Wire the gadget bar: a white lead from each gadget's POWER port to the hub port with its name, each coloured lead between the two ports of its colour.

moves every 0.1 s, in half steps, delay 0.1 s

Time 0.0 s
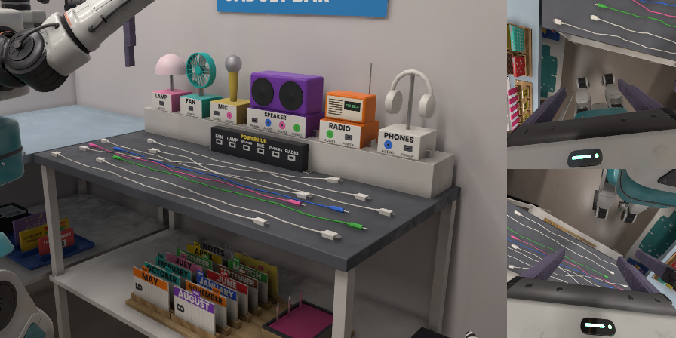C517 R417538577500600500406500533128e467484523 L365553593500600500594500467128e295493621

hold
B505500501
B518500504
B534500509
B546501512
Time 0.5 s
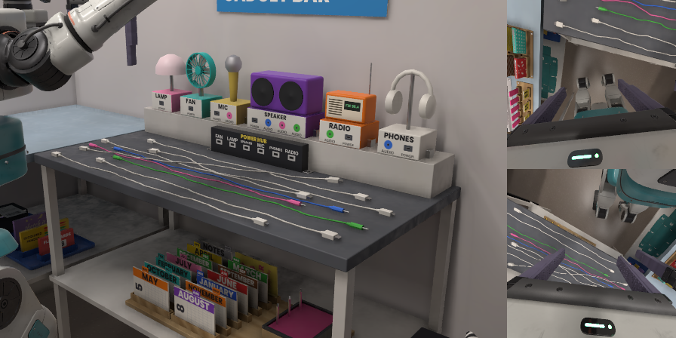C517 R418538582500600500405500533128e468484526 L366553597500600500595500467128e296493623

B552501513
B550500512
B541500510
B527500507
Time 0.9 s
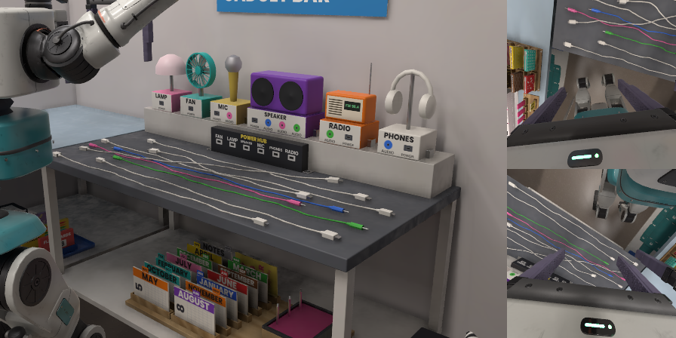C517 R422538606500600500404500529128e474484551 L370554619500600500596500471128e299493642

hold
hold
hold
hold
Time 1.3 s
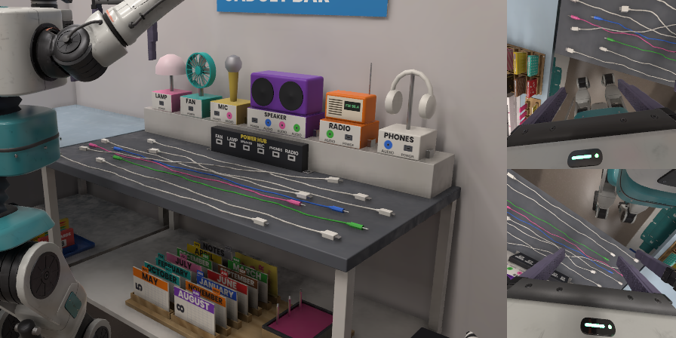C517 R423538610500600500404500528128e476484559 L370553623500600500596500472128e300493648

hold
hold
hold
R504514513496512501460 L463500510
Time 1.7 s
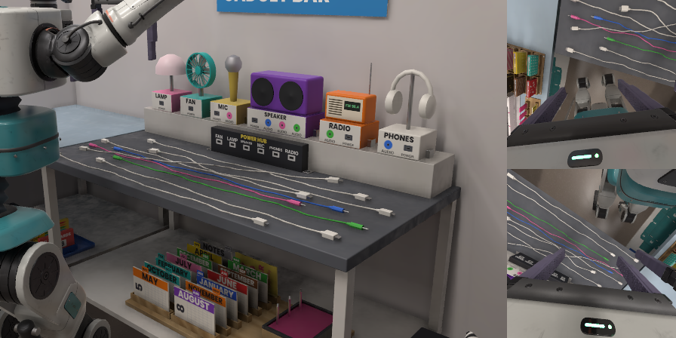C517 R423538610500600500404500528128e476484559 L370553623500600500596500472128e300493647

R509528527491524503460 L424500522
R512536536490532504460 L406500529
R513540537489536505500 L403500529e398522489
R515542536490536507500 L405500527e399522481
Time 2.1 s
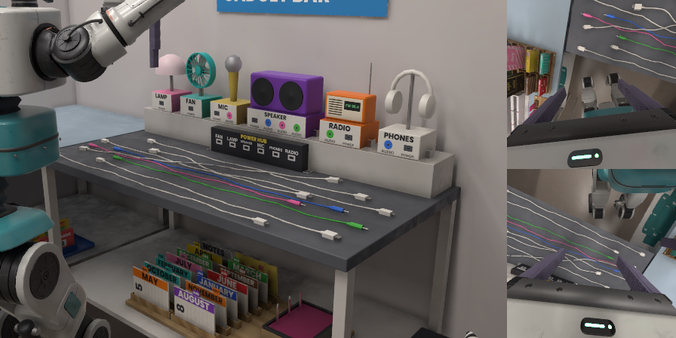C517 R425544616497600494411500546122e476486563 L355554628501600500596499472128e286497648

R515540536490536507460 L402500527e400526474
R515540539490536507460 L402500527e403530468
R515540539491536508460 L403500529
R515540539493536510460 L407500527
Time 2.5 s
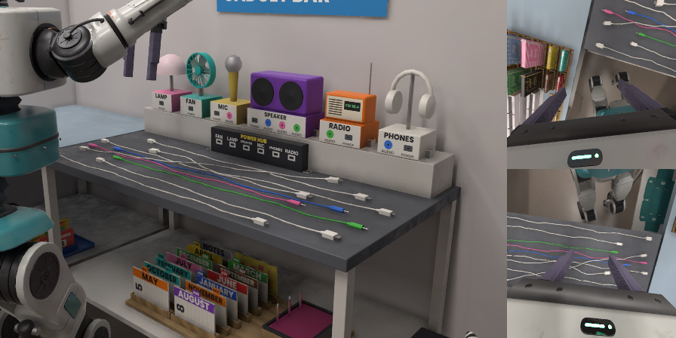C517 R428553624488598487427500568073e476489569 L334554634501600500596499472128e263503642

R513542537493536510467e502516517 L413500525
R513542537494536508500 L430500520
R513540537494536508500 L449500516
R516540537494536511500 L473500509
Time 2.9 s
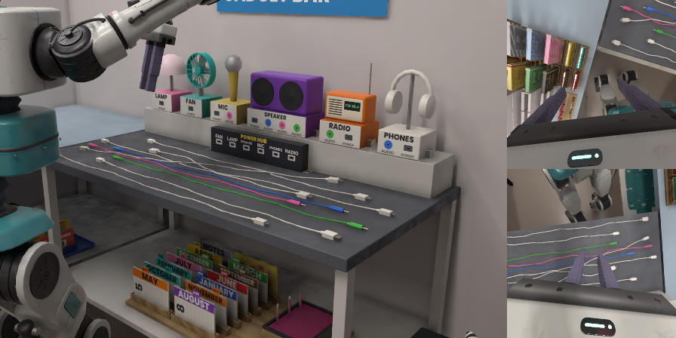C517 R431562632478596486448500586030e477493573 L316554639501600500596499472128e246510633

R515540539495536513500 L491498503
R515540539497536511500
R513540537498536513500 L500500500
R513540537498536513500
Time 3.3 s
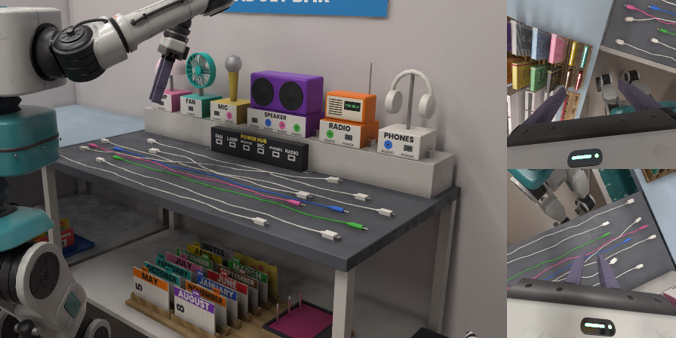C517 R434571641466593490473500596030e478499576 L314553640500600500596500472128e244512631

R515542539498536513500e514538500
R515540539500536511500
R513540537501536513500
R512540536501536513500
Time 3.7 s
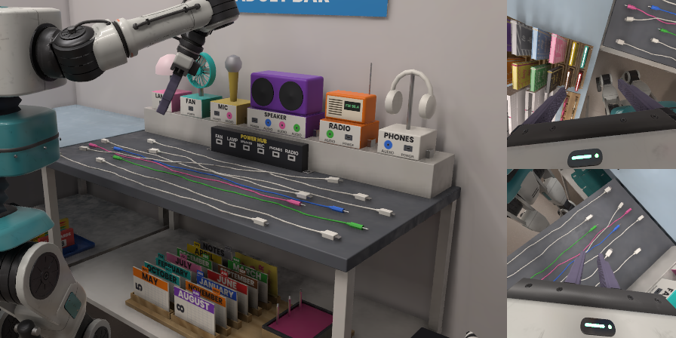C517 R437580649455589500500500600030e481506577 L314554640500600500596500472128e244512631

R512542536503536511500
R512544536504536513500
R506546533504536513500
R504546530505536511500
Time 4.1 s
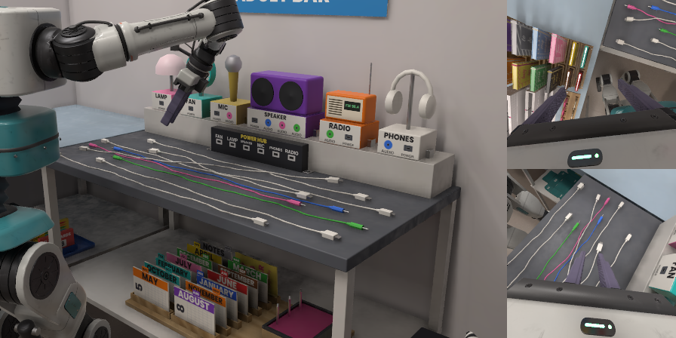C517 R440590657449585514527501596030e483513575 L314553640500600500596500472128e244512631

R498546524505532509500
R492548518503520506500
R487546512
R490530507
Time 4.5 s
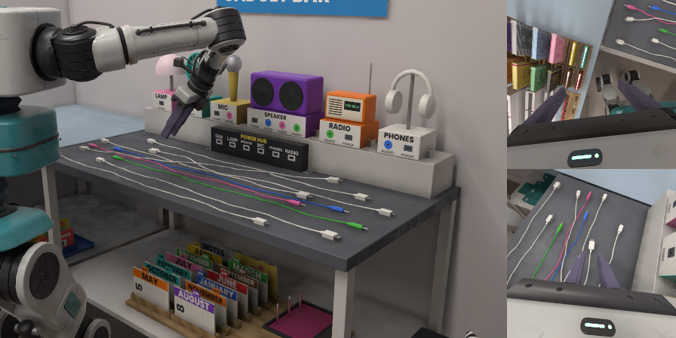C517 R439600662448581526545501589030e485518574 L314553640500600500596500472128e244512631

R497510503503500500500
hold
R500500500500500500500
hold
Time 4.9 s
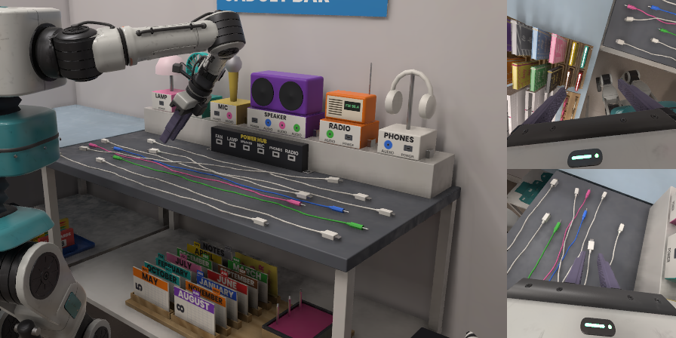C517 R438603662448581527545500589030e485520575 L314553640500600500596500472128e244512631

hold
hold
R480510508e491496520
R461524517
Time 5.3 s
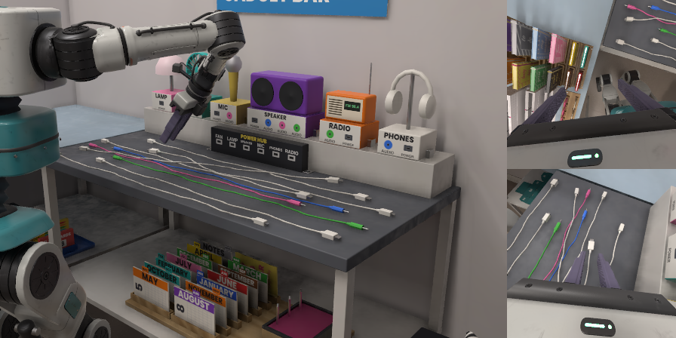C517 R438603663448581527545500589030e485520575 L314553640500600500596500472128e244512631

R457532522
R466536519
R476532512
R487526507
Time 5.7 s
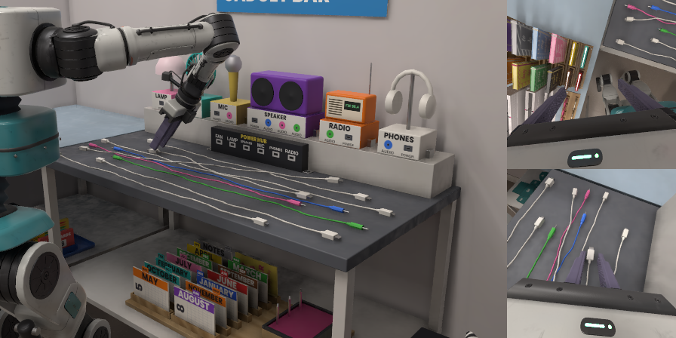C517 R429610667448581526545500589030e481522583 L314554640500600500596500472128e244512631

R496514501
hold
R500502500
hold
R500502500500500500470
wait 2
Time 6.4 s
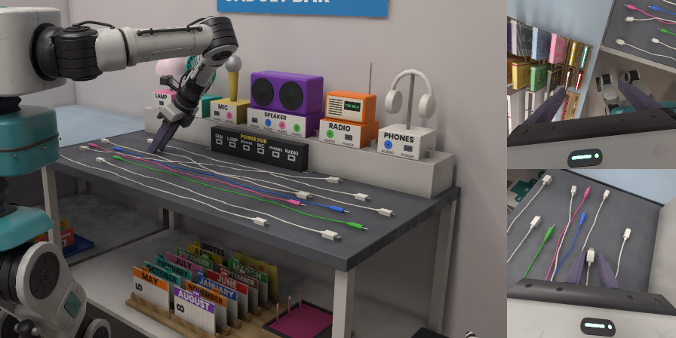C517 R428612667447581527545500589030e480524584 L314553640500600500596500472128e244512631

hold
hold
hold
R501498501
R503470500500504500500
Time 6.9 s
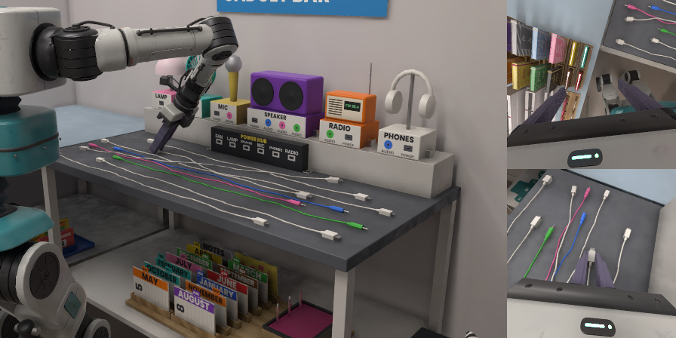C517 R428612667447581527545500589017e481524584 L314553640500600500596500472128e244512631

R506440497500510500500
R517432489500522500500
R530444480500532500500e527472436
R543462470500536500500e532494423
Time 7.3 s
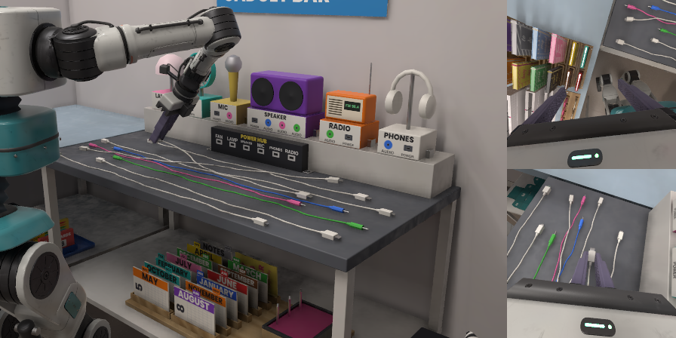C517 R430602666450581531553500585017e483517579 L314554640500600500596500472128e244512631

R552476464500536500500e530508419
R556488463499536501500e526518420
R556494463499538501500e522524418
R556498463499538501500e516526424
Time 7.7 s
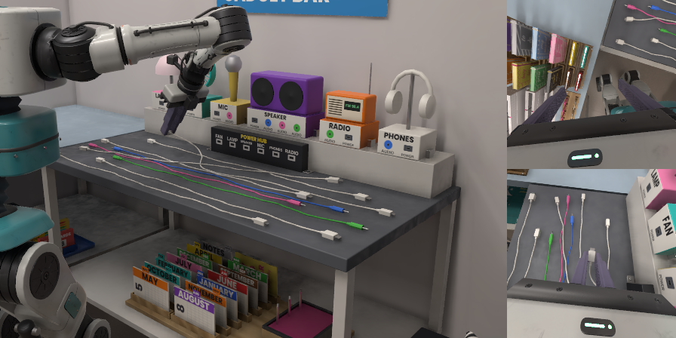C517 R441596659461581544574500567017e489518561 L314554640500600500596500472128e244512631

R558498462500538500500
R558498462500538500500
R558498462499538499500
R559500463497538500500
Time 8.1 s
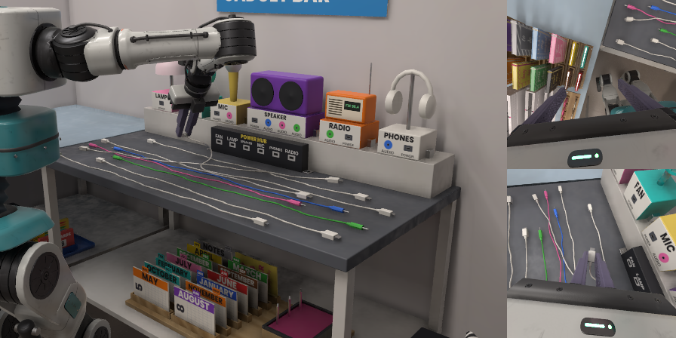C517 R453596651474580554590500543017e492523545 L314553640500600500596500472128e244512631

R559500463499538501500
R558498462500536500500
R558498462500536500500
R558498462500538500500
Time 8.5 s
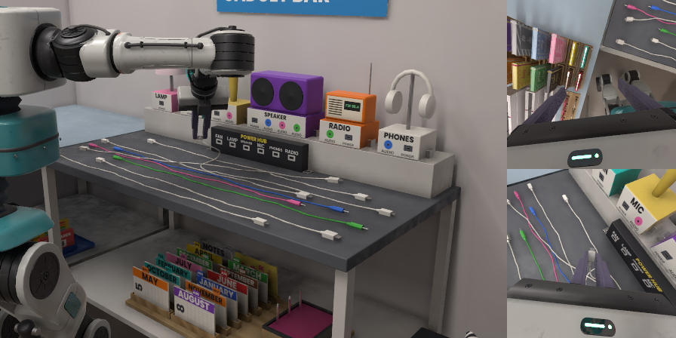C517 R466595642490581558599500517017e491528531 L314554640500600500596500472128e244512631

R558500462499538499500
R558500462499538499500
R558498462500538500500
R559498463500538500500
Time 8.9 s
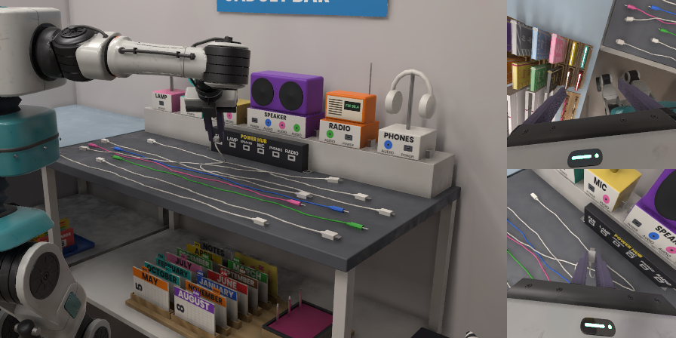C517 R478595634507581558599500488017e488532521 L314554640500600500596500472128e244512631

R558498462500536500500
R559498463500536500500
R559500463500538500500
R562506469499538499500
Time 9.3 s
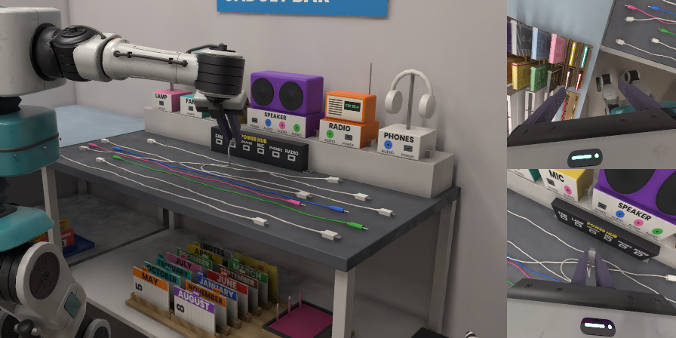C517 R491594626523581555592500461017e486535514 L314553640500600500596500472128e244512631

R563512476499536499500
R562526493500530500500
R561538509500520500500
R548542521500510500500
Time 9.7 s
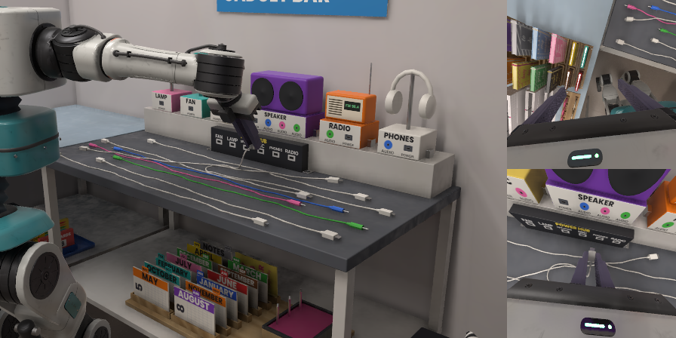C517 R505597621536581546579500438017e486534515 L314553640500600500596500472128e244512631

R531536523
R515520516
R504506507
hold
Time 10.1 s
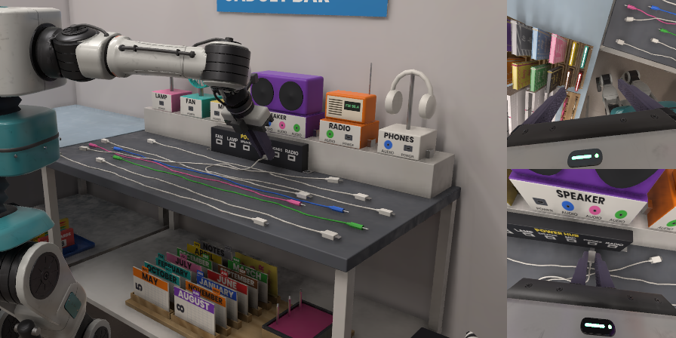C517 R512605625538581545576500435017e488532522 L314554640500600500596500472128e244512631

hold
hold
R503500506
R507500513
R510500513
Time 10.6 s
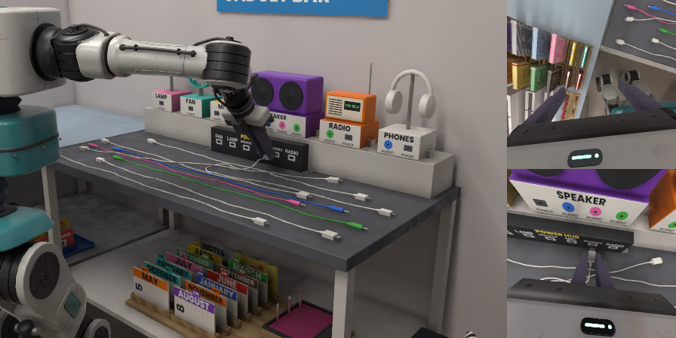C517 R513605626538581545576500435017e489532522 L314553640500600500596500472128e244512631

R508500512
R512500513
R514498517
hold
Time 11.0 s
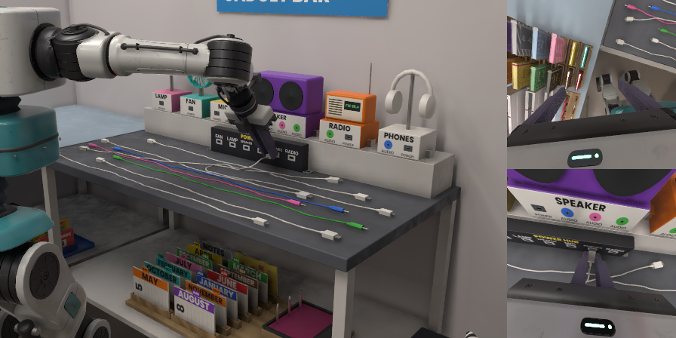C517 R514605628538581544576500435017e489531525 L314553640500600500596500472128e244512631

R510500513
hold
hold
R512500516
R515500519
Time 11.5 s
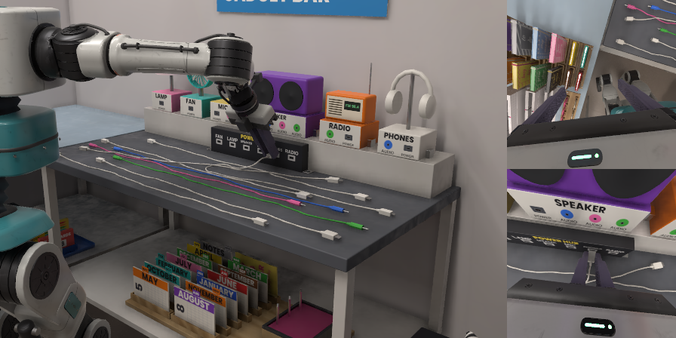C517 R515605628538582544576500435017e490530526 L314553640500600500596500472128e244512631

R514500517
hold
R508500509
R503500503
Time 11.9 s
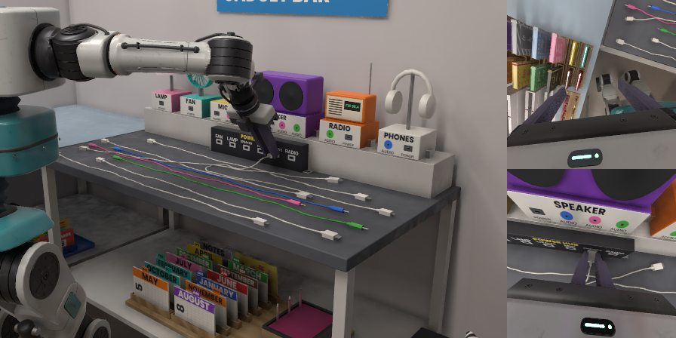C517 R515605629537582543576500435017e490530527 L314553639500600500596500472128e244512631

R500500500
R499500499
hold
hold
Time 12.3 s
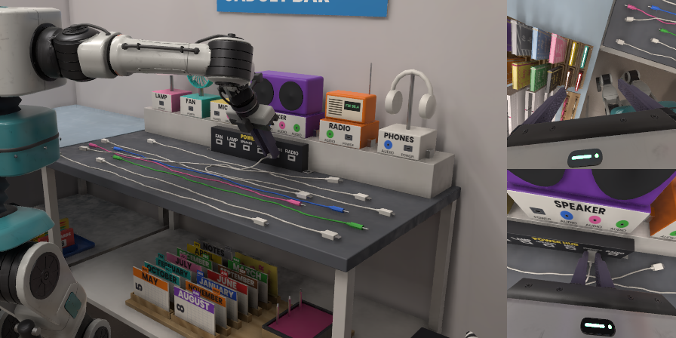C517 R515605629538581545576500435017e490530526 L314554640500600500596500472128e244512631

R497500500500500500519
hold
hold
hold
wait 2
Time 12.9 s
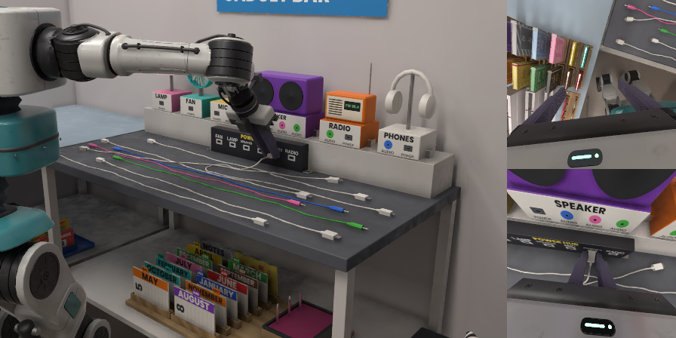C517 R515605629538581545576500435034e490530526 L314553640500600500596500472128e244512631

R493490490500502500500
R484472474500508500500
R481462460501518499500
R490462454501528499500
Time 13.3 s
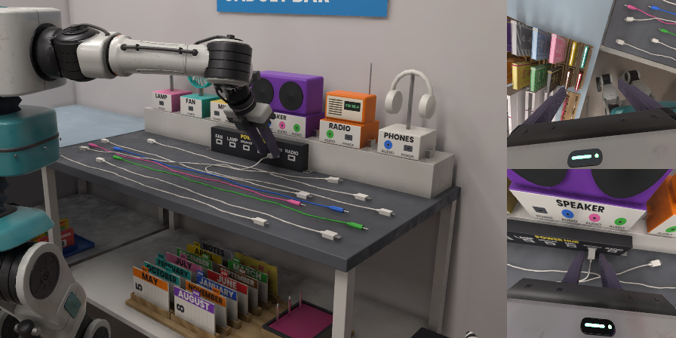C517 R513602626539581544574500433036e489531523 L314554640500600500596500472128e244512631

R504470452501534499500
R517478451500536500500
R528486451500538500500
R536490454500538497500
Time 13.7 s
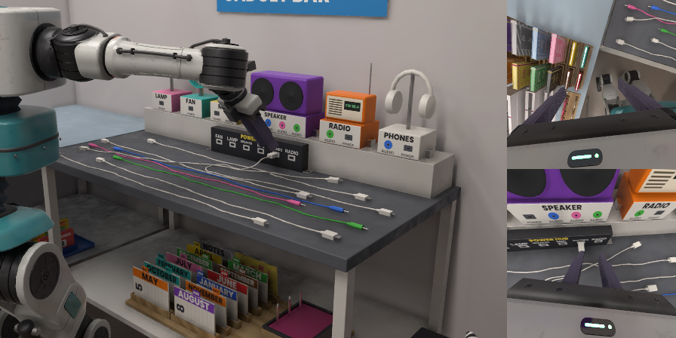C517 R513595616549580534556500417036e487532518 L314554640500600500596500472128e244512631

R541496456500536497500
R542496457500536497500
R543498459499536499500
R546502462499536499500
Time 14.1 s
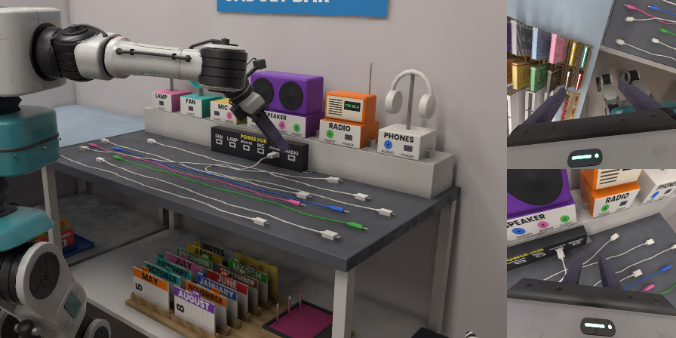C517 R522594606558579519531500405036e487532518 L314553640500600500596500472128e244512631

R548506466500536497500
R549512470500536497500
R549520481500536497500
R547528494500534497500
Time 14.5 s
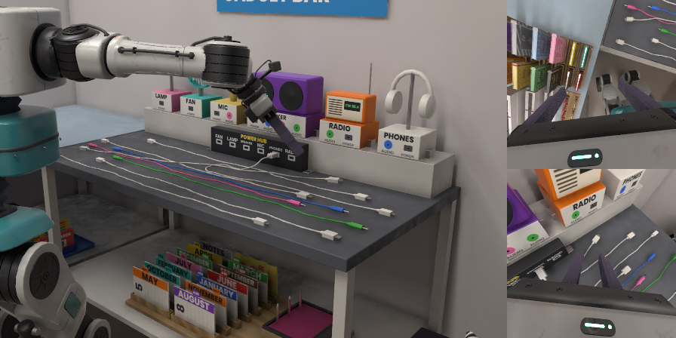C517 R532595598562578503505500400036e489531522 L314553640500600500596500472128e244512631

R541530505500526500500
R534532512500516500500
R522524512
R508512506
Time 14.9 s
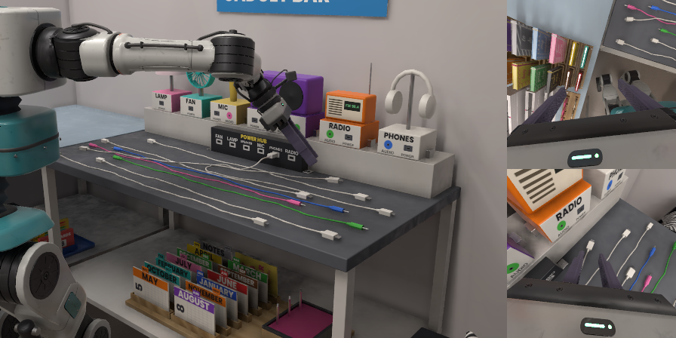C517 R541601599562578490484500401036e491529533 L314553640500600500596500472128e244512631

hold
hold
hold
hold
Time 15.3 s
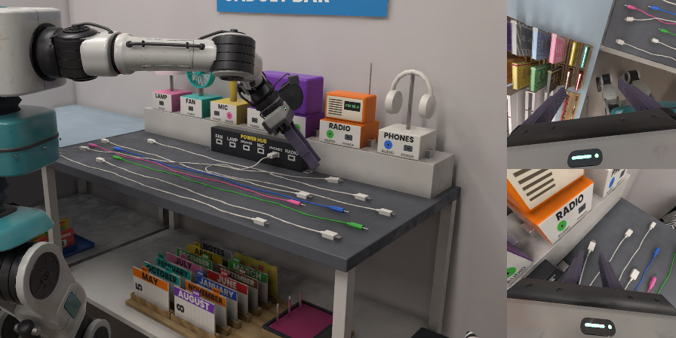C517 R542603599562578490484500401036e491529535 L314553640500600500596500472128e244512631

R523510498
R544522494
R548530493e503498511
R540532492e503500511
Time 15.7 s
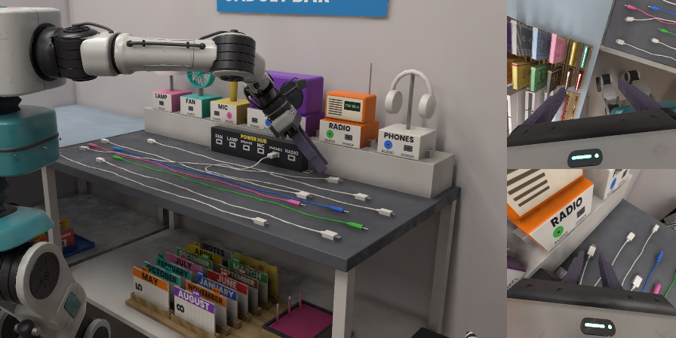C517 R548606598562578490484500401036e491529535 L314553640500600500596500472128e244512631

R526530495e501504513
R514526498e501504510
R507516499
hold
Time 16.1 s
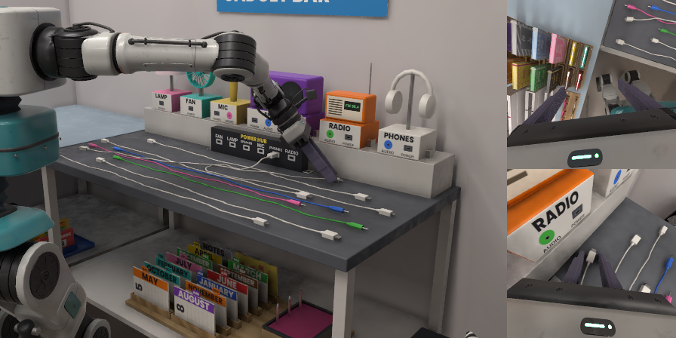C517 R553612597562578490484500401036e492529538 L314553640500600500596500472128e244512631

hold
hold
R500502500500500500464
hold
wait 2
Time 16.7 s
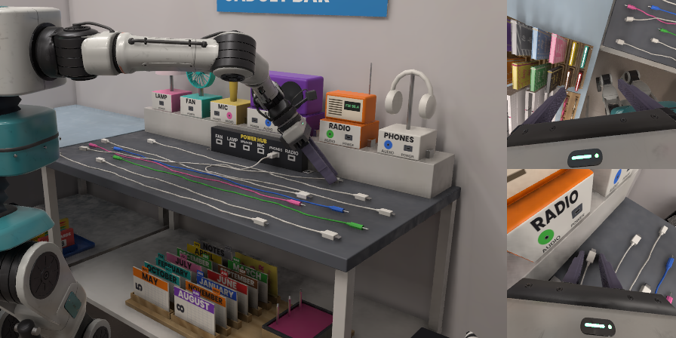C517 R553612597562578490484500401032e492529539 L314554640500600500596500472128e244512631

R501502501
hold
R492490488500498500500
R474470470500496500500
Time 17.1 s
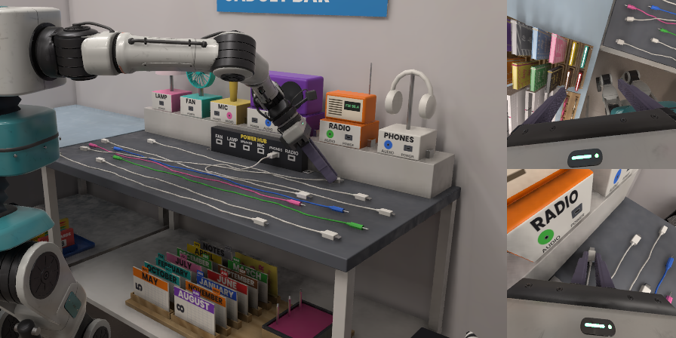C517 R553612597562578490484500401017e492529539 L314554640500600500596500472128e244512631

R457450455500492500500
R443440452500482500500
R429444471500476500500
R415456504500474500500
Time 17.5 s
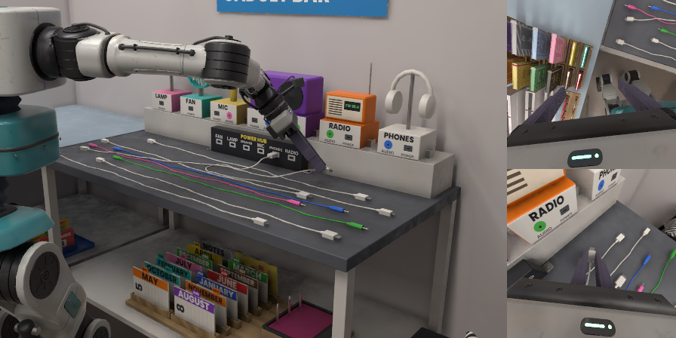C517 R543601588563578497494500400017e488531521 L314553640500600500596500472128e244512631

R411472537499472501500e492510483
R414486560499470501500
R416494572500470500500
R416500574500472500500
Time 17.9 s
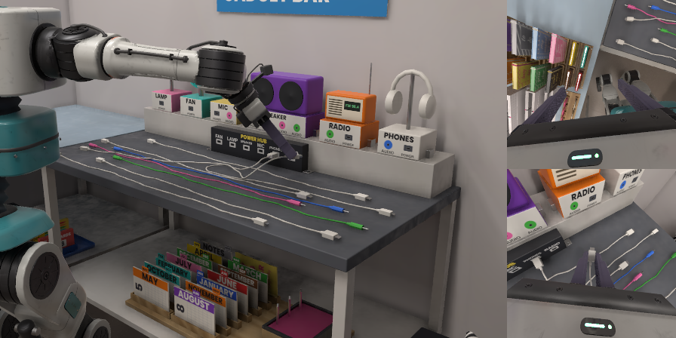C517 R524596597562578510516500401017e486533515 L314553640500600500596500472128e244512631

R418498576500472500500
R418498576499470501500
R418498576500470503500
R418498576501472501500
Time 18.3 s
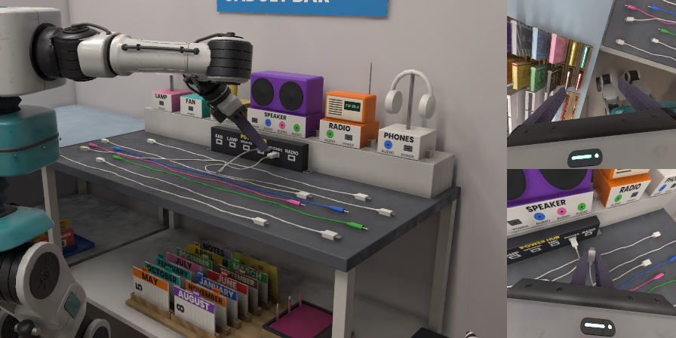C517 R506595614559578523537499407017e490530527 L314553640500600500596500472128e244512631

R418498576500472500500
R418498576500470500500e504482574
R416498574501470501500e500480575
R416496574501470501500
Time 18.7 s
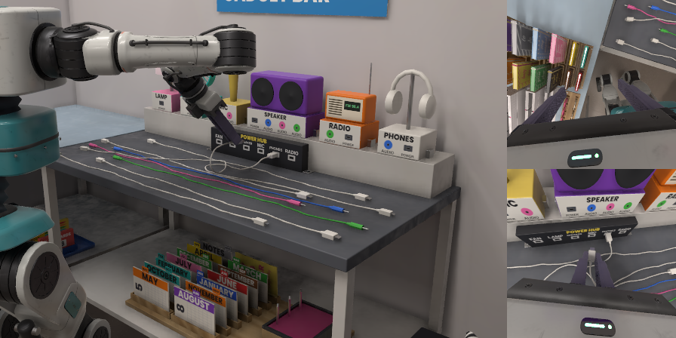C517 R488595630553578535556500417017e492527542 L314553640500600500596500472128e244512631

R419498577500470500500
R423502579500472500500
R440516579501476501500
R470534578501484501500e481498567
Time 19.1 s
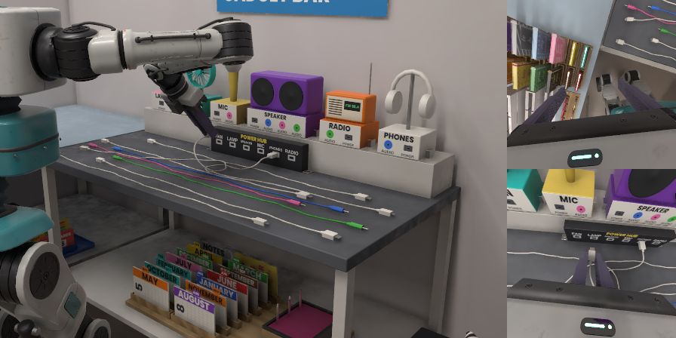C517 R471595647544578545572499431017e490524560 L314553640500600500596500472128e244512631

R497544566501492501500e485506551
R516542548500496500500
R519530526
R511512509
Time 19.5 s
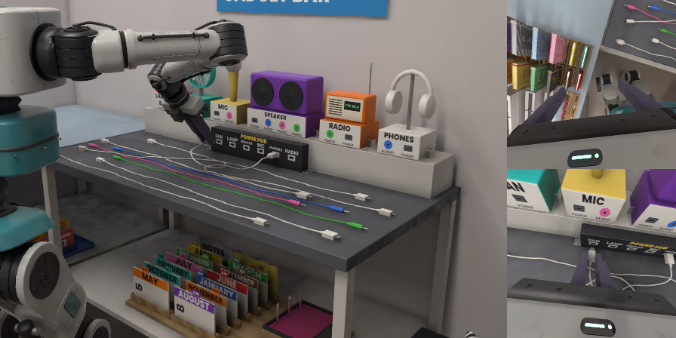C517 R471604660541578547576499435017e487526572 L314554640500600500596500472128e244512631

R503502500
hold
hold
hold
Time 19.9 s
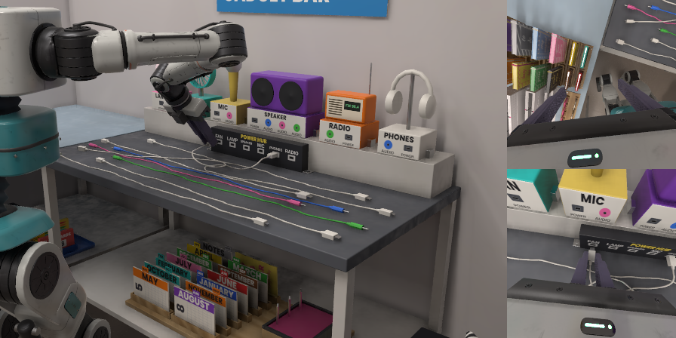C517 R471605660541578548576500435017e487526572 L314553640500600500596500472128e244512631

hold
hold
hold
hold
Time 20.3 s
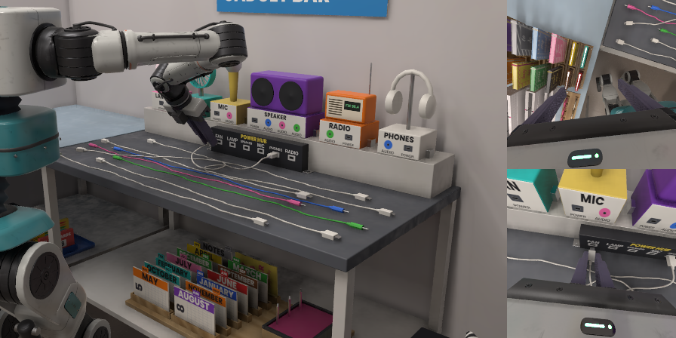C517 R471605660541578548576500435017e487526572 L314553640500600500596500472128e244512631

R503500503
R507500507
R507500510
R508500512
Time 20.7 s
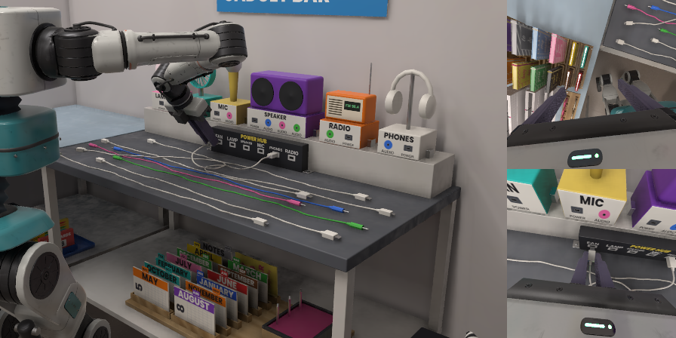C517 R472605661541578548576500435017e487526572 L314553640500600500596500472128e244512631

R511500514
R514498514
R512498513
hold
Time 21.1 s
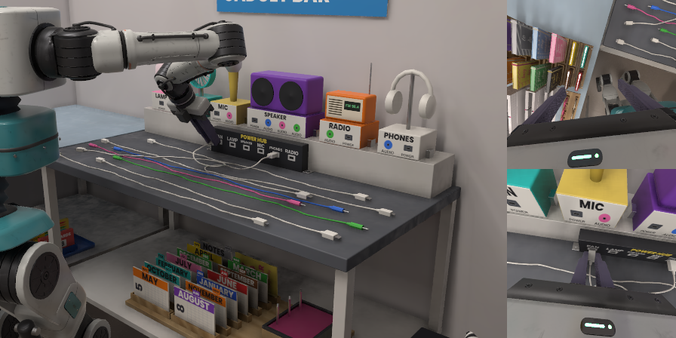C517 R473605663540579547576500435017e486526573 L314553640500600500596500472128e244512631

R511498512
hold
hold
R514498514
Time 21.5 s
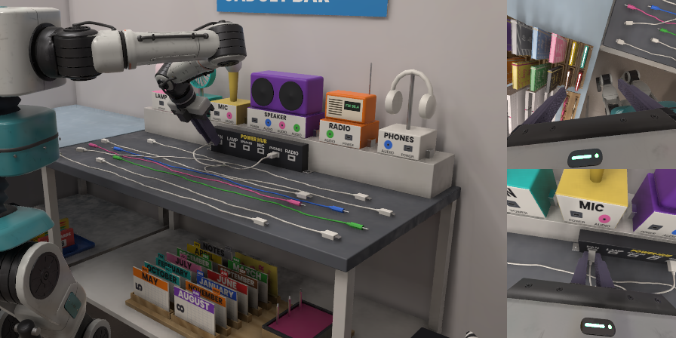C517 R474605663540579547576500435017e486526573 L314553640500600500596500472128e244512631

R517498517
R515498516
hold
R508500509
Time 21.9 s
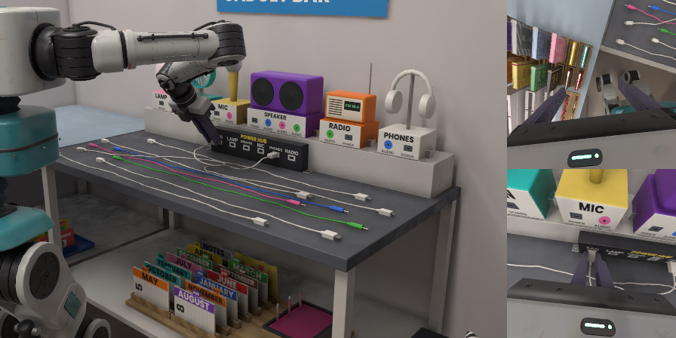C517 R474605664540579546576500435017e486526573 L314553639500600500596500472128e244512631

R504500504
R503500500
R500500497
hold
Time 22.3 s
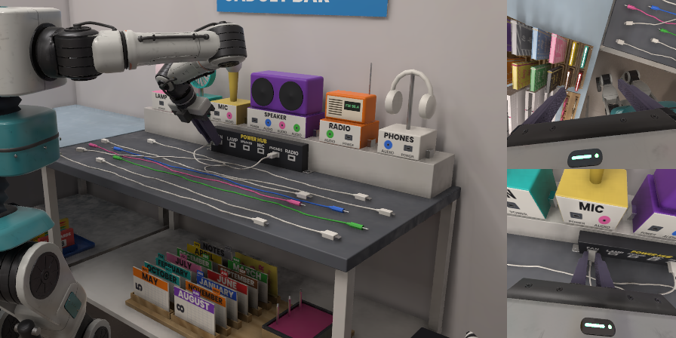C517 R474605664541578547576500435017e486526573 L314554640500600500596500472128e244512631

hold
hold
hold
R499500499500500500512
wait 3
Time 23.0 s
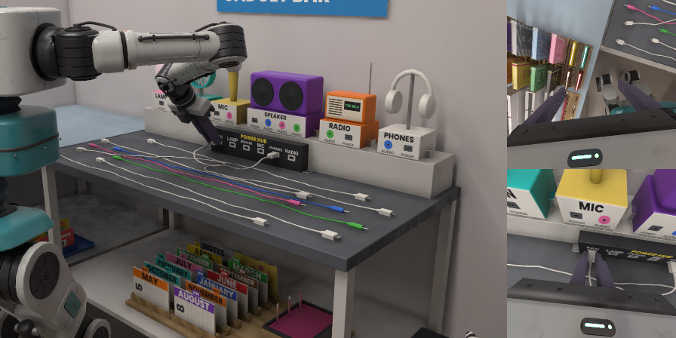C517 R474605664541578548576500435028e486527573 L314553640500600500596500472128e244512631

R489486488
R468464470
R449454461500492500500e508476479
R437462463500476500500
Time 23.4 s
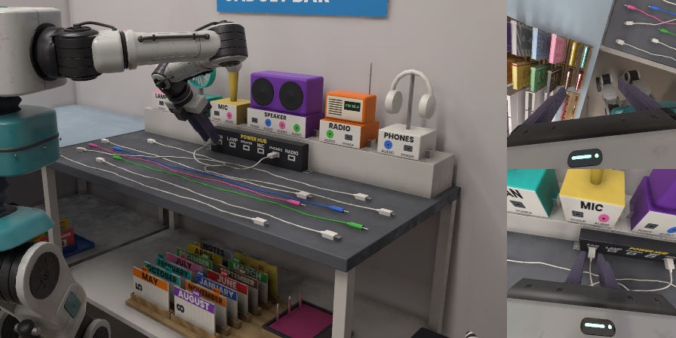C517 R471601660541578548576500435029e487526571 L314554640500600500596500472128e244512631

R429474471499466501500
R420484480499462501500
R415492487497462500500
R415498489497462500500e497494508
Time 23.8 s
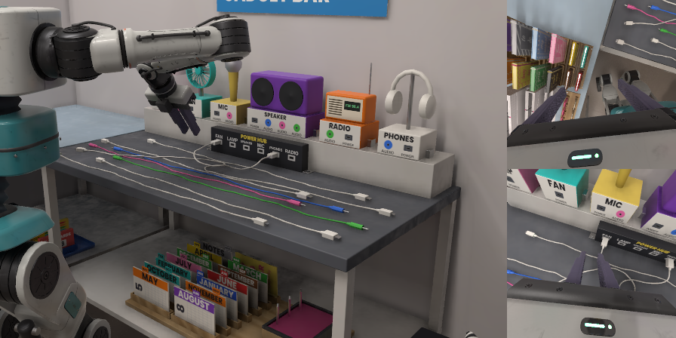C517 R455595654529578556589500454029e488523566 L314553640500600500596500472128e244512631

R415498492499462501500e498494507
R415498492499460501500e497496508
R414500491499460501500e493496515
R415498492499462501500e492490521
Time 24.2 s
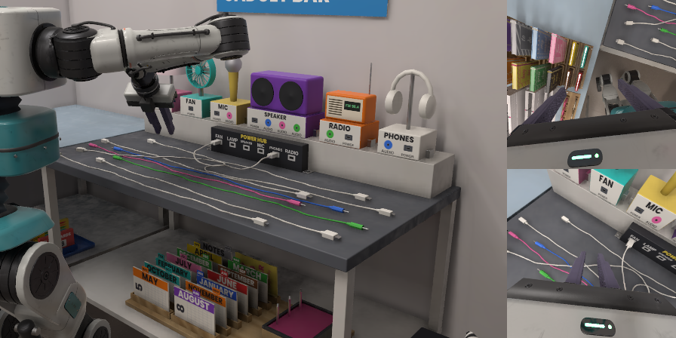C517 R437594652512579561598500481029e488522568 L314554640500600500596500472128e244512631

R415500492499462501500
R414500491499462501500
R414500491497462500500
R415498492497462500500e485488534
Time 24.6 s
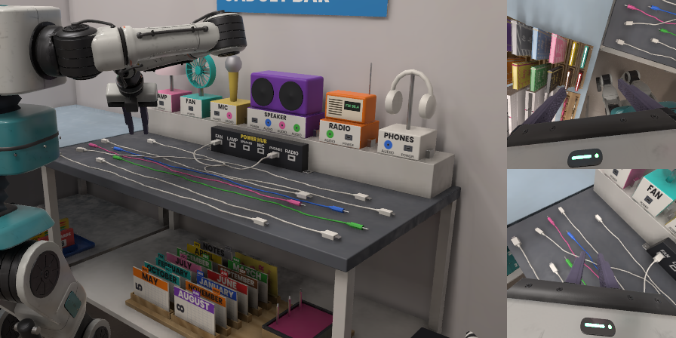C517 R418594650494579561599500510029e486521574 L314554640500600500596500472128e244511631

R415498492500462500500e479488536
R417498491500462500500e478488538
R417498491499462501500e476488539
R415498492499462501500e474486542
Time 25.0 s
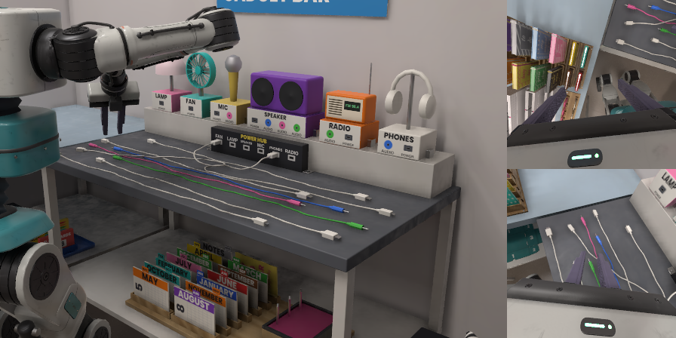C517 R400594648478580556592499538029e481518582 L314553640500600500596500472128e244512631

R414502491497460500500e466488546
R415502492499460499500e462490547
R418510495500464500500e458496548
R422522500500468500500e456504550
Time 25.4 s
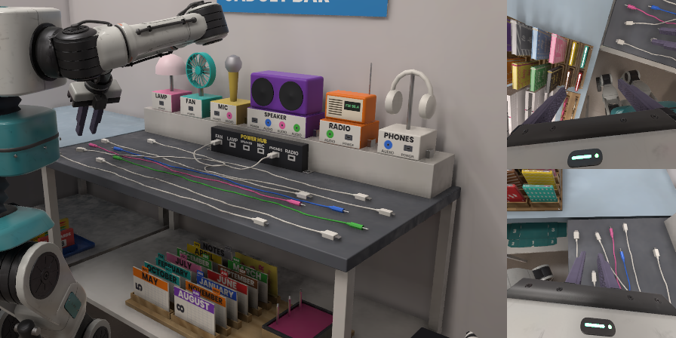C517 R381594646463581545577500563029e474516592 L314554640500600500596500472128e244512631

R438536504500478500500e462518544
R460544508500490500500e469530535
R480538508e484528521
R493518504
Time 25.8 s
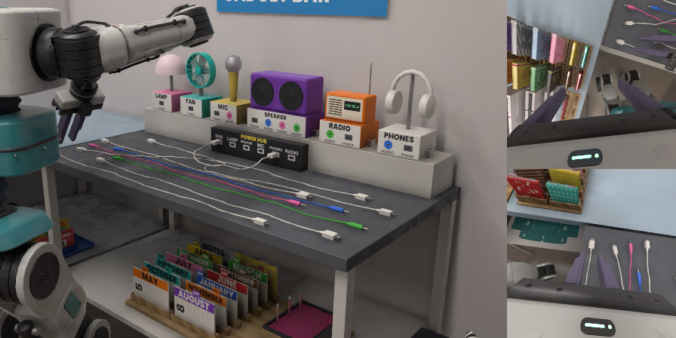C517 R368601647456581538566500575029e465519602 L314554640500600500596500472128e244512631

hold
hold
hold
hold
R484510515
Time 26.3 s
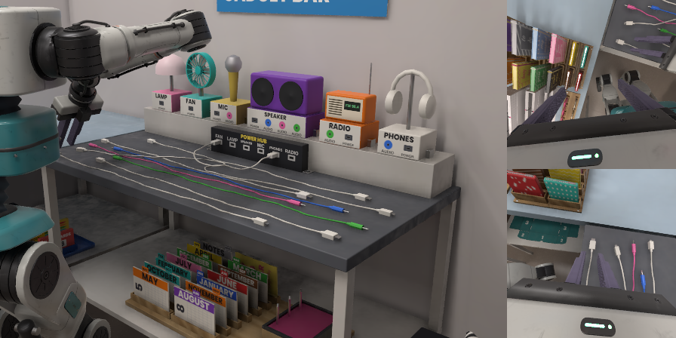C517 R367603648456581539566500575029e464521603 L314554640500600500596500472128e244512631

R467522529
R462532533
R468532528
R478530518
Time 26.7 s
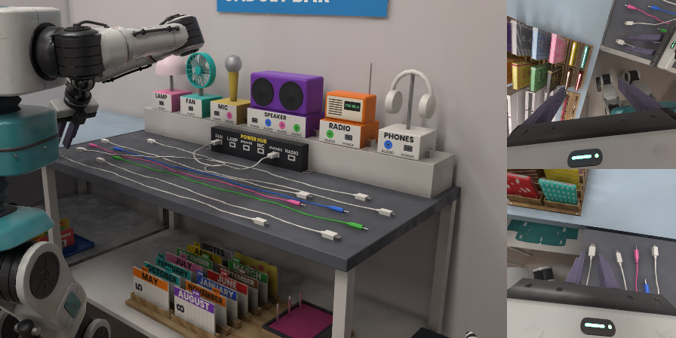C517 R361607653456581538566500575029e458525608 L314554640500600500596500472128e244512631

R490526510e488516508
R496516504
hold
hold
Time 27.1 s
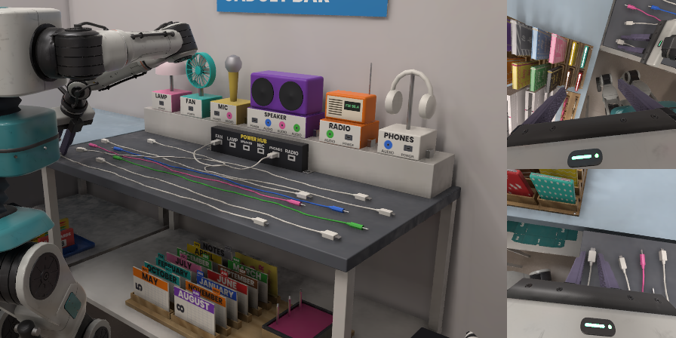C517 R358612655456581539566500575029e455528611 L314554640500600500596500472128e244512631

hold
R500502503500500500471
hold
hold
R501502501
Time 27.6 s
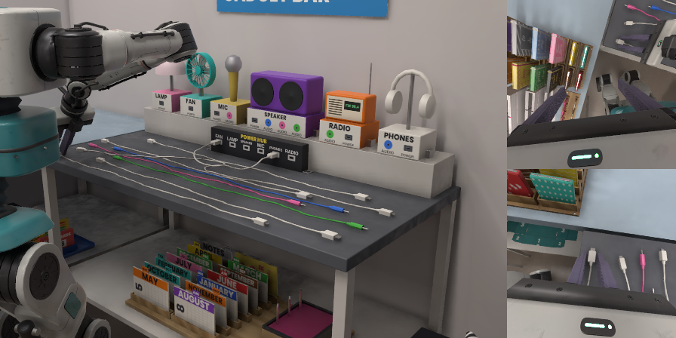C517 R358612655456581538565500576017e454528611 L314553640500600500596500472128e244512631

hold
hold
R504484502
R513448505
R524416510500508500500e517438483
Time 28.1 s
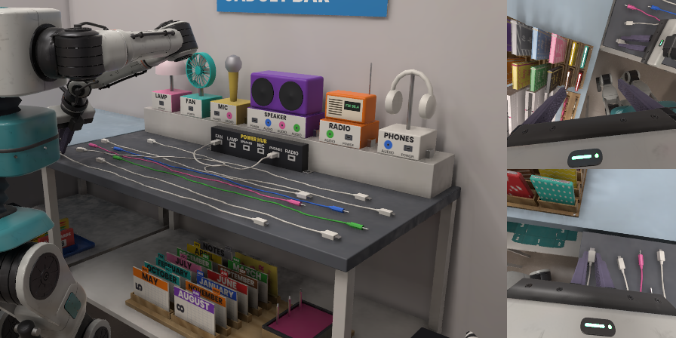C517 R359610655456581538566500575017e455527610 L314554640500600500596500472128e244512631

R536404515500520500500e522432476
R552412528500530500500e526444472
R571432543500534500500e530458468
R586454556500534500500e530472468
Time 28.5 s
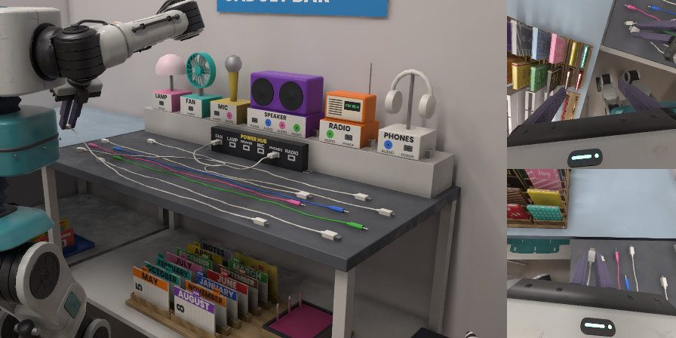C517 R368590660463581546577500564017e460515605 L314553640500600500596500472128e244512631

R593472563500534500500e530488471
R596484566500536500500e523496478
R596486566500536500500e519496482
R599488560500534500500e515494483
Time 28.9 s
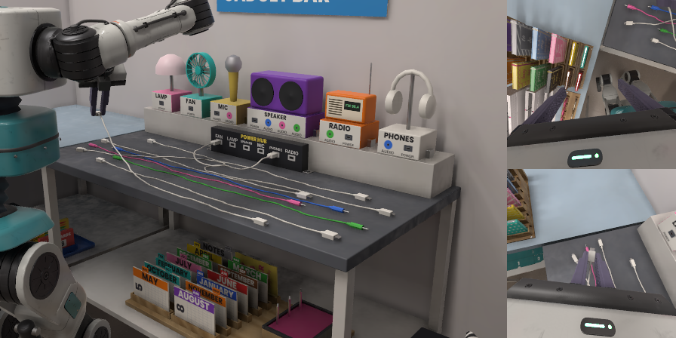C517 R388585674475581553591501541017e466511599 L314554640500600500596500472128e244512631

R602490555501534499500e513496485
R605492535501536499500
R610496506501536499500
R610504476500534500500
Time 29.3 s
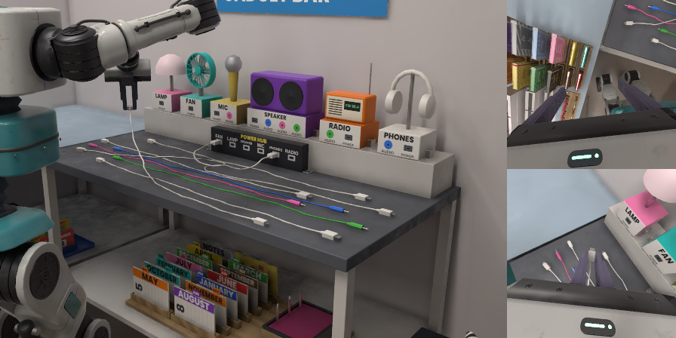C517 R411583683490581558599500516017e470510595 L314554640500600500596500472128e244512631

R602508450500534500500
R594512436499534499500e543502437
R592514432499534499500e538504436
R592512432499536499500e537506432
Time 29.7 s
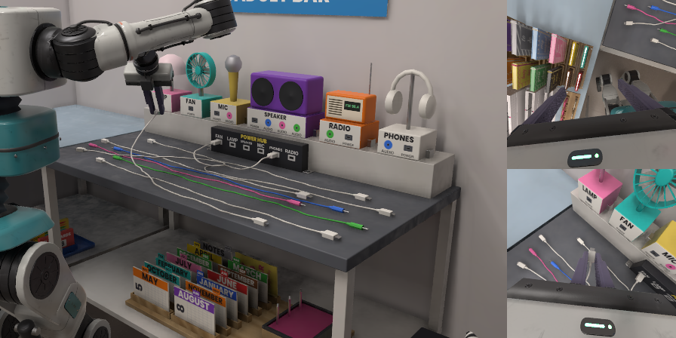C517 R433584672505581559600500491017e480512582 L314553640500600500596500472128e244512631

R594514430500536500500e533514430
R592514432499534499500e530518430
R592512432499534499500e526520428
R594512430497536500500e522520427
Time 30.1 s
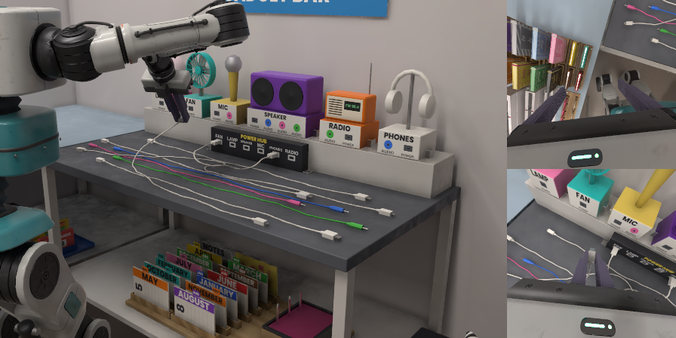C517 R453587657520581555594500465017e487515567 L314553640500600500596500472128e244512631

R595512432500536500500e516524427
R595518434500534500500e512528428
R595524440499534499500e507526438
R590536458499526499500e504524452
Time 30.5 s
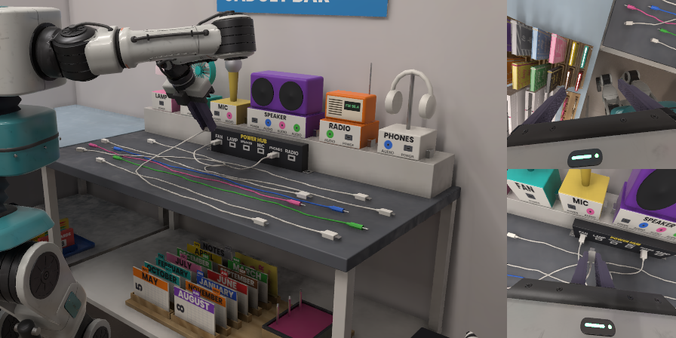C517 R474591642534581548581501442017e491521550 L314553640500600500596500472128e244512631

R579552491e502520473
R562560513e500510503
R540552522e500508520
R521534522e501508518
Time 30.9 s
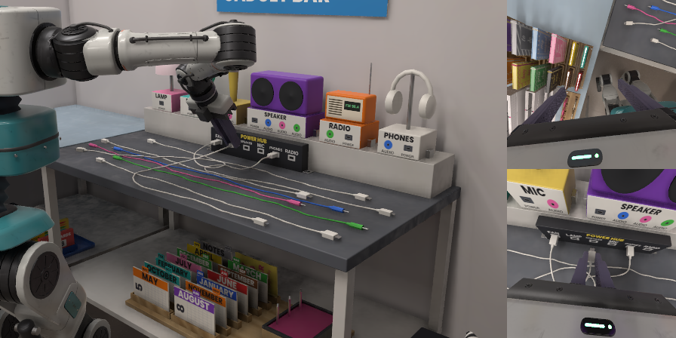C517 R490602640538581544576500435017e492525544 L314553640500600500596500472128e244512631

R507514510e500506511
R500502503
hold
R500500500
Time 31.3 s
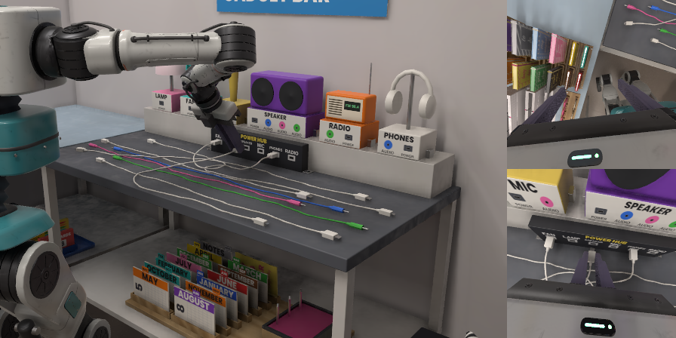C517 R491605643538581545576500435017e492526546 L314553640500600500596500472128e244511631

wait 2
R506500506
R511500512
R510500513
R510498513
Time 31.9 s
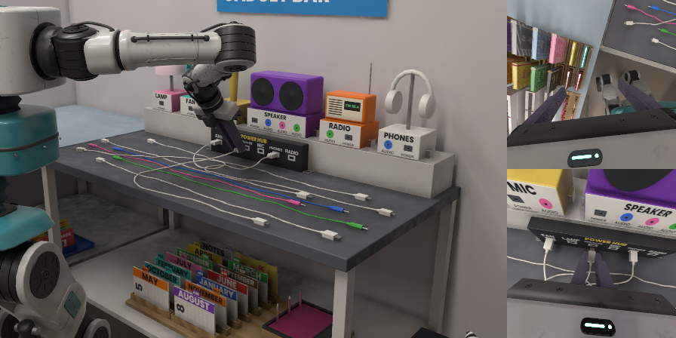C517 R493605644538581545576500435017e492525547 L314554640500600500596500472128e244511631

R512498513
R514498514
R511498514
hold
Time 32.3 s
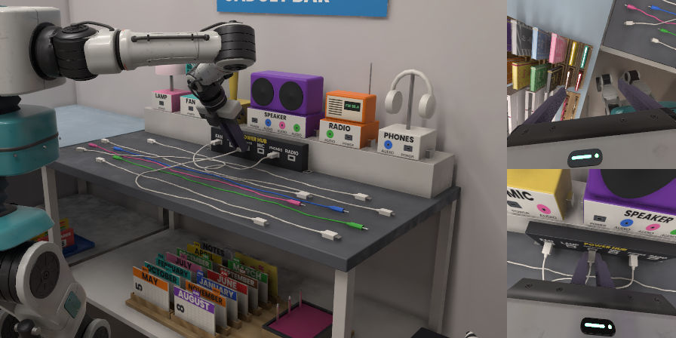C517 R494605646537582544576500435017e492525549 L314553640500600500596500472128e244511631

hold
R511498512
R514498514
R514498514
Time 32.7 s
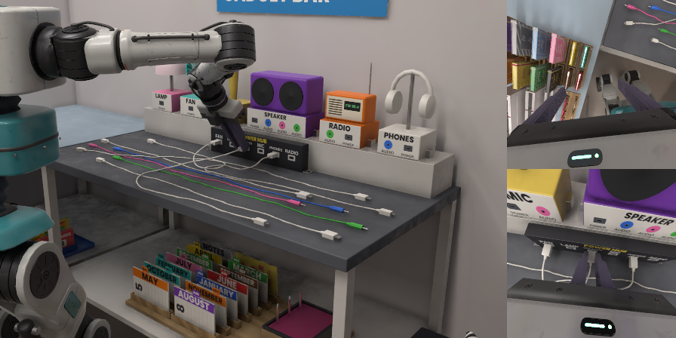C517 R495605647537582544576500435017e492525549 L314553640500600500596500472128e244511631

R512498513
R508500509
R503500503
R500500500
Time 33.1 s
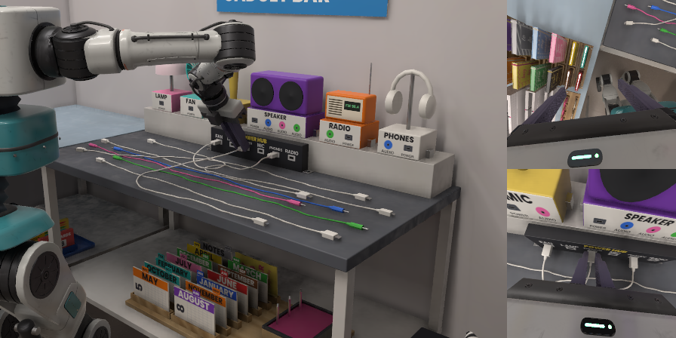C517 R495605647537582544576500435017e492525550 L314553640500600500596500472128e244511631

R499500499
R497500497
hold
hold
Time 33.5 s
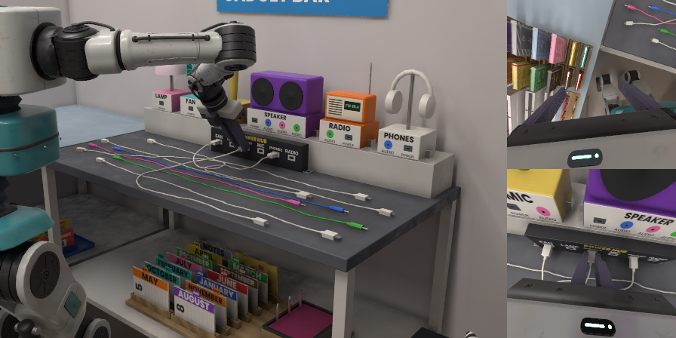C517 R495605647538581545576500435017e492525549 L314554640500600500596500472128e244511631

R497500497500500500512
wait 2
R497500497499500501500
hold
R500498500
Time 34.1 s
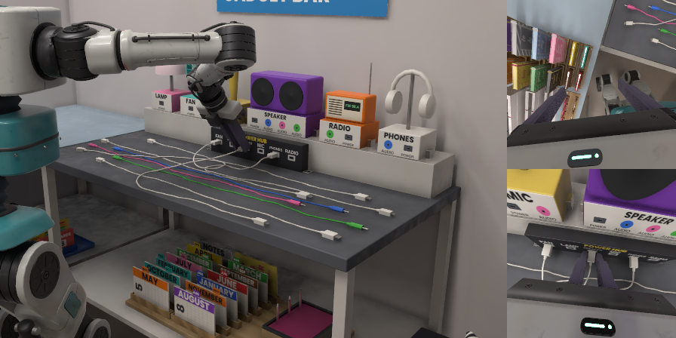C517 R495605646538581545576500435029e492525549 L314553640500600500596500472128e244511631

R495488489500502500500
R481468468500506500500
R476458454500514500500
R484464449500526500500
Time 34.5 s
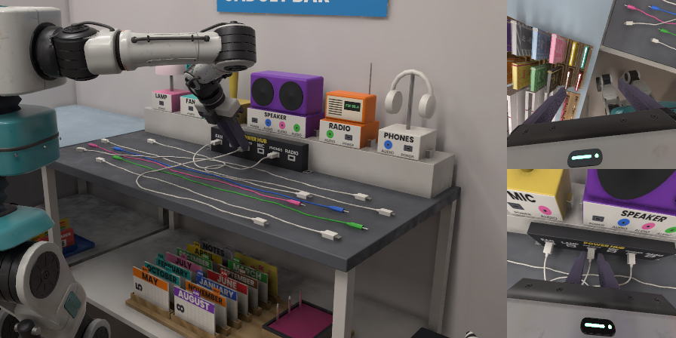C517 R493602643539581544575500434029e492525546 L314554640500600500596500472128e244511631

R498474446501534499500
R510482444501538499500
R518488444500538500500
R525494445499538499500
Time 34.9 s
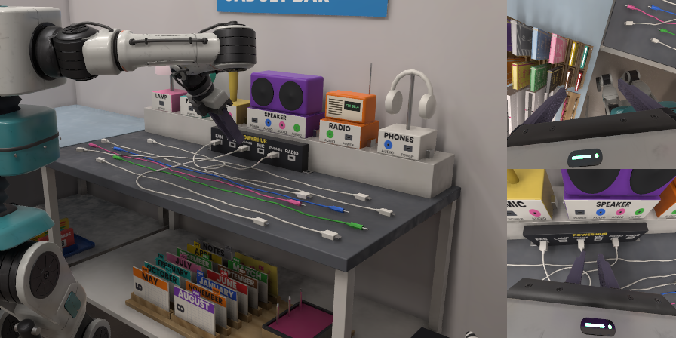C517 R492595631549580535558500418029e492525542 L314554640500600500596500472128e244511631

R528498446499538499500
R528498446499538499500
R528498446500538500500
R531500446500538497500
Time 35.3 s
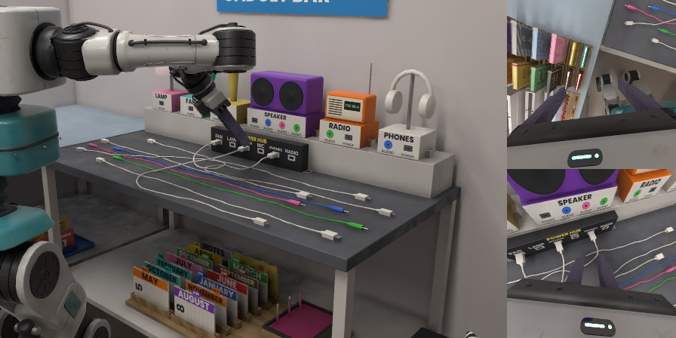C517 R497594619557580520533500405029e492526540 L314554640500600500596500472128e244511631

R531500446500538497500
R530498447499538499500
R530498447500538500500
R531498446499536499500
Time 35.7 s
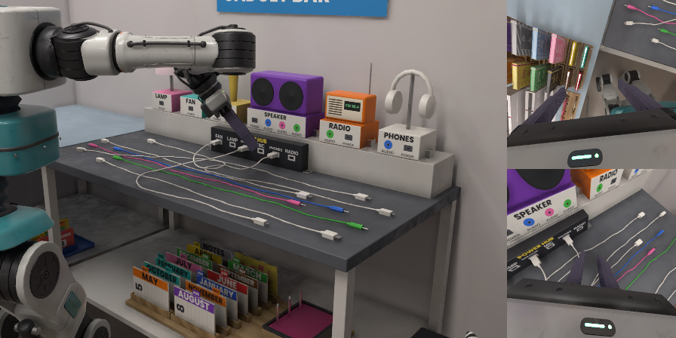C517 R504594608561579503504500400029e491527538 L314553640500600500596500472128e244511631

R530498444499536499500
R530498447499538499500
R530500447499538499500
R530500447499538499500
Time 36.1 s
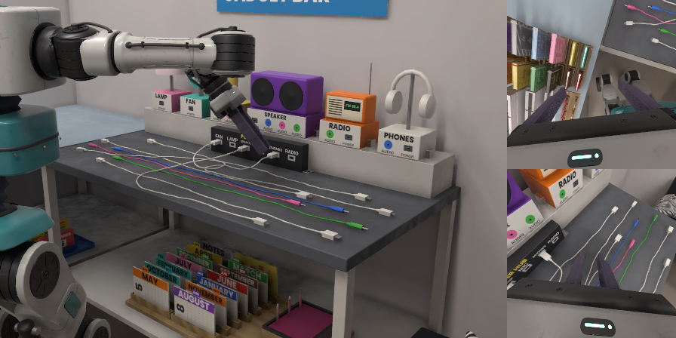C517 R510593596560579485476500403029e491528535 L314553640500600500596500472128e244511631

R530502447500538497500
R530506447499536499500
R530512450499536499500
R529522455499534499500
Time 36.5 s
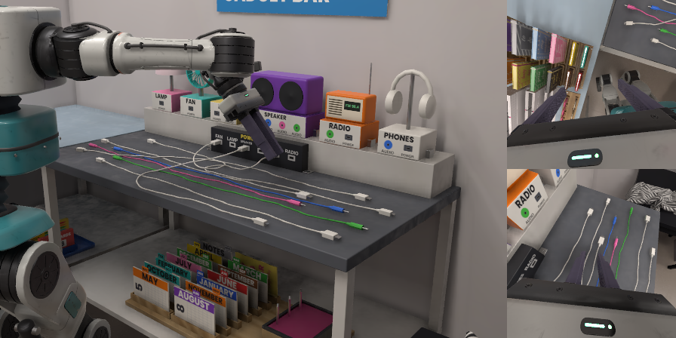C517 R517594584554578469450500413029e491528532 L314554640500600500596500472128e244511631

R525532465499526499500
R520540475
R513536485500502500500
hold
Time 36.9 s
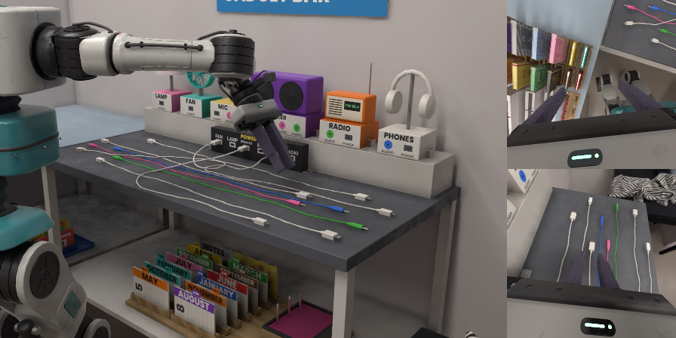C517 R522601576548578458435499424029e491529531 L314554640500600500596500472128e244511631

hold
hold
R500500500
R504502499
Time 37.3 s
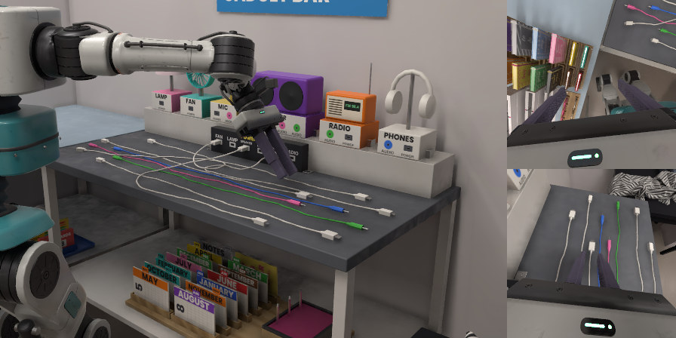C517 R523603575548578459435500424029e491529531 L314554640500600500596500472128e244511631

R517512486
R533522474
R536530471
R532532475
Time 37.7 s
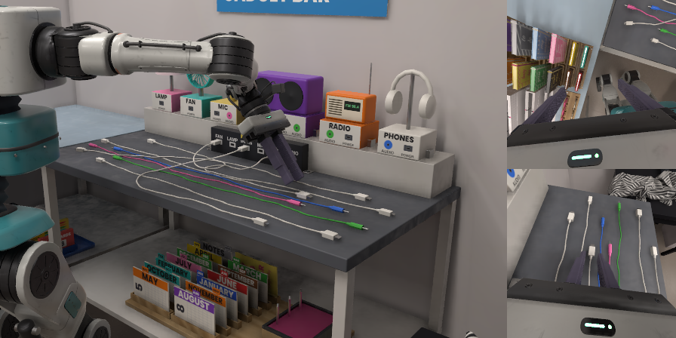C517 R528606572547578459435500424029e490530529 L314553640500600500596500472128e244511631

R522530482
R512526489
R506514497
hold
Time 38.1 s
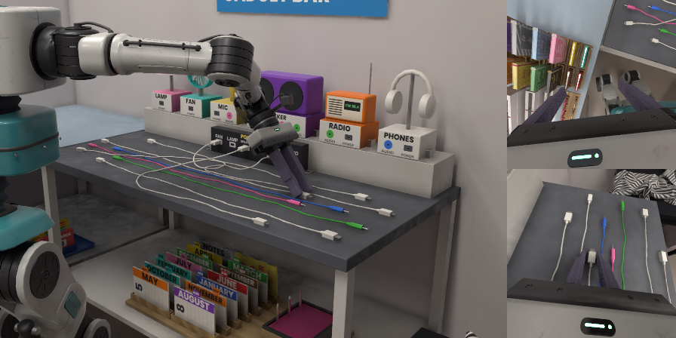C517 R532612568547578459435499424029e490530528 L314553640500600500596500472128e244511631

R500502500
hold
R500502500500500500471
hold
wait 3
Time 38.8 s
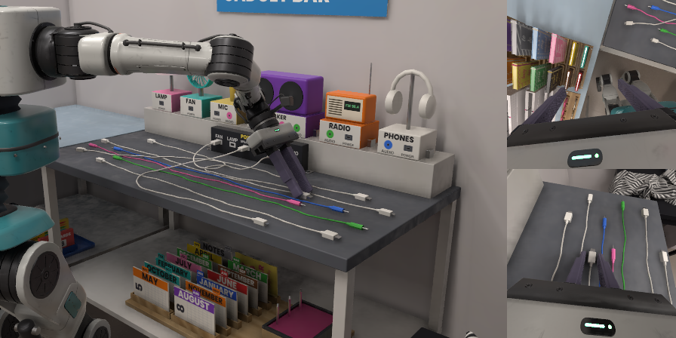C517 R532612568548577459435500424021e490530528 L314554640500600500596500472128e244511631

hold
R500498500500498500500
R500478500500492500500
R500456503500486500500
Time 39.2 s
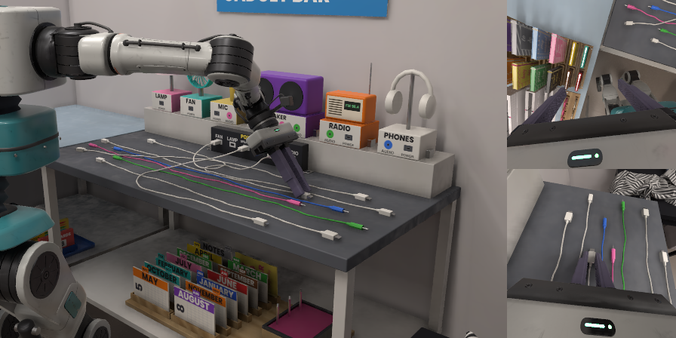C517 R532612568548577459436500423017e490530527 L314554640500600500596500472128e244511631

R498450507500476500500
R495454513500468500500
R491462520500464500500
R489468527500464500500
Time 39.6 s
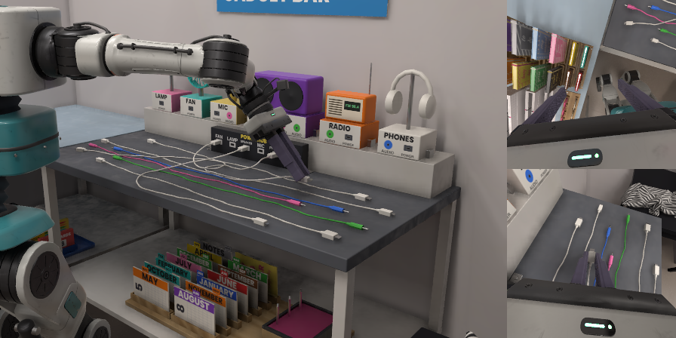C517 R531601570555578470452500412017e488530519 L314553640500600500596500472128e244511631

R486476532500464500500
R484482538500464500500
R483488541500462500500e491508481
R483492541500462500500
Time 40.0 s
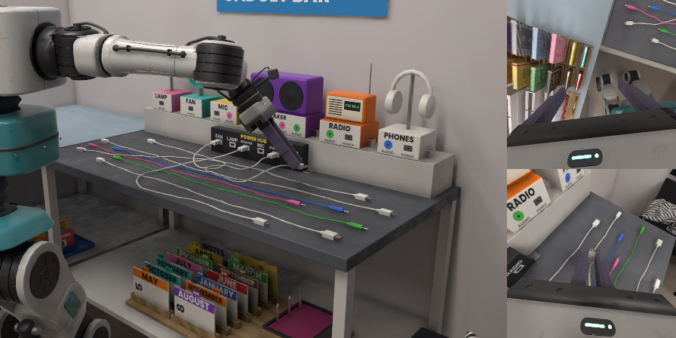C517 R528596578561578486478500402017e485530514 L314553640500600500596500472128e244511631

R483496541500464500500
R481498541500464500500
R482498542500464500500
R482498542501464501500
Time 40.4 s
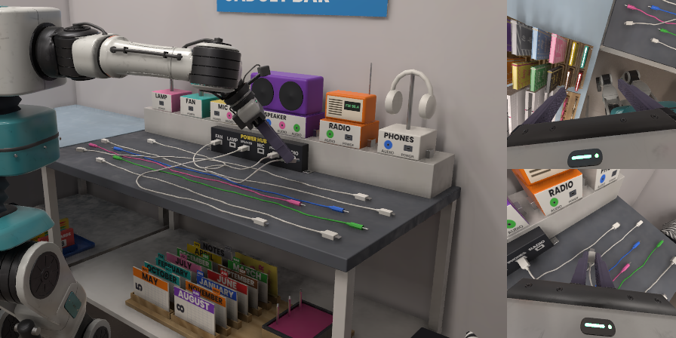C517 R524595587563578504506499400017e484531510 L314553640500600500596500472128e244512631

R483498541501464501500
R483498541500464500500
R483498543500462500500
R485500542500462500500
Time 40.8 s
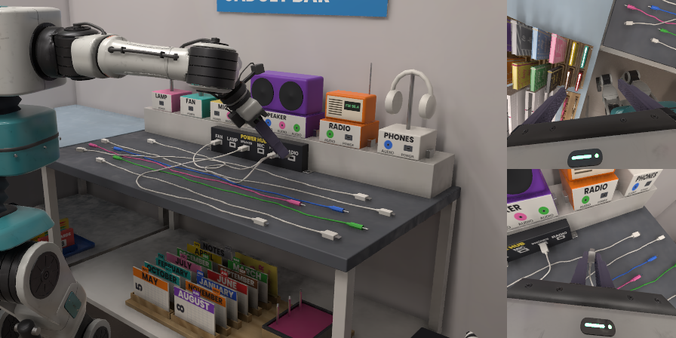C517 R520595596559578520533499406017e483531508 L314553640500600500596500472128e244512631

R488504542501464501500
R492508544501464501500e496506493
R496512542501464499500
R502516542501464499500
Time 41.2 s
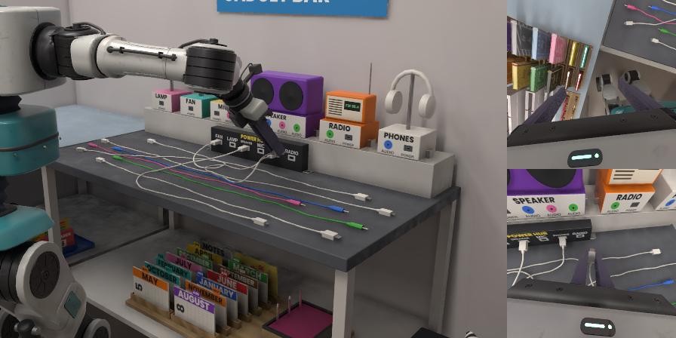C517 R518596605551578536558500418017e482531507 L314553640500600500596500472128e244511631

R506522538500466500500
R510526534500470500500
R518530530500482500500
R521530527
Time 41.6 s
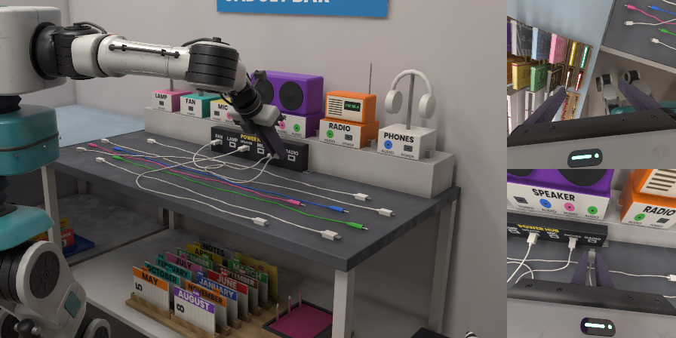C517 R520601613542578547575500434017e483531508 L314554640500600500596500472128e244511631

R514520517
R506506506500500500500
hold
hold
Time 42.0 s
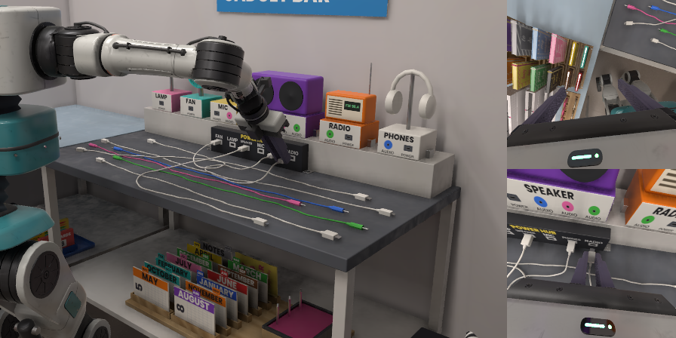C517 R522605616541578548576500435017e485530513 L314553640500600500596500472128e244511631

R500500500
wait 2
R506500506
R508500512
R510502513
R511500512
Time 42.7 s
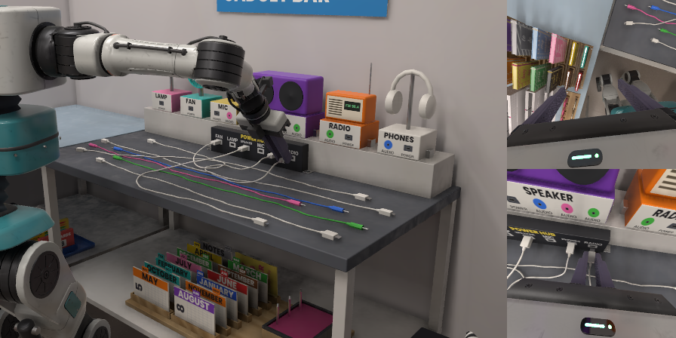C517 R523605618541578548576500435017e486530514 L314553640500600500596500472128e244511631

R512500513
R514500517
R514500514
hold
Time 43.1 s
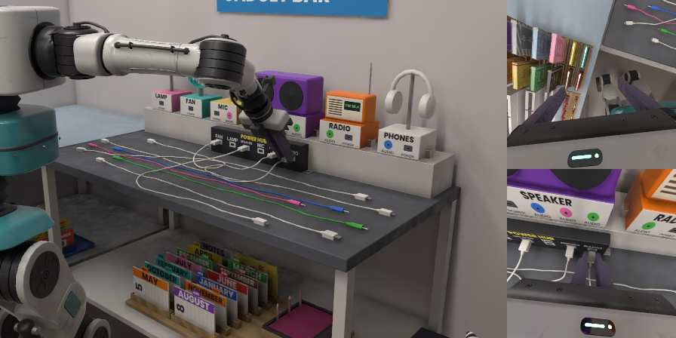C517 R525605619540579547576500435017e487530517 L314553640500600500596500472128e244511631

R511500512
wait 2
R514500517
R518500522
R518500522
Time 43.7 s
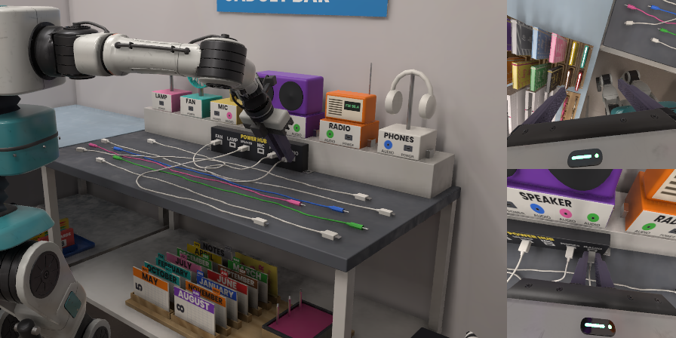C517 R525605620540579546576500435017e487530517 L314553639500600500596500472128e244511631

hold
hold
hold
R508500509
R504500504
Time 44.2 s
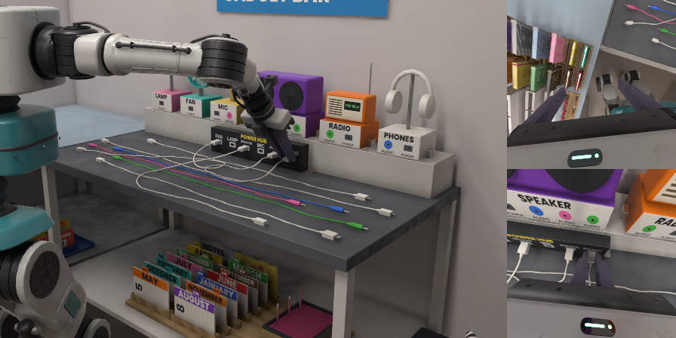C517 R526605620540579546576500435017e487530518 L314553639500600500596500472128e244511631

R500500500
R499500499
hold
hold
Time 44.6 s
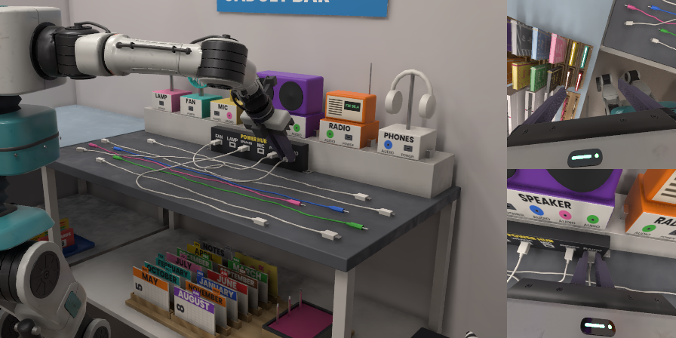C517 R526605620541578548576500435017e487530517 L314553640500600500596500472128e244511631

R499500499500500500512
hold
hold
hold
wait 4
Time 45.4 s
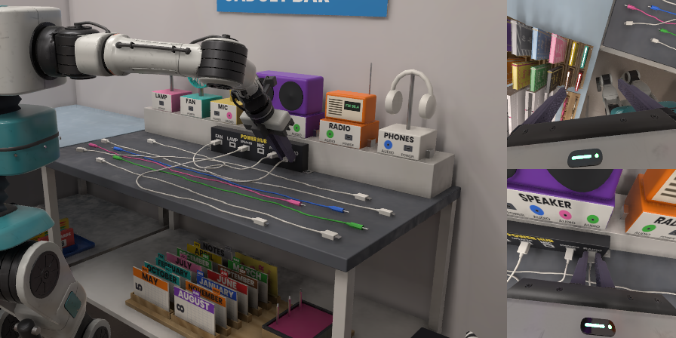C517 R526605620541578548576500435027e487530517 L314553640500600500596500472128e244511631

R492488488
R477468467
R470456448500508500500e473510443
R476462440500522500500
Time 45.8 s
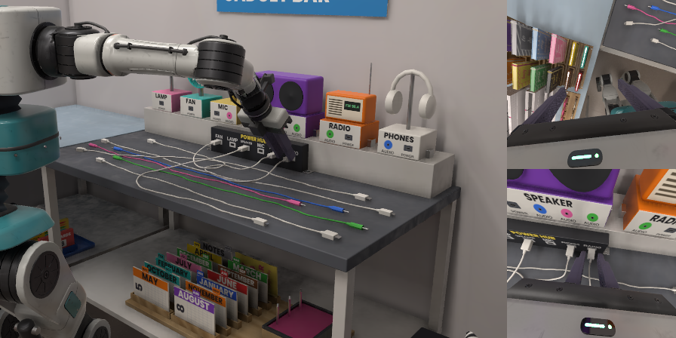C517 R523602617541578548576500435029e485530513 L314554640500600500596500472128e244511631

R486474436499532501500
R496482429499536501500
R500490425499536501500
R506496425499536501500
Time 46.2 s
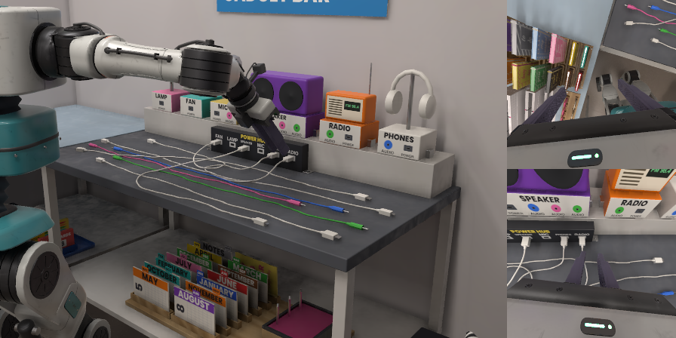C517 R520595603550578538561500421029e480532503 L314554640500600500596500472128e244512631

R509498425499538501500e481506471
R509498425499538501500e481512474
R507500427499536501500
R507500427499536501500
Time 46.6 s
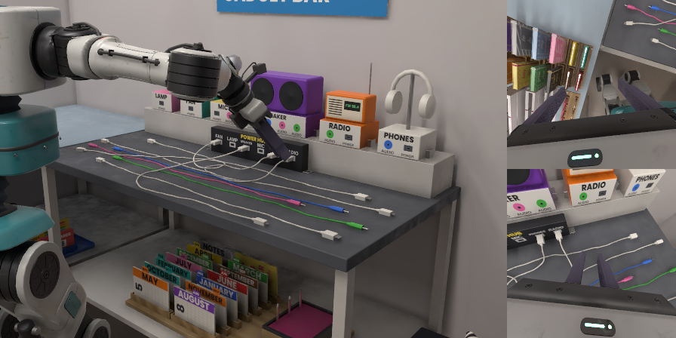C517 R521594586557579523537500407029e475533496 L314553640500600500596500472128e244511631

R509500425499536501500
R509498425500536500500
R509498425500536500500
R509498425499536501500e482510481
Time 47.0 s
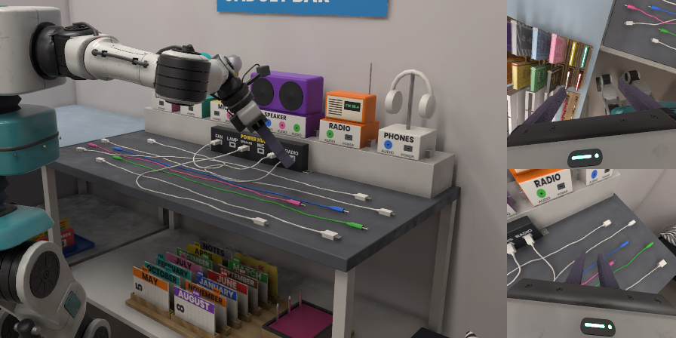C517 R523594570561579507511500401029e471533491 L314554640500600500596500472128e244511631

R509500425499536501500
R507500427500536503500
R509498425500536503500
R509498425499536501500
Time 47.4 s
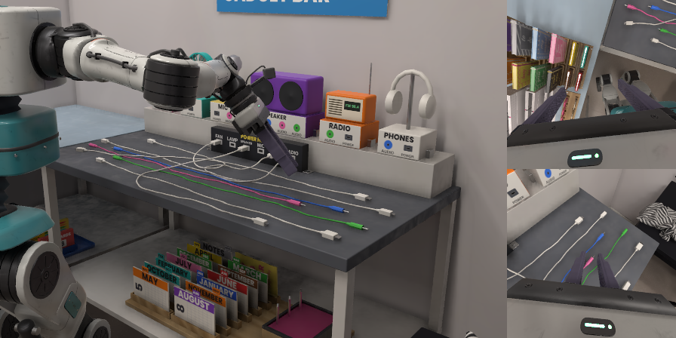C517 R524594554559580490483500401029e467534487 L314554640500600500596500472128e244512631

R508500424500536500500e483506488
R509500425500536500500e485510490
R509500425500536500500e487506493
R510504427499536501500e490506493
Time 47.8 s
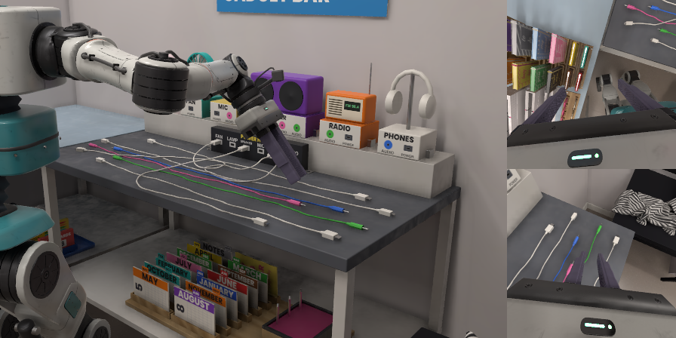C517 R526593537554580475457500410029e463535484 L314553640500600500596500472128e244511631

R512512431500534500500
R513524435500528500500
R514536448500520500500
R515544466
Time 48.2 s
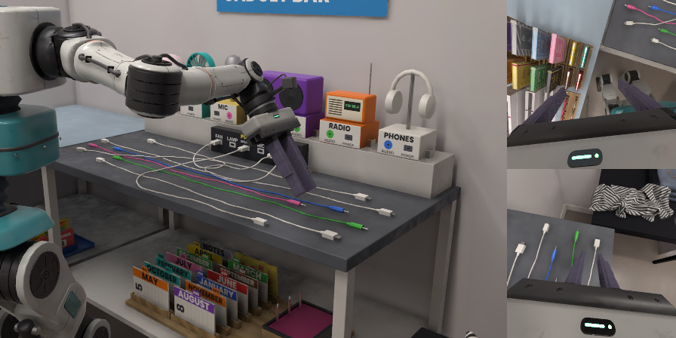C517 R529596522546581463436500423029e460536482 L314554640500600500596500472128e244511631

R512534486500502500500
R504516496
hold
hold
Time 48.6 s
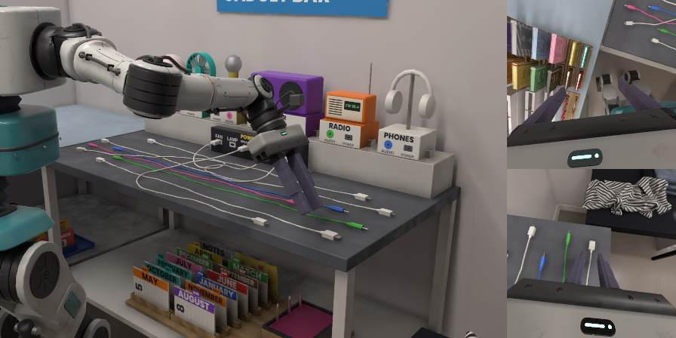C517 R531603517544581461433500426029e460537482 L314553640500600500596500472128e244511631

R517510486
R533522471e499510501
R536530468
R530532474
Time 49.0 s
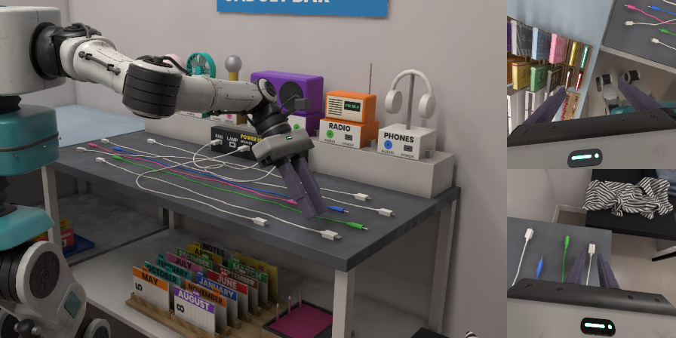C517 R534605514544581460433500426029e460537482 L314553640500600500596500472128e244511631

R520530484
R512526492
R504514496
hold
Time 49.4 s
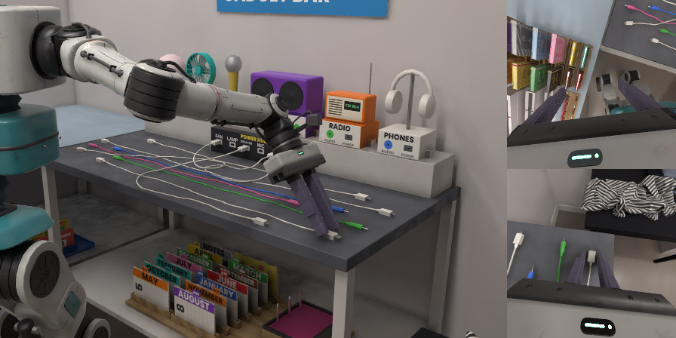C517 R539612510544581461433500426029e461538483 L314554640500600500596500472128e244511631

R501502499
hold
R501502499500500500471
hold
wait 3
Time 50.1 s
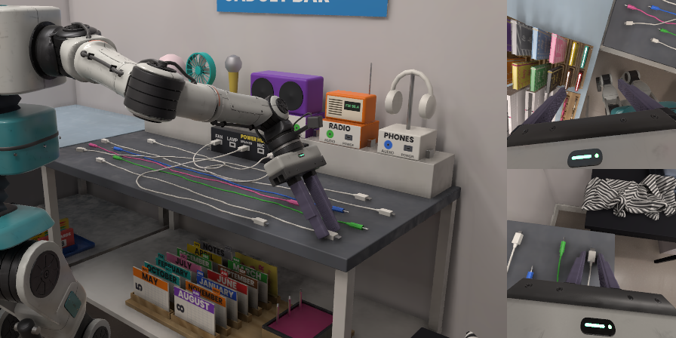C517 R539612510544581461433500426029e461538483 L314554640500600500596500472128e244511631

hold
R501496501
R503466509
R504432518500498500500e503490500
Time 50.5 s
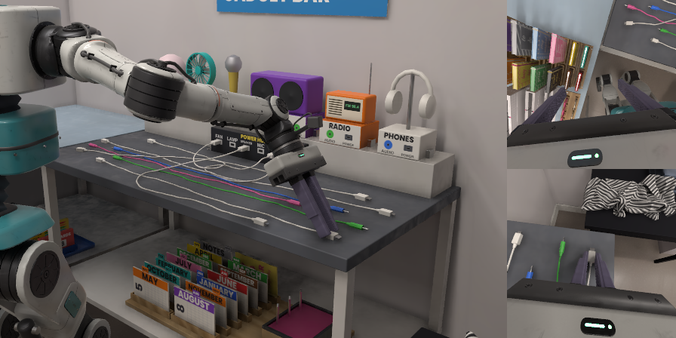C517 R539612510544581461433500426017e461538483 L314554640500600500596500472128e244511631

R506412530500486500500e499490499
R513408543500474500500e499488499
R525420561500468500500e513486507
R538440580500464500500e532490525
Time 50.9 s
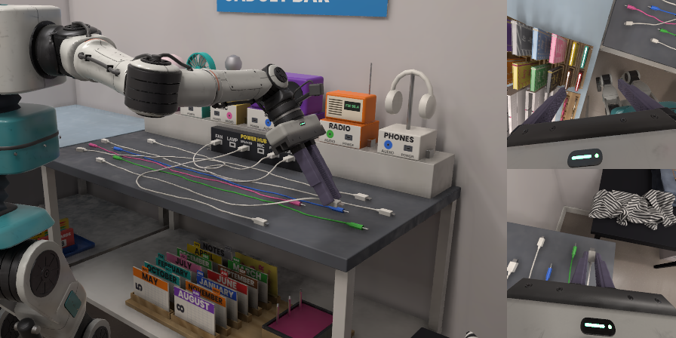C517 R541595516547581466441500419017e460536482 L314553640500600500596500472128e244511631

R544462593499464499500e543492536
R548476600499464499500e547492544
R548484603500464500500e546494545
R546486603501464499500e543494548
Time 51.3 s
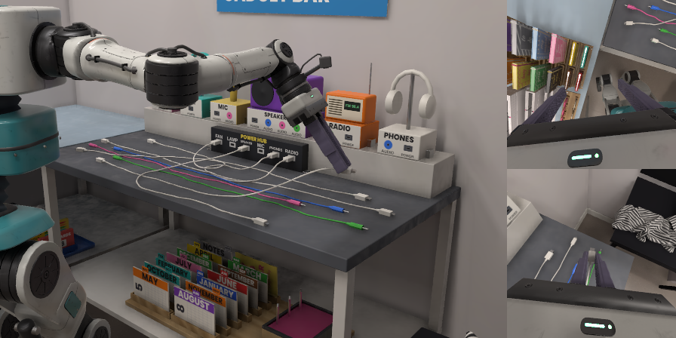C517 R550585536555581479465499406017e469534490 L314553640500600500596500472128e244511631

R529490605501464499500e537496545
R507492609501464499500e529492536
R476498603501464499500e516500523
R447504595500464500500
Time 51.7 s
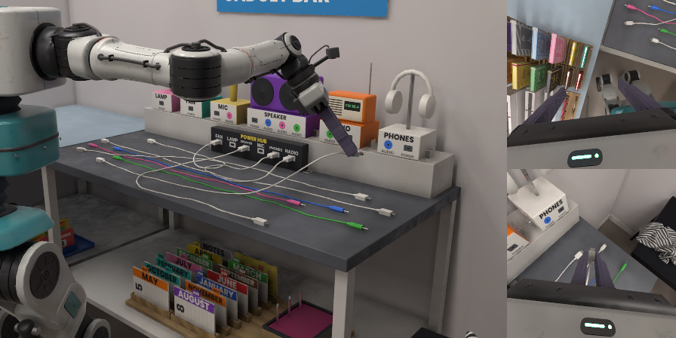C517 R557583559558581494491499400017e477532499 L314554640500600500596500472128e244512631

R430508583500466500500 L500500500
R422512580501466501500
R420514579501464501500
R419514577501464501500e505502511
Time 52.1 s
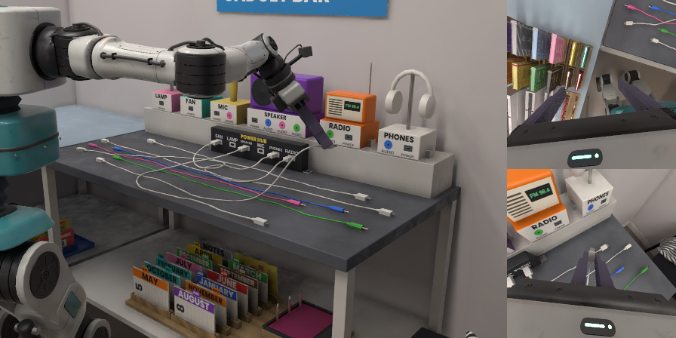C517 R543584578558581510517499401017e478532501 L314553640500600500596500472128e244511631

R419512577501464501500e508504514
R419510580501464501500e512502522
R417512579499464501500
R420512579500464500500
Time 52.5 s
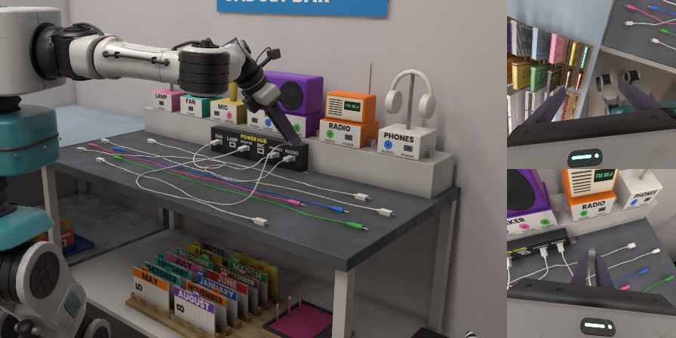C517 R525587595553581525543500410017e480532504 L314553640500600500596500472128e244511631

R419514577501464501500
R420512579501464501500
R424518583500466500500
R436528583500468500500
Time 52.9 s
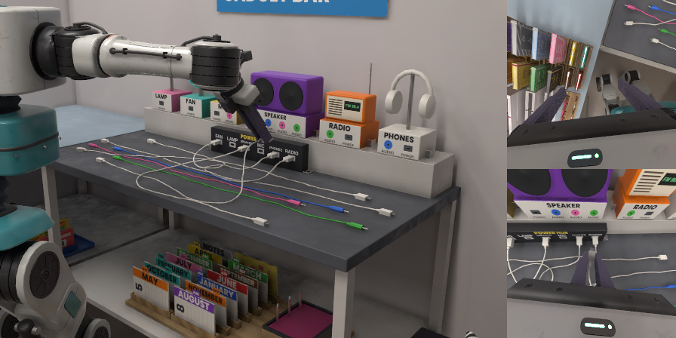C517 R507590612545581538566500424017e485530512 L314553640500600500596500472128e244511631

R464546578500480500500
R493558568
R512556550
R519542532
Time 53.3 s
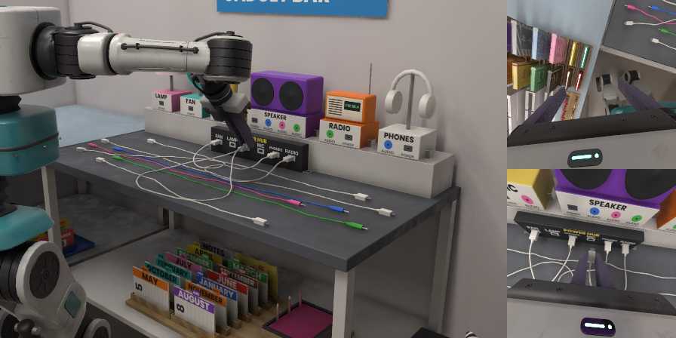C517 R499599629538581544576499435017e490529528 L314553640500600500596500472128e244511631

R514522514
hold
R501500499
hold
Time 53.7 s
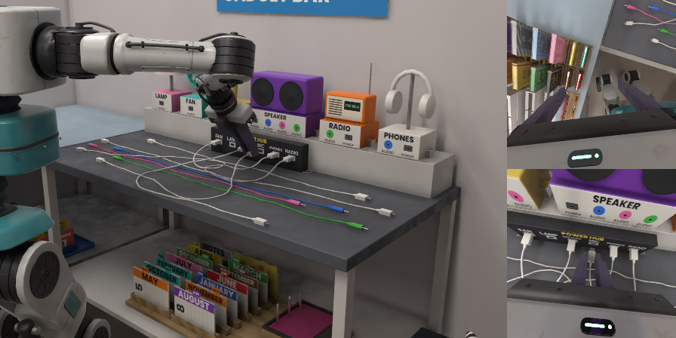C517 R501605634538581545576500435017e491530533 L314553640500600500596500472128e244511631

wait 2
R506498506
R512498513
R512500513
R511500512
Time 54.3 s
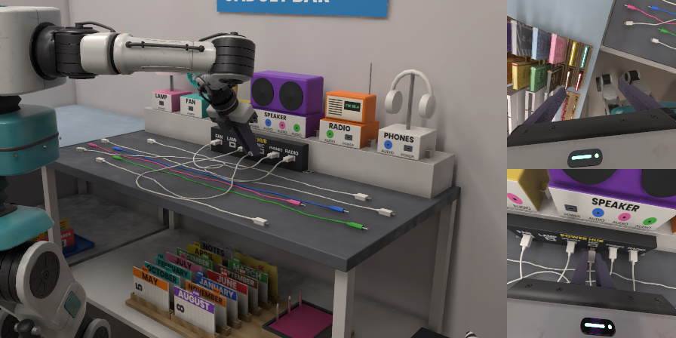C517 R503605635538581544576500435017e491530534 L314553640500600500596500472128e244511631

R511498514
R514498517
R514498514
R512498513
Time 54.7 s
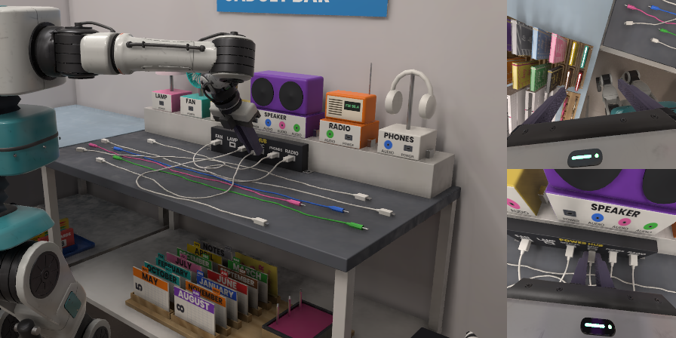C517 R504605637538582544576500435017e491530536 L314553640500600500596500472128e244511631

hold
hold
R517498517
R519498520
R519498520
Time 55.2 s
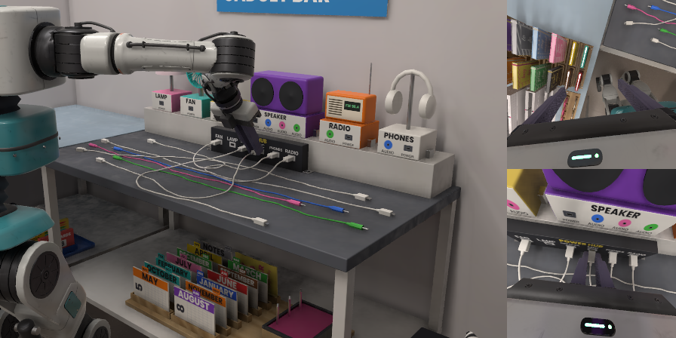C517 R504605637537582543576500435017e491530537 L314553640500600500596500472128e244511631

hold
hold
hold
R508498509
R504500504
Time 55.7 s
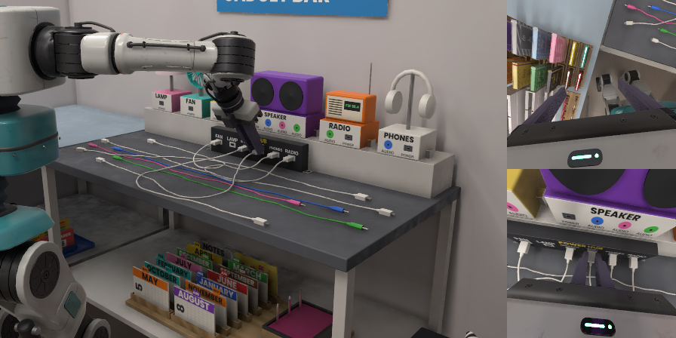C517 R505605638537582543576500435017e491530537 L314553640500600500596500472128e244511631

R501500501
R499500499
hold
hold
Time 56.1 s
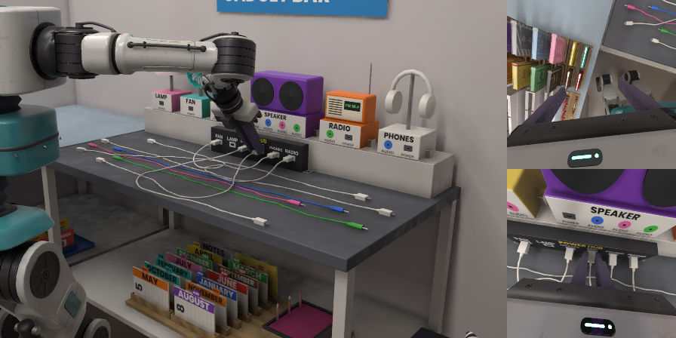C517 R505605638538581544576500435017e491530536 L314553640500600500596500472128e244511631

hold
hold
R499498499500500500512
hold
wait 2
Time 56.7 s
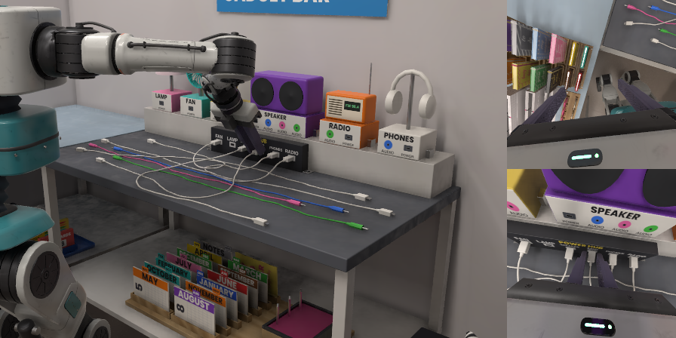C517 R505605638538581545576500435029e491530536 L314553640500600500596500472128e244511631

R493488487500502500500
R481468466500504500500
R480456450500512500500
R494460445501526501500
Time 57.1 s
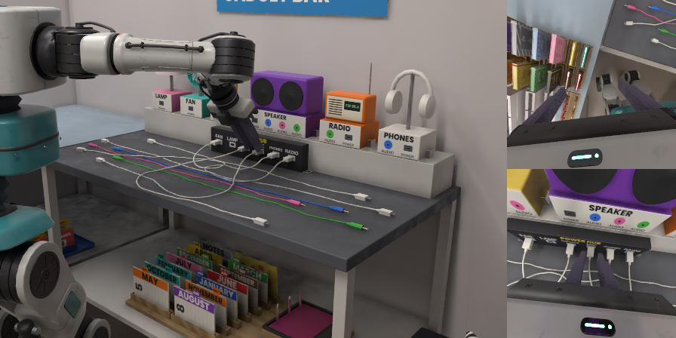C517 R502600633540581544574500433029e491530532 L314553640500600500596500472128e244511631

R516474444499536501500
R531484446499540501500
R540490446500540500500
R545494449500538500500
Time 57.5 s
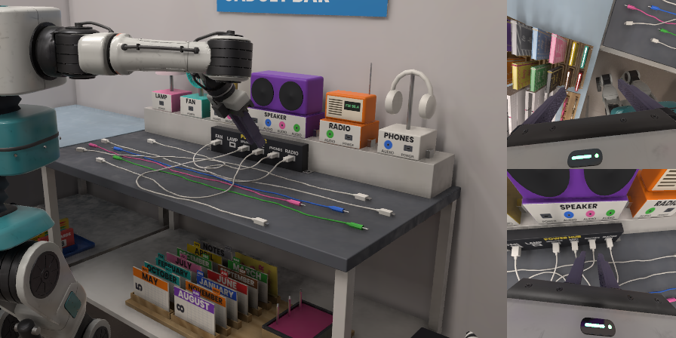C517 R506595621549581532554500416029e490529527 L314554640500600500596500472128e244511631

R546498450500538500500
R548500452499538499500
R548500452499538499500
R548498452500538500500
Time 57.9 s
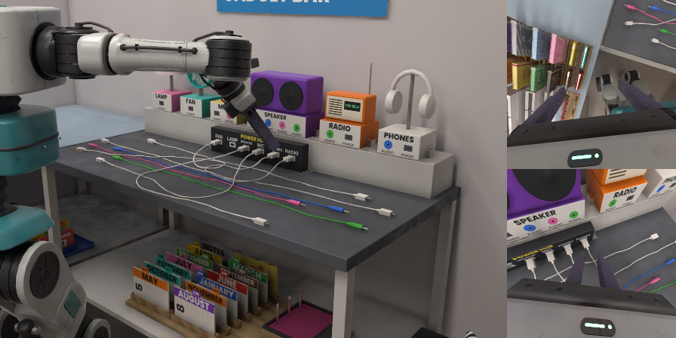C517 R516594610556581517528500404029e489529525 L314553640500600500596500472128e244511631

R548498452500538500500
R548498452500538500500
R548500452500538500500
R546498450499540499500
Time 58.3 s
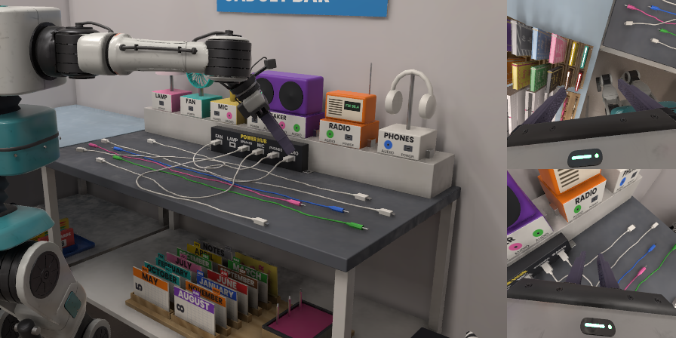C517 R527594599558581500500501400029e489529524 L314553640500600500596500472128e244511631

R548498452499538499500
R548498452500538500500
R546498450500538500500
R548498452500538500500
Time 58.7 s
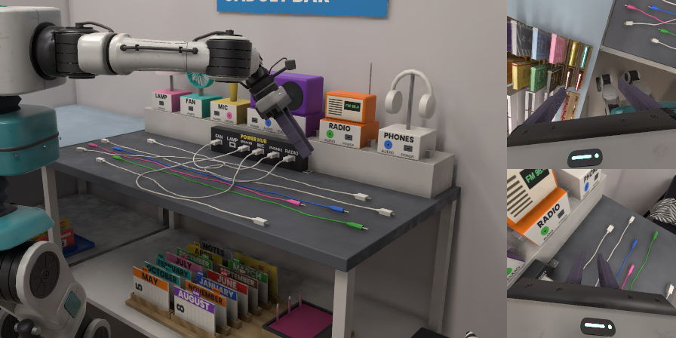C517 R537593588556581483471500404029e489529525 L314553640500600500596500472128e244511631

R548502452500538500500
R549506453499538499500
R549512459499536499500
R548522466500534500500
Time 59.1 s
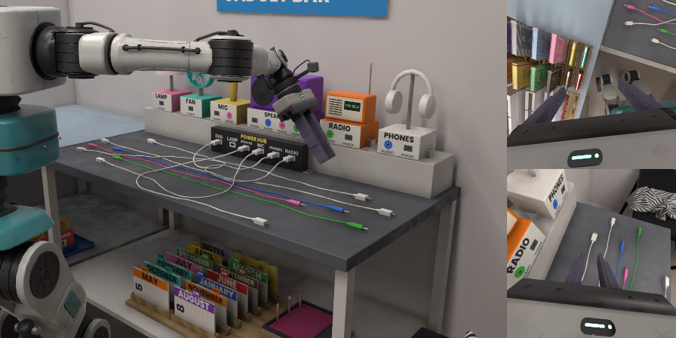C517 R548594578549581467444500417029e490529529 L314553640500600500596500472128e244511631

R543534476500526500500e505498537 Le500502500
R536542488
R526532498500502497500
R509518497
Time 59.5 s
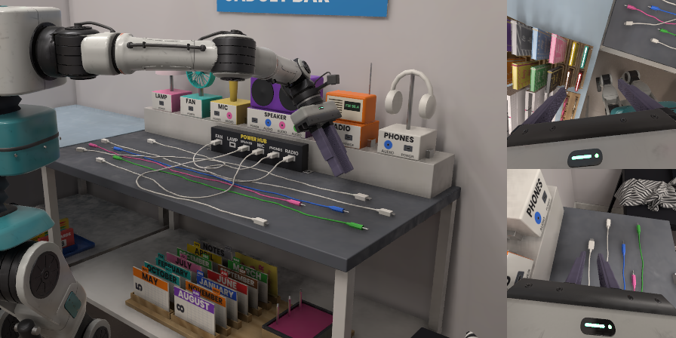C517 R556602573543581460432499426029e491529536 L314553640500600500596500472128e244512631

R501504501
hold
hold
R517510486
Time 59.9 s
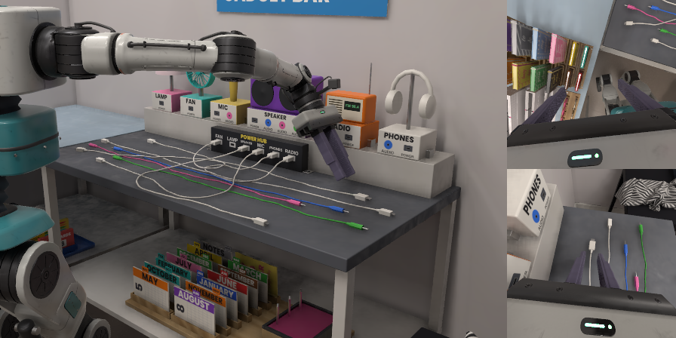C517 R557603573543581460432500426029e491530537 L314553640500600500596500472128e244512631

R533522471
R536530468
R530534474
R520532484
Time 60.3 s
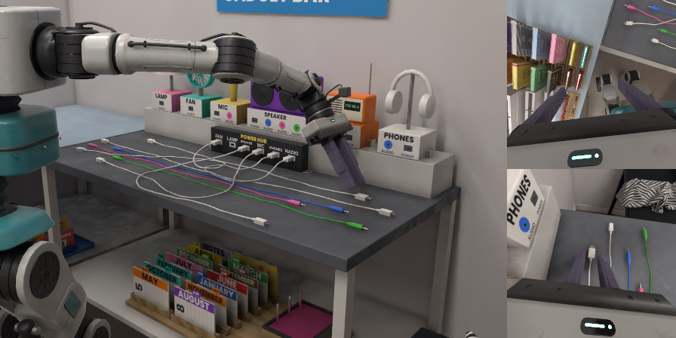C517 R563608568543581460432500426029e491530537 L314553640500600500596500472128e244512631

R512526489
R504514496
hold
hold
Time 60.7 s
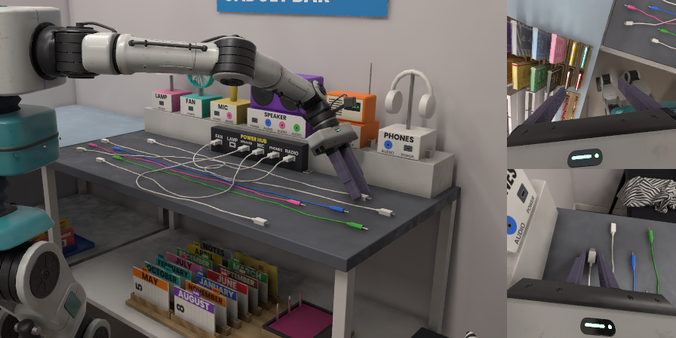C517 R566612566544581460433500426029e491531538 L314553640500600500596500472128e244512631

R500502500501500501471
hold
R500502500500500500500
hold
hold
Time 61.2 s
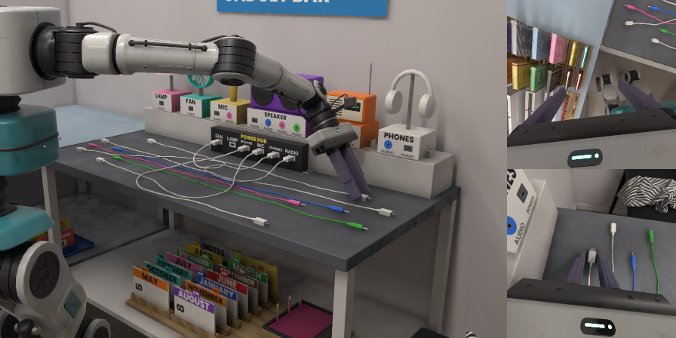C517 R566612566543581460433500426029e491531538 L314554640500600500596500472128e244512631

hold
R500496500
R493468496500498500500
R483436497500494500500
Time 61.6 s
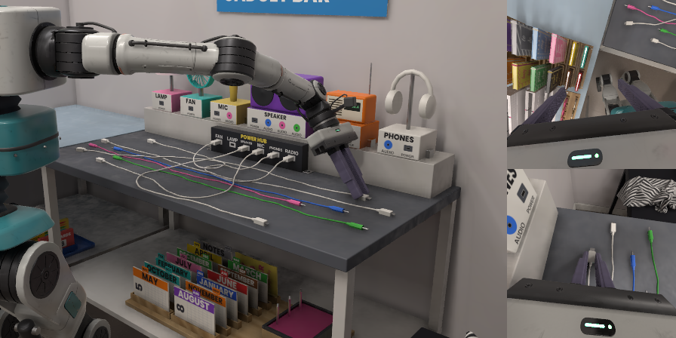C517 R566612566543581460433500426017e491531538 L314554640500600500596500472128e244512631

R463428510500482500500
R446440530500470500500
R434462546500464500500
R429482556499462501500
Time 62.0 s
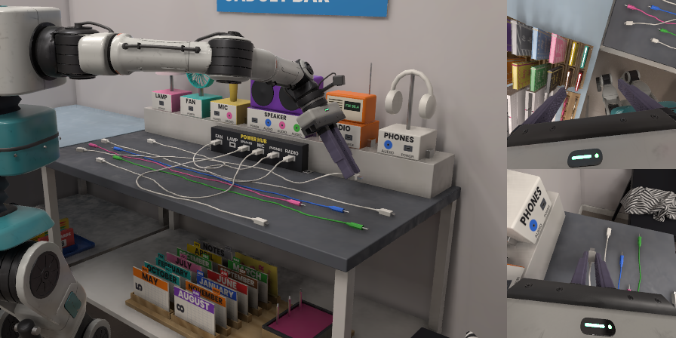C517 R558599568549581467443501418017e490529526 L314553640500600500596500472128e244512631

R428494563499462501500
R428498566499464501500
R426500565500464500500
R426500565501464501500
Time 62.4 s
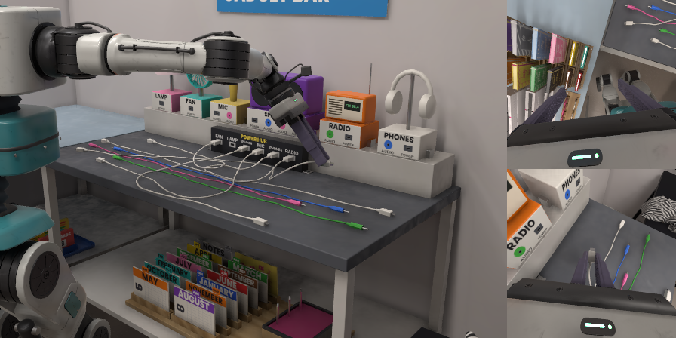C517 R543596582556581481468500405017e489529522 L314553640500600500596500472128e244512631

R429498565501462501500
R429498565499462501500
R428500563499464501500
R428498563501464501500
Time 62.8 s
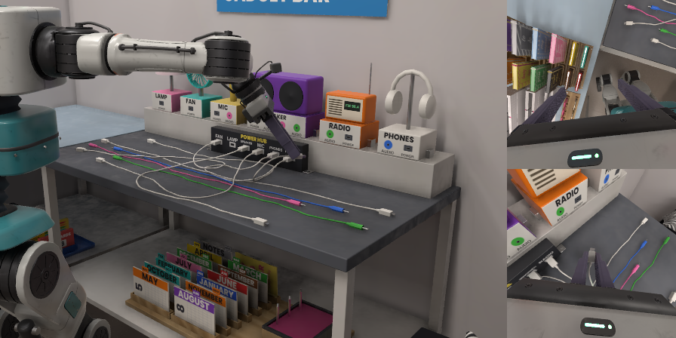C517 R527595596559581497496500400017e489529523 L314553640500600500596500472128e244512631

R429498565501462501500
R429498565500462500500
R429500565500462500500
R426500565501462501500
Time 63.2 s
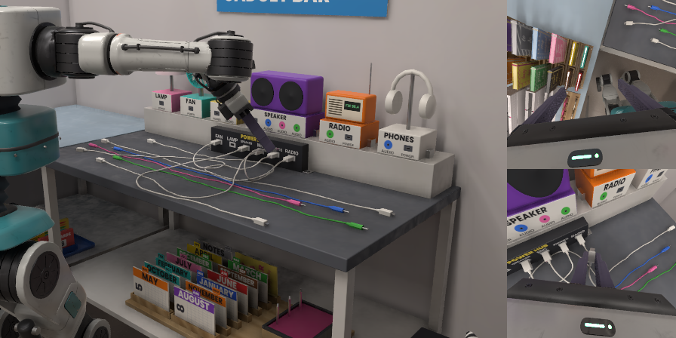C517 R511595610557581514524500403017e490529528 L314553640500600500596500472128e244512631

R428498563501464501500e505494537 Le500502500
R429498565500464500500
R429496565500462500500
R428500563499462501500
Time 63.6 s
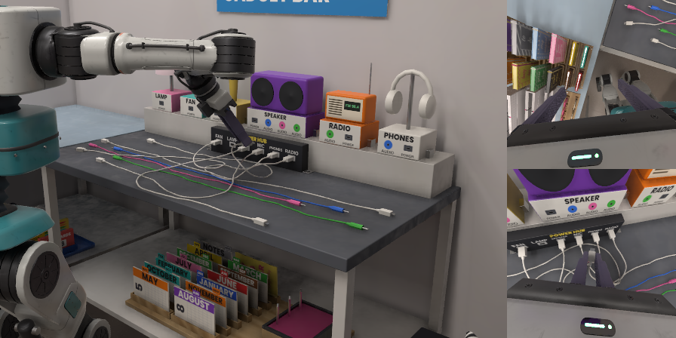C517 R495595624551581530550500413017e491529536 L314553640500600500596500472128e244512631

R432502568501462501500
R439508569501464501500
R461524573500476500500
R486540572500488500500
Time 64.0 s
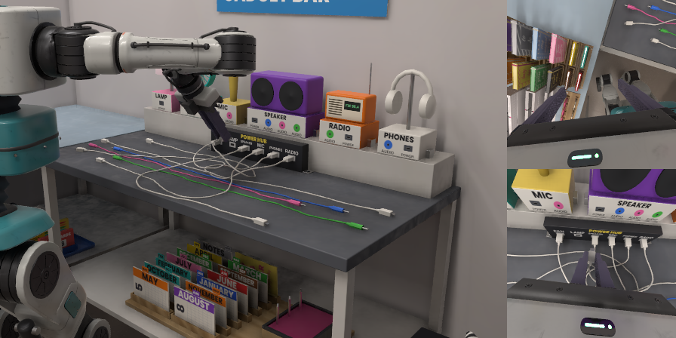C517 R481595638541581542572500431017e492529547 L314554640500600500596500472128e244512631

R507544557
R518538536501498501500e497504525
R515522516
hold
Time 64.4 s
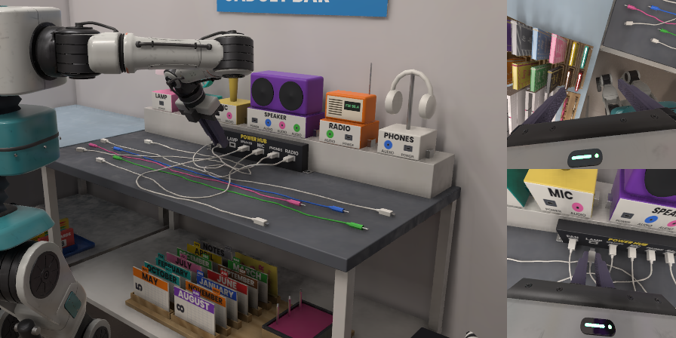C517 R480604651538581544576500435017e491530558 L314554640500600500596500472128e244512631

hold
hold
hold
R506500506
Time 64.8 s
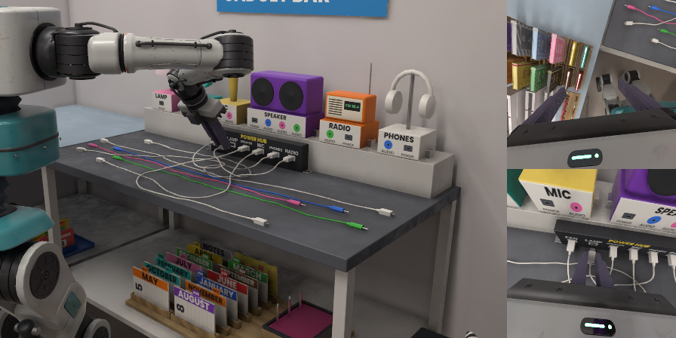C517 R481605651538581545576500435017e491530558 L314553640500600500596500472128e244512631

R511498512
R512498513
R510500513
R511500514
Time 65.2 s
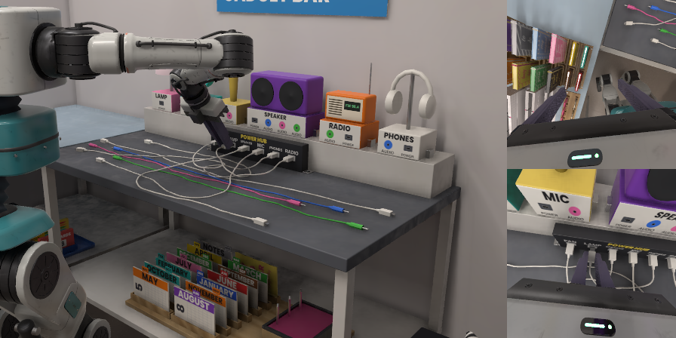C517 R483605653538581544576500435017e490530558 L314553640500600500596500472128e244512631

R515498516
R514498514
hold
hold
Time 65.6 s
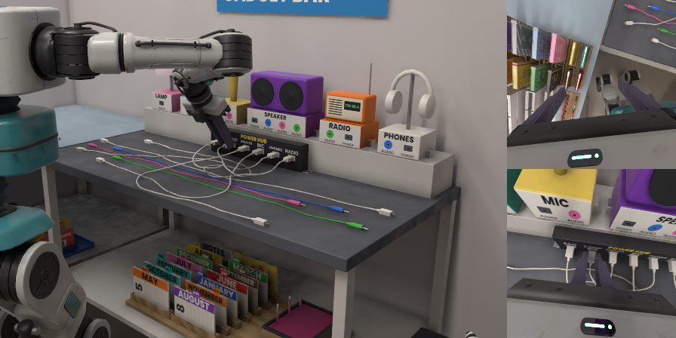C517 R484605654537582543576500435017e490530560 L314553640500600500596500472128e244512631

R517498517
R519498520
hold
R519500520
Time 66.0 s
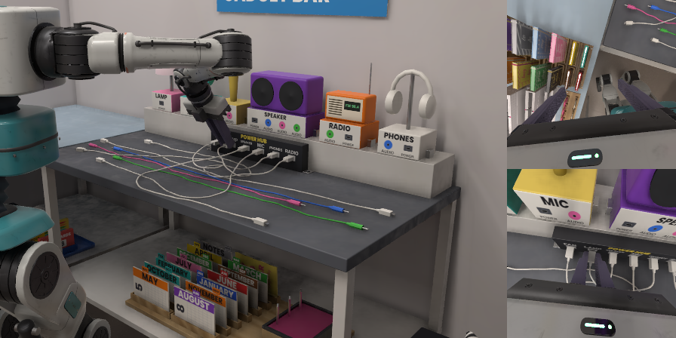C517 R484605655536583543576500435017e490530560 L314553639500600500596500472128e244512631

hold
R515498513
R511500509
R506500503
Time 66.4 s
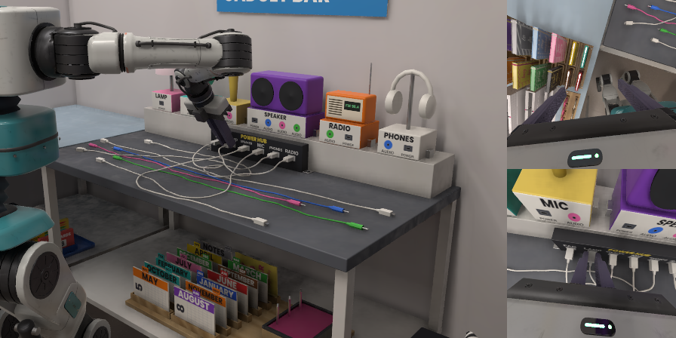C517 R485605655537583543576500435017e490530560 L314553640500600500596500472128e244512631

R503500500
R500500497
hold
hold
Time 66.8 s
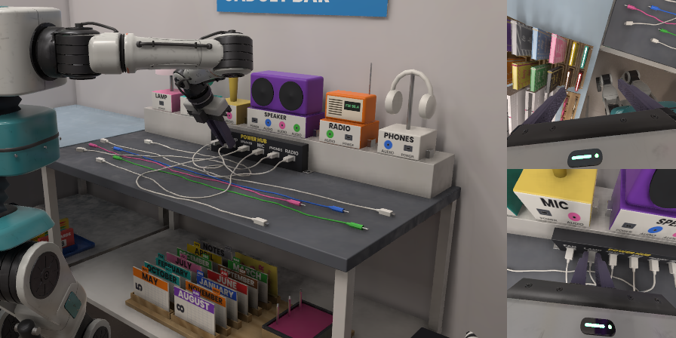C517 R485605655538581545576500435017e490531560 L314554640500600500596500472128e244512631

R500500497500500500510
R500500497500500500509
hold
hold
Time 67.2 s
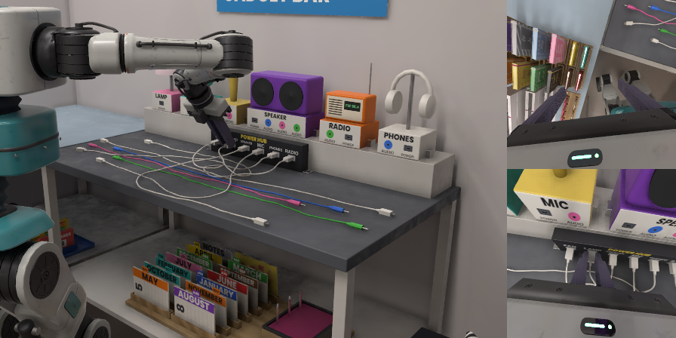C517 R485605655537581545576501436017e490531559 L314553640500600500596500472128e244512631

hold
hold
R497496497
R483480485499496499500
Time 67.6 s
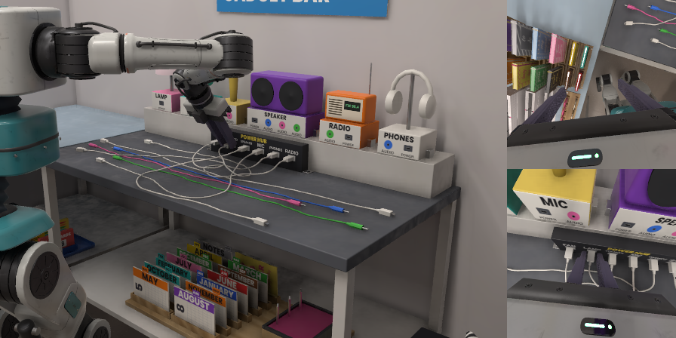C517 R485605655538581545576500435026e490531559 L314553640500600500596500472128e244512631

R468462472500492500500
R458460476500480500500
R454468489500468500500
R450478503500464500500
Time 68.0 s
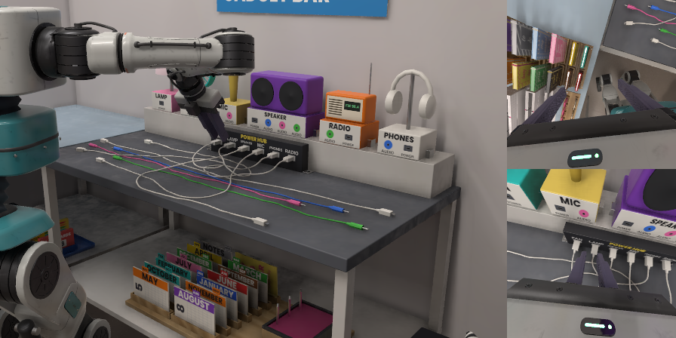C517 R477598650533581549583500444026e491529554 L314553640500600500596500472128e244512631

R450484512500462500500
R450490520500462500500
R451494527500462500500e498490510 Le501500501
R451498530500462500500
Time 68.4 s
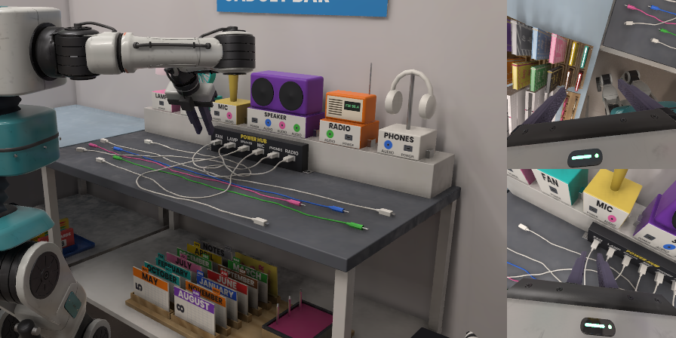C517 R467594653518581556595500470026e491528551 L314553640500600500596500472128e244512631

R453498531500464500500
R454500530499464501500
R453498531499462501500
R453498531501462501500
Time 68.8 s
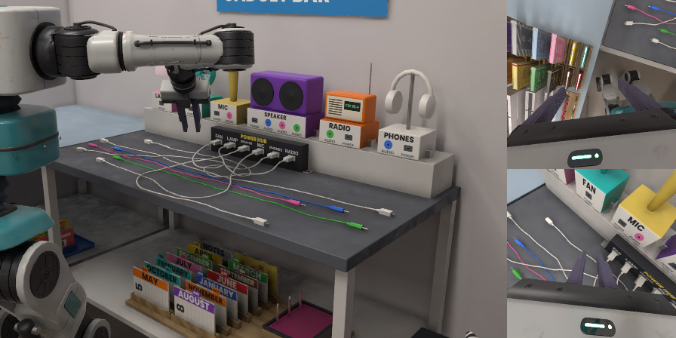C517 R456594660502581558600500497026e491527555 L314554640500600500596500472128e244512631

R453498531501464501500
R454498530500464500500
R454498530500462500500
R451498530500462500500e489494538
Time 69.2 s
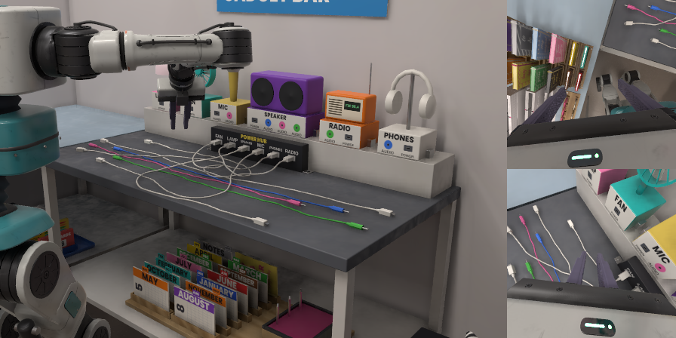C517 R446594667485581556597500525026e490527562 L314553640500600500596500472128e244512631

R453498531501462499500e486492544
R454500533501462499500e485500545
R455504531500462500500
R457508533500464500500
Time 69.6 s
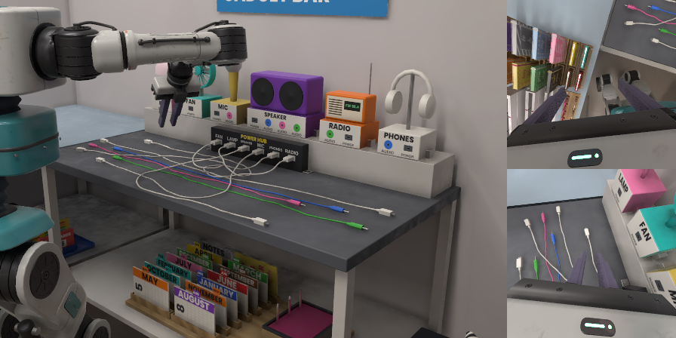C517 R436594674470581550586500551026e487526571 L314553640500600500596500472128e244512631

R461512534500464500500
R469520535500464500500
R478528535501468501500
R488534534503480500500
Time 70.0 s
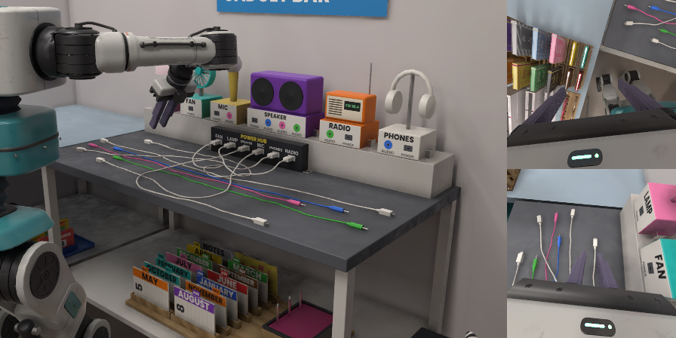C517 R428597682457581540569501572026e481530583 L314553640500600500596500472128e244512631

R498536530501492499500
R501524518
hold
R500500500
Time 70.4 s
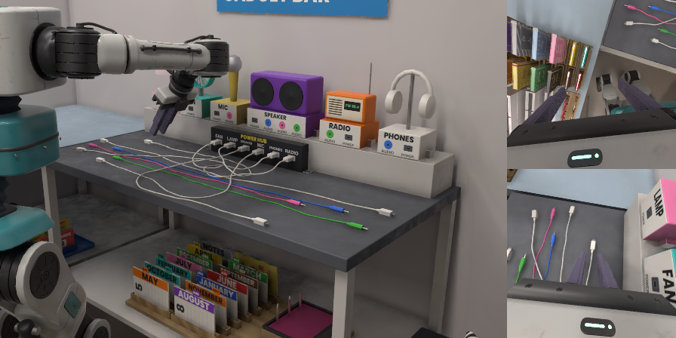C517 R427603687455581537564501577026e477535590 L314554640500600500596500472128e244512631

hold
hold
R484510515
R467522529
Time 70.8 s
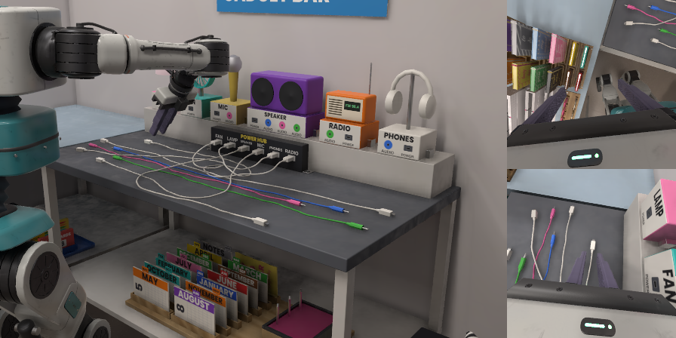C517 R427603687455581538565500576026e477535590 L314553640500600500596500472128e244512631

R461530532
R468534528500502500500
R480532519
R490526510
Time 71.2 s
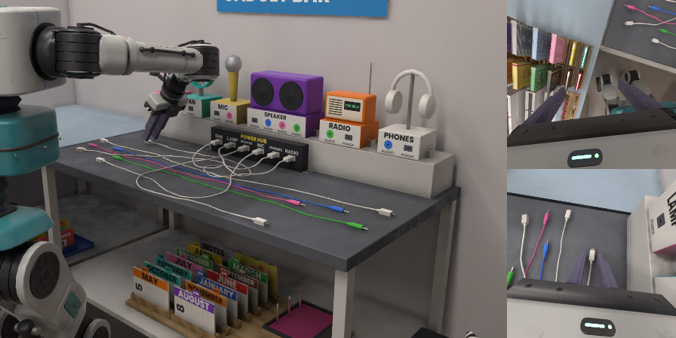C517 R419610693455581538565500576026e471539597 L314553640500600500596500472128e244512631

R497514503
R499504501
hold
hold
R499502501500500500474
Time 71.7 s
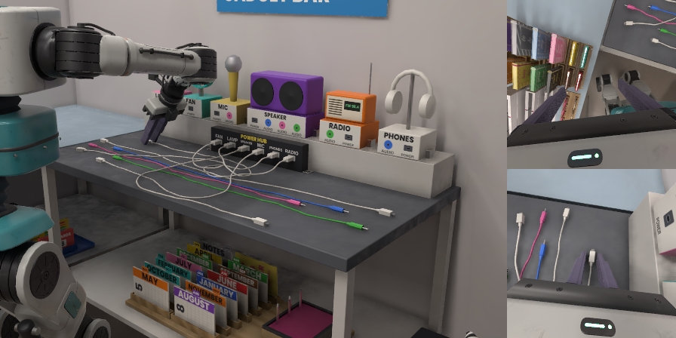C517 R419612694455581538565500576026e469540598 L314553640500600500596500472128e244512631

hold
hold
hold
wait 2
R497494497500504500500
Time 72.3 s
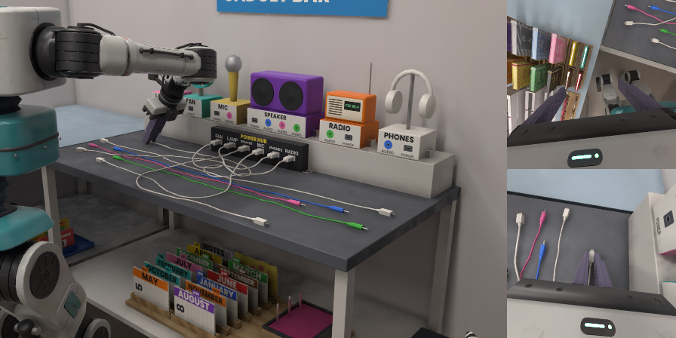C517 R418612694455581538565500576012e469540598 L314553640500600500596500472128e244512631

R494478494500512500500
R494464494500522500500
R496462493500530500500
R494468494500534500500e512448492
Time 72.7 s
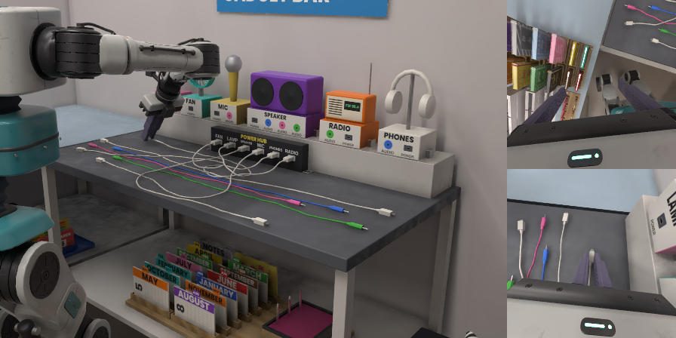C517 R418608693459581542572500570012e471536596 L314553640500600500596500472128e244512631

R494470494500536500500
R493468496499536501500
R493470496499536501500
R492470497499536501500
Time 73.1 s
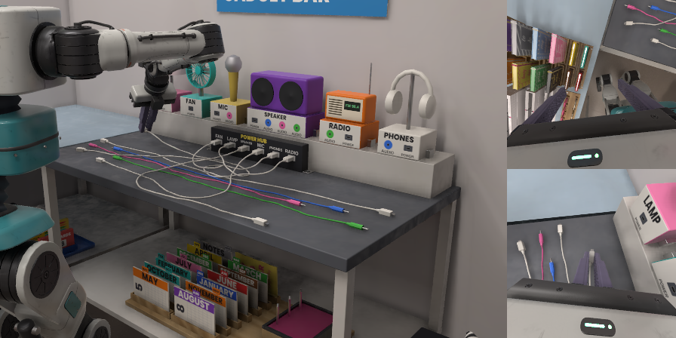C517 R416601692472581551587500549012e473526595 L314553640500600500596500472128e244512631

R492470500500536500500
R493470501500536500500
R491470503500536500500
R490470507500538500500
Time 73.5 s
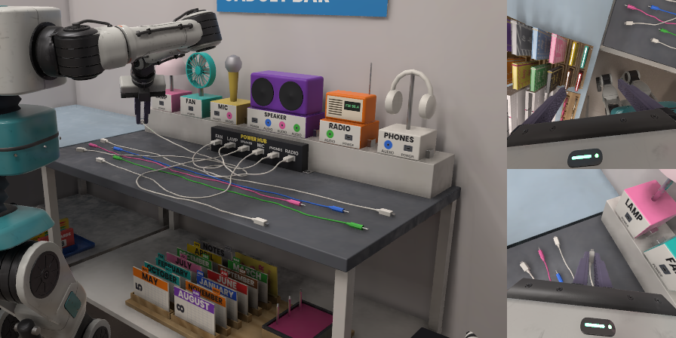C517 R415595692486581557597500524012e470520597 L314553640500600500596500472128e244512631

R490470510500538500500e465476527
R490472512500536500500e460476530
R488476517500536500500
R488478520500536500500
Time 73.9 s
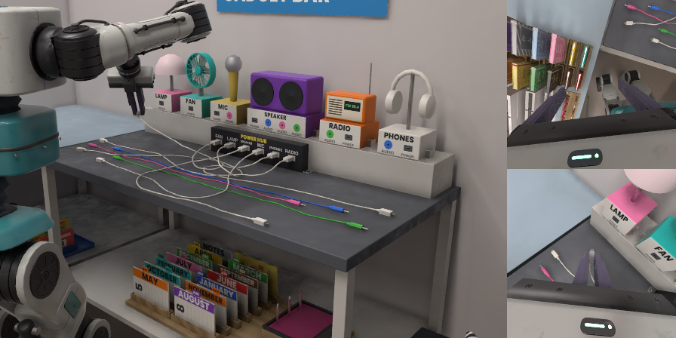C517 R413588694502581559600500497012e463515603 L314554640500600500596500472128e244512631

R491480522500536500500
R495486527500536500500
R499490528500536500500
R505494528500536500500
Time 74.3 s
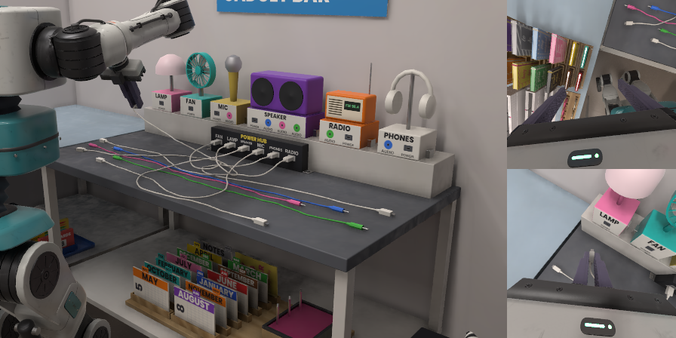C517 R411584699518581556595500470012e452514610 L314553640500600500596500472128e244512632

R511498529501536499500
R512502527503534500500
R515506524501532501500
R518508524500526500500
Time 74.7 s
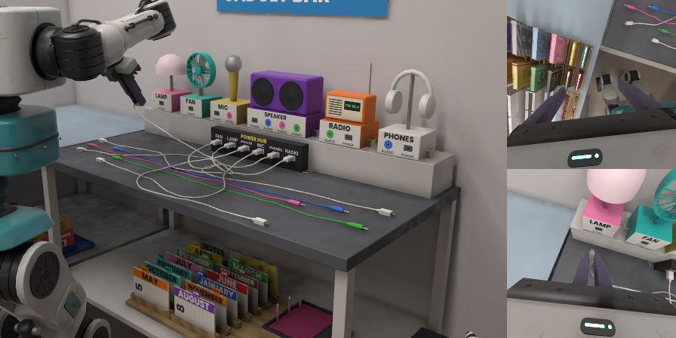C517 R413584705532581549584500445012e440515616 L314553640500600500596500472128e244512632

R522510529
R521510525501504499500
R512506513
hold
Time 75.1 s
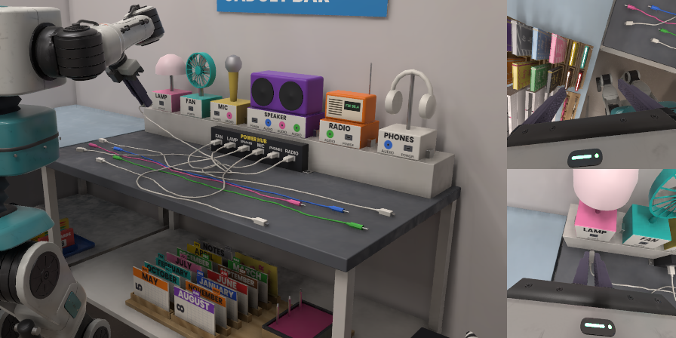C517 R417586710538581544576500435012e433519619 L314553640500600500596500472128e244512631

hold
hold
hold
R511500514
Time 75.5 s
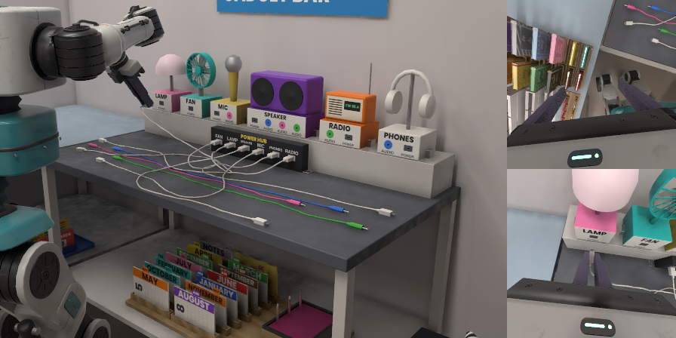C517 R417586711538581545576500435012e433519619 L314553640500600500596500472128e244512631

R521500527
R522500529
R518500524
R514500517
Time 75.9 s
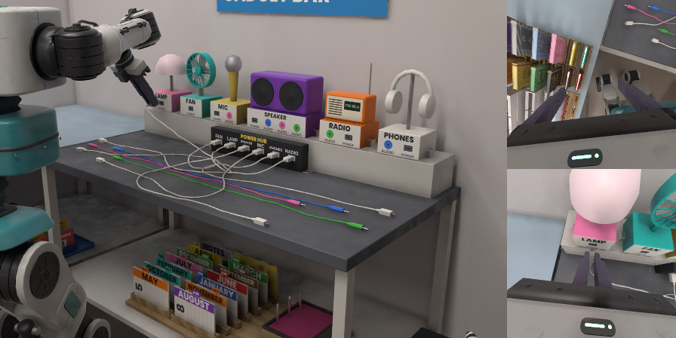C517 R421586716538581544576500435012e431521620 L314554640500600500596500472128e244512631

R510500513
R511500514
R514498517
R515498516
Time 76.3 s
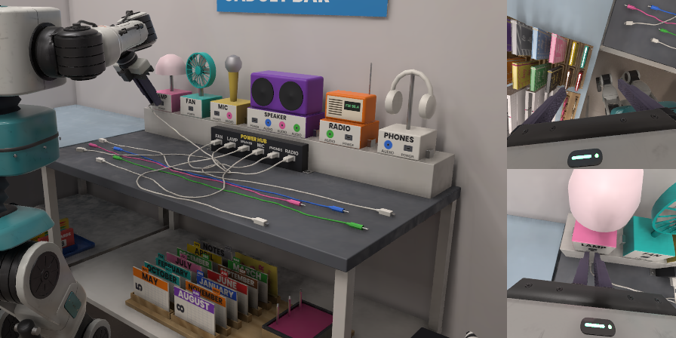C517 R423586718538582544576499435012e428522620 L314553639500600500596500472128e244512631

hold
hold
hold
hold
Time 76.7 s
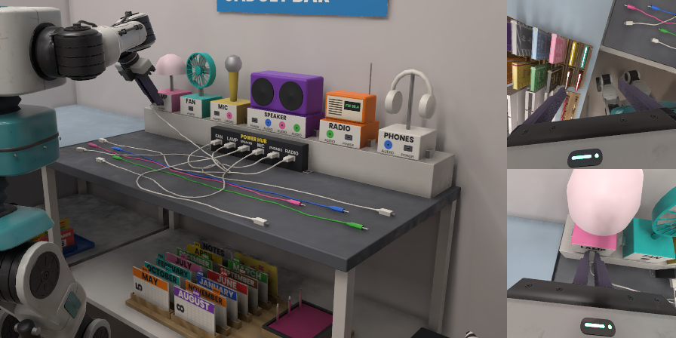C517 R424586719538582544576499435012e428523621 L314553640500600500596500472128e244512631

R506500506
R503500503
R500500500
R497500497
hold
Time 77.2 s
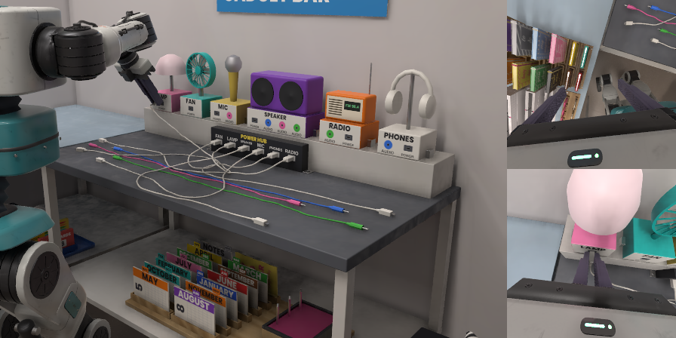C517 R424586719538581544576500435012e429523620 L314553640500600500596500472128e244512631

hold
R497500497499500501510
hold
hold
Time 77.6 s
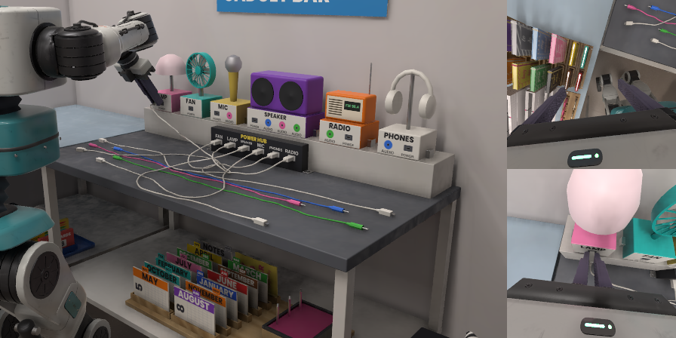C517 R424586719538581545576500435012e429523620 L314554640500600500596500472128e244512631

hold
hold
hold
R497498497
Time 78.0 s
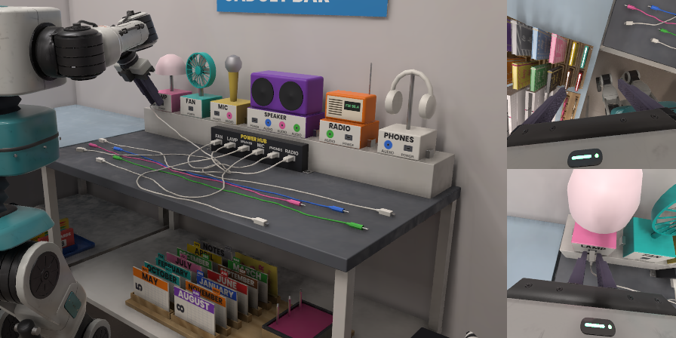C517 R423586718538581545576500435022e429522620 L314553640500600500596500472128e244512631

R486482483500496500500
R474468470500488500500
R471468464500478500500
R473478463500468500500
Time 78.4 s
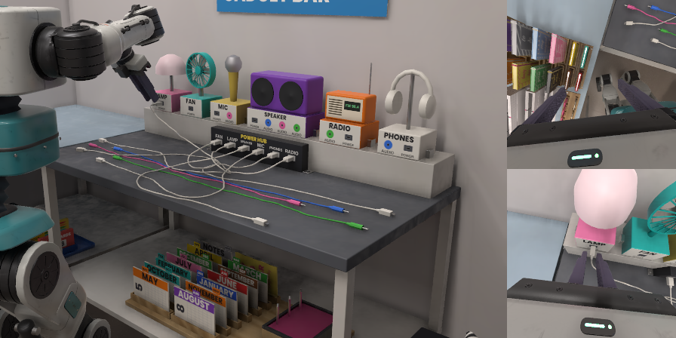C517 R420581714535581547580500440022e433519619 L314553640500600500596500472128e244512631

R473488463500464500500e562470472
R473494463499462501500
R471502461499462501500
R471506461499464501500
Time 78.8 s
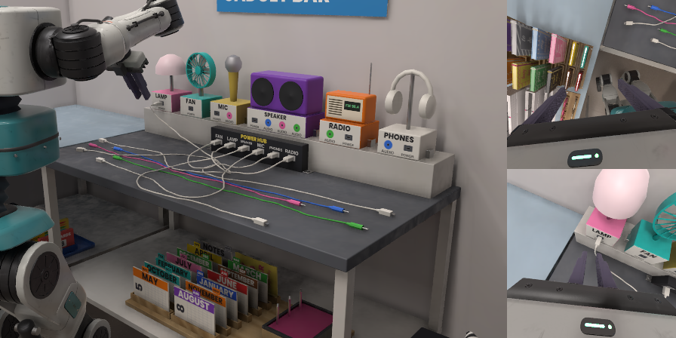C517 R414579706521581555593500464022e446513613 L314554640500600500596500472128e244512631

R473512463499464499500
R473514463499462499500
R473516463499462501500
R474516464499464501500
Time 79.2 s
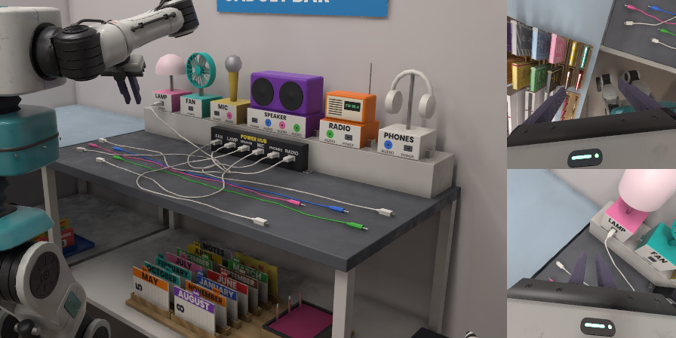C517 R407581697506581559600499491022e456513608 L314554640500600500596500472128e244512631

R474518464499464501500
R473518463500462500500
R475518463500462500500
R475518463499464501500
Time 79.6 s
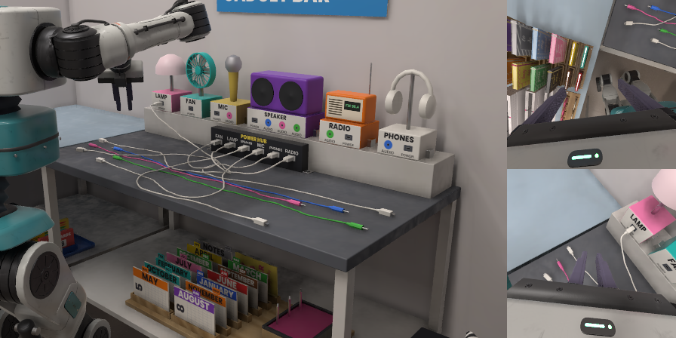C517 R402585689489581558598500520022e464515602 L314553640500600500596500472128e244512631

R474518464499464501500e523508481
R473518463500462500500e517504483
R474518464500462500500
R474520467500464500500
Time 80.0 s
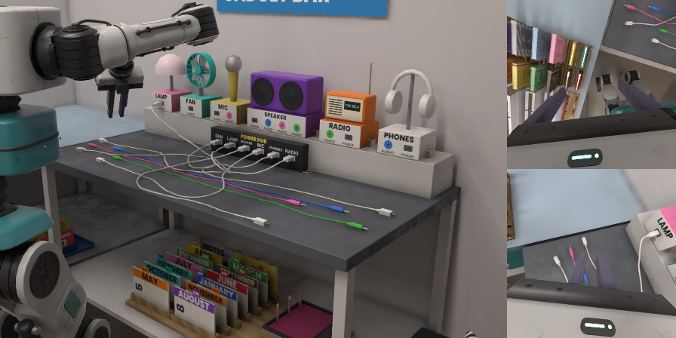C517 R396589681473581552589500546022e469517598 L314554640500600500596500472128e244512631

R472524468500464500500
R472528471500462500500
R475532480499464501500
R479534487499468501500
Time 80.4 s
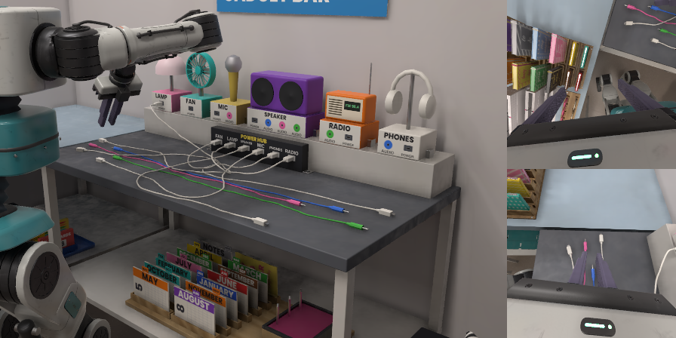C517 R390594674460581543573500568022e471521596 L314553640500600500596500472128e244512631

R480540497500478500500
R484542504
R490528504
hold
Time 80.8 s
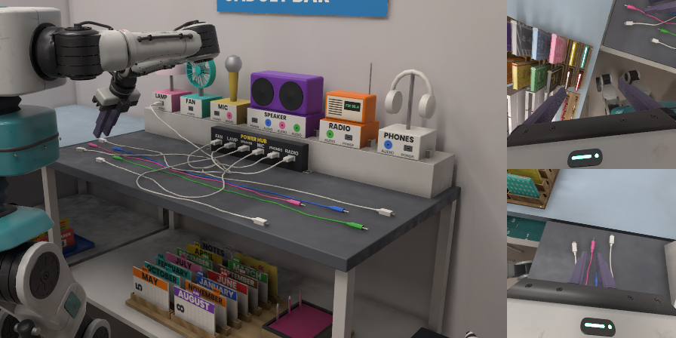C517 R386603674454581537564500577022e470527599 L314554640500600500596500472128e244512631

hold
hold
R484510515
R467522529
R461530532
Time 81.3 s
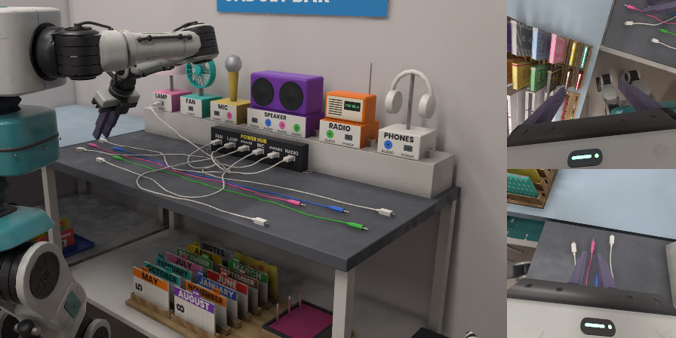C517 R385604675454581537564500577022e468528600 L314553640500600500596500472128e244512632

R468532528
R480532519e473512521
R490526510
R496514504
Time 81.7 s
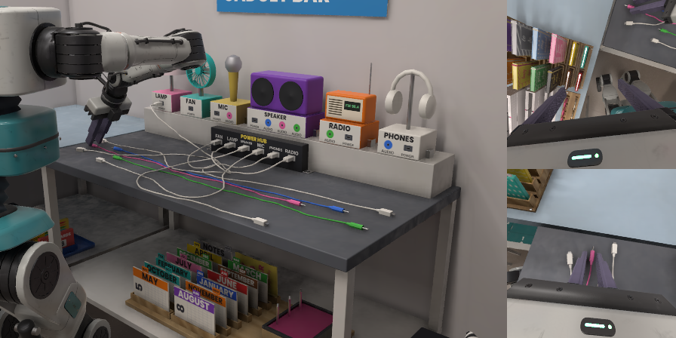C517 R378611681454581537564501577022e460532607 L314553640500600500596500472128e244512632

hold
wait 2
R500502500500500500478
hold
hold
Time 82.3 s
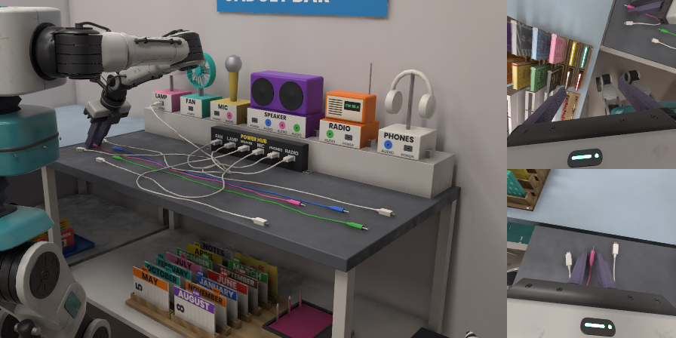C517 R378612682454581538564500577022e460533607 L314553640500600500596500472128e244512631

hold
hold
hold
R500484500499502499500
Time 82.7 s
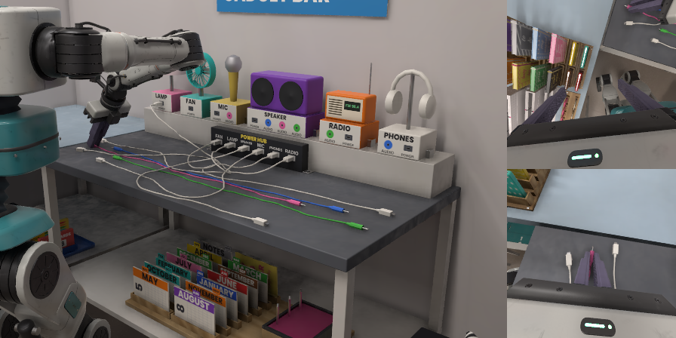C517 R378612681454581538564500577009e460533607 L314553640500600500596500472128e244512631

R500452500499504499500
R506426500500512500500
R517422495500524500500
R533430488500534500500
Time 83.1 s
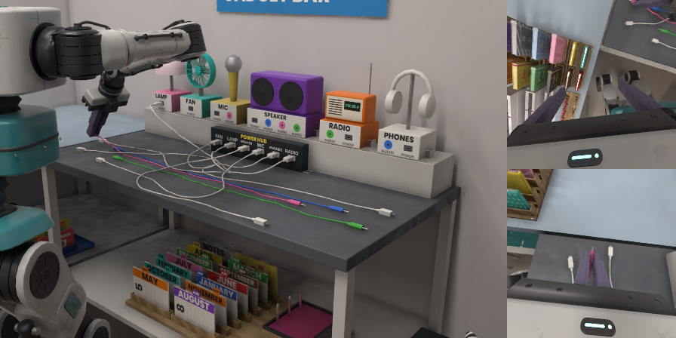C517 R379601681458581540569500572009e461527606 L314553640500600500596500472128e244512631

R551444481500536500500
R567460478500536500500
R574478476499536501500
R577488474499538501500e535482458
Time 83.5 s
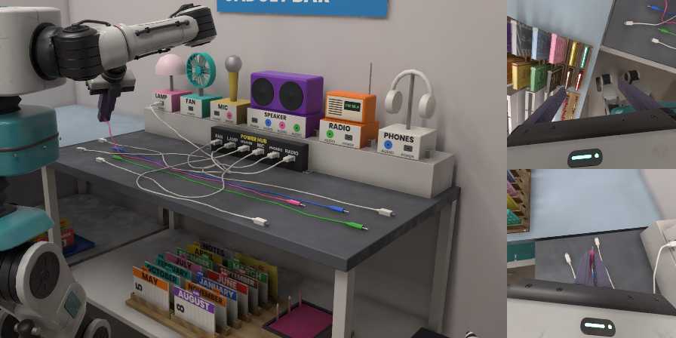C517 R391590677470581551586500551009e468518600 L314553640500600500596500472128e244512631

R577492474500538500500
R577492474499536499500
R578492472499536499500
R578490472500536500500
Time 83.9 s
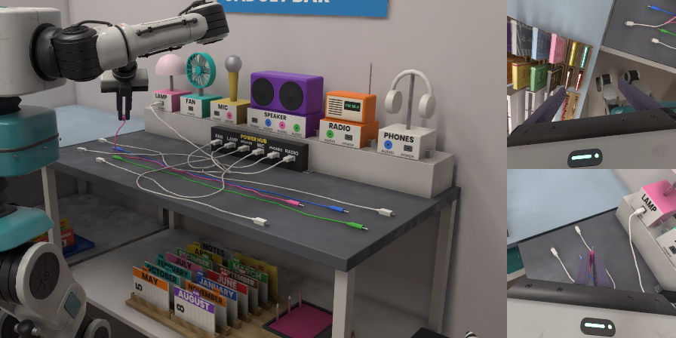C517 R408588671485581557597500526009e475516590 L314553640500600500596500472128e244512631

R577490474500536500500e524492461
R577492474499536499500
R577494474499536499500
R578492475500536500500
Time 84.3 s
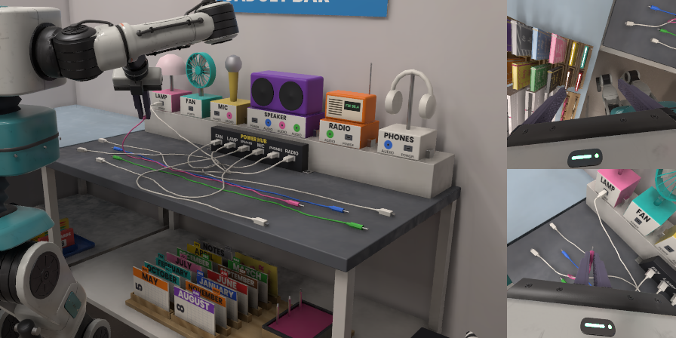C517 R424586665501581559600500499009e481515581 L314553640500600500596500472128e244512631

R577490474500536500500
R577492474499538499500e515498469
R577492474499538499500e512496472
R578492475499536499500e512496469
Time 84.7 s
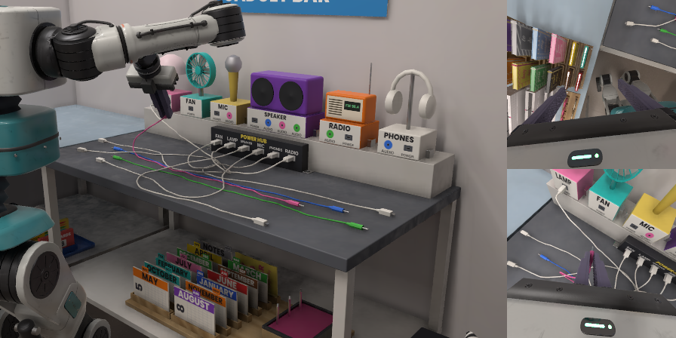C517 R441584659517581556596500471009e485516573 L314553640500600500596500472128e244512631

R580492474500536500500e511498468
R580494479500536500500
R580496488499536499500
R579502505499532499500
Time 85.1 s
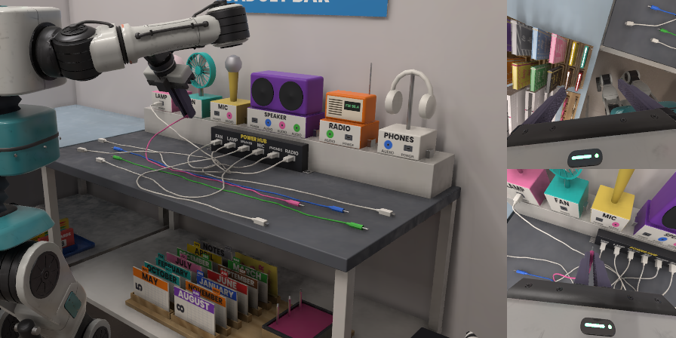C517 R459583654531581550584500447009e488516566 L314553640500600500596500472128e244512631

R577510523500522500500
R567514536500510500500
R549514539
R526510530501500499500
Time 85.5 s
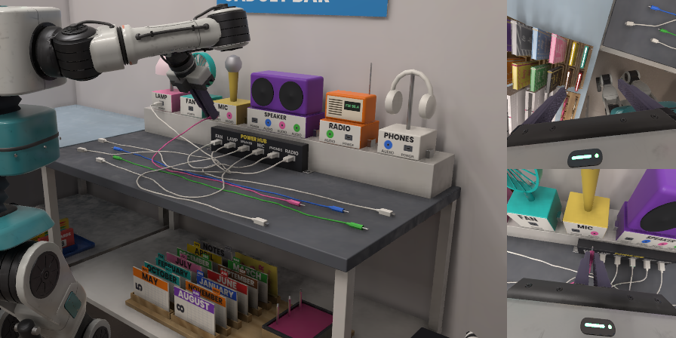C517 R474585660538582544576500435009e488517566 L314553640500600500596500472128e244512631

R508506514
R501500504
hold
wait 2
R510500510e497492506
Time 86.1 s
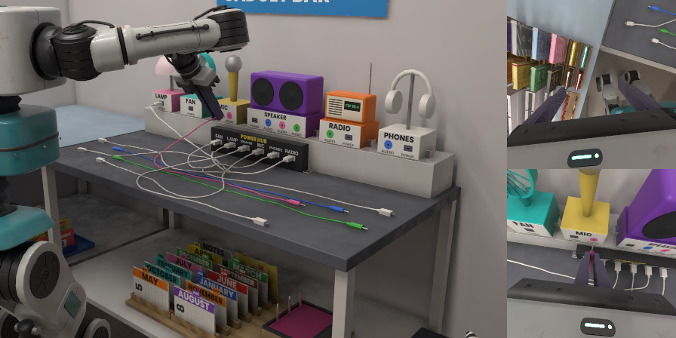C517 R477586663538581545576500435009e487518568 L314553640500600500596500472128e244512631

R519500520
R516500520
R511500514
R511500514
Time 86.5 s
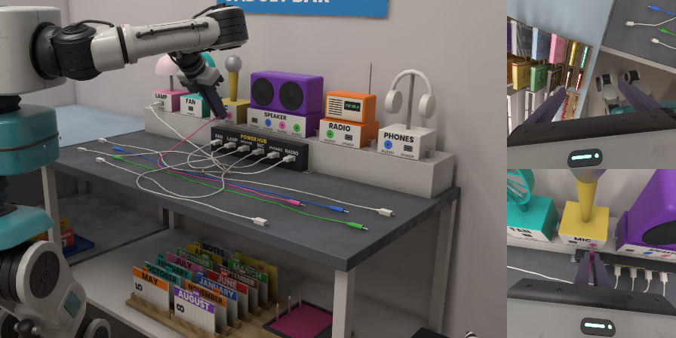C517 R479586666538581545576500435009e487517569 L314554640500600500596500472128e244512631

R514500514
R511498512
hold
R506498506
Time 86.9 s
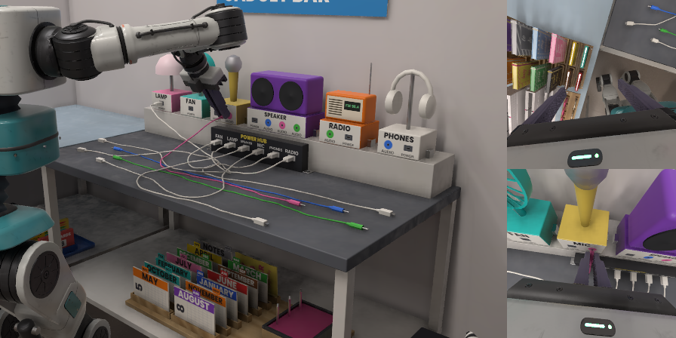C517 R481586668537582544576500435009e486517571 L314553640500600500596500472128e244512631

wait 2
R507498510
R510498513
R514498517
R518498522
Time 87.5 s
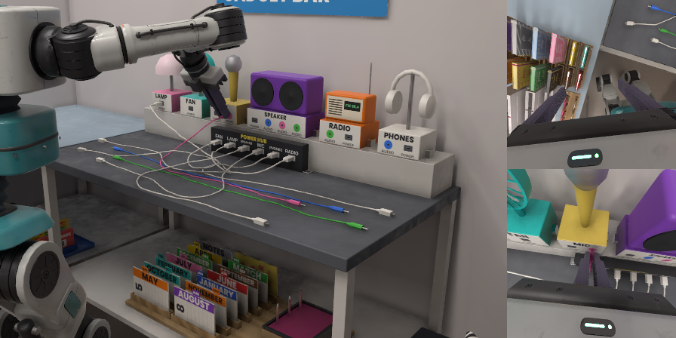C517 R481586668537582543576500435009e486517571 L314553640500600500596500472128e244512631

hold
hold
R508498509
R504498504
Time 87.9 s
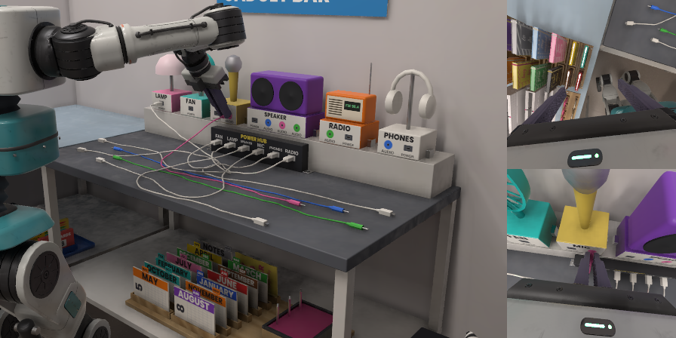C517 R482586669537582543576499435009e486517572 L314553639500600500596500472128e244512631

R501498501
R499500499
hold
hold
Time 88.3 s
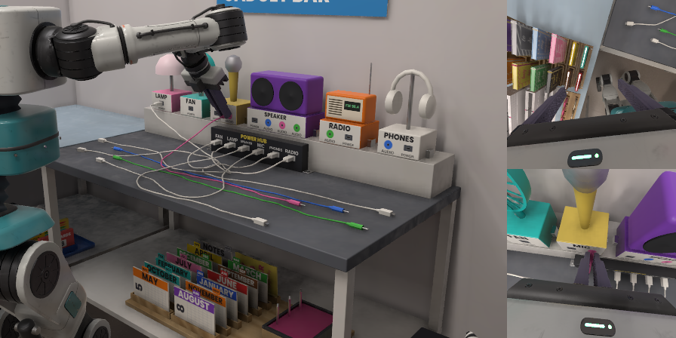C517 R482586669538581544576500435009e486518571 L314553640500600500596500472128e244512631

hold
hold
R497500497
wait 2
R496500496500500500513
hold
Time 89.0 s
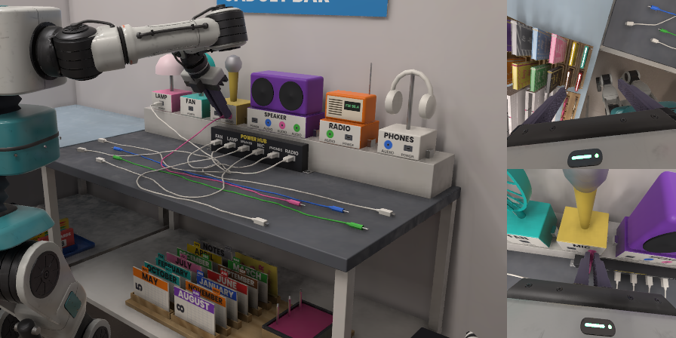C517 R482586669538581545576500435009e486518571 L314554640500600500596500472128e244512631

hold
hold
hold
hold
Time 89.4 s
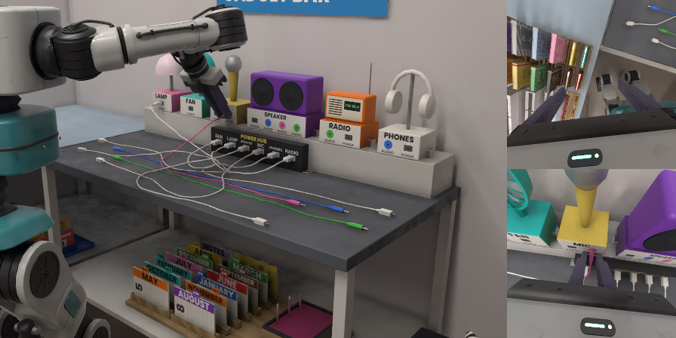C517 R481586668538581545576500435022e486518571 L314553640500600500596500472128e244512631

R492488491
R477470475500496500500
R463462467500486500500
R455470471500474500500
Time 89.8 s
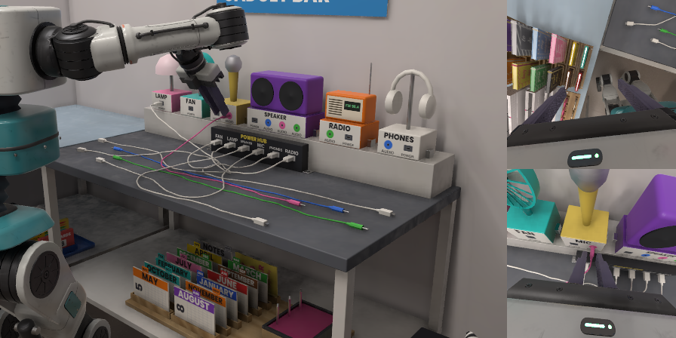C517 R478582665537581546578500437022e487517569 L314554640500600500596500472128e244512631

R452484479500468500500
R448494486499464501500
R448500492499464501500e503500480
R446506496500464500500e503498483
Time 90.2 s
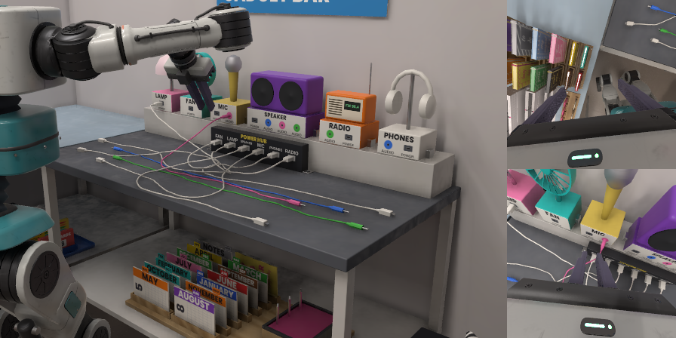C517 R467579661524581554591500458022e489517561 L314554640500600500596500472128e244512631

R445512497500464500500
R446512502500464500500
R446514502499464501500
R446516502499464501500
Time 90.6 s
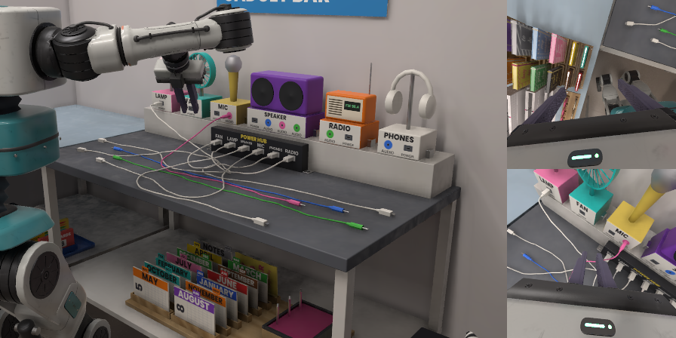C517 R455581660510581558599500484022e490518558 L314553640500600500596500472128e244512631

R446516502500464500500
R446514502500464500500
R446514502500464500500
R448514503500464500500e497498514
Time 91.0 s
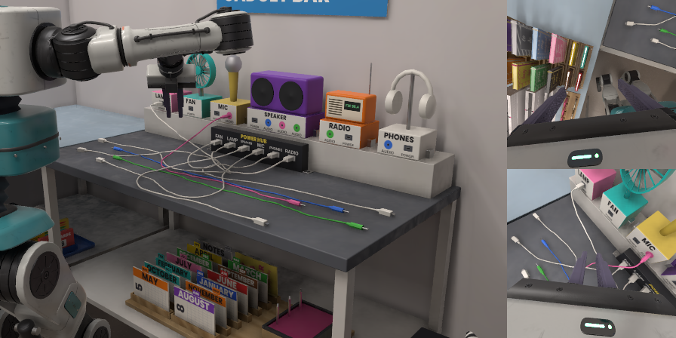C517 R444584661494581558599500511022e490519559 L314553640500600500596500472128e244512631

R446514502501464501500e495496515
R446514502501464501500
R448516500500464500500
R446516502500464500500
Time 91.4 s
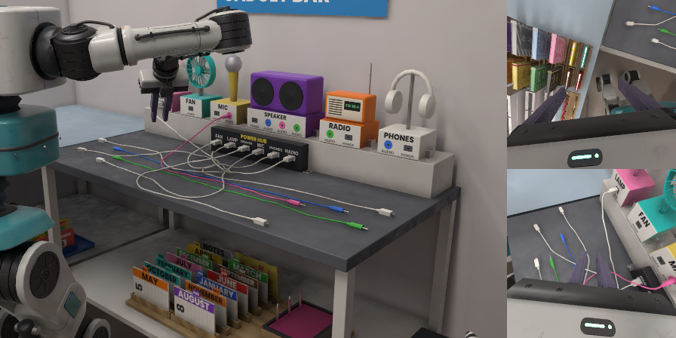C517 R432587661478581555593500538022e489519563 L314554640500600500596500472128e244512631

R448516503500464500500
R448516503499464501500
R449520502499464501500
R450522503500464500500
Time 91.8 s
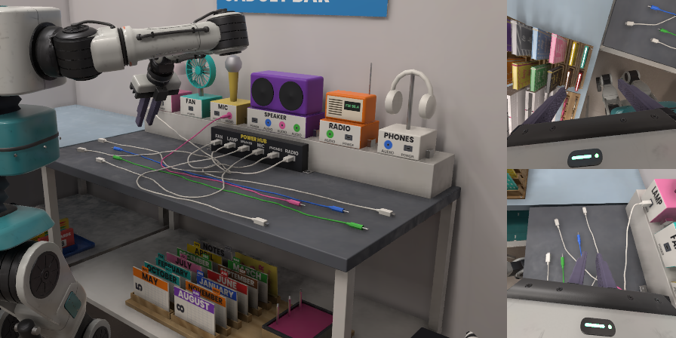C517 R420591662464581546579501561022e487520569 L314553640500600500596500472128e244512631

R453526506501464499500
R459532506500466500500
R467538506500476500500
R476542509500488500500e485516531
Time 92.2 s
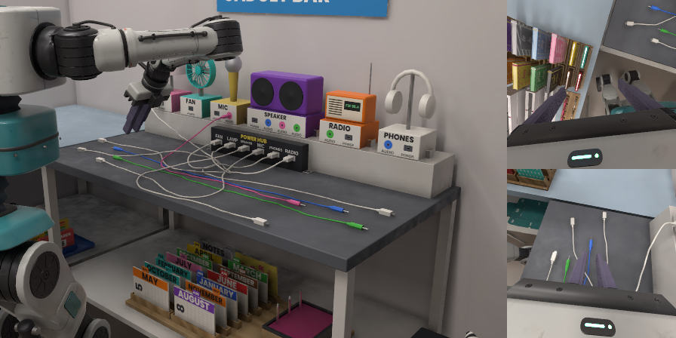C517 R411597663453581535561501579022e484524578 L314553640500600500596500472128e244512631

R486534508e488510522
R494518503e497502506
hold
hold
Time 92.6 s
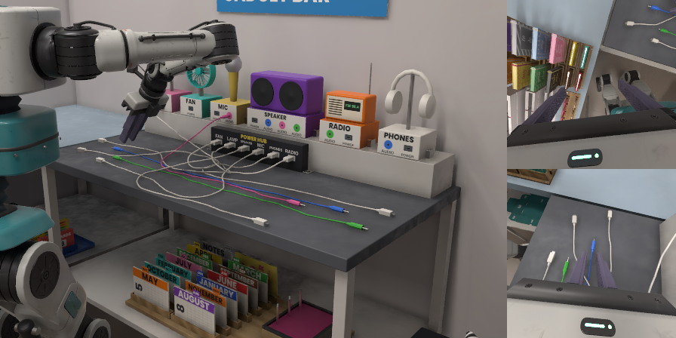C517 R408603664452581534558500581022e482526582 L314554640500600500596500472128e244512631

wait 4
R501500501
R503500503
hold
hold
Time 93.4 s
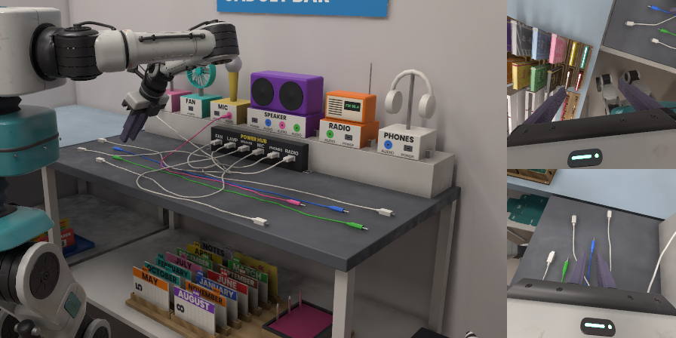C517 R408603664452581534559500581022e482526582 L314553640500600500596500472128e244512632

hold
R481510515500502500500
R465522527500504500500
R460532530
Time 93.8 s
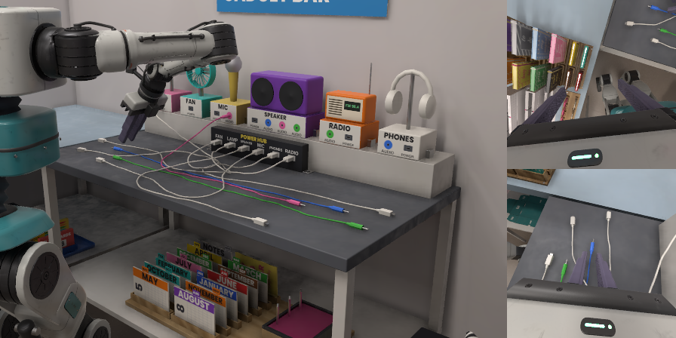C517 R406604666453581534559500581022e481526584 L314553640500600500596500472128e244512632

R467534526
R478530518501502501500
R488526508
R494514503
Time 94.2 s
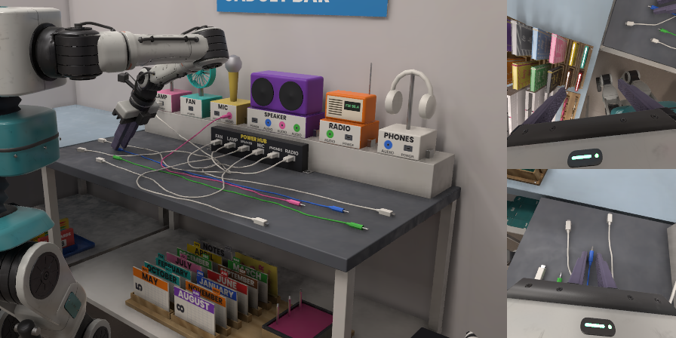C517 R400611671453581535560501580022e475530592 L314554640500600500596500472128e244512632

hold
hold
R500502500500500500478
hold
hold
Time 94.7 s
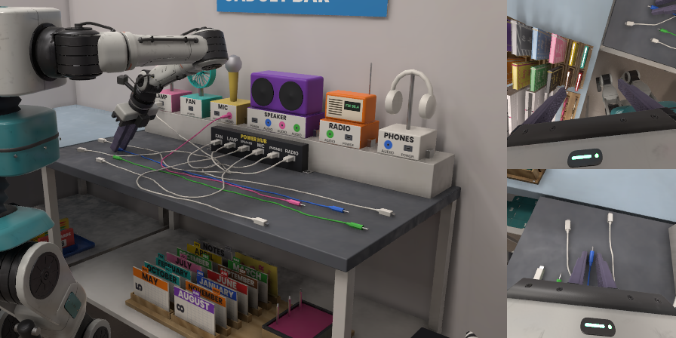C517 R399612671453581536561500580022e475531593 L314553640500600500596500472128e244512632

hold
hold
hold
R500484500
R500450500500504500500
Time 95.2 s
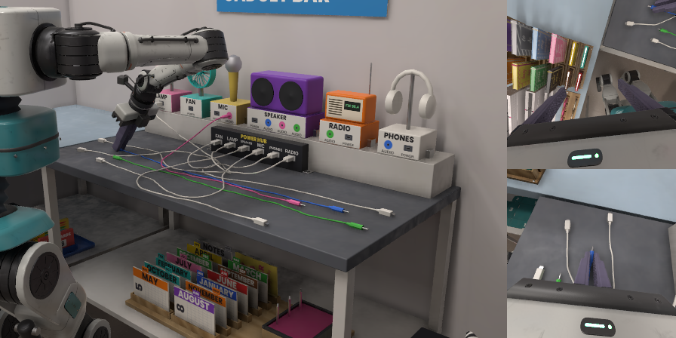C517 R399612671453581536561500580009e475531593 L314553640500600500596500472128e244512632

R509422497500514500500
R521416491499526499500
R540428481500534500500e522444460
R559446472500536500500e530458444
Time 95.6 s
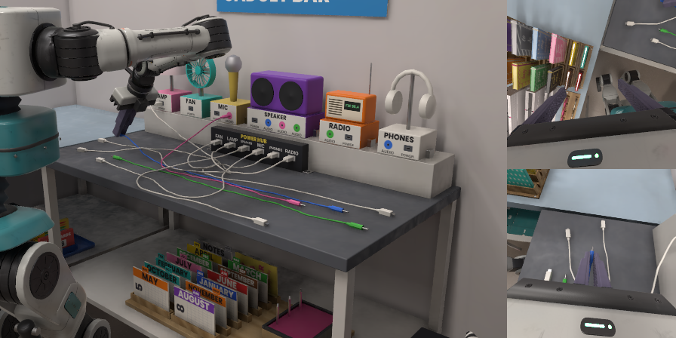C517 R402598670457581540569500573009e477522589 L314553640500600500596500472128e244512631

R573466466500536500500e534474432
R579482464499538501500
R580490462499538501500
R582492461499538499500
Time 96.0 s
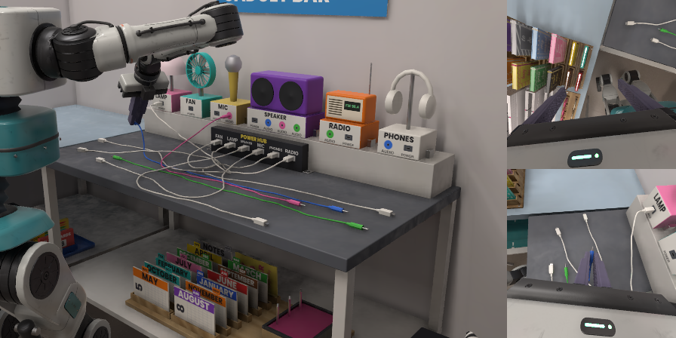C517 R416590664470581551586500551009e485516574 L314554640500600500596500472128e244512631

R583492462499538499500
R582492464500538500500e517510434
R580492462500536500500e513510435
R582492461499536499500e512510434
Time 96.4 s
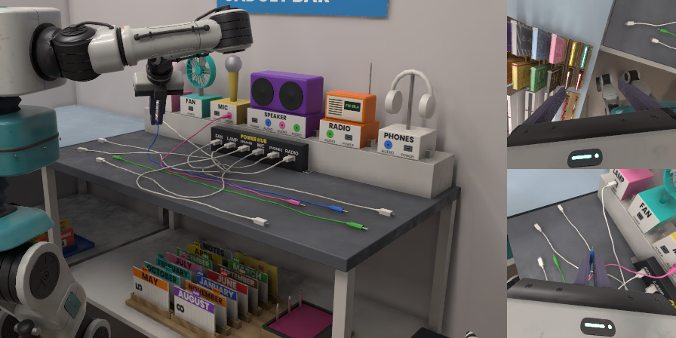C517 R434588655485581557597500524009e490518559 L314553640500600500596500472128e244512631

R583492462499538499500
R582492464500538500500
R580492462500538500500
R582492461499538499500
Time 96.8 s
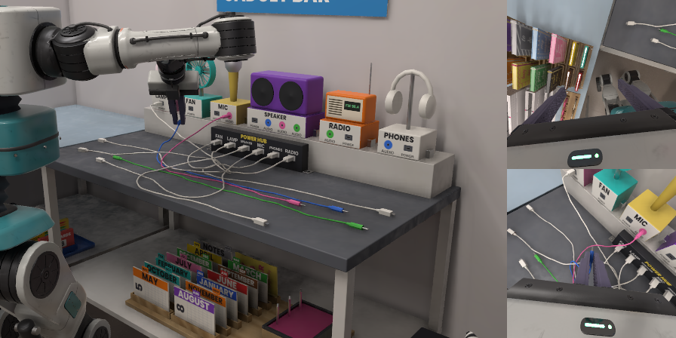C517 R452586647502581559600500497009e492522544 L314554640500600500596500472128e244512631

R582490461499538499500
R582492464500536500500
R582492464500536500500
R583492462499538499500
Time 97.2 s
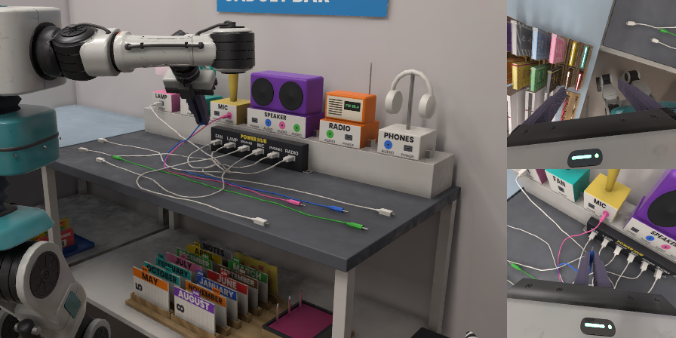C517 R470584638518581556595500469009e491526533 L314553640500600500596500472128e244512631

R583492465499538499500
R586496474500538500500
R586502492500532500500
R584510516499520499500
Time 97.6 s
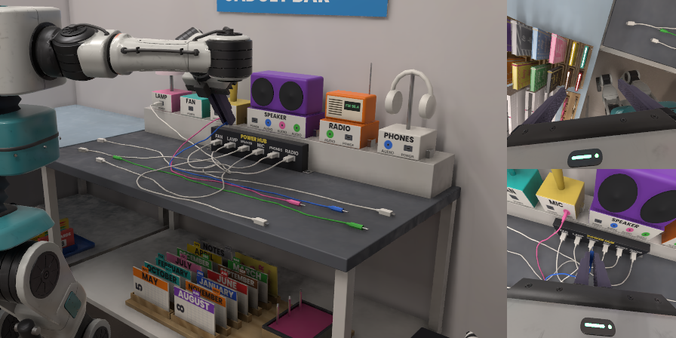C517 R488583631533581549582501443009e490528527 L314553640500600500596500472128e244512631

R571514534499510499500
R551516539
R529512530
R511504514
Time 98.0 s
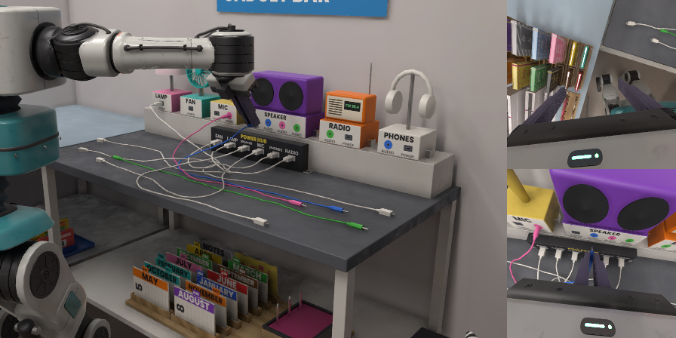C517 R504585637538581544576500435009e491527533 L314553640500600500596500472128e244512631

R501500504
hold
hold
hold
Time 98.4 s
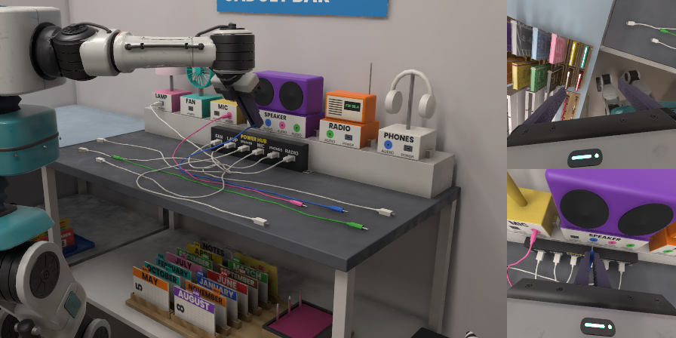C517 R505586638538581545576500435009e491526534 L314553640500600500596500472128e244512631

R508500512
R516500520
R516500520
R512498513
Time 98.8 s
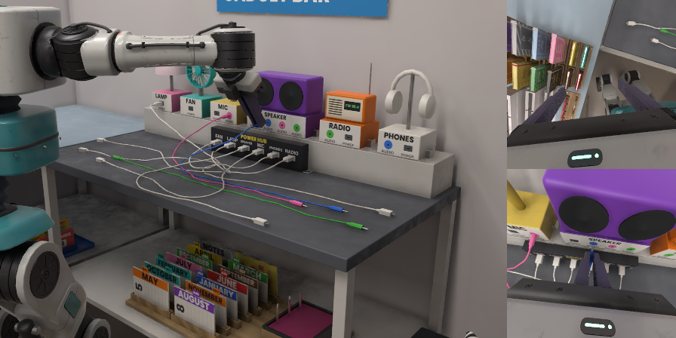C517 R507586641538581544576500435009e491526536 L314554640500600500596500472128e244512631

R512498513
R512498516
R510500513
hold
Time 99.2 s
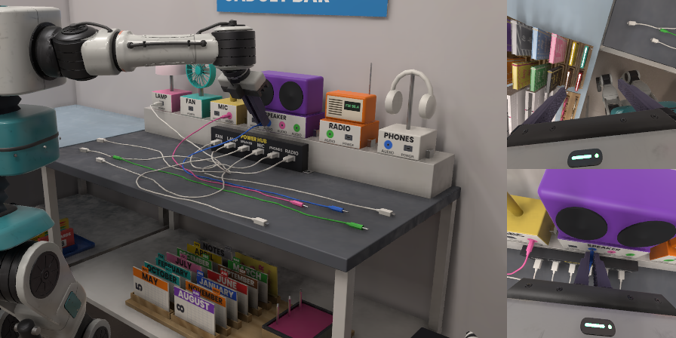C517 R510586644538582544576500435009e492525539 L314553640500600500596500472128e244512631

hold
hold
R505500509
R508500512
R512500516
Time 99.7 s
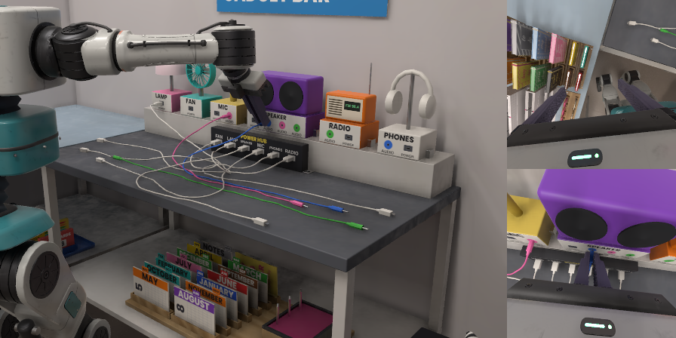C517 R510586644538582544576500435009e492525540 L314553640500600500596500472128e244512631

R514498520
R512498516
R511498514
R507498510
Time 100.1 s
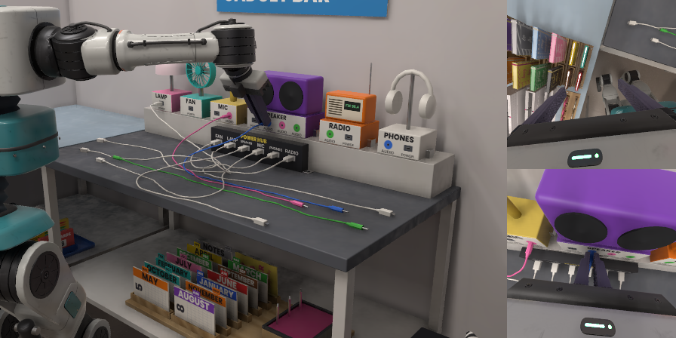C517 R510586645537583543576500435009e492524541 L314553639500600500596500472128e244512631

R501500504
R499500501
R497500500
R497500500
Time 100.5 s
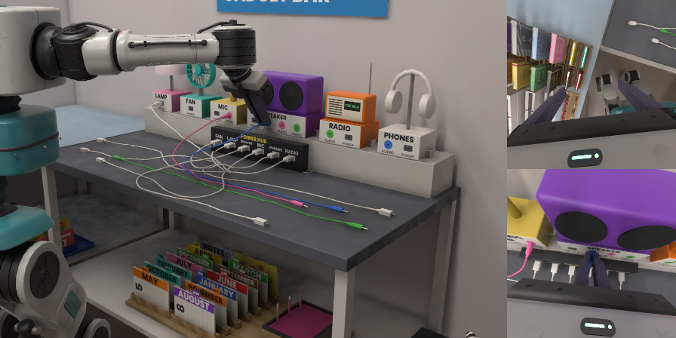C517 R510586645538581544576500435009e492525540 L314553640500600500596500472128e244512631

hold
hold
R497500500500500500513
hold
hold
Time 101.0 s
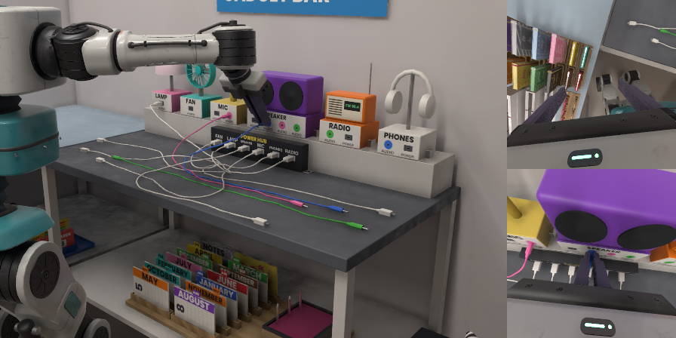C517 R510586645539581544576499435009e492525540 L314553640500600500596500472128e244512631

R499500499
R493490487
R478470468501502501500
R473460451500512500500
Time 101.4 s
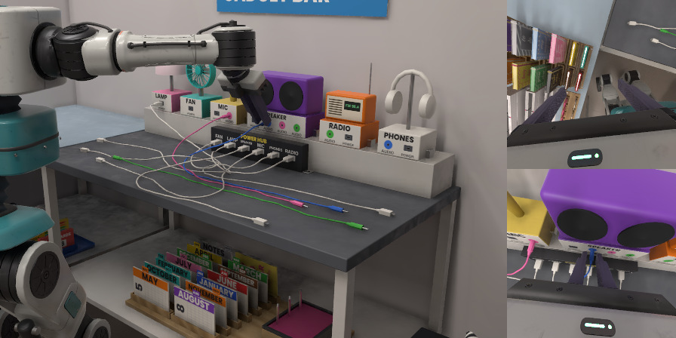C517 R509584643538581544576500435022e492525539 L314554640500600500596500472128e244512631

R480468444500526500500
R490484443500534500500
R497494442500536500500
R503502439499538501500
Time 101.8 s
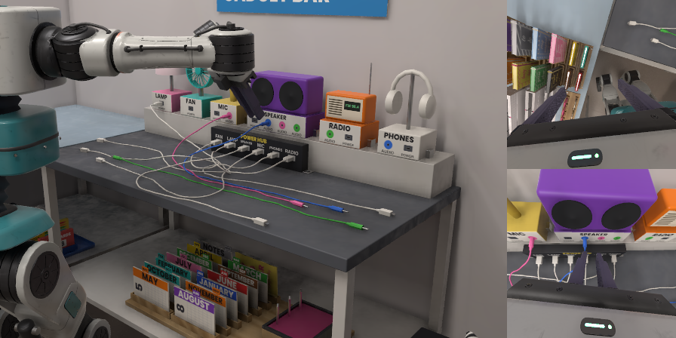C517 R505578631546581537562500422022e491526533 L314554640500600500596500472128e244512631

R507508438499538501500
R510512441499536499500
R513514441499536499500
R511516439499538501500
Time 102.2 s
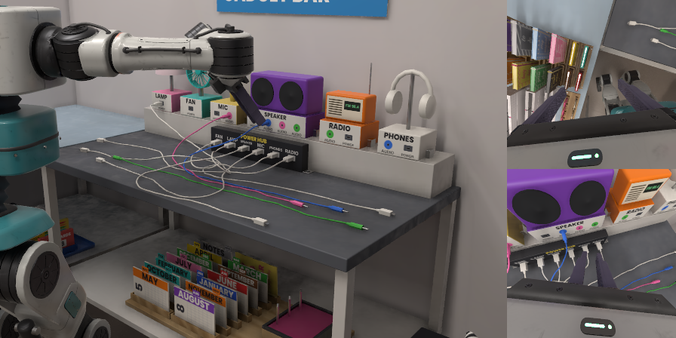C517 R506580618555581523538500408022e490527530 L314553640500600500596500472128e244512631

R511516439499536501500
R513514441500536500500
R513514441500536500500
R511514442497536500500
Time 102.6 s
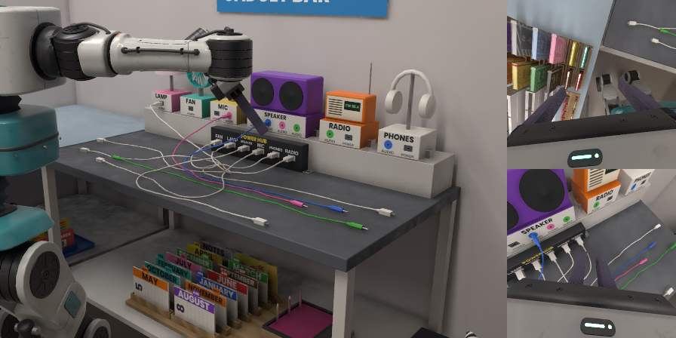C517 R509583604558581507512501401022e490528527 L314553640500600500596500472128e244512631

R510516441497538500500
R513514441500538500500
R513514441500536500500
R511514439500536500500
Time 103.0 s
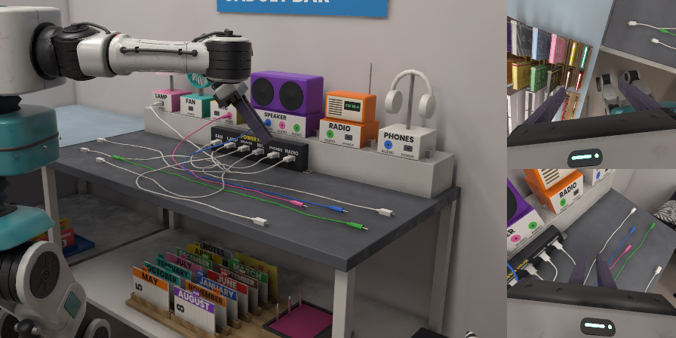C517 R512586591558581491484500401022e489529525 L314553640500600500596500472128e244512631

R511514439500536500500
R513516441499536501500
R511516442499536501500e493508484
R513518444500536500500e493510487
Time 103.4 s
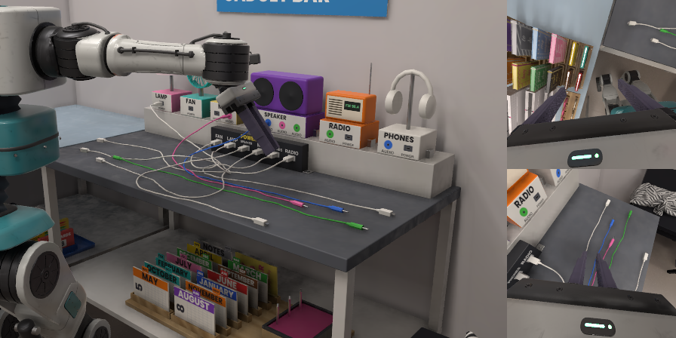C517 R514590578553581475458500409022e488530521 L314553640500600500596500472128e244512631

R513520444500536500500e492510486
R514526448500536500500
R515534452499532499500
R515540464499522499500
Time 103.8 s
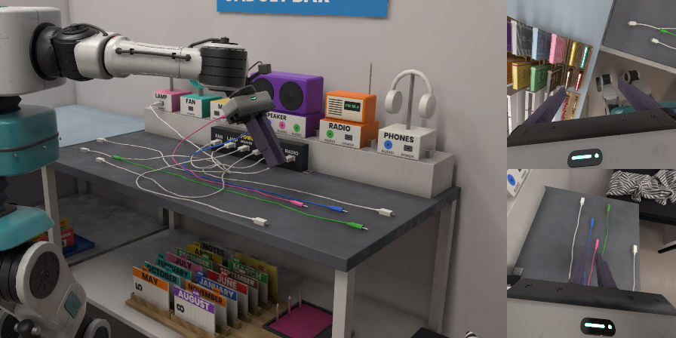C517 R517595567544581462435500424022e487532518 L314553640500600500596500472128e244512631

R515544475500510500500
R510534485
R504516493
hold
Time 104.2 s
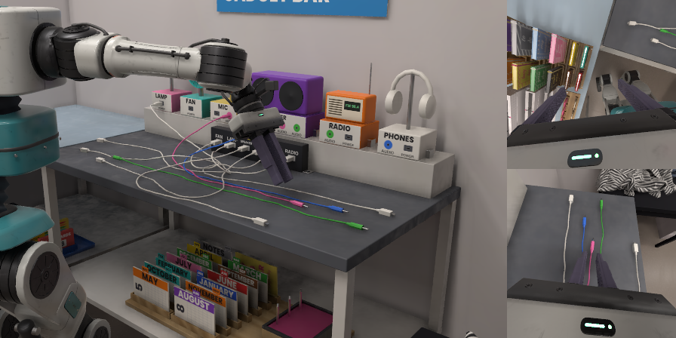C517 R520603561541581458429500429022e487532517 L314553640500600500596500472128e244512631

R500500500500500500500
hold
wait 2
R516510485
R532522470
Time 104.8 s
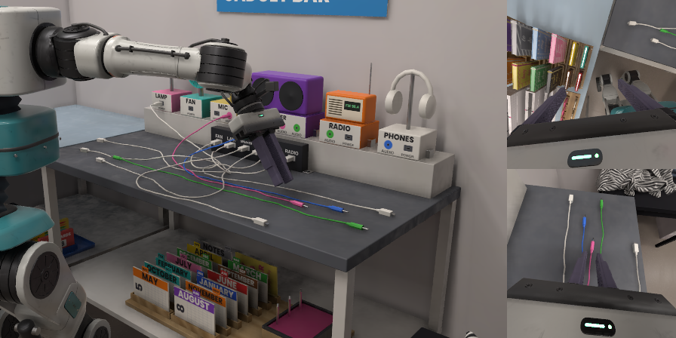C517 R520603561542581458430500429022e487532516 L314554640500600500596500472128e244512631

R535530464
R528534471e491508481
R519532479
R512526489
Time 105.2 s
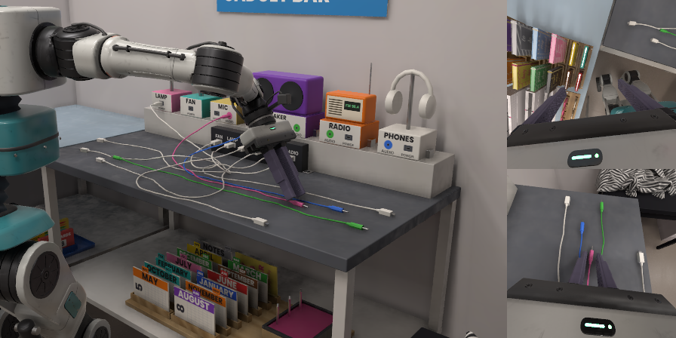C517 R527610554541581458429499429022e485533512 L314553640500600500596500472128e244512631

R504514496
hold
R500502500
hold
R500502500500500500478
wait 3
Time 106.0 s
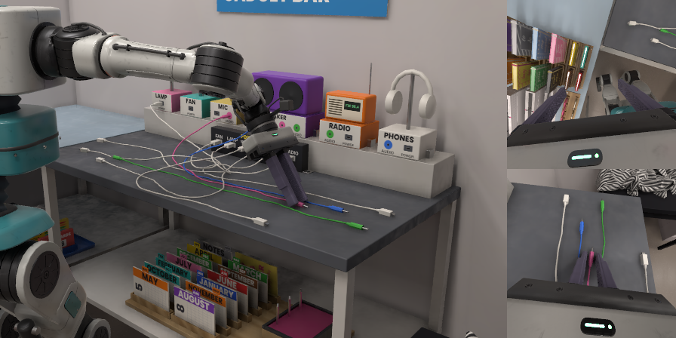C517 R528612553542581458429500429022e485533512 L314554640500600500596500472128e244512631

hold
hold
R500498500
R501472501500496500500
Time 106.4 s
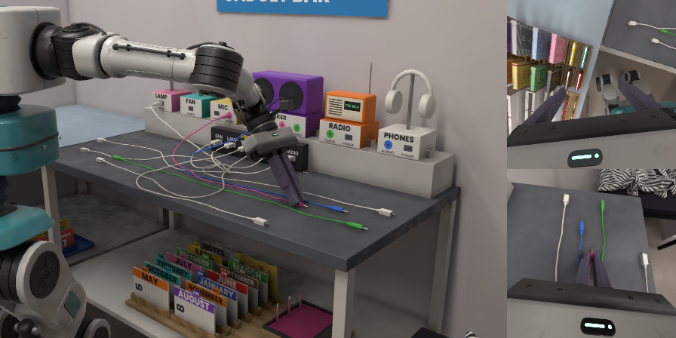C517 R527612553542581458429500429009e485533512 L314554640500600500596500472128e244512631

R500444503500488500500
R497432506500478500500
R495436513500468500500
R492442524500464500500e482512473
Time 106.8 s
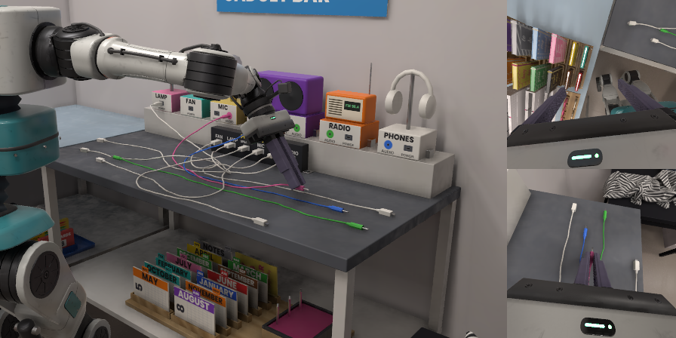C517 R527601554546581464439500421009e482534507 L314553640500600500596500472128e244512631

R488450536500464500500
R483462546500464500500
R482472553499464499500
R480482558500464500500
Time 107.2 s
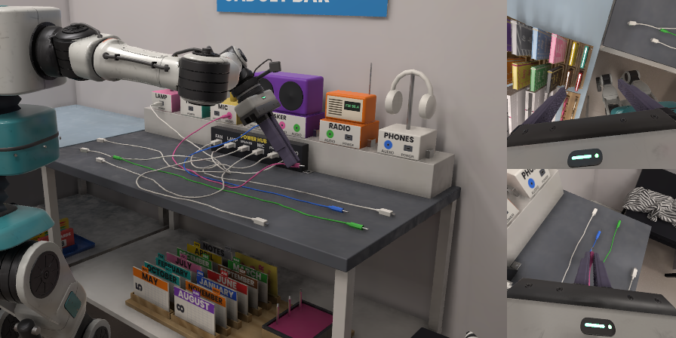C517 R524591563554581478463500407009e479535503 L314553640500600500596500472128e244512631

R477488560500464500500
R479492562500464500500
R479492562500464500500
R477492560501462501500
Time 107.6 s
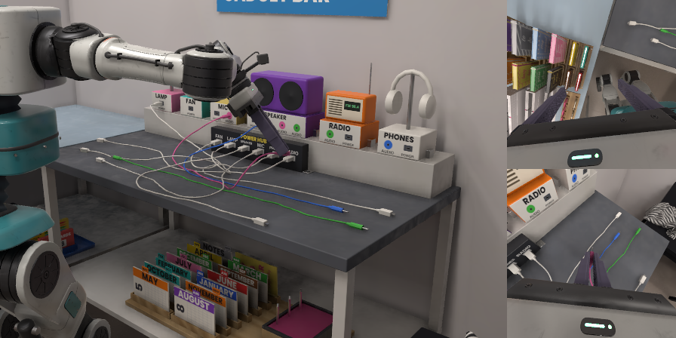C517 R520588576559581493489500401009e481534505 L314553640500600500596500472128e244512631

R477490560501462501500e503506506
R479490559500464500500
R480490560500464500500
R479492562501464501500
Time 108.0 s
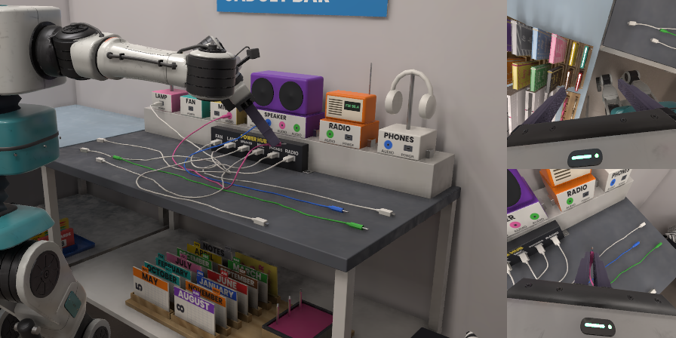C517 R515586589558581510517499401009e482534507 L314553640500600500596500472128e244512631

R477490560501464501500
R477490560500464500500
R479492562500462500500
R482492562501462501500
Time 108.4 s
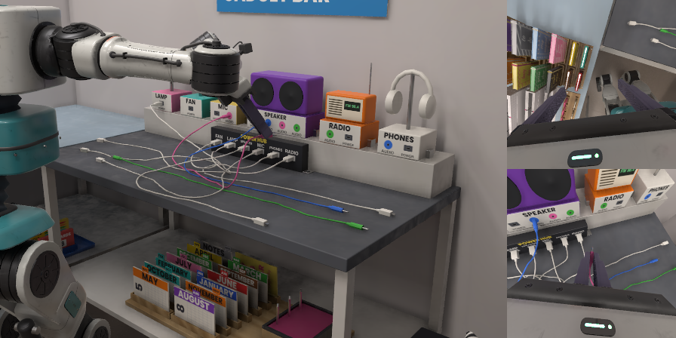C517 R510584603553581525543499410009e484533511 L314553640500600500596500472128e244512631

R484492562503464500500
R493496562501464499500
R503502564500464500500
R514506564500470500500
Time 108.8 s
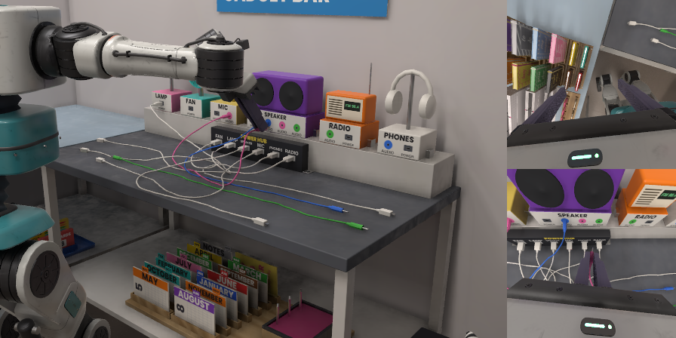C517 R508583616544581539567500425009e486531515 L314553640500600500596500472128e244512631

R524510563500478500500
R530514554500488500500
R530514540
R519508520
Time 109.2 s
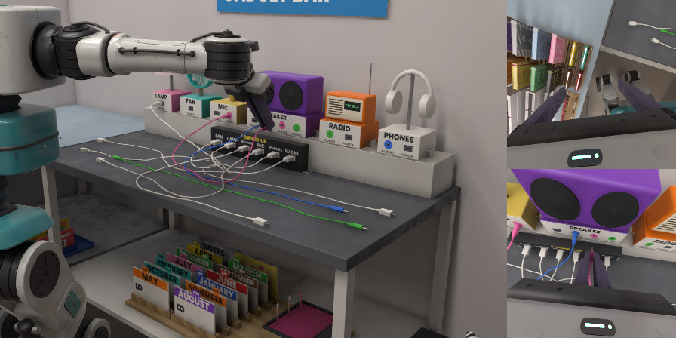C517 R513585629538581544576500435009e489529523 L314553640500600500596500472128e244512631

hold
R500498500
hold
hold
R511500512
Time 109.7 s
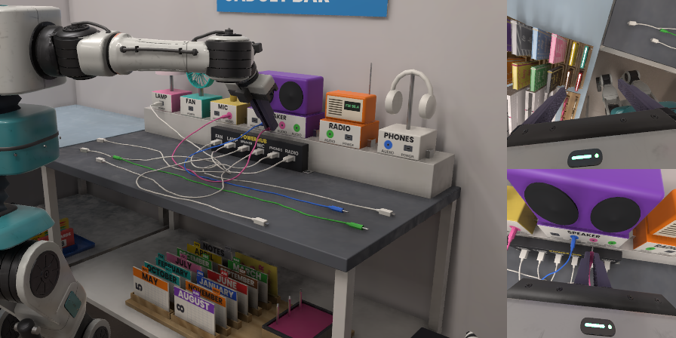C517 R515586630538581544576500435009e489529525 L314553640500600500596500472128e244512631

R518500522
R516500520
R514500514
R512498513
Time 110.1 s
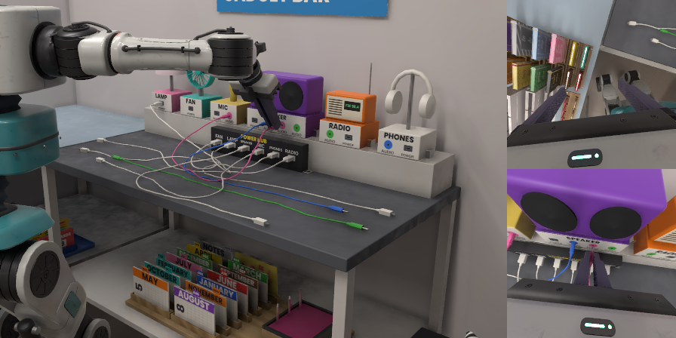C517 R517586634538581544576500435009e490528529 L314554640500600500596500472128e244512631

R514498514
R512498513
hold
hold
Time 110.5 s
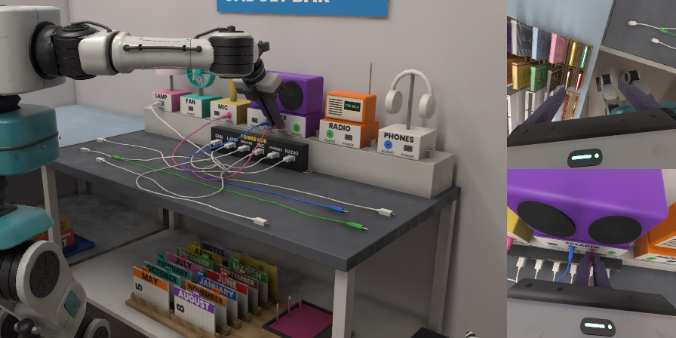C517 R519586636537582544576500435009e491527531 L314553640500600500596500472128e244512631

R508500509
R512500513
R517498517
R519498520
R519498520
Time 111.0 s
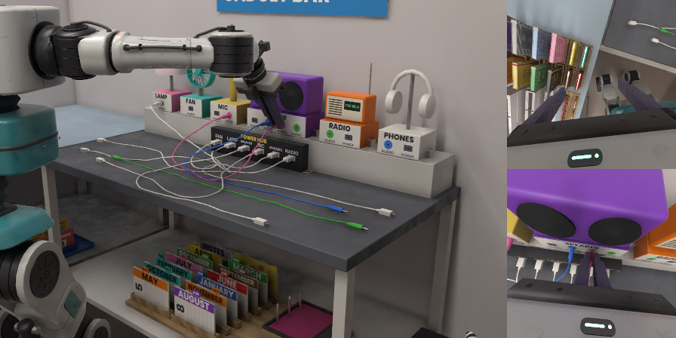C517 R519586636537582543576500435009e491527532 L314553639500600500596500472128e244512631

hold
R510500510
R504500504
R503500500
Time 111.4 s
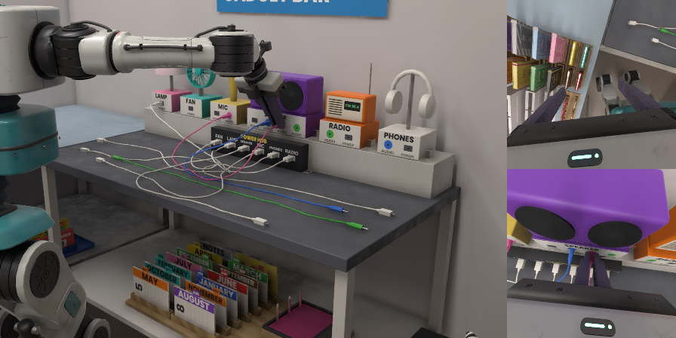C517 R520586637537582543576500435009e491527533 L314553640500600500596500472128e244512631

R500500500
R500500500
hold
hold
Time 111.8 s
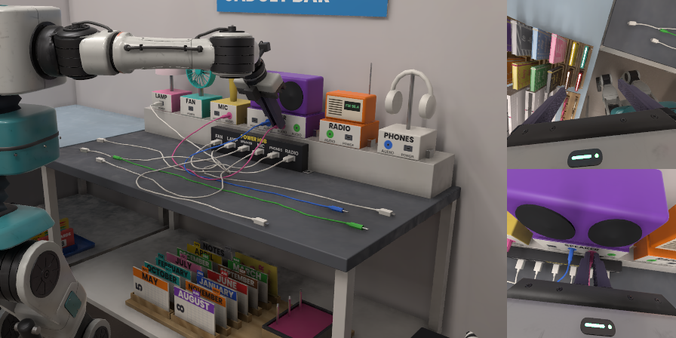C517 R520586637538581544576500435009e491527532 L314553640500600500596500472128e244512631

hold
hold
R500500497
hold
hold
R500500497500500500516
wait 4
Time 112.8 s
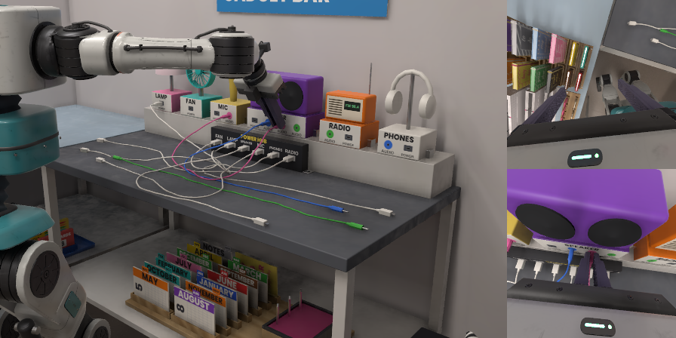C517 R520586637538581545576500435017e491527531 L314553640500600500596500472128e244512631

hold
R492488488
R477466467
R474456447501508499500
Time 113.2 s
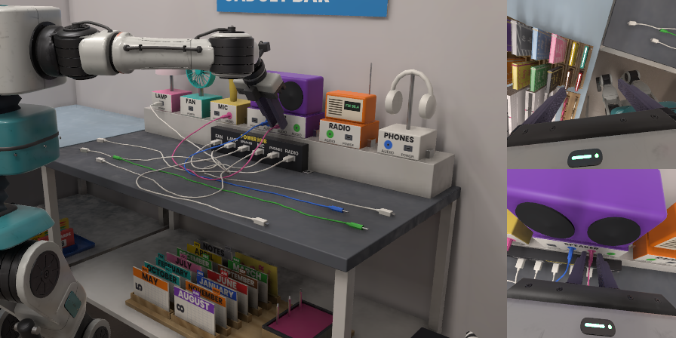C517 R519585635538581544576500435025e491528530 L314554640500600500596500472128e244512631

R487462435503522497500
R502476429503532497500e487514457
R514486428503536497500e485518464
R524496427503536497500e487514469
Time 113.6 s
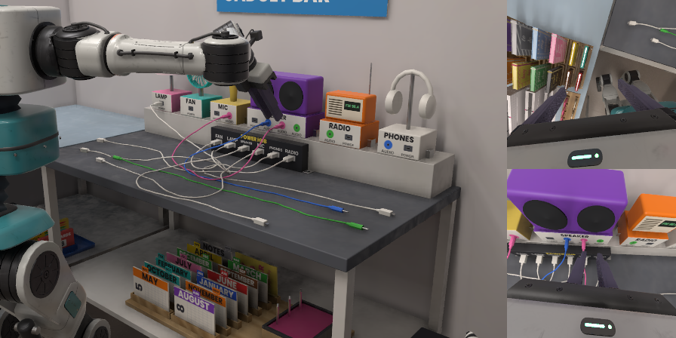C517 R516577622545579540567500425025e488530520 L314554640500600500596500472128e244512631

R531500429502536496500e487514469
R534504429500536497500e489510474
R533504430500536497500
R531506429502536496500
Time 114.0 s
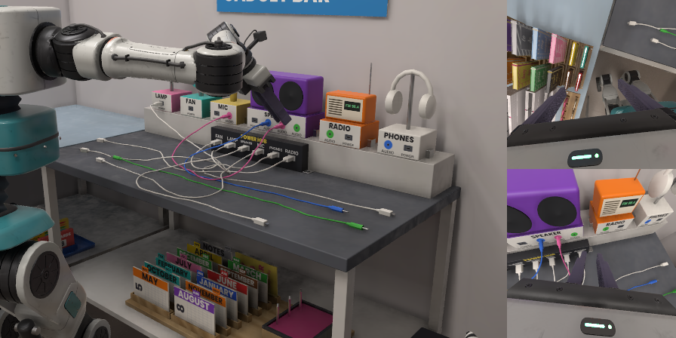C517 R522577607557578528544500410025e485533513 L314553640500600500596500472128e244512631

R533504430502536496500
R536506430500538494500
R537508432500538494500
R538510433499536496500
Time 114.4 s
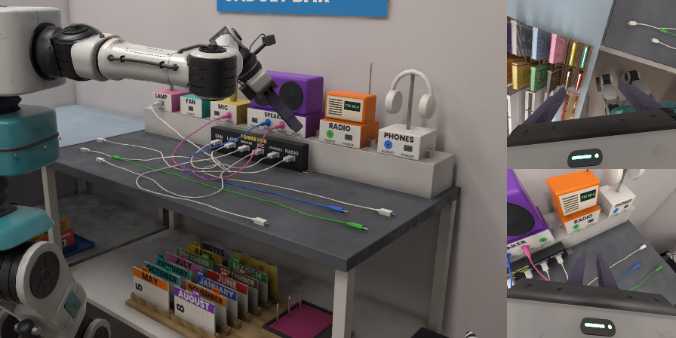C517 R530578591565575512518500402025e483534508 L314553640500600500596500472128e244512631

R541514436499536496500
R545518440499536496500e500506500
R547520442499536496500
R549520445499536496500
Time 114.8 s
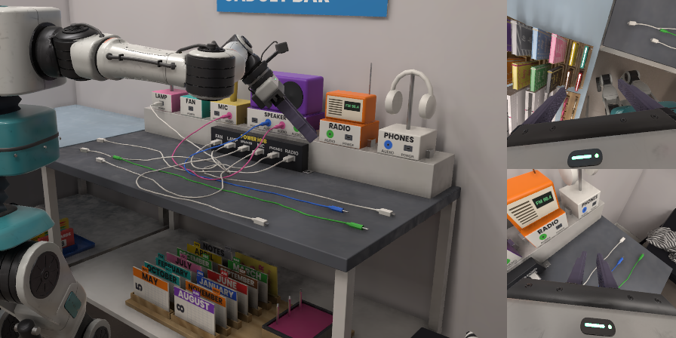C517 R539581577568573494491500400025e482534507 L314553640500600500596500472128e244512631

R549524447497534494500
R549526447497534494500
R551526446497536494500
R549526447499536496500
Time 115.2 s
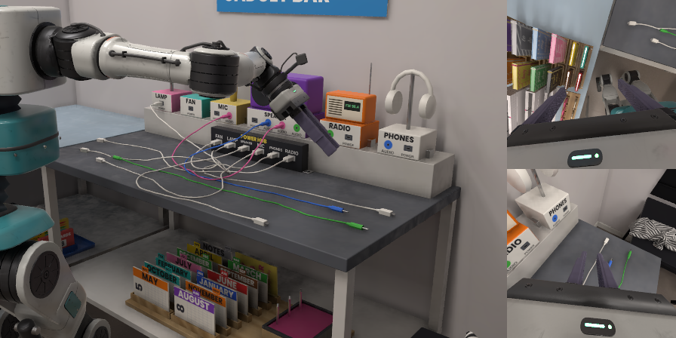C517 R550586565566571474465499406025e484533510 L314554640500600500596500472128e244512631

R548528449499536496500
R545534452499532496500
R542544457499528496500
R533548465497520497500
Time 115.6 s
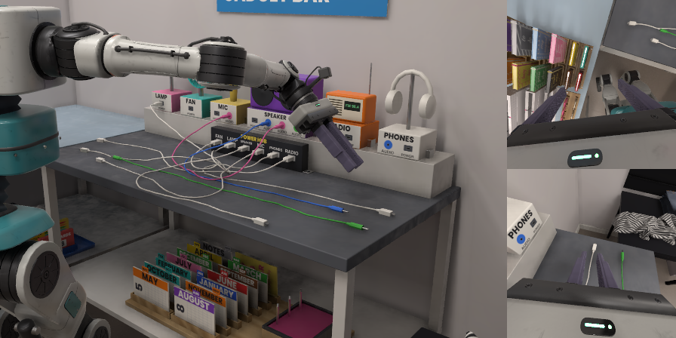C517 R560593554559568457441500419025e487531517 L314553640500600500596500472128e244512631

R523546478
R513536488
hold
hold
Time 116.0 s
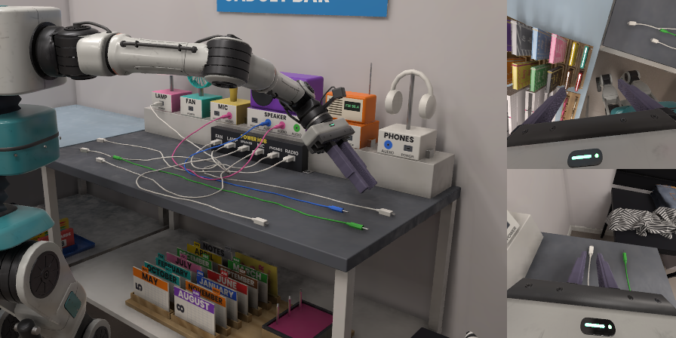C517 R566602548556567450434499425025e489530523 L314553640500600500596500472128e244512631

hold
R500500500
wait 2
R517510486
R533522471
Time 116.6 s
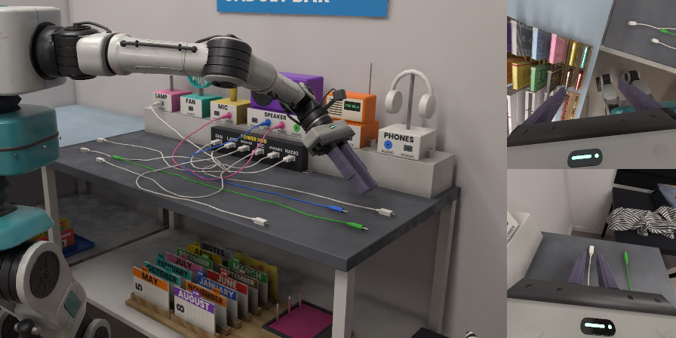C517 R566602548556567451434500425025e489530523 L314553640500600500596500472128e244512631

R536532468
R530534474
R522530485
R512524489
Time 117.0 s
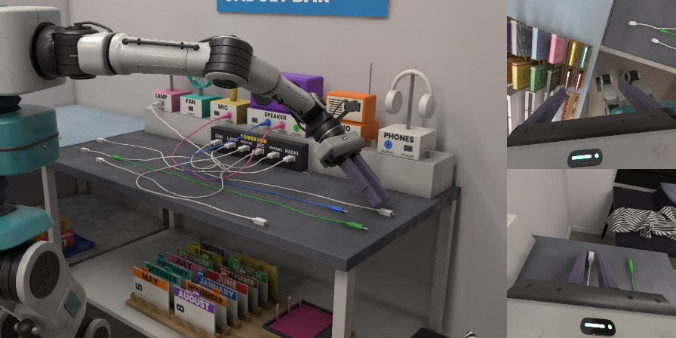C517 R573609542556567451434499425025e489531526 L314553640500600500596500472128e244512631

R504514496
hold
hold
R500502500500500500475
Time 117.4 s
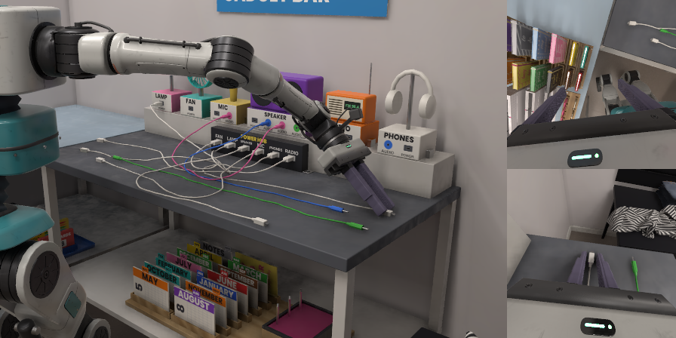C517 R574612541556567451434500425025e490531527 L314554640500600500596500472128e244512631

hold
hold
hold
hold
hold
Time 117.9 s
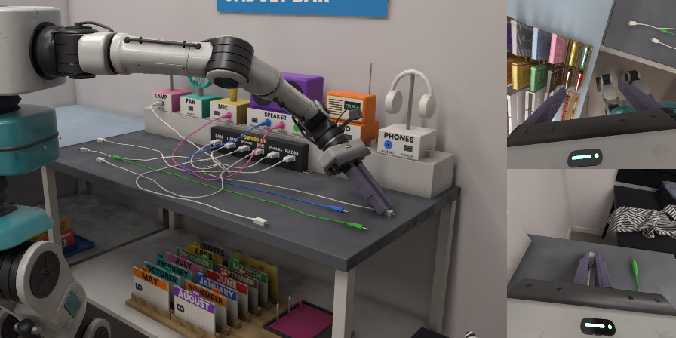C517 R574612541556567451434500425012e490531527 L314554640500600500596500472128e244512631

R500494500501496501500
R500476500501488501500
R500464500500478500500
R500464500500470500500e475508430
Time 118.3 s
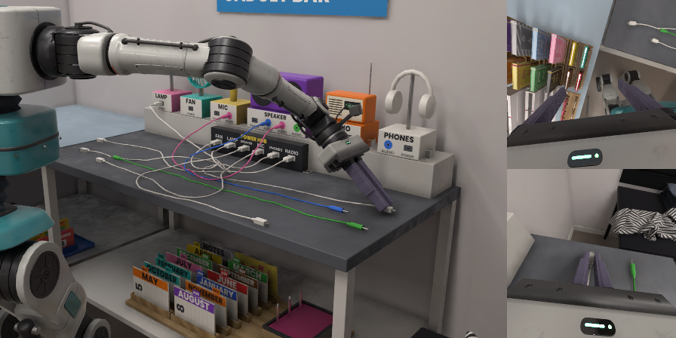C517 R574608541559567455439500421012e489531523 L314554640500600500596500472128e244512631

R501468501500464500500
R500470500500464500500
R501470501500464500500
R501470504500464500500
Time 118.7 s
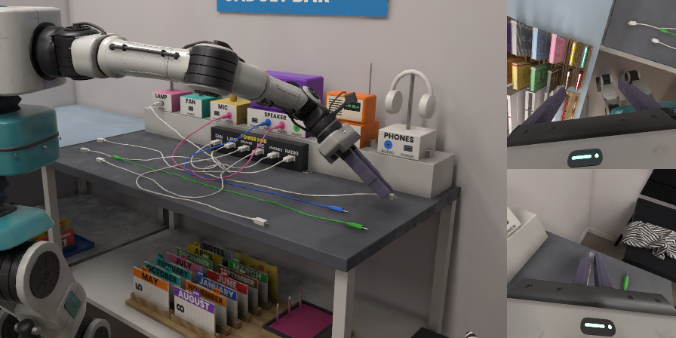C517 R574601541568567471462500408012e483532508 L314553640500600500596500472128e244512631

R500470506500464500500
R498470507501464499500
R500470508501464499500
R500472508500464500500e470498462
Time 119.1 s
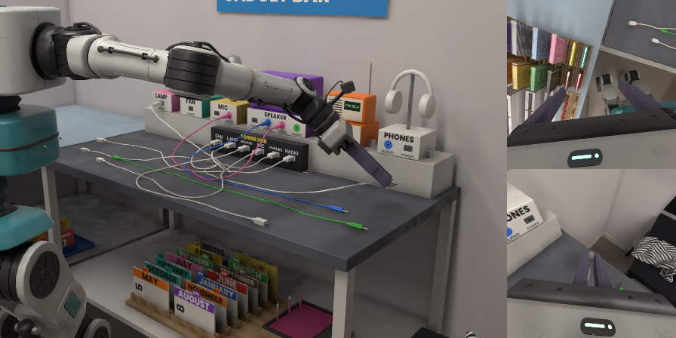C517 R574595542574567491488500401012e475532496 L314553640500600500596500472128e244512631

R498474513500464500500e472498471
R500474517500464500500e475496474
R500476520500464500500
R500480520500464500500
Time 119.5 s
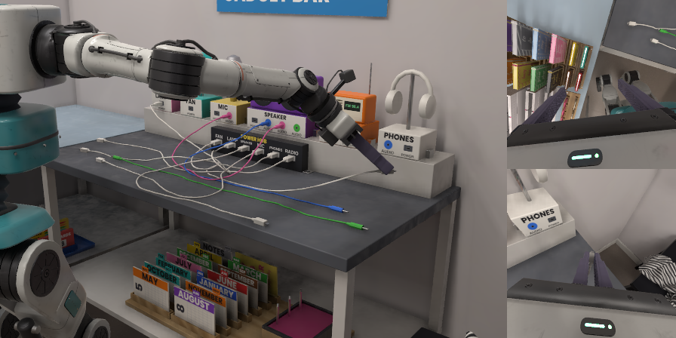C517 R574589545573567511515500401012e469531490 L314554640500600500596500472128e244511631

R499480523500462500500
R501482524500464500500
R502484526500464500500
R505488528500464500500
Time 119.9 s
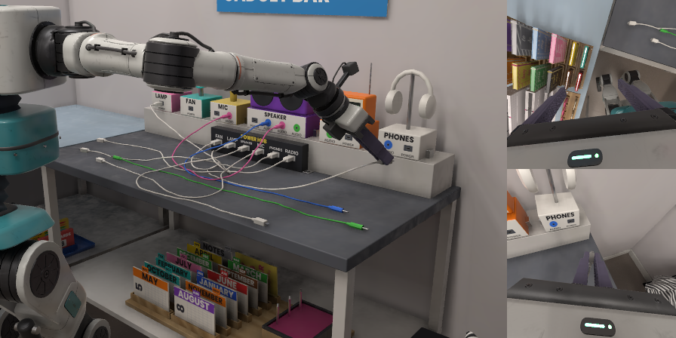C517 R574585550567567531541500409012e467528488 L314553640500600500596500472128e244512631

R508494528500464500500
R511498529500462500500
R513500529499464499500
R514504526499466499500
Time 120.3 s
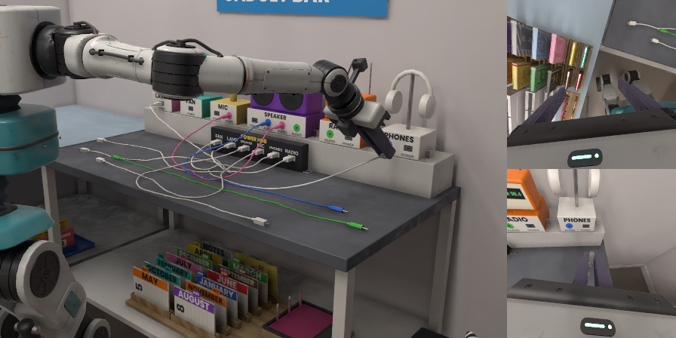C517 R576583556556567548564501423012e470531491 L314553640500600500596500472128e244512631

R515508527500472500500
R520512530500484500500
R519512526
R511506512499500499500
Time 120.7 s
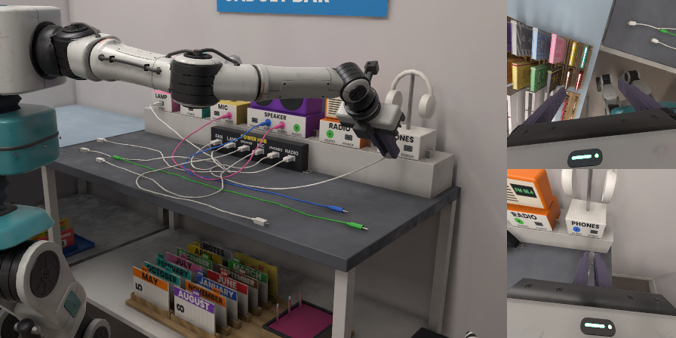C517 R580585563548567557576501435012e476535499 L314553640500600500596500472128e244512631

hold
hold
hold
hold
R511498514
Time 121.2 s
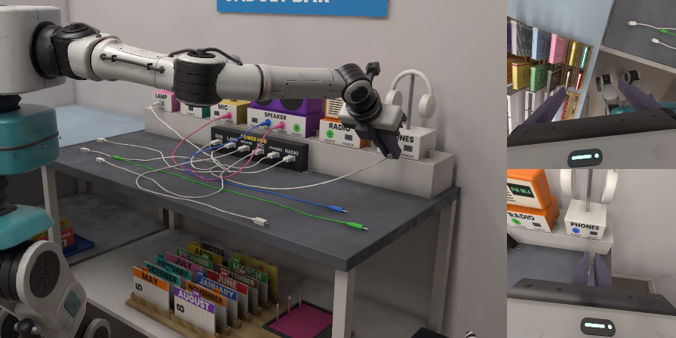C517 R581586563548567556576500435012e478535500 L314553640500600500596500472128e244512631

R525498529e522500534
R533502540e531502550
R534502539
R529498533
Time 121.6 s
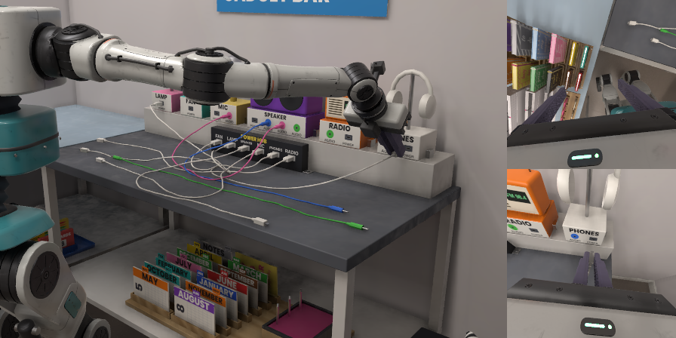C517 R585586568548567556576500435012e482535507 L314554640500600500596500472128e244512631

R522498523
R515500516
R511500512
R512500513
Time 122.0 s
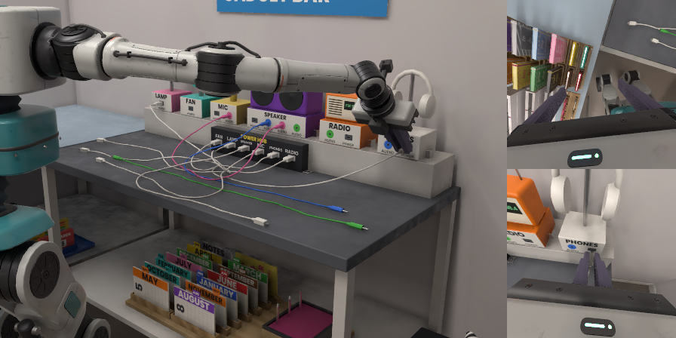C517 R590586574548567556576500435012e486533515 L314553640500600500596500472128e244512631

R514500517
R515500516
hold
hold
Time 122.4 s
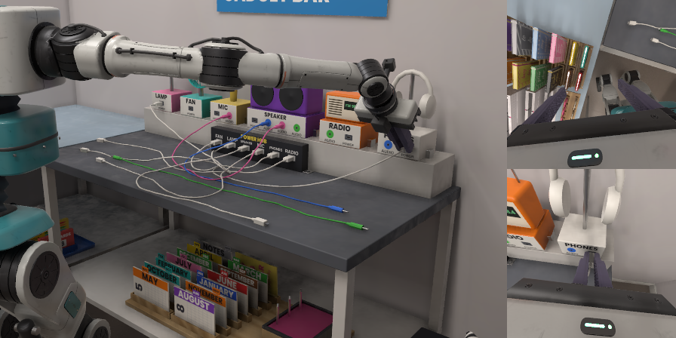C517 R592585576547568556576500435012e488532520 L314554640500600500596500472128e244512631

hold
R507500504
R504500502
R501500499
R500500497
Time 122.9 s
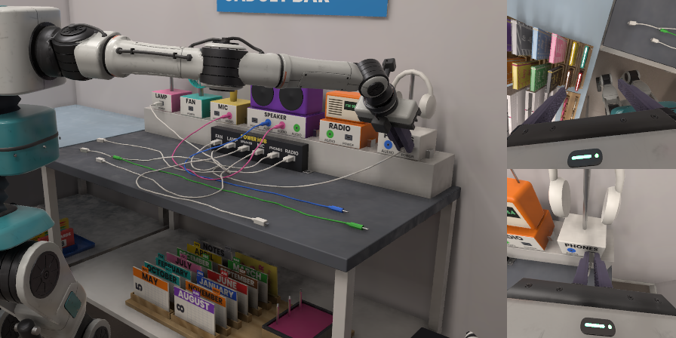C517 R592585576547568556576500435012e488532519 L314554640500600500596500472128e244512631

hold
hold
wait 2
R500500497500500500513
hold
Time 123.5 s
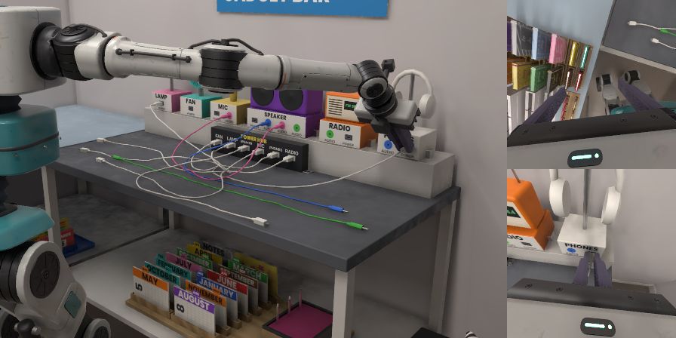C517 R592585576548567556576500435012e487532518 L314553640500600500596500472128e244512631

hold
hold
hold
hold
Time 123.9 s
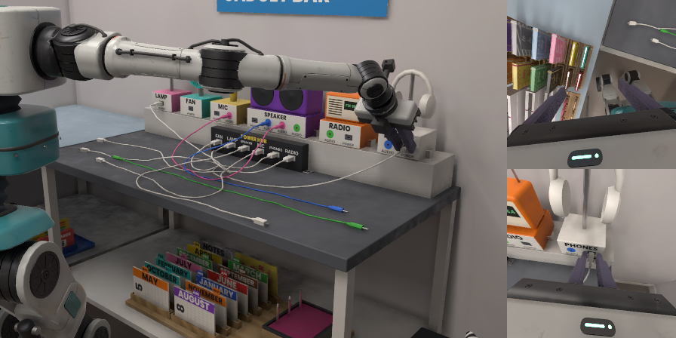C517 R592585575548567556576500435025e487532518 L314553640500600500596500472128e244512631

R490494493500502500500
R475476477499506501500
R464466465499516501500
R460470466497528503500
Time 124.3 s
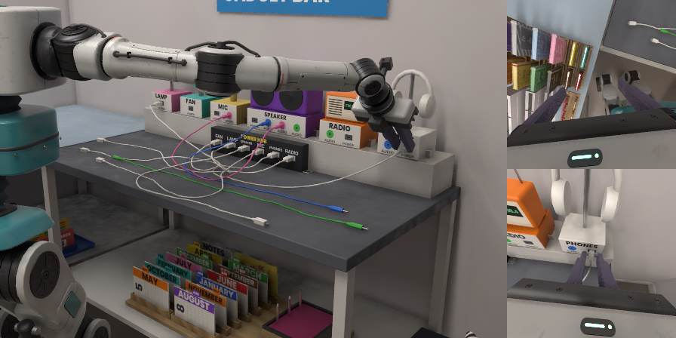C517 R589583573549568555575500434025e485533512 L314554640500600500596500472128e244512631

R457482472496534504500e463488438
R452492476497536506500e466490450
R451500478498538504500e473486460
R450508482498538504500
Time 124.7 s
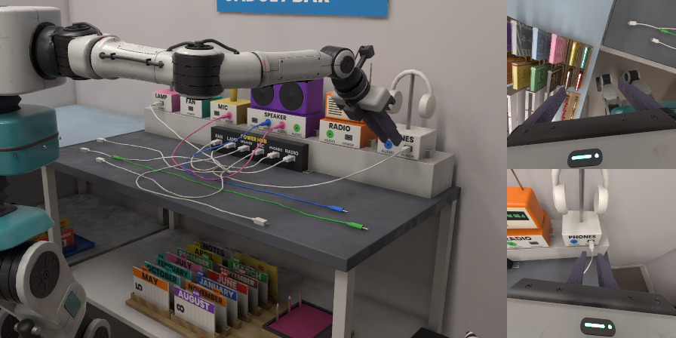C517 R580579566559570540557499418025e477532499 L314553640500600500596500472128e244512631

R449514485498536507500
R451516486498536507500
R451520486500538506500
R451520486500538506500
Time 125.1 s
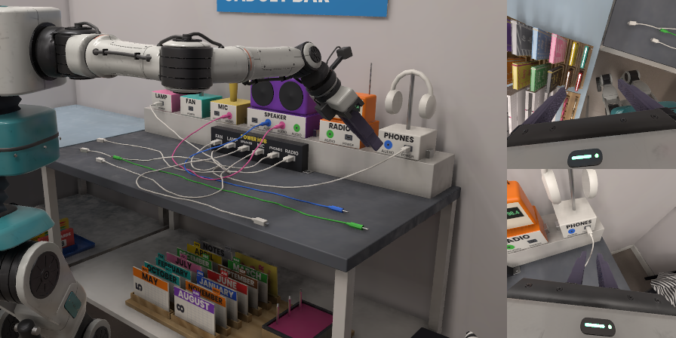C517 R569581563565573522533500405025e473528494 L314553640500600500596500472128e244512631

R451518486500538506500
R449518487500538506500e511504509
R449518487498538507500e512504513
R451518486500536506500e515502516
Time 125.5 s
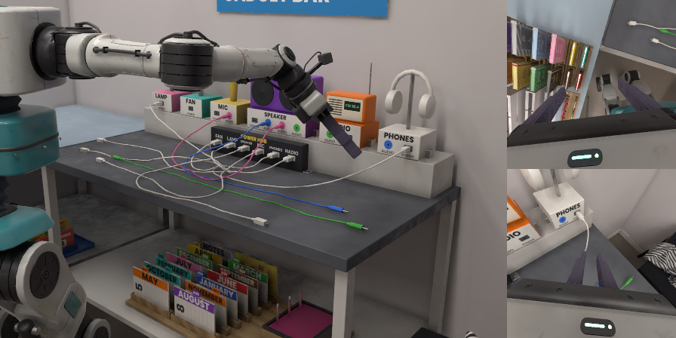C517 R558585560566575503504500400025e473528494 L314553640500600500596500472128e244512631

R451520486501536507500e514502517
R451522486501538507500
R451524486501538507500
R455526485501538507500
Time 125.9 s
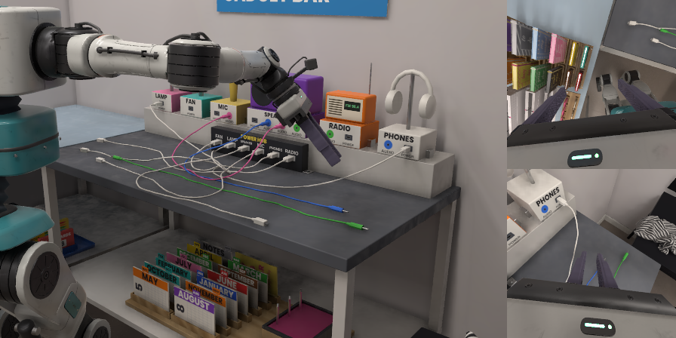C517 R547589557561578486477500403025e476528498 L314554640500600500596500472128e244512631

R461532485501536504500
R471538484501534504500
R483542485501526504500
R500546489501514504500
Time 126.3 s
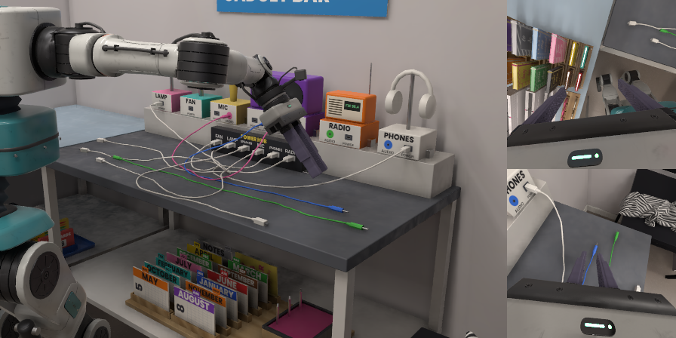C517 R538596553552580471451500413025e480528503 L314553640500600500596500472128e244512631

R507538490501506501500
hold
hold
hold
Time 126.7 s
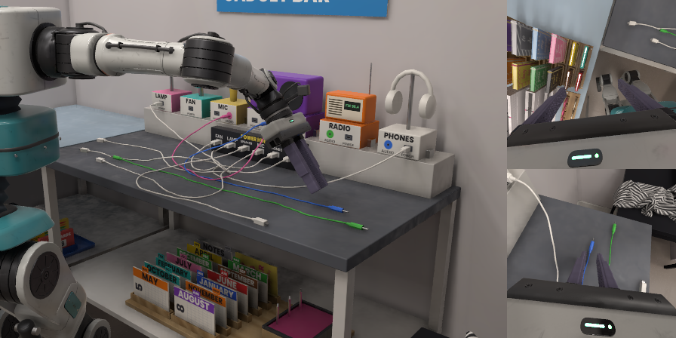C517 R539603551549581468445500416025e481528505 L314553640500600500596500472128e244512631

R501500501
R504502499
R520512489
R534522478
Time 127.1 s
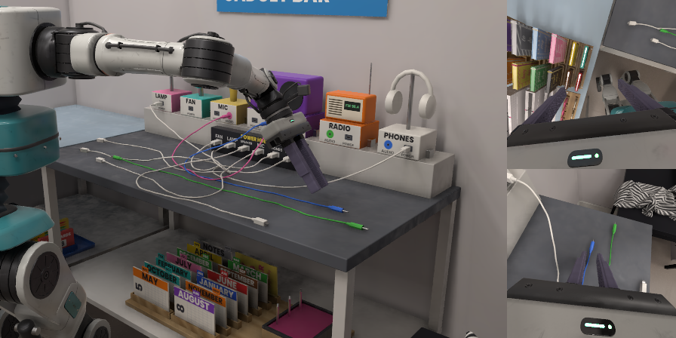C517 R539603551549581468445500416025e481528505 L314553640500600500596500472128e244512631

R537530475500498500500e499506499 Le501500501
R534532478
R524530485
R512526492
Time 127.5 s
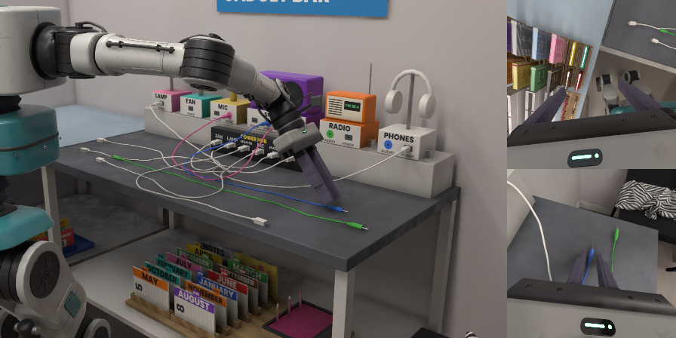C517 R547609546549581468446500416025e481529505 L314553640500600500596500472128e244512632

R504514496
hold
R501502499
hold
R501502499500500500475
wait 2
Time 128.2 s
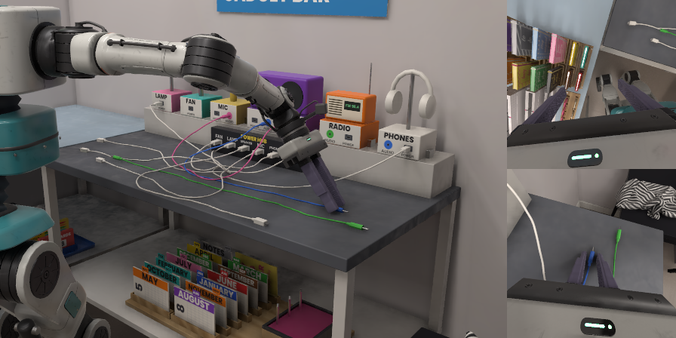C517 R548612545549581468446500416025e482529506 L314554640500600500596500472128e244512632

hold
hold
hold
R501498501500498500500
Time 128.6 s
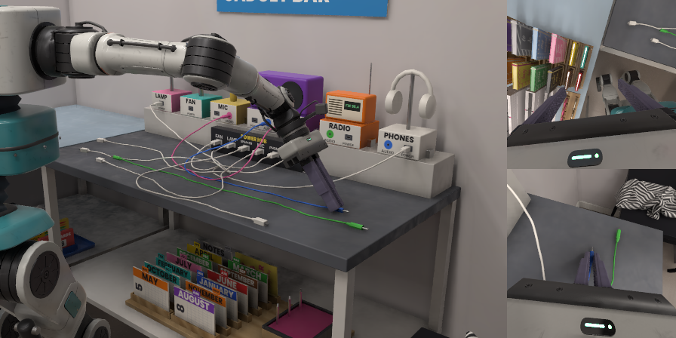C517 R548612545549581468446500416010e482529506 L314554640500600500596500472128e244512632

R501480501500492500500
R500458500500484500500
R500450500500476500500
R503452503500468500500
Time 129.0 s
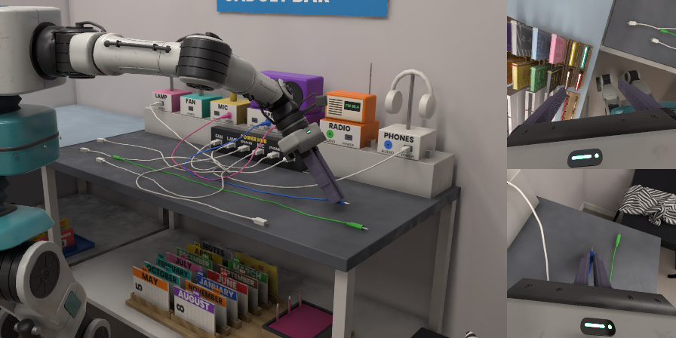C517 R548606545552581473453500411010e480528503 L314553640500600500596500472128e244512632

R506454506500464500500e468500458
R508456509500464500500e468504461
R512458513500464500500
R517462517500464500500
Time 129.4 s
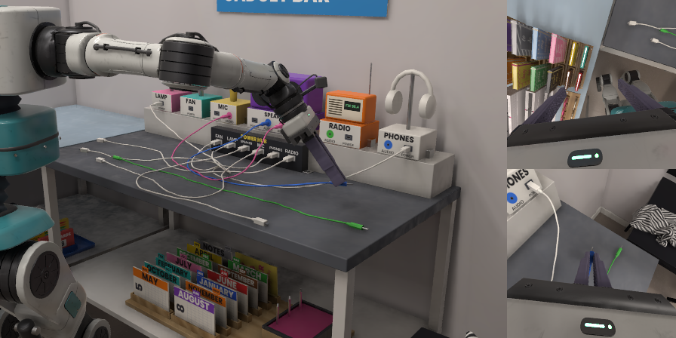C517 R550596547557581487478500402010e473528494 L314553640500600500596500472128e244512632

R519466523500464500500
R523468525500462500500
R523474527501462499500
R525478529501464499500
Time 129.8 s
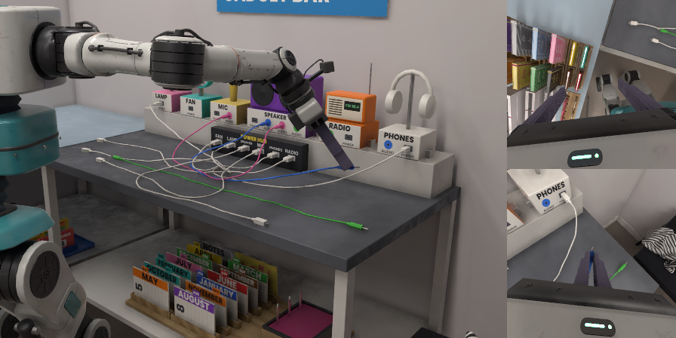C517 R554589552558581504506500400010e470527490 L314553640500600500596500472128e244512632

R528482532500464500500
R529484533500464500500
R529486533500464500500e512510513
R529488533499462499500
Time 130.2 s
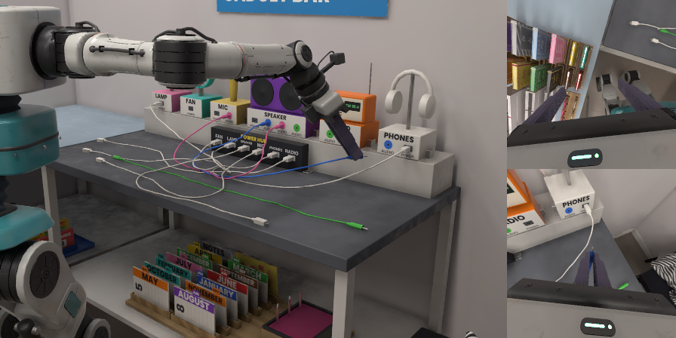C517 R560585559555581519533500405010e471526491 L314554640500600500596500472128e244512632

R529492533499462499500
R530494535501464499500
R530498535501464499500
R530502535499464499500
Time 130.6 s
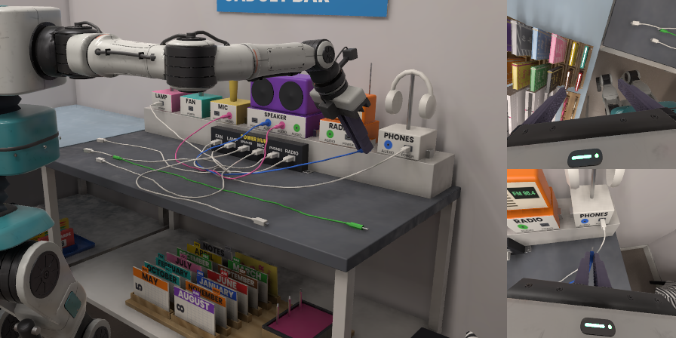C517 R567584566548581534557501418010e475528496 L314553640500600500596500472128e244512632

R529504533499464499500
R529506533500468500500
R530508535500482500500
R529510533499494499500
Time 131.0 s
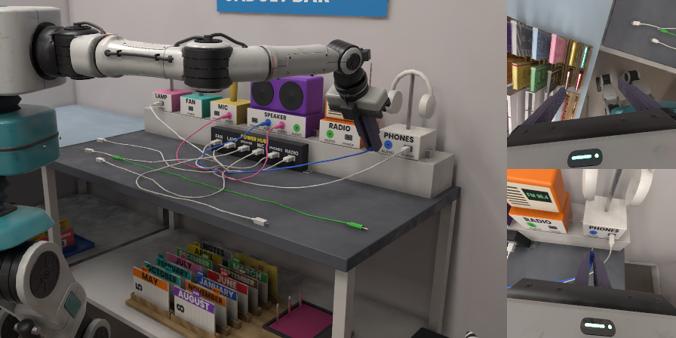C517 R573585574538581545575501434010e481530505 L314553640500600500596500472128e244512632

R518508522
hold
hold
hold
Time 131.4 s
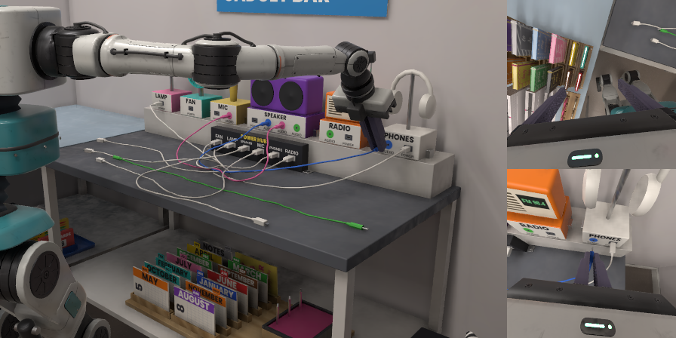C517 R576586578538581545576500435010e485529512 L314553640500600500596500472128e244512632

hold
R510500510
R518500522
R518502522
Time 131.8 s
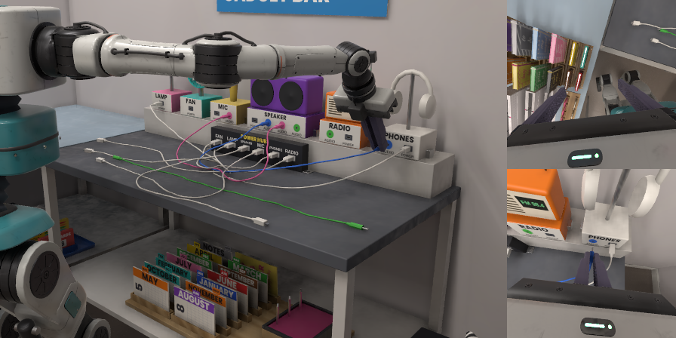C517 R578586579538581545576500435010e485529513 L314553640500600500596500472128e244512632

R512500513
R512498513
R514498514
R514500514
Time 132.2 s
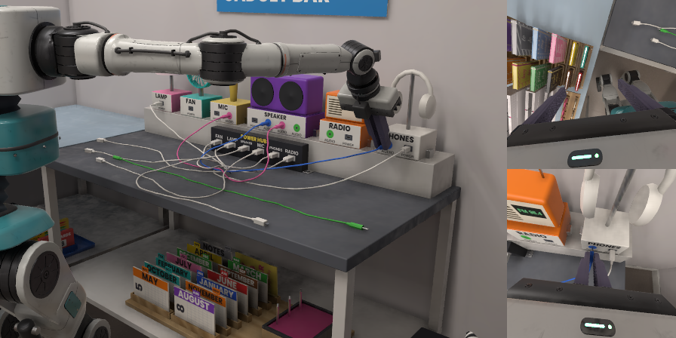C517 R580586582537582544576500435010e487529518 L314553640500600500596500472128e244512632

hold
hold
hold
R508500509
R511500512
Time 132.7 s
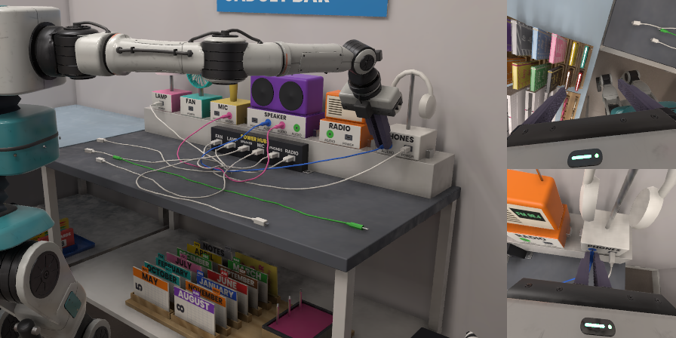C517 R581586583537582544576500435010e488529521 L314553640500600500596500472128e244512632

R515500516
R519500520
R519500520
R517500517
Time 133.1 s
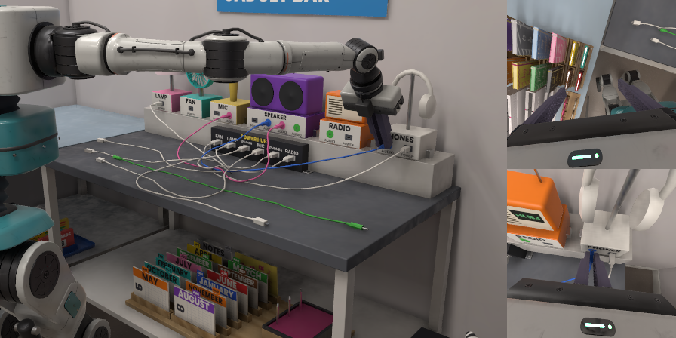C517 R581586584536583544577501436010e489529523 L314553640500600500596500472128e244512632

R507500507
R503500503
R500500500
R499500499
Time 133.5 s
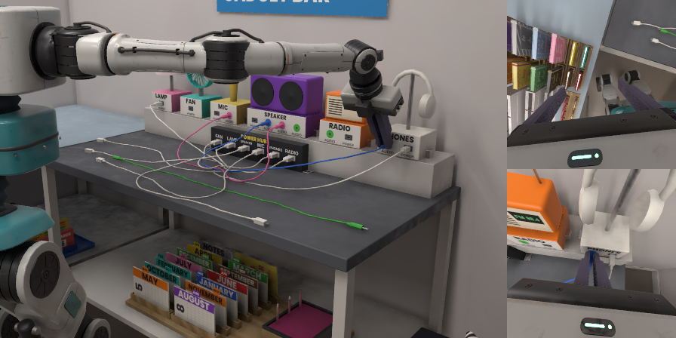C517 R582586584537582544576500435009e489529522 L314553640500600500596500472128e244512632

R499500499
hold
hold
R499500499500500500513
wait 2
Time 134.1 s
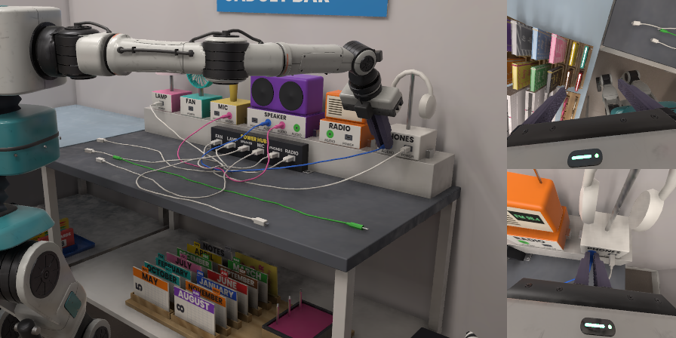C517 R582586584538581544576500435009e488529521 L314553640500600500596500472128e244512632

hold
hold
R500500500
R492490491500502500500
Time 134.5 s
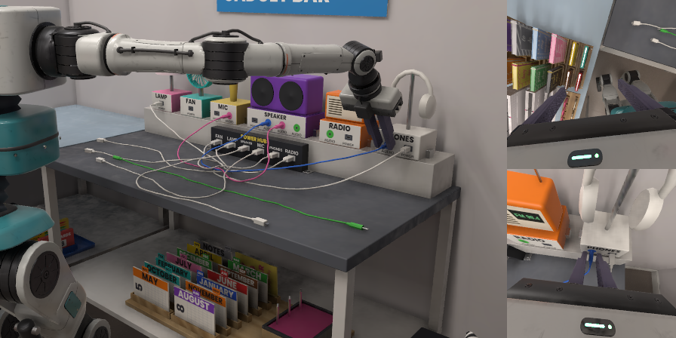C517 R581586584538581544576500435022e488529521 L314553640500600500596500472128e244512632

R478472474500506500500
R468464461500514500500e473508440
R467472457500526500500e473508437
R468484458501534501500e472504444
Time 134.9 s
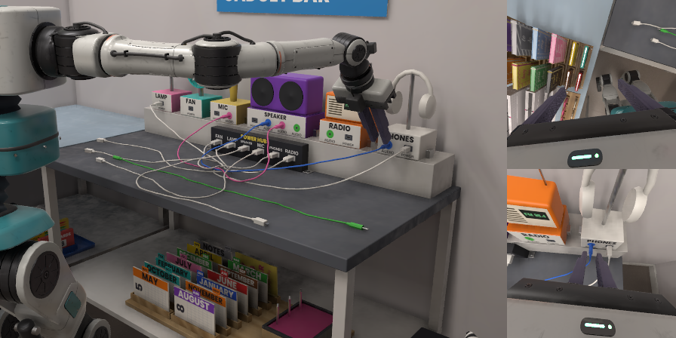C517 R576580577542581541570500429022e485529512 L314554640500600500596500472128e244512632

R468492458501536501500
R468498458500536500500
R468506458500536500500
R470510460501538501500
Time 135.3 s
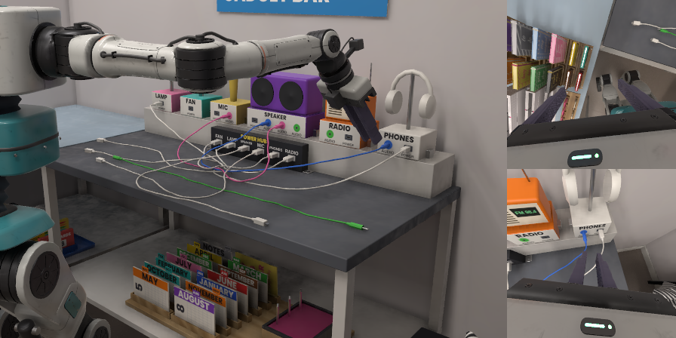C517 R569579568552581528549499413022e479529501 L314553640500600500596500472128e244512632

R471514458501538501500
R471516458500536500500e485498478
R470516457499536501500e488502481
R470516457500538503500e489500486
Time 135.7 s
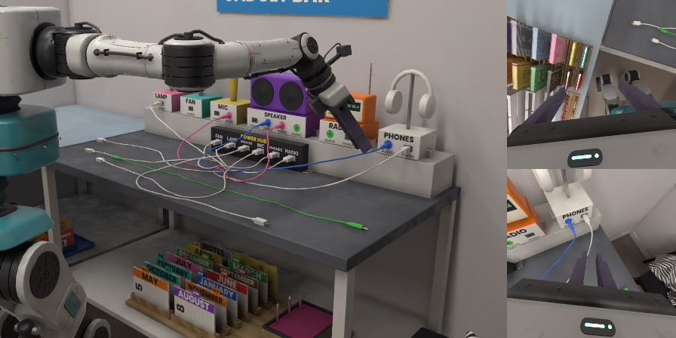C517 R563582559558581513523500403022e474528495 L314554640500600500596500472128e244512632

R471516458501538501500e492500488
R471518458500536500500
R470518460500536500500
R471516458500538500500
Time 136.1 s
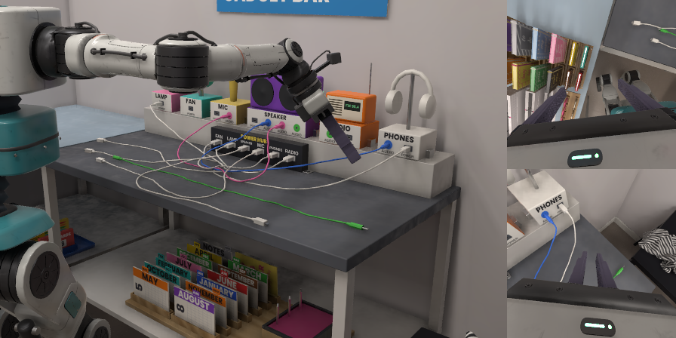C517 R557585550559581497495500400022e472528492 L314554640500600500596500472128e244512632

R471516458499538501500
R471518458499536501500
R471520458500536500500
R471522458500538500500
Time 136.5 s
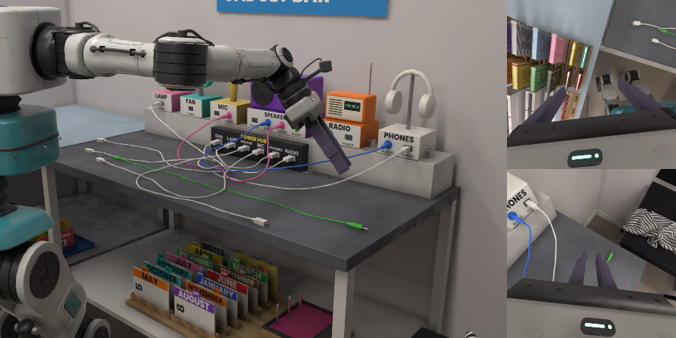C517 R550589541556581481468500405022e471527491 L314553640500600500596500472128e244512632

R476524460499538501500e506508503
R481530463500536503500
R488534467501534501500
R496538473500526500500
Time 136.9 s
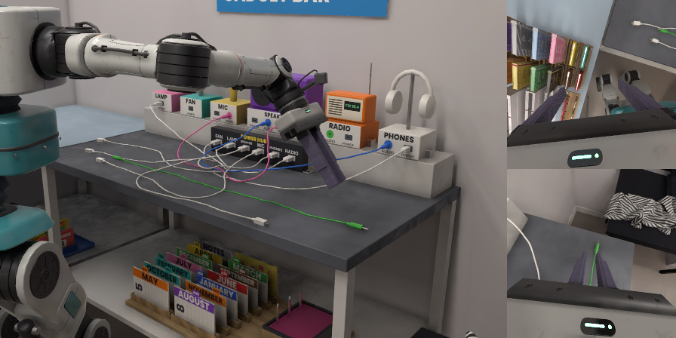C517 R545595532548581467443500418022e472528492 L314553640500600500596500472128e244512632

R505544479
R507536487500504500500
R504516496
hold
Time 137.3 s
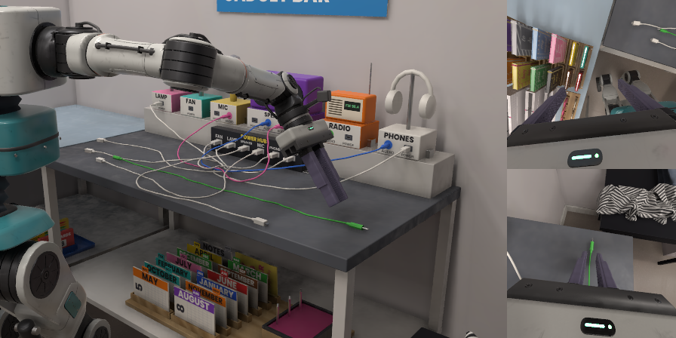C517 R546603528545581462436500424022e474528495 L314553640500600500596500472128e244512632

R500500500
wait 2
R517510486
R533522474
R536532471500498500500
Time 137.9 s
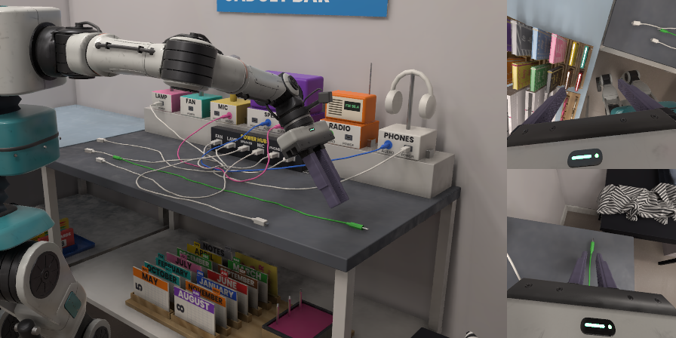C517 R547604527545581462436500423022e474528495 L314554640500600500596500472128e244512632

R532534475e507506504
R522530482e506510506 Le501502501
R510524490
R504514496
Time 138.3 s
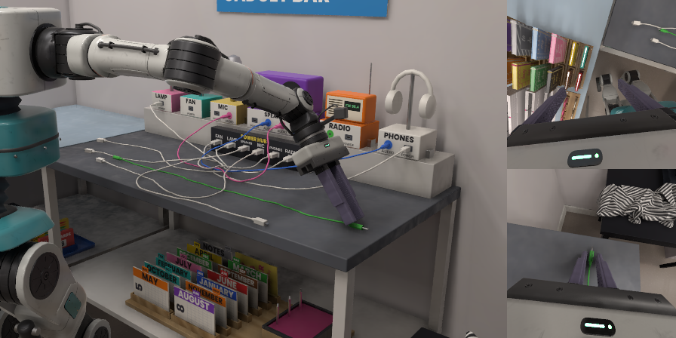C517 R554611522545581462436500423022e475529496 L314554640500600500596500472128e244513632

hold
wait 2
R500502500500500500478
hold
hold
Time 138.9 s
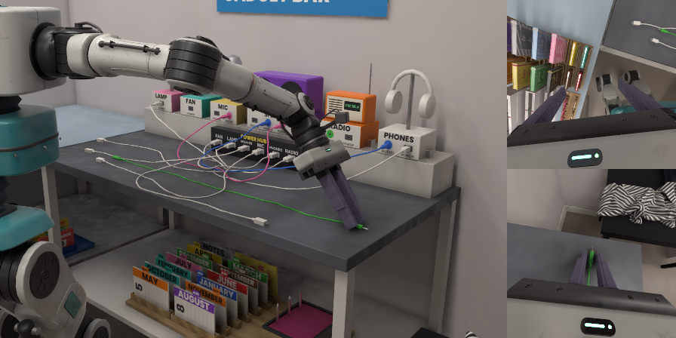C517 R555612521545581462436500423022e476529497 L314554640500600500596500472128e244513632

hold
hold
hold
R501484504500498500500
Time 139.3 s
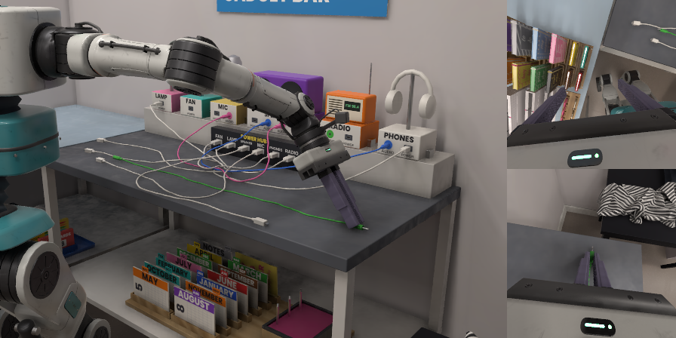C517 R555612521545581462436500423009e476529497 L314554640500600500596500472128e244513632

R503452511500494500500
R504428518500484500500
R505422523500472500500
R509428530500464500500e478498474
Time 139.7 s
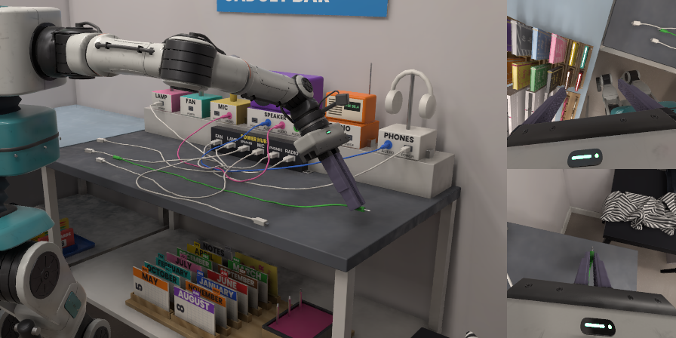C517 R555601525548581467444500417009e474528494 L314554640500600500596500472128e244513632

R516434540500462500500
R524444552500462500500
R530458560500462500500
R531468567500462500500
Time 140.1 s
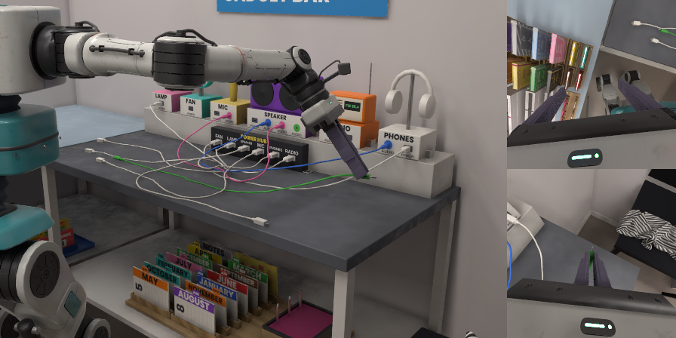C517 R559588534555581482469500405009e471527491 L314554640500600500596500472128e244512632

R528478573500462500500e518508519
R519484575501462499500
R508486578501462499500
R490488576500462500500
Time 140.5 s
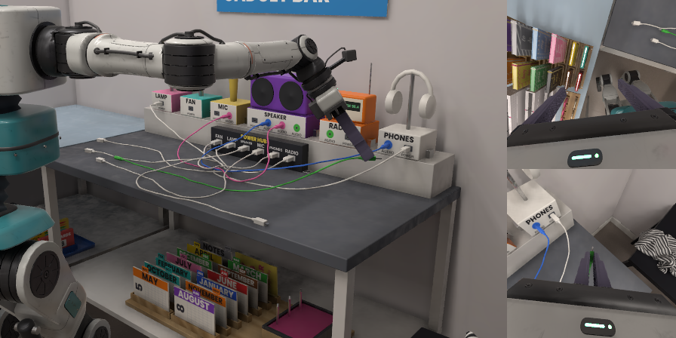C517 R564583550558581498497500400009e474528495 L314553640500600500596500472128e244512632

R473492573500462500500
R460496568501462499500
R450500564500462500500
R448500561500462500500e493508490
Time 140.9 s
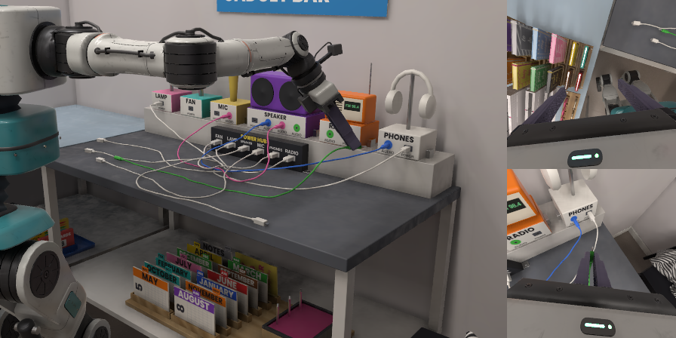C517 R558581566557581515526500403009e475527496 L314553640500600500596500472128e244512632

R448500561501462501500
R448500561501462501500
R446500562500462500500
R450502564500462500500
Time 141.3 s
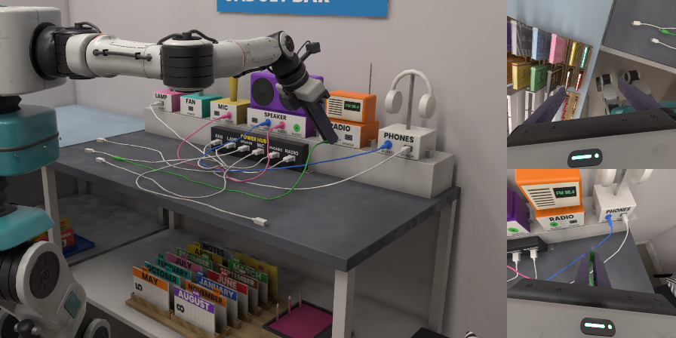C517 R546581579550581531552500415009e473528494 L314553640500600500596500472128e244513632

R457504568501462501500
R476508573501466501500
R500514578500474500500e536506546
R518518571500484500500e538506555
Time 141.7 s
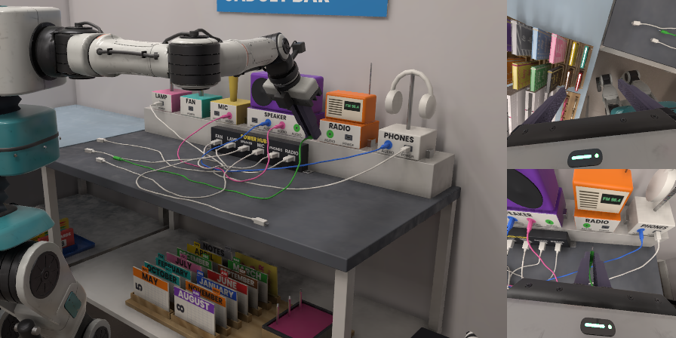C517 R539583594540581543573500431009e476528498 L314553640500600500596500472128e244513632

R531516556e533502552
R526510533e520500536
R512504513
hold
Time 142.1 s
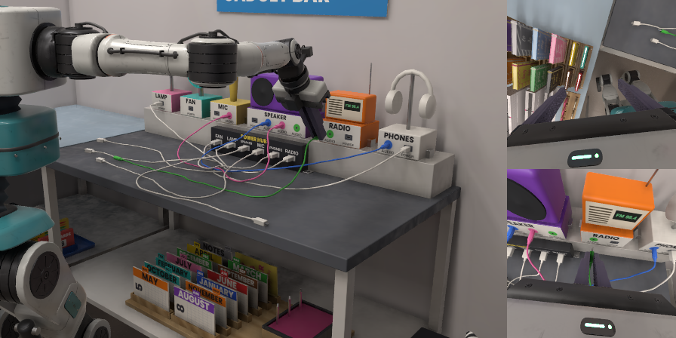C517 R544586605538581545576500435009e483528508 L314553640500600500596500472128e244513632

R500500500
R500500500
hold
hold
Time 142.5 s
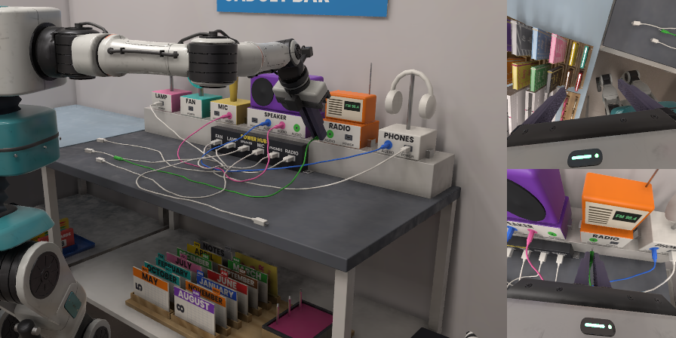C517 R544586605538581545576500435009e483528509 L314553640500600500596500472128e244513632

R510500510
R518500522
R515500522
R511500514
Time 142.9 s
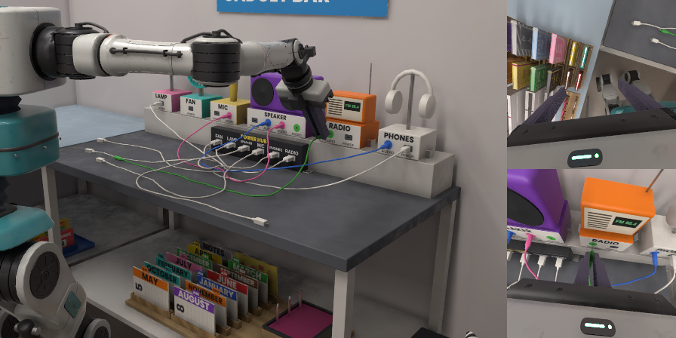C517 R547586608538581545576500435009e484528511 L314553640500600500596500472128e244513632

R512498513
R512498516
R510500513
R507500507
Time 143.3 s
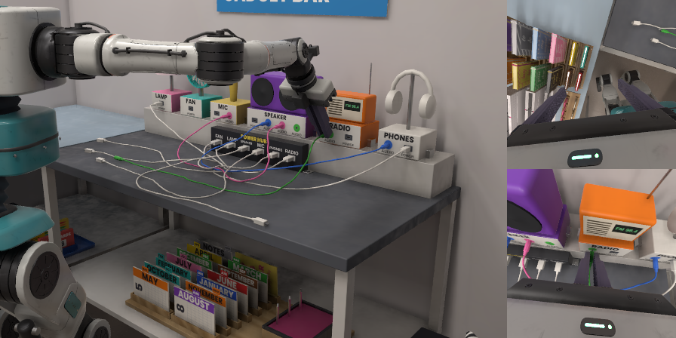C517 R549586610538581544576500435009e486528515 L314553640500600500596500472128e244513632

hold
hold
R508500509
R511500512
R515500516
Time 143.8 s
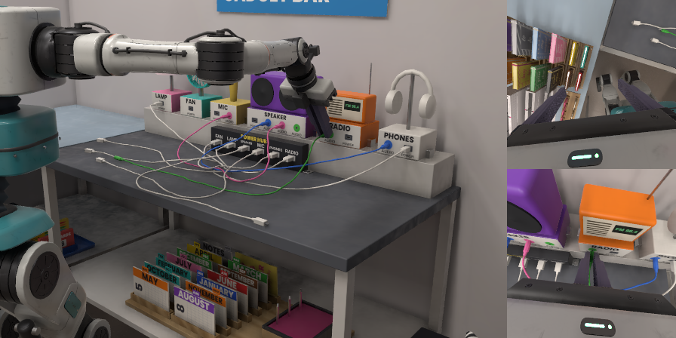C517 R549586610537582544576500435009e486528516 L314553640500600500596500472128e244513632

R516498520
R515498519
R512498513
R508500509
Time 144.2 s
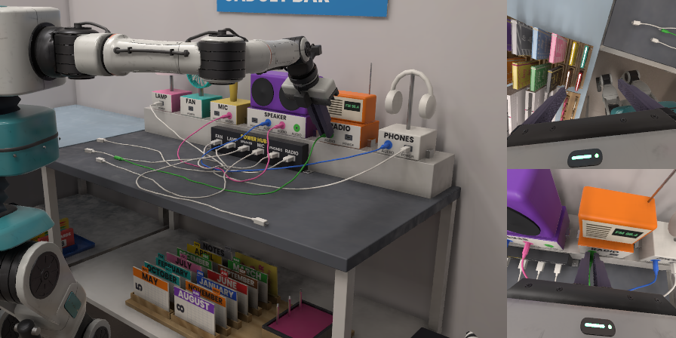C517 R550586611537582543576500435009e487528518 L314553640500600500596500472128e244513632

R503500503
R500500500
R499500499
hold
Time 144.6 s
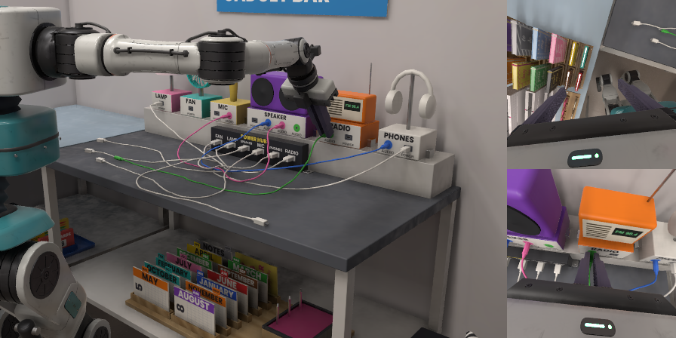C517 R550586611538581544576500435009e487528516 L314553640500600500596500472128e244513632

hold
R499500499500498500519
hold
hold
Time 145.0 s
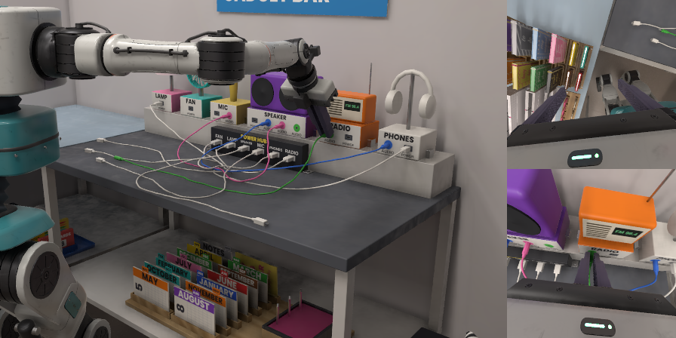C517 R550586611538581545576500435009e486528516 L314553640500600500596500472128e244513632

hold
hold
hold
R490488490500502500500
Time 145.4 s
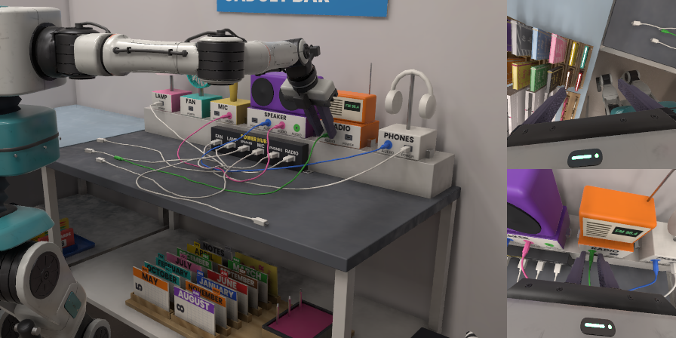C517 R550586611538581545576500435028e486528515 L314553640500600500596500472128e244513632

R474468470500504500500
R463460452500512500500
R459468448500524500500e478502454
R460484450499534501500e480504461
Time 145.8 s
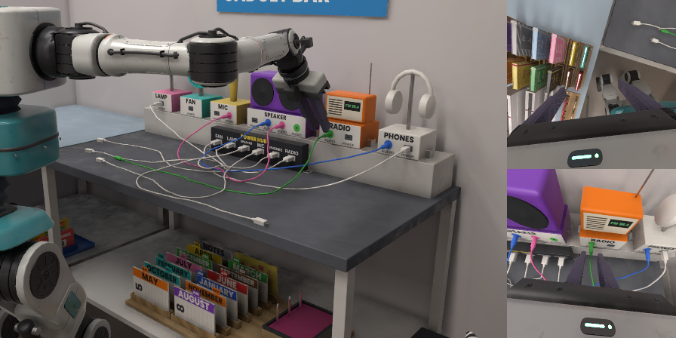C517 R544580603541581542572500430028e483528509 L314553640500600500596500472128e244513632

R462494448499538501500e482502467
R460502447500538500500e484498471
R460508447500538500500e485498476
R462512448499538501500e488498478
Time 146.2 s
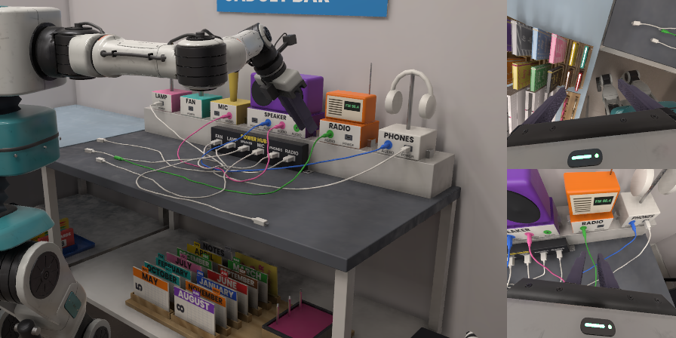C517 R535578592551581529550500413028e479528501 L314553640500600500596500472128e244513632

R462516448500538503500e490500484
R463516447501538501500e490500487
R463514447500538500500e493500490
R462514445499538501500
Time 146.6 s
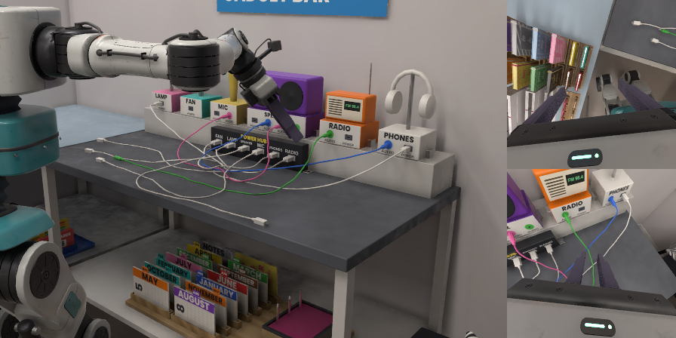C517 R527581581557581514523501403028e476528497 L314554640500600500596500472128e244513632

R462514448499536501500
R462514448499538501500
R460516447499538501500
R462516448500538500500
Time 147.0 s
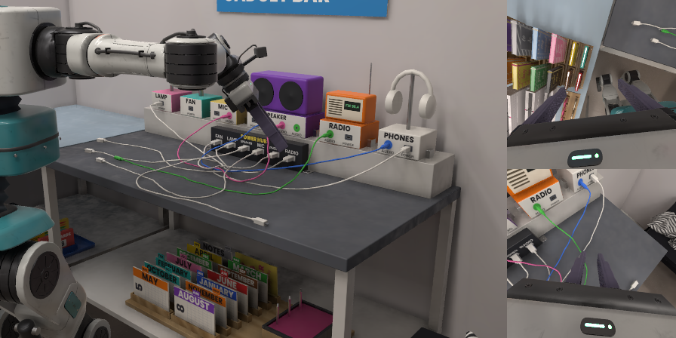C517 R518584569559581497495500400028e475527496 L314553640500600500596500472128e244513632

R463514447500538500500e501506501
R463514447499538501500
R463514447499538501500
R460516447499538501500
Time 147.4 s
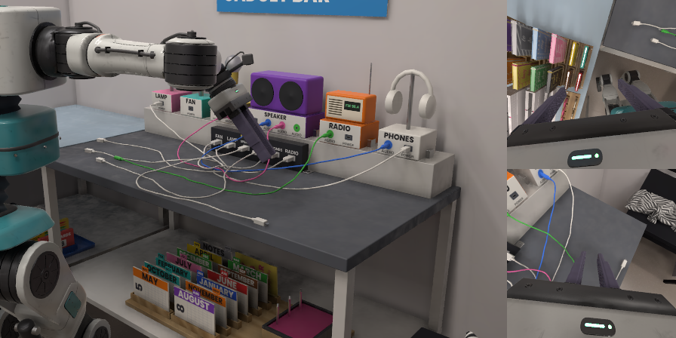C517 R510588557556581481467500406028e475528496 L314553640500600500596500472128e244512632

R460516447500538500500e497480494
R463516447500538500500e497470497
R464520448500538503500e498464504
R470526451500536503500e497474500
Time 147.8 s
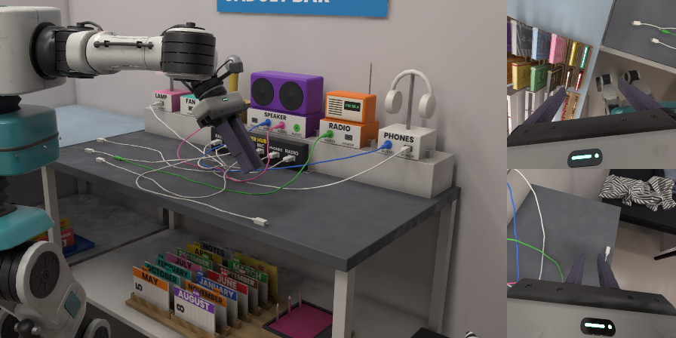C517 R501591546548581466442500419028e474524495 L314554640500600500596500472128e244513632

R477534453500534500500e497486497
R488542459500524500500
R501548472
R506538483
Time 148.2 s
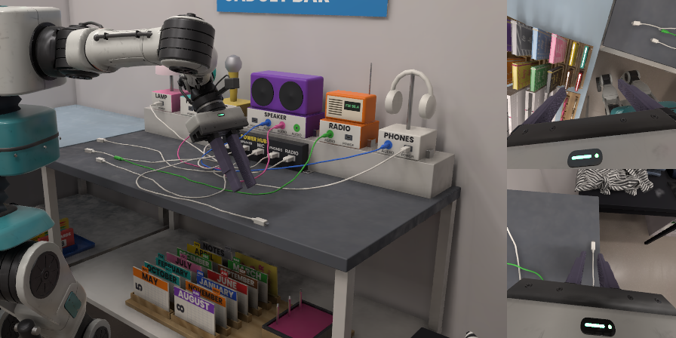C517 R497599536540581457426500433028e473520495 L314553640500600500596500472128e244513632

R504518493500500500500
hold
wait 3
R500500503
hold
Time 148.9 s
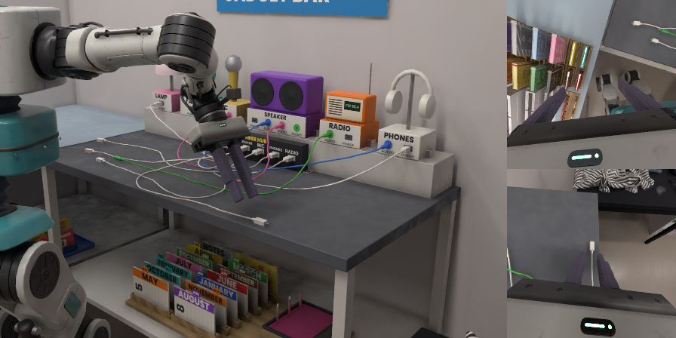C517 R498603535539581457426500433028e473519495 L314553640500600500596500472128e244513632

hold
hold
R514510486500492500497
R528520471500484500500
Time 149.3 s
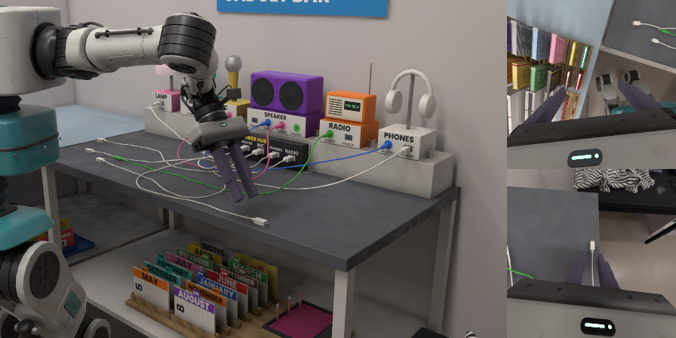C517 R499603535540581457427500432028e473520495 L314553640500600500596500472128e244513632

R531528465500482500500
R528532471500486500500
R519532479
R512526489500498500500
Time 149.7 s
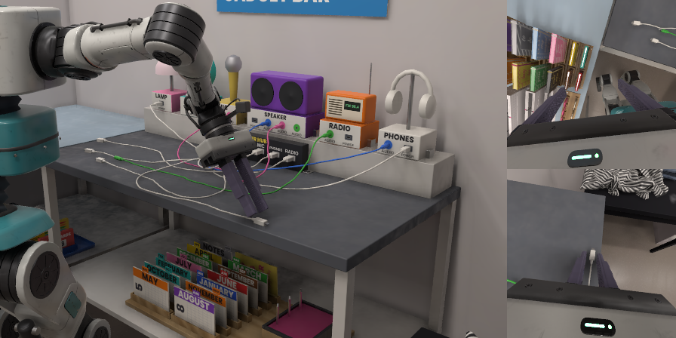C517 R505609528544581461434500424025e469516491 L314553640500600500596500472128e244513632

R504516496
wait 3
R500500500500500500475
hold
hold
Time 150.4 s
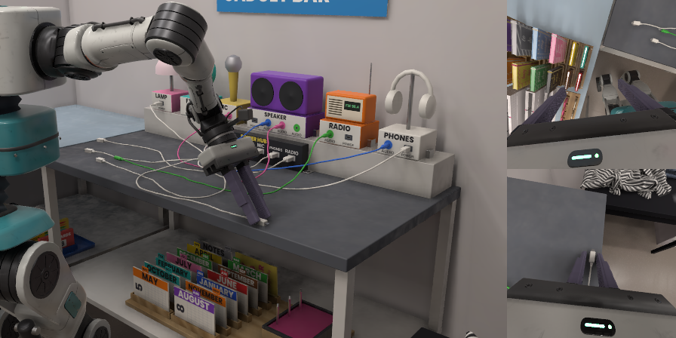C517 R506612527545581461435500424025e469516491 L314554640500600500596500472128e244513632

hold
hold
hold
R501482504
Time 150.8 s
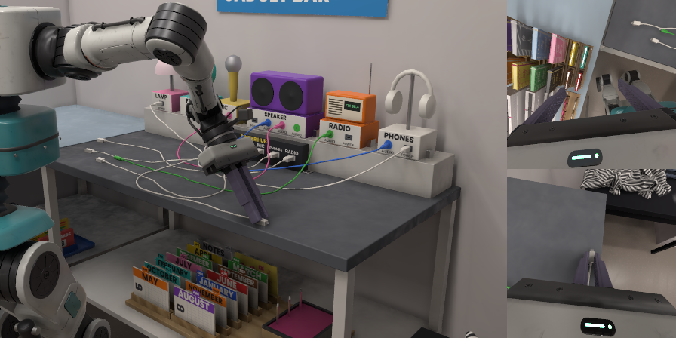C517 R506612527544581461435500424012e469516491 L314553640500600500596500472128e244513632

R501448513e483498483
R504422524500490500500e474494475
R510410534500476500500e468488472
R519414549500466500500
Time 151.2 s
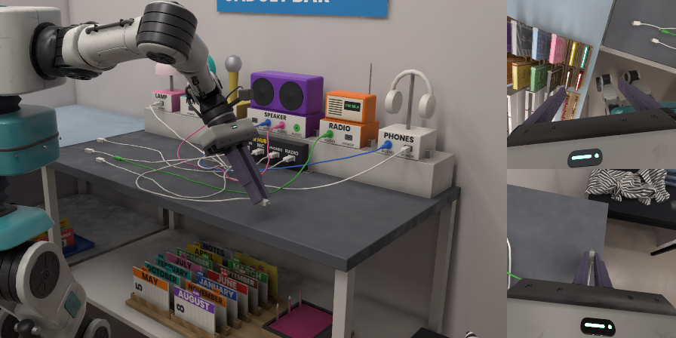C517 R506600531546581464439500421012e466515488 L314553640500600500596500472128e244513632

R528432567500462500500
R536454584499462499500
R542472593500462500500
R544484596500462500500
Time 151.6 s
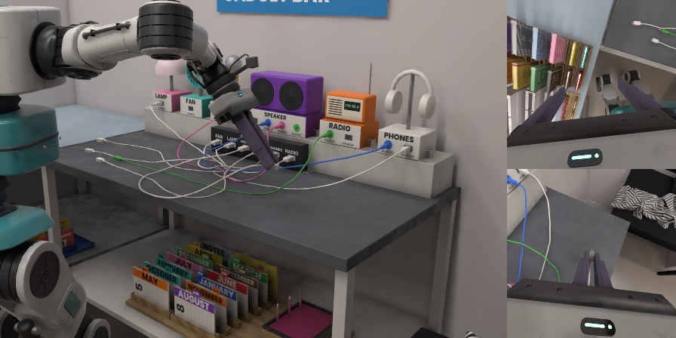C517 R513587547554581478463499407012e466514488 L314554640500600500596500472128e244512632

R544488596501462499500e537520536
R544488599501462499500
R544488599501462499500
R536488598501464499500
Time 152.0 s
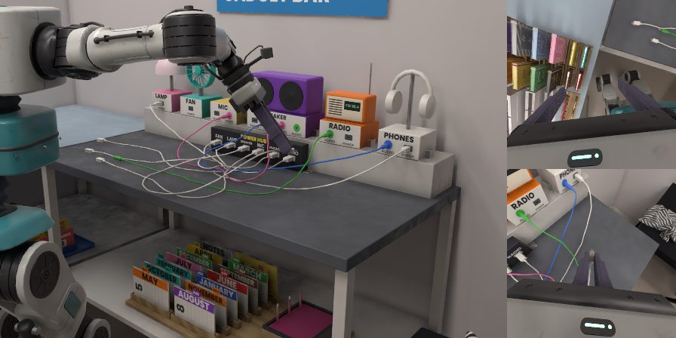C517 R523584568558581494491499400012e474517497 L314553640500600500596500472128e244513632

R520490600501462499500
R496492600501462499500
R471494597501462499500
R450496589500464500500
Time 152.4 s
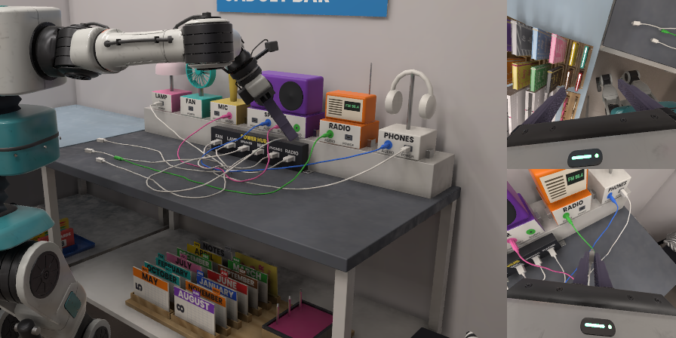C517 R525582589558581511519500402012e481520506 L314553640500600500596500472128e244513632

R436496583501464501500
R427498580501462501500
R425500577500462500500
R426500576500462500500
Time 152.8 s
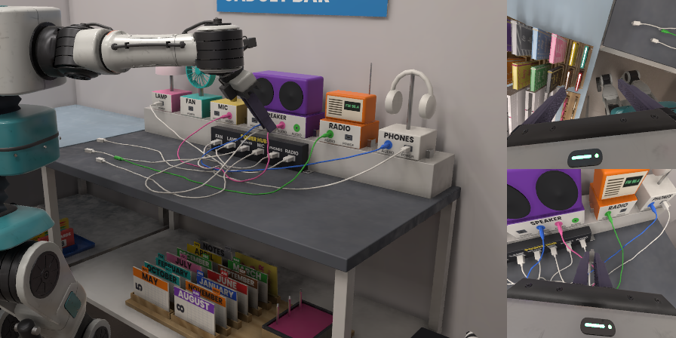C517 R511581608552581526546500411012e486523514 L314553640500600500596500472128e244512632

R427500577501462501500
R429500579501462501500
R433502580500464500500
R451508585500472500500
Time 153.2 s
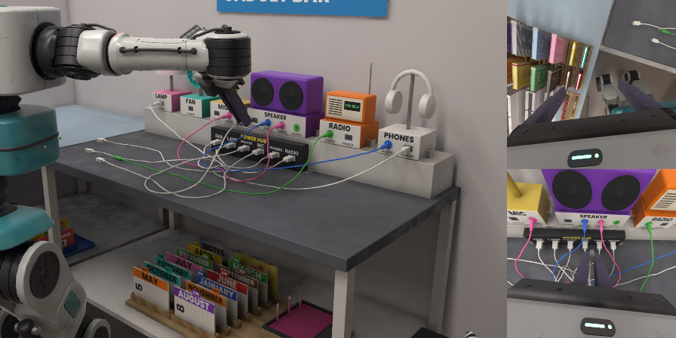C517 R495581625543581540569500427012e489527525 L314553640500600500596500472128e244512632

R479514589501484501500
R505518578503494500500e505518569
R523518559501498499500
R523510536
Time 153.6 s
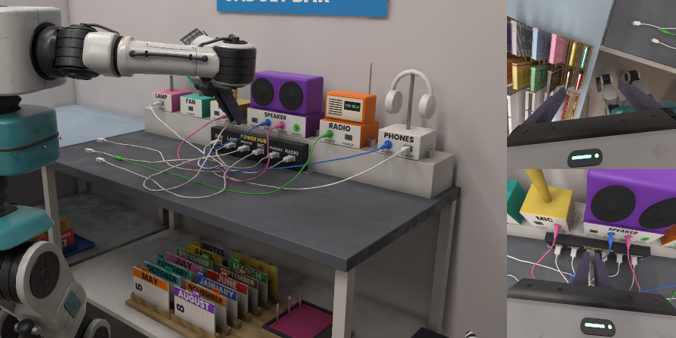C517 R492585642538581544576500435012e492533540 L314554640500600500596500472128e244513632

R512506513
hold
hold
hold
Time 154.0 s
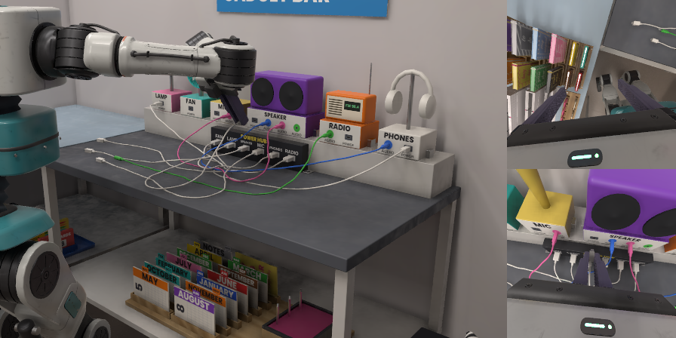C517 R494586645538581545576500435012e492534544 L314553640500600500596500472128e244513632

hold
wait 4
R511500512
R521500522
R523502525
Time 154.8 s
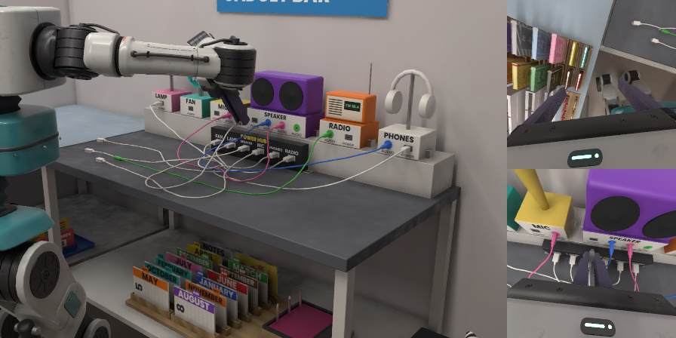C517 R496586647538581545576500435012e492534544 L314553640500600500596500472128e244513632

R521500522
R514498517
R510498513
R511498514
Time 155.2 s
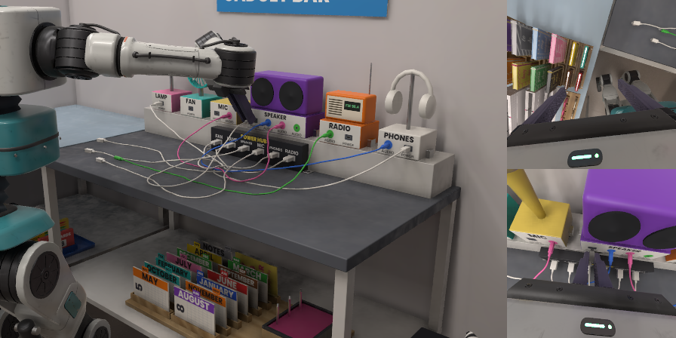C517 R500586651538581544576500435012e491535548 L314553640500600500596500472128e244513632

R514498517
hold
R512500513
hold
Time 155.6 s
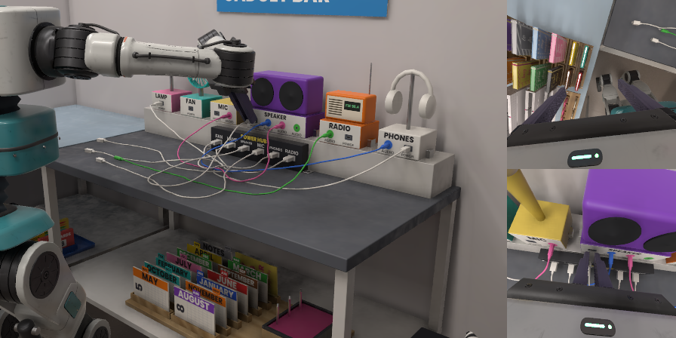C517 R500586652537582543576500435012e491535550 L314553640500600500596500472128e244513632

hold
R514500514
R515500516
hold
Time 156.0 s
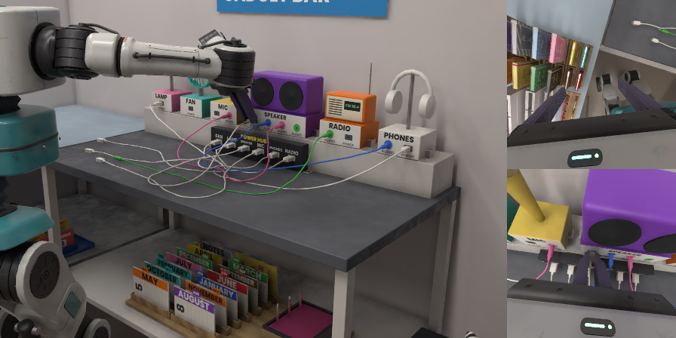C517 R501586653537582543576500435012e491535550 L314553640500600500596500472128e244513632

hold
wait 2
R507500507
R503500503
R500500500
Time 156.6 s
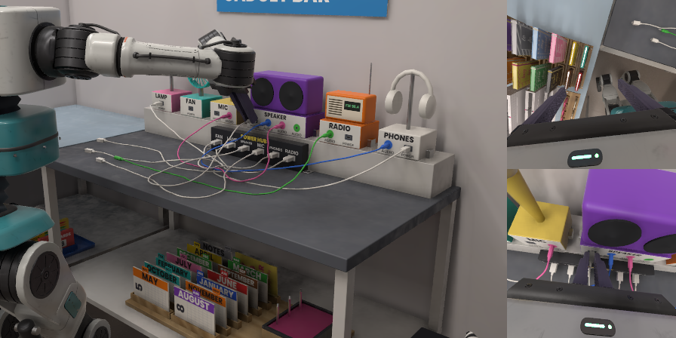C517 R501586653537582544576500435012e491535550 L314553640500600500596500472128e244513632

R497500497
hold
hold
R497500497500500500510
hold
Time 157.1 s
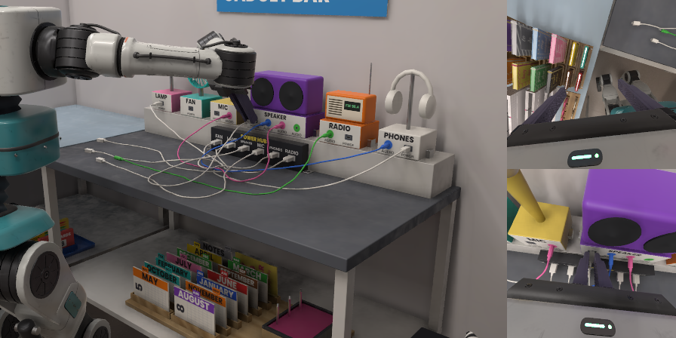C517 R501586653538581545576500435012e491535549 L314553640500600500596500472128e244513632

hold
hold
hold
hold
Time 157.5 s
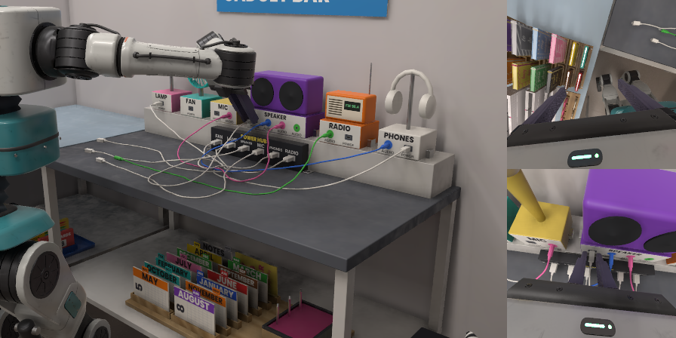C517 R500586652538581545576500435022e491535549 L314553640500600500596500472128e244513632

R499496496
R482478481500498500500
R463462464500494500500
R449464461500480500500
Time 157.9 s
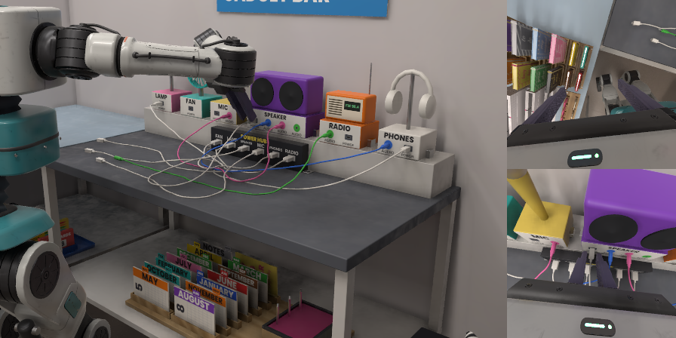C517 R498583650538581546577500436022e491534547 L314554640500600500596500472128e244513632

R440476469499468501500
R435490479499462501500
R434500483499462501500
R432508487500462500500
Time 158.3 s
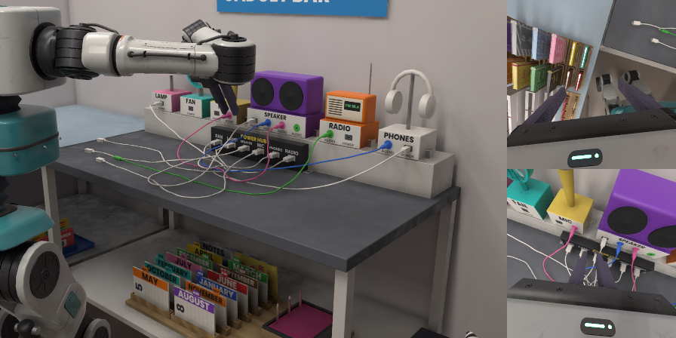C517 R485578643526581553590500456022e491531538 L314553640500600500596500472128e244513632

R431514491500462500500
R431516491499462501500
R431516494500462503500
R432516493501462501500
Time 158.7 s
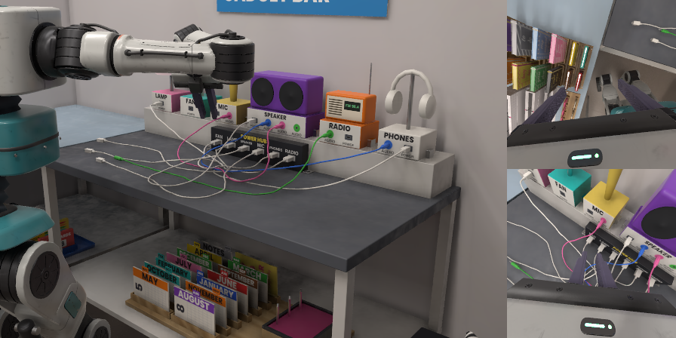C517 R470581641510581558599500483022e491530533 L314553640500600500596500472128e244513632

R431516491500462500500
R432514493500462500500
R431516494499462501500
R429516493499462501500
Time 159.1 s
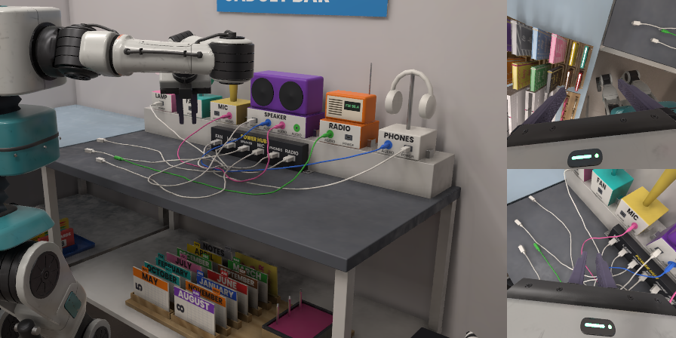C517 R455584640493581559599500511022e491530532 L314553640500600500596500472128e244513632

R431516491500460500500
R432514493500460500500
R432516493500462500500
R432516493500462500500
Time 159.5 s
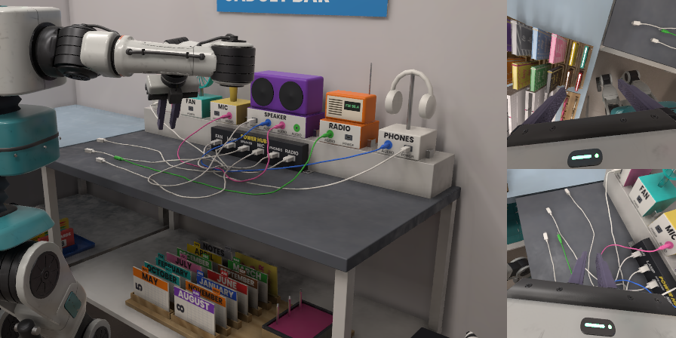C517 R440588638477581554592500540022e491532535 L314553640500600500596500472128e244513632

R432516493500462500500e502508534
R434518494499462501500
R435522496499464501500
R441532499500466500500
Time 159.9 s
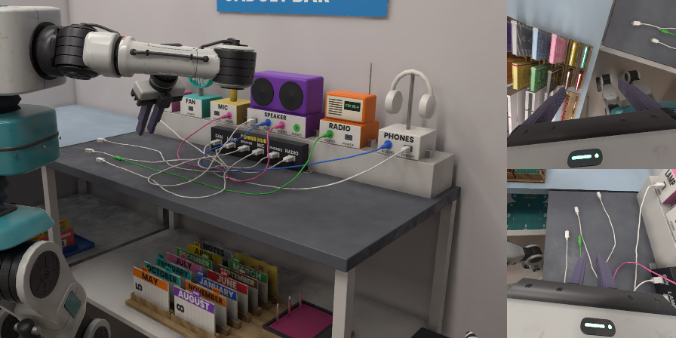C517 R425591637462581545577500564022e492534542 L314553640500600500596500472128e244512632

R448540503501470501500
R460544508501480501500
R476544509
R489528505
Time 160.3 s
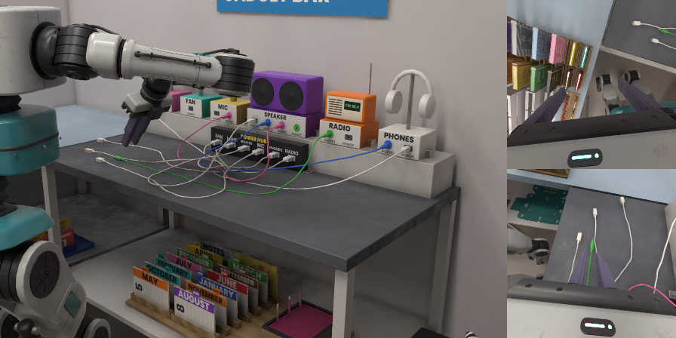C517 R415600638454581537563500577022e491540551 L314554640500600500596500472128e244512632

hold
R500500500
hold
hold
R475488523500496500503
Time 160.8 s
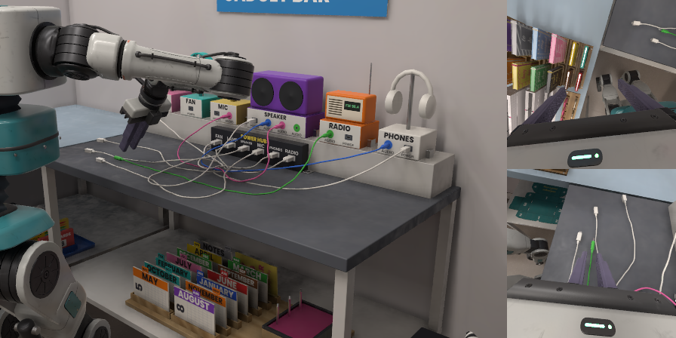C517 R414603638454581538564500577022e490542553 L314553640500600500596500472128e244512632

R448476547500492500500
R431470563499488499500e473510603
R426472568499486499500e463504609
R425484566500486500500
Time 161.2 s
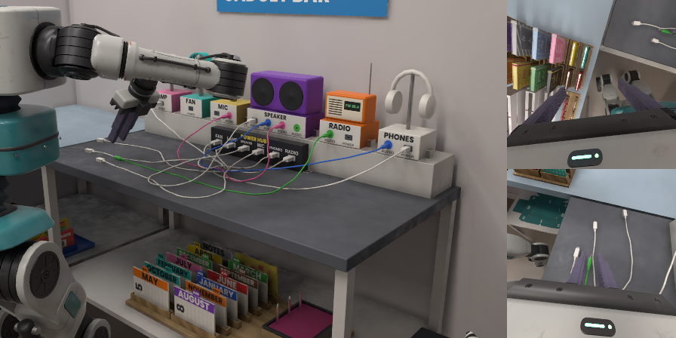C517 R402598649452581534558500582025e487544567 L314554640500600500596500472128e244512632

R429504559501488501500
R448526541501492501500
R471538522
R488528508501498499500
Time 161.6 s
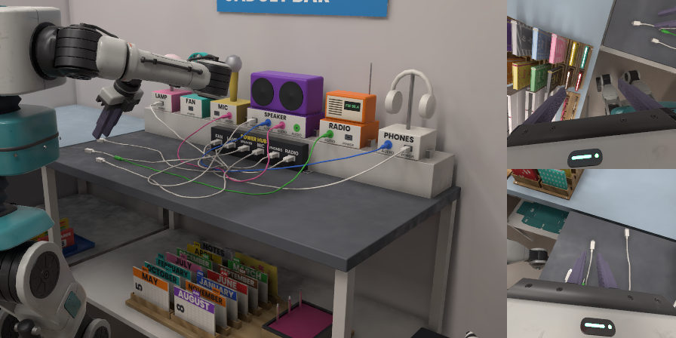C517 R389600659449581530551501586025e477547585 L314554640500600500596500472128e244512632

hold
hold
hold
hold
R480512511
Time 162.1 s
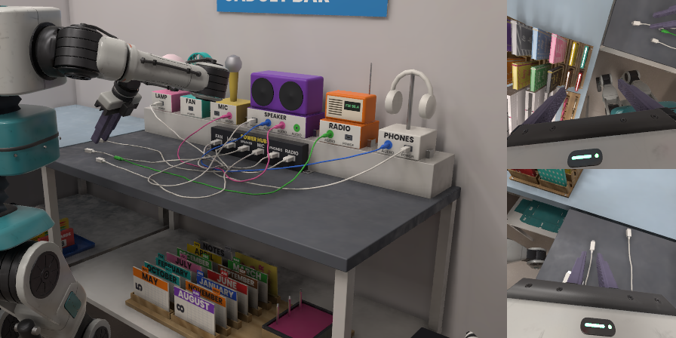C517 R389603660450581530551500586025e476549587 L314553640500600500596500472128e244513632

R463522522
R458530523
R467532520
R477532514
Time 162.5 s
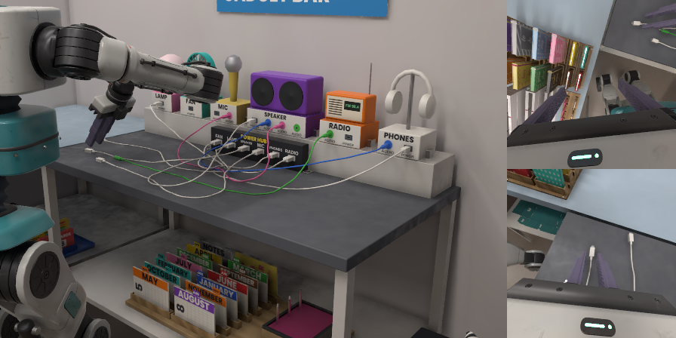C517 R382607664450581529551500586025e471551592 L314554640500600500596500472128e244513632

R487526507501500501500
R494514503
hold
hold
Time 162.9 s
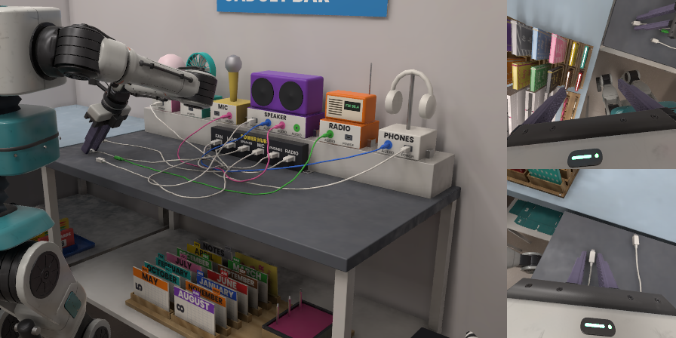C517 R379612665449581530551500586025e468554594 L314553640500600500596500472128e244513632

R500500500500500500475
hold
hold
hold
hold
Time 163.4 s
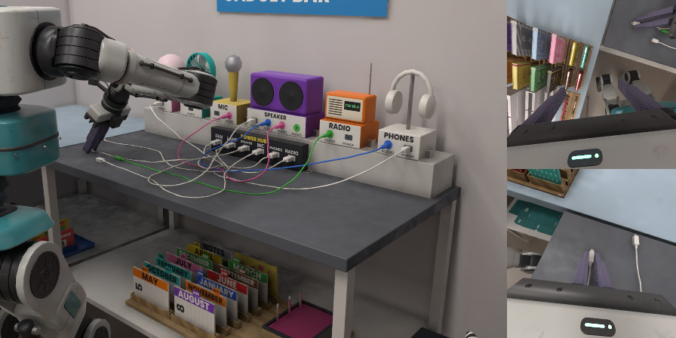C517 R379612665449581530551500586013e468554594 L314553640500600500596500472128e244513632

hold
R501496501
R507472502500506500500
R513446505500514500500
R515438505500524500500
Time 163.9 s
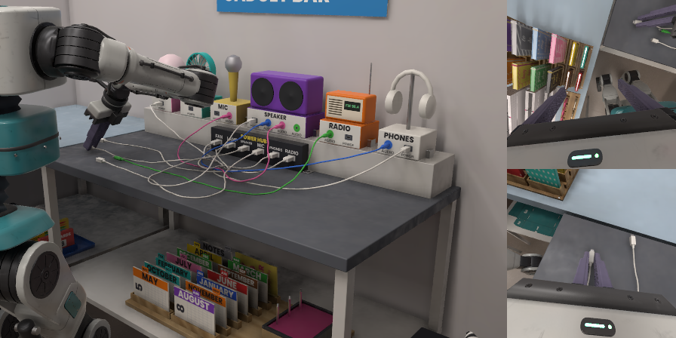C517 R380608666450581532553500585012e469553594 L314554640500600500596500472128e244513632

R515442507500534500500
R518446510500538500500
R522450512500538500500
R528452518500538500500e501474507
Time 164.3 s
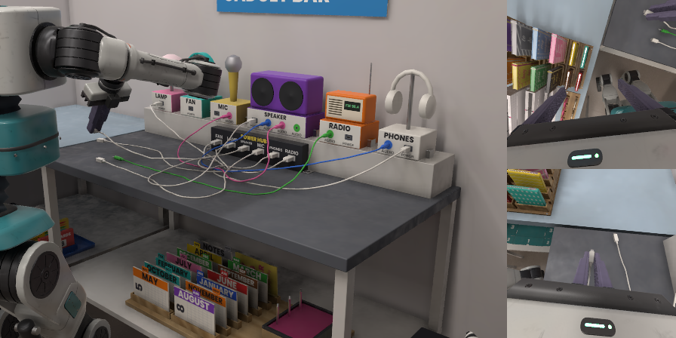C517 R384596668459581543573500569012e471548593 L314553640500600500596500472128e244513632

R533458523499538501500e500474508
R536466526499538501500
R542474529500538500500
R543480531500538497500
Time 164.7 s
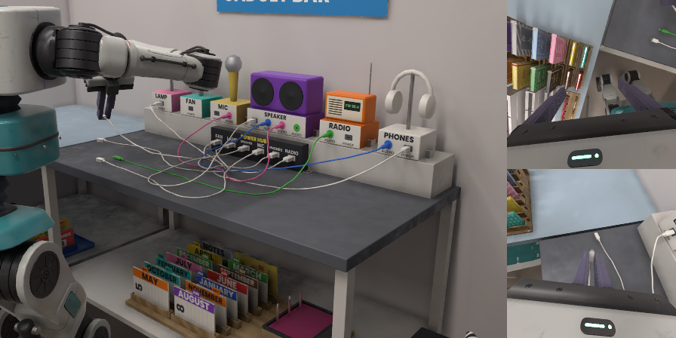C517 R391587673473581552589501545012e471543595 L314554640500600500596500472128e244512632

R543484534499538499500
R544486535500538500500
R549490534500538500500
R549490528501538499500
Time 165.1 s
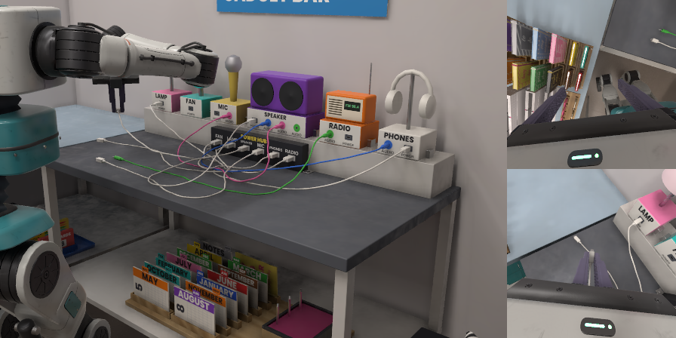C517 R401584680489581557598500518012e469541598 L314554640500600500596500472128e244512632

R552490522501538499500
R553492515500538500500
R555494508500538500500
R557494499500538500500
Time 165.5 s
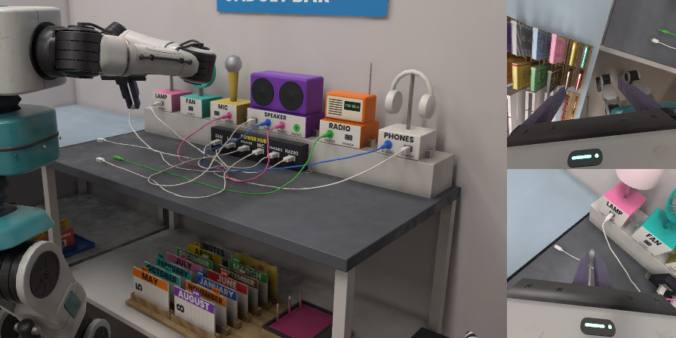C517 R413582684506581558599500489012e467540600 L314553640500600500596500472128e244512632

R557496490500538500500
R556498486500538500500
R556500483500538500500
R557504487499538499500e503492500
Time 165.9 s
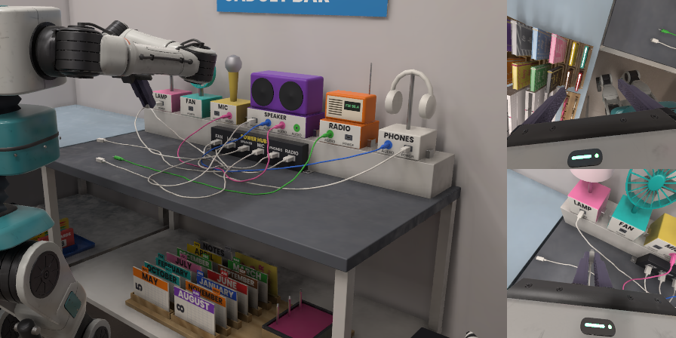C517 R425581682522581554592501461012e468540599 L314553640500600500596500472128e244512632

R557506496499538499500
R556510510500534500500
R555514523501526499500
R547518532501514499500
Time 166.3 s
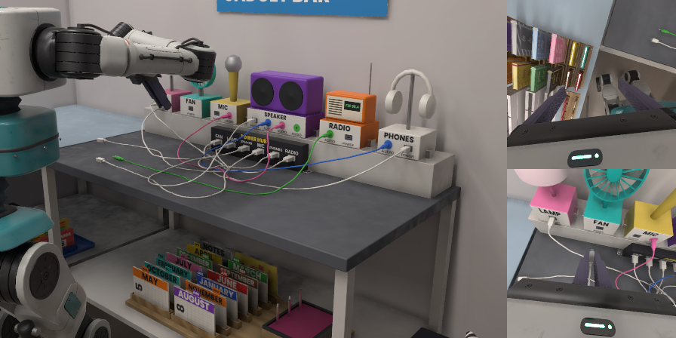C517 R437583682536581546579500438012e467539600 L314553640500600500596500472128e244513632

R536516535500504500500
R521508522
R507502507
hold
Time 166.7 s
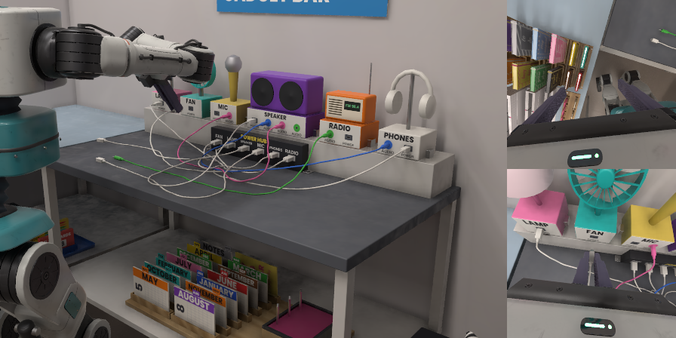C517 R444586688538581545576500435012e466540601 L314553640500600500596500472128e244513632

hold
hold
R512502516
R525502529
R525502529
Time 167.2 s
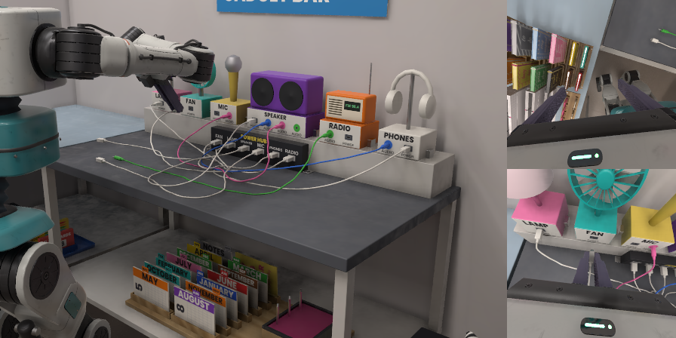C517 R445586689538581545576500435012e466540601 L314553640500600500596500472128e244513632

R519500523
R512498516
R510498513
R511498514
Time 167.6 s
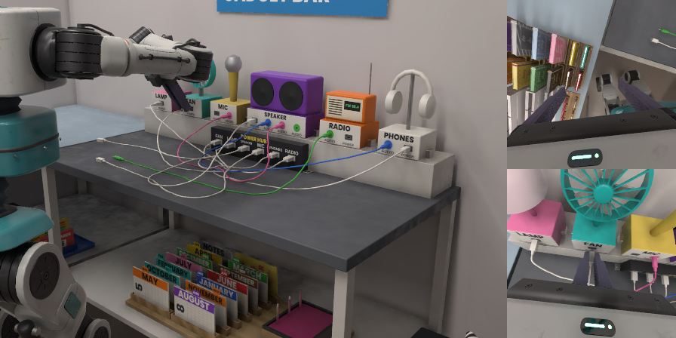C517 R449586694538581545576500435012e465539602 L314553640500600500596500472128e244513632

R514498517
R515500516
hold
R514500514
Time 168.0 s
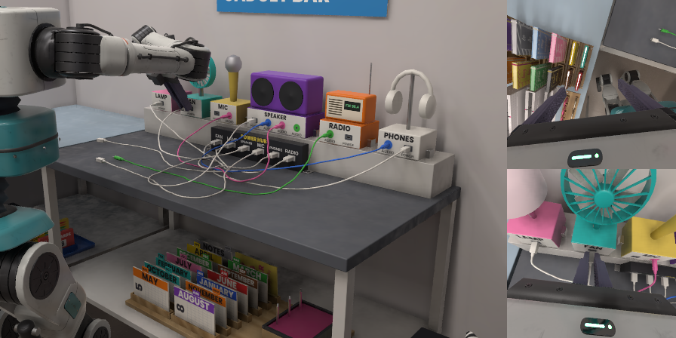C517 R450586695537582543576500436012e464539603 L314553639500600500596500472128e244513632

hold
hold
R514500514
R515500516
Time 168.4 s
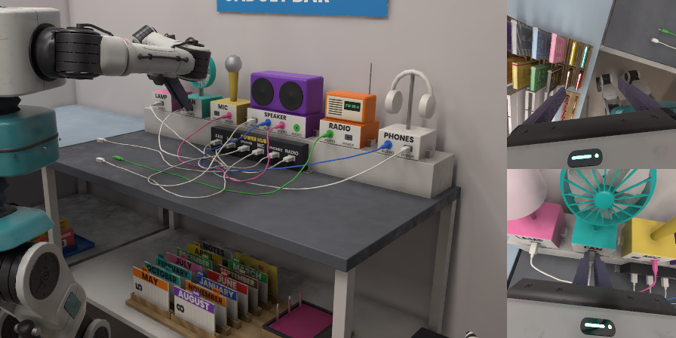C517 R450586696537582543576500435012e464539603 L314553640500600500596500472128e244513632

R515500516
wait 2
R514500514
R510500510
R504500504
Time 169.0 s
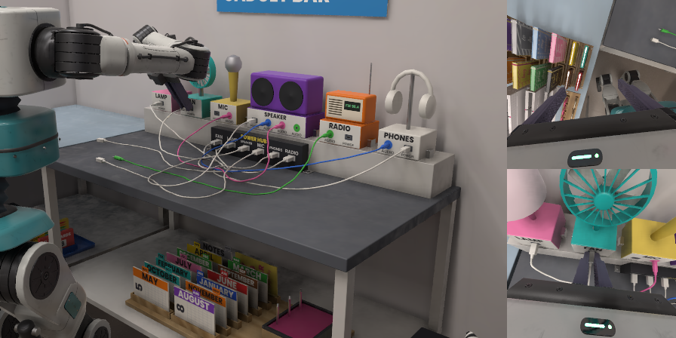C517 R451586696537582543576500435012e464539603 L314553639500600500596500472128e244513632

R501500501
R500500500
R499500499
hold
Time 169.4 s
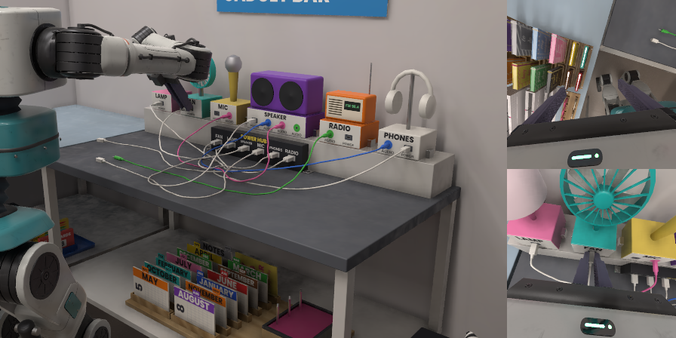C517 R451586696538581545576500435012e465539602 L314553640500600500596500472128e245513632

hold
R499500499500500500510
hold
hold
hold
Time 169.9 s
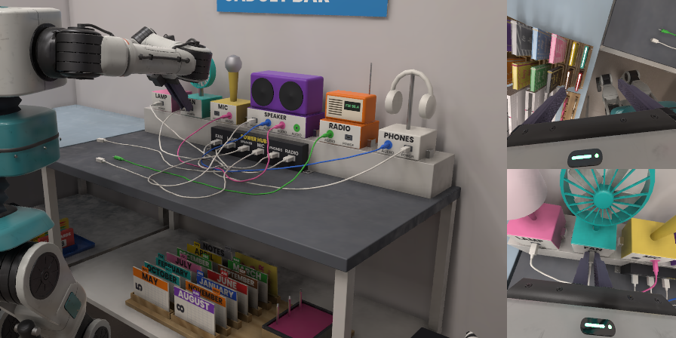C517 R450586696538581545576500435020e465539602 L314553640500600500596500472128e245513632

R493490490500498500500
R479472473500494500500
R470462460500486500500
R469470455500474500500
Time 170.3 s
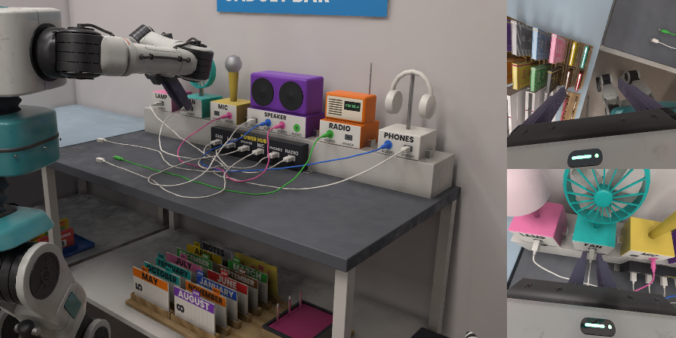C517 R448583693537581546578500437022e466538601 L314554640500600500596500472128e244513632

R470484454500466500500
R470494454499462501500
R471502453497462500500
R473506451499464499500
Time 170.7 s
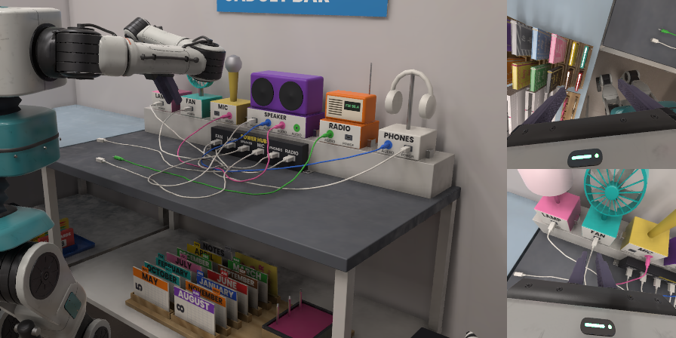C517 R441579683525581554590500457022e474538592 L314553640500600500596500472128e244513632

R474510453500464500500
R476514451499462501500
R477516453499462501500
R476516454500462500500
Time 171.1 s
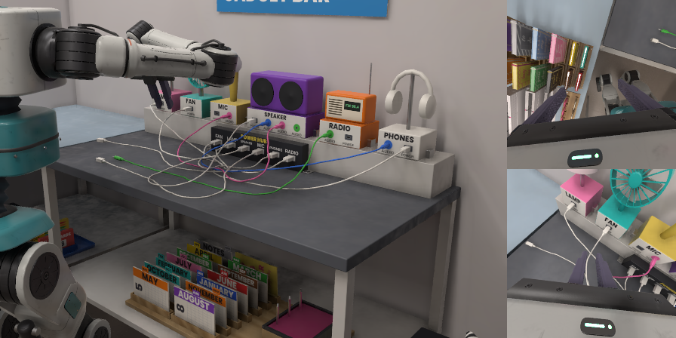C517 R436581672510581558599500484022e482539581 L314553640500600500596500472128e244513632

R474516453500464500500e524498444
R476516451499464501500e520490448
R476516451499462501500
R477516453500462500500
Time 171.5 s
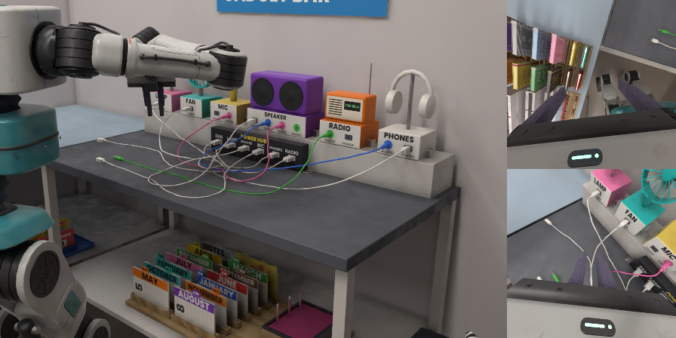C517 R430584662493581559599500511022e487539569 L314553640500600500596500472128e244512632

R477516453500462500500
R476516451499462501500
R474516453499464501500
R474518453499464499500
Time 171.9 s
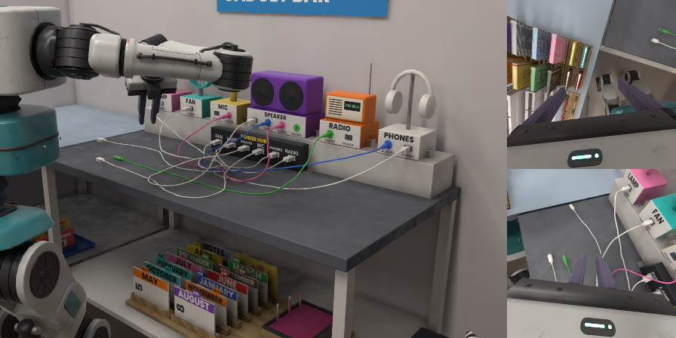C517 R425587652477581554592500539022e490538558 L314553640500600500596500472128e244513632

R476522454499462499500
R476524457500462500500
R475528463500464500500
R475534471500464500500
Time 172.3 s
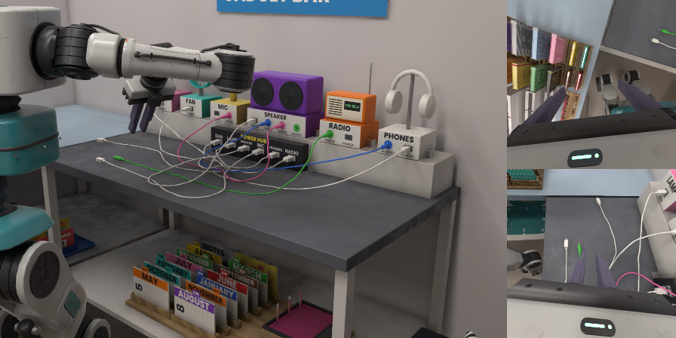C517 R420592642463581546578500563022e491538551 L314553640500600500596500472128e244513632

R476542484499472501500
R482546498
R487536504500496500500
R494518503
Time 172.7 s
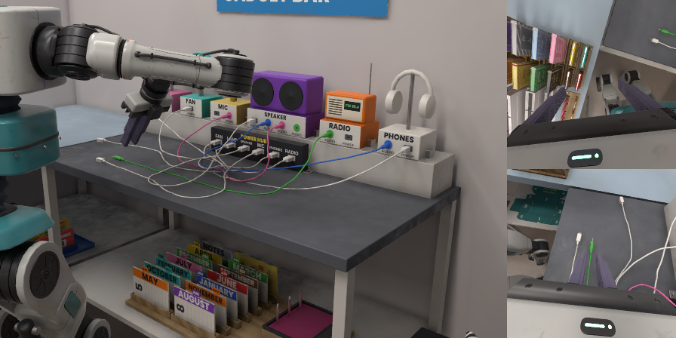C517 R415600638454581538564500577022e490541552 L314553640500600500596500472128e244513632

hold
hold
R483510514
R465522527
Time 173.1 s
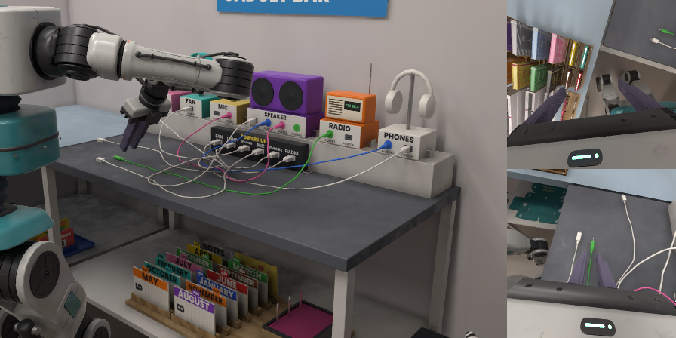C517 R414603638454581538564500577022e490542553 L314553640500600500596500472128e244512632

R461530532
R468534525500498500500e485518545
R480530516
R488524511
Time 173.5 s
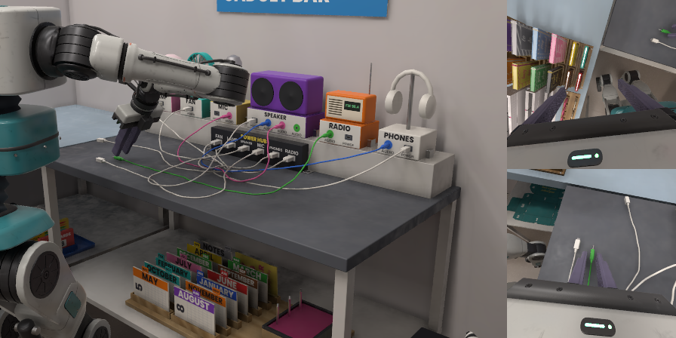C517 R407609644454581537563500578022e487547563 L314554640500600500596500472128e244513632

R494516503
hold
hold
hold
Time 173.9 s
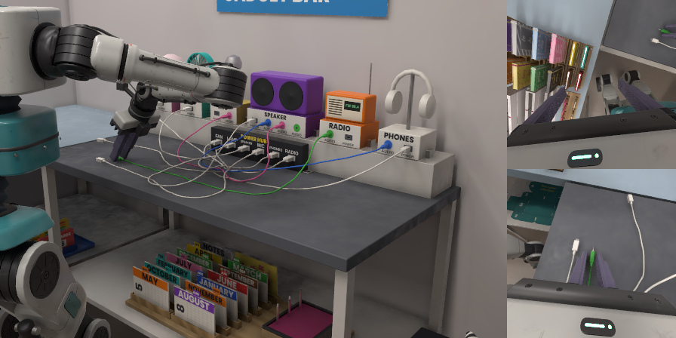C517 R405612645454581537563500578022e486548565 L314553640500600500596500472128e244513632

R500500500500500500478
hold
hold
hold
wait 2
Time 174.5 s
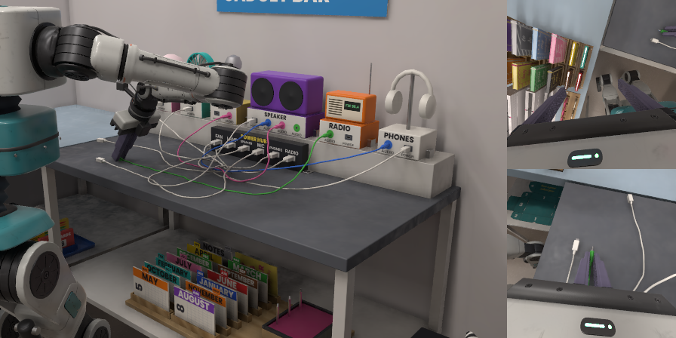C517 R405612645454581537563500578009e486548565 L314553640500600500596500472128e244513632

R501494501
R508464503500502500500
R518430508500504500500
R527410513499516499500
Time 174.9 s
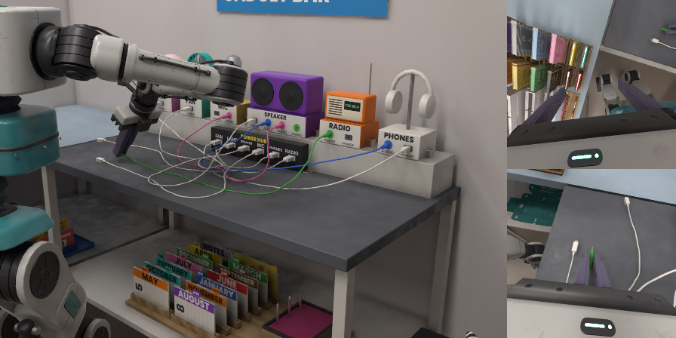C517 R406607646454581538564500577009e487547565 L314554640500600500596500472128e244513632

R536406521499530499500
R554420534500538500500
R570436547501538501500
R581456556500538500500
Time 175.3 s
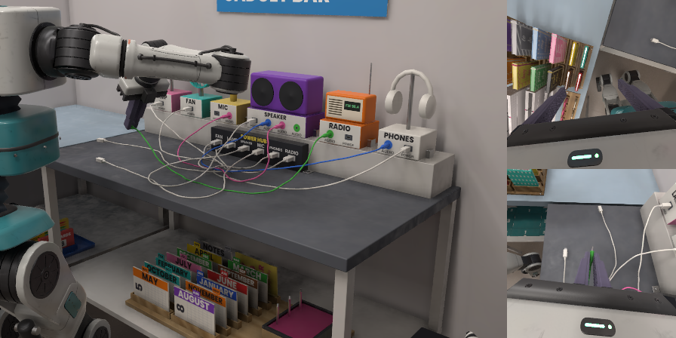C517 R416588652464581547579500561009e489540563 L314553640500600500596500472128e244513632

R586470556500538500500
R595480539500538500500
R604486514501538499500
R602490483501538499500e513480441
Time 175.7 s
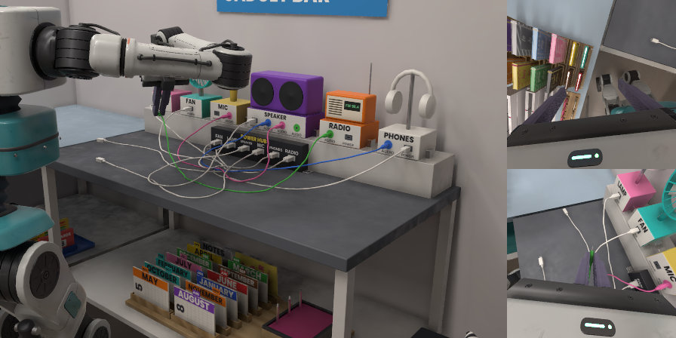C517 R436582661478581554593501536009e489537562 L314554640500600500596500472128e244513632

R596496456500538500500
R592498443500538500500
R589500437500536500500
R588502436499536499500
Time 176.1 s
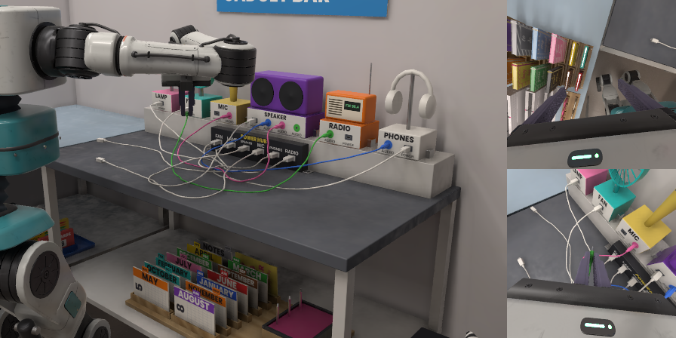C517 R457581652495581559600500508009e492533546 L314553640500600500596500472128e244512632

R588500436499538499500
R588500436499538499500
R591500436500538500500
R591500436499538501500
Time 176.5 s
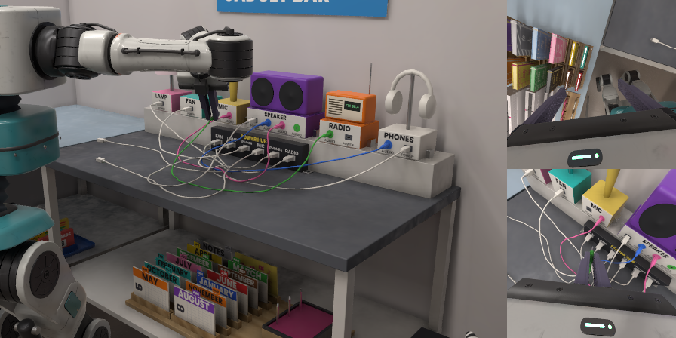C517 R476581637512581558598500480009e490528528 L314554640500600500596500472128e244512632

R588500436499536501500
R589500437499536499500e481488449
R589500437499538499500
R592502443500538500500
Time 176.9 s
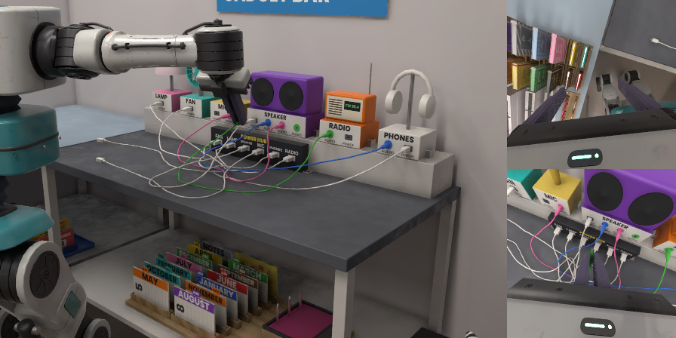C517 R496581623527581552589500454009e486524515 L314554640500600500596500472128e244512632

R595506451500536500500
R594512482499524499500
R586518515499510499500
R564518533
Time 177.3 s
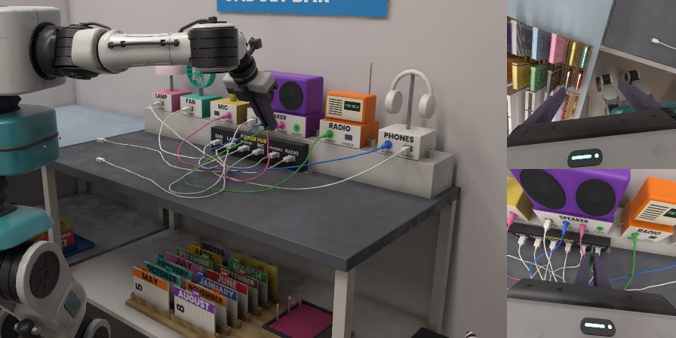C517 R516583616537581545577500436009e484522510 L314553640500600500596500472128e244512632

R542514535
R521508525
hold
hold
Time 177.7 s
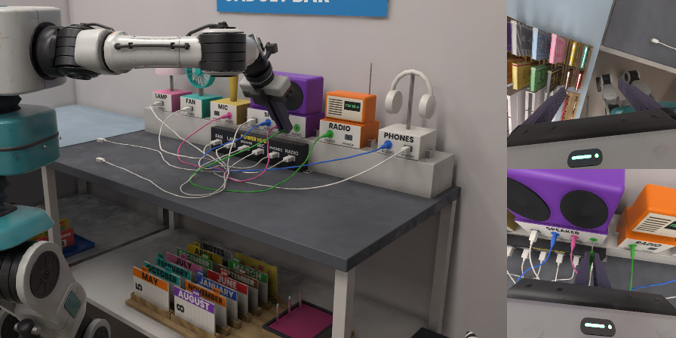C517 R524586622538581545576500435009e487525518 L314553640500600500596500472128e244512632

hold
hold
R508500512
R516502520
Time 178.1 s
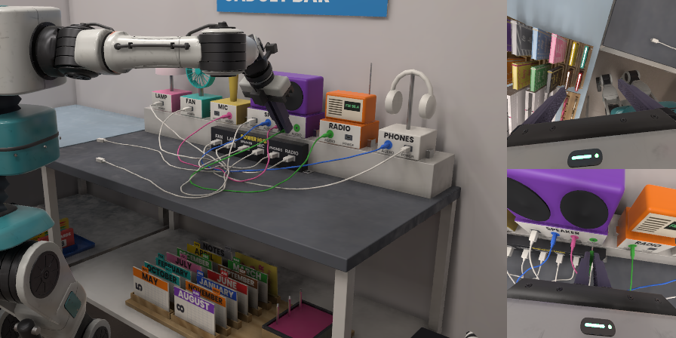C517 R524586622538581545576500435009e487525518 L314553640500600500596500472128e244512632

R516502520
R511500514
R511498514
R512498516
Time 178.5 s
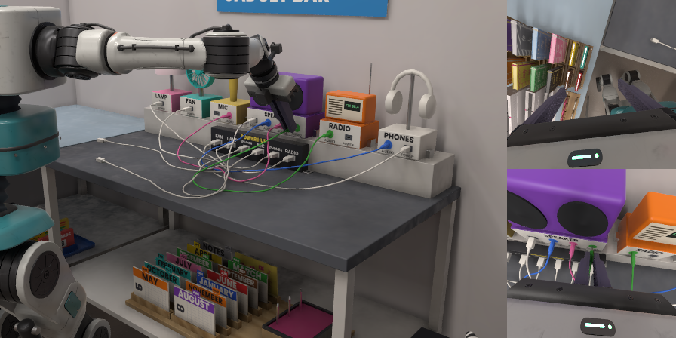C517 R527586626538581545576500435009e488526522 L314553640500600500596500472128e244512632

R510498513
hold
hold
R507498507
R508498512
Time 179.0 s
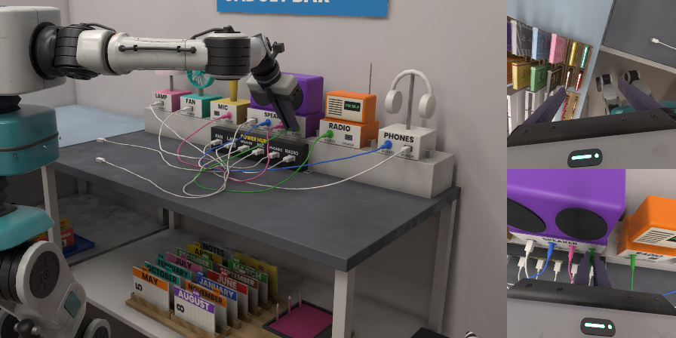C517 R528586627537582544576500435009e489527524 L314553640500600500596500472128e244512632

R512498516
R515498519
R512498516
hold
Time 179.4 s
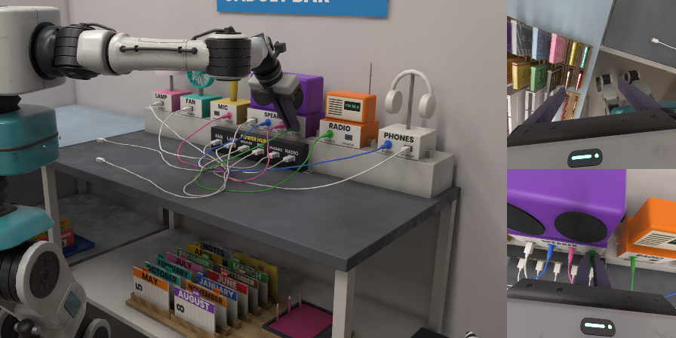C517 R529586628537582543576500435009e490528526 L314553640500600500596500472128e244512632

R508498509
R503498503
R500498500
R499498499
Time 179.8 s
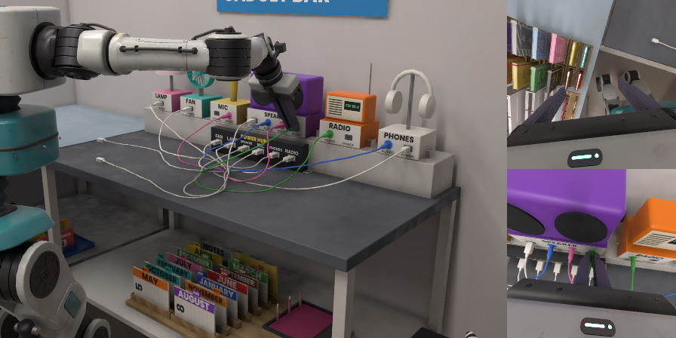C517 R529586628537582544576500435009e489528525 L314553640500600500596500472128e244512632

hold
hold
R499498499500500500519
hold
hold
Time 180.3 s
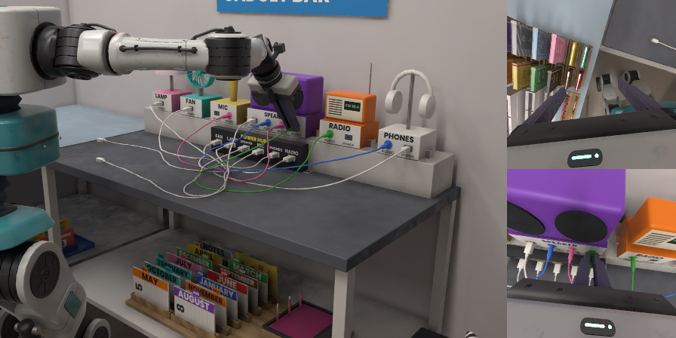C517 R529586628538581545576500435009e489527524 L314553640500600500596500472128e244512632

hold
hold
R500502500
R488488490
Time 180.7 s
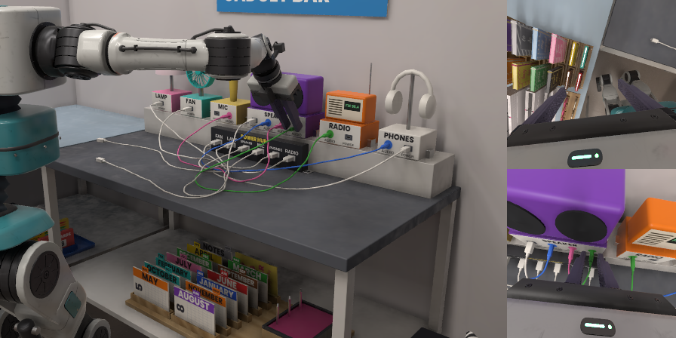C517 R529586628538581545576500435028e489527524 L314553640500600500596500472128e244512632

R468466470
R446456463500494500500
R424466470500480500500
R414484482500468500500e481492454
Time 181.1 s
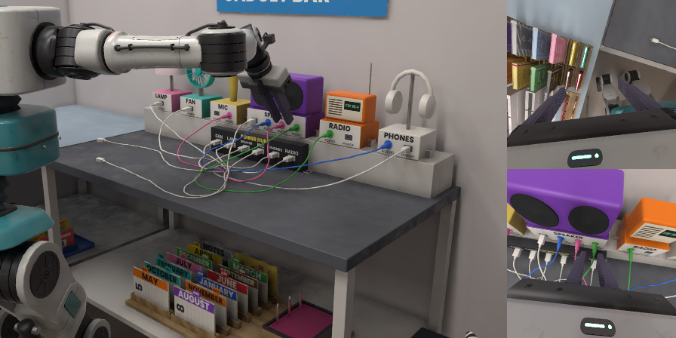C517 R520579622537581546579500438028e487525518 L314553640500600500596500472128e244512632

R410500495500462500500
R408508505500460503500
R406514509499460501500
R406514509500462500500
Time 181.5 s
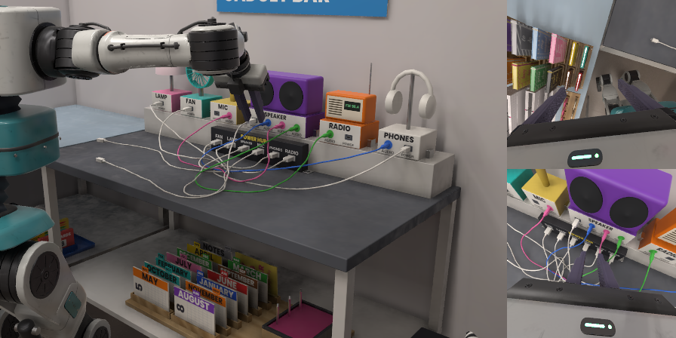C517 R501579622522581555593500462028e484523510 L314553640500600500596500472128e244513632

R406514509500462500500
R409514509500462503500
R408514510500462503500
R408514510500462500500
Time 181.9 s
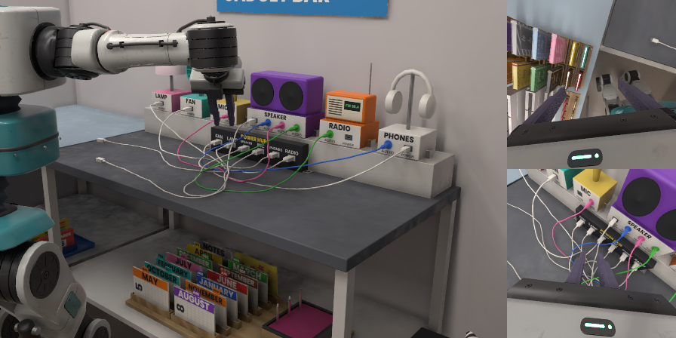C517 R481582624506581559599500490028e483522509 L314553640500600500596500472128e244513632

R408514510500460500500
R409514509499460501500
R409514509499462501500
R408512510500462500500
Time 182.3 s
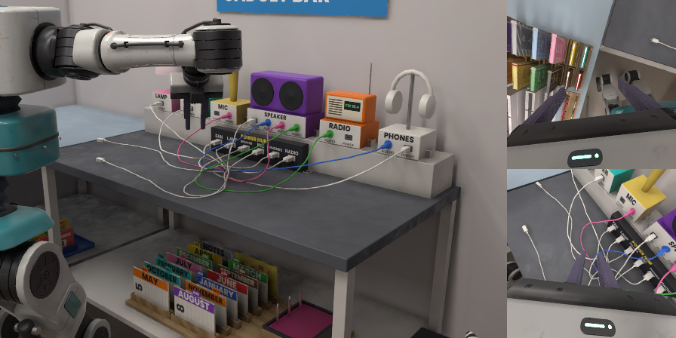C517 R461585626489581557598500519028e485523513 L314553640500600500596500472128e244513632

R408512510500462500500
R408514508501462501500
R408514508501462501500
R409514509500462500500
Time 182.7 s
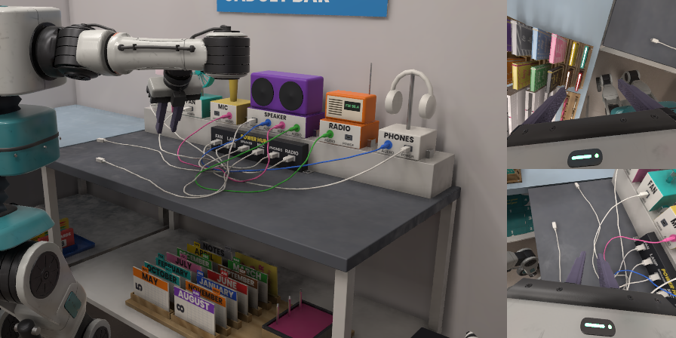C517 R440588628473581552589500546028e489527523 L314553640500600500596500472128e244513632

R409512509499462501500
R411514511499462501500e509524579
R411516511500462500500
R413524513501464499500
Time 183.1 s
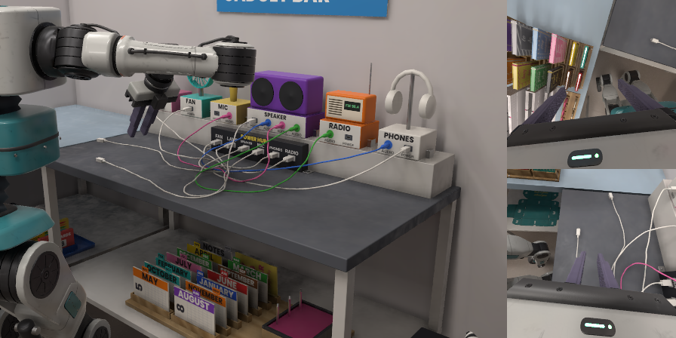C517 R421591630459581542572500570028e491533538 L314553640500600500596500472128e244513632

R418536512500470500500
R437544513500482500500
R460548513501492501500
R480538508
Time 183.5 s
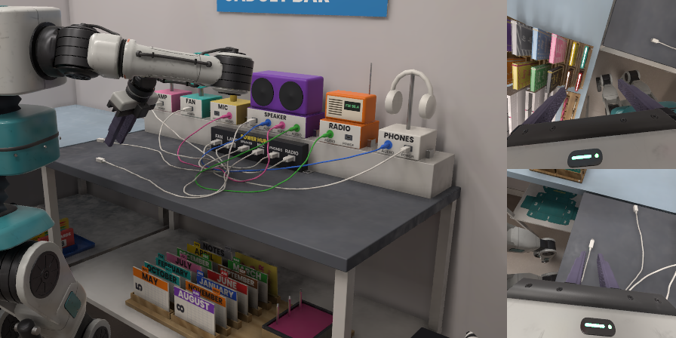C517 R405599633452581534557500582028e490540556 L314554640500600500596500472128e244512632

R491518503
hold
hold
hold
hold
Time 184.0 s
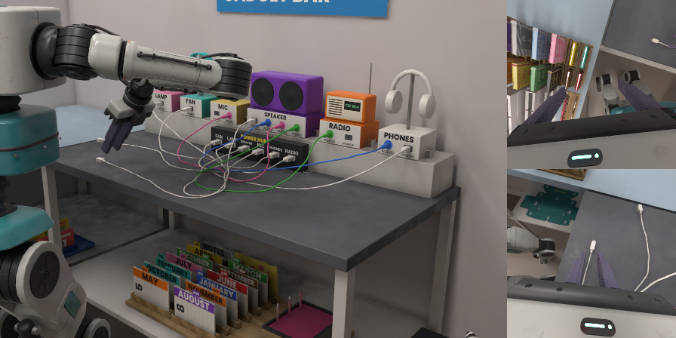C517 R403603634451581534557500582028e489543558 L314553640500600500596500472128e244513632

hold
R483510514
R465522527
R458530529e480522555
R465532525
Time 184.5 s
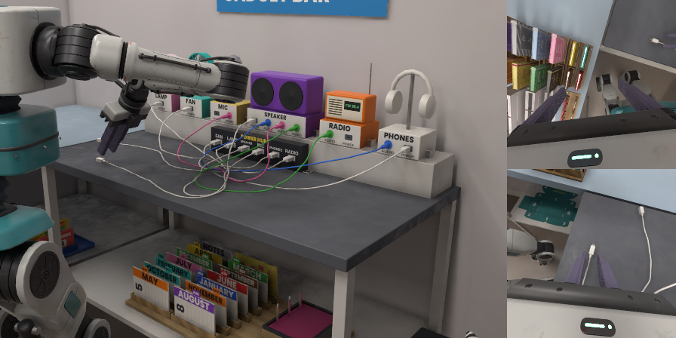C517 R398606637451581534557500582028e487545563 L314554640500600500596500472128e244513632

R477530516
R487526507
R494516503
hold
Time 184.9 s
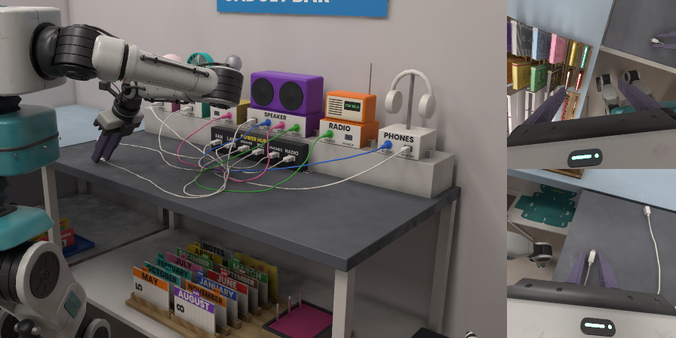C517 R394612640452581534557500582028e484549570 L314553640500600500596500472128e244513632

hold
hold
R500500500500500500472
hold
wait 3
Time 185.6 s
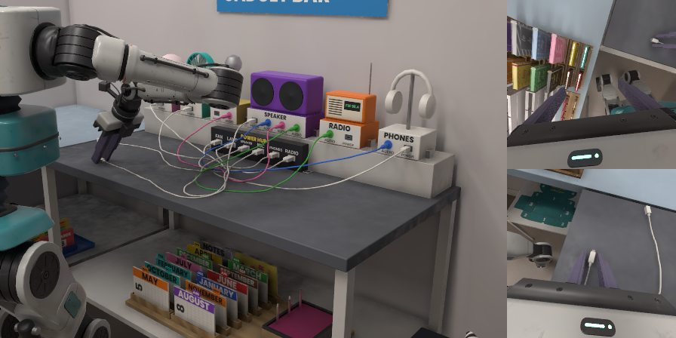C517 R394612640452581534557500582016e484550570 L314553640500600500596500472128e244513632

hold
R504484502500502500500
R511456503500508500500
R517436506500516500500
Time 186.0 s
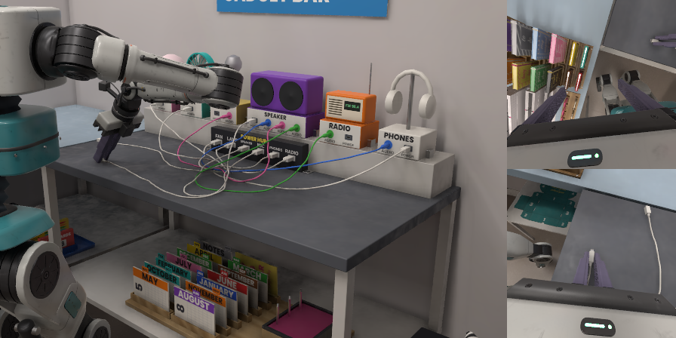C517 R394611640452581534557500582012e484549570 L314554640500600500596500472128e244513632

R518434508500528500500
R520440509500536500500
R525444515500538500500
R531450521500536500500
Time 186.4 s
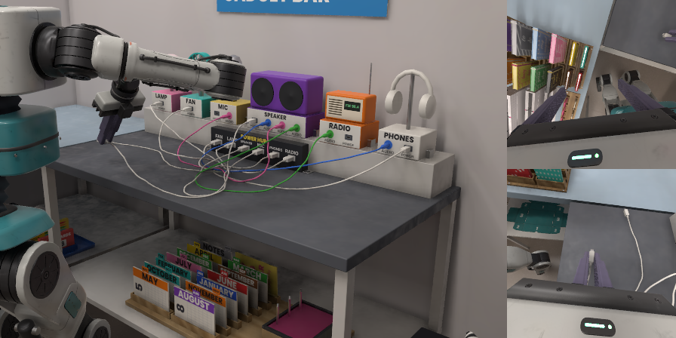C517 R398597642459581543572500569012e486545569 L314554640500600500596500472128e244513632

R539456526500536500500e501478507
R543466531500536500500e500480508
R549474534500538500500
R549482537500538500500
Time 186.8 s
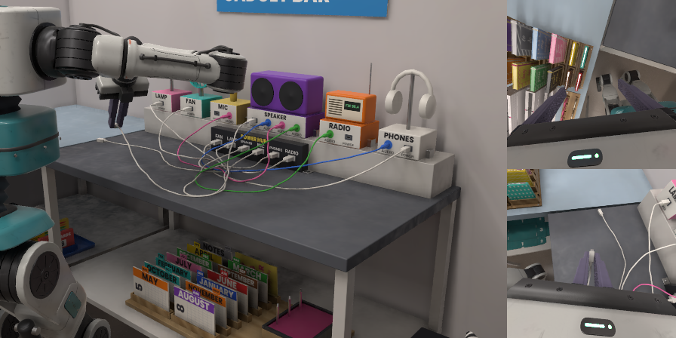C517 R406588647472581552588500547012e486540570 L314553640500600500596500472128e244513632

R550488538500536500500
R550490538500536500500
R550490538500538500500
R551490537500538500500
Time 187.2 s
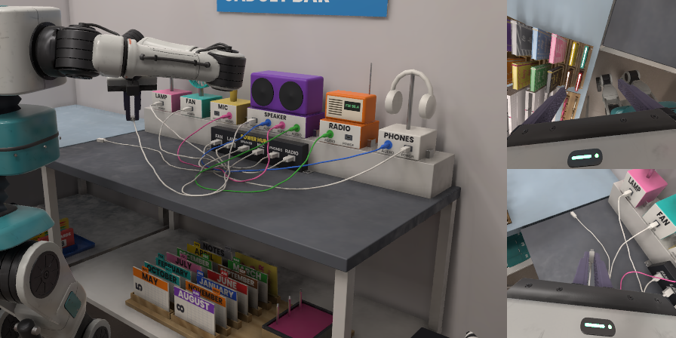C517 R417585655487581557598500521012e485540573 L314554640500600500596500472128e244512632

R553490535500536500500
R557492531501536499500
R559492524501538499500
R559494516500538500500e495488513
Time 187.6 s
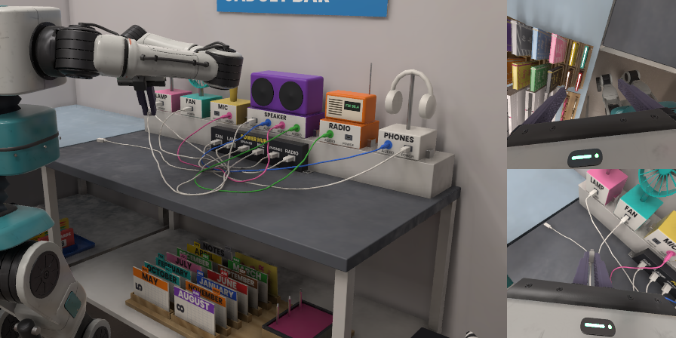C517 R429583663504581559600500493012e484539577 L314553640500600500596500472128e244512632

R562494507500536500500e500490503
R564496497500536500500e502498496
R564498486500538500500e502496496
R561502483499538499500
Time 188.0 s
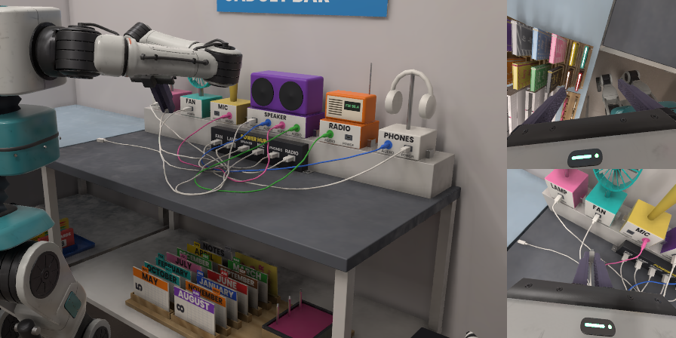C517 R442581665520581555594501465012e484538577 L314553640500600500596500472128e244512632

R563502487499536499500
R562506502500532500500
R563514517500526500500
R556518530500518500500
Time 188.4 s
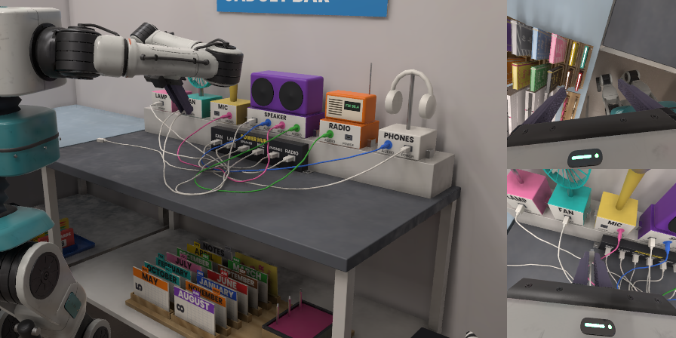C517 R456582663534581548581501442012e484538576 L314553640500600500596500472128e244513632

R543518536
R528512529501502499500
R511504514
R501500504
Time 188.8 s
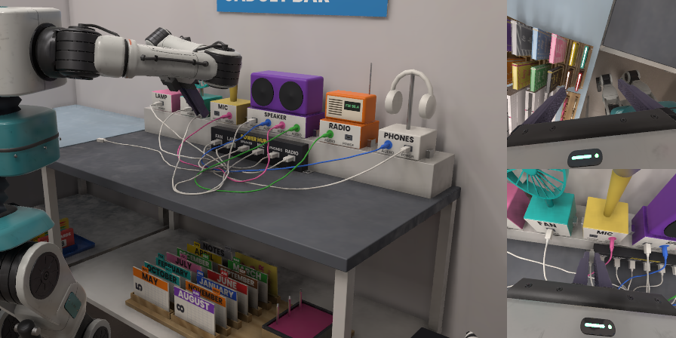C517 R465586669538581544576500435012e483539578 L314553640500600500596500472128e244513632

hold
hold
hold
R511500514
R522502526
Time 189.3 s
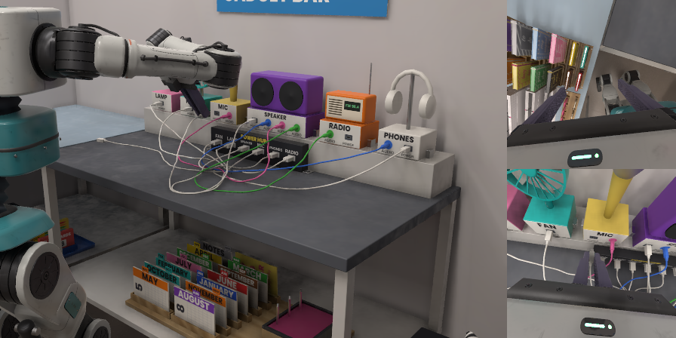C517 R466586670538581545576500435012e483539578 L314553640500600500596500472128e244513632

R522502529
R518500522
R514498517
R510498513
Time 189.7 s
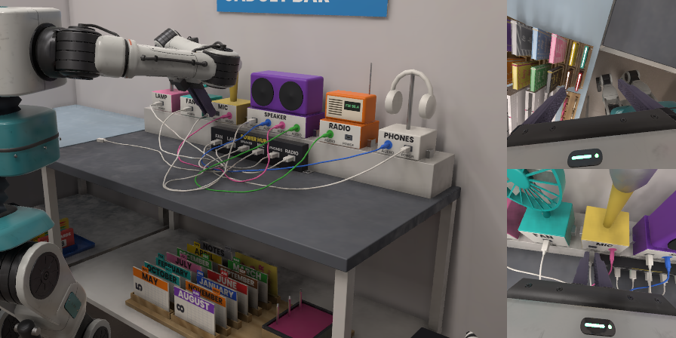C517 R470586675538581545576500435012e482540580 L314553640500600500596500472128e244513632

R512500513
R515498516
hold
R510498510
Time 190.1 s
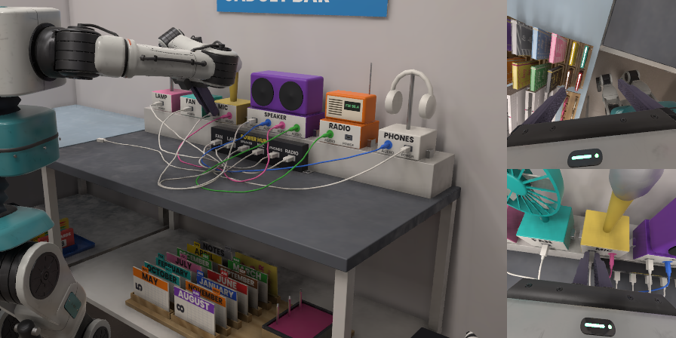C517 R472586677537582544576500435012e481539581 L314553640500600500596500472128e244513632

hold
hold
R506500506
R503500503
R500500500
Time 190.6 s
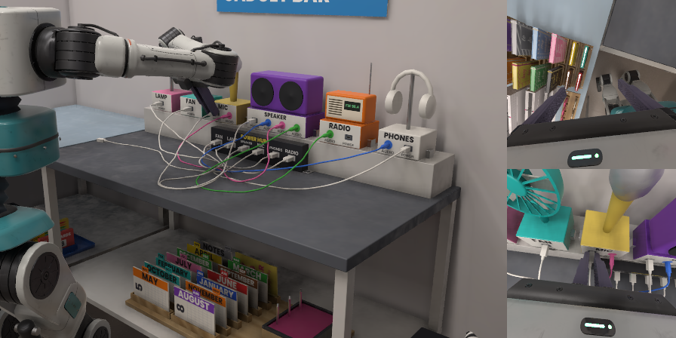C517 R472586677537582544576500435012e481539582 L314553640500600500596500472128e244513632

R499500499
hold
hold
R499500499500500500513
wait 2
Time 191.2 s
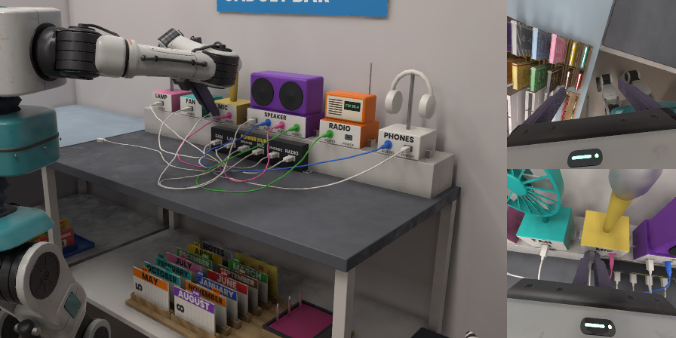C517 R472586677538581545576500435012e482540581 L314553640500600500596500472128e244513632

hold
hold
hold
R490488490500498500500
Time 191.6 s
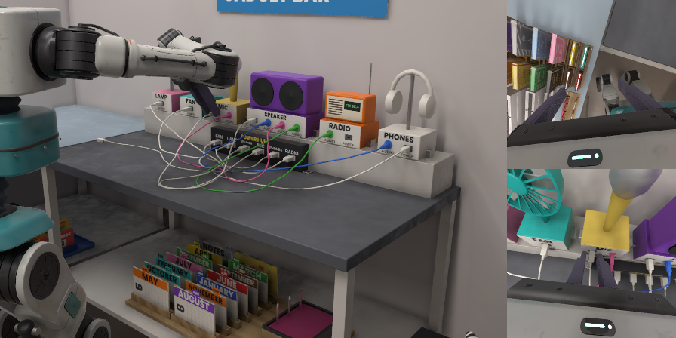C517 R472586677538581545576500435025e482540581 L314553640500600500596500472128e244513632

R472468474
R457458466500490500500
R450466473499476499500
R449476485499466499500
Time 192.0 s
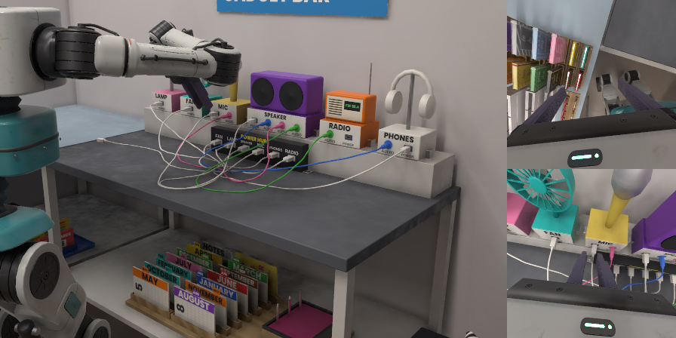C517 R465579672535581547580500440025e483538579 L314553640500600500596500472128e244513632

R444486493499462501500e509488483
R441492499499464501500
R439496506500464500500
R440502510500462500500
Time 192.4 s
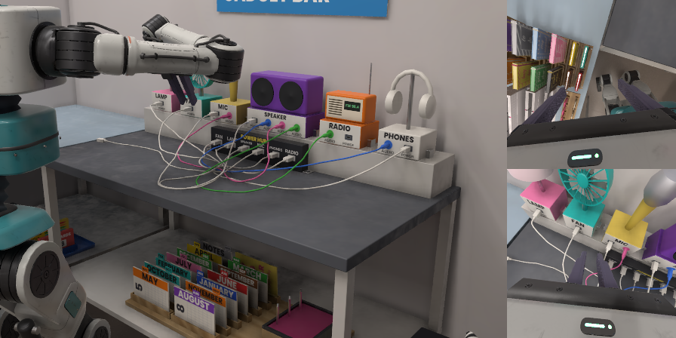C517 R453576671522581555593500464025e485536576 L314553640500600500596500472128e244512632

R440504510500462500500
R440502510501464501500
R440502510500464503500
R442504511500464500500
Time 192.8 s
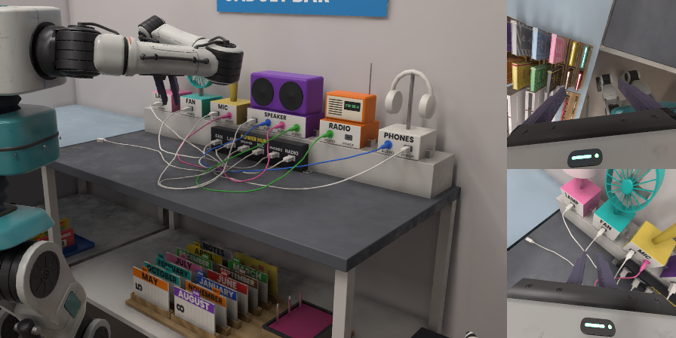C517 R440577673505581559600500491025e484537577 L314554640500600500596500472128e244512632

R442506514500464500500
R442508514500462500500
R443508516500462500500
R444512517500464500500
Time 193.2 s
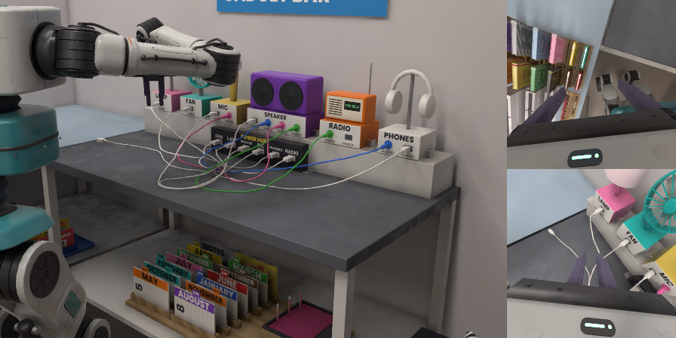C517 R427578676489581558598500519025e482538580 L314553640500600500596500472128e244512632

R444516520500464500500e485504525
R449518521500464500500e484502526
R450520523501464501500
R450522523501464501500
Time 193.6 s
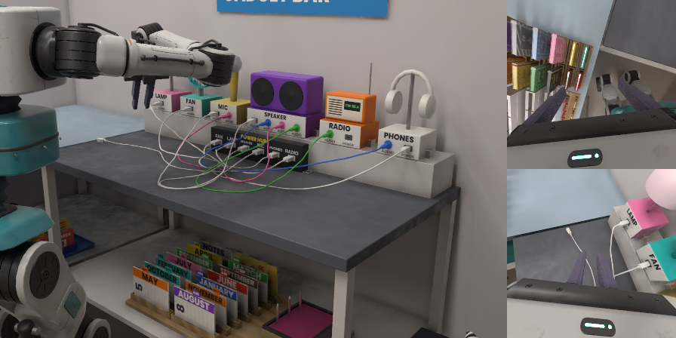C517 R415582680474581553589500545025e479539586 L314553640500600500596500472128e244513632

R450524523500464500500
R451524524500462500500
R451526524500462500500
R451526524500464500500
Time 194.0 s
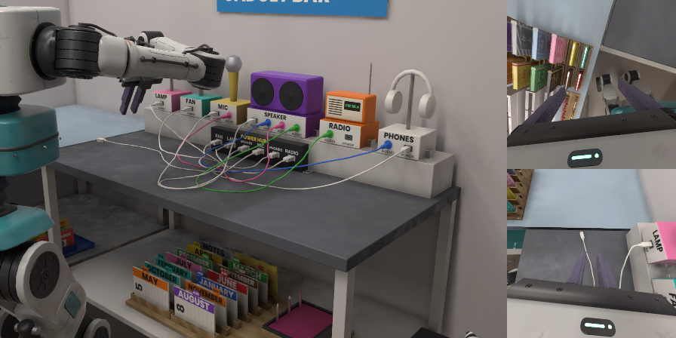C517 R404587686460581543573500568025e473542593 L314553640500600500596500472128e244513632

R453530523500464500500
R457534522501466499500
R461538520503468500500
R468542516500476500500
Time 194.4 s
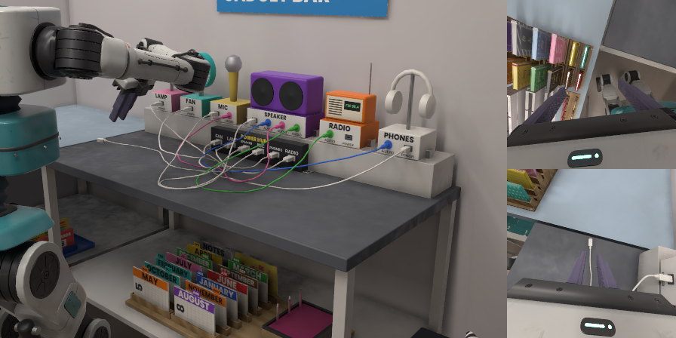C517 R394594691450581531553500585025e463546602 L314553640500600500596500472128e244513632

R476546512
R483538508501498499500
R493518504
hold
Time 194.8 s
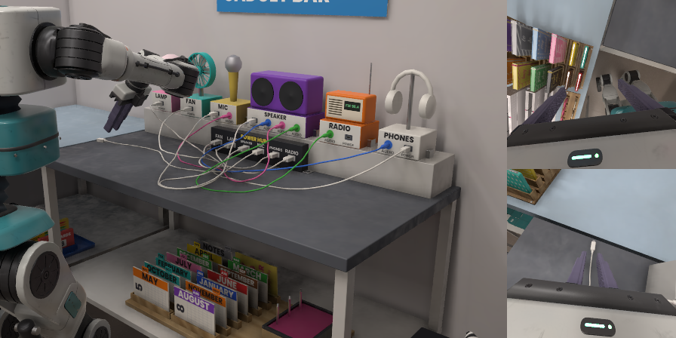C517 R389602693448581527546500589025e456549606 L314553640500600500596500472128e244513632

hold
R480510511
R460522522
R456530523
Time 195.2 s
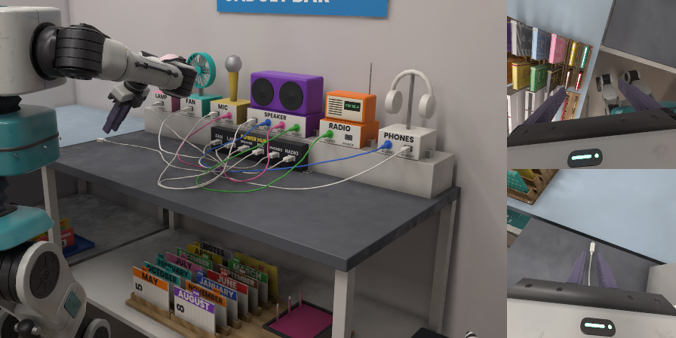C517 R387604694448581527546500589025e454550607 L314553640500600500596500472128e244513632

R464534520500502500500
R476532512
R487526507
R494514503
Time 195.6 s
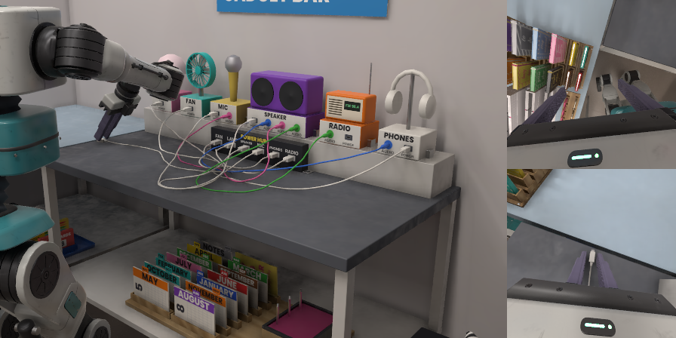C517 R380611698448581527547500588025e446552611 L314553640500600500596500472128e244513632

R499504501
hold
hold
R500500500500500500475
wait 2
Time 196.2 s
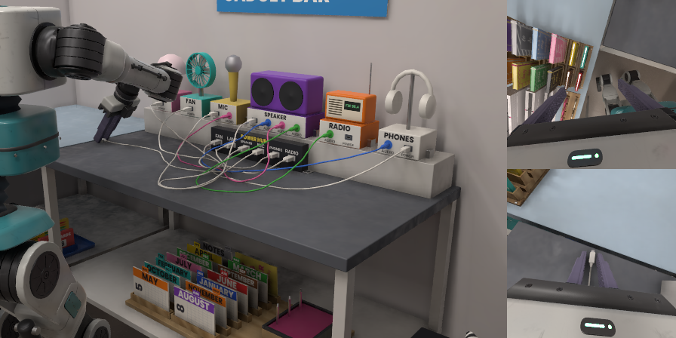C517 R379612698448581527547500588025e445553611 L314553640500600500596500472128e244513632

hold
hold
hold
R500494500
R500462500
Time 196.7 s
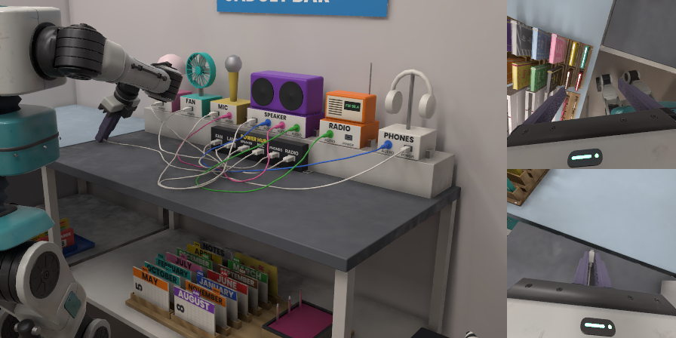C517 R379612698448581527547500588012e445553611 L314553640500600500596500472128e244513632

R506426497500502500500
R522410485500510500500
R543416470500518500500
R566440454499524501500
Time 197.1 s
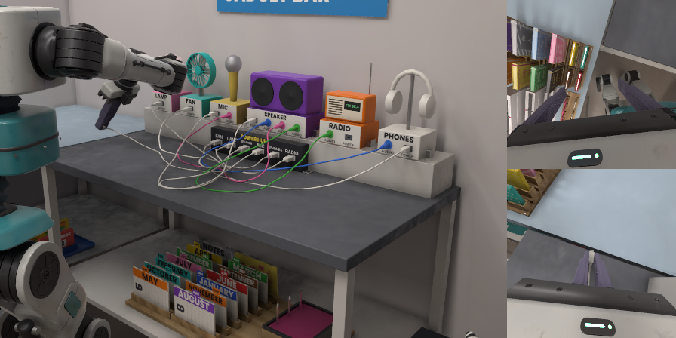C517 R381599697449581530550500587012e450547610 L314554640500600500596500472128e244513632

R581468443499526501500
R589486437499528501500
R592494437499530501500
R592498437499530501500
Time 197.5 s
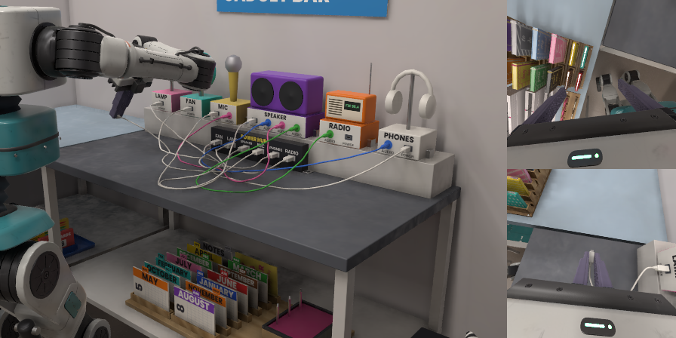C517 R398590686456581539566500575012e469544597 L314554640500600500596500472128e244513632

R592498434499530499500
R594496436499530499500
R594496436499530501500
R594496436499530501500
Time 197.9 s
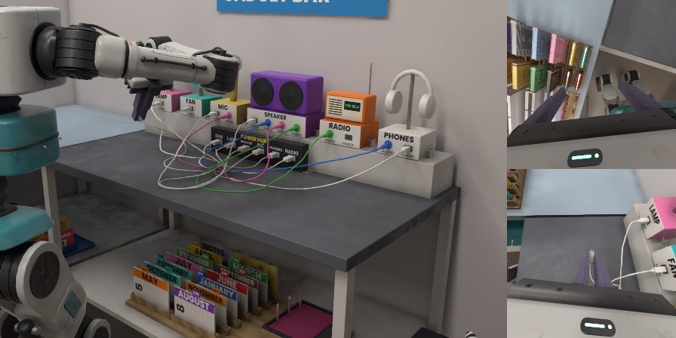C517 R418589672466581549582499558012e483542577 L314553640500600500596500472128e244513632

R594496436499530499500
R594494436499530499500
R594496436499530501500
R594496436499530501500
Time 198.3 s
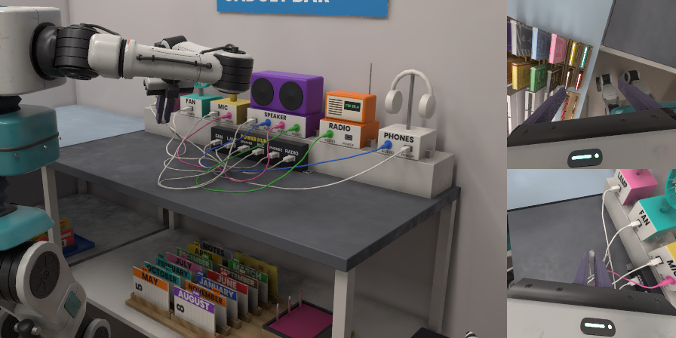C517 R439587657478581555593500537012e490538555 L314554640500600500596500472128e244513632

R594494436499530499500
R594494436499530499500
R594496436500530500500
R595496434500530500500
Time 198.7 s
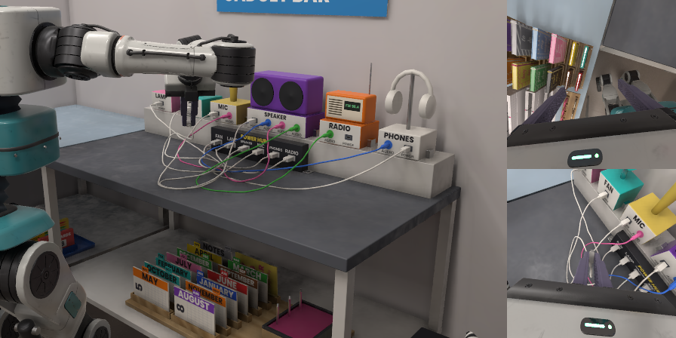C517 R459586643491581558599500515012e491531533 L314554640500600500596500472128e244513632

R595494434500530500500
R595494434497532500500e475474427
R596494436497532500500
R596496436500532500500
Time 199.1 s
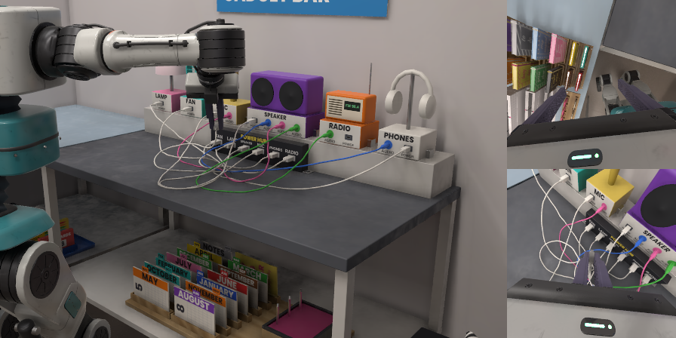C517 R480585629504581559600500492012e486523515 L314553640500600500596500472128e244512632

R596496433500530500500
R596494433499532499500
R595494434499532499500
R596496433499532499500
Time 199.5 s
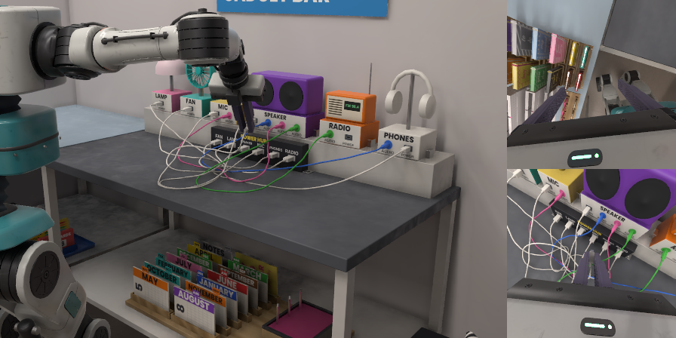C517 R501584614518581556595501469012e479518503 L314553640500600500596500472128e244512632

R596494433500532500500e478494471
R596494436500532500500
R596494436499530499500
R598496437499526499500
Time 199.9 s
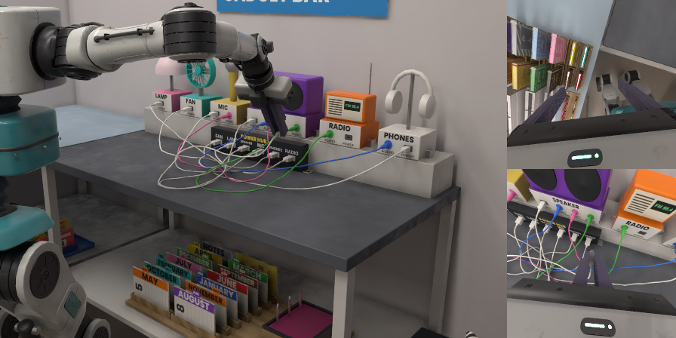C517 R522583600531581550585501447012e474516497 L314554640500600500596500472128e244513632

R598498446500520500500
R597506471e518516519
R591514499e532528536
R570518524
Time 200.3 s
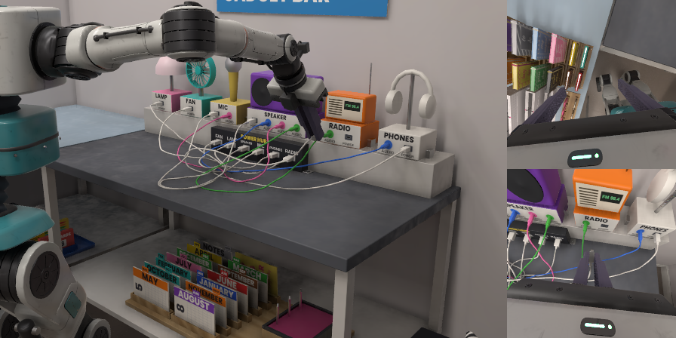C517 R543583589537581545576501436012e475517498 L314553640500600500596500472128e244513632

R544516535
R521510525500502497500
hold
hold
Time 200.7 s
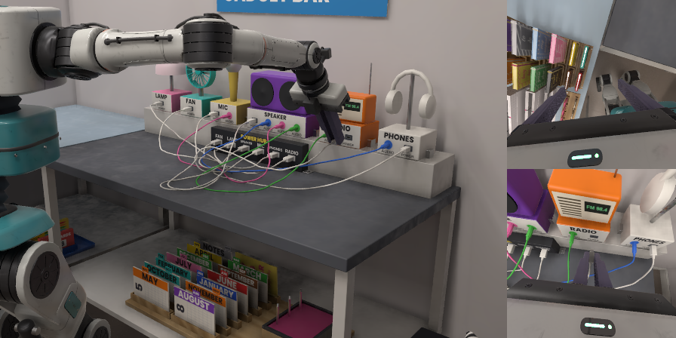C517 R554586594538581545576500435012e481521506 L314554640500600500596500472128e244513632

R499498501
hold
hold
hold
R512500516
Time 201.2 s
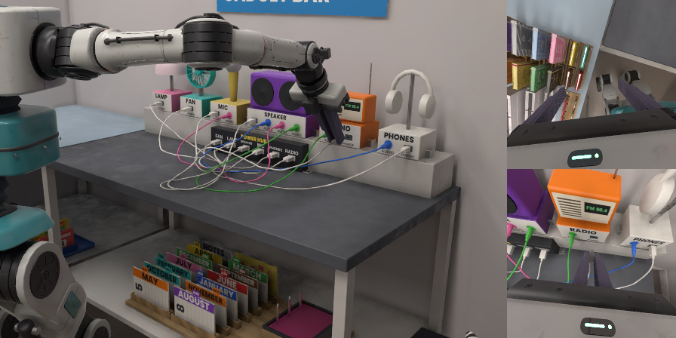C517 R554586594538581545576500435012e481521506 L314553640500600500596500472128e244513632

R523502530
R525502532
R521502522
R515500516
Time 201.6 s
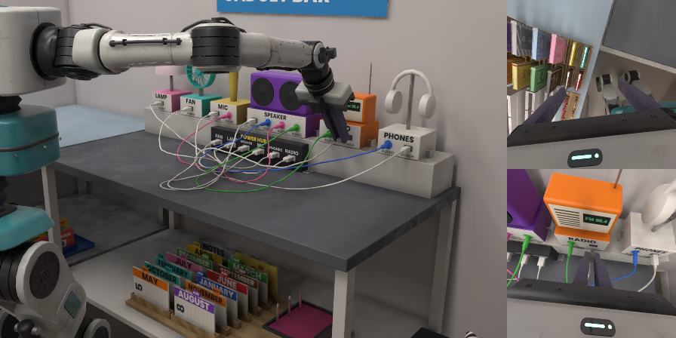C517 R558586600538581545576500435012e484523511 L314554640500600500596500472128e244513632

R511498514
R512498513
R514500517
R512500516
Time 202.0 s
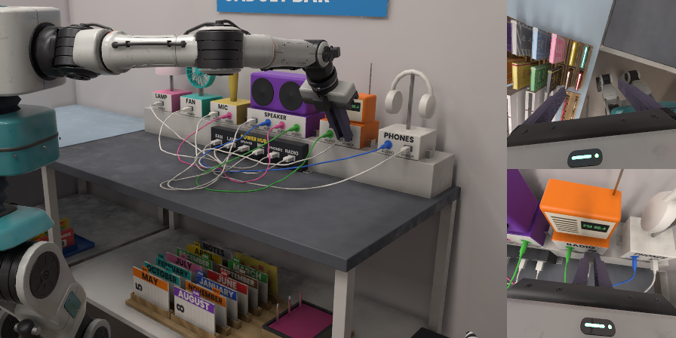C517 R560586602537582544576500435012e486524515 L314553640500600500596500472128e244513632

hold
hold
R504500507
R501500504
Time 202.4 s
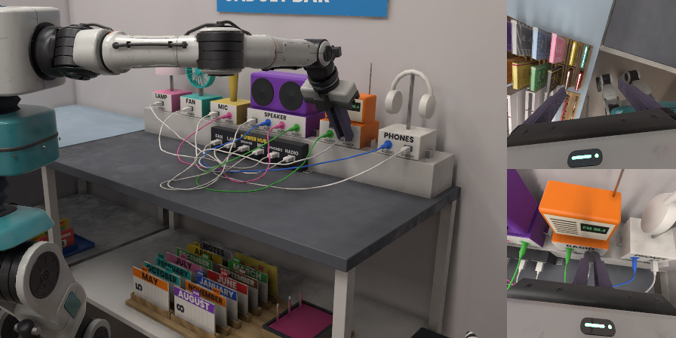C517 R561586602537582544576500435012e487525516 L314553640500600500596500472128e244513632

R500500503
R497500500
hold
hold
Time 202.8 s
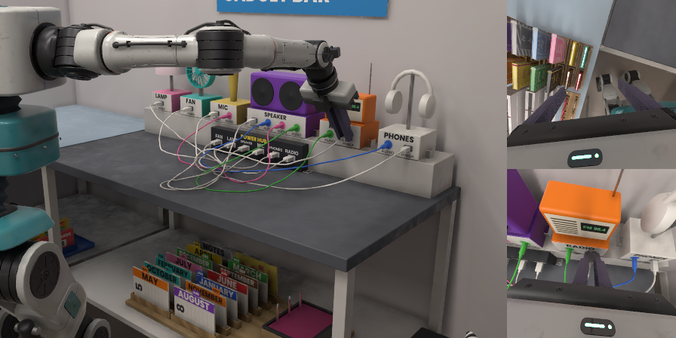C517 R561586602538581545576500435012e486524515 L314553640500600500596500472128e244513632

hold
R497500500500498500514
hold
hold
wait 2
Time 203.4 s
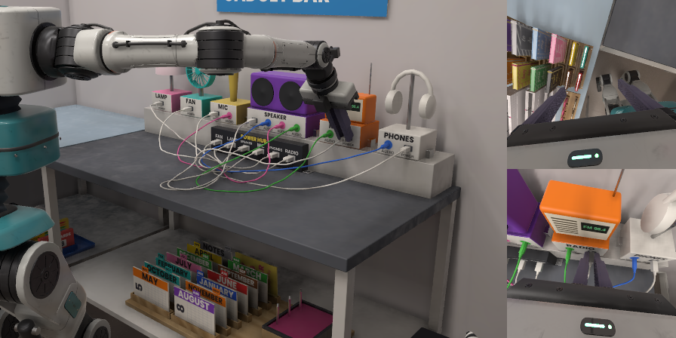C517 R560586602538581545576500435021e486524515 L314553640500600500596500472128e244513632

R501500499
R493490490
R475470474
R456452459
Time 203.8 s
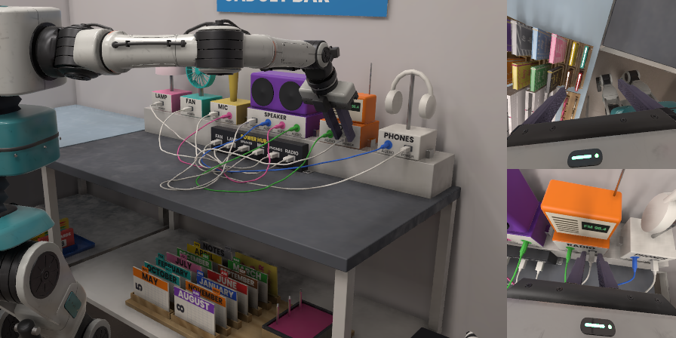C517 R560585601538581545576500435026e485524514 L314554640500600500596500472128e244513632

R442446456501500499500
R430452459503500497500e454482428
R422458464506500497500e449480432
R414462468506500497500e445480436
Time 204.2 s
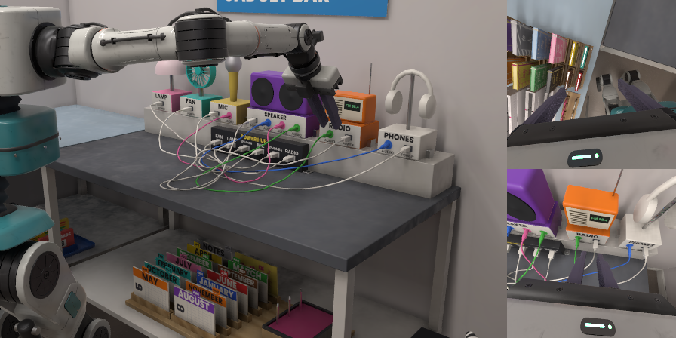C517 R548575593540580546576499435026e477518500 L314553640500600500596500472128e244512632

R412466471504500499500e443484441
R412466474506500497500
R413468475504498496500
R421472478503498497500
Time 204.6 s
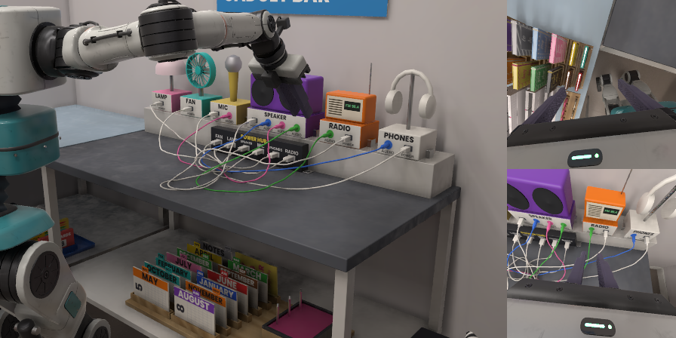C517 R529567586542576549576500435026e465514487 L314553640500600500596500472128e244512632

R435478481504500499500
R456486489
R479494495
hold
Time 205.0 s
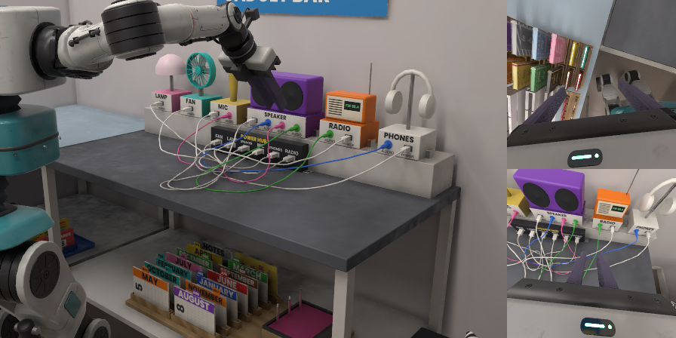C517 R515562582544574551576500435026e454513479 L314554640500600500596500472128e244512632

hold
hold
hold
hold
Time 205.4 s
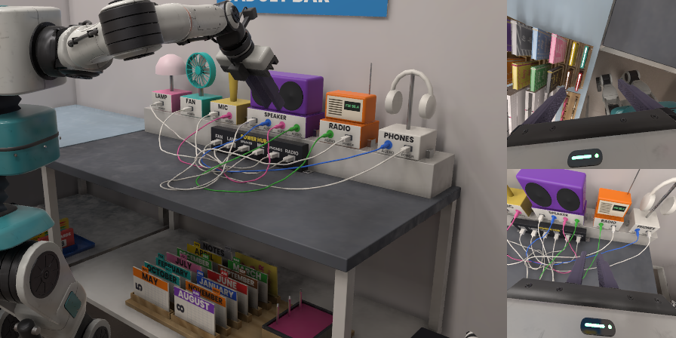C517 R514562582543574551576500435026e454513479 L314553640500600500596500472128e244512632

hold
hold
hold
hold
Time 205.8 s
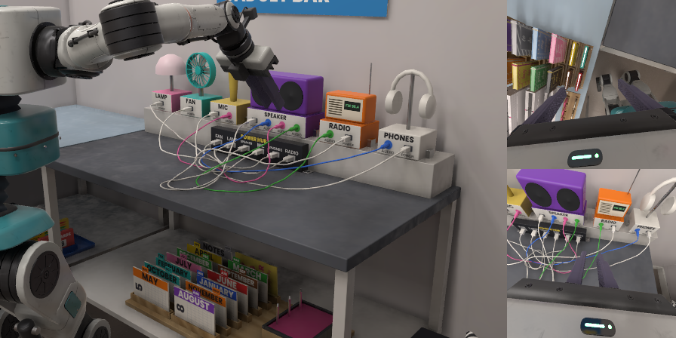C517 R514562582543574551576500435026e454513479 L314553640500600500596500472128e244512632

hold
hold
hold
hold
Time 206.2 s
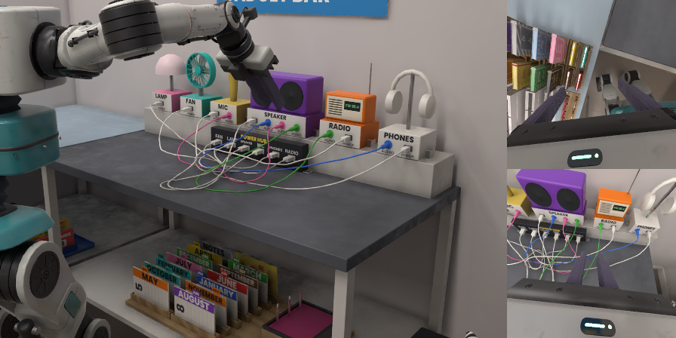C517 R514562582543574551576500435026e454513479 L314553640500600500596500472128e244512632

done
